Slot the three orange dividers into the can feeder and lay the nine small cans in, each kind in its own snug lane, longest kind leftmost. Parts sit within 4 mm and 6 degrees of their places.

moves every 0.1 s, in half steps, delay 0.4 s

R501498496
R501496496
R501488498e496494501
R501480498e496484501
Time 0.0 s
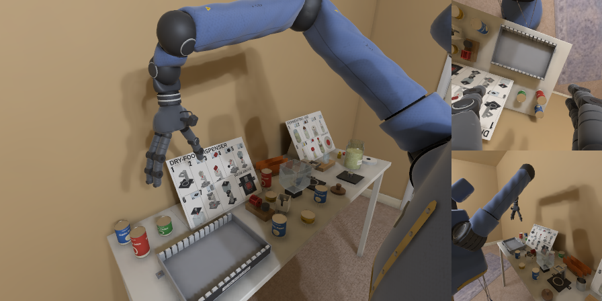C522 R462568391499600500441499419152t500408677i515590678m485590678e562466438

R501470496e496476501
R501464496e496470501
R499456496e496464499
R499448496e499458497
R501450496e498460499
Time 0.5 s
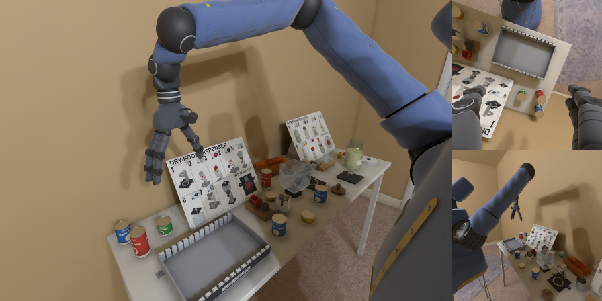C522 R462565391499600500441499419152t500408677i515590678m485590678e562462438

R501454496e497462501
R501458498e496464501
R501462498e496464501
R501460496e496464501
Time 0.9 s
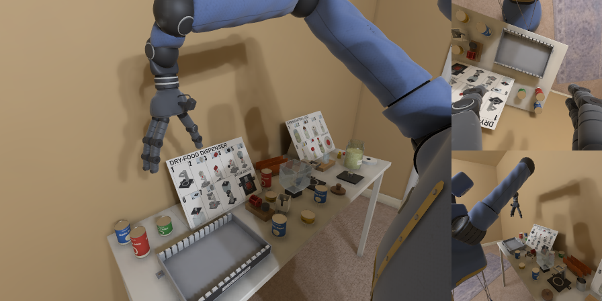C522 R462555391499600500441499419152t500408677i515590678m485590678e563452437

R501456496e496464501
R501456496e496464501
R501462496e496466501
R499462496e496466501
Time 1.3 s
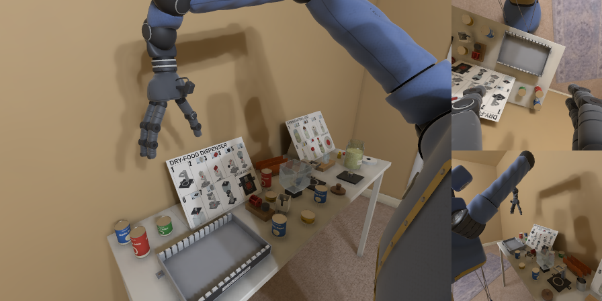C522 R462547391499600500441499419152t500408677i515590678m485590678e563446438

R499458496e496464501
R501458496e496462501
R501458496e496462501
R501456496e496464501
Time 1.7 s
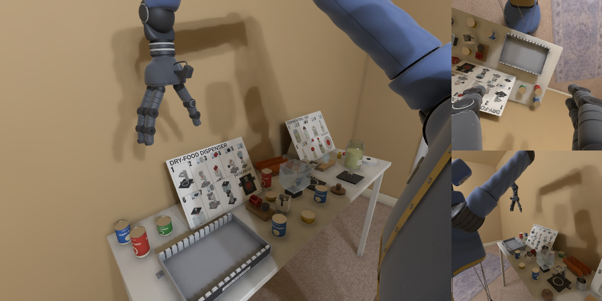C522 R462537391499600500441499419152t500408677i515590678m485590678e563435437

R501458496e496466501
R501460498e496466501
R501462496e496466501
R501462496e496466501
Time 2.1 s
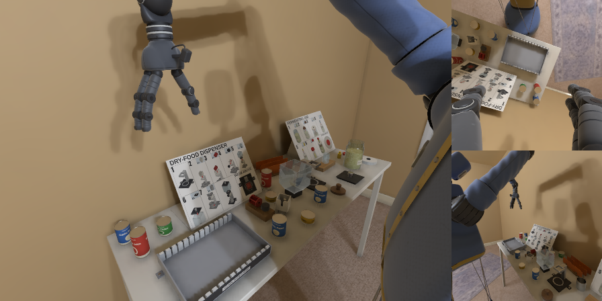C522 R462528391499600500441499419152t500408677i515590678m485590678e563426437

R501458496e496464501
R499456496e496462501
R499458496e496464501
R501460496e496464501
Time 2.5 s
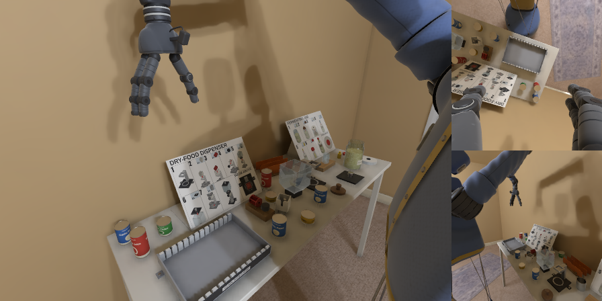C522 R462520391499600500441499419152t500408677i515590678m485590678e563417438

R501460496e495464503
R501462496e494464505
R501470496e492470504
R501480496e495482503
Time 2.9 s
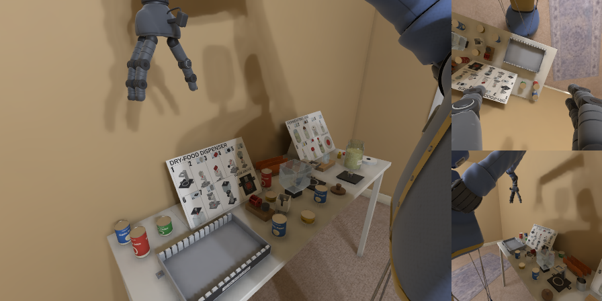C522 R462511391499600500441499419152t500408677i515590678m485590678e563408437

R501490496e496494501
hold
hold
hold
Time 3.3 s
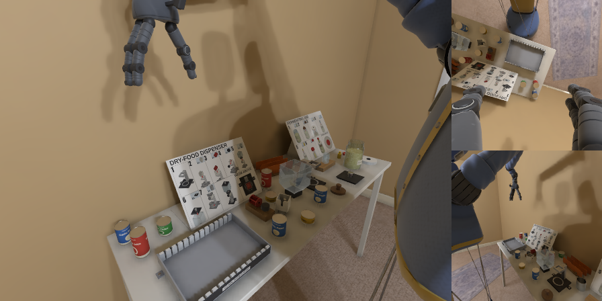C522 R462504391499600500441499419152t500408677i515590678m485590678e562401438

B498503498
B494512492
R500496492 B489523485
B484534479
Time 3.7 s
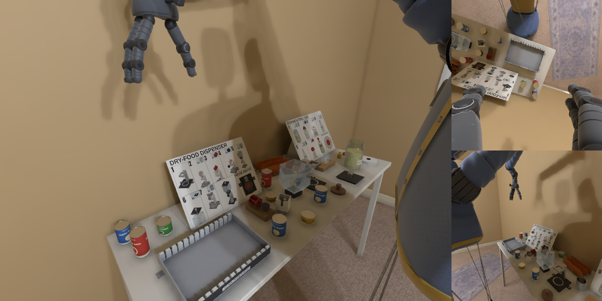C522 R462503391499600500441499419152t500408677i515590678m485590678e562401438

B481543474
B478549469
B475554465
B474557464
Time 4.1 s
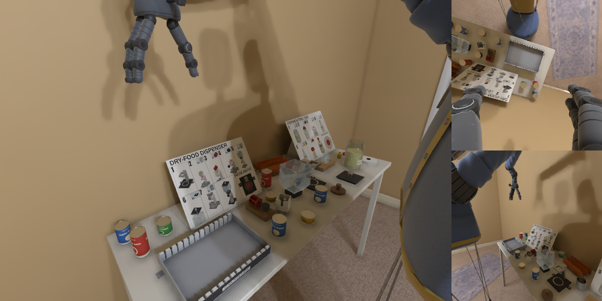C522 R463504389499600499439499421152t500408677i515590678m485590678e564401433

B474556464
B476552467
B478547471
B482539476
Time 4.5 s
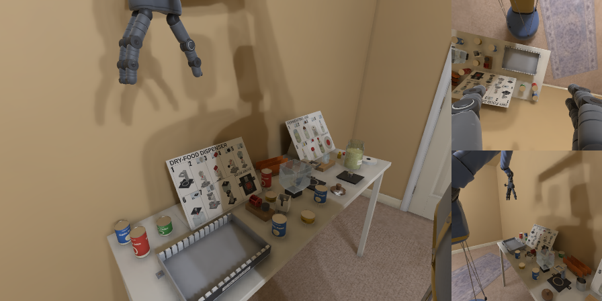C522 R466503377499600500430499429152t500408677i515590678m485590678e572401409

B486530481
B491519488
hold
hold
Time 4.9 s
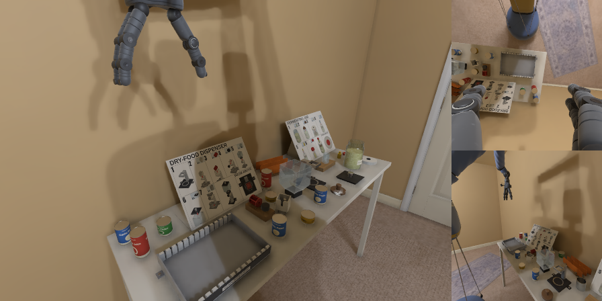C522 R468503368499600500424499435152t500408677i515590678m485590678e577401391

hold
hold
hold
hold
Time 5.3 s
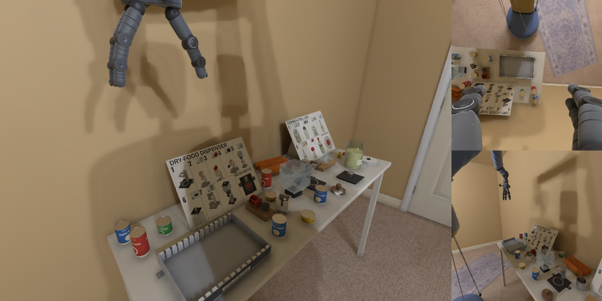C522 R468503366499600500423500437152t500408677i515590678m485590678e577401386

hold
hold
hold
R518498524500496500500t500505500i500495500m500495500
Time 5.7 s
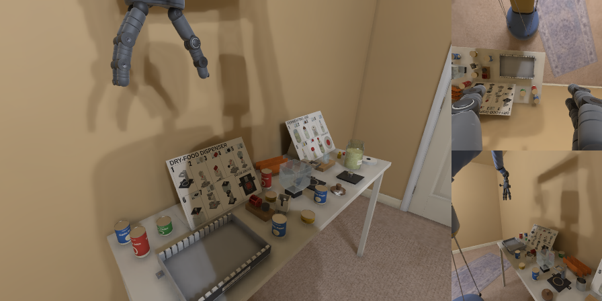C522 R468503366499600500423499437152t500408677i515590678m485590678e577401386

R536498553500490500500t500512500i500488500m500488500
R548498574500486500500t500511500i500489500m500489500
R554498582500486500500t500510499i500490499m500490499e553498525
R556500584500486500500t500507499i500490499m500490499e556498523
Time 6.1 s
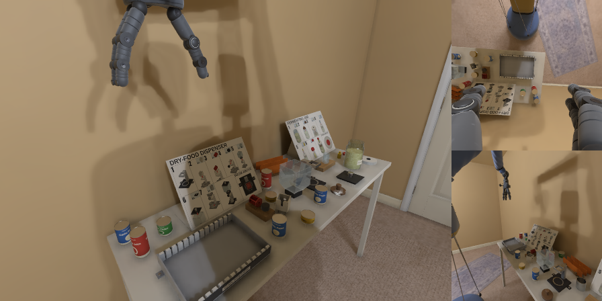C522 R470503369499600500423500436152t500410677i515589678m485589678e579401387

R554500584502486501500t500506500i500489500m500489500e554502523
R554502584503486499500t500506500i500488500m500488500e547504523
R554504584501484498500t500507500i500488500m500488500e546504520
R555506586501484498500t500508500i500488500m500488500
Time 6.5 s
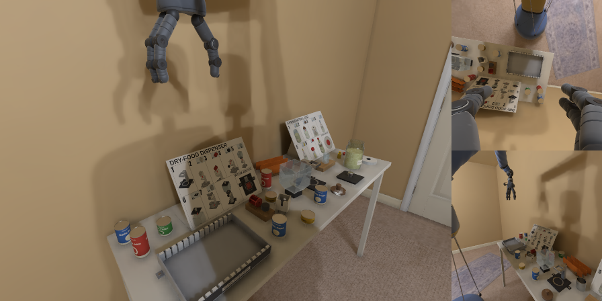C522 R480504385499600499430499429130t500423677i515575678m485575678e589401392

R555506586503486499500t500508500i500488500m500488500
R556504584502486501500t500508500i500488500m500488500
R556506584502486501500t500509500i500488500m500488500e540506514
R554506584503486499500t500509500i500488500m500488500e532504510
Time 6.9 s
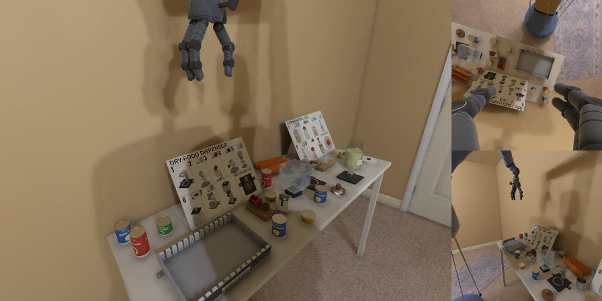C522 R493505407499600499440499420104t500432677i515559678m485559678e604401399

R552506581503486499500t500510500i500488500m500488500e527508513
R554510584503486499500t500510500i500488500m500488500e529512515
R556514584502484501500t500511500i500488500m500488500e526514516
R556518584502484501500t500512500i500488500m500488500e522516517
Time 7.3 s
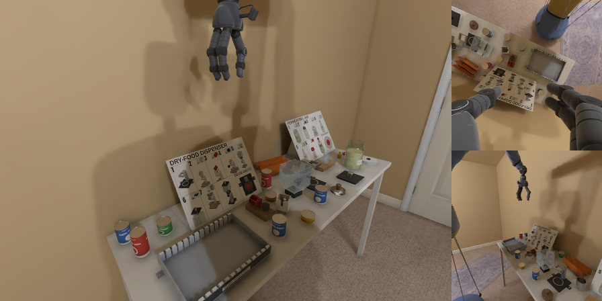C522 R504507425499600499448499414082t500441677i515546678m485546678e612403402

R554522584503486499500t500512500i500495500m500495500e522532530
R552528581503486499500t500512500i500495500m500495500e521546540
R551534579501486498500t500512500i500497500m500497500
R551536579502484501500t500501500i500499500m500499500
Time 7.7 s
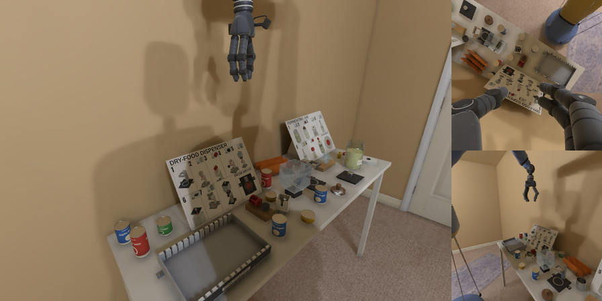C522 R518511447499600499460499408051t500456677i515530678m485530678e621405405

R550536576502484501500t500506498i500493498m500493498e515542532
R550540574503486499500t500504500i500499500m500499500e512552537
R550542576503486499500
R548542575502486501500t500503501
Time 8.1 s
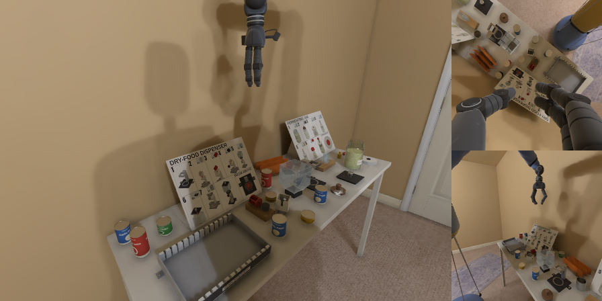C522 R528518464499600499470499405034t500469677i515525678m485525678e625411411

R549540578502486501500t500506498i500496499m500496499e506554535
R548542574503484499500t500501500i500501500m500501500e502558534
R547550571503484499500i500501500m500501500e495554530
R544560568502484501500e498566535
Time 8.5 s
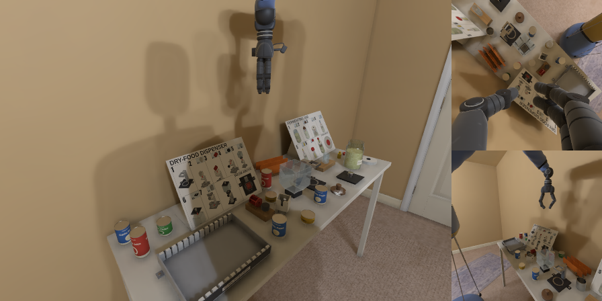C522 R541529484499600499482499402028t500473677i515524678m485524678e630422419

R540568560502484501500e498568535
R536578553502484501500e496572534
R530582545502484501500e498576533
R525590535503484499500e498584533
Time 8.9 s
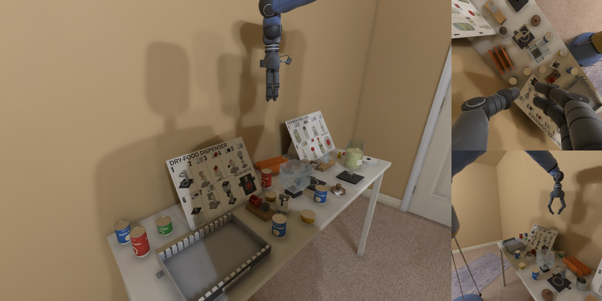C522 R551539500500600499493499400026t500475676i515523678m485523678e630430424

R519592527503486499500e495584530
R518598524502486501500e494582525
R516596524502484501500e495586524
R516596522502484501500e491586522
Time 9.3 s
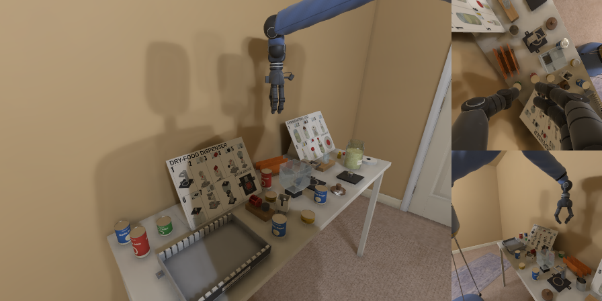C522 R558557512500600499506499400027t500474677i515524678m485524678e631445431

R516598522502486501500e490590520
R516598524502486501500e485590516
R518596524502486501500e481590513
R516596524501484503500e474588511
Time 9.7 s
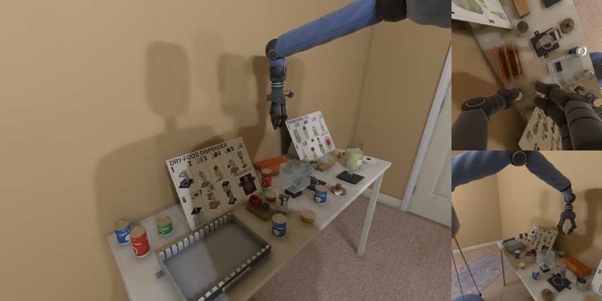C522 R563582519500600499519499402027t500474677i515524678m485524678e631466437

R516596524501484503500e472588508
R516596522504486501500e465592504
R516594522502486501500e458588502
R513578519502488501500e453578496
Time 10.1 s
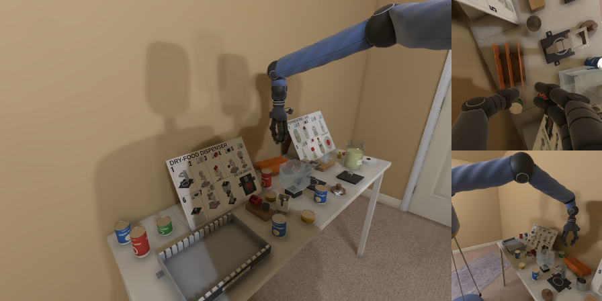C522 R567605526500600499530499405027t500474677i515524678m485524678e627484440

R509560511504490501500e464576495
R505524506e475546499
R501508496e479526500
Re481520500
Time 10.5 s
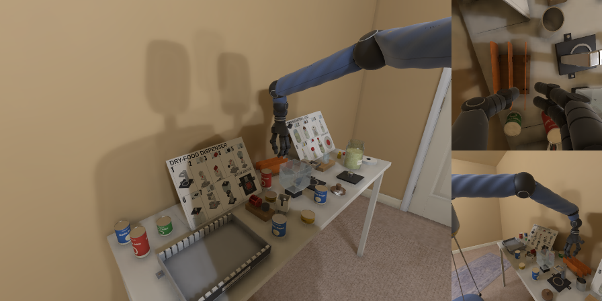C522 R571626532500600499540499408027t500474677i515524678m485524678e621501441

hold
R501498496t500504500i500497500m500497500
R502510494t500505500i500496500m500496500
R504522493501500498500t500505500
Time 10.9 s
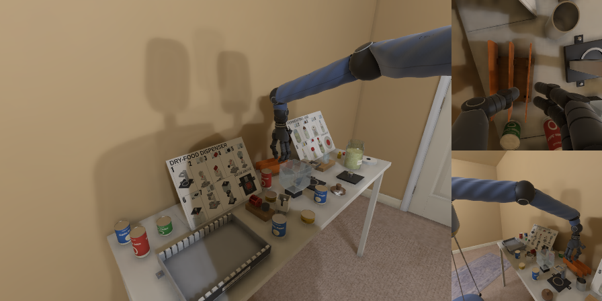C522 R571630533500600500542500409027t500474677i515524678m485524678e620505440

R504530493t500505500i500496500m500496500
R502532494500500500500t500505500i500496500m500496500
R501526496t500505500i500496500m500496500
R502516494t500505500i500496500m500496500
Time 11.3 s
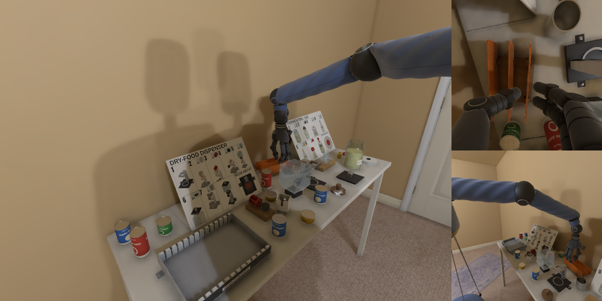C522 R572633533500600500542500409019t500479677i515521678m485521678e620507440

R502504494t500505500i500496500m500496500
Rt500505500i500496500m500496500
Rt500505500i500496500m500496500
Rt500504500i500496500m500496500
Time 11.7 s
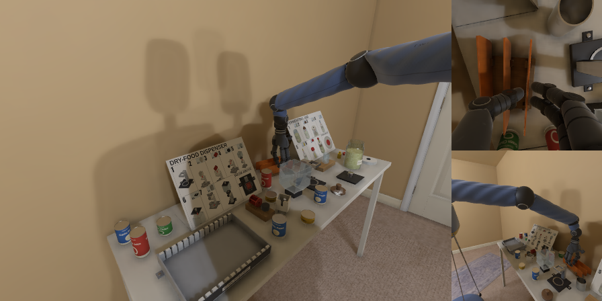C522 R572639533500600500542500409009t500485677i515516678m485516678e617511440

R499496496t500500499i500499500m500499500
Rt500504498i500497499m500497499
R500492494t500509495i500494497m500494497
R499464491500502500500t500513494i500492496m500492496
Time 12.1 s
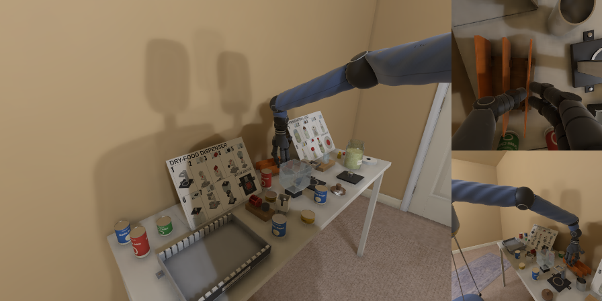C522 R572640533500600500542500409001t500489677i515513678m485513678e618511440

R496432484500504500500t500511495
R487412469500510500500i500493497
R475410451500514500500
R468410442499516502500
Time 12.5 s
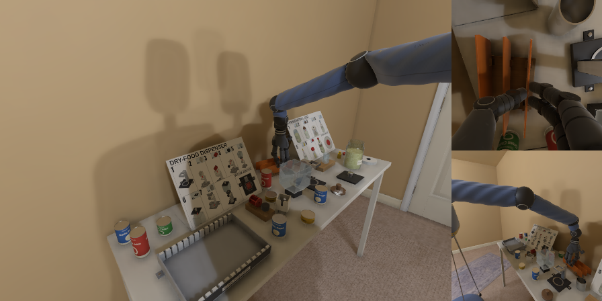C522 R571637532500600500542500409000t500491676i515511677m485511677e619509440

R466412441497518501500
R464418439498520499500
R458422433498520499500e515466498
R456432426497520501500e511464497
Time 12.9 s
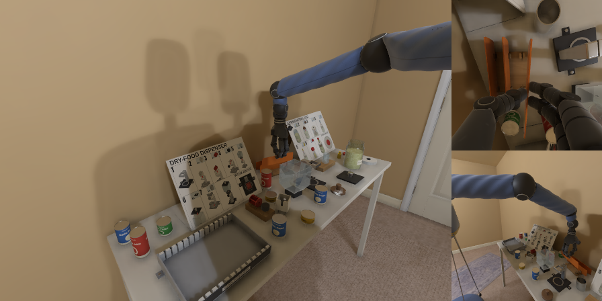C522 R566618523499600501533502406000t500491676i515511677m485511677e633496441

R454444419497522501500e503460497
R449458413497522501500e499472497
R444468410497520501500e490470497
R443484405497520501500e482476499
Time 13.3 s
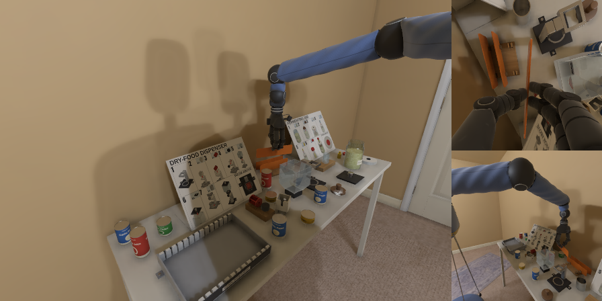C522 R558601509498600502518502402000t500491676i515511677m485511677e640486440

R445492406497518501500e481490500
R445496406497518501500e479502502
R445498406499520502500
R444500403499520502500
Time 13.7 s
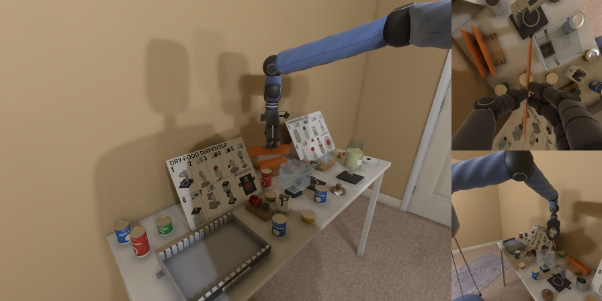C522 R546595490497600502502502400000t500491676i515511677m485511677e641478439

R443498405497518501500e466504502
R443496405497518501500e454480499
R445496406500518500500e453480498
R444496403500518500500e450498499
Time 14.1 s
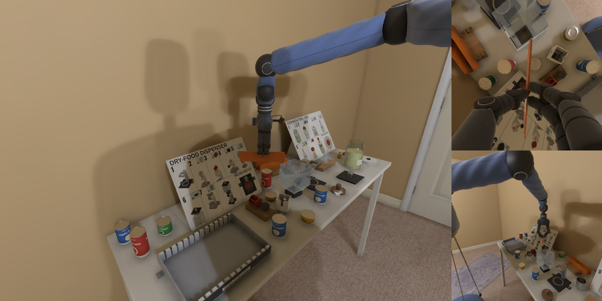C522 R534595470497600503487502401000t500491676i515511677m485511677e637479440

R445498406499518502500e450508499
R445498408499518502500e448510499
R445498406499518502500e442510497
R446498404499518502500e445506496
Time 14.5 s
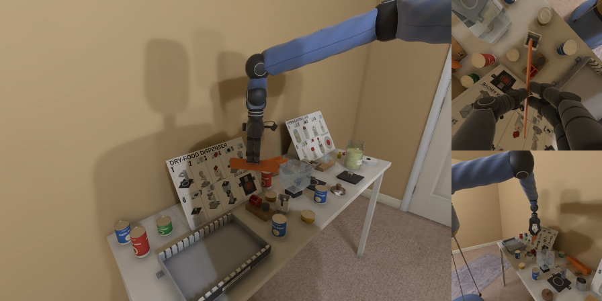C522 R522594449497600504473503404000t500491676i515511677m485511677e627475439

R445496406499518502500e434490490
R443498405499520502500e425478485
R443500405499520502500e424486483
R447510408499518502500e429512486
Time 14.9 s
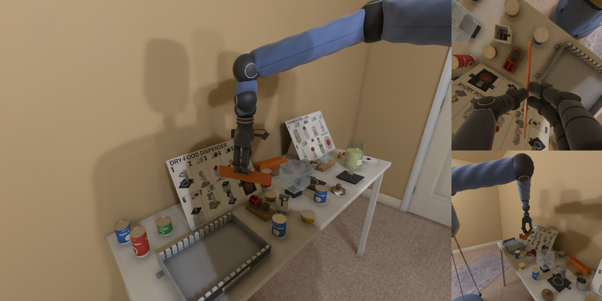C522 R510595429496600504460502409000t500491676i515511677m485511677e614476438

R449518409499518502500e425526485
R450532411499520502500e422532482
R451544416499520502500
R453554421499520502500
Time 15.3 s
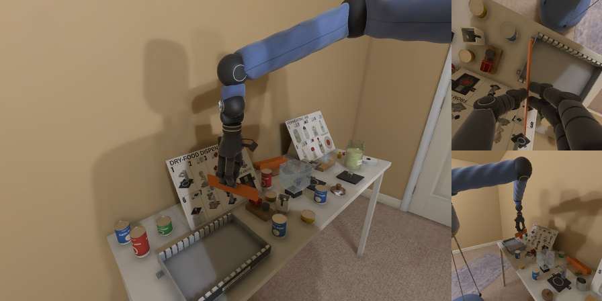C522 R497596408495600505446502416000t500491676i515511677m485511677e597473435

R458562426499520502500
R461570429501518503500
R464570434501518503500e437558474
R471560445501516503500e447550475
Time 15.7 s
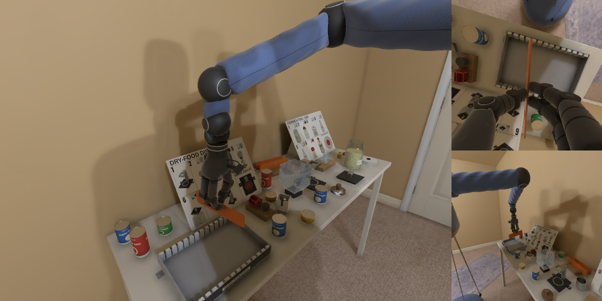C522 R486606390495600506434501425000t500491676i515511677m485511677e579481430

R478546457501510503500e464542482
R489524476499506502500e485526493
hold
R501498496
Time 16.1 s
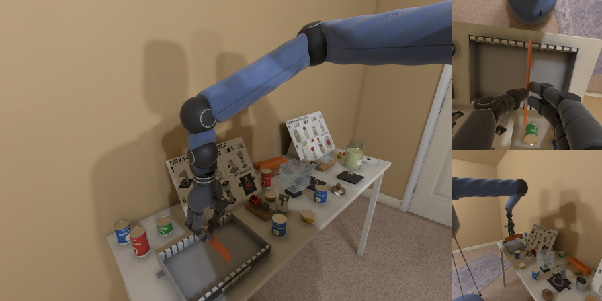C522 R478621376495600507424501435000t500491676i515511677m485511677e565493424

hold
hold
hold
R499496496
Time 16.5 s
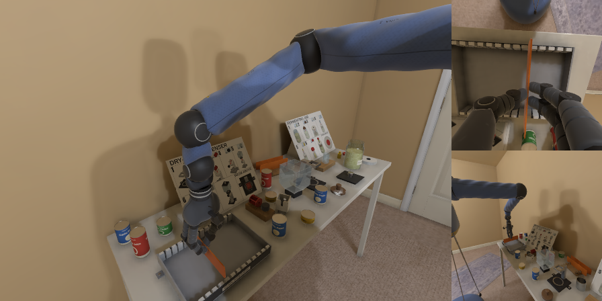C522 R477625374495600507422500437000t500491676i515511677m485511677e562496423

R500496494
hold
hold
hold
R499508502496498505500
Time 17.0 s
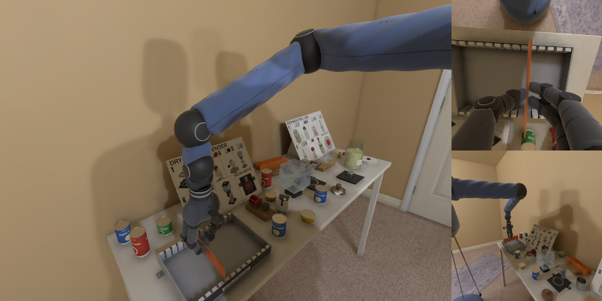C522 R477625373495600507422500437000t500491676i515511677m485511677e562496423

R500518506493498510500
R502516507495500509500
R499512502
R499512497
R497514495
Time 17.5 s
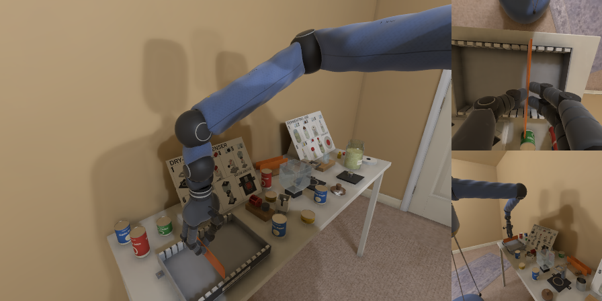C522 R477626374492600505423497437000t500491676i515511677m485511677e566499425

R499522497
R498530499
R497528501
R500522500e495512496
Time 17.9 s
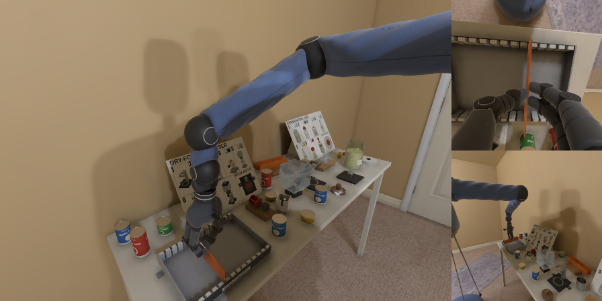C522 R476630374490599503423494437000t500491676i515511677m485511677e567501425

R501512498e495506496
hold
hold
hold
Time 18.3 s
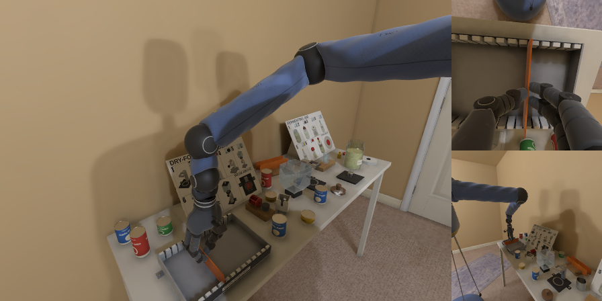C522 R476636375490599503423494437000t500491676i515511677m485511677e566505425

R501496498t500507498i500494498m500494498
R499494497t500502499i500498499m500498499
Rt500499500i500501500m500501500
R501490498t500498500i500502500m500502500
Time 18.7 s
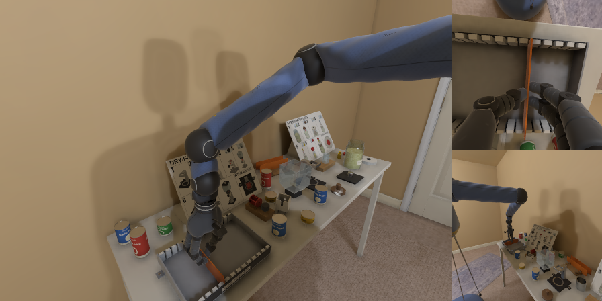C522 R476637375490599503423494437000t500491676i515511677m485511677e566505425

R503464497t500497500i500503500m500503500
R506438502t500496500i500504500m500504500
R516424522501496498500t500487500i500511500m500511500
R526424544501492498500i500509500m500509500e544446520
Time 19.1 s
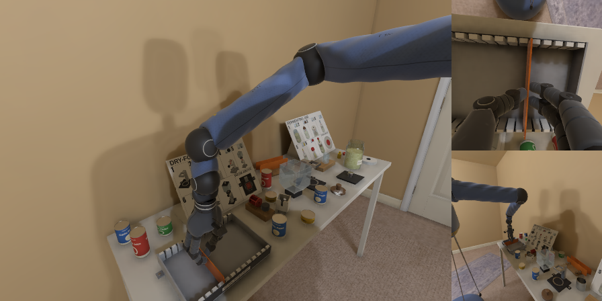C522 R476636375489599503423494437002t500489676i515513678m485513678e567505425

R538452568501486498500e565458528
R547484586501480498500e573478529
R549498593499480497500e575488527
R549498593501478498500t500499500e574490525
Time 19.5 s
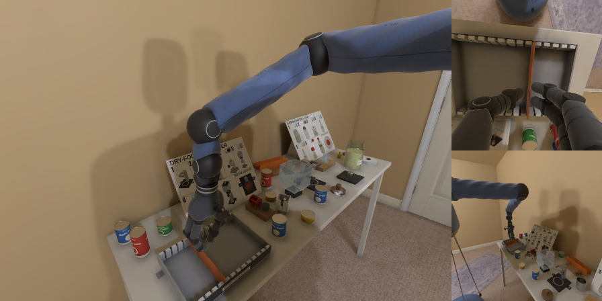C522 R480621380489599503425494434021t500478676i515522678m485522678e573494428

R551498591501478496500e571488522
R551498591501478496500e562486515
R550496591501478498500e562488515
R551494593503478499500e563488513
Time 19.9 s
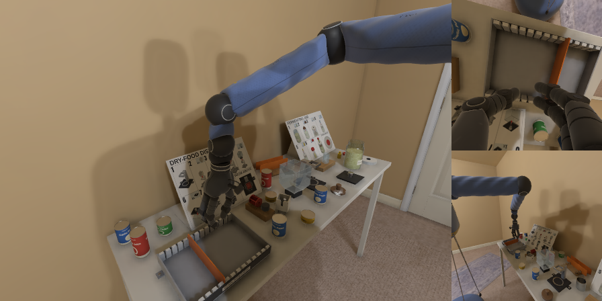C522 R489619398490599502434495425026t500475676i515524678m485524678e586491433

R550494595503478499500e553490510
R553502587501478498500e552496508
R549496593503478499500
R550498589501480496500
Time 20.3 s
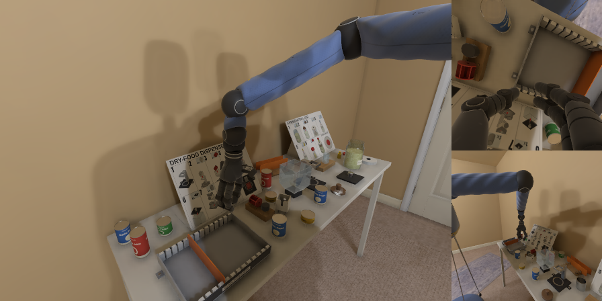C522 R500619419492600501448496414027t500475676i515524678m485524678e601488437

R548494590501480498500
R551498591503478499500e529494503
R551498591503478499500e525488501
R549494593503478499500
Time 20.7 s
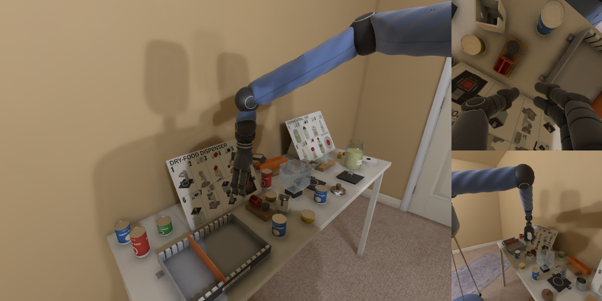C522 R513619443493600500466497406027t500475676i515524678m485524678e615484439

R550496591503478497500
R550496591503478497500e516520503
R550496591503478499500e518526503
R551496591503480499500e508522502
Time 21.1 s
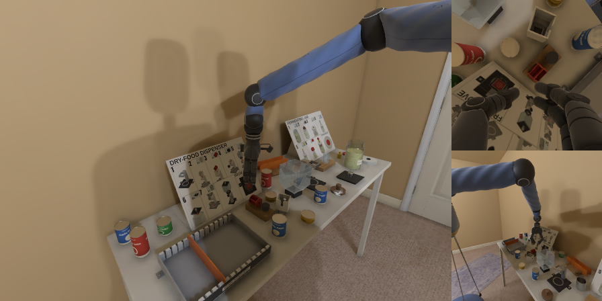C522 R523620462494600499480498402027t500475676i515524678m485524678e621482440

R551496591503478497500e499526502
R550498589503478499500e491528501
R550496591503478499500e487522500
R551494593503478497500e479528502
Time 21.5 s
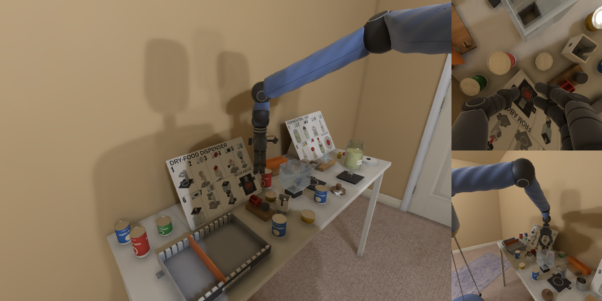C522 R536619486496600499499499400027t500475676i515524678m485524678e626485440

R551496591503478497500e468532501
R550494591503478499500e455528497
R548498590503478497500e444546499
R548498590503480497500
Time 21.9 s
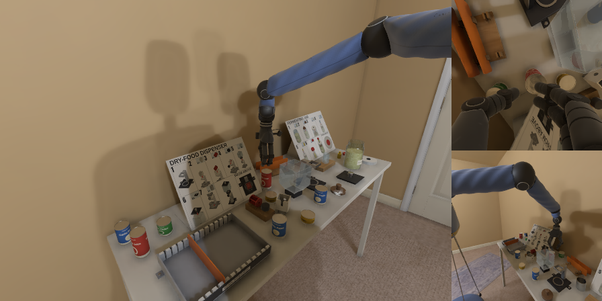C522 R547619507498600499517499401027t500475676i515524678m485524678e626489441

R547508584503482499500
R545516579504482499500e400564486
R532528558505488497500e398582477
R518538537505494497500e407598476
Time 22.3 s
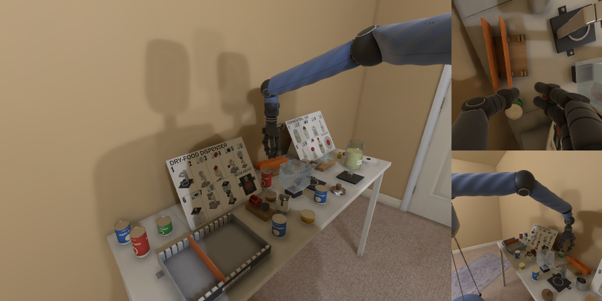C522 R559620528499600498533499406027t500475676i515524678m485524678e616496440

R506530514
hold
R500498492
R504498489502500501500
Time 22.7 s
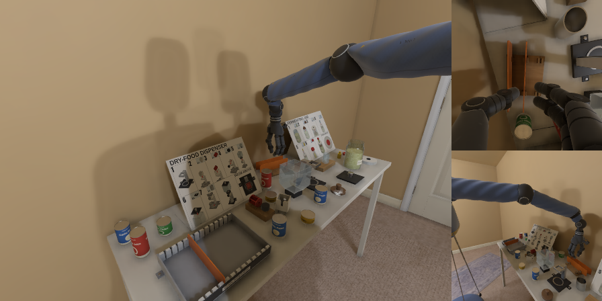C522 R566625541500600499542499409027t500475676i515524678m485524678e602505438

hold
R503496490
R501498490t500502500i500498500m500499500
R504514489t500505500i500496500m500496500
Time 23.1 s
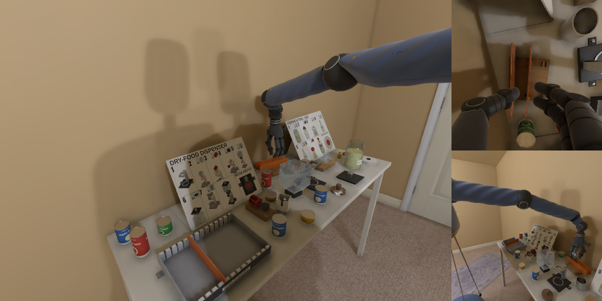C522 R566628544500600500542500409027t500475676i515524678m485524678e596512436

R507532485
R507542485t500505500i500496500m500496500
R505538489t500505500i500496500m500496500
R503528490t500505500i500496500m500496500
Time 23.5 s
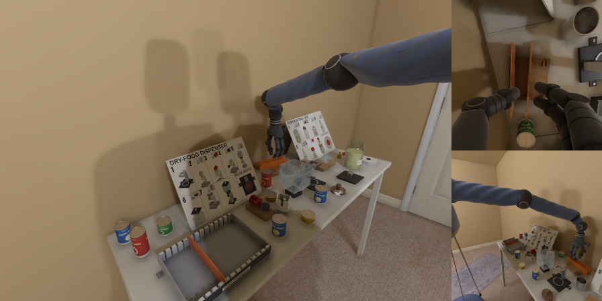C522 R566629543500600500542500409023t500477676i515522678m485523678e597513436

R502514492t500505500i500496500m500496500
R505506491t500505500i500496500m500496500
Rt500505500i500496500m500496500
Rt500505500i500496500m500496500
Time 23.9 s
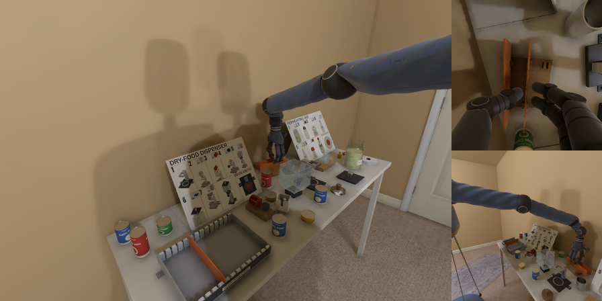C522 R567638543500600500542500409012t500483676i515518678m485518678e594521434

Rt500504500i500496500m500496500
Rt500499500i500496500m500496500
Rt500502499i500499500m500499500
Rt500507497i500497498m500497498
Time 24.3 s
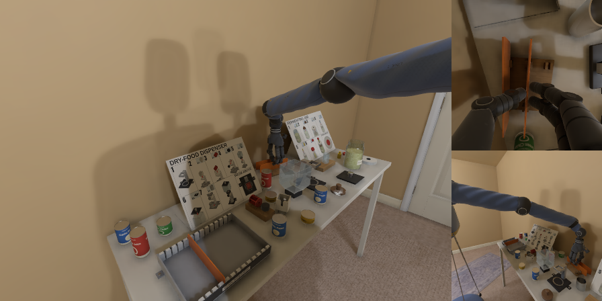C522 R567640543500600500542500409002t500489677i515513678m485513678e594522434

Rt500512495i500494497m500495497
R504494489t500512495i500492497m500493497
R505494485i500492497m500492497
R507492485
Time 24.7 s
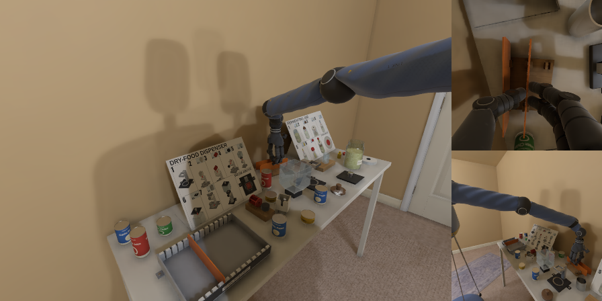C522 R567640543500600500542500409000t500489677i515512678m485512678e594522434

hold
hold
hold
R500464485500502500500
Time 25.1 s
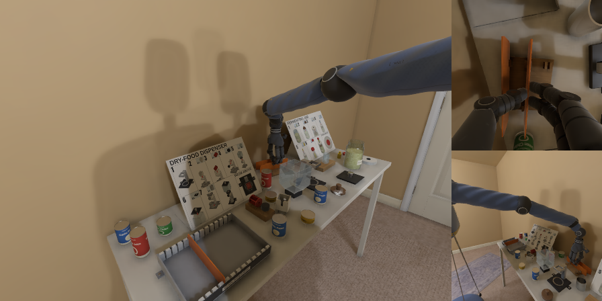C522 R567640542500600500542500409000t500491676i515512678m485512677e596520434

R498432479500504500500
R494416465500510500500
R487416446500514500500
R481414440498516499500
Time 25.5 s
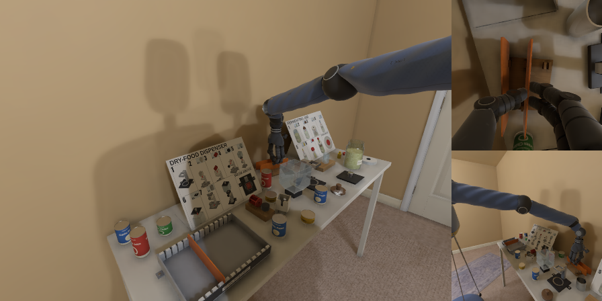C522 R567637542500600500542500409000t500491676i515512678m485512677e598517436

R475414438497518501500
R469414436497520501500
R471416437497520501500
R469416436497520501500
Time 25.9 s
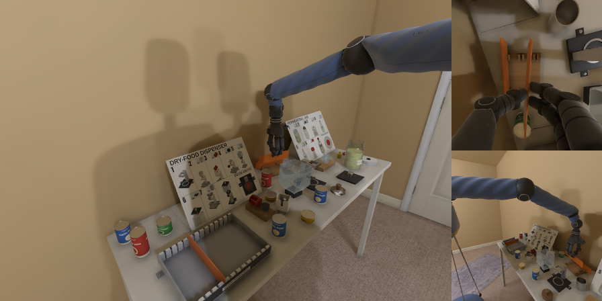C522 R564619533500600502533502406000t500491676i515512678m485512677e617496440

R472418435497520501500
R468426427497520501500
R464434420497520501500
R459446414496520501500e502462494
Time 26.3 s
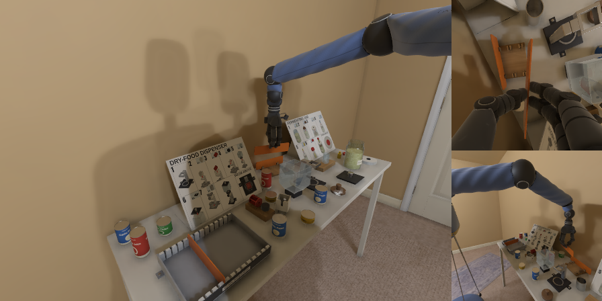C522 R557600519498600502519503402000t500491676i515512678m485512677e631483440

R456460411496520501500e495464494
R452472404498520499500e497482497
R455484402498520499500e494498500
R453492402497520501500e486484498
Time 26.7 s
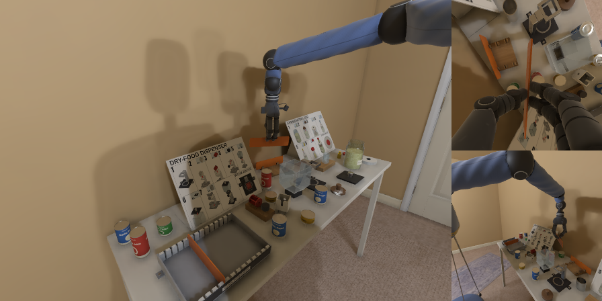C522 R550587503497600502504503400000t500491676i515512678m485512677e638475439

R455498402497520501500e482480497
R455498402497520501500e479494500
R455498402497518501500e480506502
R453500400499518502500e476508503
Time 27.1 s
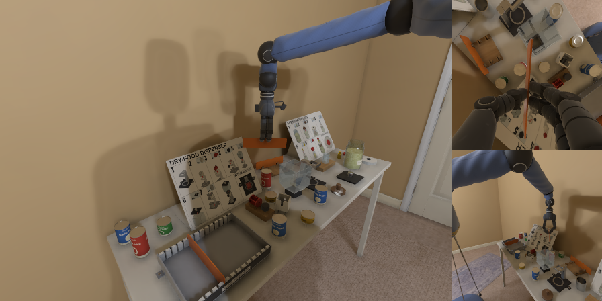C522 R539583482497600503488503401000t500491676i515512678m485512677e639469438

R455500402499518502500e472506502
R453496402497518501500e463494499
R453496402497520501500e456476495
R453500402499520502500e451484495
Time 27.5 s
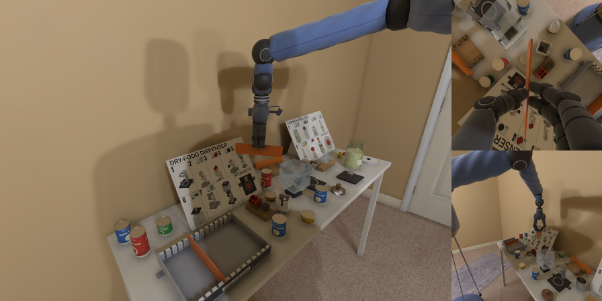C522 R529583461496600504474503404000t500491676i515512678m485512677e635468438

R455506402499518502500e453502498
R456516405499518502500
R457526407499520502500i500491496
R461540410499520502500
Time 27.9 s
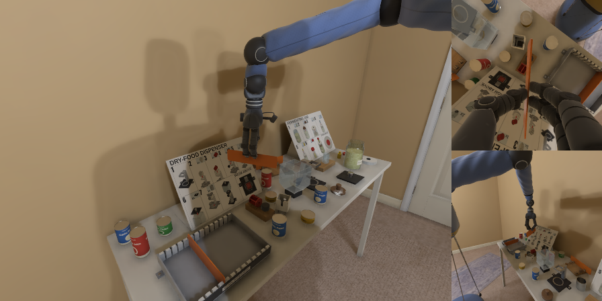C522 R519583439495600504459502409000t500491676i515512678m485512677e625464437

R459550414499520502500e437536500
R464560420499520502500e434538496
R468568427499518502500
R469574430499518502500
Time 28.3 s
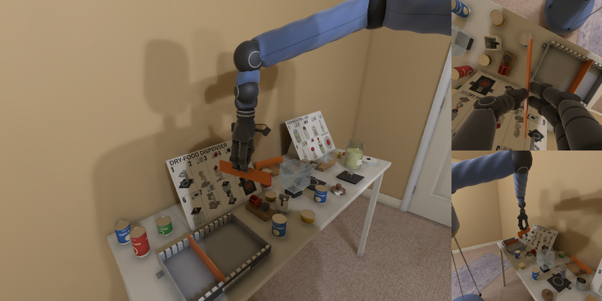C522 R510589419495600505446502416000t500491676i515512678m485512678e613468437

R471574432499518502500
R471576432501518503500
R471576432501518503500e441560488
R475562444499516502500e450548487
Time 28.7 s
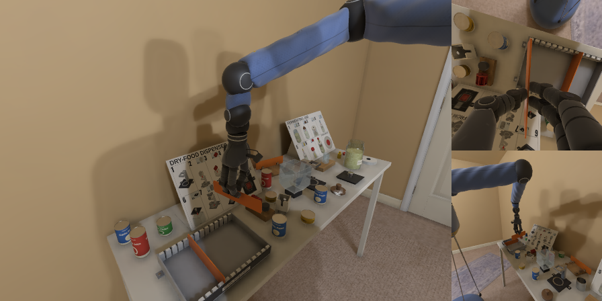C522 R502605403495600506434501425000t500491676i515511677m485512678e597478435

R481550454499514502500
R490528472501508503500
R497508489
hold
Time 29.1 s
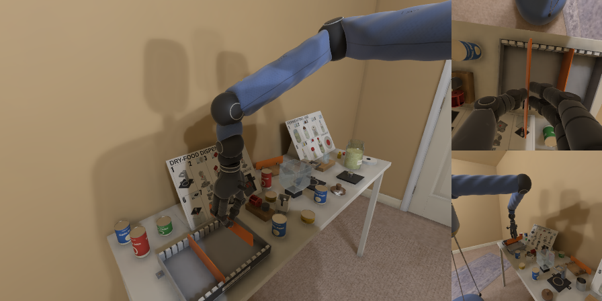C522 R496620391495600507425501433000t500491676i515511677m485512678e586488433

hold
hold
hold
R496498499
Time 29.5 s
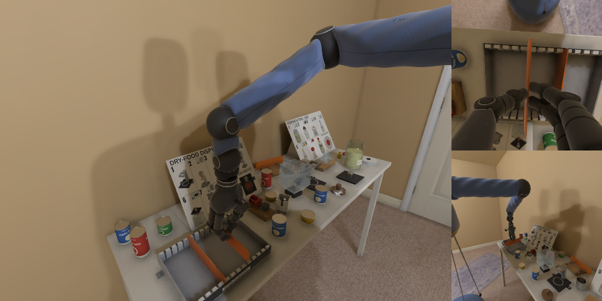C522 R494626386495600507422500437000t500491676i515511677m485512678e581494431

R495498503
hold
hold
hold
R501500503493500508500
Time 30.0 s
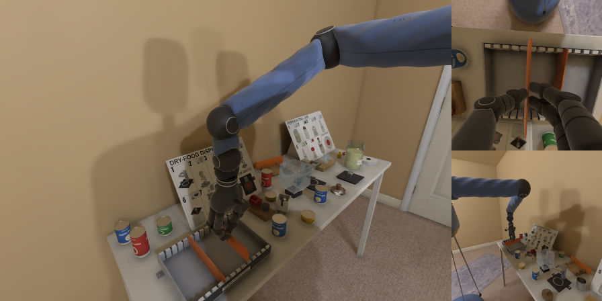C522 R494626387494600507422500437000t500491676i515511677m485512678e580494431

R504504508489500515500
R506506506493500510500
R504506501497500503500
R497508497
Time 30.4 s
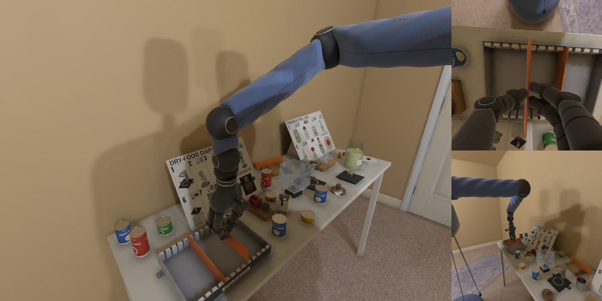C522 R493626387494600507422499437000t500491676i515511677m485512678e584495433

R497510497
R499512497
R501514498
R500522500
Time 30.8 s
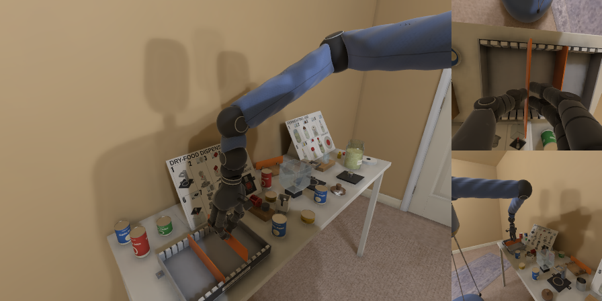C522 R494627389488599502423491437000t500491676i515511677m485512678e589497435

R498528499e498520499
R498528499e498518499
R498522499e500514500
Re502508501
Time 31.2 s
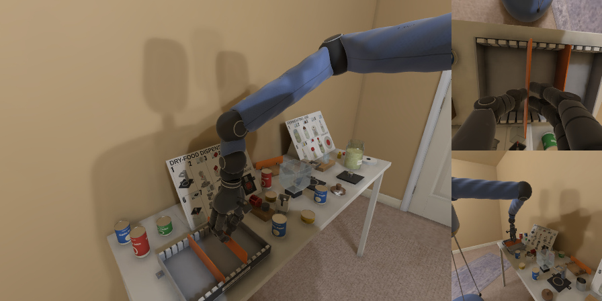C522 R494631389488599502423491437000t500491676i515511677m485512678e589501434

hold
R501502498
hold
Rt500507497i500494497m500493497
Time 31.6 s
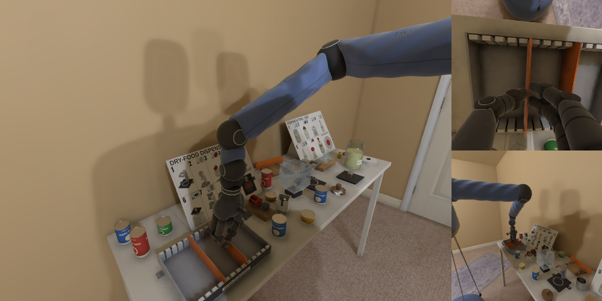C522 R493637389488599501422491437000t500491676i515511677m485512677e588503434

R499500497t500502499i500498499m500498499
Rt500499500i500501500m500501500
R501498498t500498500i500502500m500502500
R501492498t500497500i500503500m500503500
R503466499t500496500i500504500m500504500
R504436499t500486500i500511500m500511500
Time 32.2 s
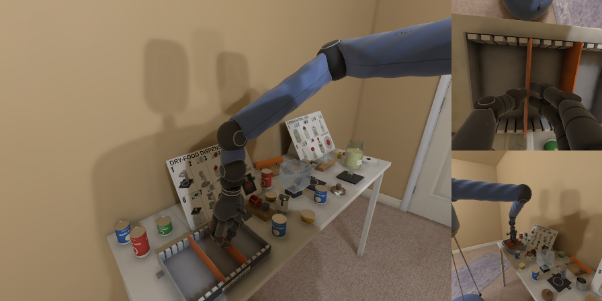C522 R493637389488599502423491437000t500490676i515512677m485513677e588503434

R508412509i500509500m500508500
R512402523500502500500e535440509
R521412546500510500500e551444511
R528434565497518501500m500501500e569460515
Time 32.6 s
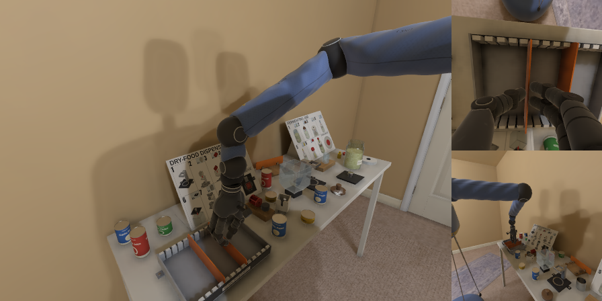C522 R494630390487599502423491437012t500484676i515518677m485518677e590499435

R535460584499524502500e577480515
R541486592499530502500e577498513
R542498595499534504500e578510512
R540496594501534504500e579508510
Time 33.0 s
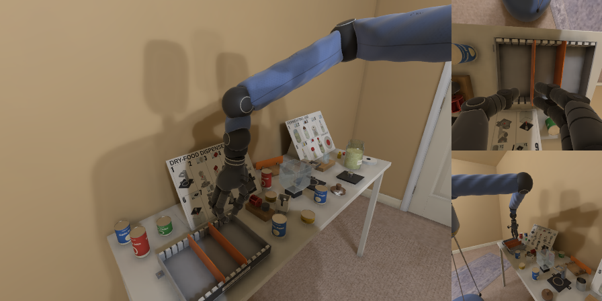C522 R497613397486599502419490442026t500475676i515524677m485523678e597489437

R542498595501534504500e569512507
R541496592501532504500e563512505
R540496594501532504500e564506503
R541500592501532504500
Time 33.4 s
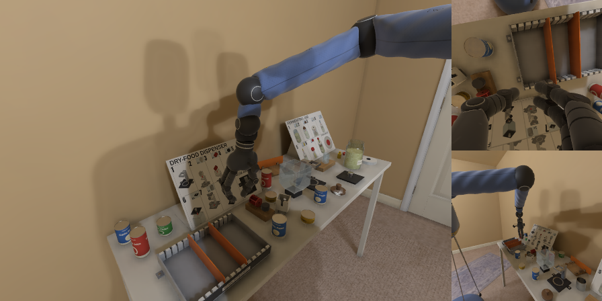C522 R506610418484599504408487462027t500475676i515524677m485524678e614487440

R540498594501532504500
R540496594501534504500
R543498593501534504500e542510498
R541498592501532504500e534506498
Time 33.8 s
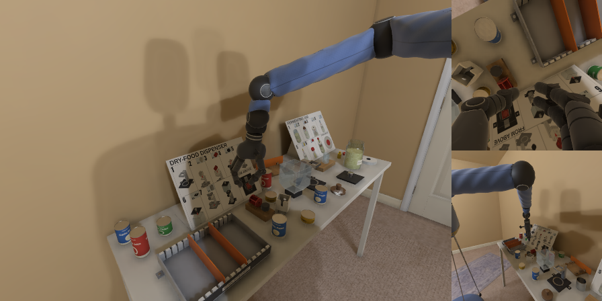C522 R516610440483598508402484486027t500475676i515524677m485524678e629488441

R542496595503532505500e532506497
R541498592503532505500
R542496595501534504500
R542496595501534504500
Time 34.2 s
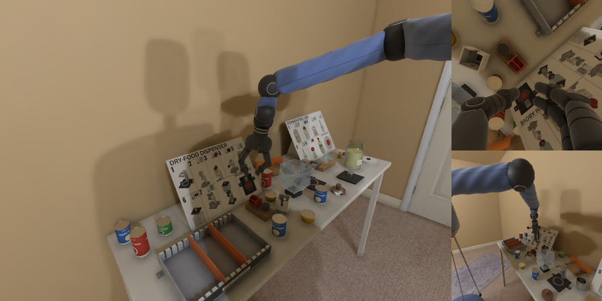C522 R526610465482598512403480515027t500475676i515524677m485524678e642490440

R541496592501534504500e511510499
R540496594501534504500e506510500
R540496596503532505500e500512500
R540498594503532505500e496514501
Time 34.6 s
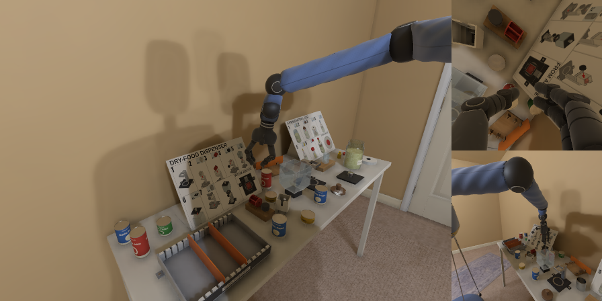C522 R535610487482597516411477539027t500475676i515524677m485524678e648493440

R541496592501534504500e487516502
R541494592501534503500e479516506
R540496594501532503500e469518505
R540500594503532505500
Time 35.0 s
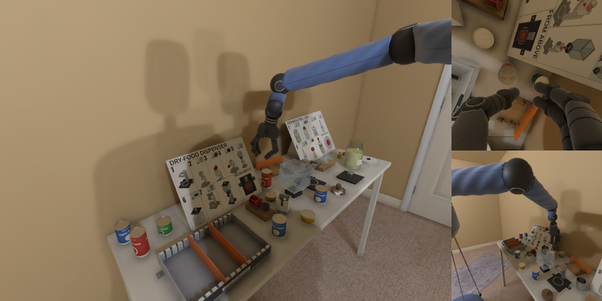C522 R543611506483597520423474558027t500475676i515524677m485524678e649493440

R539508591503532505500
R538522587501528503500
R533546575502522501500e431544500
R525564560504516501500e429554501
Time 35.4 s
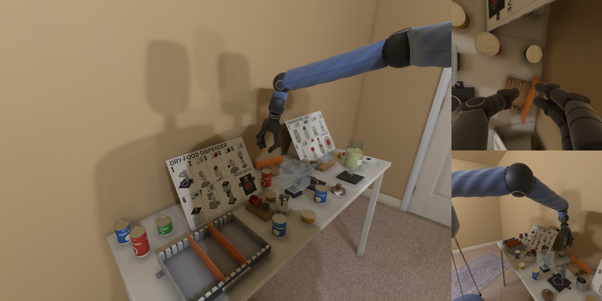C522 R554611531485596523443472578027t500475676i515524677m485524678e645497440

R515566540504510501500
R510556522
R505530506
hold
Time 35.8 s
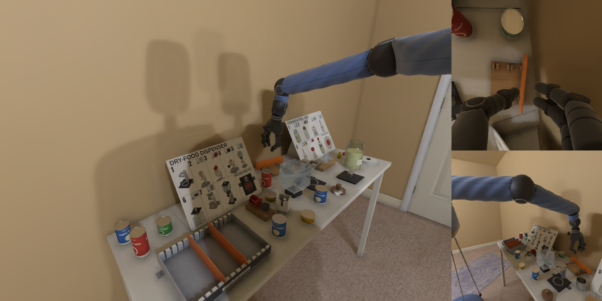C522 R561621549488596525458472587027t500475676i515524677m485524678e632505441

hold
hold
hold
hold
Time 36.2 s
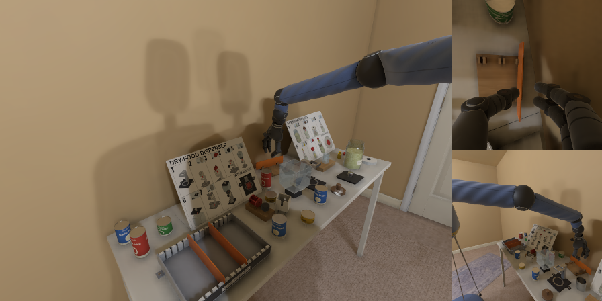C522 R563629553488596526460471587027t500475676i515524677m485524678e628511440

hold
hold
hold
R499514491t500504500i500496500m500496500
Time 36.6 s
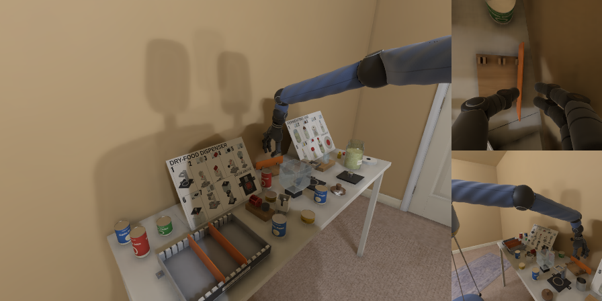C522 R563629552488596526460471587027t500475676i515524677m485524678e628511440

R499532489
R499540491t500504501i500496501
R500538494t500504500i500496500m500496500
R500526494t500505500i500496500
R502514494502500501500t500505500i500495500m500496501
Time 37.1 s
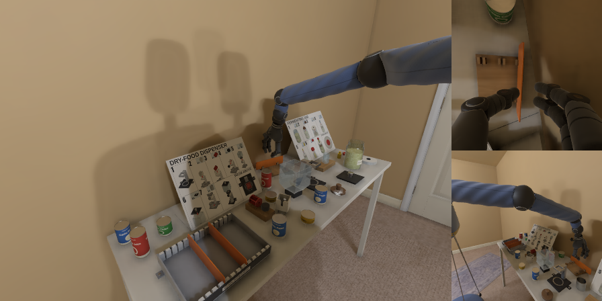C522 R563631552488596526460471587025t500476676i515523677m485523678e628512440

R502504492t500505500i500496500m500496500
R503498490t500505500i500495500m500495500
R502494492t500505500i500495500m500495500
Rt500505500i500495500m500495500
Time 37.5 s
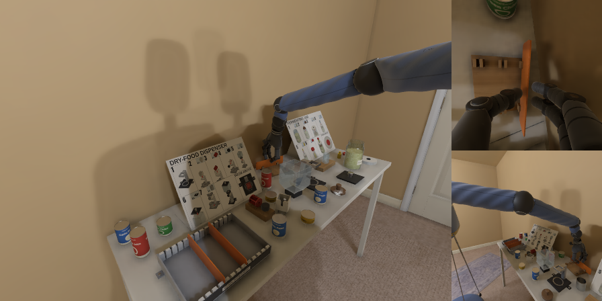C522 R562639551488596526460471587015t500481677i515518678m485518678e625518439

Rt500505500i500495500m500495500
Rt500501500i500499500m500499500
Rt500505497i500496498m500497498
Rt500509495i500493496m500494496
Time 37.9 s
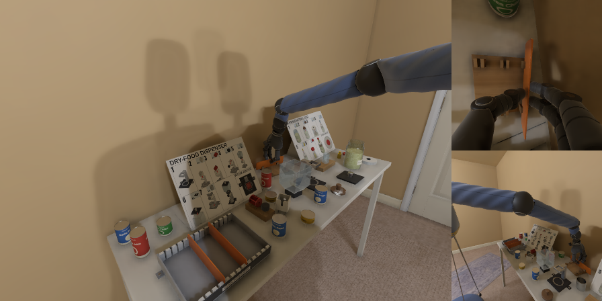C522 R563640551488596527460471587002t500488677i515512678m485513678e627518439

R503494497t500512494i500491496m500491496
hold
hold
hold
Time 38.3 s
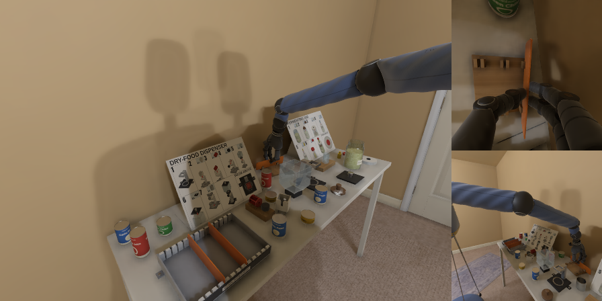C522 R563640551488596527460471587000t500489677i515511678m485511678e627518439

R502462486500498500500e503482505
R501428475501494498500e527456506
R494410458501486496500e538446505
R484410443499476496500e537446503
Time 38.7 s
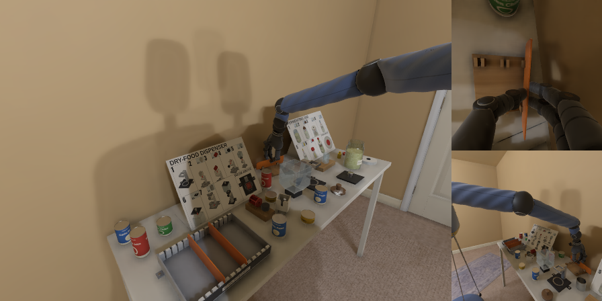C522 R563640551488596527460471587000t500490676i515511678m485511677e628518439

R478410435497470495500
R474420429498468493500
R468434419498466493500
R467448410498466493500
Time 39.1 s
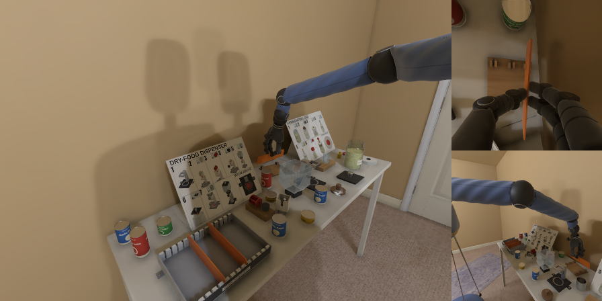C522 R561623543487595527450470581000t500490676i515510678m485510677e640504441

R465468403498468493500
R462484398498468493500e503480499
R461494396498468493500e494480500
R459494395498468493500
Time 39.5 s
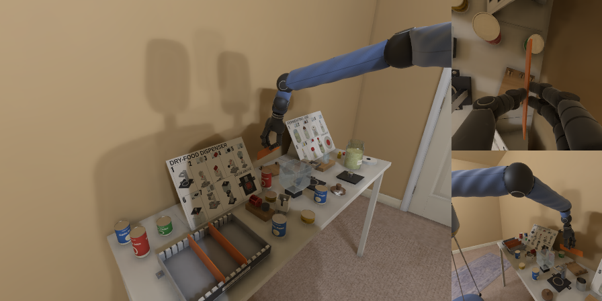C522 R555609525485596524430473566000t500490676i515510678m485510677e650494440

R459494395498468493500
R460498393498468493500
R463498396498470493500e480492502
R463498396498470493500
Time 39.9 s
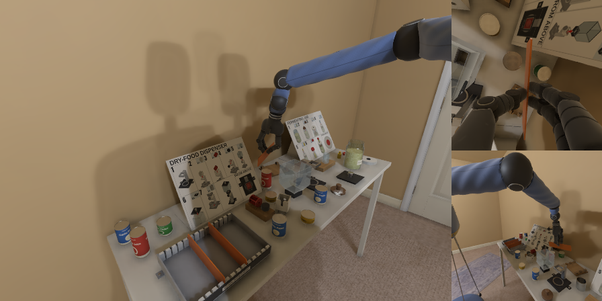C522 R547607504485597520415477547000t500490676i515510678m485510677e652490439

R459496395498468493500
R459498395498468493500
R462498398498470493500e463494503
R461498396498470493500e457490504
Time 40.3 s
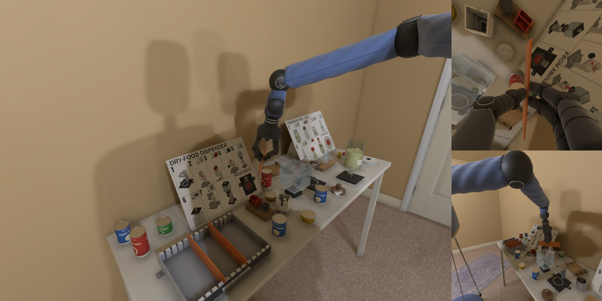C522 R538607481486597517405482526000t500490676i515510678m485510677e649488440

R461496396500470494500e455492503
R461496396500470494500e455500503
R461498396498468493500e451496502
R460500398498468493500e441496501
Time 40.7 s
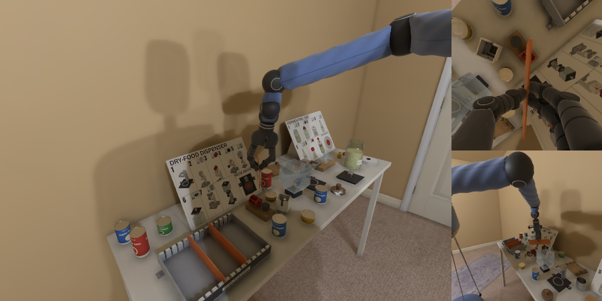C522 R531607461487598514401486505000t500490676i515510678m485510677e644487440

R460504398500468494500e439500500
R462512398500468494500e434506498
R462526398498468493500e428514497
R464536405498468493500e425520493
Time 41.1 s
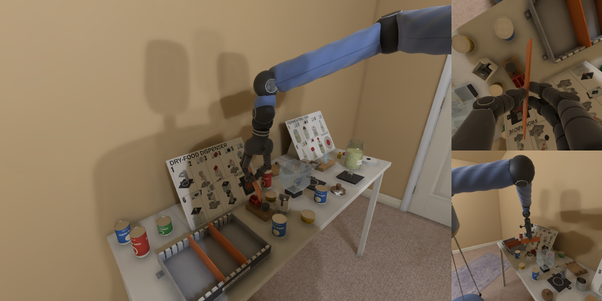C522 R522607438489599511402491482000t500490676i515510678m485510677e633484440

R467546410500468494500e423528491
R469552417500470494500e427534492
R475550432499474496500e438534489
R482544450499480497500e456530493
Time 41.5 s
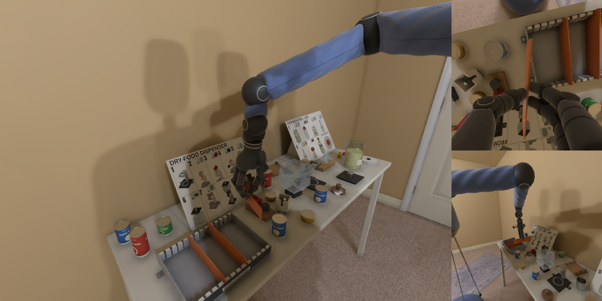C522 R514612416491599509409496458000t500490676i515510678m485510677e617485440

R492526472499488497500
R496500492
hold
hold
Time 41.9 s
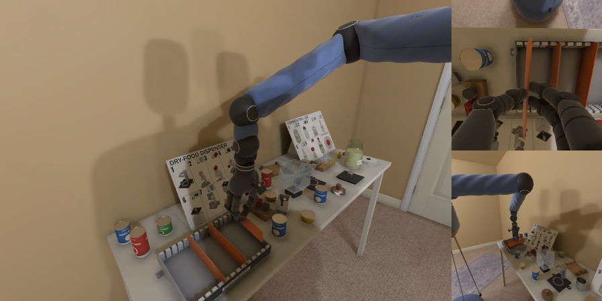C522 R507625399495600507421500438000t500490676i515510678m485510677e598493437

hold
hold
R497498497
hold
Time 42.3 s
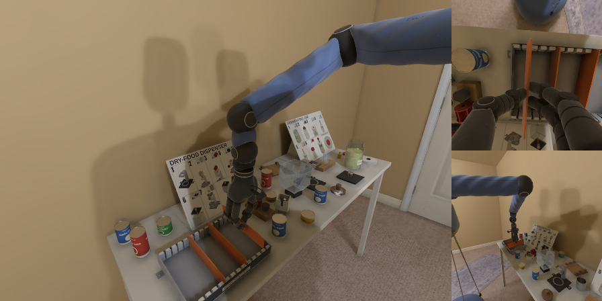C522 R507626398495600507422500437000t500490676i515510678m485510677e597493437

R499498497
R501498498
hold
R501498498502500501500
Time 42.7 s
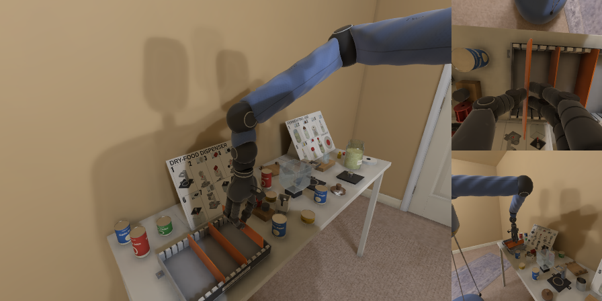C522 R507626398495600507422500437000t500490676i515510678m485510677e597493437

R501500498496500507500
R501504496488498517500
R503506499488498519500
R503504499
R499506497
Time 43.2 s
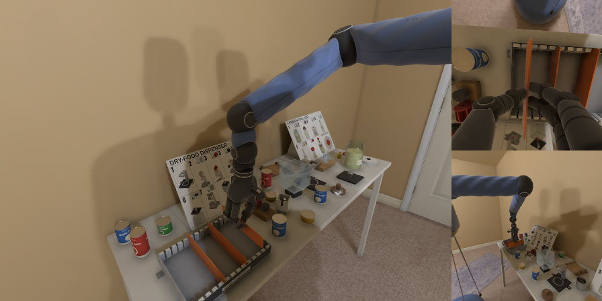C522 R507626398494600507423499437000t500490676i515510678m485510677e599494437

R495508496
R497510497
R501512498
R502518501
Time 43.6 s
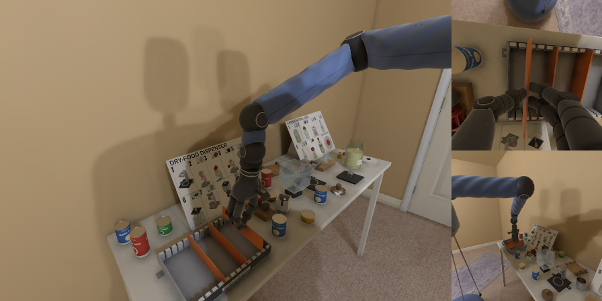C522 R507628398484599500424488436000t500490676i515510678m485510677e608498439

R500526500
R498528499e496520499
R498526499e496516499
R499518497e502514501
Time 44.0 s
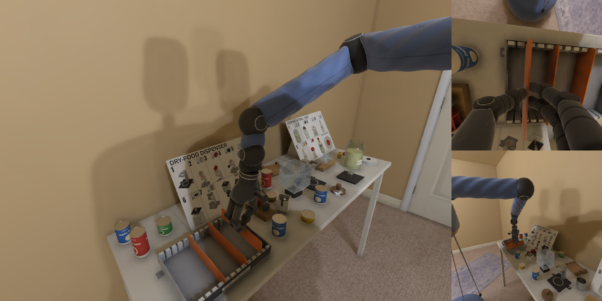C522 R506630398484599500424488437000t500490676i515510678m485510677e608499439

Re504506501
hold
hold
hold
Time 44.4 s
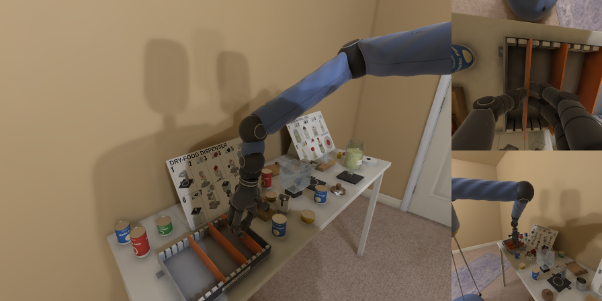C522 R506637399484599500424488437000t500490676i515510678m485510677e607503439

R499500497t500505498i500495498m500496499
Rt500500501i500499500m500499500
R499498496t500499500i500502500m500501500
R501492496t500497500i500503500m500503500
R503468497t500497499i500504500m500504500
R509436499t500491500i500508500m500508500
R522416505502500501500t500484500i500515500m500516500
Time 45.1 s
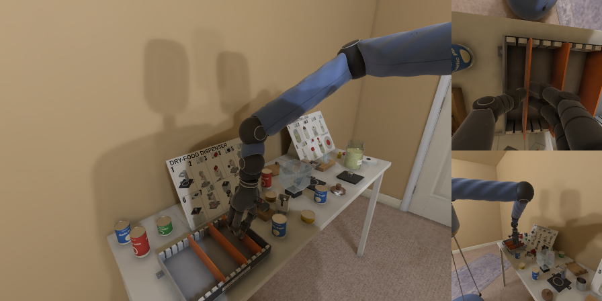C522 R506637399484599500424488437000t500489676i515511678m485511678e607503439

R540416512504500501500t500477500i500522500m500522500e556448507
R563442526510502507500t500474500i500526500m500526500e586458508
R587476537519502512500t500479500i500521500m500521500
R596496540523502513500
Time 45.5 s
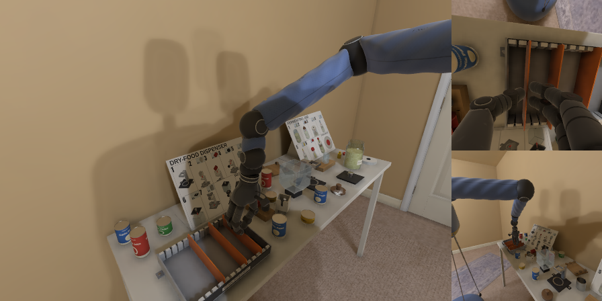C522 R508628399484599500424488437013t500482676i515517678m485517678e612497440

R598498541523502513500
R596498540523502513500e638514488
R595500540523502513500e642518481
R589498538523502513500e647526470
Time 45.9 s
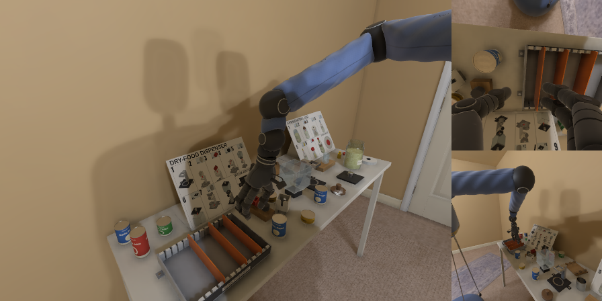C522 R520618405478597509424489436064t500456677i515542678m485542678e628491441

R586500535521502513500e643518464
R580500533519502512500e644516452
R576500532519502512500e649532443
R576500532519502514500e653532430
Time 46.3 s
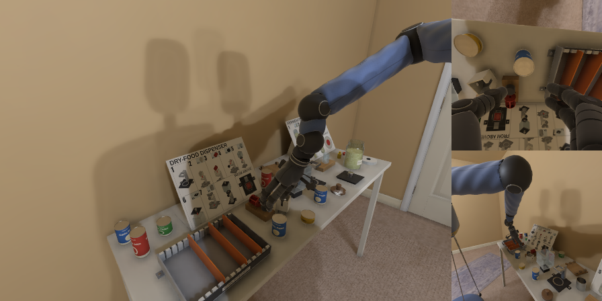C522 R542618416468591526424492436074t500451677i515547678m485548678e658494439

R580502531519500514500e656532414
R579496535521500515500
R581498535521502515500
R583498536522502515500
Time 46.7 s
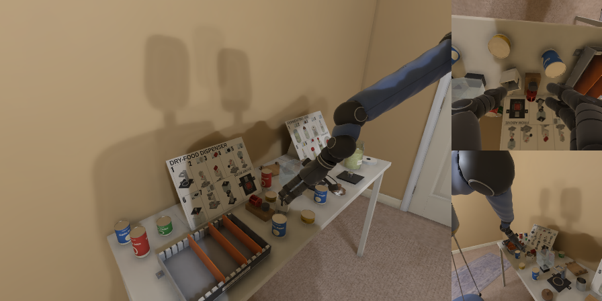C522 R562619425460582541423495436074t500451677i515547678m485548678e696500425

R588498540524500516500
R593500543524500518500
R595506544524502518500
R593516543524502516500
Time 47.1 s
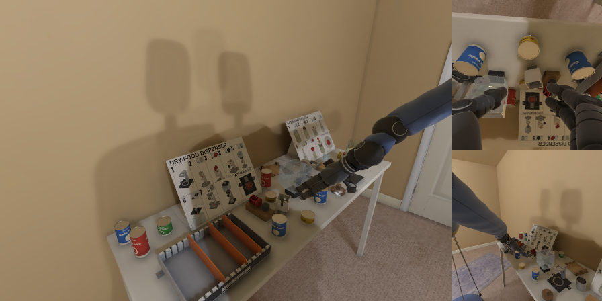C522 R580619434454572552423497436074t500451677i515547678m485548678e723505407

R577530534519500512500
R548542521512500508500
R522536509
R506516502
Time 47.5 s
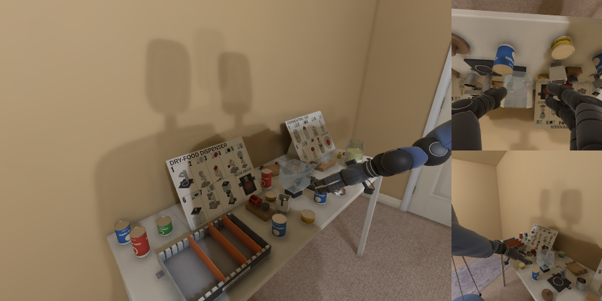C522 R598619443448559562422498437074t500451677i515547678m485548678e736504395

hold
hold
hold
R499498497
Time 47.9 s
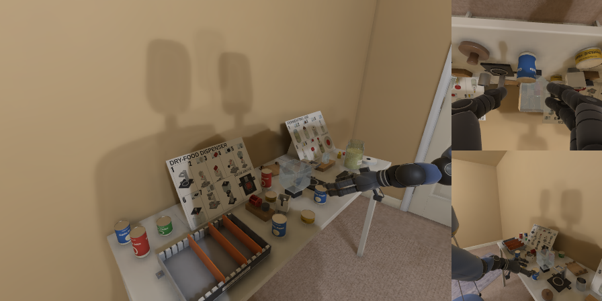C522 R611627449445550567422500437074t500451677i515547678m485548678e736506394

hold
R498500499
hold
hold
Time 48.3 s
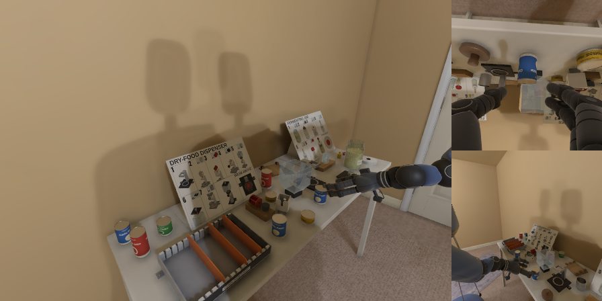C522 R611627449445550567422500437074t500451677i515547678m485548678e736506395

R498498499t500501500i500499500m500499500
R488512511t500505500i500495500m500495500
R478530523
R475542528t500505500i500495500m500495500e460534536
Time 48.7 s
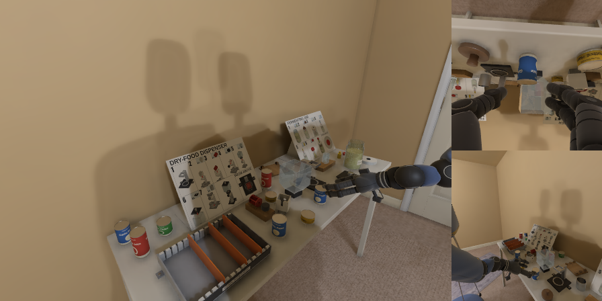C522 R611628449445550567422500437074t500451677i515547678m485548678e735506395

R477548528t500505500i500495500m500495500e463538531
R484552518t500505500i500495500m500495500e468542524
R488552511t500505500i500495500m500495500e471540520
R495542503t500505500i500495500m500495500
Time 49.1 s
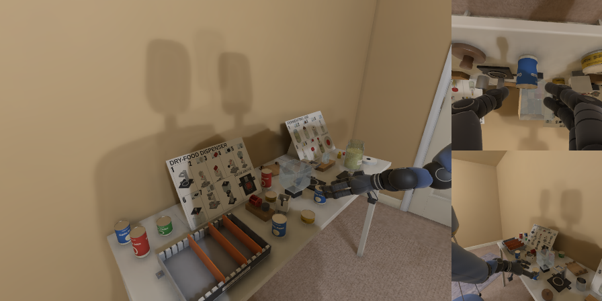C522 R607634454445549567422500437065t500455677i515543678m485543678e729510401

R499526497t500505500i500495500m500495500
R499510497t500505500i500495500m500495500
Rt500505500i500495500m500501500
Rt500505498i500497499m500496499
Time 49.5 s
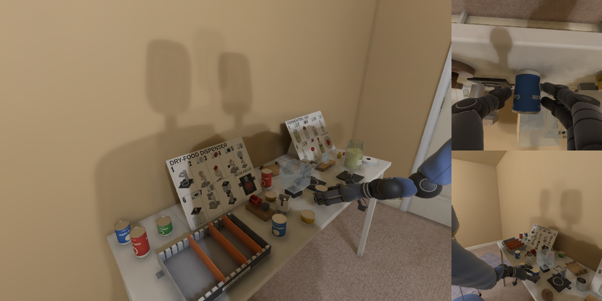C522 R604646458445550567422500437054t500461677i515537678m485538678e722519405

Rt500515495i500490497m500489497
Rt500524492i500482495m500481495
Rt500526492i500480495m500480495
Rt500526492i500480495m500479495
hold
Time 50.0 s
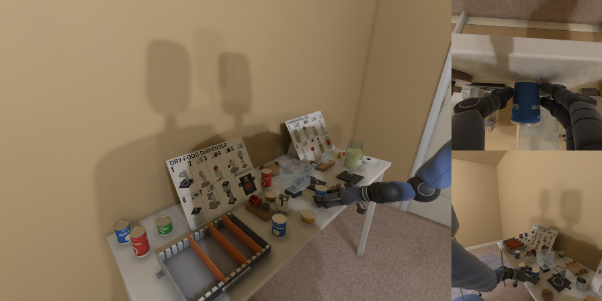C522 R604647458445550568422500437048t500464676i515535678m485536678e721520406

R501496496
hold
R501496496
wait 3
R499464496498502499500
R494430494496504501500
R483410486487508502500
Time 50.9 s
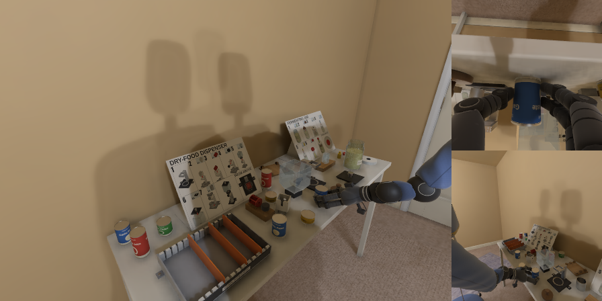C522 R604647457445550567422500437046t500466676i515534678m485535678e722520406

R469404478478514504500
R459410471474518504500
R452422466470520503500
R445440462470520503500
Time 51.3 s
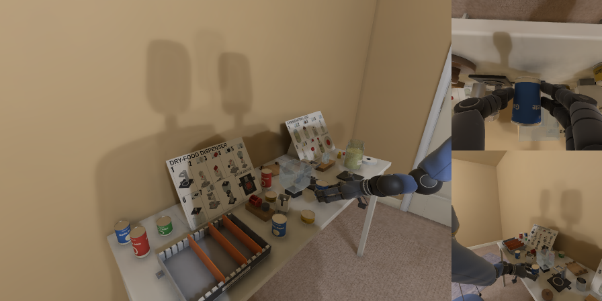C522 R603636456447553567420496440046t500466676i515534678m485535678e728513402

R438458458470520503500
R429476451470520503500e446502552
R427488446470518503500e426506563
R419492444470520503500
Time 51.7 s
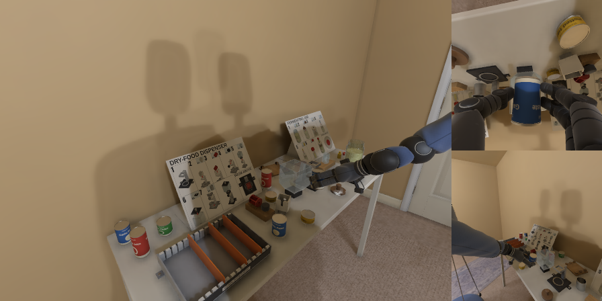C522 R594621450454563562413484453046t500466676i515534678m485535678e731507399

R422496442470520503500
R421496444470520503500
R421496444468522501500
R419494444468522501500e372500567
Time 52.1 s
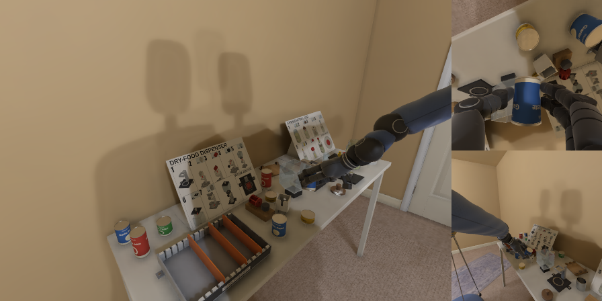C522 R579617439460574553409471471046t500466676i515534678m485535678e721508409

R420496442470522501500e378496557
R418494441470522501500e385500548
R418494441468520503500e395498535
R420496442470520503500
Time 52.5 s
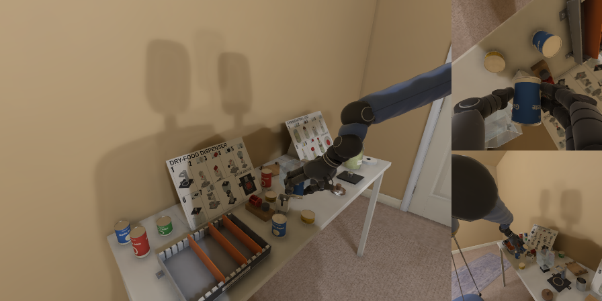C522 R562617426464584541407464492046t500466676i515534678m485535678e696511424

R420496440470520503500
R420496440470520503500
R422496442470520503500e429510512
R422498442472520504500e436512510
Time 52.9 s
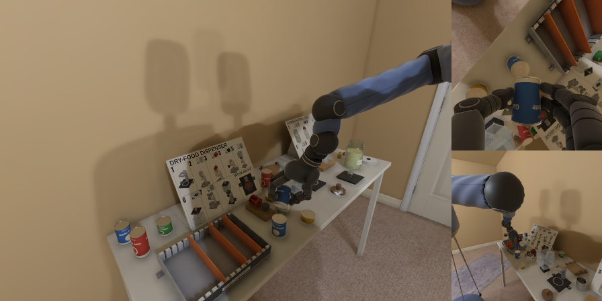C522 R542617412467591524409462518046t500466676i515534678m485535678e665511436

R420496442471520506500e442516505
R422496440469520505500e449520503
R423496443469520505500e452524500
R423500445471520506500e457534497
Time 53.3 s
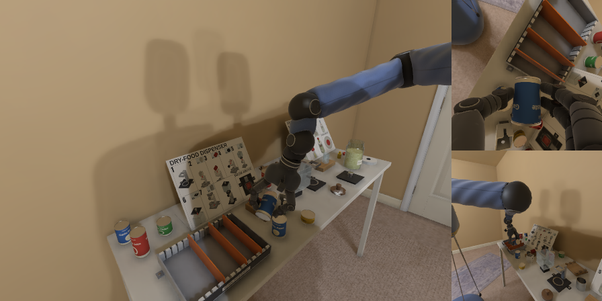C522 R527617401467594510414466538046t500466676i515534678m485535678e651512439

R425506444470520508500e463542493
R429516445470520508500e469550491
R434526450471520506500e474552490
R444532458475516505500
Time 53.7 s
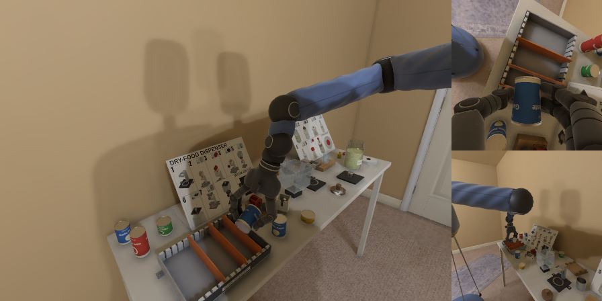C522 R507617386464593492424476560046t500466676i515534678m485535678e633518439

R458530468481514507500
R477520480488508505500
R494506494
R501498498
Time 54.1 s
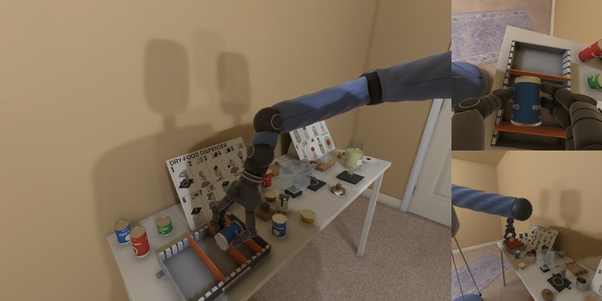C522 R493623375459589478434488574046t500466676i515534678m485535678e625528437

hold
hold
hold
hold
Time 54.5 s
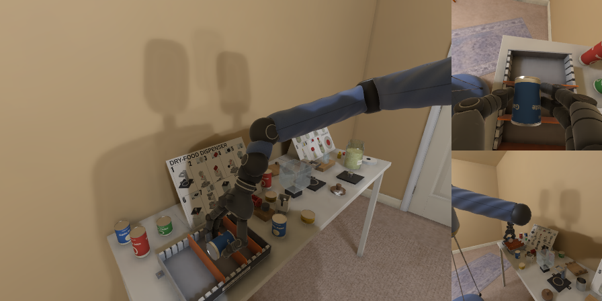C522 R489626373457586474437491577046t500466676i515534678m485535678e624533436

R501498498
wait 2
R501518503500502500500
R501540504499504502500
R499550504e509528492
R499552504e500524492
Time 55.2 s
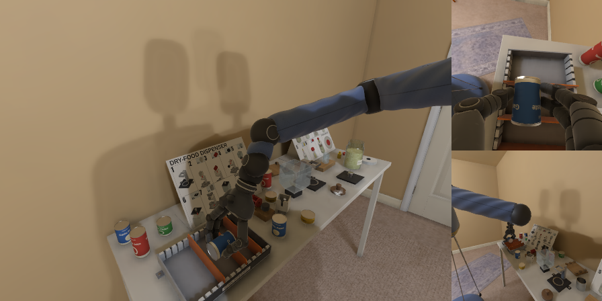C522 R489626373456586475437491577046t500466676i515534678m485535678e625533436

R497546501
R497534501
R501518498
hold
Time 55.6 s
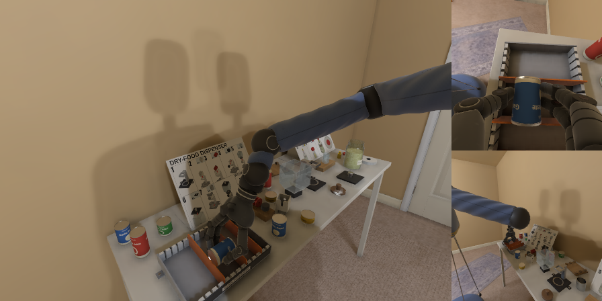C522 R489637374456586475438491578046t500466676i515534678m485535678e625539434

hold
R499498497
Rt500519494i500484496m500484496
Rt500506499i500495499m500495499
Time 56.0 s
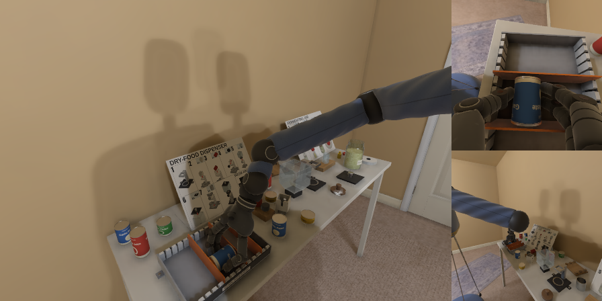C522 R489642375455586475438491578046t500466676i515534678m485535678e626542433

R499496497t500499500i500501500m500501500
Rt500498500i500502500m500502500
R499490496t500498500i500503500m500503500
R502466494t500497500i500504500m500504500
R502438494501500498500t500488500i500512500m500512500e500462513
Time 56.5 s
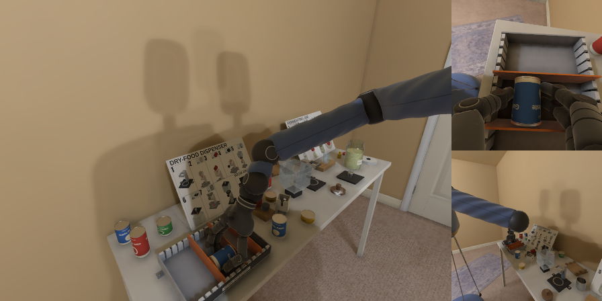C522 R489642375455586475438491578047t500465676i515534678m485535678e626542433

R495418494505496497500m500510500
R487410494512490495500
R474424496519484491500
R463444499526480489500
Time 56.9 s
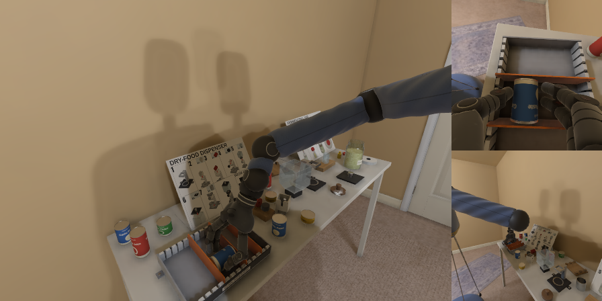C522 R489635374455586475439491578059t500459676i515540678m485541678e625538435

R458458502529478488500e394436497
R456464501529478488500e394432492
R451470502529480488500e390438485
R449478501529480486500e386452475
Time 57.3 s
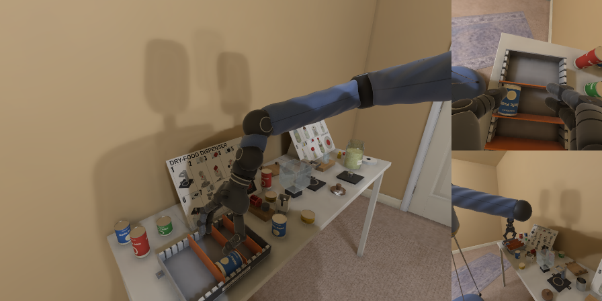C522 R485620374460590481432485571074t500451676i515547678m485548678e617528437

R447486502531478489500e389458468
R443494501531478489500
R441496501529480488500
R439496502530480490500e393448452
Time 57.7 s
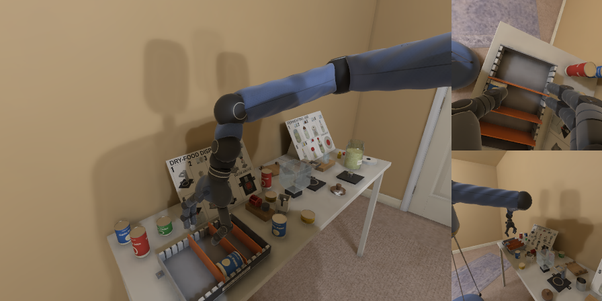C522 R474613376471596497419477553074t500451676i515548678m485548678e589512433

R441498503530478490500e391428446
R443498503530478490500e397440441
R443498503530480490500e400438431
R443498503528480490500e403444426
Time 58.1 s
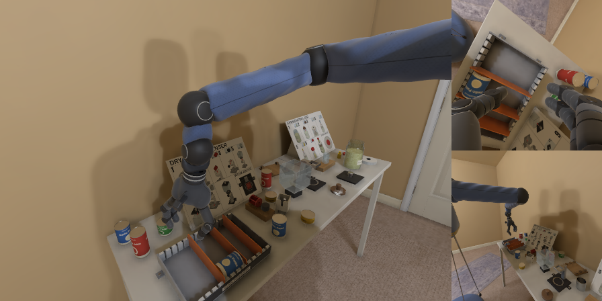C522 R461613378478596514409474534074t500451676i515548678m485548678e565502424

R443498503528480490500e412470427
R443498503530480490500e418488427
R445504502528478490500e426498429
R445506502528478490500
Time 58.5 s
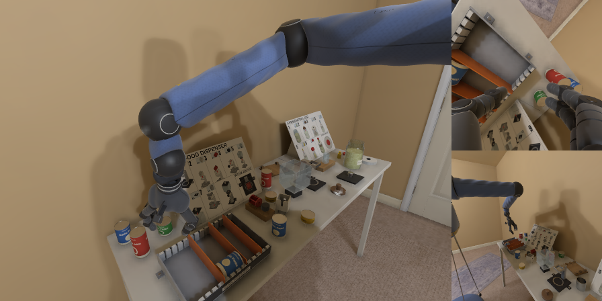C522 R449613379481593531404477513074t500451676i515548678m485548678e543488409

R447510502530480490500
R450518499530480492500
R452524500530478492500
R456528501528478492500e452544439
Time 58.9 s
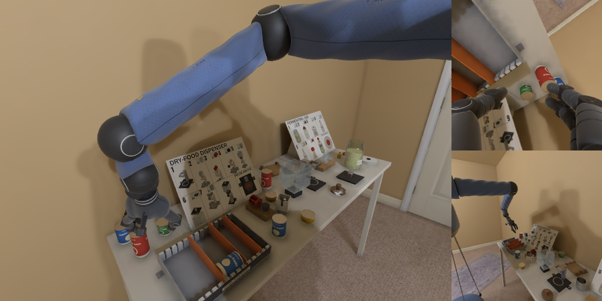C522 R437613381483587546402483495074t500451676i515548678m485548678e530486398

R465526500523482493500e463542449
R475520501518486495500e472534462
R486510498511492497500
hold
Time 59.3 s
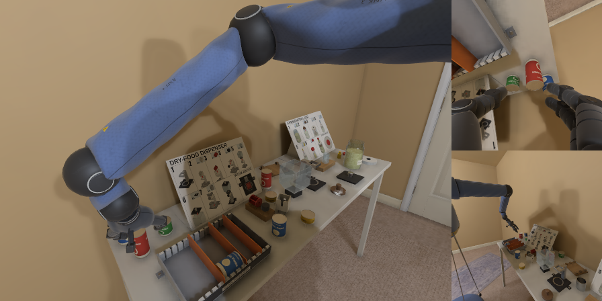C522 R425618382480576562403495475074t500451676i515548678m485548678e515491378

hold
hold
hold
hold
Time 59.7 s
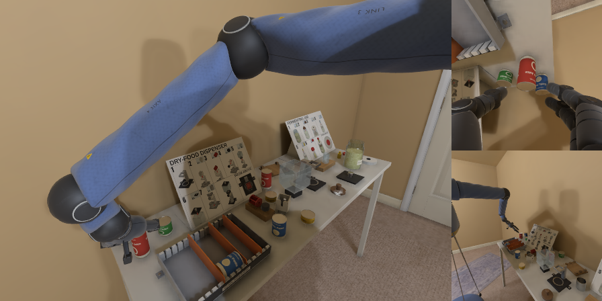C522 R421621383478571567405500468074t500451676i515548678m485548678e511495372

R503498499
hold
R503498499
R503498499
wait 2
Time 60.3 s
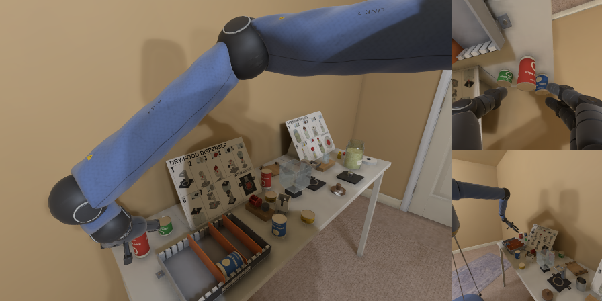C522 R421621383478571567405500468074t500451676i515548678m485548678e511495373

R495518515t500505500i500495500m500495500
R491538531e510552516
R489552536t500505500i500495500m500495500e516572522
R489560534t500505500i500495500m500495500e519582520
R492562525t500505500i500495500m500495500e523590520
R497566518501498503500t500505500i500495500m500495500e524594516
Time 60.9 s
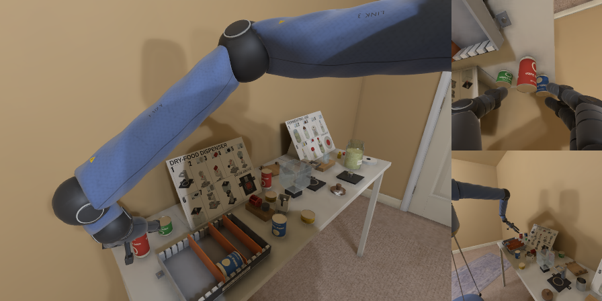C522 R420626386478571567405500468068t500454676i515545678m485545678e512500374

R498550508t500505500i500495500m500495500e517564507
R500532500t500505500i500495500m500495500
R501512496t500505500i500495500m500495500
R501504496t500499500i500495500m500495500
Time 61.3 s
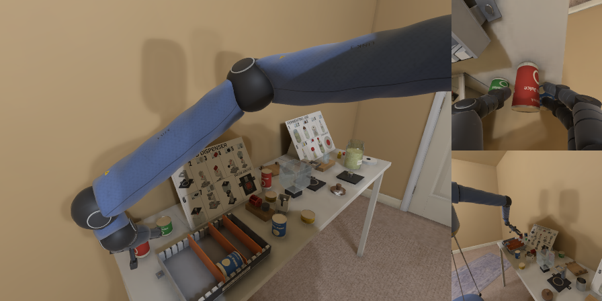C522 R418640393478571567405501469057t500460676i515539678m485539678e516518378

Rt500501500i500501500m500499500
Rt500510498i500494499m500493499
Rt500521494i500487497m500486497
Rt500527491i500480495m500480495
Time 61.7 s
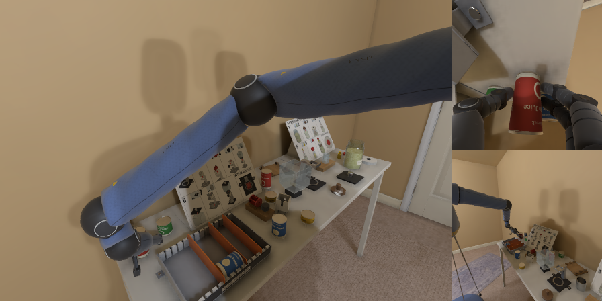C522 R417645393477570567405500468049t500463677i515534678m485535678e517523377

R501492498m500480494
R503462497497502501500t500526491i500480494m500479494
R506432495493504502500
R513426491484510505500
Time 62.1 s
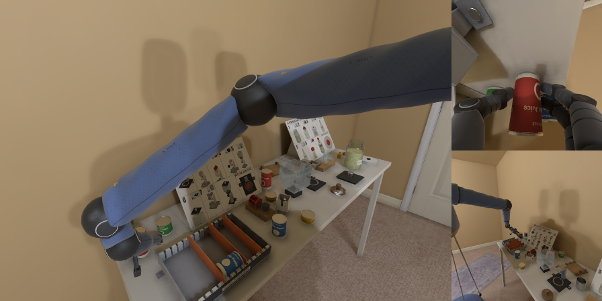C522 R418645393477570567405500468045t500466676i515533678m485534678e517523378

R521434488474516509500e534464552
R523442486468518509500e541470557
R523448488468518509500e544474555
R525454487470518510500e542460553
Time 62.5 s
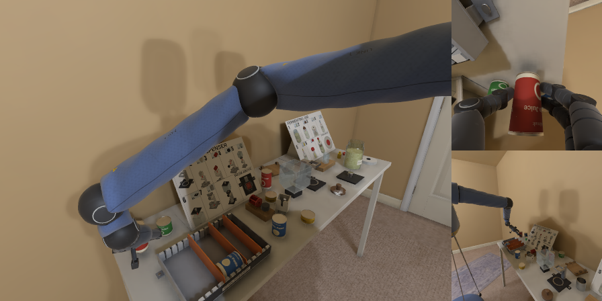C522 R419634392478574563404495472045t500466676i515533678m485534678e520516384

R526456483467518511500e545460551
R530464478467518511500e552478554
R534472477467518511500
R539478476467518511500
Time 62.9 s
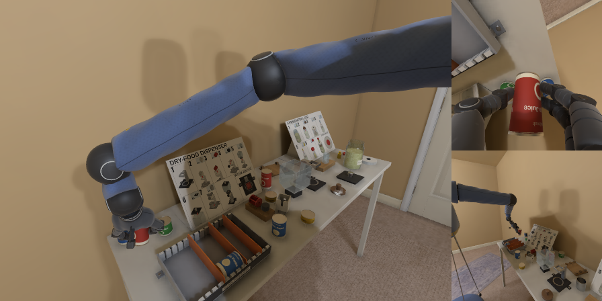C522 R424624389479585547402483487045t500466676i515533678m485534678e529508396

R539486474468518509500
R542490473466518508500
R545494470465518510500
R545496470467518511500
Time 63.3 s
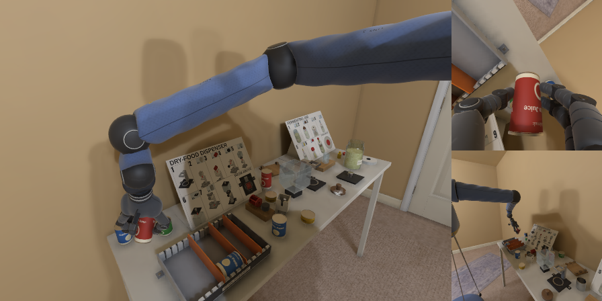C522 R431618384476593529404473506045t500466676i515533678m485534678e542506409

R543498469467518511500
R543498469467518511500e587562537
R545500470467518511500
R545500470467518511500
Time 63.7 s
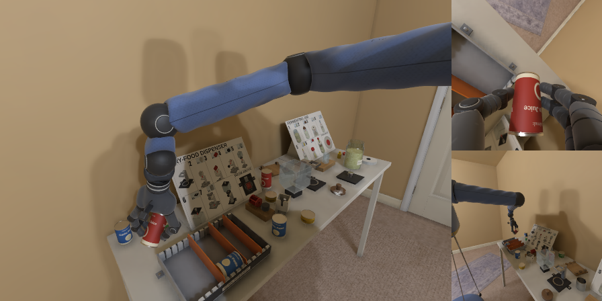C522 R441617378471595509408470526045t500466676i515533678m485534678e559513419

R545500470467516511500
R545502470467516511500
R542506471467518511500
R542514471467518511500
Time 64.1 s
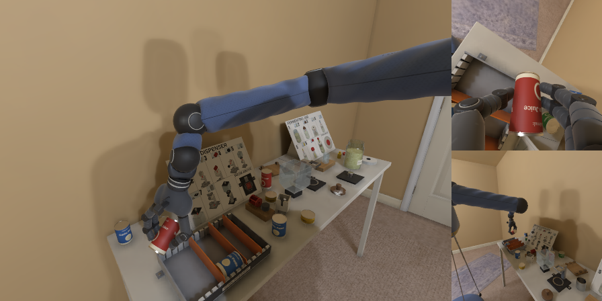C522 R451617371463593491416471546045t500466676i515533678m485534678e578526427

R540520473467518511500e599564503
R537522474467518513500e599564497
R537526474469516513500
R532524478474514511500
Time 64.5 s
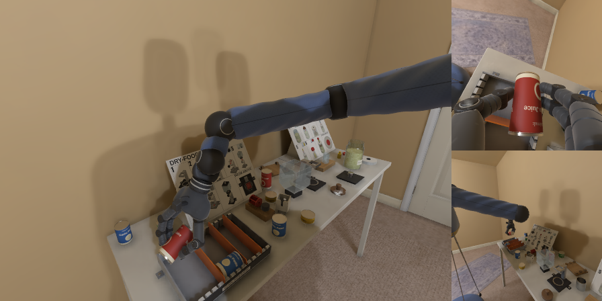C522 R460619365454585475425478563045t500466676i515533678m485534678e598539430

R524520482479512508500
R512512489488506505500
R504504495
hold
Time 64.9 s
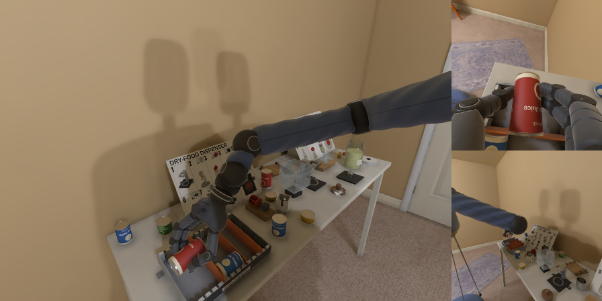C522 R467624360444575464434487574045t500466676i515533678m485534678e613549430

hold
hold
hold
R499496496
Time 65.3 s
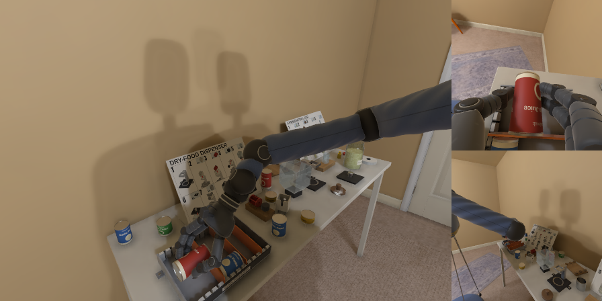C522 R469626359441571461438490578045t500466676i515533678m485534678e622556428

hold
hold
hold
R503518499498500499500
R502540501497502501500
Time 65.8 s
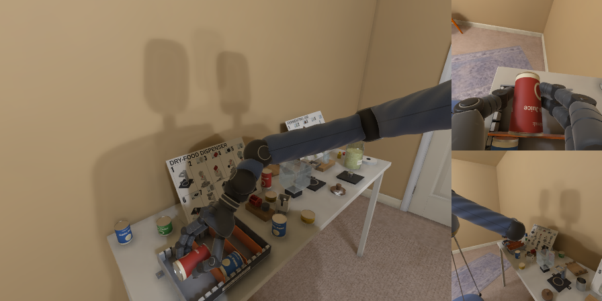C522 R469626359441570461438490578045t500466676i515533678m485534678e622556428

R501554503e510526488
R497552501e503522490
R498546499e499520489
R498534499500500500500
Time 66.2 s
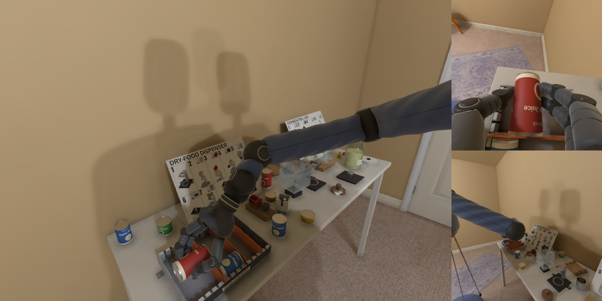C522 R469630359441570461438491578045t500466676i515533678m485534678e623559426

R498516499
hold
R501498498
hold
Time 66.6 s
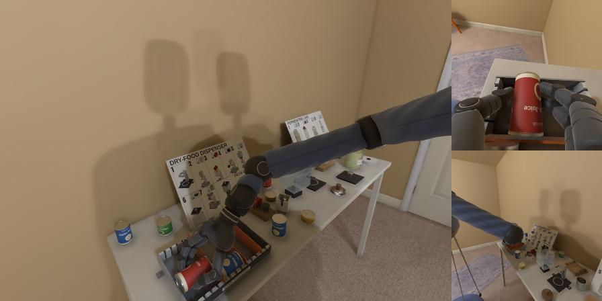C522 R469641360440570460438491578045t500466676i515533678m485534678e623563424

Rt500520494i500485496m500484495
Rt500507499i500495499m500494499
Rt500499500i500501500m500501500
R501496498t500498500i500502500m500502500
R499490496t500497500i500503500m500503500
R502464494t500497500i500504500m500504500
R502434494t500488500i500512500m500512500
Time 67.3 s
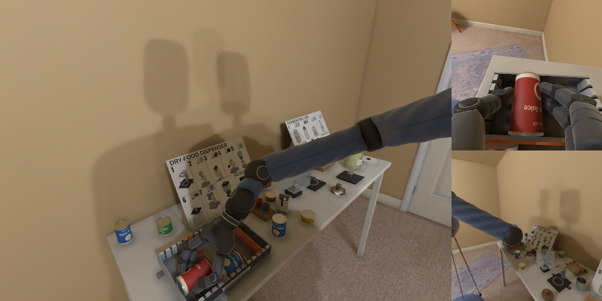C522 R469642360440570460438491578047t500465676i515534678m485535678e623563424

R497412497507496498500i500511500e486448525
R489402501516492496500m500507500e463430531
R476410509525486495500i500504500e444426527
R469424513531482495500m500501500e426422521
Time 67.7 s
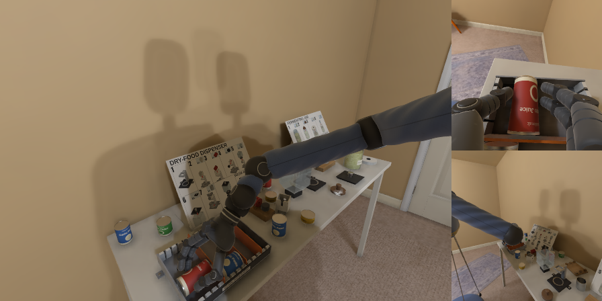C522 R469635359440570461438491578058t500459676i515539678m485541678e623561425

R464428516533482494500e417416518
R466428517535482494500e416412514
R468428515536482492500e416410508
R466428515536482492500e416412501
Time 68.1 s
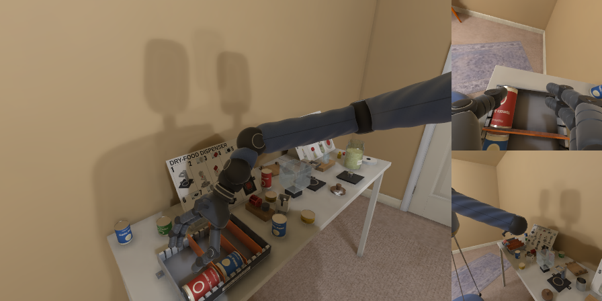C522 R465616362445577468431480570074t500451676i515547678m485547678e612545431

R466430515533484494500e420412496
R466430517533484494500
R463434518535484494500
R461442517535484494500
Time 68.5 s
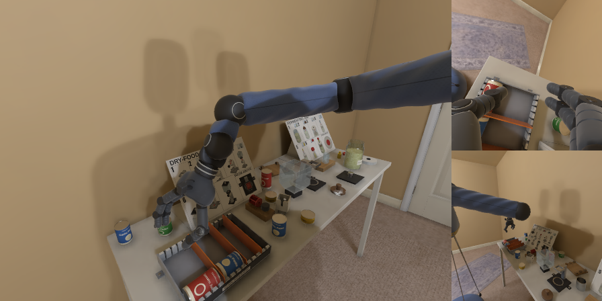C522 R458601366451585482422466553074t500451676i515548678m485548678e594526433

R454456521536482492500
R446472527536482492500e423438470
R438486531535484494500e425446466
R437494535535484496500
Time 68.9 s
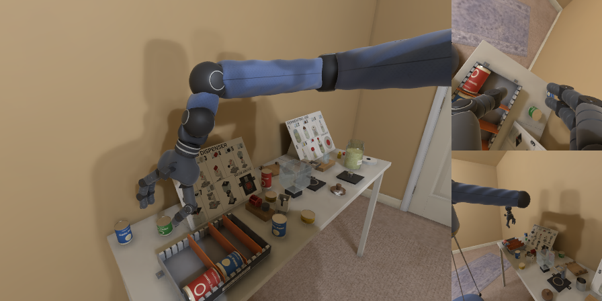C522 R450587371455589498415458533074t500451676i515548678m485548678e578508430

R436498537535484496500
R436500537535484494500
R437510533535484494500
R443520529537482497500
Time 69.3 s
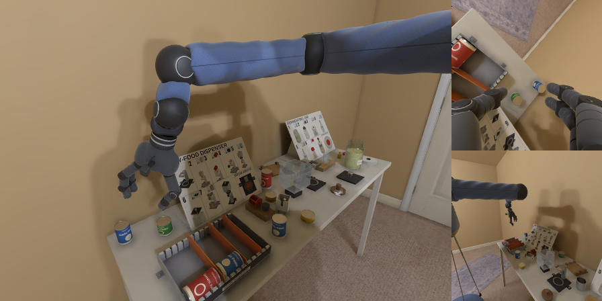C522 R437584379458590516410457510074t500451676i515548678m485548678e562496423

R453536523537482497500e447502463
R461552519535484496500e447508461
R466562515534484498500
R471568514534482498500
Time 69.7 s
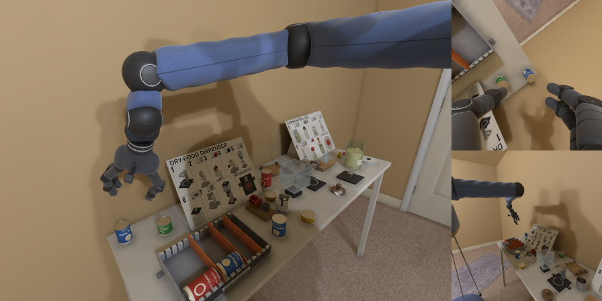C522 R424586387459585533409461487074t500451676i515548678m485548678e549492414

R471568514535482496500
R471572514535482496500e455532461
R471570514535482496500e457530457
R471568514535482496500e457532457
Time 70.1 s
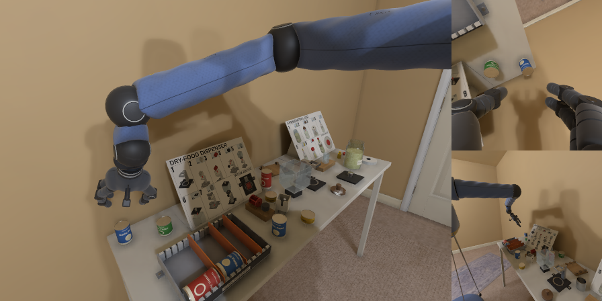C522 R415598392456576548411470467074t500451676i515548678m485548678e539495406

R471572514535482496500e458542452
R471568514532484497500e468552463
R476558511528486498500e483562474
R485546508521488498500e495558484
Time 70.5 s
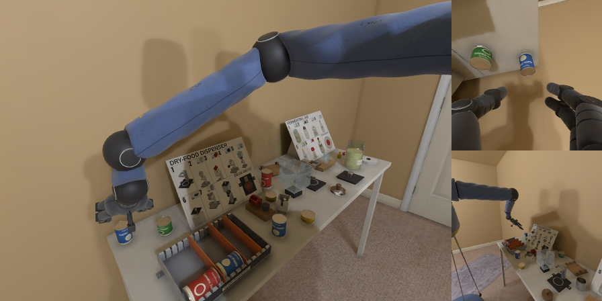C522 R408614397452564560415485449074t500451676i515548678m485548678e529501396

R493524502513492500500e499534491
R499508497
hold
hold
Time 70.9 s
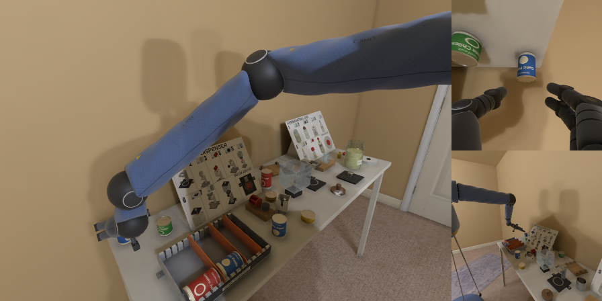C522 R403626400447552567421499439074t500451676i515548678m485548678e524512390

hold
hold
R492516512t500505500i500495500m500495500e508530502
R482532526e507546498
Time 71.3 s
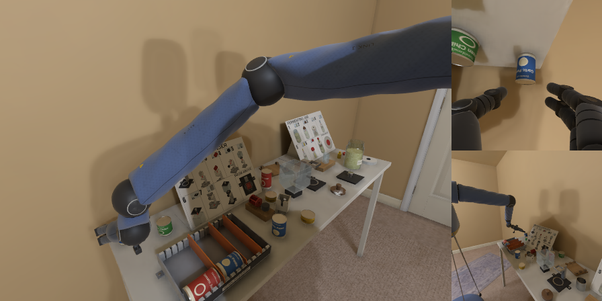C522 R402627400446550568422500438074t500451676i515548678m485548678e524513390

R480546531t500505500i500495500m500495500e502546492
R479548527t500505500i500495500m500495500e505552491
R485554521t500505500i500495500m500495500e502554486
R490554512t500505500i500495500m500495500e501552484
R495542503t500505500i500495500m500495500e505548489
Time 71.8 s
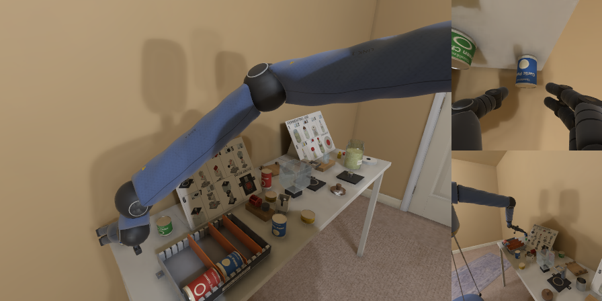C522 R400631404447550568422500438068t500454676i515545678m485545678e526518390

R501526498t500505500i500495500m500495500e509536497
R503512499t500499500i500495500m500495500
Rt500498500i500495500m500495500
Rt500505499i500497499m500496499
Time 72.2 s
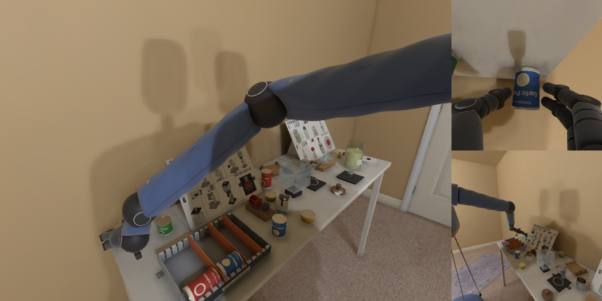C522 R396645409447551568422500438055t500461676i515539678m485539678e527531388

Rt500517496i500492498m500491497
Rt500527492i500485496m500484495
Rt500527491i500482495m500481494
R501492498t500527492i500480495m500479495
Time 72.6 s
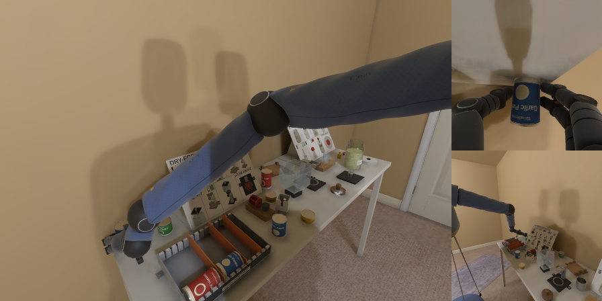C522 R397647409446550568422500438051t500461676i515534678m485535678e527533388

R501464496499502502500
R503434497496504501500
R514422496485510502500m500478494e523476534
R525428493476518503500e532492537
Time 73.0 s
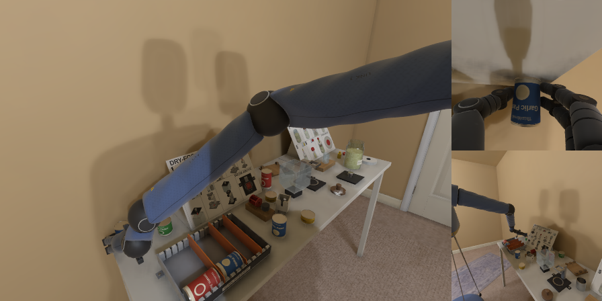C522 R397647409446550567422500438046t500465676i515533678m485534678e528533388

R528430492472522504500e534504533
R528438492470522503500
R528444490470522503500
R535450490470522501500
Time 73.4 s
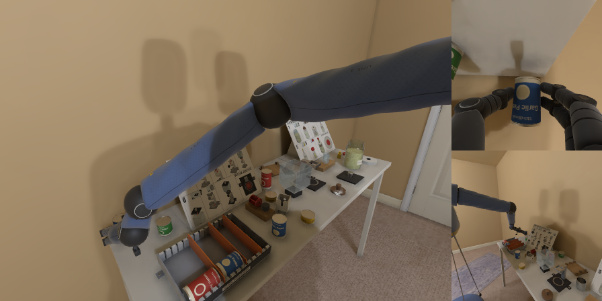C522 R399634408449555566419494442046t500466676i515534678m485535678e533528396

R540462487470522501500
R546468485470524503500e523518513
R551480482470524503500
R555486484470522501500
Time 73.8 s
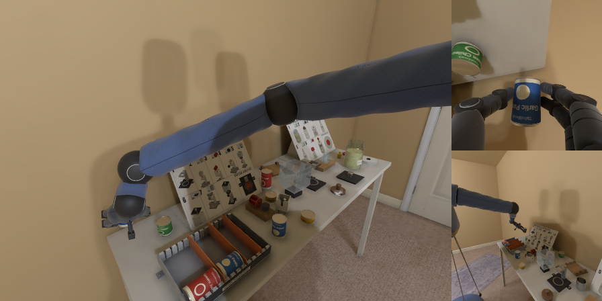C522 R405622406457568559411480459046t500466676i515534678m485534678e541531402

R560492483470522501500e532516518
R560496481472522502500e530488526
R563496480470522501500e533466535
R562496481470522501500e536458538
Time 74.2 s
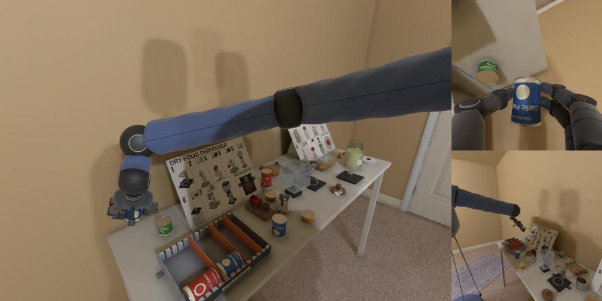C522 R415617404463578550407471477046t500466676i515534678m485534678e546534406

R562496481468522501500e542456540
R563498480468522501500e546458539
R564496482468522501500e554456542
R565496480468520503500e560476537
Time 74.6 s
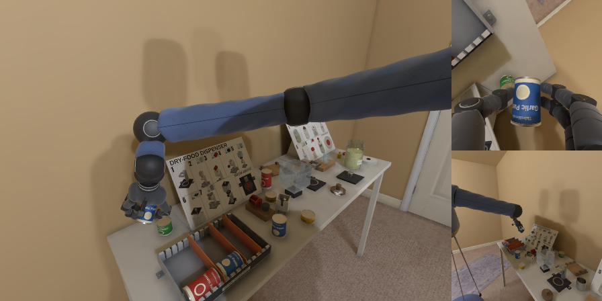C522 R430616399468588535406465502046t500466676i515534678m485534678e557530415

R562496481468520503500e569504534
R565500480466522502500
R565500480468522503500
R562500481468520503500
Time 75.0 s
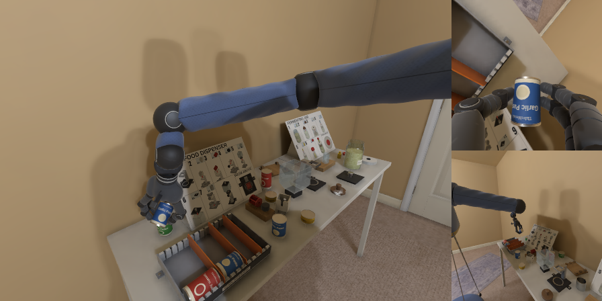C522 R443616395470593520410465525046t500466676i515534678m485534678e568522423

R563502480468520503500
R560504481468520503500
R560510481468520503500
R558516482468522503500e591558503
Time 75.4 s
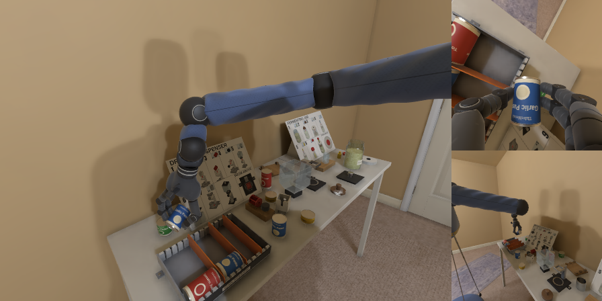C522 R456616392469595505415470544046t500466676i515534678m485534678e581526428

R555522484470522503500e593564497
R553528485470520503500e590558494
R542526486474516502500e577542494
R533522489480512502500
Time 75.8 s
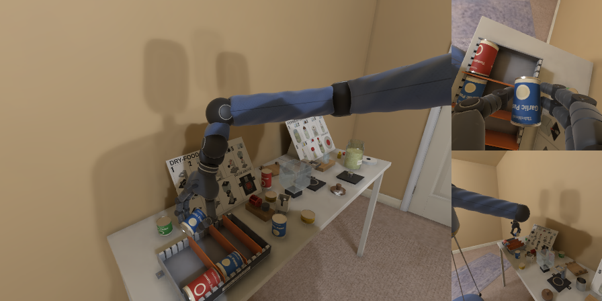C522 R470618387465593485426482565046t500466676i515534678m485534678e604538432

R517510493489506503500
R506502495
hold
hold
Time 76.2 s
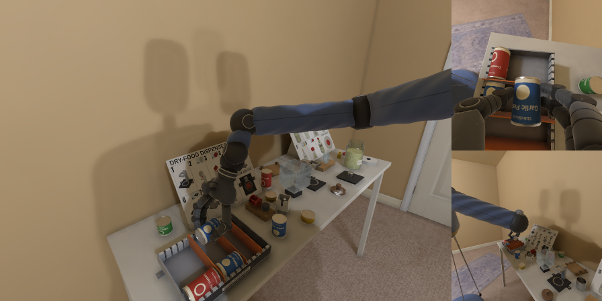C522 R480623385461588473435494576046t500466676i515534678m485534678e618546431

R496518499
R494540500
R495552503499500502500
R497550503
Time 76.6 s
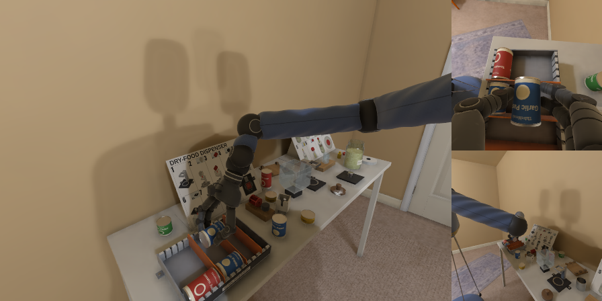C522 R482625384459586470437498578046t500466676i515534678m485534678e622549431

R500546500
R498532499e497512495
R500518500
hold
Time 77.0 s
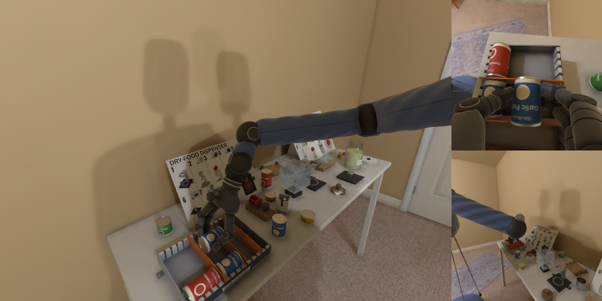C522 R481635385459586469437498578046t500466676i515534678m485534678e622555428

R501498498
hold
Rt500519494i500485496m500484496
Rt500507498i500495499m500494499
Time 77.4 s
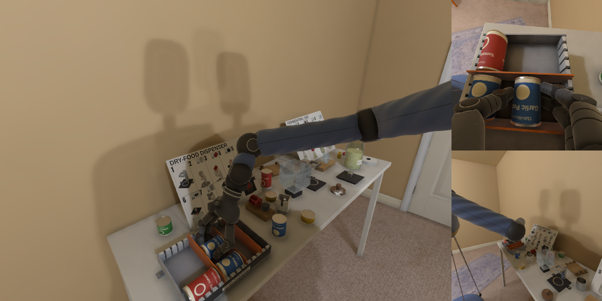C522 R481641385459586469437498578046t500466676i515534678m485534678e622556428

Rt500499500i500501500m500501500
R499496496t500498500i500502500m500502500
R501490496t500497500i500503500m500503500
R502464494t500497500i500504500m500504500
R504436495t500488500i500511500m500511500
R512416495507494498500i500511500
R522412496513486498500e497440524
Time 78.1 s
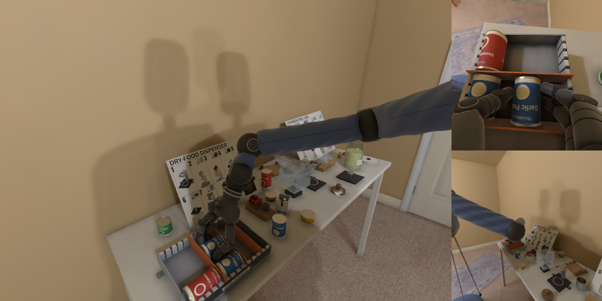C522 R481641385459586470437497578051t500463676i515536678m485537678e622556428

R529426501520480498500
R536446505524474497500
R538458505526472498500
R537458507528472498500
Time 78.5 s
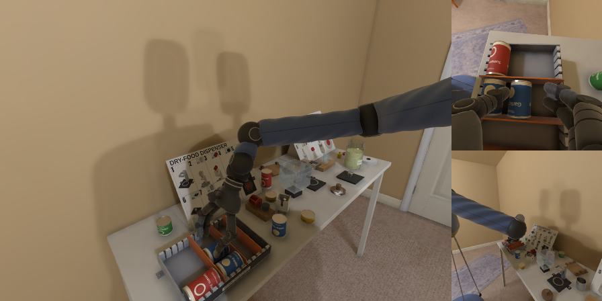C522 R483626385459587472435495576071t500453676i515546678m485546678e623547431

R538458505528472498500e501440517
R541462504526474496500e502418521
R544466507528474496500e505420518
R546474508528474498500e510424514
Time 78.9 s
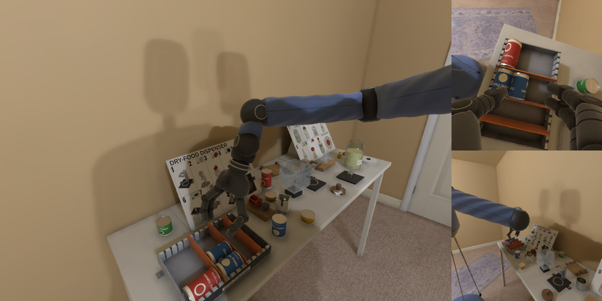C522 R490616386464591479424484563074t500451676i515548678m485548678e623539434

R550482509526472498500e518440510
R551488510526474498500e524464505
R553494510526474498500e528466504
R553496510528474498500e527450506
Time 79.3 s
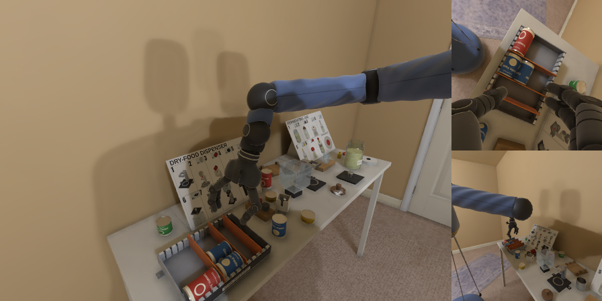C522 R499608388467594493413473542074t500451676i515548678m485548678e624524438

R553498510528474496500e527458506
R556498509528474496500
R556498509526474498500
R556500509526474498500
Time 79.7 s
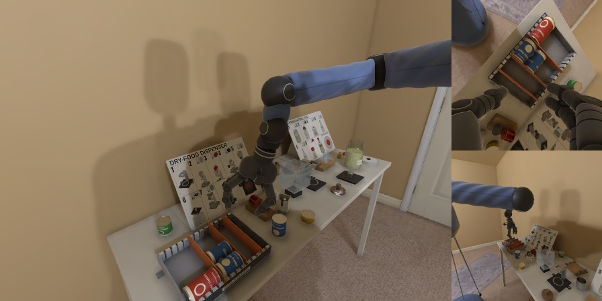C522 R512606392468595507406467514074t500451676i515548678m485548678e630509440

R553504510528474498500
R550508507528474498500
R546514506526474498500
R546522508528474498500
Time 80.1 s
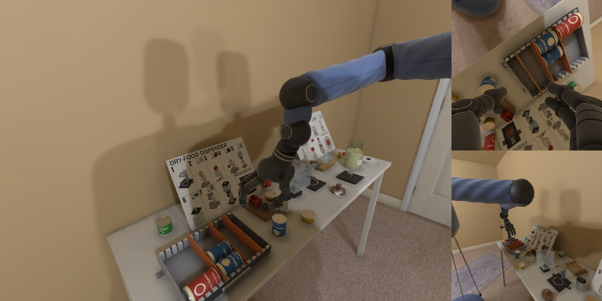C522 R525606395467592520406468488074t500451676i515548678m485548678e639507440

R542530507527474500500e579548480
R539536504527474500500e593558476
R533534502523478501500e597550471
R529530503521480500500
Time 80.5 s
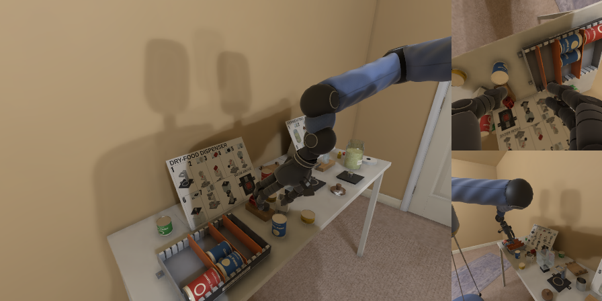C522 R536609398462587531411475463074t500451676i515548678m485548678e650511439

R525528501520482502500
R521522500516484503500
R519516500514486502500
R515516500514486502500
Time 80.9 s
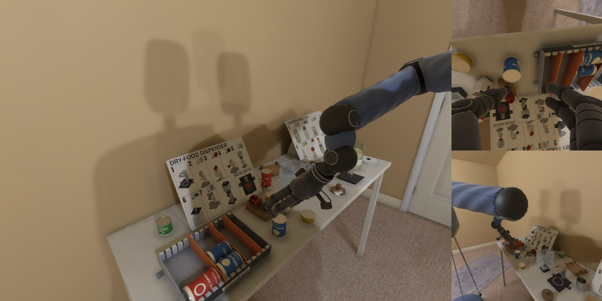C522 R544617400457581540419485443074t500451676i515548678m485548678e667522434

R515516500514486502500
R516516503514486502500
R517514505513486504500
R511508504509490505500
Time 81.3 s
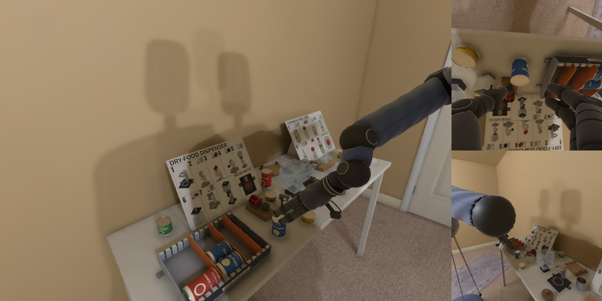C522 R549622401452576544426493433074t500451676i515548678m485548678e685529426

hold
hold
hold
hold
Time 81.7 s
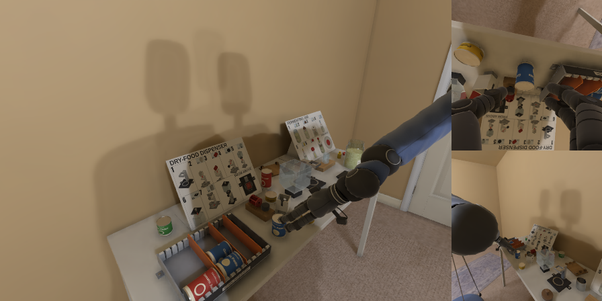C522 R553627402449572547433501426074t500451676i515548678m485548678e697533419

hold
R499496497
hold
hold
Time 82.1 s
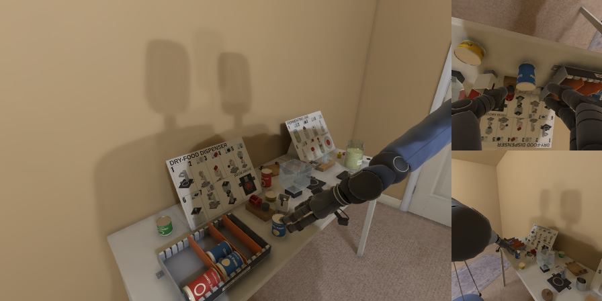C522 R553627403447571547434500425074t500451676i515548678m485548678e698533419

hold
R487514509t500505500i500495500m500495500
R475534521e474510511
R471546527t500505500i500495500m500495500
R471550525t500505500i500495500m500495500
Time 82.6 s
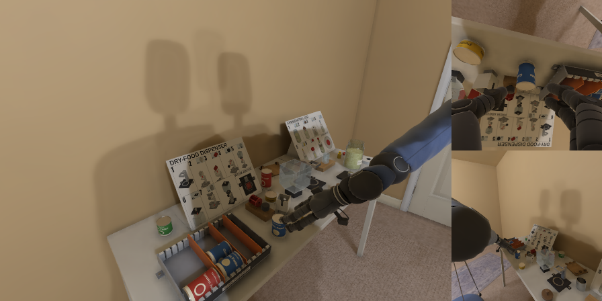C522 R553627403447571547434500425074t500451676i515548678m485548678e698533419

R480556519t500505500i500495500m500495500
R486556510t500505500i500495500m500495500
R494542505t500505500i500495500m500495500
R499526497t500505500i500495500m500495500
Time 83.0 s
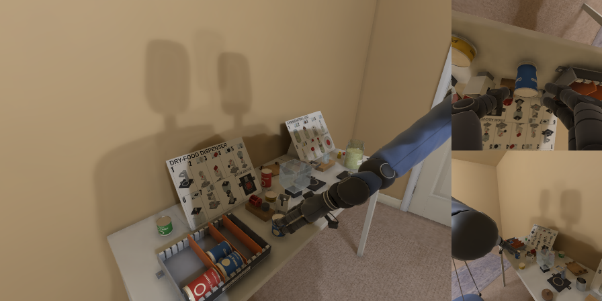C522 R548635408447571547434500425065t500456676i515543678m485543678e693536421

R501512496t500505500i500495500m500494500
R501502496t500499500i500495500m500494500
Rt500499500i500495500m500499500
Rt500505499i500497499m500496499
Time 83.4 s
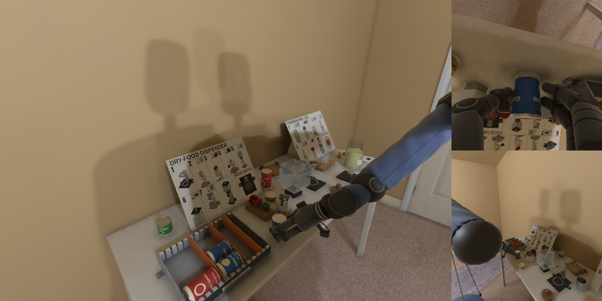C522 R545646410447571546434500425053t500462676i515537678m485537678e688543421

Rt500517496i500491498m500489497
Rt500526492i500484495m500482494
R499492497t500528491i500481495m500479494e499490504
R497464497498502499500m500478494e504474508
R492434498496504501500i500480494e510460509
R489434495487508500500
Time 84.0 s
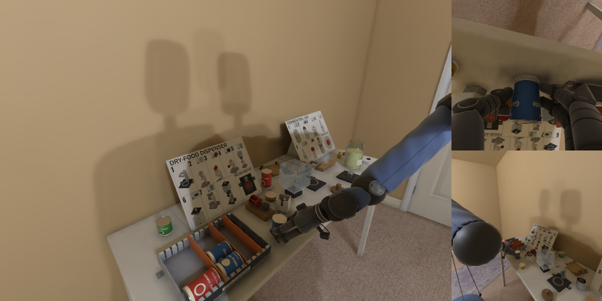C522 R545647410447571547434500425046t500465676i515533678m485534678e688544420

R483446493481514500500
R482452497479516500500
R480454496477516499500
R480452496475518499500
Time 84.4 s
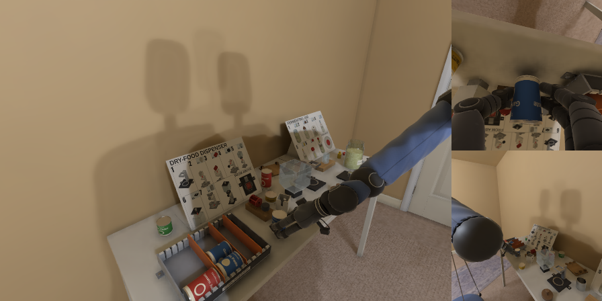C522 R545640410447571546433498426045t500466676i515532678m485533678e688539422

R478450497473522500500
R474450496471524499500
R471454493469524499500
R467458492469522499500e445464523
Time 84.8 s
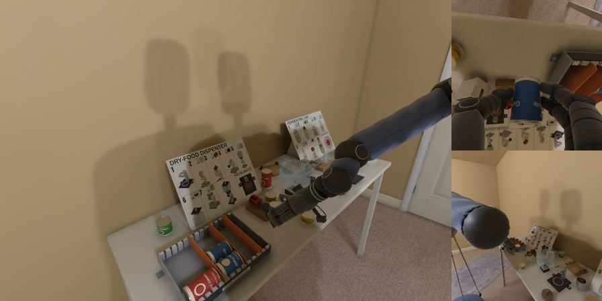C522 R540629409451578539425485436045t500466676i515532678m485533678e680532428

R461466492469522499500
R457472491469524499500
R451478489468524501500
R449486489470522501500
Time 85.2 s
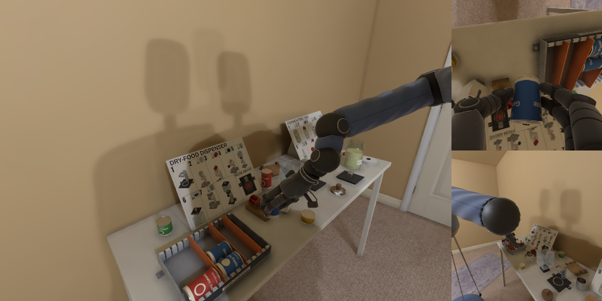C522 R535620408456585529416471455045t500466676i515532678m485533678e668525433

R446492485470522501500
R446494485470522501500
R445494487470522501500
R445496487470522501500
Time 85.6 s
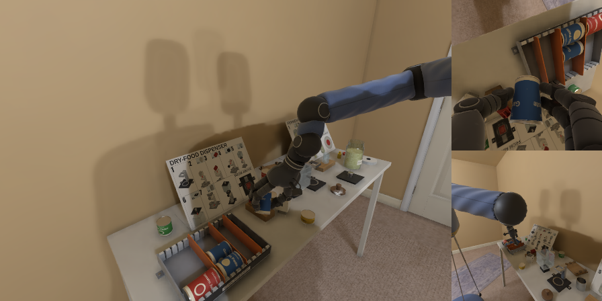C522 R527616406459589517410463475045t500466676i515532678m485533678e660523436

R448498486470522503500e475510501
R446496485472522504500
R447496488472522504500
R446496485470522503500
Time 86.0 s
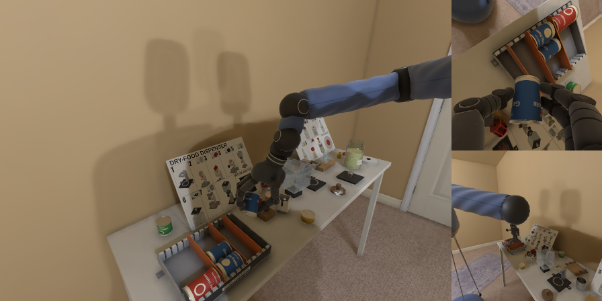C522 R513615403460592501409460503045t500466676i515532678m485533678e648526437

R448498486470522503500
R448498486472522504500
R448502486472522504500
R452506487472522502500
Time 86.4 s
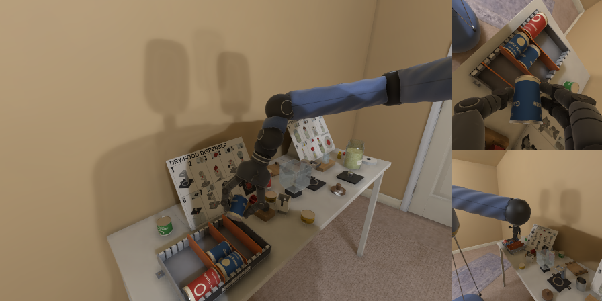C522 R501615400457589487412462528045t500466676i515532678m485533678e641529437

R452510487472524504500
R452514487470524503500e489538488
R455520488470522503500
R457522489472522504500
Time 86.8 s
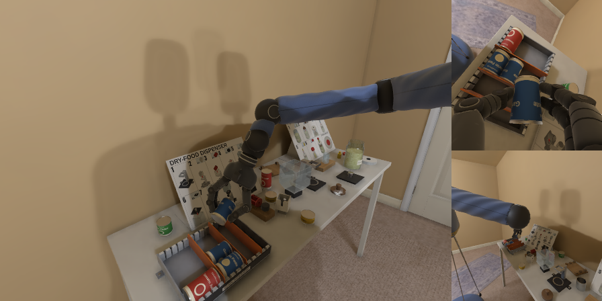C522 R489616397453584475419469550045t500466676i515532678m485533678e635536435

R464524489476520503500
R471520491480516502500
R483512493489510503500
R495504494495504503500
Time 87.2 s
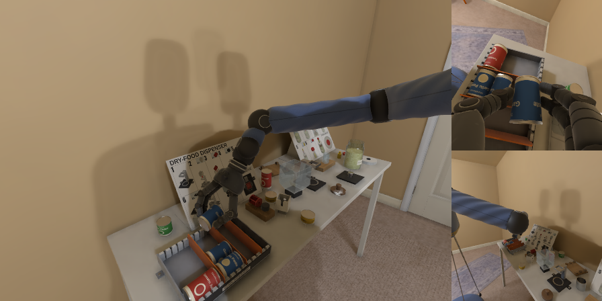C522 R479620395446577465430482569045t500466676i515532678m485533678e632546432

hold
hold
Rm500515500
Rm500519502
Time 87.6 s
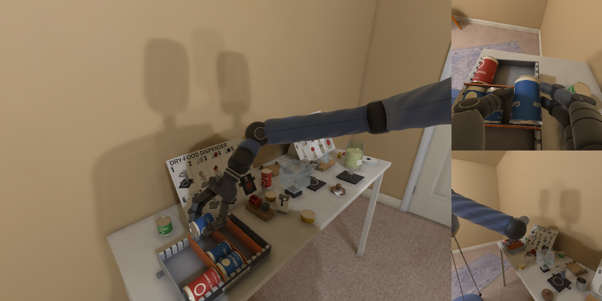C522 R473624393442571461437491577045t500466676i515532678m485533678e632551430

Rm500519501
Rt500519493i500473492m500519500
Rt500517494i500470492m500517500
hold
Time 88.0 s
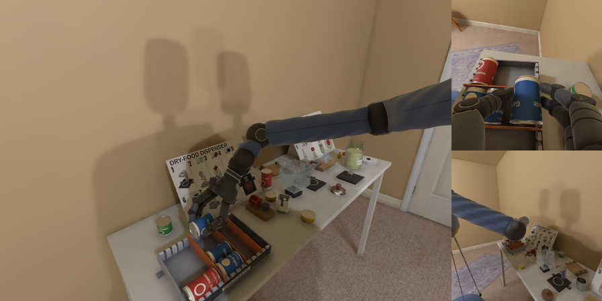C522 R473624393441571461437491578045t500467676i515533678m485535678e632551430

Rm500508501
Rm500507501
hold
hold
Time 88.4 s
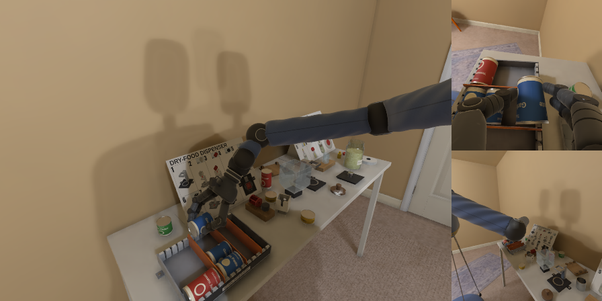C522 R473624393441571461437491578055t500472675i515538679m485561679e632551430

hold
R506504494497506497500
R512514489492512493500
R511532491494510494500
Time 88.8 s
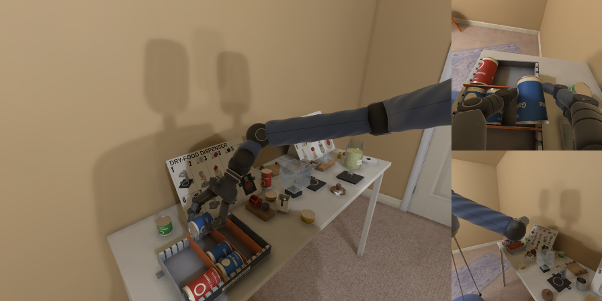C522 R473624393441571461437491578060t500472675i515538679m485572681e632551430

R506546495497506497500e502520492
R501546498e498518493
R498538499500502500500e499518491
R498522499
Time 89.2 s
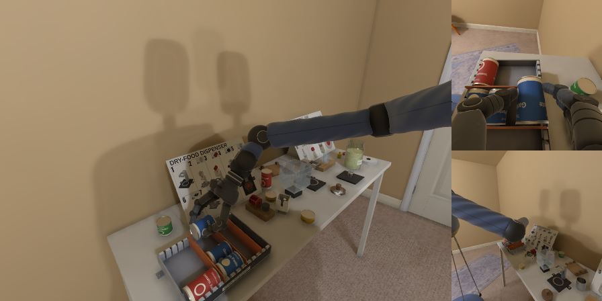C522 R475627392441571461442496581060t500472675i515538679m485572681e633553429

hold
hold
hold
Rt500495500i500500499m500507499
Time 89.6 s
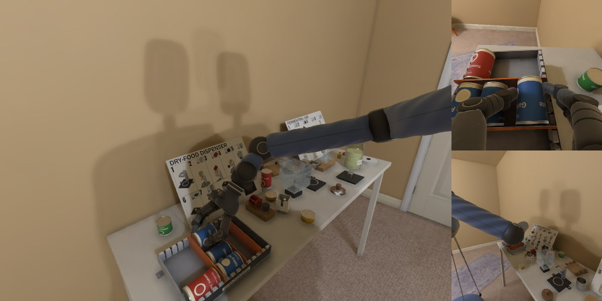C522 R475637392441571461443498582060t500472675i515538679m485572681e633558427

Rt500491500i500513500
Rt500489500i500516500m500507499
R501498498t500494501i500513500m500506500
Rt500500501i500501499m500506499
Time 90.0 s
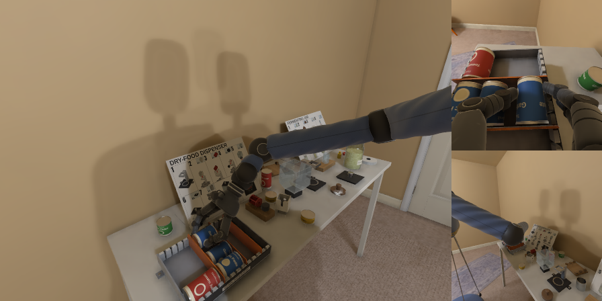C522 R475637392441571462443497582061t500472675i515538679m485572681e633558427

Rt500504502i500495500m500506499
Rt500506502m500507499
Rt500507501i500496500m500506499
Rt500507500i500498500m500506499
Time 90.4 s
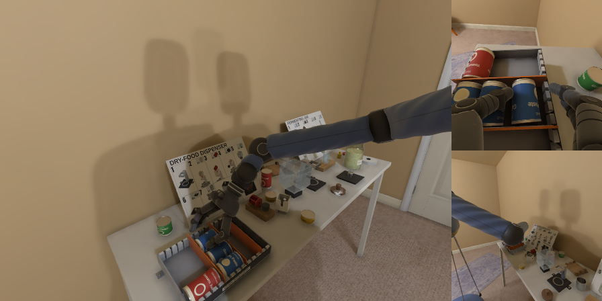C522 R475637393441571462443497582081t500463675i515552678m485583680e633558427

Rt500503499
Rt500499498m500502499
Rt500493497
R499496497t500493499
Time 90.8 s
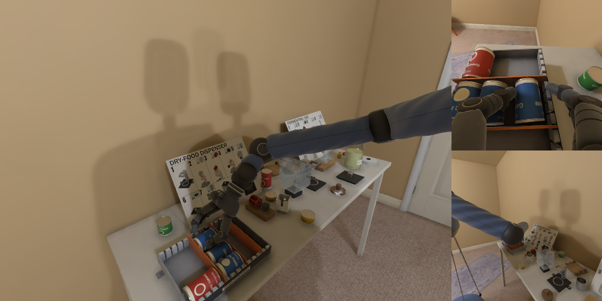C522 R475637392441571462443497582076t500470677i515546678m485591678e633558427

R501482496t500496501
R502466494
R502450492
R502444492t500500501
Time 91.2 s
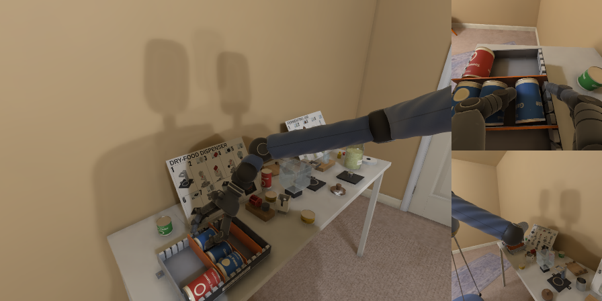C522 R475637393441571462443497582081t500466675i515546678m485592677e633558427

R502460494
Ri500501500
hold
hold
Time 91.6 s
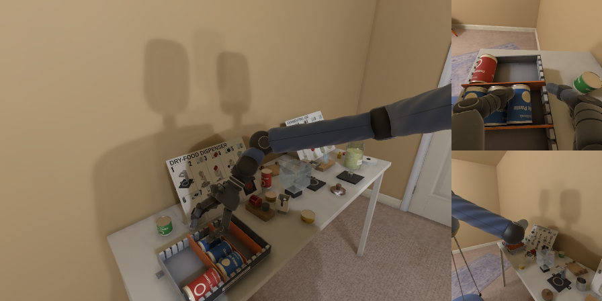C522 R476628392441571462444497582082t500464676i515546678m485593677e634554429

R513482500506494500500t500485500i500503500m500494501
R530470503515490500500m500486501e516462515
R546476508521486500500m500487501e526458516
R555490511527480500500m500489500
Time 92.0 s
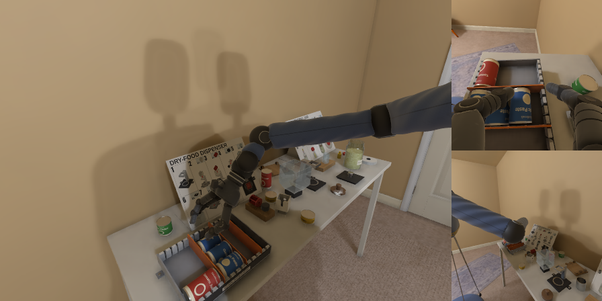C522 R476626392441571462443497582083t500464677i515546678m485593677e634554429

R559496512530478499500m500489500
R557496513530478499500m500490500
R557498511530478499500m500489500
R558498509529480501500m500489500
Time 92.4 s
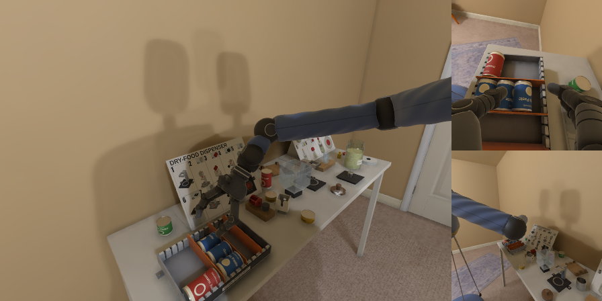C522 R485622394444576467435484574091t500450677i515549678m485577679e640546432

R559496512529480501500m500489500
R559498512530478499500m500489500e541472502
R559498514530478499500m500489500e539470502
R557498511530480499500t500503500i500498500m500501500e544476499
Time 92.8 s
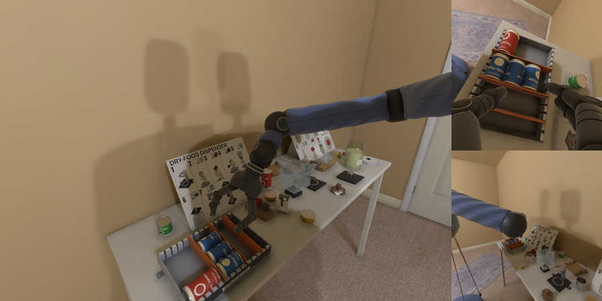C522 R498622397448583477424469557084t500449677i515549678m485564679e649540433

R558498509530480499500t500508499i500494499m500499500e547480496
R559498512529480501500t500501500i500499500e555482492
R559500512529480501500t500497500i500502500m500494500
R559500512530480499500
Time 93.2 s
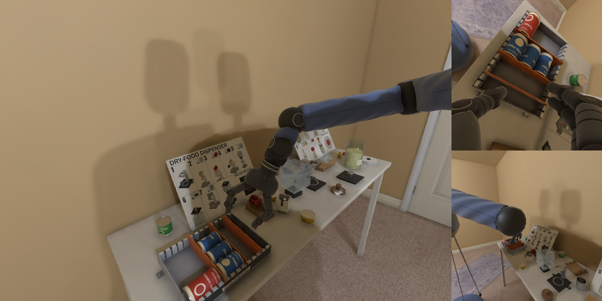C522 R512622401451587488417458536078t500450677i515549678m485553679e658534433

R557498511530478499500
R559500512529478501500
R557502511529480501500
R560502510529480501500
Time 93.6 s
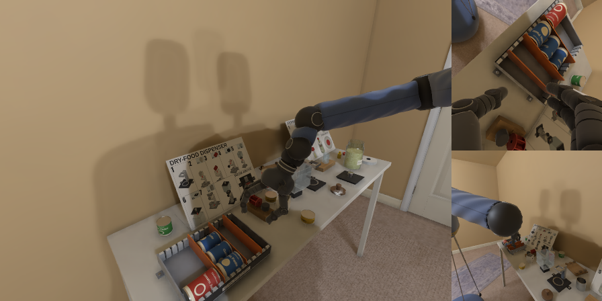C522 R525623405452588501413452512076t500451677i515548678m485550679e670530431

R560502510529480501500e573482472
R557502511531480501500
R559502512531480501500
R561502513529480501500
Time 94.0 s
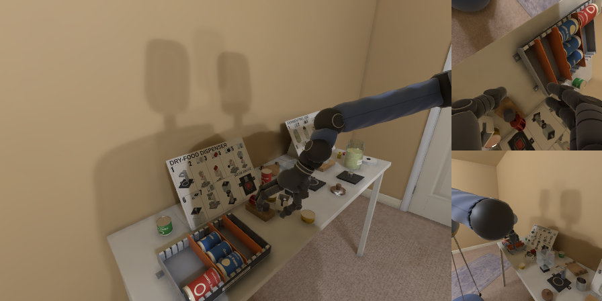C522 R539623408451586512413452486076t500450677i515549678m485549679e684528427

R559502514529480501500
R559504512530478503500
R558506509530478503500
R559508512530480503500
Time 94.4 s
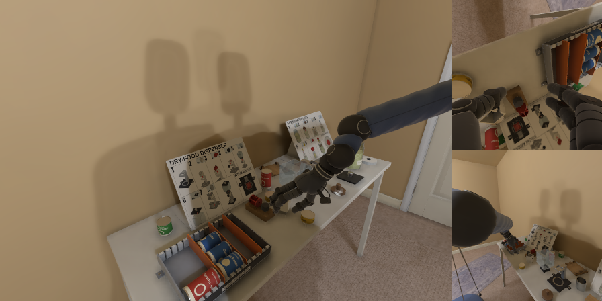C522 R552624412448582524417458462076t500450677i515549678m485549679e700525420

R559510512530480503500
R557512511530480503500
R555516511530478503500
R557520513530478503500
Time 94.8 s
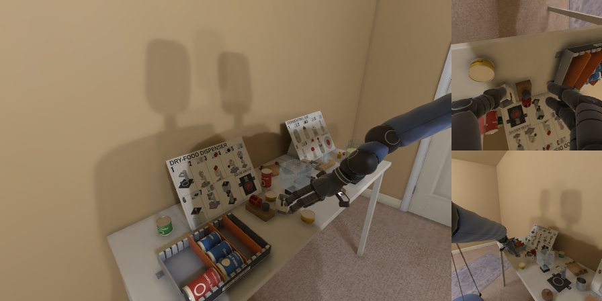C522 R565626416443575533426469441076t500450677i515549678m485549679e717520409

R555522513530480503500
R553524510531480501500
R548522508527484502500
R534516506520488502500
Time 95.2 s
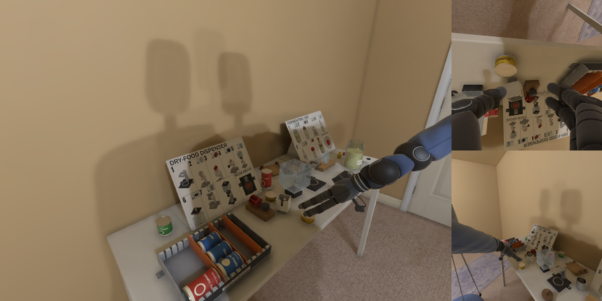C522 R578629419436567539437484424076t500450677i515549678m485549679e728516401

R518508501512492502500
hold
R499498497
hold
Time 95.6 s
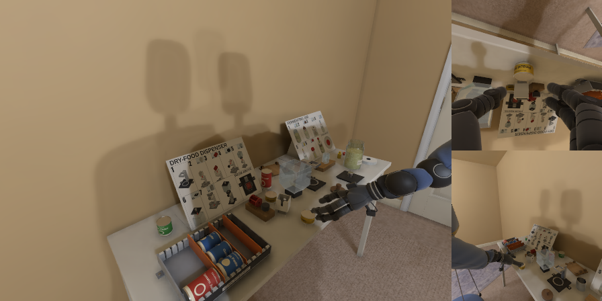C522 R588634422431558542448499415076t500450677i515549678m485549679e732514398

hold
hold
R482514509t500505500i500495500m500495499
R464532520
R459542523500502500500t500505500i500495500m500495500e462544528
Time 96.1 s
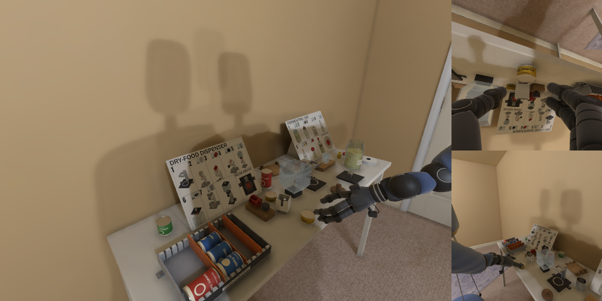C522 R588635422430557542449500414076t500450677i515549678m485549679e732514397

R467544519t500505500i500495500m500495500
R480536511t500505500i500495500m500495500
R491528501t500505500i500495500m500495500
R496512499t500505500i500495500m500495500
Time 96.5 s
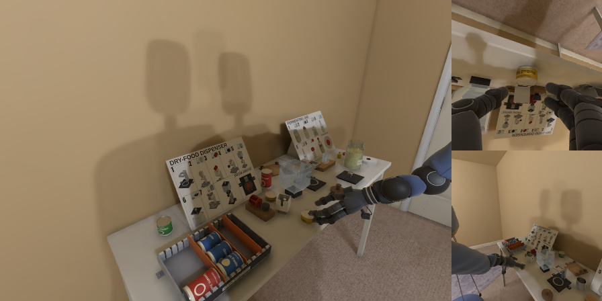C522 R582641426430557542448500414068t500454677i515544678m485544678e726521402

R499502497t500505500i500495500m500495500
Rt500505500i500495500m500495500
Rt500505500i500495500m500495500
Rt500501500i500499500m500499500
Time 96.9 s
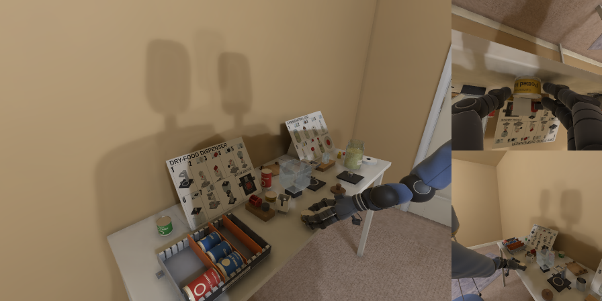C522 R579648428430557543448500415056t500460677i515539678m485539678e722527404

Rt500511497i500492498m500493498
Rt500521494i500485496m500485496
Rt500527491i500479494m500480495
R499492497
R497464497496502499500t500526491i500478494m500479494
R493436496492506498500
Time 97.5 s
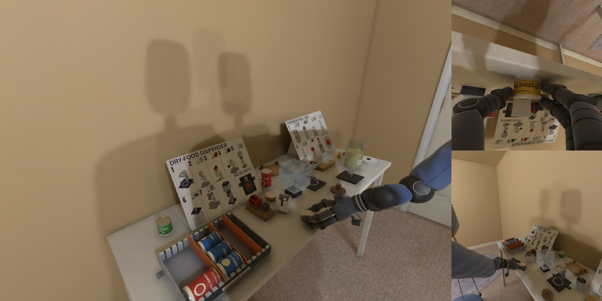C522 R579648428430557543448500415049t500464677i515535678m485535678e722527404

R483436493486514498500
R474452490476520497500
R467462492472524496500
R467468492473524494500
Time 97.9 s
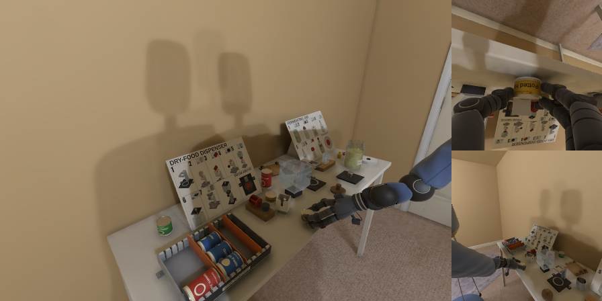C522 R579643428431558543447499415047t500465676i515535678m485535678e724522403

R468474490473524494500
R466474489470524495500
R464476489470524495500
R464480489471524493500e443504541
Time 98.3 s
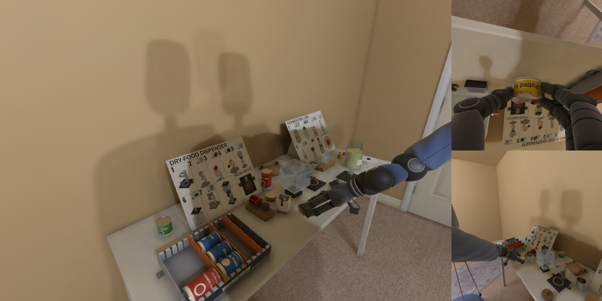C522 R574634426439567542434486426047t500465676i515535678m485534678e722520405

R461484490471524493500e431504546
R459488490471526493500
R460490488471526493500
R460490488471524491500
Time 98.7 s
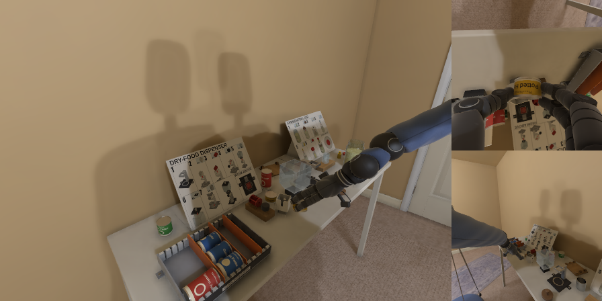C522 R566629424448577537421474444047t500465676i515535678m485534678e713522413

R459488490471524491500
R457490489471526493500
R458492487471526493500
R458492487473524494500
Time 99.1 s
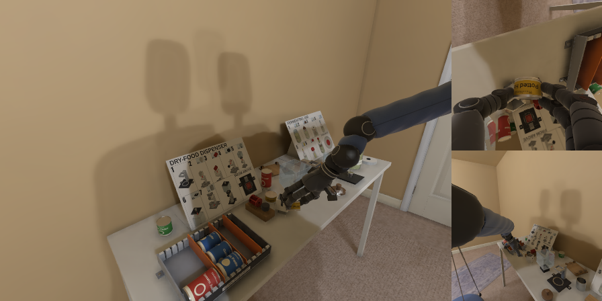C522 R558627422457586528412467466047t500465676i515535678m485534678e697524422

R459492490473524494500
R460494488471524493500
R460494488472524496500
R459492490472524496500
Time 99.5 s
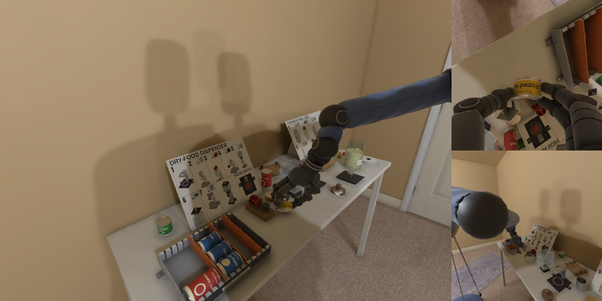C522 R549626420465592516406466491047t500465676i515535678m485534678e682525429

R459494490473524494500
R460496488473524494500e457504512
R460496488472526496500
R461494490472524496500
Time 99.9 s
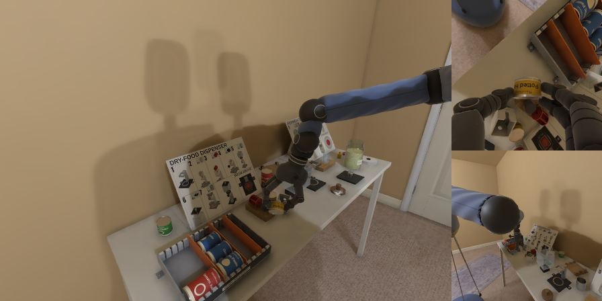C522 R541625417470595501406470516047t500465676i515535678m485534678e670527432

R461496490472524496500
R462496488474524496500
R460496488474524496500
R462496488474524496500
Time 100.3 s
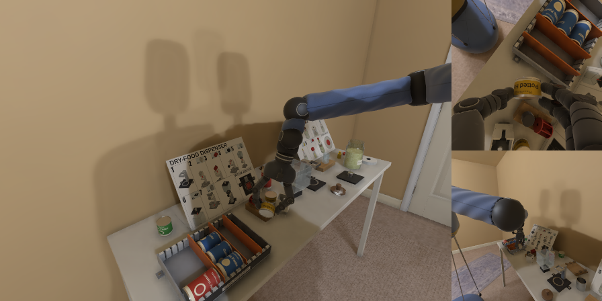C522 R533625415472595488409478536047t500465676i515535678m485534678e662528434

R462498488472524496500
R462498488471524497500
R461498490471526497500
R464498489474524496500
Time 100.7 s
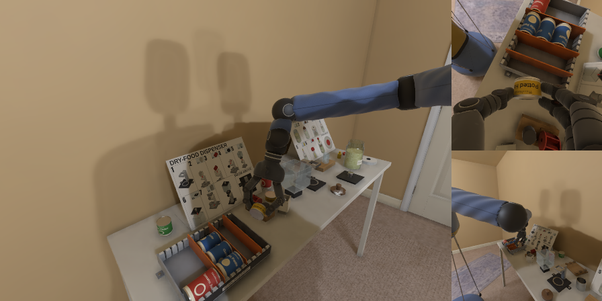C522 R523625413472592471419493558047t500465676i515535678m485534678e653533435

R468496490480520498500e484516497
R476498490484516497500
R487498494490508499500
R497498497497502501500
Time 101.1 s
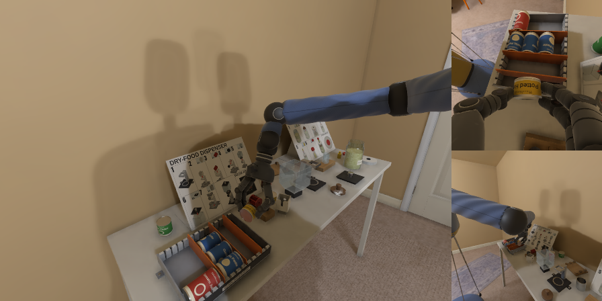C522 R514625410468585458431510572047t500465676i515535678m485534678e648538434

hold
hold
Rt500525492m500508500
Rm500519502
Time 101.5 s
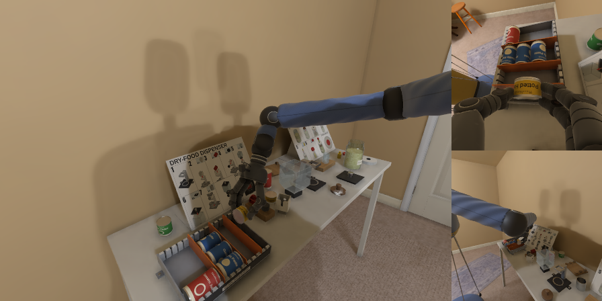C522 R510625409465581452439519577047t500465676i515535678m485534678e646540434

Ri500477493m500519501
Rt500520493i500472492m500519500
Rt500518494i500470491m500519499
Rm500519498
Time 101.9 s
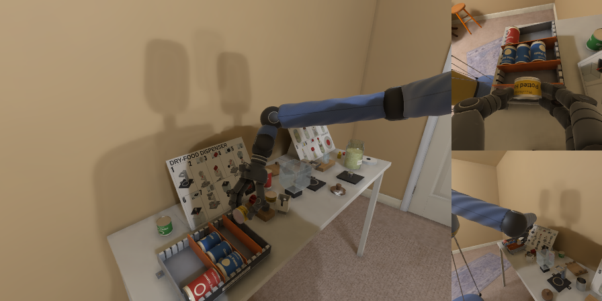C522 R510625409465581452439519577047t500468676i515537679m485539678e646540433

Rm500519497
Rm500519496
Rm500519495
Rm500519494
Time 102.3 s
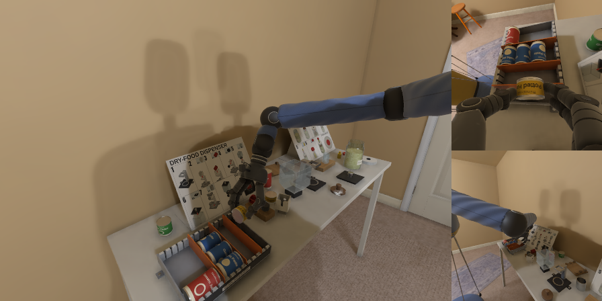C522 R510625409465581452439519577058t500471675i515540679m485564679e646540433

Ri500469491m500515494
hold
hold
R502502492505504506500
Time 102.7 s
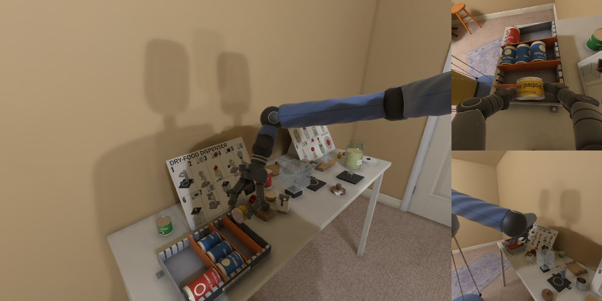C522 R510625409465581452439519577069t500471675i515540679m485584675e646540433

R504508489508508509500
R505518489510508509500
R505528491508508509500
R501542496505506506500
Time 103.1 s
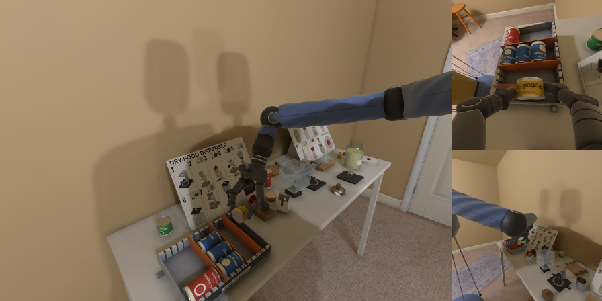C522 R510625409464581453439518577076t500471675i515540679m485599669e648540433

R498552499501502503500
R496546501
R496538499m500503501
R499518497m500500502
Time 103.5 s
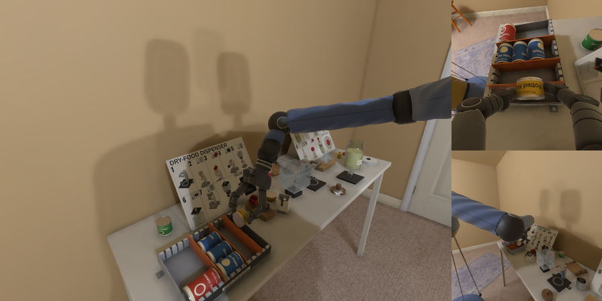C522 R511629408457581459442510581076t500471675i515540679m485599669e654543431

Rm500500502
Rm500505498
Rm500508496
R499498497t500495500i500501499m500509495
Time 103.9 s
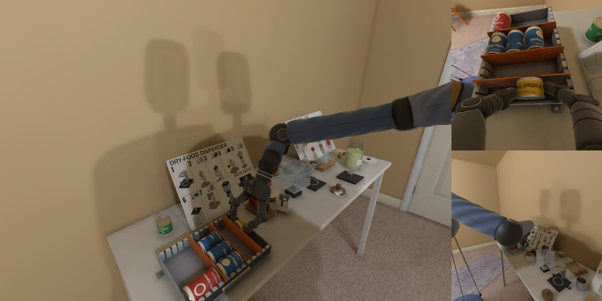C522 R510640408456580460443509581078t500471675i515540679m485603668e653549429

Rt500491500i500516500m500507496
Rt500489500i500517500m500506497
Rt500493500i500516500
Rt500500501i500501500m500504498
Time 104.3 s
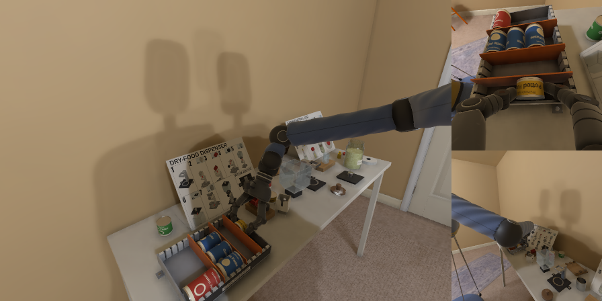C522 R510640408456580460443509581081t500470675i515540679m485609666e653549429

Rt500504501i500494499m500504497
Rm500505497
Rt500506500i500495500
Rt500504499m500503498
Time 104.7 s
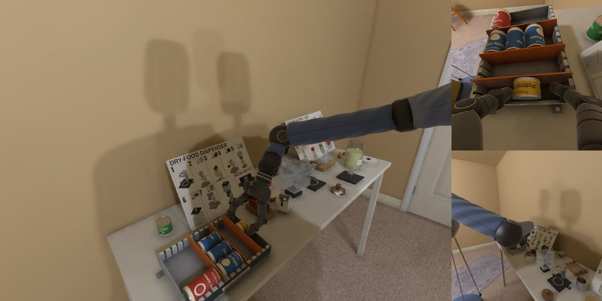C522 R510641408456580460443509581103t500460675i515556679m485616663e653549429

Rt500505498m500504496
Rt500501499m500504496
Rm500503498
Rt500498501m500501500
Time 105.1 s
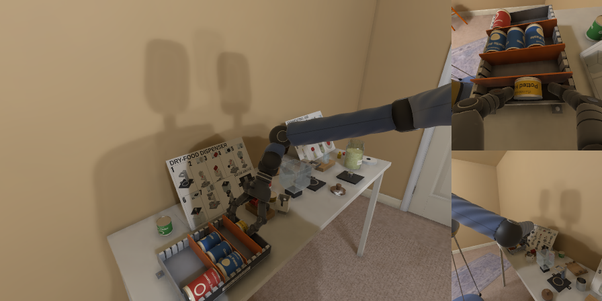C522 R510641408456580460443509581097t500466676i515549678m485622659e653549429

Rt500498501m500501500
Rt500498501
R501494498
R501478496e503486505
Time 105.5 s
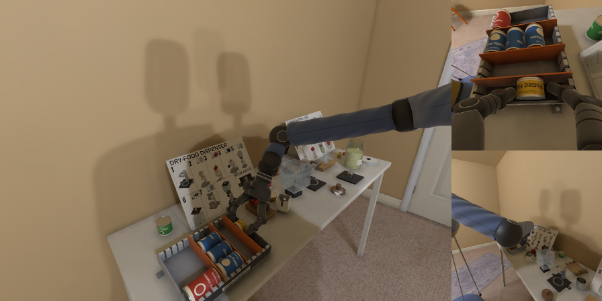C522 R510641408456580460443509581097t500468675i515548679m485626655e653549429

R502458494
R504436493
R504426493
R502450494
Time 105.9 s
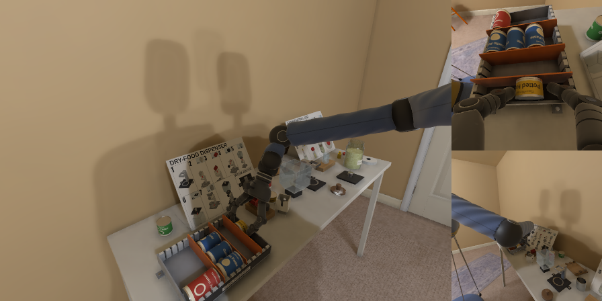C522 R510640408456580460443509581099t500466676i515548679m485627655e653548430

R501482496
hold
R499498497
hold
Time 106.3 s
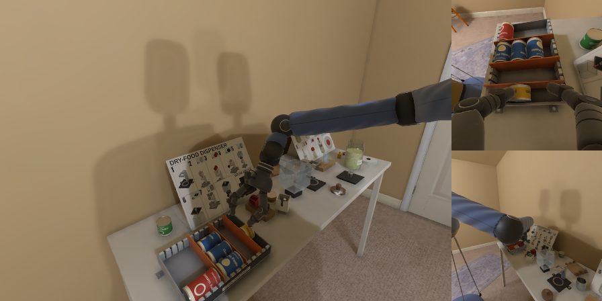C522 R511627407456580461443508582099t500466676i515548679m485627655e656543431

hold
hold
hold
R486482498507496498500t500482500i500502499m500465521
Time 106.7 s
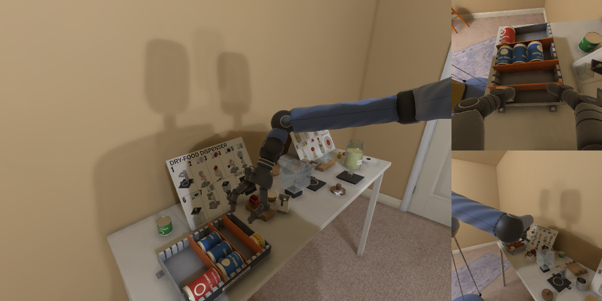C522 R511626407456580460443509581099t500466676i515548679m485627655e655543431

R470470497514492494500t500482501m500452523
R454476494522486490500t500485501
R441490494528482485500t500493500i500501500m500478504e394470520
R436496497529482486500t500496500m500486501e382468516
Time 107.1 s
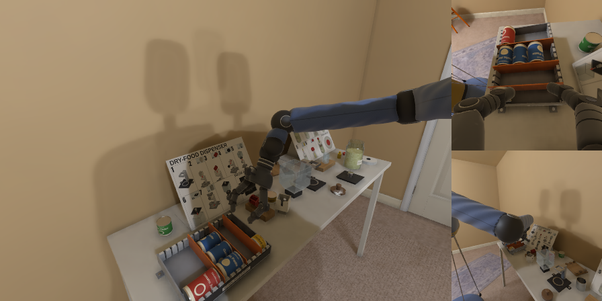C522 R511626407456581460442509581099t500465676i515548679m485625656e654542432

R434494496529482486500m500487500
R439496496530482484500t500502500m500487500
R439496496532482485500m500488500e374452501
R437496493531482487500t500499500m500487500e370422500
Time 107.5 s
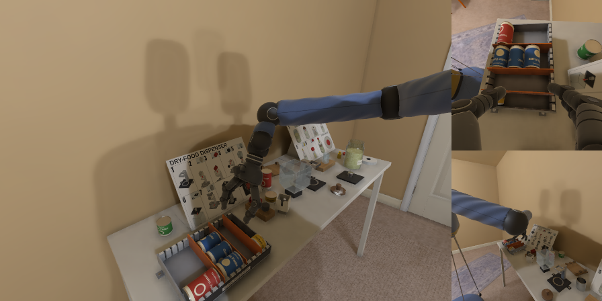C522 R502623407465588469435501576095t500447677i515550678m485579678e639538435

R437496495531482487500t500501500m500487500e368410493
R438498498531484487500t500505500i500496500m500497501e370424481
R440498496529484486500t500502500i500501500m500497500e371428471
R439498496529482486500t500503500i500498500m500496500e366432459
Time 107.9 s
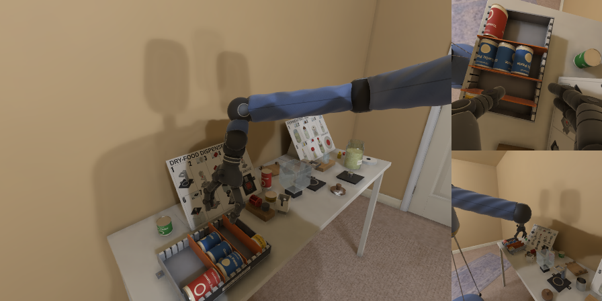C522 R487623407479597487424492565086t500447677i515550678m485562678e606525436

R437498495531482487500t500498500i500502500m500496500e367432451
R441502494529484486500e372440440
R441502494529482486500e371446429
R437498495531482487500e375458422
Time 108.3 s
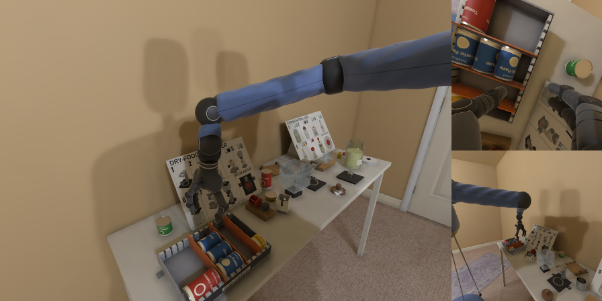C522 R473623408490599507415488551080t500449677i515549678m485554678e577508429

R442508492529482486500e388494422
R439506494529482488500e399504421
R441512494529482488500
R441512494531482487500
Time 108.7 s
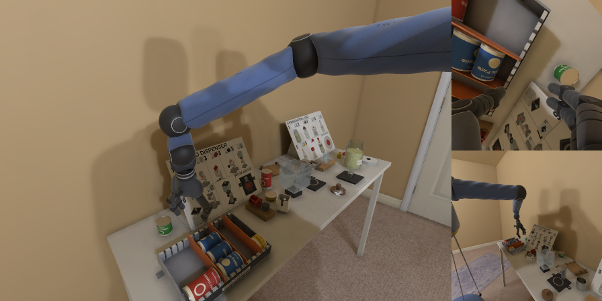C522 R459624408498596528408487536080t500448677i515550678m485551678e549496415

R444518491531482487500
R446522492531482489500
R448524492528482490500
R456524493524484491500
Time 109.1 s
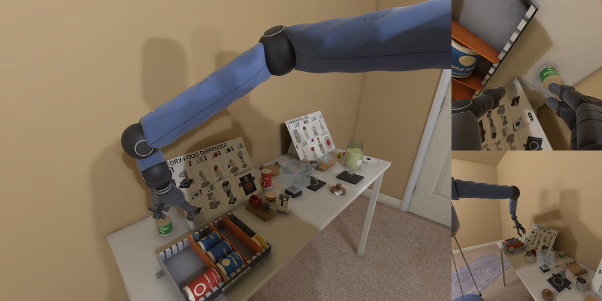C522 R446625408502588548403491521080t500448677i515550678m485551678e529497396

R469520492519488491500e463552438
R485510495512494495500
hold
hold
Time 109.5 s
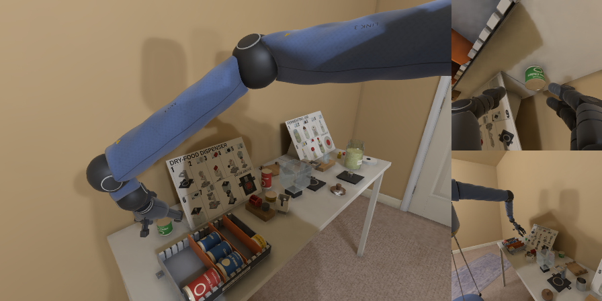C522 R434630408502576565400497506080t500448677i515550678m485551678e514505378

hold
hold
hold
R503500499
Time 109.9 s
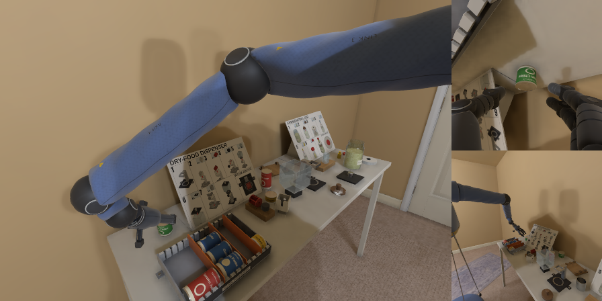C522 R430632408502571571400500503080t500448677i515550678m485551678e512509373

hold
hold
hold
R503516518t500505500i500495500m500495500
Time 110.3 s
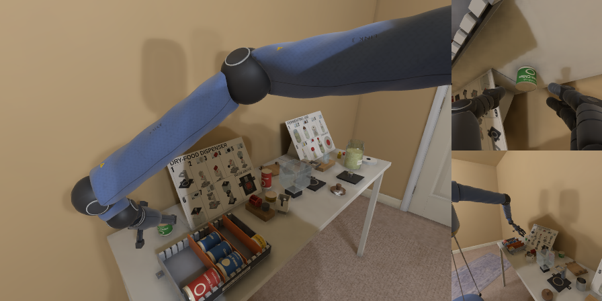C522 R431632408502571571400500502080t500448677i515550678m485551678e512509374

R503536539
R503550545t500505500i500495500m500495500
R503550539t500505500i500495500m500495500e519564512
R503544524t500505500i500495500m500495500e523568513
R503532511t500505500i500495500m500495500e519554508
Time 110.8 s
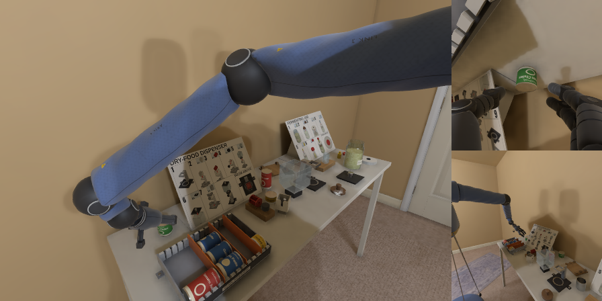C522 R431635411502571571400500503076t500450677i515548678m485548678e513512374

R502516501t500505500i500495500m500495500
R503504497t500505500i500495500m500495500
Rt500505500i500495500m500494500
Rt500501500i500495500m500494500
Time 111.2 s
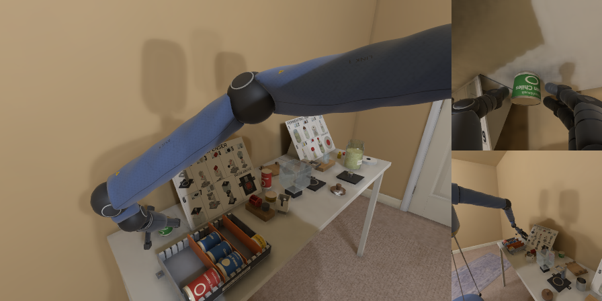C522 R431645418502571570400501503065t500455677i515543678m485543678e516522376

Ri500495500m500499500
Rt500506499i500497500m500496499
Rt500517496i500491498m500489497
Rt500527492i500484495m500482495
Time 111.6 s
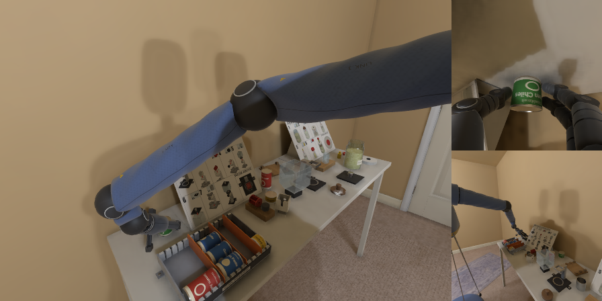C522 R431648419502571571400500503054t500461677i515537678m485537679e517525376

Rt500528490i500480494m500479494
Rt500528491m500478494
R501496498
Ri500480495
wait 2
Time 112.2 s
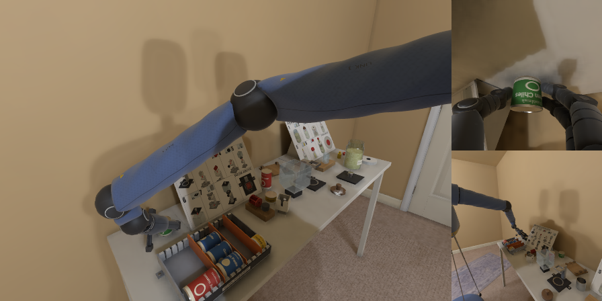C522 R431648419502571571400500503050t500463676i515535678m485536678e517525376

R503462499497500501500
R505432497495502503500
R515422498485508508500
R523428494476512511500e542442567
R526432498471514512500e546426567
R527440494469516513500e541422557
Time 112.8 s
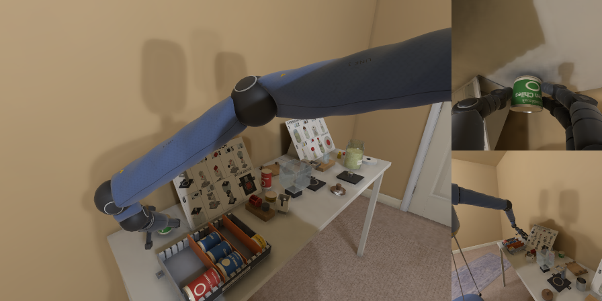C522 R431642419501571570400499503050t500463676i515535678m485536678e517523378

R528444492469516513500e551426560
R530446490467516513500e562448565
R536452492467516513500
R540464491469516513500
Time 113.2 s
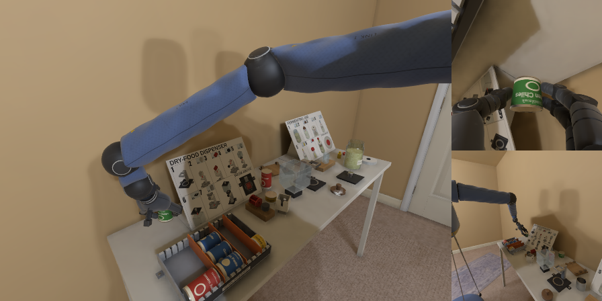C522 R436627418499584554401491514050t500463676i515535678m485536678e528503396

R545474489469514513500
R548480486467514513500
R553488483467514513500e598516562
R558494482469516513500
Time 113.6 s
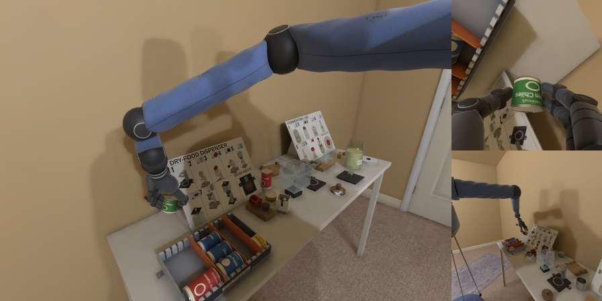C522 R444617415495594533405485528050t500463676i515535678m485536678e544494411

R560496483468516515500
R560498483468514515500e618558551
R562498483467514513500e619562543
R560500483467514513500e613550535
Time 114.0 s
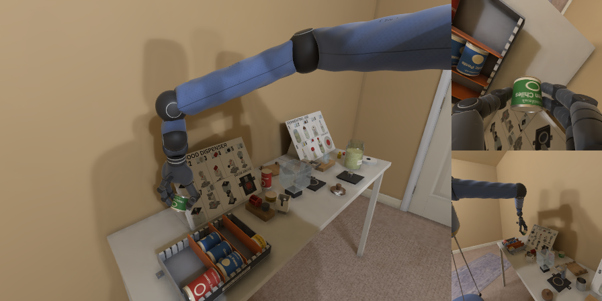C522 R454615413488598514410483540050t500463676i515535678m485536678e560495422

R558500480468514515500e616546530
R558498480468514515500
R560502483468516515500
R558508482468514515500
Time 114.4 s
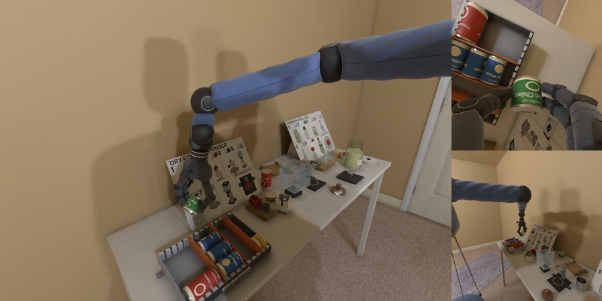C522 R467615409478597493417485553050t500463676i515535678m485536678e585505433

R558514482466514515500
R555518484466514515500
R553524485469514513500e605552491
R548528486471514514500e598550486
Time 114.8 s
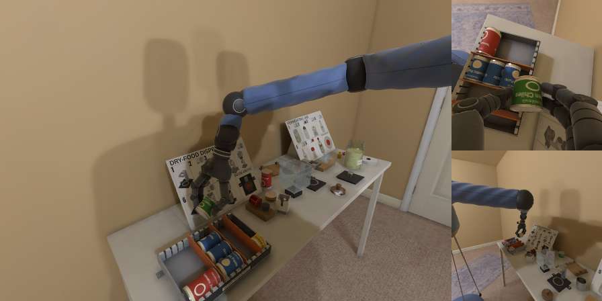C522 R481616405464589473426490566050t500463676i515535678m485536678e617517439

R540526485473512513500e582548484
R531522489478510510500e561536485
R519514493487506507500e535524490
hold
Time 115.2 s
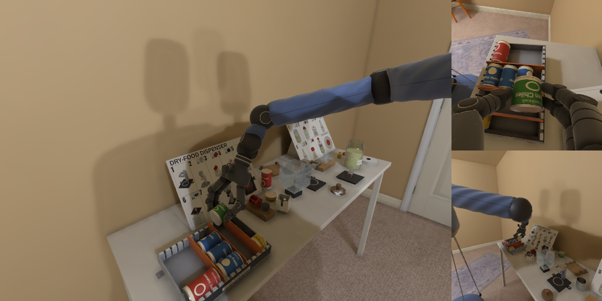C522 R492621402452577458434500575050t500463676i515535678m485536678e639528437

hold
hold
hold
hold
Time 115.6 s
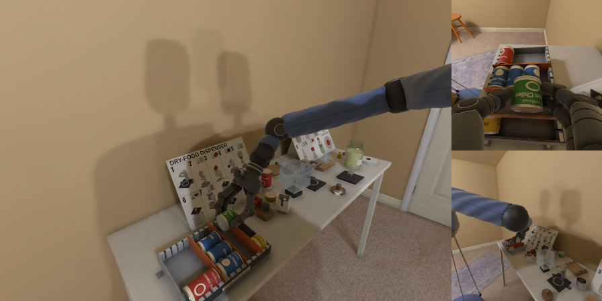C522 R496624400446570453437504578050t500463676i515535678m485536678e647533435

Rt500527492i500479494m500518501
Rm500519501
Rt500525492i500477494m500519501
Rt500519493i500471492m500519499
Rt500518494i500469492m500519498
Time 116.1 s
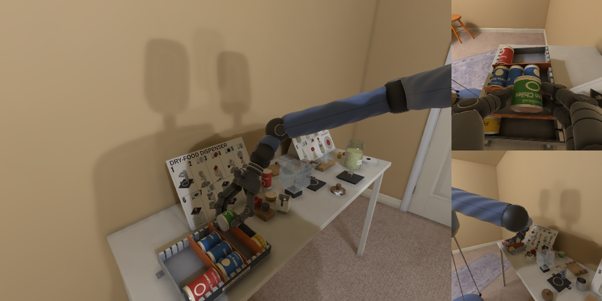C522 R496624401446570453437504578050t500465676i515536678m485539678e648533435

Rm500519497
Rm500519496
Rt500517494m500519495
Ri500469491m500519494
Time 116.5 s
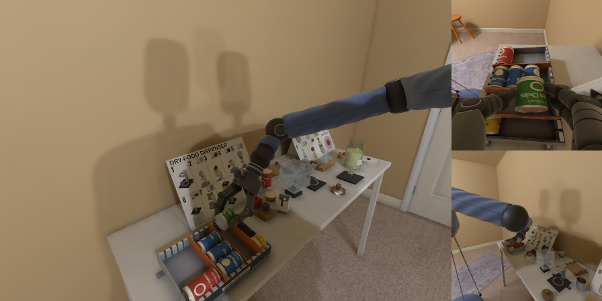C522 R496624400446570453437504578060t500470675i515541679m485565679e648533435

Rm500515495
hold
hold
R501512498502506501500
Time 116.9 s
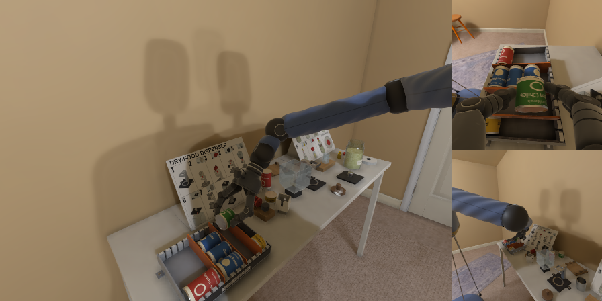C522 R496624400446570453437504578071t500470675i515541679m485585674e648533435

R501528498503510503500
R498544499503508503500
R496552501
R497550501
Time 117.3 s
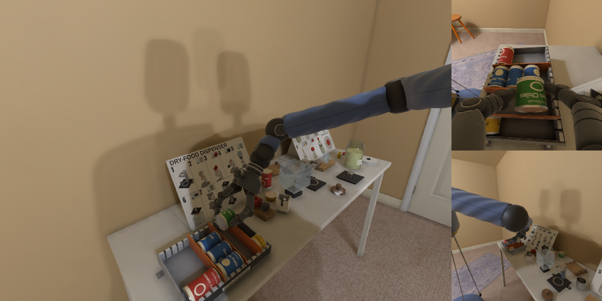C522 R496625401445570454439504579077t500470675i515541679m485597670e648534435

R497538501e490514497
R499518497
R499502496
hold
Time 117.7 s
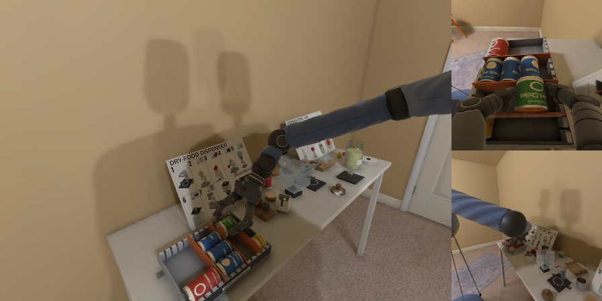C522 R496635401443570457441502581077t500470675i515541679m485597670e648539433

hold
Rt500489500i500510500m500507498
Rt500484500i500515500
Rt500483499i500517500m500506498
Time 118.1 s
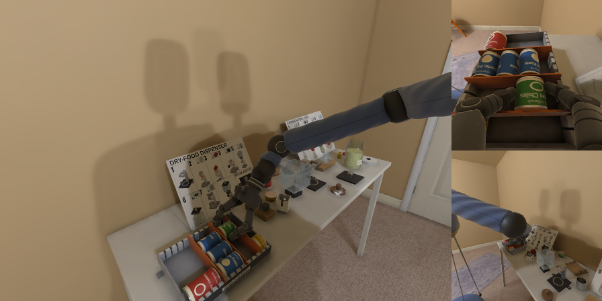C522 R495639402443570457441502581077t500470675i515541679m485597670e647541433

Rt500494500i500507499m500506497
Rt500504501i500497499m500506497
Rt500511501i500492499m500506497
Rt500515501i500493500m500505499
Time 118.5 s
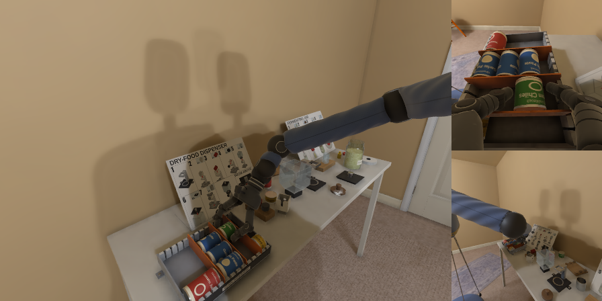C522 R495639402443570457442502581095t500459675i515550679m485603669e647541433

Rt500518499i500497501m500504499
Rt500520496i500500501m500505498
Rt500509496i500501500m500507496
Rt500497497m500507496
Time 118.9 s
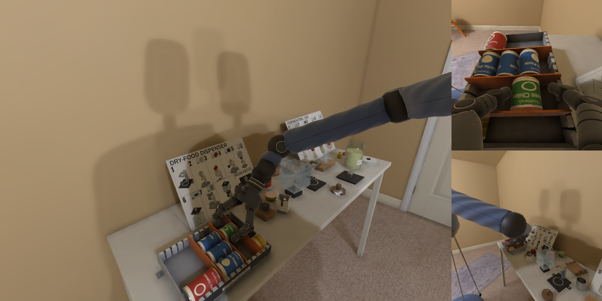C522 R495639402443570457442502581093t500464676i515547678m485611665e647541433

Rt500489497i500496499m500507495
R501494498t500486499i500494499m500507494
R501478496t500487503i500497500
R502458494t500494504i500501500
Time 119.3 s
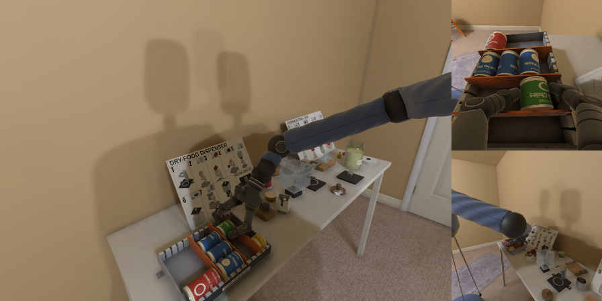C522 R495639402443570457442502581086t500476673i515550679m485619661e647541433

R504438493t500498504
R504430493t500501502
R502454494t500502501i500502500
R499484496t500502500
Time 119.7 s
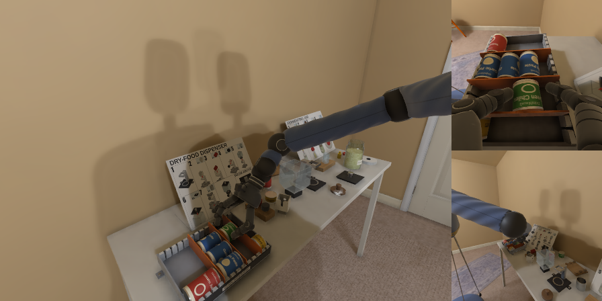C522 R495635401443570457442502581102t500461674i515546678m485626656e648540433

hold
Rt500502499
hold
R501496496
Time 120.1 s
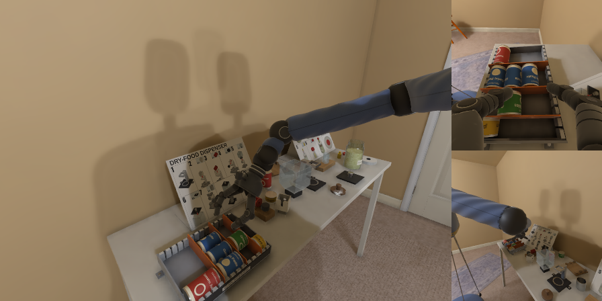C522 R496625400443570457442502581102t500463676i515548678m485626655e651536434

hold
hold
R499498496
hold
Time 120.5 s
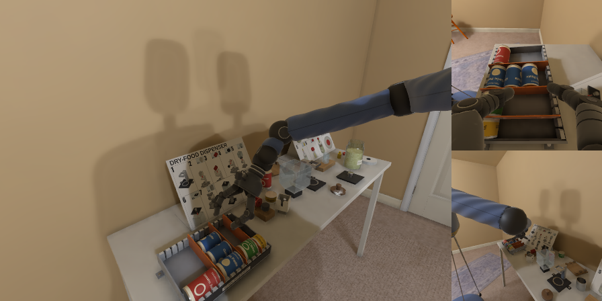C522 R496625401443570457442502581100t500464675i515548678m485626655e651536434

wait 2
R501464496t500483501i500502500m500456522e505478506
R501428496m500453522
R501402498t500486501
R500394500501498498500t500493500m500479504
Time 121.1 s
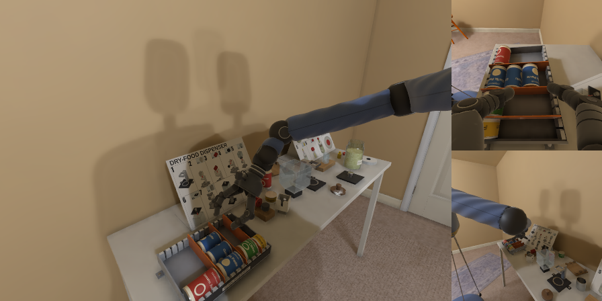C522 R496625400443570457442502581100t500465675i515548678m485626655e651536434

R503392509506494502500t500496500m500484501e507444511
R507404523511488504500t500499500m500486501e512438510
R513436540517480507500t500502500m500487500
R516466549522476509500t500498500m500487500
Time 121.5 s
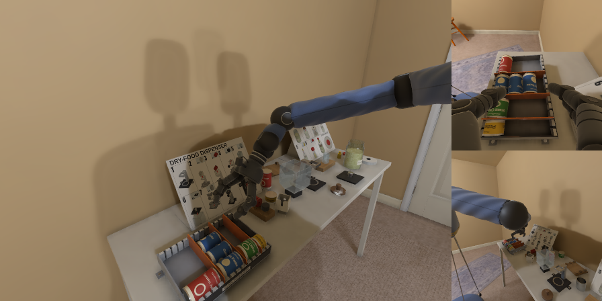C522 R497606400443570458442502581095t500447677i515550678m485579677e653527436

R518488551524476510500t500499500m500488500
R518494551526474510500t500502500i500499500m500499500
R519496554526474510500t500511500i500493500m500497501
R519496554526476510500t500501500i500500501m500499500
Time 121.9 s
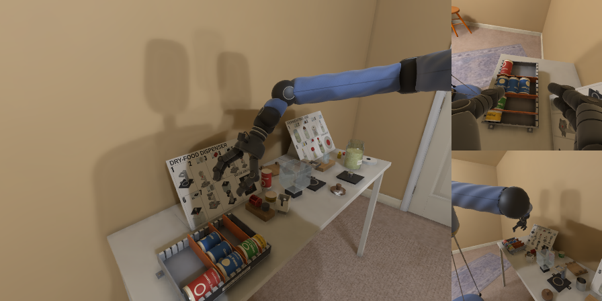C522 R500592409444573460432488572087t500446677i515550678m485561678e656516438

R519498554526476510500t500506500i500496500m500490500e508480500
R519498554526476510500t500497500i500504500m500495500e508478500
R520498552526476510500e511482499
R520498550526476510500e513484498
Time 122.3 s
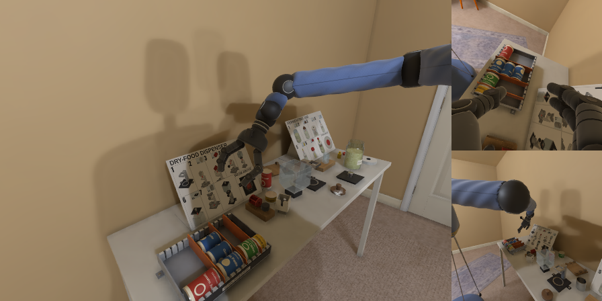C522 R504591421446576463421469553077t500451677i515547678m485556678e658512438

R519494554526476510500e511484499
R519498554526476510500e508486500
R518498551526476510500
R519496554526476510500
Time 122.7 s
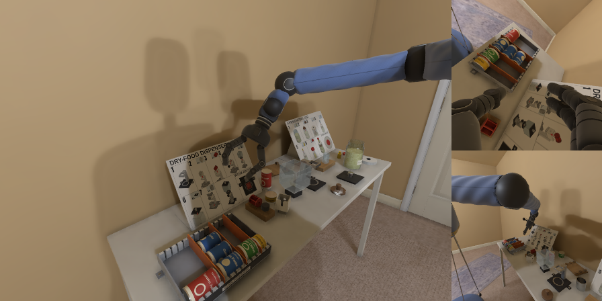C522 R508591434446578468417454530079t500449677i515550678m485550678e660507438

R520496552526476510500
R520496552526476510500
R520496552526476510500
R519498554526476510500e511488497
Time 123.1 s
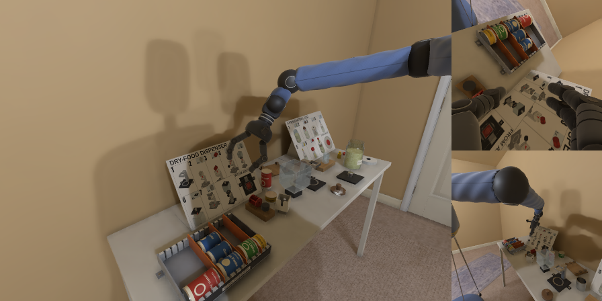C522 R513592447445579473417444504079t500449677i515550678m485550678e663504437

R520498552526476510500e509488499
R521496555526476512500e509494497
R520494552526476512500
R520498552526476510500
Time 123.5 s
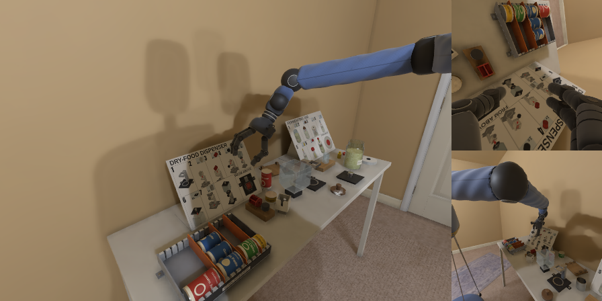C522 R517592460443579478424439476079t500449677i515550678m485550678e666501437

R520500552526476510500
R519496554528476511500
R520498552528478511500
R520496552526478512500
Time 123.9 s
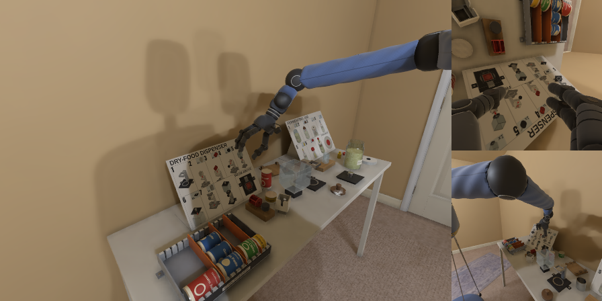C522 R521592472440578482437440451079t500449677i515550678m485550678e668500436

R521496553526476512500
R521496553526476510500e496494501
R520498552526478510500e494494500
R519496554526476512500
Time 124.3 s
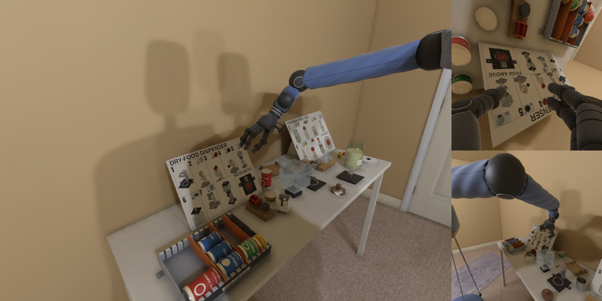C522 R525592483437576486451446431079t500449677i515550678m485550678e669499436

R519496554526476512500
R521496555526476510500
R521496553526478510500
R519498554526478510500
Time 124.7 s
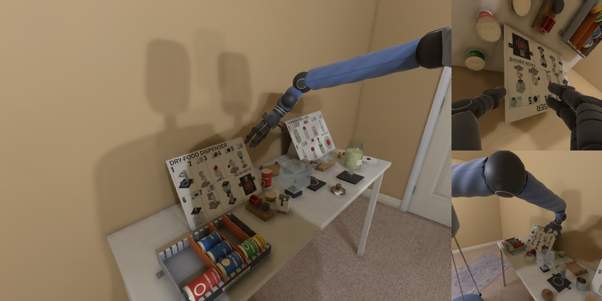C522 R530592498432573488473460413079t500449677i515550678m485550678e669498436

R519504554526476510500
R517510553527476513500
R520536550526478512500
R517562545522480509500
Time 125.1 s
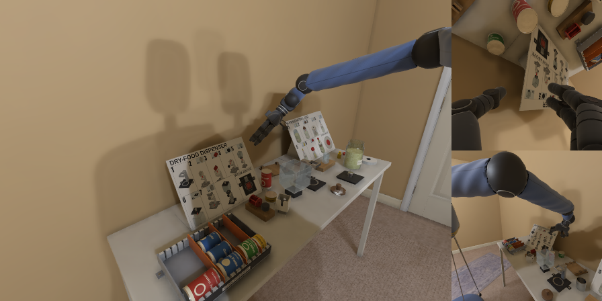C522 R535592511429569489493477403079t500449677i515550678m485550678e667498436

R512584529517486507500
R506598514509494505500
R503604503
R501602496502502501500
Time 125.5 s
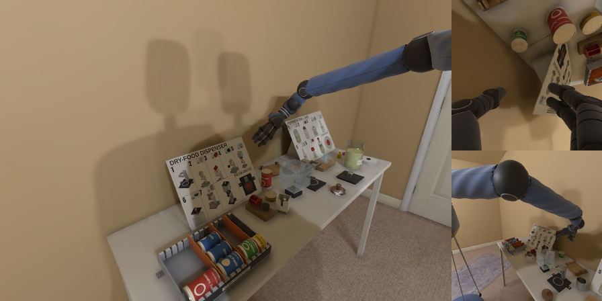C522 R538600523425565488513495401079t500449677i515550678m485550678e659502438

R502586494
R500566494
R499534496
hold
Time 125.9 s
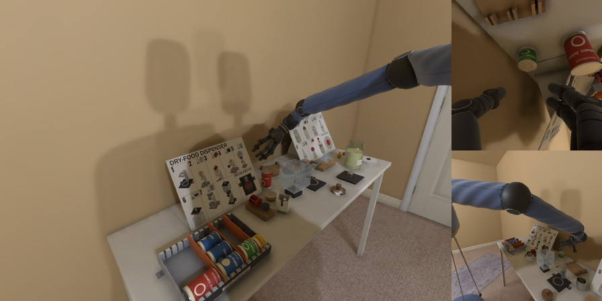C522 R539623525424564487516499401079t500449677i515550678m485550678e651517438

hold
R501496496
R497500497t500504500i500496500m500496500
R480514496t500505500i500495500m500495500
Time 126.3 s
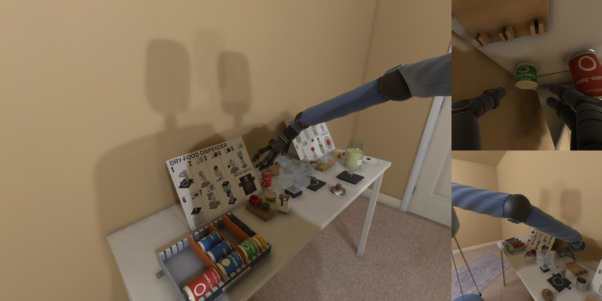C522 R539633525424564488515500401079t500449677i515550678m485550678e648523438

R463532493t500505500i500495500m500495500
R457546489t500505500i500495500m500495500
R463550491t500505500i500495500m500495500
R477540493t500505500i500495500m500495500
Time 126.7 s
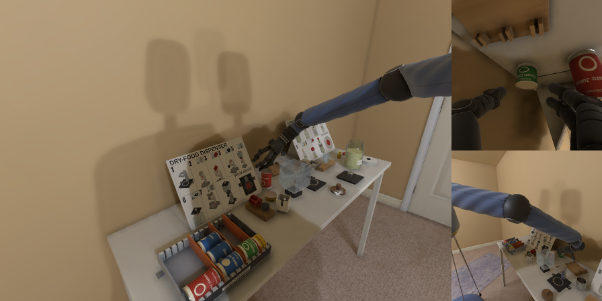C522 R538634525424564488515500401074t500451677i515548678m485548678e646524438

R489528495t500505500i500495500m500495500
R497512495t500505500i500495500m500495500
R499502496t500505500i500495500m500495500
Rt500505500i500495500m500495500
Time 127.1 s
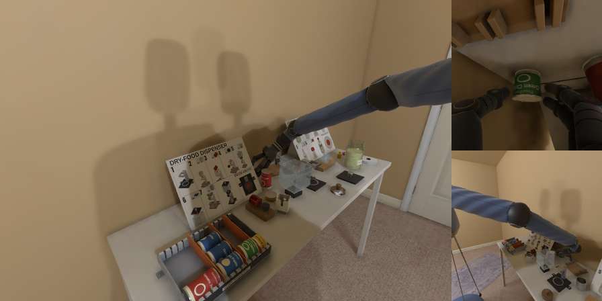C522 R530644524425564488516499401064t500456677i515543678m485543678e638531437

Rt500500499i500499500m500500499
Rt500510497i500493498m500492498
Rt500520494i500485496m500484496
Rt500528492i500480495m500478495
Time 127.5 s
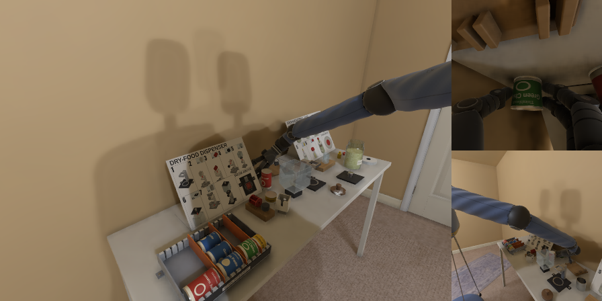C522 R529647524424564488515500401054t500461677i515537678m485538678e635535436

R501494496i500480495m500479495
R501488496
R501462496t500526492
R499430496
R501404496e523440513
R501390498
R499386497
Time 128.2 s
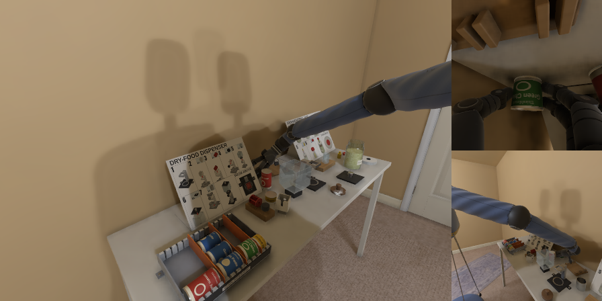C522 R529647524424564488515500401050t500464676i515536678m485537678e635534436

R499388497
R501390498
R498386499
R499388497
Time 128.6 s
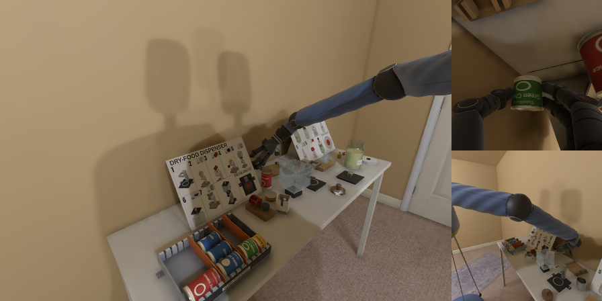C522 R529625524424564489515500401050t500464676i515536678m485537678e647516439

R497388497
R498388493498500499500
R495388488497502497500
R493396475491508495500
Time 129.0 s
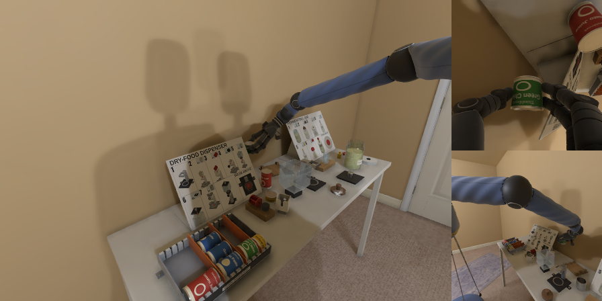C522 R529601524424564489515500401050t500464676i515536678m485537678e654502439

R488408459483516493500e516458495
R485434447478522489500e518468495
R484464443476524489500e509488497
R483484440476524489500e509500499
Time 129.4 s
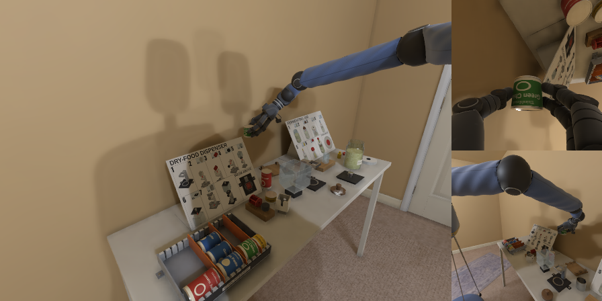C522 R529578522425565489512498401050t500464676i515536678m485537678e660491438

R482492442476524490500e503504499
R485498439474524490500e504504499
R485494441476524489500e502502501
R485496439476524489500
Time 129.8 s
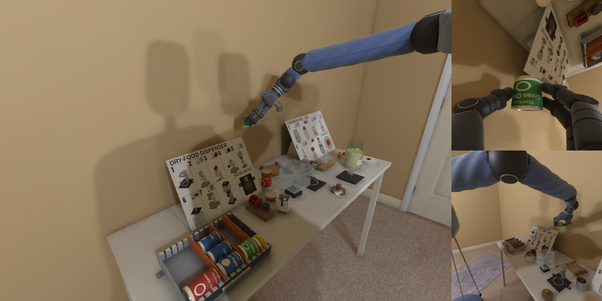C522 R526566511428569492494482402050t500464676i515536678m485537678e666485436

R483494438476524489500
R483496438476524489500
R483494440476524489500
R483496440474524488500
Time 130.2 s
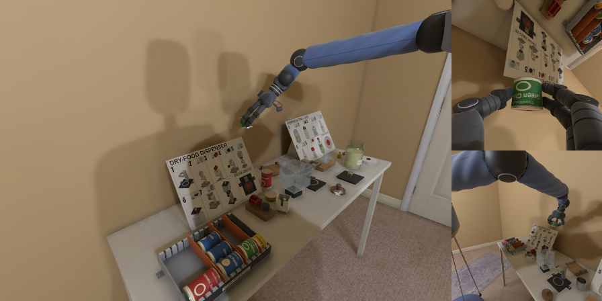C522 R523567499432573492473465410050t500464676i515536678m485537678e668486436

R483494440476524489500
R483496440476524489500e486498504
R485494441476526489500
R485494441476526489500
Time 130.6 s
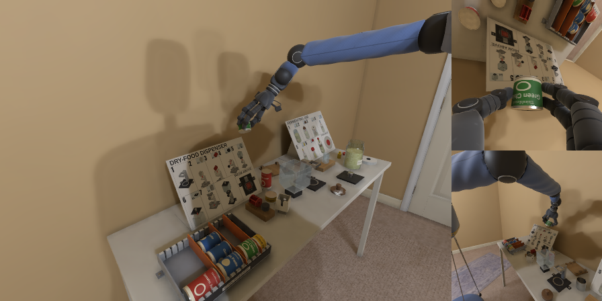C522 R519567486437577491453453425050t500464676i515536678m485537678e667487436

R485496441476524489500
R484496443476524489500
R484496443476524489500
R483496440476524489500e484500505
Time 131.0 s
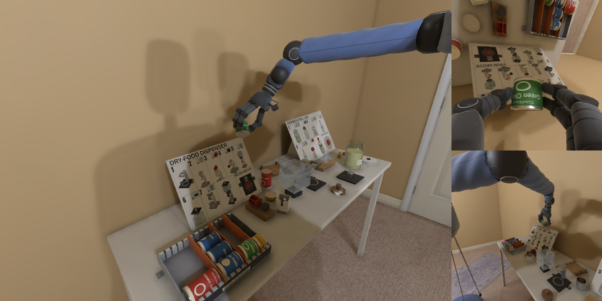C522 R516567474441580489438447443050t500464676i515536678m485537678e666486436

R483496438476524490500
R485496441476526490500
R485496441474526488500
R485496441474524488500
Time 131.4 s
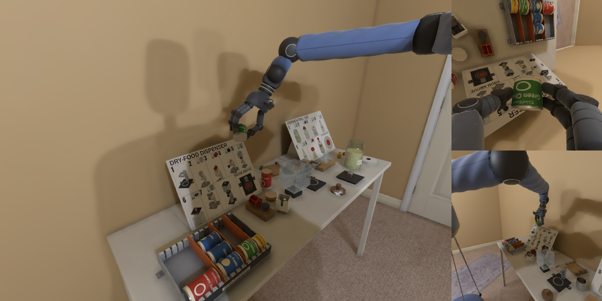C522 R513567460446583484422444470050t500464676i515536678m485537678e661487437

R483496440476524489500
R485496441476526489500
R485496441476524489500e486508506
R485496441476524489500e486508506
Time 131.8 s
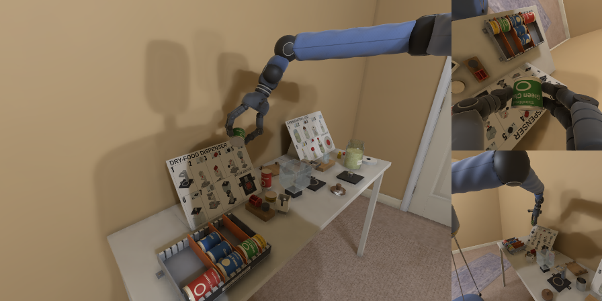C522 R509567448450584479415448497050t500464676i515536678m485537678e658488438

R483496440476526489500e482510503
R485498441476524489500
R485496441476524490500
R485496441476526490500
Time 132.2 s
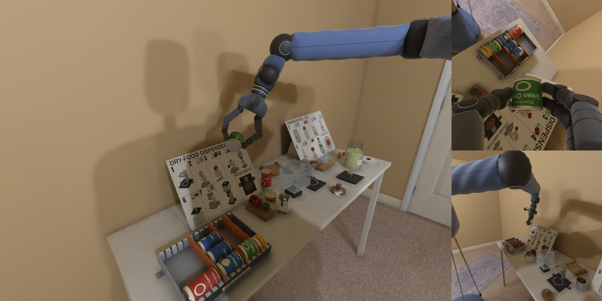C522 R506567437452584474412456520050t500464676i515536678m485537678e655490439

R487498441476526489500
R485496441476524489500
R485502441476524490500
R485512441476526490500e496524501
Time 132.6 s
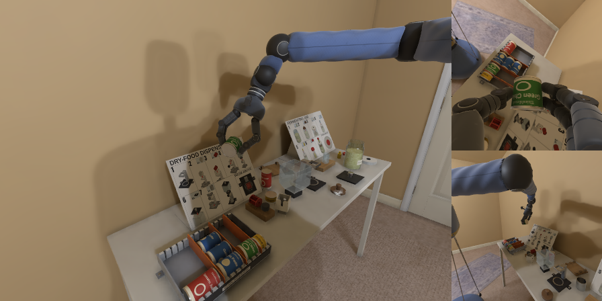C522 R502567422454582467416471547050t500464676i515536678m485537678e651494440

R486528443476524490500
R488554452480520492500
R491584460485516493500
R498600474490510497500
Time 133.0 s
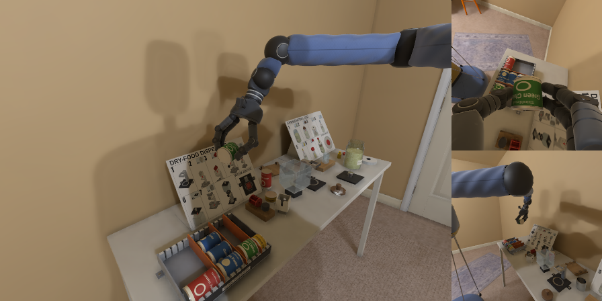C522 R499568409453580462426489567050t500464676i515536678m485537678e648498440

R499600489496504499500e497552495
R502604494e495546494
R501604496e496554492
R501604498e499556491
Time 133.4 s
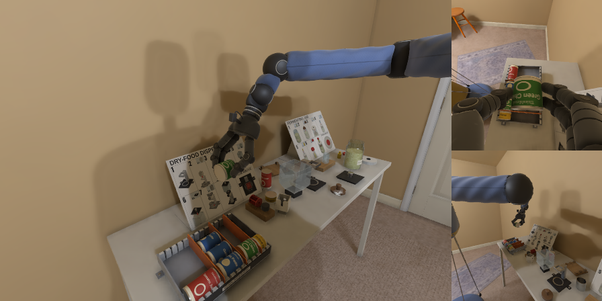C522 R497583400453577458436503577050t500464676i515536678m485537678e646510440

R501602498e494548492
R501582498e496540492
R503564497e498534493
R501534496e501518496
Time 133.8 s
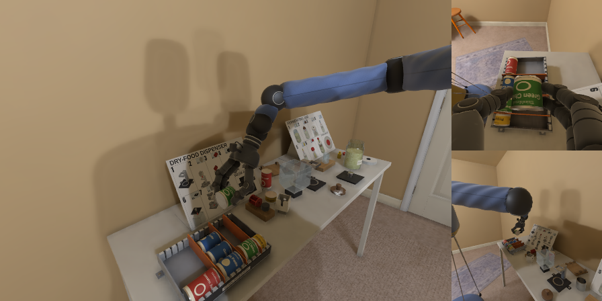C522 R497606400453577457437505577050t500464676i515536678m485537678e644521438

Re501508498
R501496498
hold
hold
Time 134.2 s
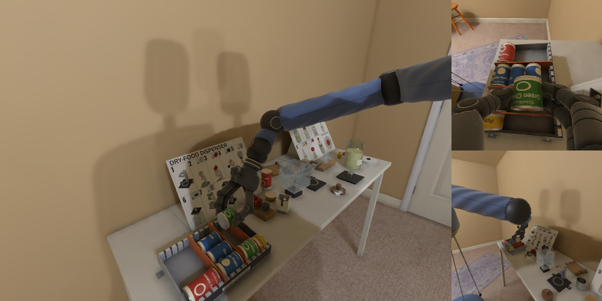C522 R497624400453577457437505577050t500464676i515536678m485537678e642528437

hold
hold
R498498499
hold
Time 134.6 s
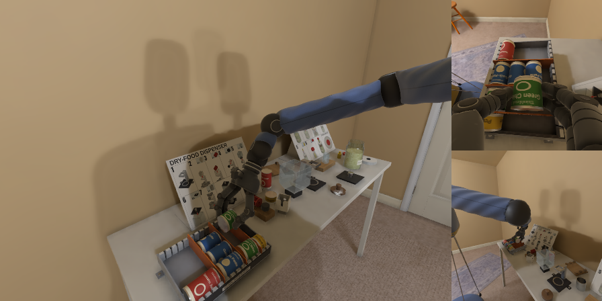C522 R497624400453577457437504578050t500464676i515536678m485537678e642528437

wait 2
Ri500479494m500519501
hold
Rt500524492i500477494m500519500
Rt500519494i500472493m500519499
Ri500470492m500519498
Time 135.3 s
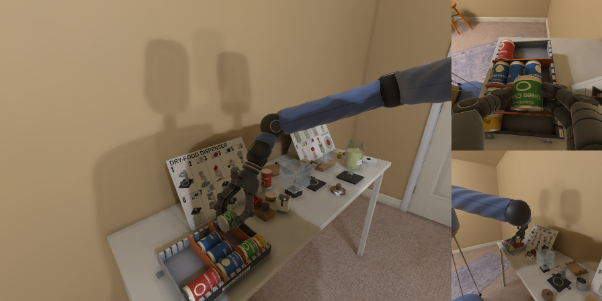C522 R496625400453577457437504578050t500464676i515536678m485537678e642529437

Rt500517494m500519497
Rm500519496
Rm500519495
Rm500517494
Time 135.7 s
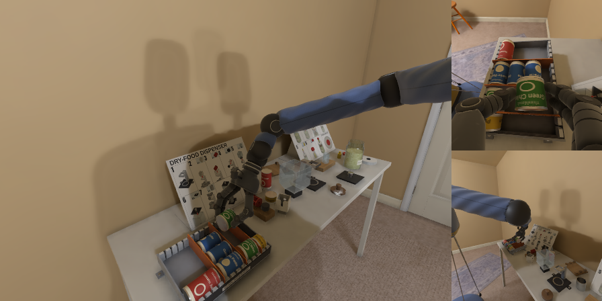C522 R497625400453577457437504578060t500470675i515542678m485563678e642529437

Rm500513495
hold
hold
R499500496505504506500
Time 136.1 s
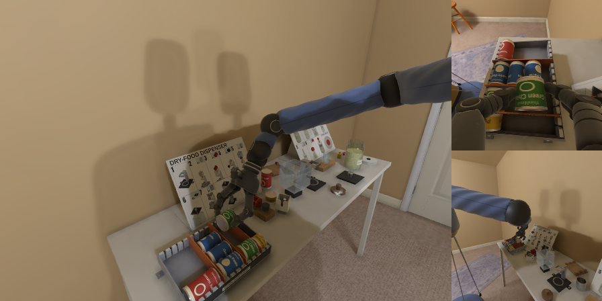C522 R497625400453577457437504578072t500470675i515541678m485586674e642529437

R499508496508508509500
R501518496510508509500
R499528497508508509500e519518493
R498542499
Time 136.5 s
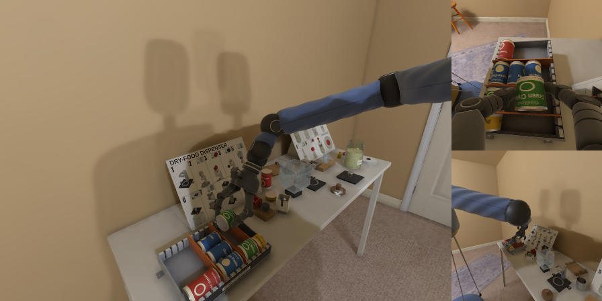C522 R496625400452577458437503578076t500470675i515541678m485596670e644529437

R497550501
R497544501
R498534499
R499516497
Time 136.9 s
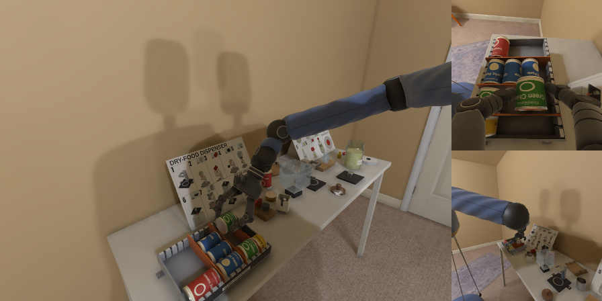C522 R496630400445576465442495581077t500470675i515541678m485596670e647533435

R501502498502500501500
R501496498
hold
Rt500494500i500502500m500504500
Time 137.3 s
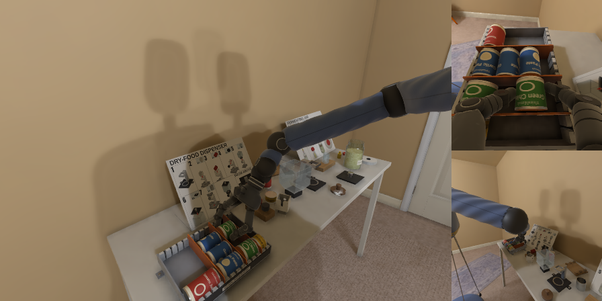C522 R496640401445576465442496581077t500470675i515541678m485596670e645538434

Rt500491500i500513500
Rt500489500i500516500m500504500
Rt500494500m500506498
Rt500500501i500501500m500507498
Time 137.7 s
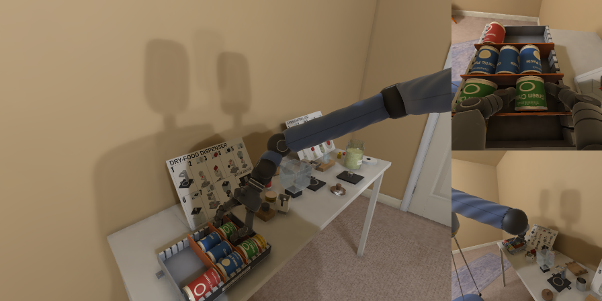C522 R496640401445576466442495581077t500469675i515541678m485596670e645538434

Rt500504501i500494500m500507497
Ri500493500m500507497
Rt500505501m500507497
Rt500502500m500506497
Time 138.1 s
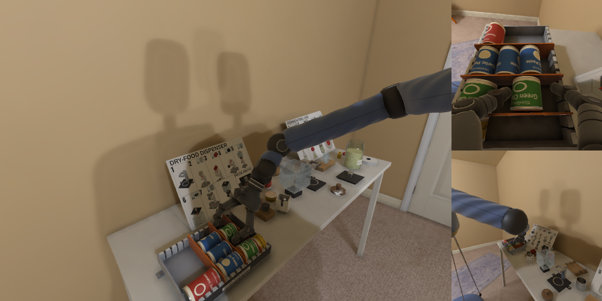C522 R496640401445576466442495581098t500459675i515556678m485603669e645538434

Rt500505498m500506496
Rt500502499i500499500m500507496
Rt500499500
Rm500505496
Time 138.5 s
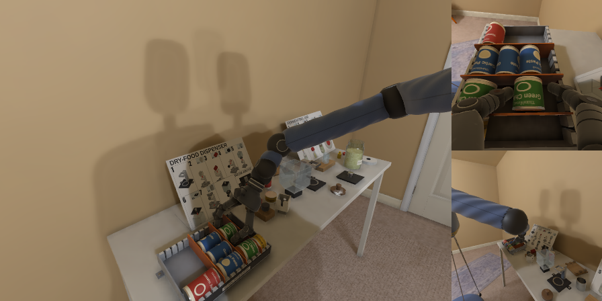C522 R496640401445576466442495581095t500464676i515549678m485613665e645538434

Rm500505496
hold
hold
R501478496
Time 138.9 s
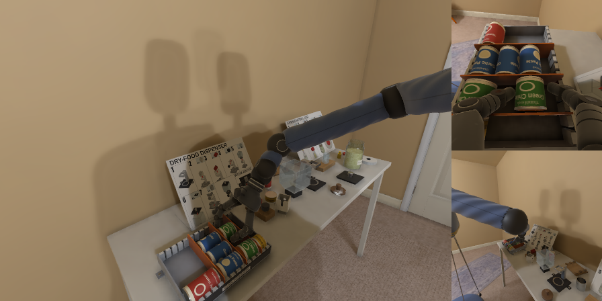C522 R496640401445576466442495581097t500465675i515549679m485621660e645538434

R502456494e506476506
R504436493
R505428491
R504450493
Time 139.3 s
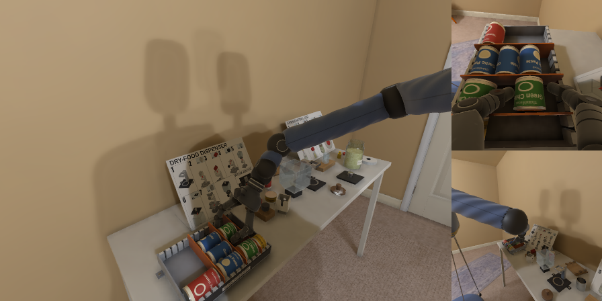C522 R496640401445576466442495581100t500464676i515549679m485626656e645538434

Rm500501499
R497498497
hold
hold
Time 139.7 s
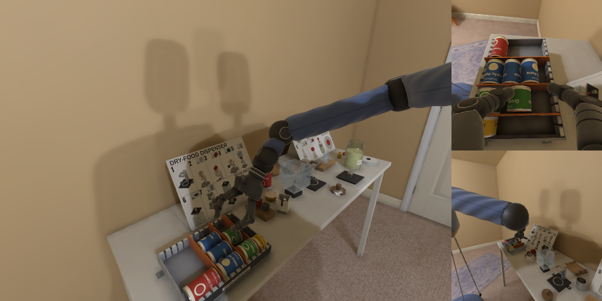C522 R497626400444576466442494582100t500464676i515549679m485626656e648532436

hold
R501496496
hold
hold
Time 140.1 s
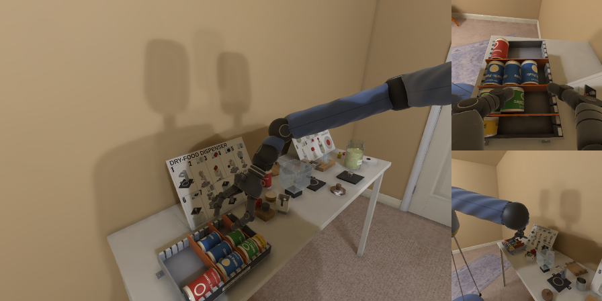C522 R496626400445576466442495581100t500464676i515549679m485626656e648531436

R512480516501504496500t500486501m500466520
R524464539503508490500m500453522
R537468564503512484500t500485500e517458507
R544482583504516480500t500491500m500479504e515458507
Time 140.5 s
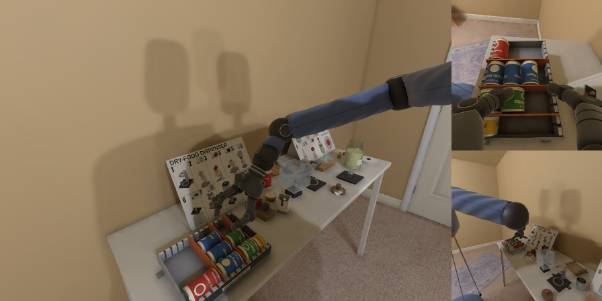C522 R496626400445576466442495581100t500464676i515549679m485626656e648531436

R548490590506518481500t500494500m500486501e515462505
R548494590506518479500t500498500m500487500
R547494592505518478500t500503500m500487500
R547494592505518478500t500505500m500488500
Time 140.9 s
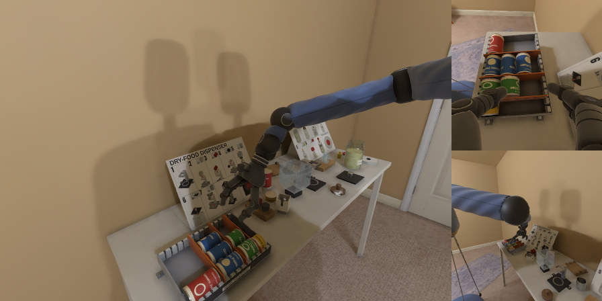C522 R504620414450582472450499586094t500447676i515549679m485580678e653523437

R548494590507516477500m500487500e490472505
R547496592507518477500m500487500e486470506
R547494592507518477500t500499500m500495500e484474505
R548496590505518476500t500506499i500495499m500498500e477476506
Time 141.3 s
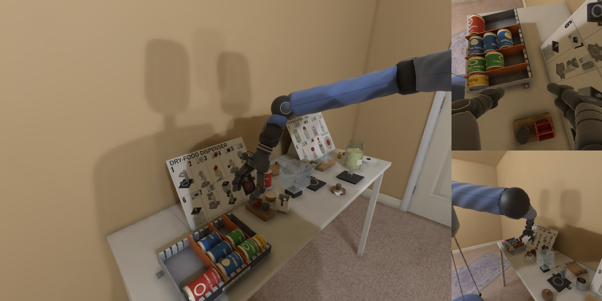C522 R515620435459589481462502593086t500448677i515549679m485564678e655517438

R546496589505518478500t500501500i500500499m500496500
R546496594507518477500t500504500i500497500
R547496592507518477500t500498500i500502500m500495500
R546496589506518479500t500498500e456482507
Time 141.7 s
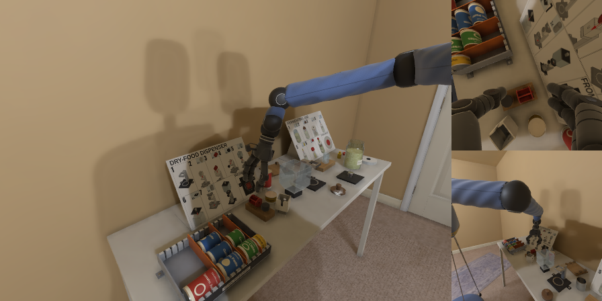C522 R525619453470595488474504596079t500449677i515548678m485554678e653512438

R548496590507518477500
R544496589507516477500
R537496576506514481500
R530496559507512485500
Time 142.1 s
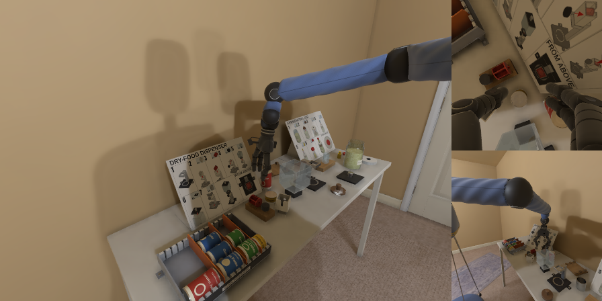C522 R537619477486599495490504599074t500451676i515547678m485549678e646507440

R518496529505506491500
R505496506
hold
hold
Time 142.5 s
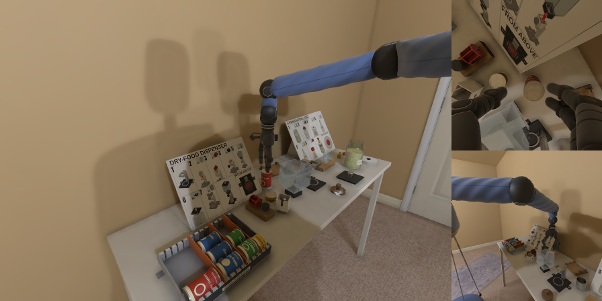C522 R545619493497600498501502600075t500451676i515548678m485548678e638505441

hold
hold
R499524497t500505500i500495500m500495500
R497550497e477526499
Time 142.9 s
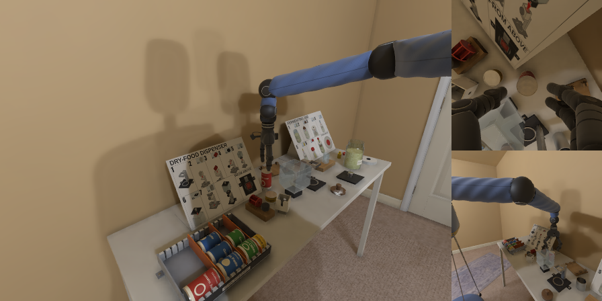C522 R547619496500600500502500600075t500451676i515548678m485548678e636505441

R497554497t500505500i500495500m500495500
R496536501t500505500i500495500m500495500
R499520497t500505500i500495500m500495500
Rt500505500i500495500m500495500
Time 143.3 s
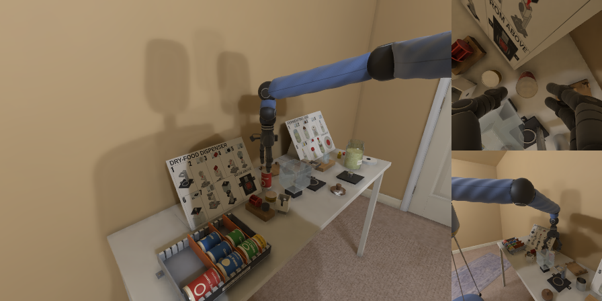C522 R546624496500600500502500600071t500453676i515546678m485546678e635506441

Rt500505500i500495500m500495500
Rt500505500i500495500m500495500
Rt500505500i500495500m500495500
Rt500499500i500495500m500495500
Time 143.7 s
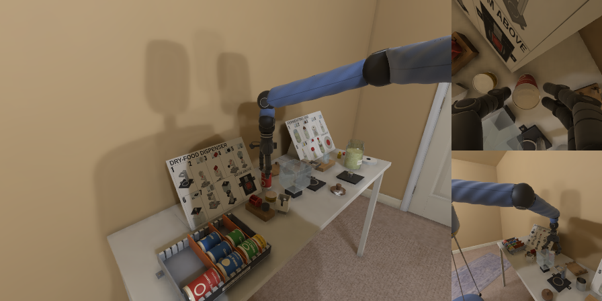C522 R546631496500600500502500600057t500460676i515539678m485540678e632510440

Rt500499500i500495500m500495500
Ri500495500m500501500
Ri500495500m500501500
Rt500505499i500497499m500496499
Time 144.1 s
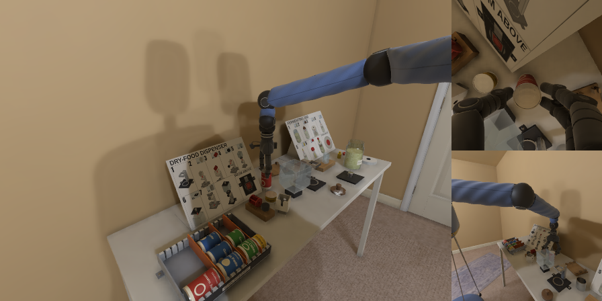C522 R546631496500600500502500600048t500464677i515534678m485535678e633510440

R499492496t500516496i500490497m500487497
R499464497t500525493i500483495m500480495
R499430497t500526491i500481494m500480494
R499402497t500526491i500479493m500479494e501442503
R501390498e497424503
R499386497m500478494
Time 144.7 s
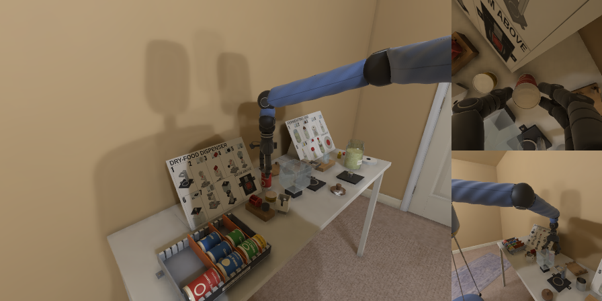C522 R546630496500600500502500600044t500464676i515530678m485532678e633509441

R501392496e494428498
R502392494499498497500e495426496
R506390487499492497500e502434494
R517404472499482497500e518432491
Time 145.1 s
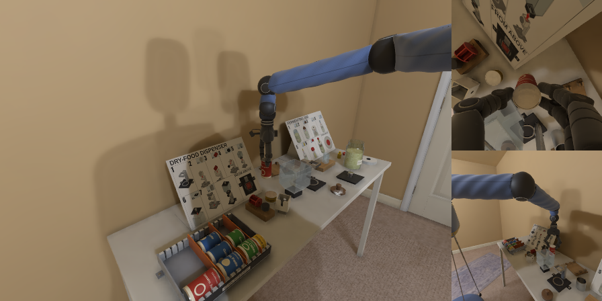C522 R546609496499600501502499600043t500465676i515530678m485532678e636495441

R526420458500474500500e530440490
R532444449498468499500e540444487
R535472446498464499500e536446486
R535488446498464499500e531454487
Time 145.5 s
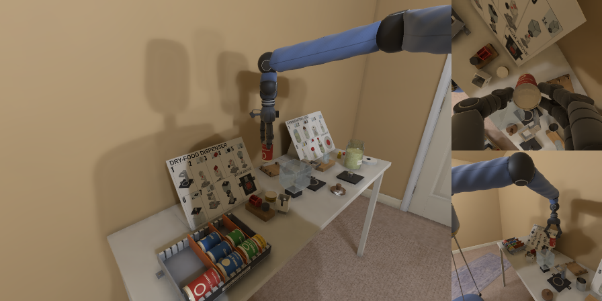C522 R547587494500600500497500600043t500465676i515530678m485532678e640478439

R538494445498464499500e539474489
R536496444498464499500e540492491
R538496445498464499500e545498491
R538496445498464499500e545502491
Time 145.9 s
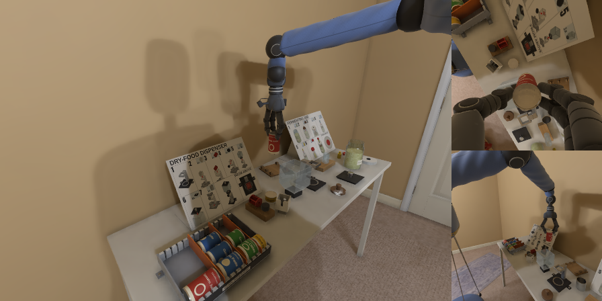C522 R553578485500600501476499597043t500465676i515530678m485532678e648468437

R536494444498464499500e543502490
R534494445498464499500e543504490
R534496444498462499500e543506490
R536496444498464499500e543504488
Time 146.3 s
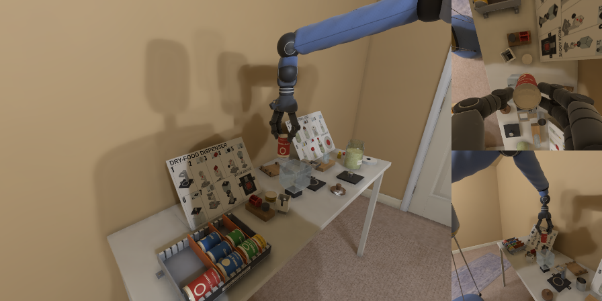C522 R563578472500600501447500585043t500465676i515530678m485532678e662463433

R536496444498464499500e541504488
R538496445498464499500e544506486
R535496446500464500500
R535504446500464500500
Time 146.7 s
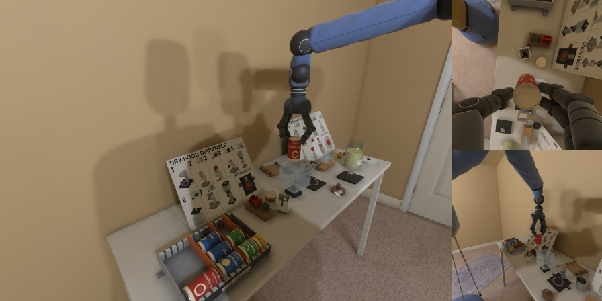C522 R571577460500600500425500566043t500465676i515530678m485532678e672463431

R536516444498464499500
R532546451498468499500
R524576461498476499500
R516594476498486499500
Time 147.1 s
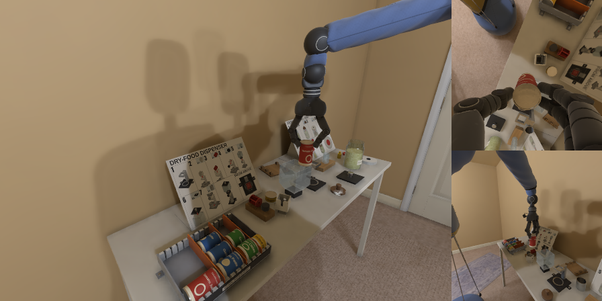C522 R579578449500600501410499543043t500465676i515530678m485532678e683465427

R509600486500492500500
R502600492
R500598494500500500500e479540514
R501600496e479538514
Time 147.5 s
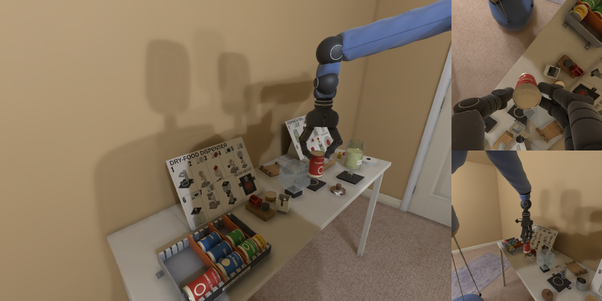C522 R585588440500600500403500523043t500465676i515530678m485532678e687471427

R499596497e481542513
R499576497e491550508
R501554496e501552503
R501524498
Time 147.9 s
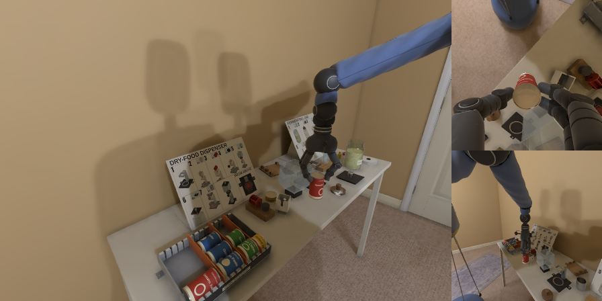C522 R586615439501600499402501520043t500465676i515530678m485532678e680482431

hold
hold
R499496497
hold
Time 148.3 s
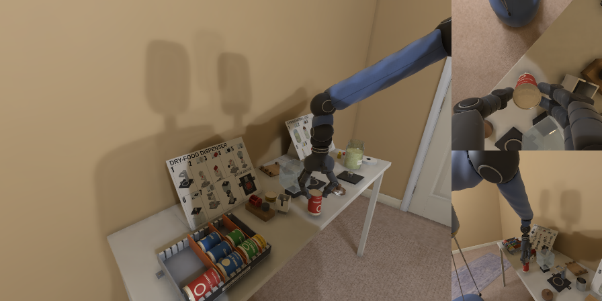C522 R587631439501600499402501520043t500465676i515530678m485532678e679491433

hold
hold
R499496497
hold
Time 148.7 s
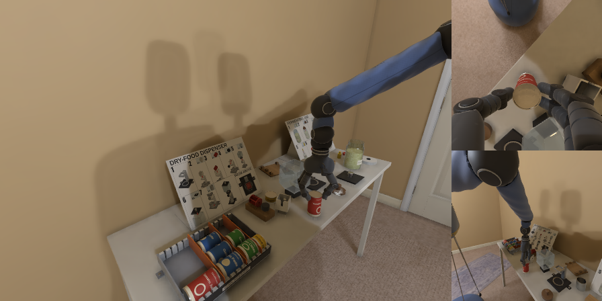C522 R586631439501600500402501520043t500465676i515530678m485532678e679491433

hold
Rt500521494i500483495m500482495e507514498
R499500497t500508498i500494498m500493498
Rt500499500i500501500m500501500e511518499
R501500498502500501500t500498500i500502500m500502500
R501506496513500498500t500498500i500503500m500503500e499520502
R500512494525500495500t500497500i500504500m500504500
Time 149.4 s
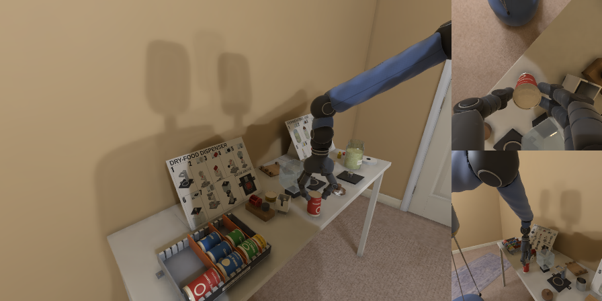C522 R586631439500600500402501520043t500465676i515530678m485532678e679492433

R499514491533500494500t500489500i500514500m500511500
R499516491536500492500t500489500i500512500
R499518491536500492500t500495500
R499520491538500493500i500503500e429516520
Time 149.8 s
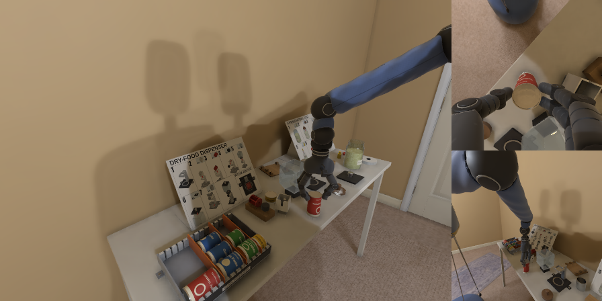C522 R586633439502600506402500520049t500462676i515533678m485535678e678495433

R499520491538500491500e402512526
R499518491538500491500e384516525
R499518491538498491500e372526521
R500518492536498492500
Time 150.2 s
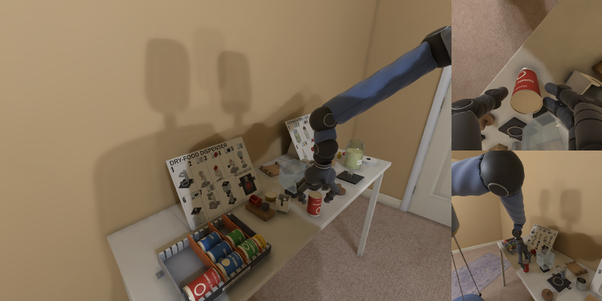C522 R586637438507595532402500520069t500452676i515545678m485544678e666498437

R498514493530500492500e374536507
R498512493523500494500e382522501
R497508495518500495500e370496495
R501502498514502496500e383484491
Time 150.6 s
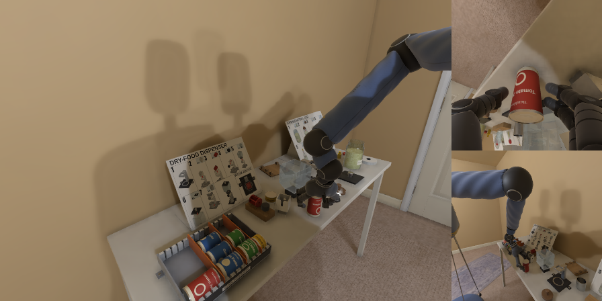C522 R586641438511584554402500520069t500453676i515545678m485545678e646501440

hold
hold
hold
hold
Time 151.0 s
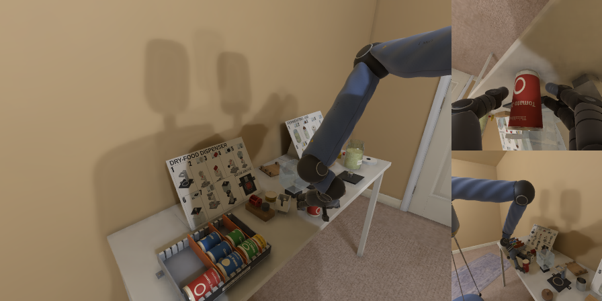C522 R586645437513572568402499519069t500453676i515545678m485545678e613504440

R498502493503500499500t500505500i500495500m500495500e484506497
R495504488e476506497
R497502491t500505500i500495500m500495500e488502498
R500498494t500505500i500495500m500495500
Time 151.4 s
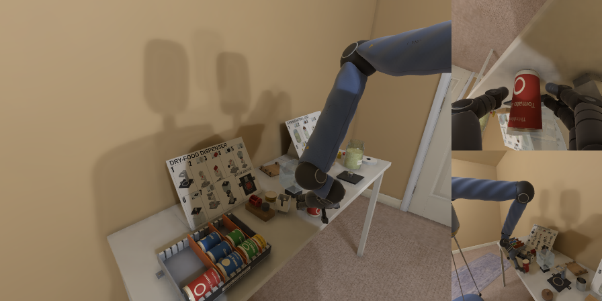C522 R586644438514571569402500520069t500453676i515545678m485545678e611504439

Rt500505500i500495500m500495500
Rt500504500i500495500m500495500
Rt500504500i500495500m500495500
Rt500504500i500495500m500495500
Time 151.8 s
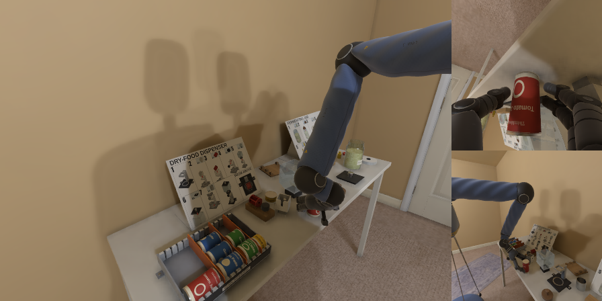C522 R586645437514570570402500520059t500458676i515540678m485540678e606504439

Rt500499500i500495500m500501500
Rt500505499i500497499m500496499
Rt500515496i500490497m500489497
Rt500525492i500483495m500481495
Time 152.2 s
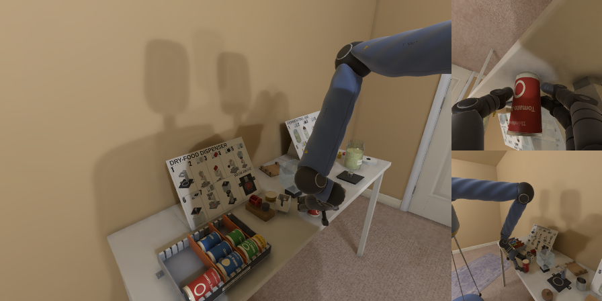C522 R586645437514570570402500520049t500463677i515534678m485534678e606504439

Rt500527491i500481494m500480494
Ri500480494m500479494
hold
hold
R499496496
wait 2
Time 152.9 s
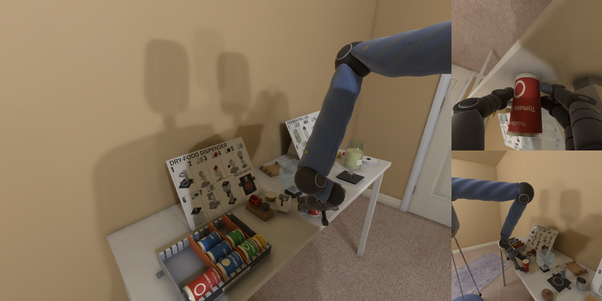C522 R586646437514570570402500520045t500465676i515533677m485533678e607504439

R497464495e510466503
R492432491497500503500e520434504
R479414485489504507500e554414508
R469406480482508511500e594406508
R453402477476508516500e604406503
R443420468474510517500e602428500
R426440462473510519500e574452498
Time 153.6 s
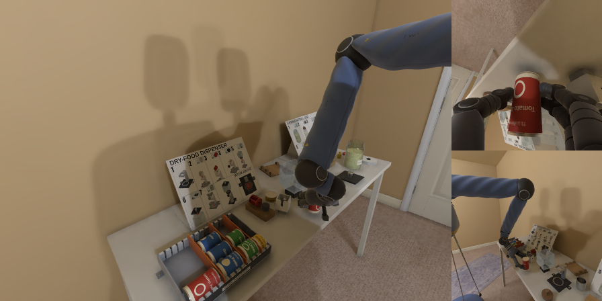C522 R585638436513571569402499520045t500465676i515533677m485533678e607497439

R414468455471510518500e540478498
R408482453473510519500e521494500
R408490453474508517500e512506502
R410496451474508517500e512514502
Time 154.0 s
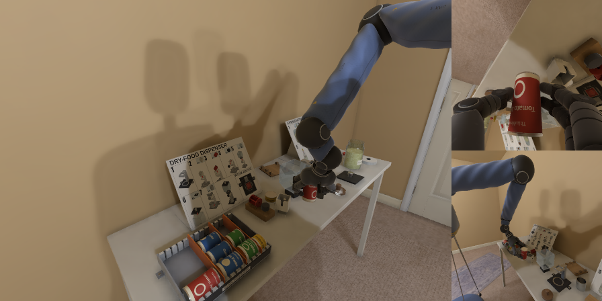C522 R574619429508584553404491528045t500465676i515533677m485533678e627476439

R410496451473510519500
R408496451473510519500e525552508
R408494451475508520500e520558508
R410498451475508520500e509542505
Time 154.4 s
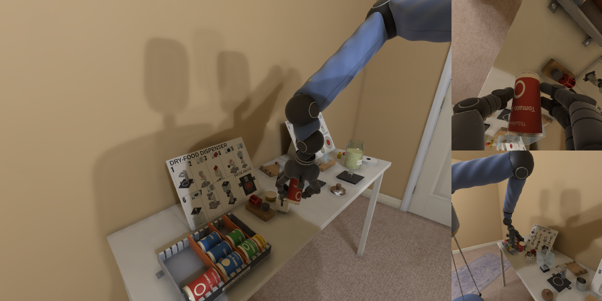C522 R554616419500593536408486536045t500465676i515533677m485533678e626475439

R407498450475508520500e497534503
R407498448473510519500e495536503
R410496451475510520500e499536502
R412498452475508520500e499542502
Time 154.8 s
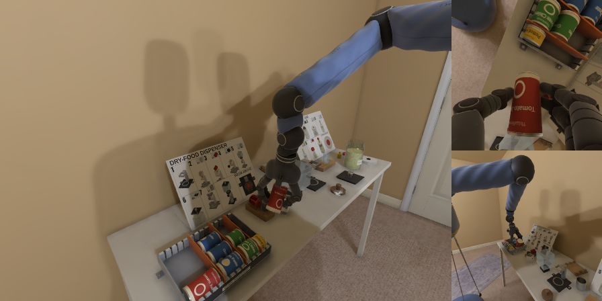C522 R534616408489598518413482546045t500465676i515533677m485533678e625484440

R408496451475508520500e495544503
R408496451473510519500e489546501
R411502450473510519500e490552499
R411500450475508520500e492554500
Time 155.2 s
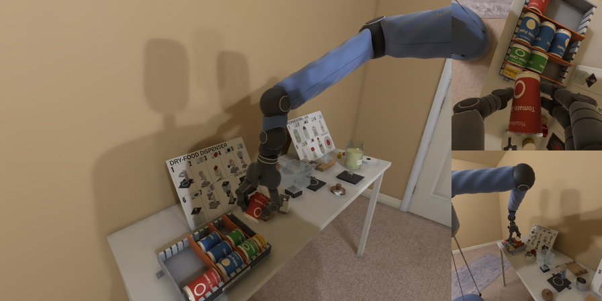C522 R514617397477597501419481555045t500465676i515533677m485533678e621491440

R408494453475510521500e489556496
R410504451475510520500e485562495
R410506451475510520500e481568492
R415520451473510521500e485582489
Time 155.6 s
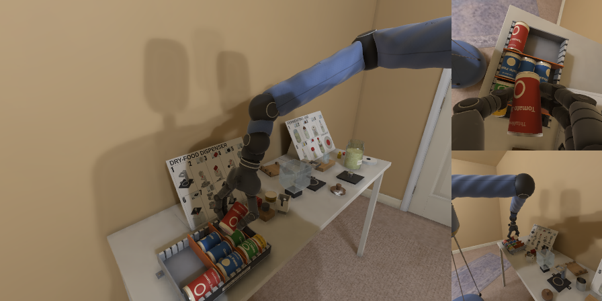C522 R494617386465592484425483564045t500465676i515533677m485533678e616500440

R418530454475510521500e490590486
R436536464478508518500e492584485
R453532475483508514500e494568486
R476518484
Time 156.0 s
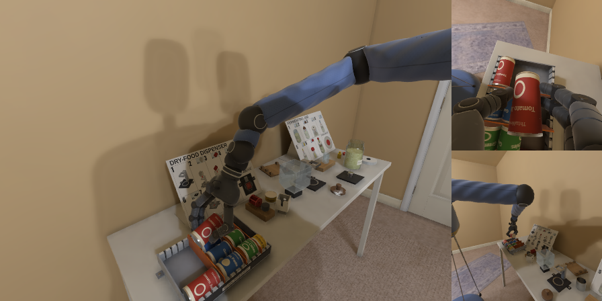C522 R474618376452582470432486572045t500465676i515533677m485533678e610514438

R492504491
hold
R501496498499500502500
hold
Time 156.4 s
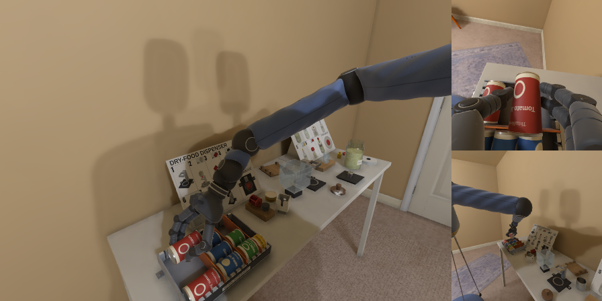C522 R461625369442572462437491577045t500465676i515533677m485533678e607527436

R498502499
R497518501
R496536505
R496548505e490524493
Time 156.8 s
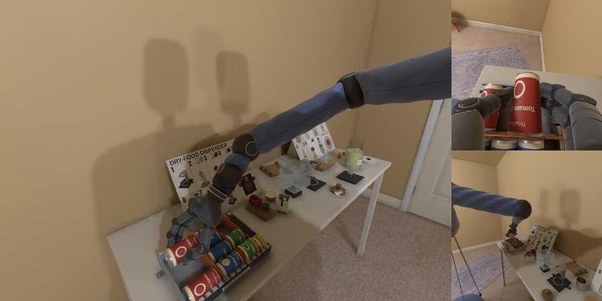C522 R461626369441571462437490577045t500465676i515533677m485533678e608527436

R499552504502498501500
R499546502
R498534499
R499516497
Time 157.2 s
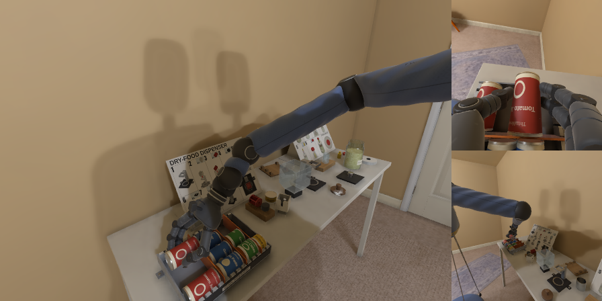C522 R460632370441571461437490577045t500465676i515533677m485533678e606532434

R501502498
hold
hold
Rt500520494i500485496m500484496
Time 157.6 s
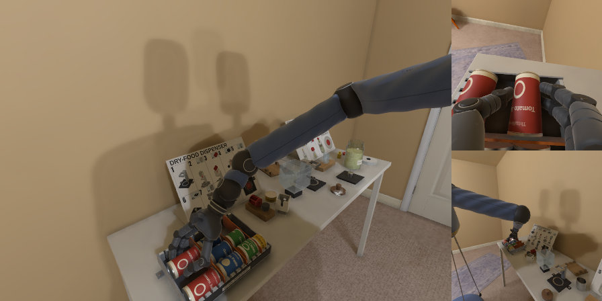C522 R459641371441571461437490577045t500465676i515533677m485533678e606536433

R499498497t500507499i500495499m500495499
Rt500499500i500501500m500501500
R499490496t500498500i500502500m500502500
R502464494t500497500i500503500m500503500
R504434495t500497500i500504500m500504500e511464512
R508408496t500488500i500512500m500512500e514444517
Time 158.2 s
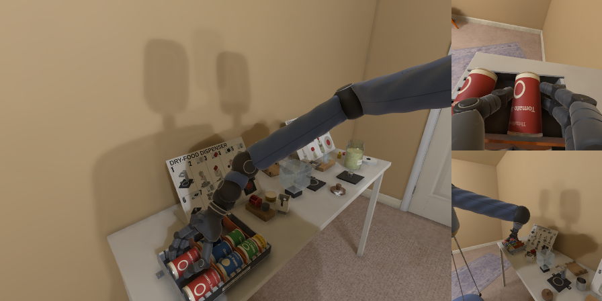C522 R460641371441571461437490577047t500464676i515534678m485534678e606536433

R512396502t500488500i500512500m500512500e524440518
R521394515501500498500i500510500e530436518
R529402530501498496500e536432518
R543430551505496491500e541436515
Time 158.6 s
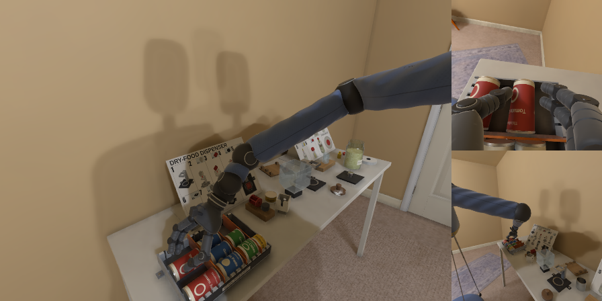C522 R460628370441571462437489577058t500459676i515539678m485540678e608529435

R558456568510494488500e546438512
R569478576513492485500e543442509
R573494577514490483500e536446507
R572498579514492481500e530452505
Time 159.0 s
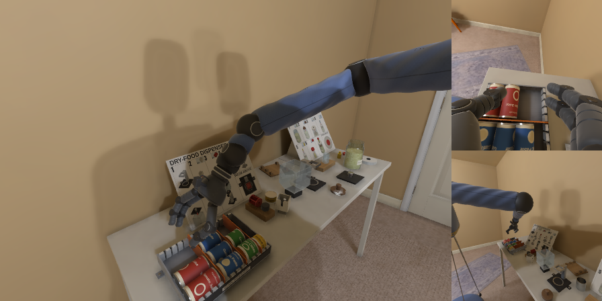C522 R466610375442572462437489576076t500450676i515548678m485548678e614518438

R570498578514492481500e527456502
R571496581514492481500e524454503
R572498579514492481500e522456503
R572500579514492481500e520460502
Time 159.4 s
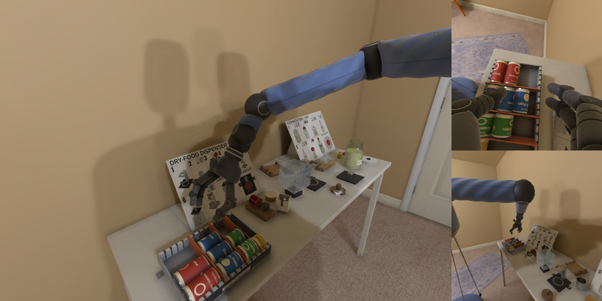C522 R483606395453582468431489572076t500450676i515549678m485549678e625503441

R571498581514492481500e516460501
R571498581516492482500e513464498
R574500579516490482500e511466497
R574498579516492482500e511468497
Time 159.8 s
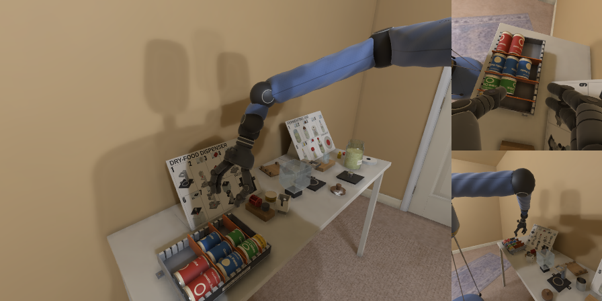C522 R497606411464589473426490567076t500450676i515549678m485549678e630495441

R571494581516492482500e505470497
R574498579514492481500e505472497
R572500579514492481500
R572508579516492482500
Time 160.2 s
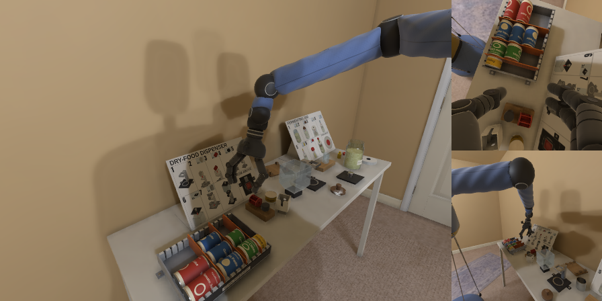C522 R513606429476595481421492561076t500450676i515549678m485549678e635487441

R569522574515494484500e498496499
R563544568513494485500e491508501
R553564558510494486500e484522504
R543584545e482542505
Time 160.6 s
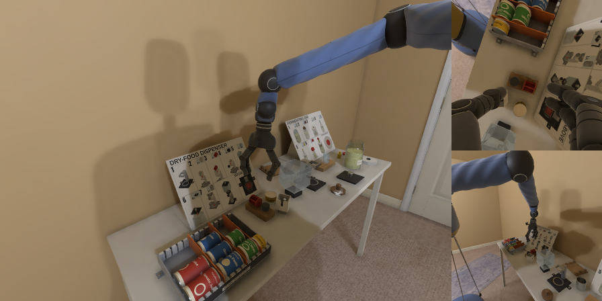C522 R530607447489599490417496556076t500450676i515549678m485549678e639481440

R530592530506498495500e482550505
R519584519e486550504
R512566508e489542503
R508536502
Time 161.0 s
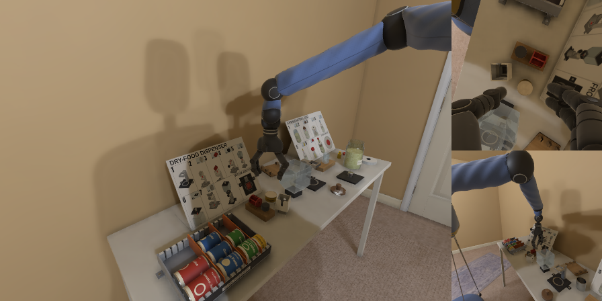C522 R544621463499600498415500552076t500450676i515549678m485549678e638484440

hold
hold
hold
R499524497t500504500i500496500m500496500
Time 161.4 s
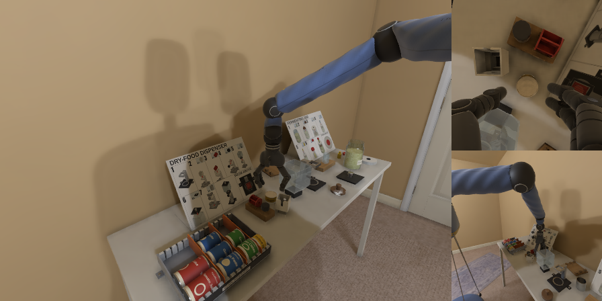C522 R547635466500600499414500552076t500450676i515549678m485549678e636491441

R499550497t500505500i500495500m500495500
R499552497503500499500t500505500m500495500
R497538497t500505500i500495500m500495500
R497520495t500505500i500495500m500495500
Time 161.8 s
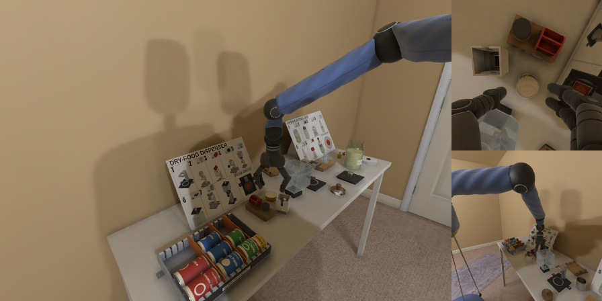C522 R547636466499600500414500552076t500450676i515549678m485549678e636492441

Rt500504500m500495500e491506501
Rt500504500i500495500m500495500
Rt500504500i500496500m500495500
Rt500504500i500496500m500495500
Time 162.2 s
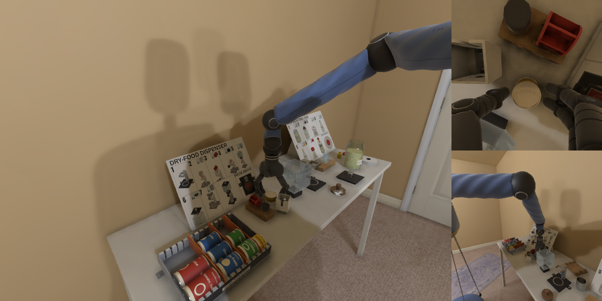C522 R546647466500600500414500552064t500456676i515543678m485543678e632499441

Rt500504500i500496500m500495500
Rt500504500i500496500m500495500
Rt500499500i500496500m500501500
Ri500496500m500501500
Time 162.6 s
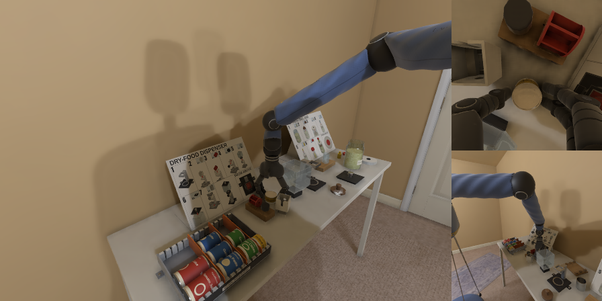C522 R546647466500600500414500552053t500462676i515537678m485536678e632498441

Ri500496500
R501492498t500504500i500498500m500496500
R501462498t500515497i500491498m500489498
R499430497t500524493i500484495m500482495
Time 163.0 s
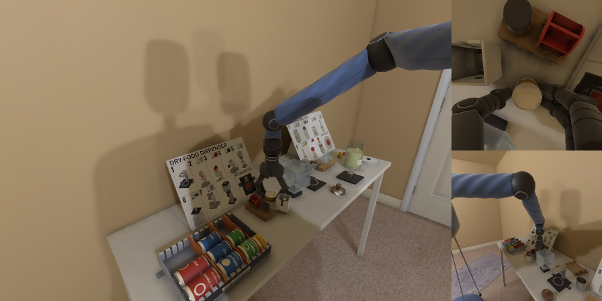C522 R546647466500600500414500552051t500461676i515533678m485536678e632498441

R499402497t500526491i500481494m500480494e515448498
R499392496t500526492i500479494m500478494e518440497
R499388497e520448496
R499388497e516450495
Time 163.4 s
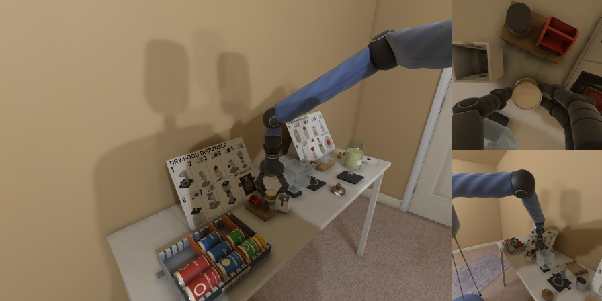C522 R546640466500600501414499552046t500464676i515532678m485534678e635495441

R501390498e513448493
R504392495499498497500e515450492
R525404480499490497500e535456490
R547420462498482499500e559462487
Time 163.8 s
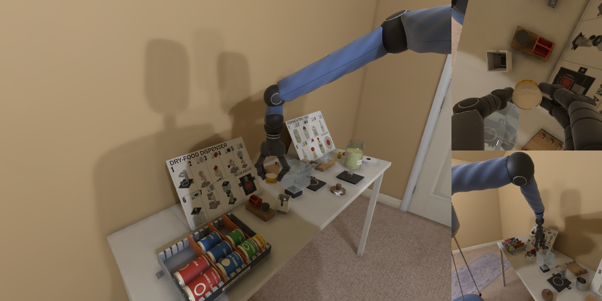C522 R546619466499600501414499552045t500465676i515531677m485534678e639484440

R570454448498474499500e574480485
R586480439499468497500e582496484
R589494435499468497500e589506482
R586498437498468499500e591508478
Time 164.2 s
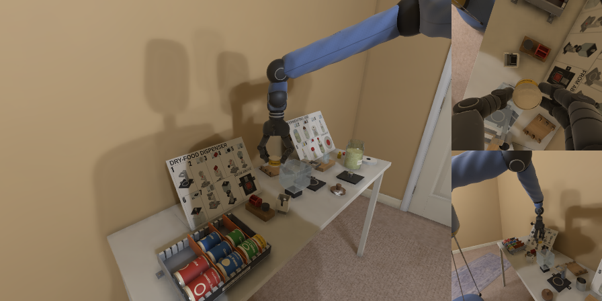C522 R552596462499600501411499545045t500465676i515531677m485534678e651470437

R586506437498466499500e589514475
R581516439499468497500e580522477
R563546452499476497500e550532486
R542578467498484499500e528540496
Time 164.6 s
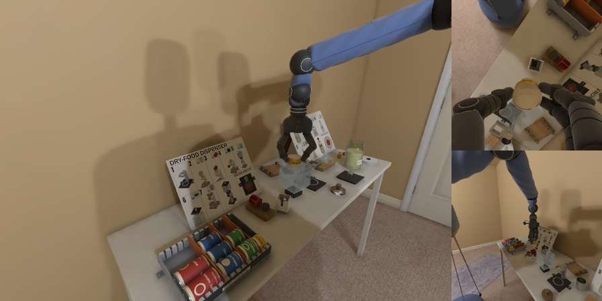C522 R569594451499600501403499525045t500465676i515531677m485534678e666469434

R520596483e500544506
R506602495e481544513
R501606498e470548516
R499604496e474546515
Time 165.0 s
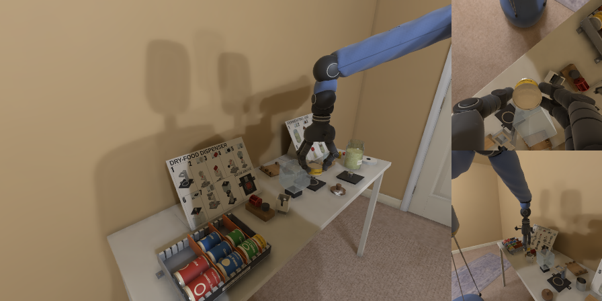C522 R586605439500600500400500502045t500465676i515531677m485533678e684476429

R502602494e475550513
R501596496
R501576498e487558507
R499550497e504550501
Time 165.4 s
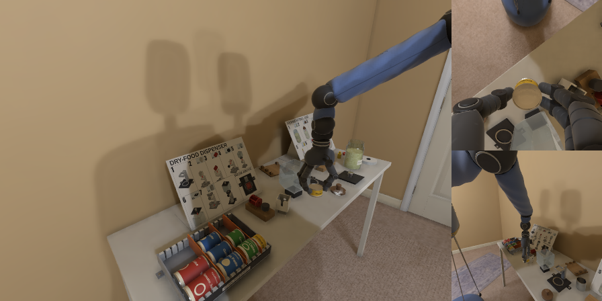C522 R586629439501600499400501502045t500465676i515531677m485533678e677485433

R501526498e509532499
Re507514498
hold
R499498497
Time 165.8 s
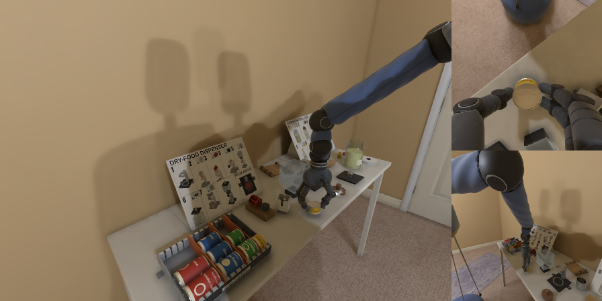C522 R587647439500600500400501502045t500465676i515531677m485533678e673496435

Rt500520494i500485496m500484496
Rt500507499i500495499m500494499e503512499
R499496496t500499500i500501500m500501500e508516496
Rt500498500i500502500m500502500e512520495
R499496496503500499500t500497500i500503500m500503500
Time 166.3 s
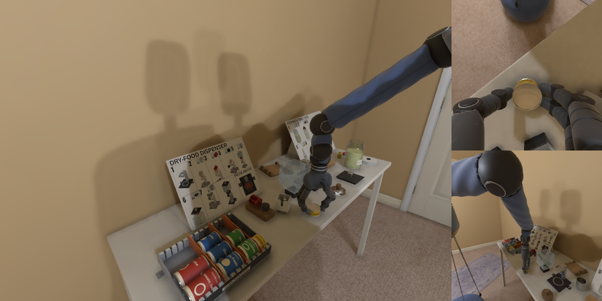C522 R587647439500600500400500502045t500465676i515531677m485533678e674497434

R499498496513500500500t500497500i500504500m500504500e505514497
R497498495525498499500t500489500i500512500m500511500e514524496
R500498494534500500500t500491500m500509500e511536493
R500496492536500499500t500495500
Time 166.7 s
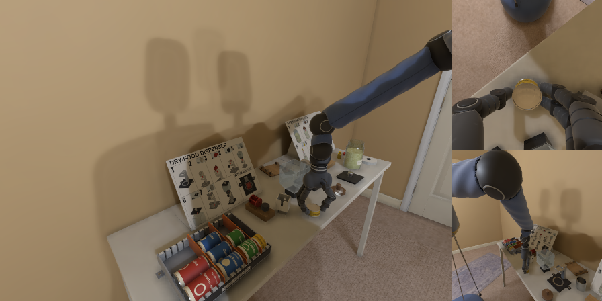C522 R587647438500600501400500502051t500461676i515534678m485536678e675500434

R501498490538500499500
R498498493538500499500i500502500
R500500492539500497500
R500500492539500497500e436518516
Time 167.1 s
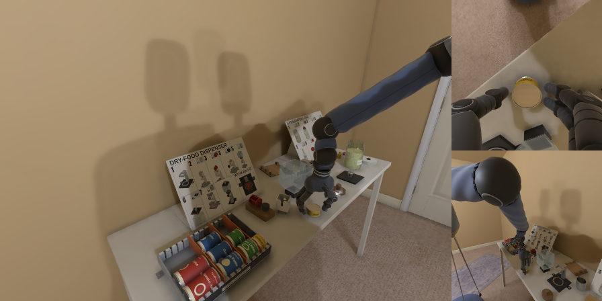C522 R587647438500598520400500502069t500453676i515544678m485545678e677504433

R499498491538500499500e421516518
R499498491538500499500
R500500494536500499500
R500500494530500497500
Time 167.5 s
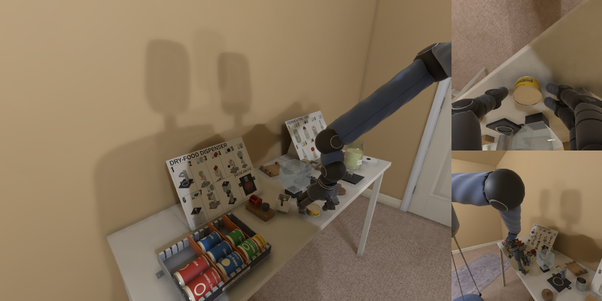C522 R587648438501587549400500502071t500453676i515546678m485546678e666509436

R497498495518500497500
hold
hold
hold
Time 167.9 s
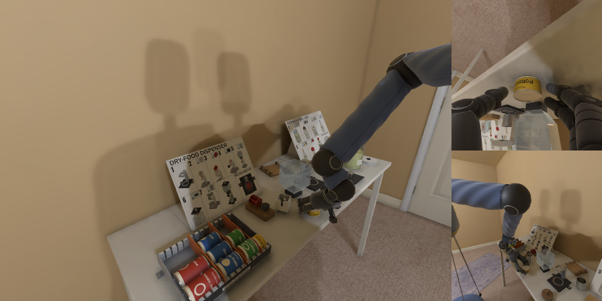C522 R587647437501573568400500502071t500453676i515546678m485546678e647517439

R500500494503500499500t500504500i500496500m500496500
R498502493t500505500i500495500m500495500
R496500492t500505500m500495500
Rt500505500i500495500m500495500
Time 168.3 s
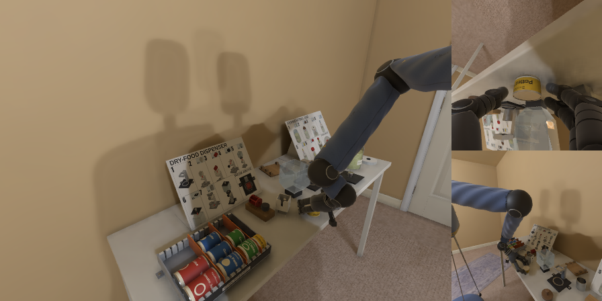C522 R587647438501571570400500502071t500453676i515546678m485546678e643519439

Rt500505500i500495500m500495500
Rt500505500m500495500
R499498496t500505500i500495500m500495500
Rt500505500i500495500m500495500
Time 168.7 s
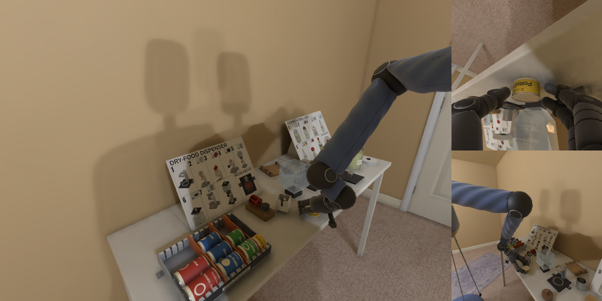C522 R586648437501571571400500502060t500458676i515541678m485540678e641520439

Rt500499500m500499500
Rt500499500i500495500
Rt500502500i500499500m500499500
Rt500513497i500494499m500491498
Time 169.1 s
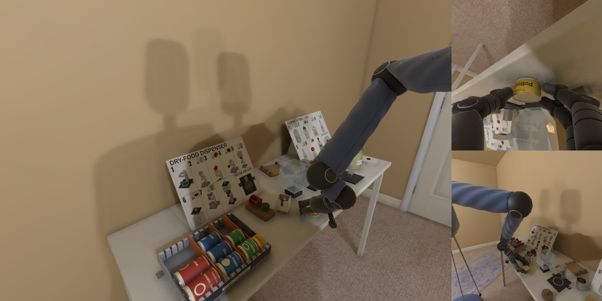C522 R586648437501570571400500502052t500463677i515538678m485536678e641520439

Rt500522494i500486497m500484496
Rt500528491i500480495m500478494
R501492496t500526492e502490501
R499466496500502500500t500526491i500479494m500477493e487458509
R494436494497504501500e486426512
R486422491486508504500e534412506
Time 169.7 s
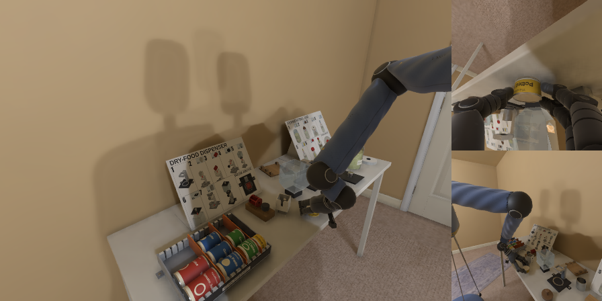C522 R586648437501570571400500502048t500465676i515535678m485536678e641520439

R478420489476514509500e586420499
R473422487471516512500e602434494
R468428488469516513500e594442487
R464438487469516513500e580454485
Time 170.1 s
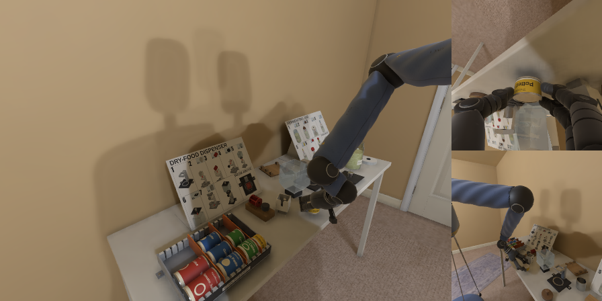C522 R585640437502572569400499503047t500466676i515535678m485535678e640506440

R460446486469514513500e569466486
R452452485468516515500e552472489
R449464482466516515500
R442474478466516515500
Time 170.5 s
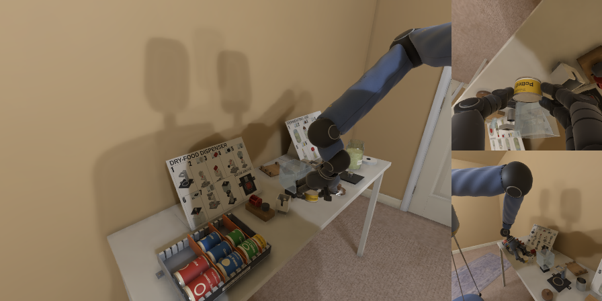C522 R580625434502585552402492516047t500466676i515535678m485535678e656494439

R440484477469516513500
R436490478469516513500
R434494477468516515500e500508500
R434496476468516515500
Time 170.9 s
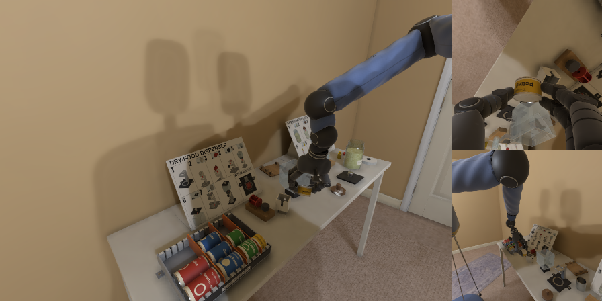C522 R569616430497595530406488530047t500466676i515535678m485535678e662489437

R434496476470516516500
R434496476470516516500
R432496475468516515500
R432498475468516515500e495524503
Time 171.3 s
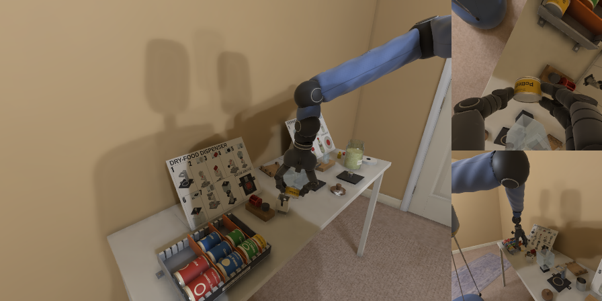C522 R557616426492599511411488543047t500466676i515535678m485535678e661490438

R434498476468516515500
R434498476470516516500
R436500476470516516500
R438508477468516515500
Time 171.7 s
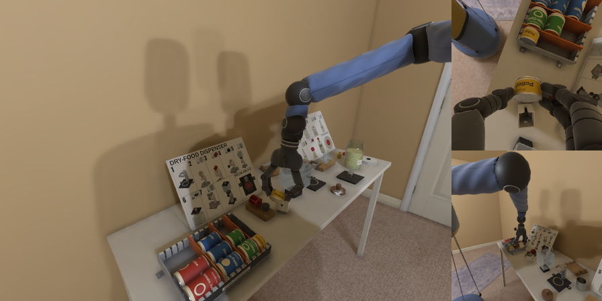C522 R540616420480597487419491558047t500466676i515535678m485535678e657495439

R440514477467516517500e496548499
R442522478469516518500
R446528479470516516500
R456528480475516513500
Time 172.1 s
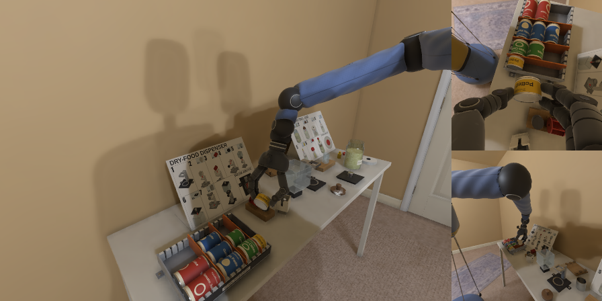C522 R528616415470591471426497567047t500466676i515535678m485535678e655501439

R467524486480512511500
R482514490487508509500
R493502496
hold
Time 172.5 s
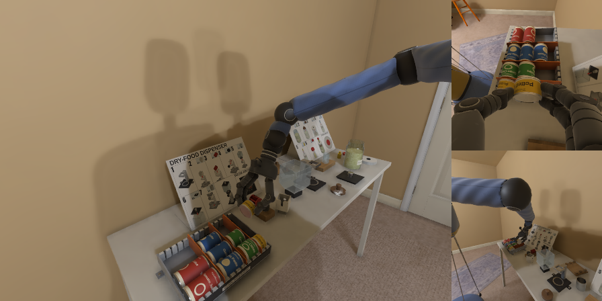C522 R513622409456577454435508575047t500466676i515535678m485535678e653515438

hold
hold
hold
R501498498
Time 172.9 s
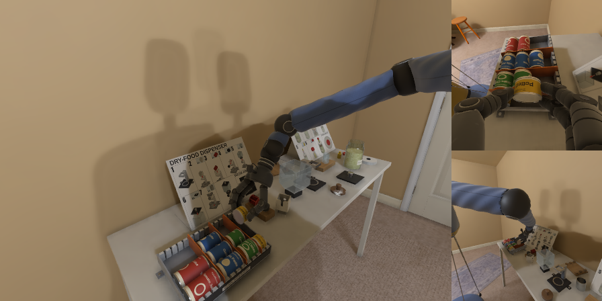C522 R510625408451571450438511578047t500466676i515535678m485535678e653519438

R501498498
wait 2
Ri500479494m500517501
Rm500519501
Rt500524492i500477494m500519501
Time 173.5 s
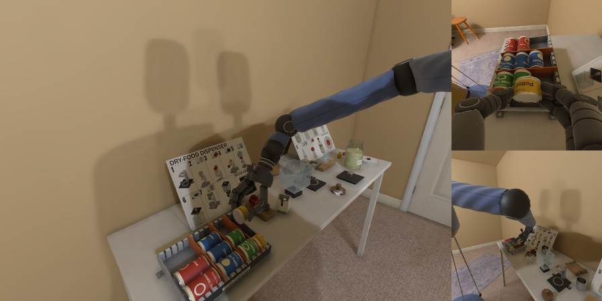C522 R510625408450571450438511578047t500466676i515535678m485535678e653519437

Rt500519494i500471493m500519500
Rt500517494i500470491m500519498
Ri500469491m500519497
Rm500519496
Rm500519495
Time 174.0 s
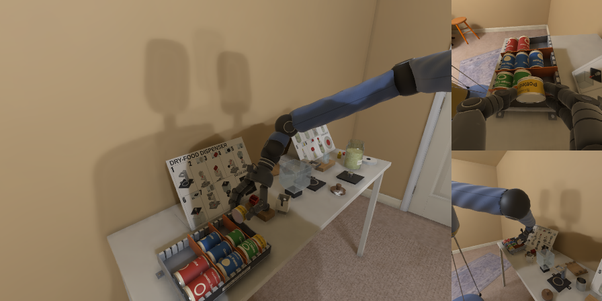C522 R510625408450571450438511578052t500472675i515540679m485552679e653519437

Rm500519494
Rm500515495
Rm500510497
hold
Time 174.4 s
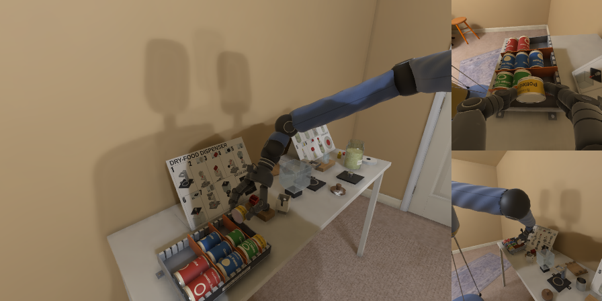C522 R510625408450571450438511578063t500472675i515540679m485575677e653519437

R501498498
R501504496503504505500
R502512492505508510500
R504522493507508511500
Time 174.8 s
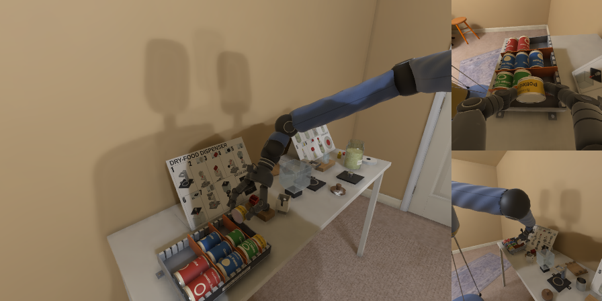C522 R510625408450571450438511578074t500472675i515540679m485595671e653519438

R501532496505506510500e517522493
R498542499e499524496
R497548501e493526496
R496544501e489524496
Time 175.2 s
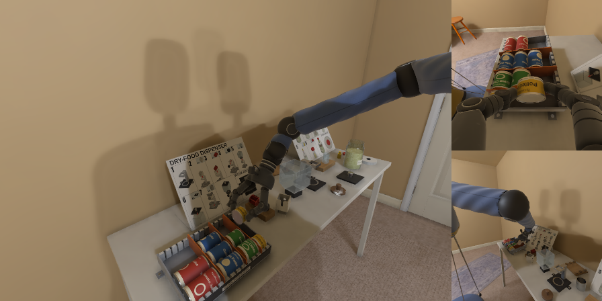C522 R510627408447570453440508580074t500472675i515540679m485596670e657521437

R499536497m500503500e490520497
R499516496m500501501e494512498
Rm500500502e498506499
Rm500501501
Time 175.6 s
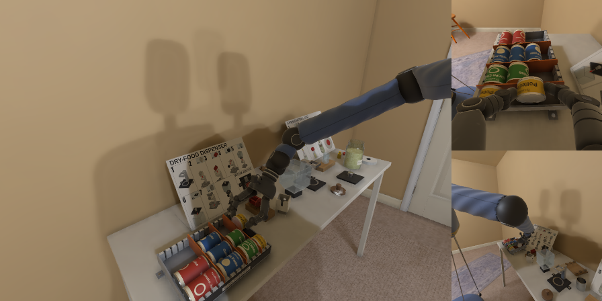C522 R510637409442569456442503581076t500472675i515540679m485600669e656527435

R501498498m500503500
Rm500506497
R499498497500502500500
hold
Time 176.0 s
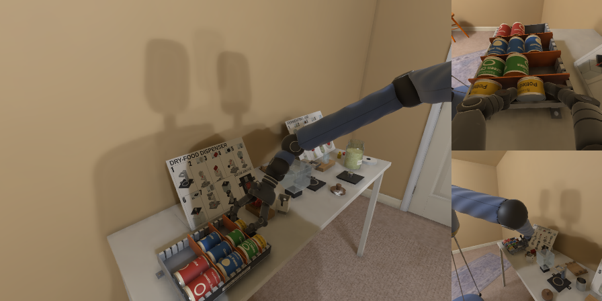C522 R510641408442569456442503581077t500472675i515540679m485602670e656528435

hold
Rt500494500i500501500m500506497
Rt500491500i500515500
Rt500489500i500517500m500506497
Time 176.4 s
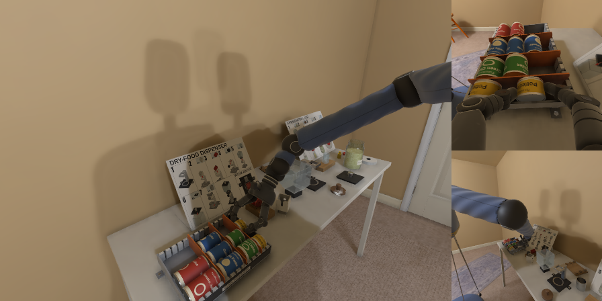C522 R510641408442569456442503582080t500472675i515540679m485608667e656529435

Rt500494500i500516499m500506496
Rt500500501i500501499m500506496
Rt500503501i500494499m500506496
Rt500503501i500493500m500505497
Rt500503500i500495500m500505496
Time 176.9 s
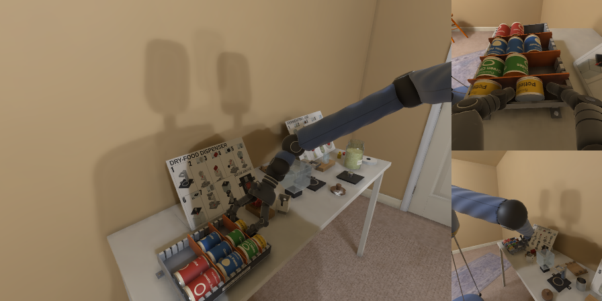C522 R510641408442569456442503582100t500462675i515554679m485615664e656529435

Rt500503500m500504497
hold
hold
hold
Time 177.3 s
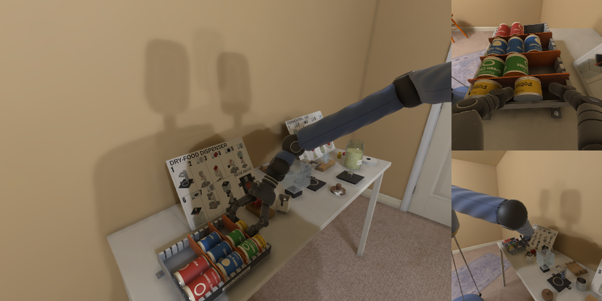C522 R510641408442569456442503582100t500464676i515550678m485623658e656529435

R501478496
R502456494
R504436493e520470502
R505430491e518466503
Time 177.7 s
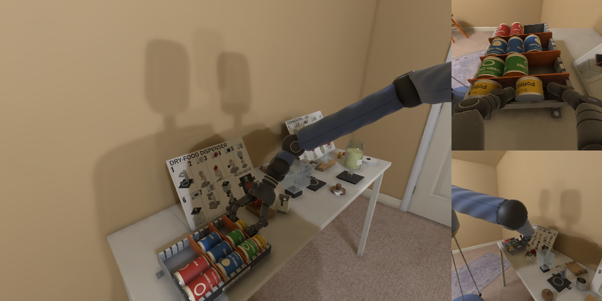C522 R510641408442569456442503582099t500466676i515549678m485626656e656529435

R502452494500500500500t500499500
R499484496
hold
hold
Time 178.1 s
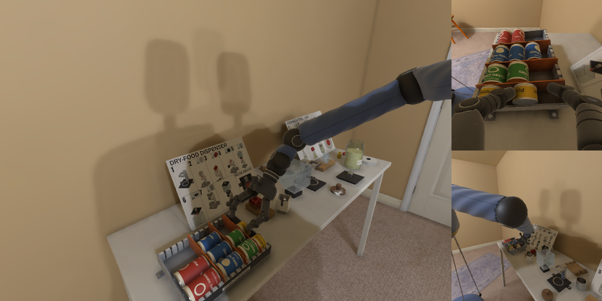C522 R510631408442569457443503582098t500467676i515549678m485626656e660523436

R502472492t500488501i500496500m500466521
R505442489m500452522
R510420486i500497500e525464499
R514412481t500489500m500479504e530458499
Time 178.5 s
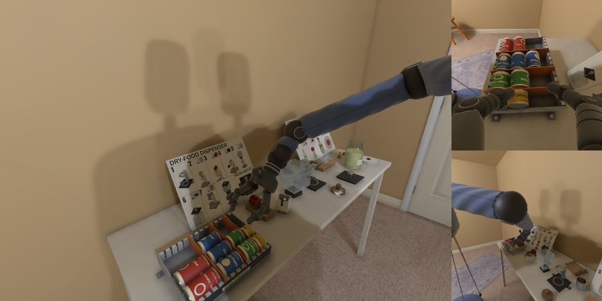C522 R510627408442569457443503582099t500466676i515549678m485626656e661522436

R512410481t500491500m500486501e528460498
R512412483t500495500m500487500
R509424484t500502500m500487500
R507444485m500488500
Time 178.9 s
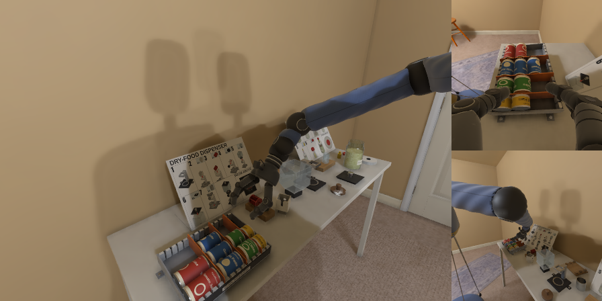C522 R512614406441569457443503582086t500454677i515545678m485581678e666515435

R502470492t500504500m500487500
R501490496t500504500m500487500
Rm500488500
Ri500498500m500499500
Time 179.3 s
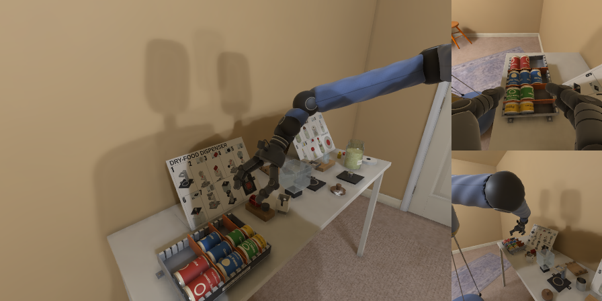C522 R515597402441569457443503582084t500448677i515545678m485565678e671508435

Rt500510499i500493499m500495500
Rt500517497i500488498m500491499
Rt500518496i500488498m500487499
Rm500486499
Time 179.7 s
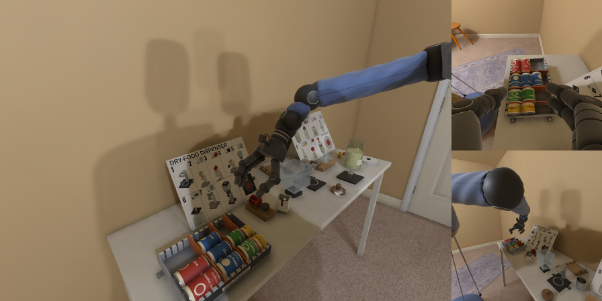C522 R515594402442569457443503582073t500453677i515545678m485550678e672508435

Rt500504499m500488499
hold
hold
hold
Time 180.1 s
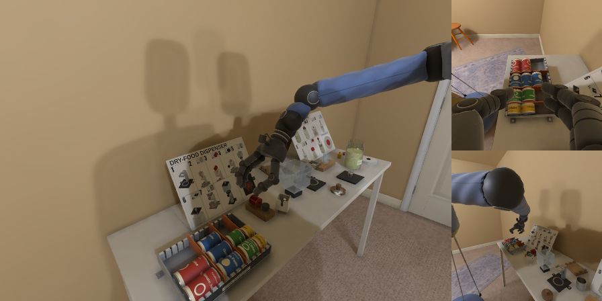C522 R515594402442569456443503582049t500468674i515535676m485543677e672508435

hold
hold
hold
hold
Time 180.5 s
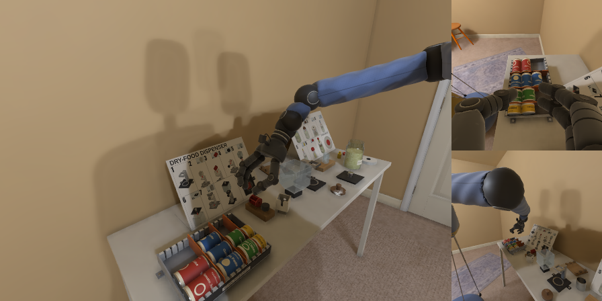C522 R515595402442569456443503582037t500472673i515531676m485531676e672508435

hold
hold
hold
hold
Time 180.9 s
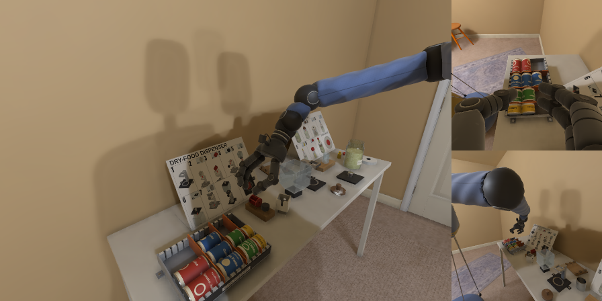C522 R515595402442569456443503582037t500472673i515531676m485531676e672508435

done
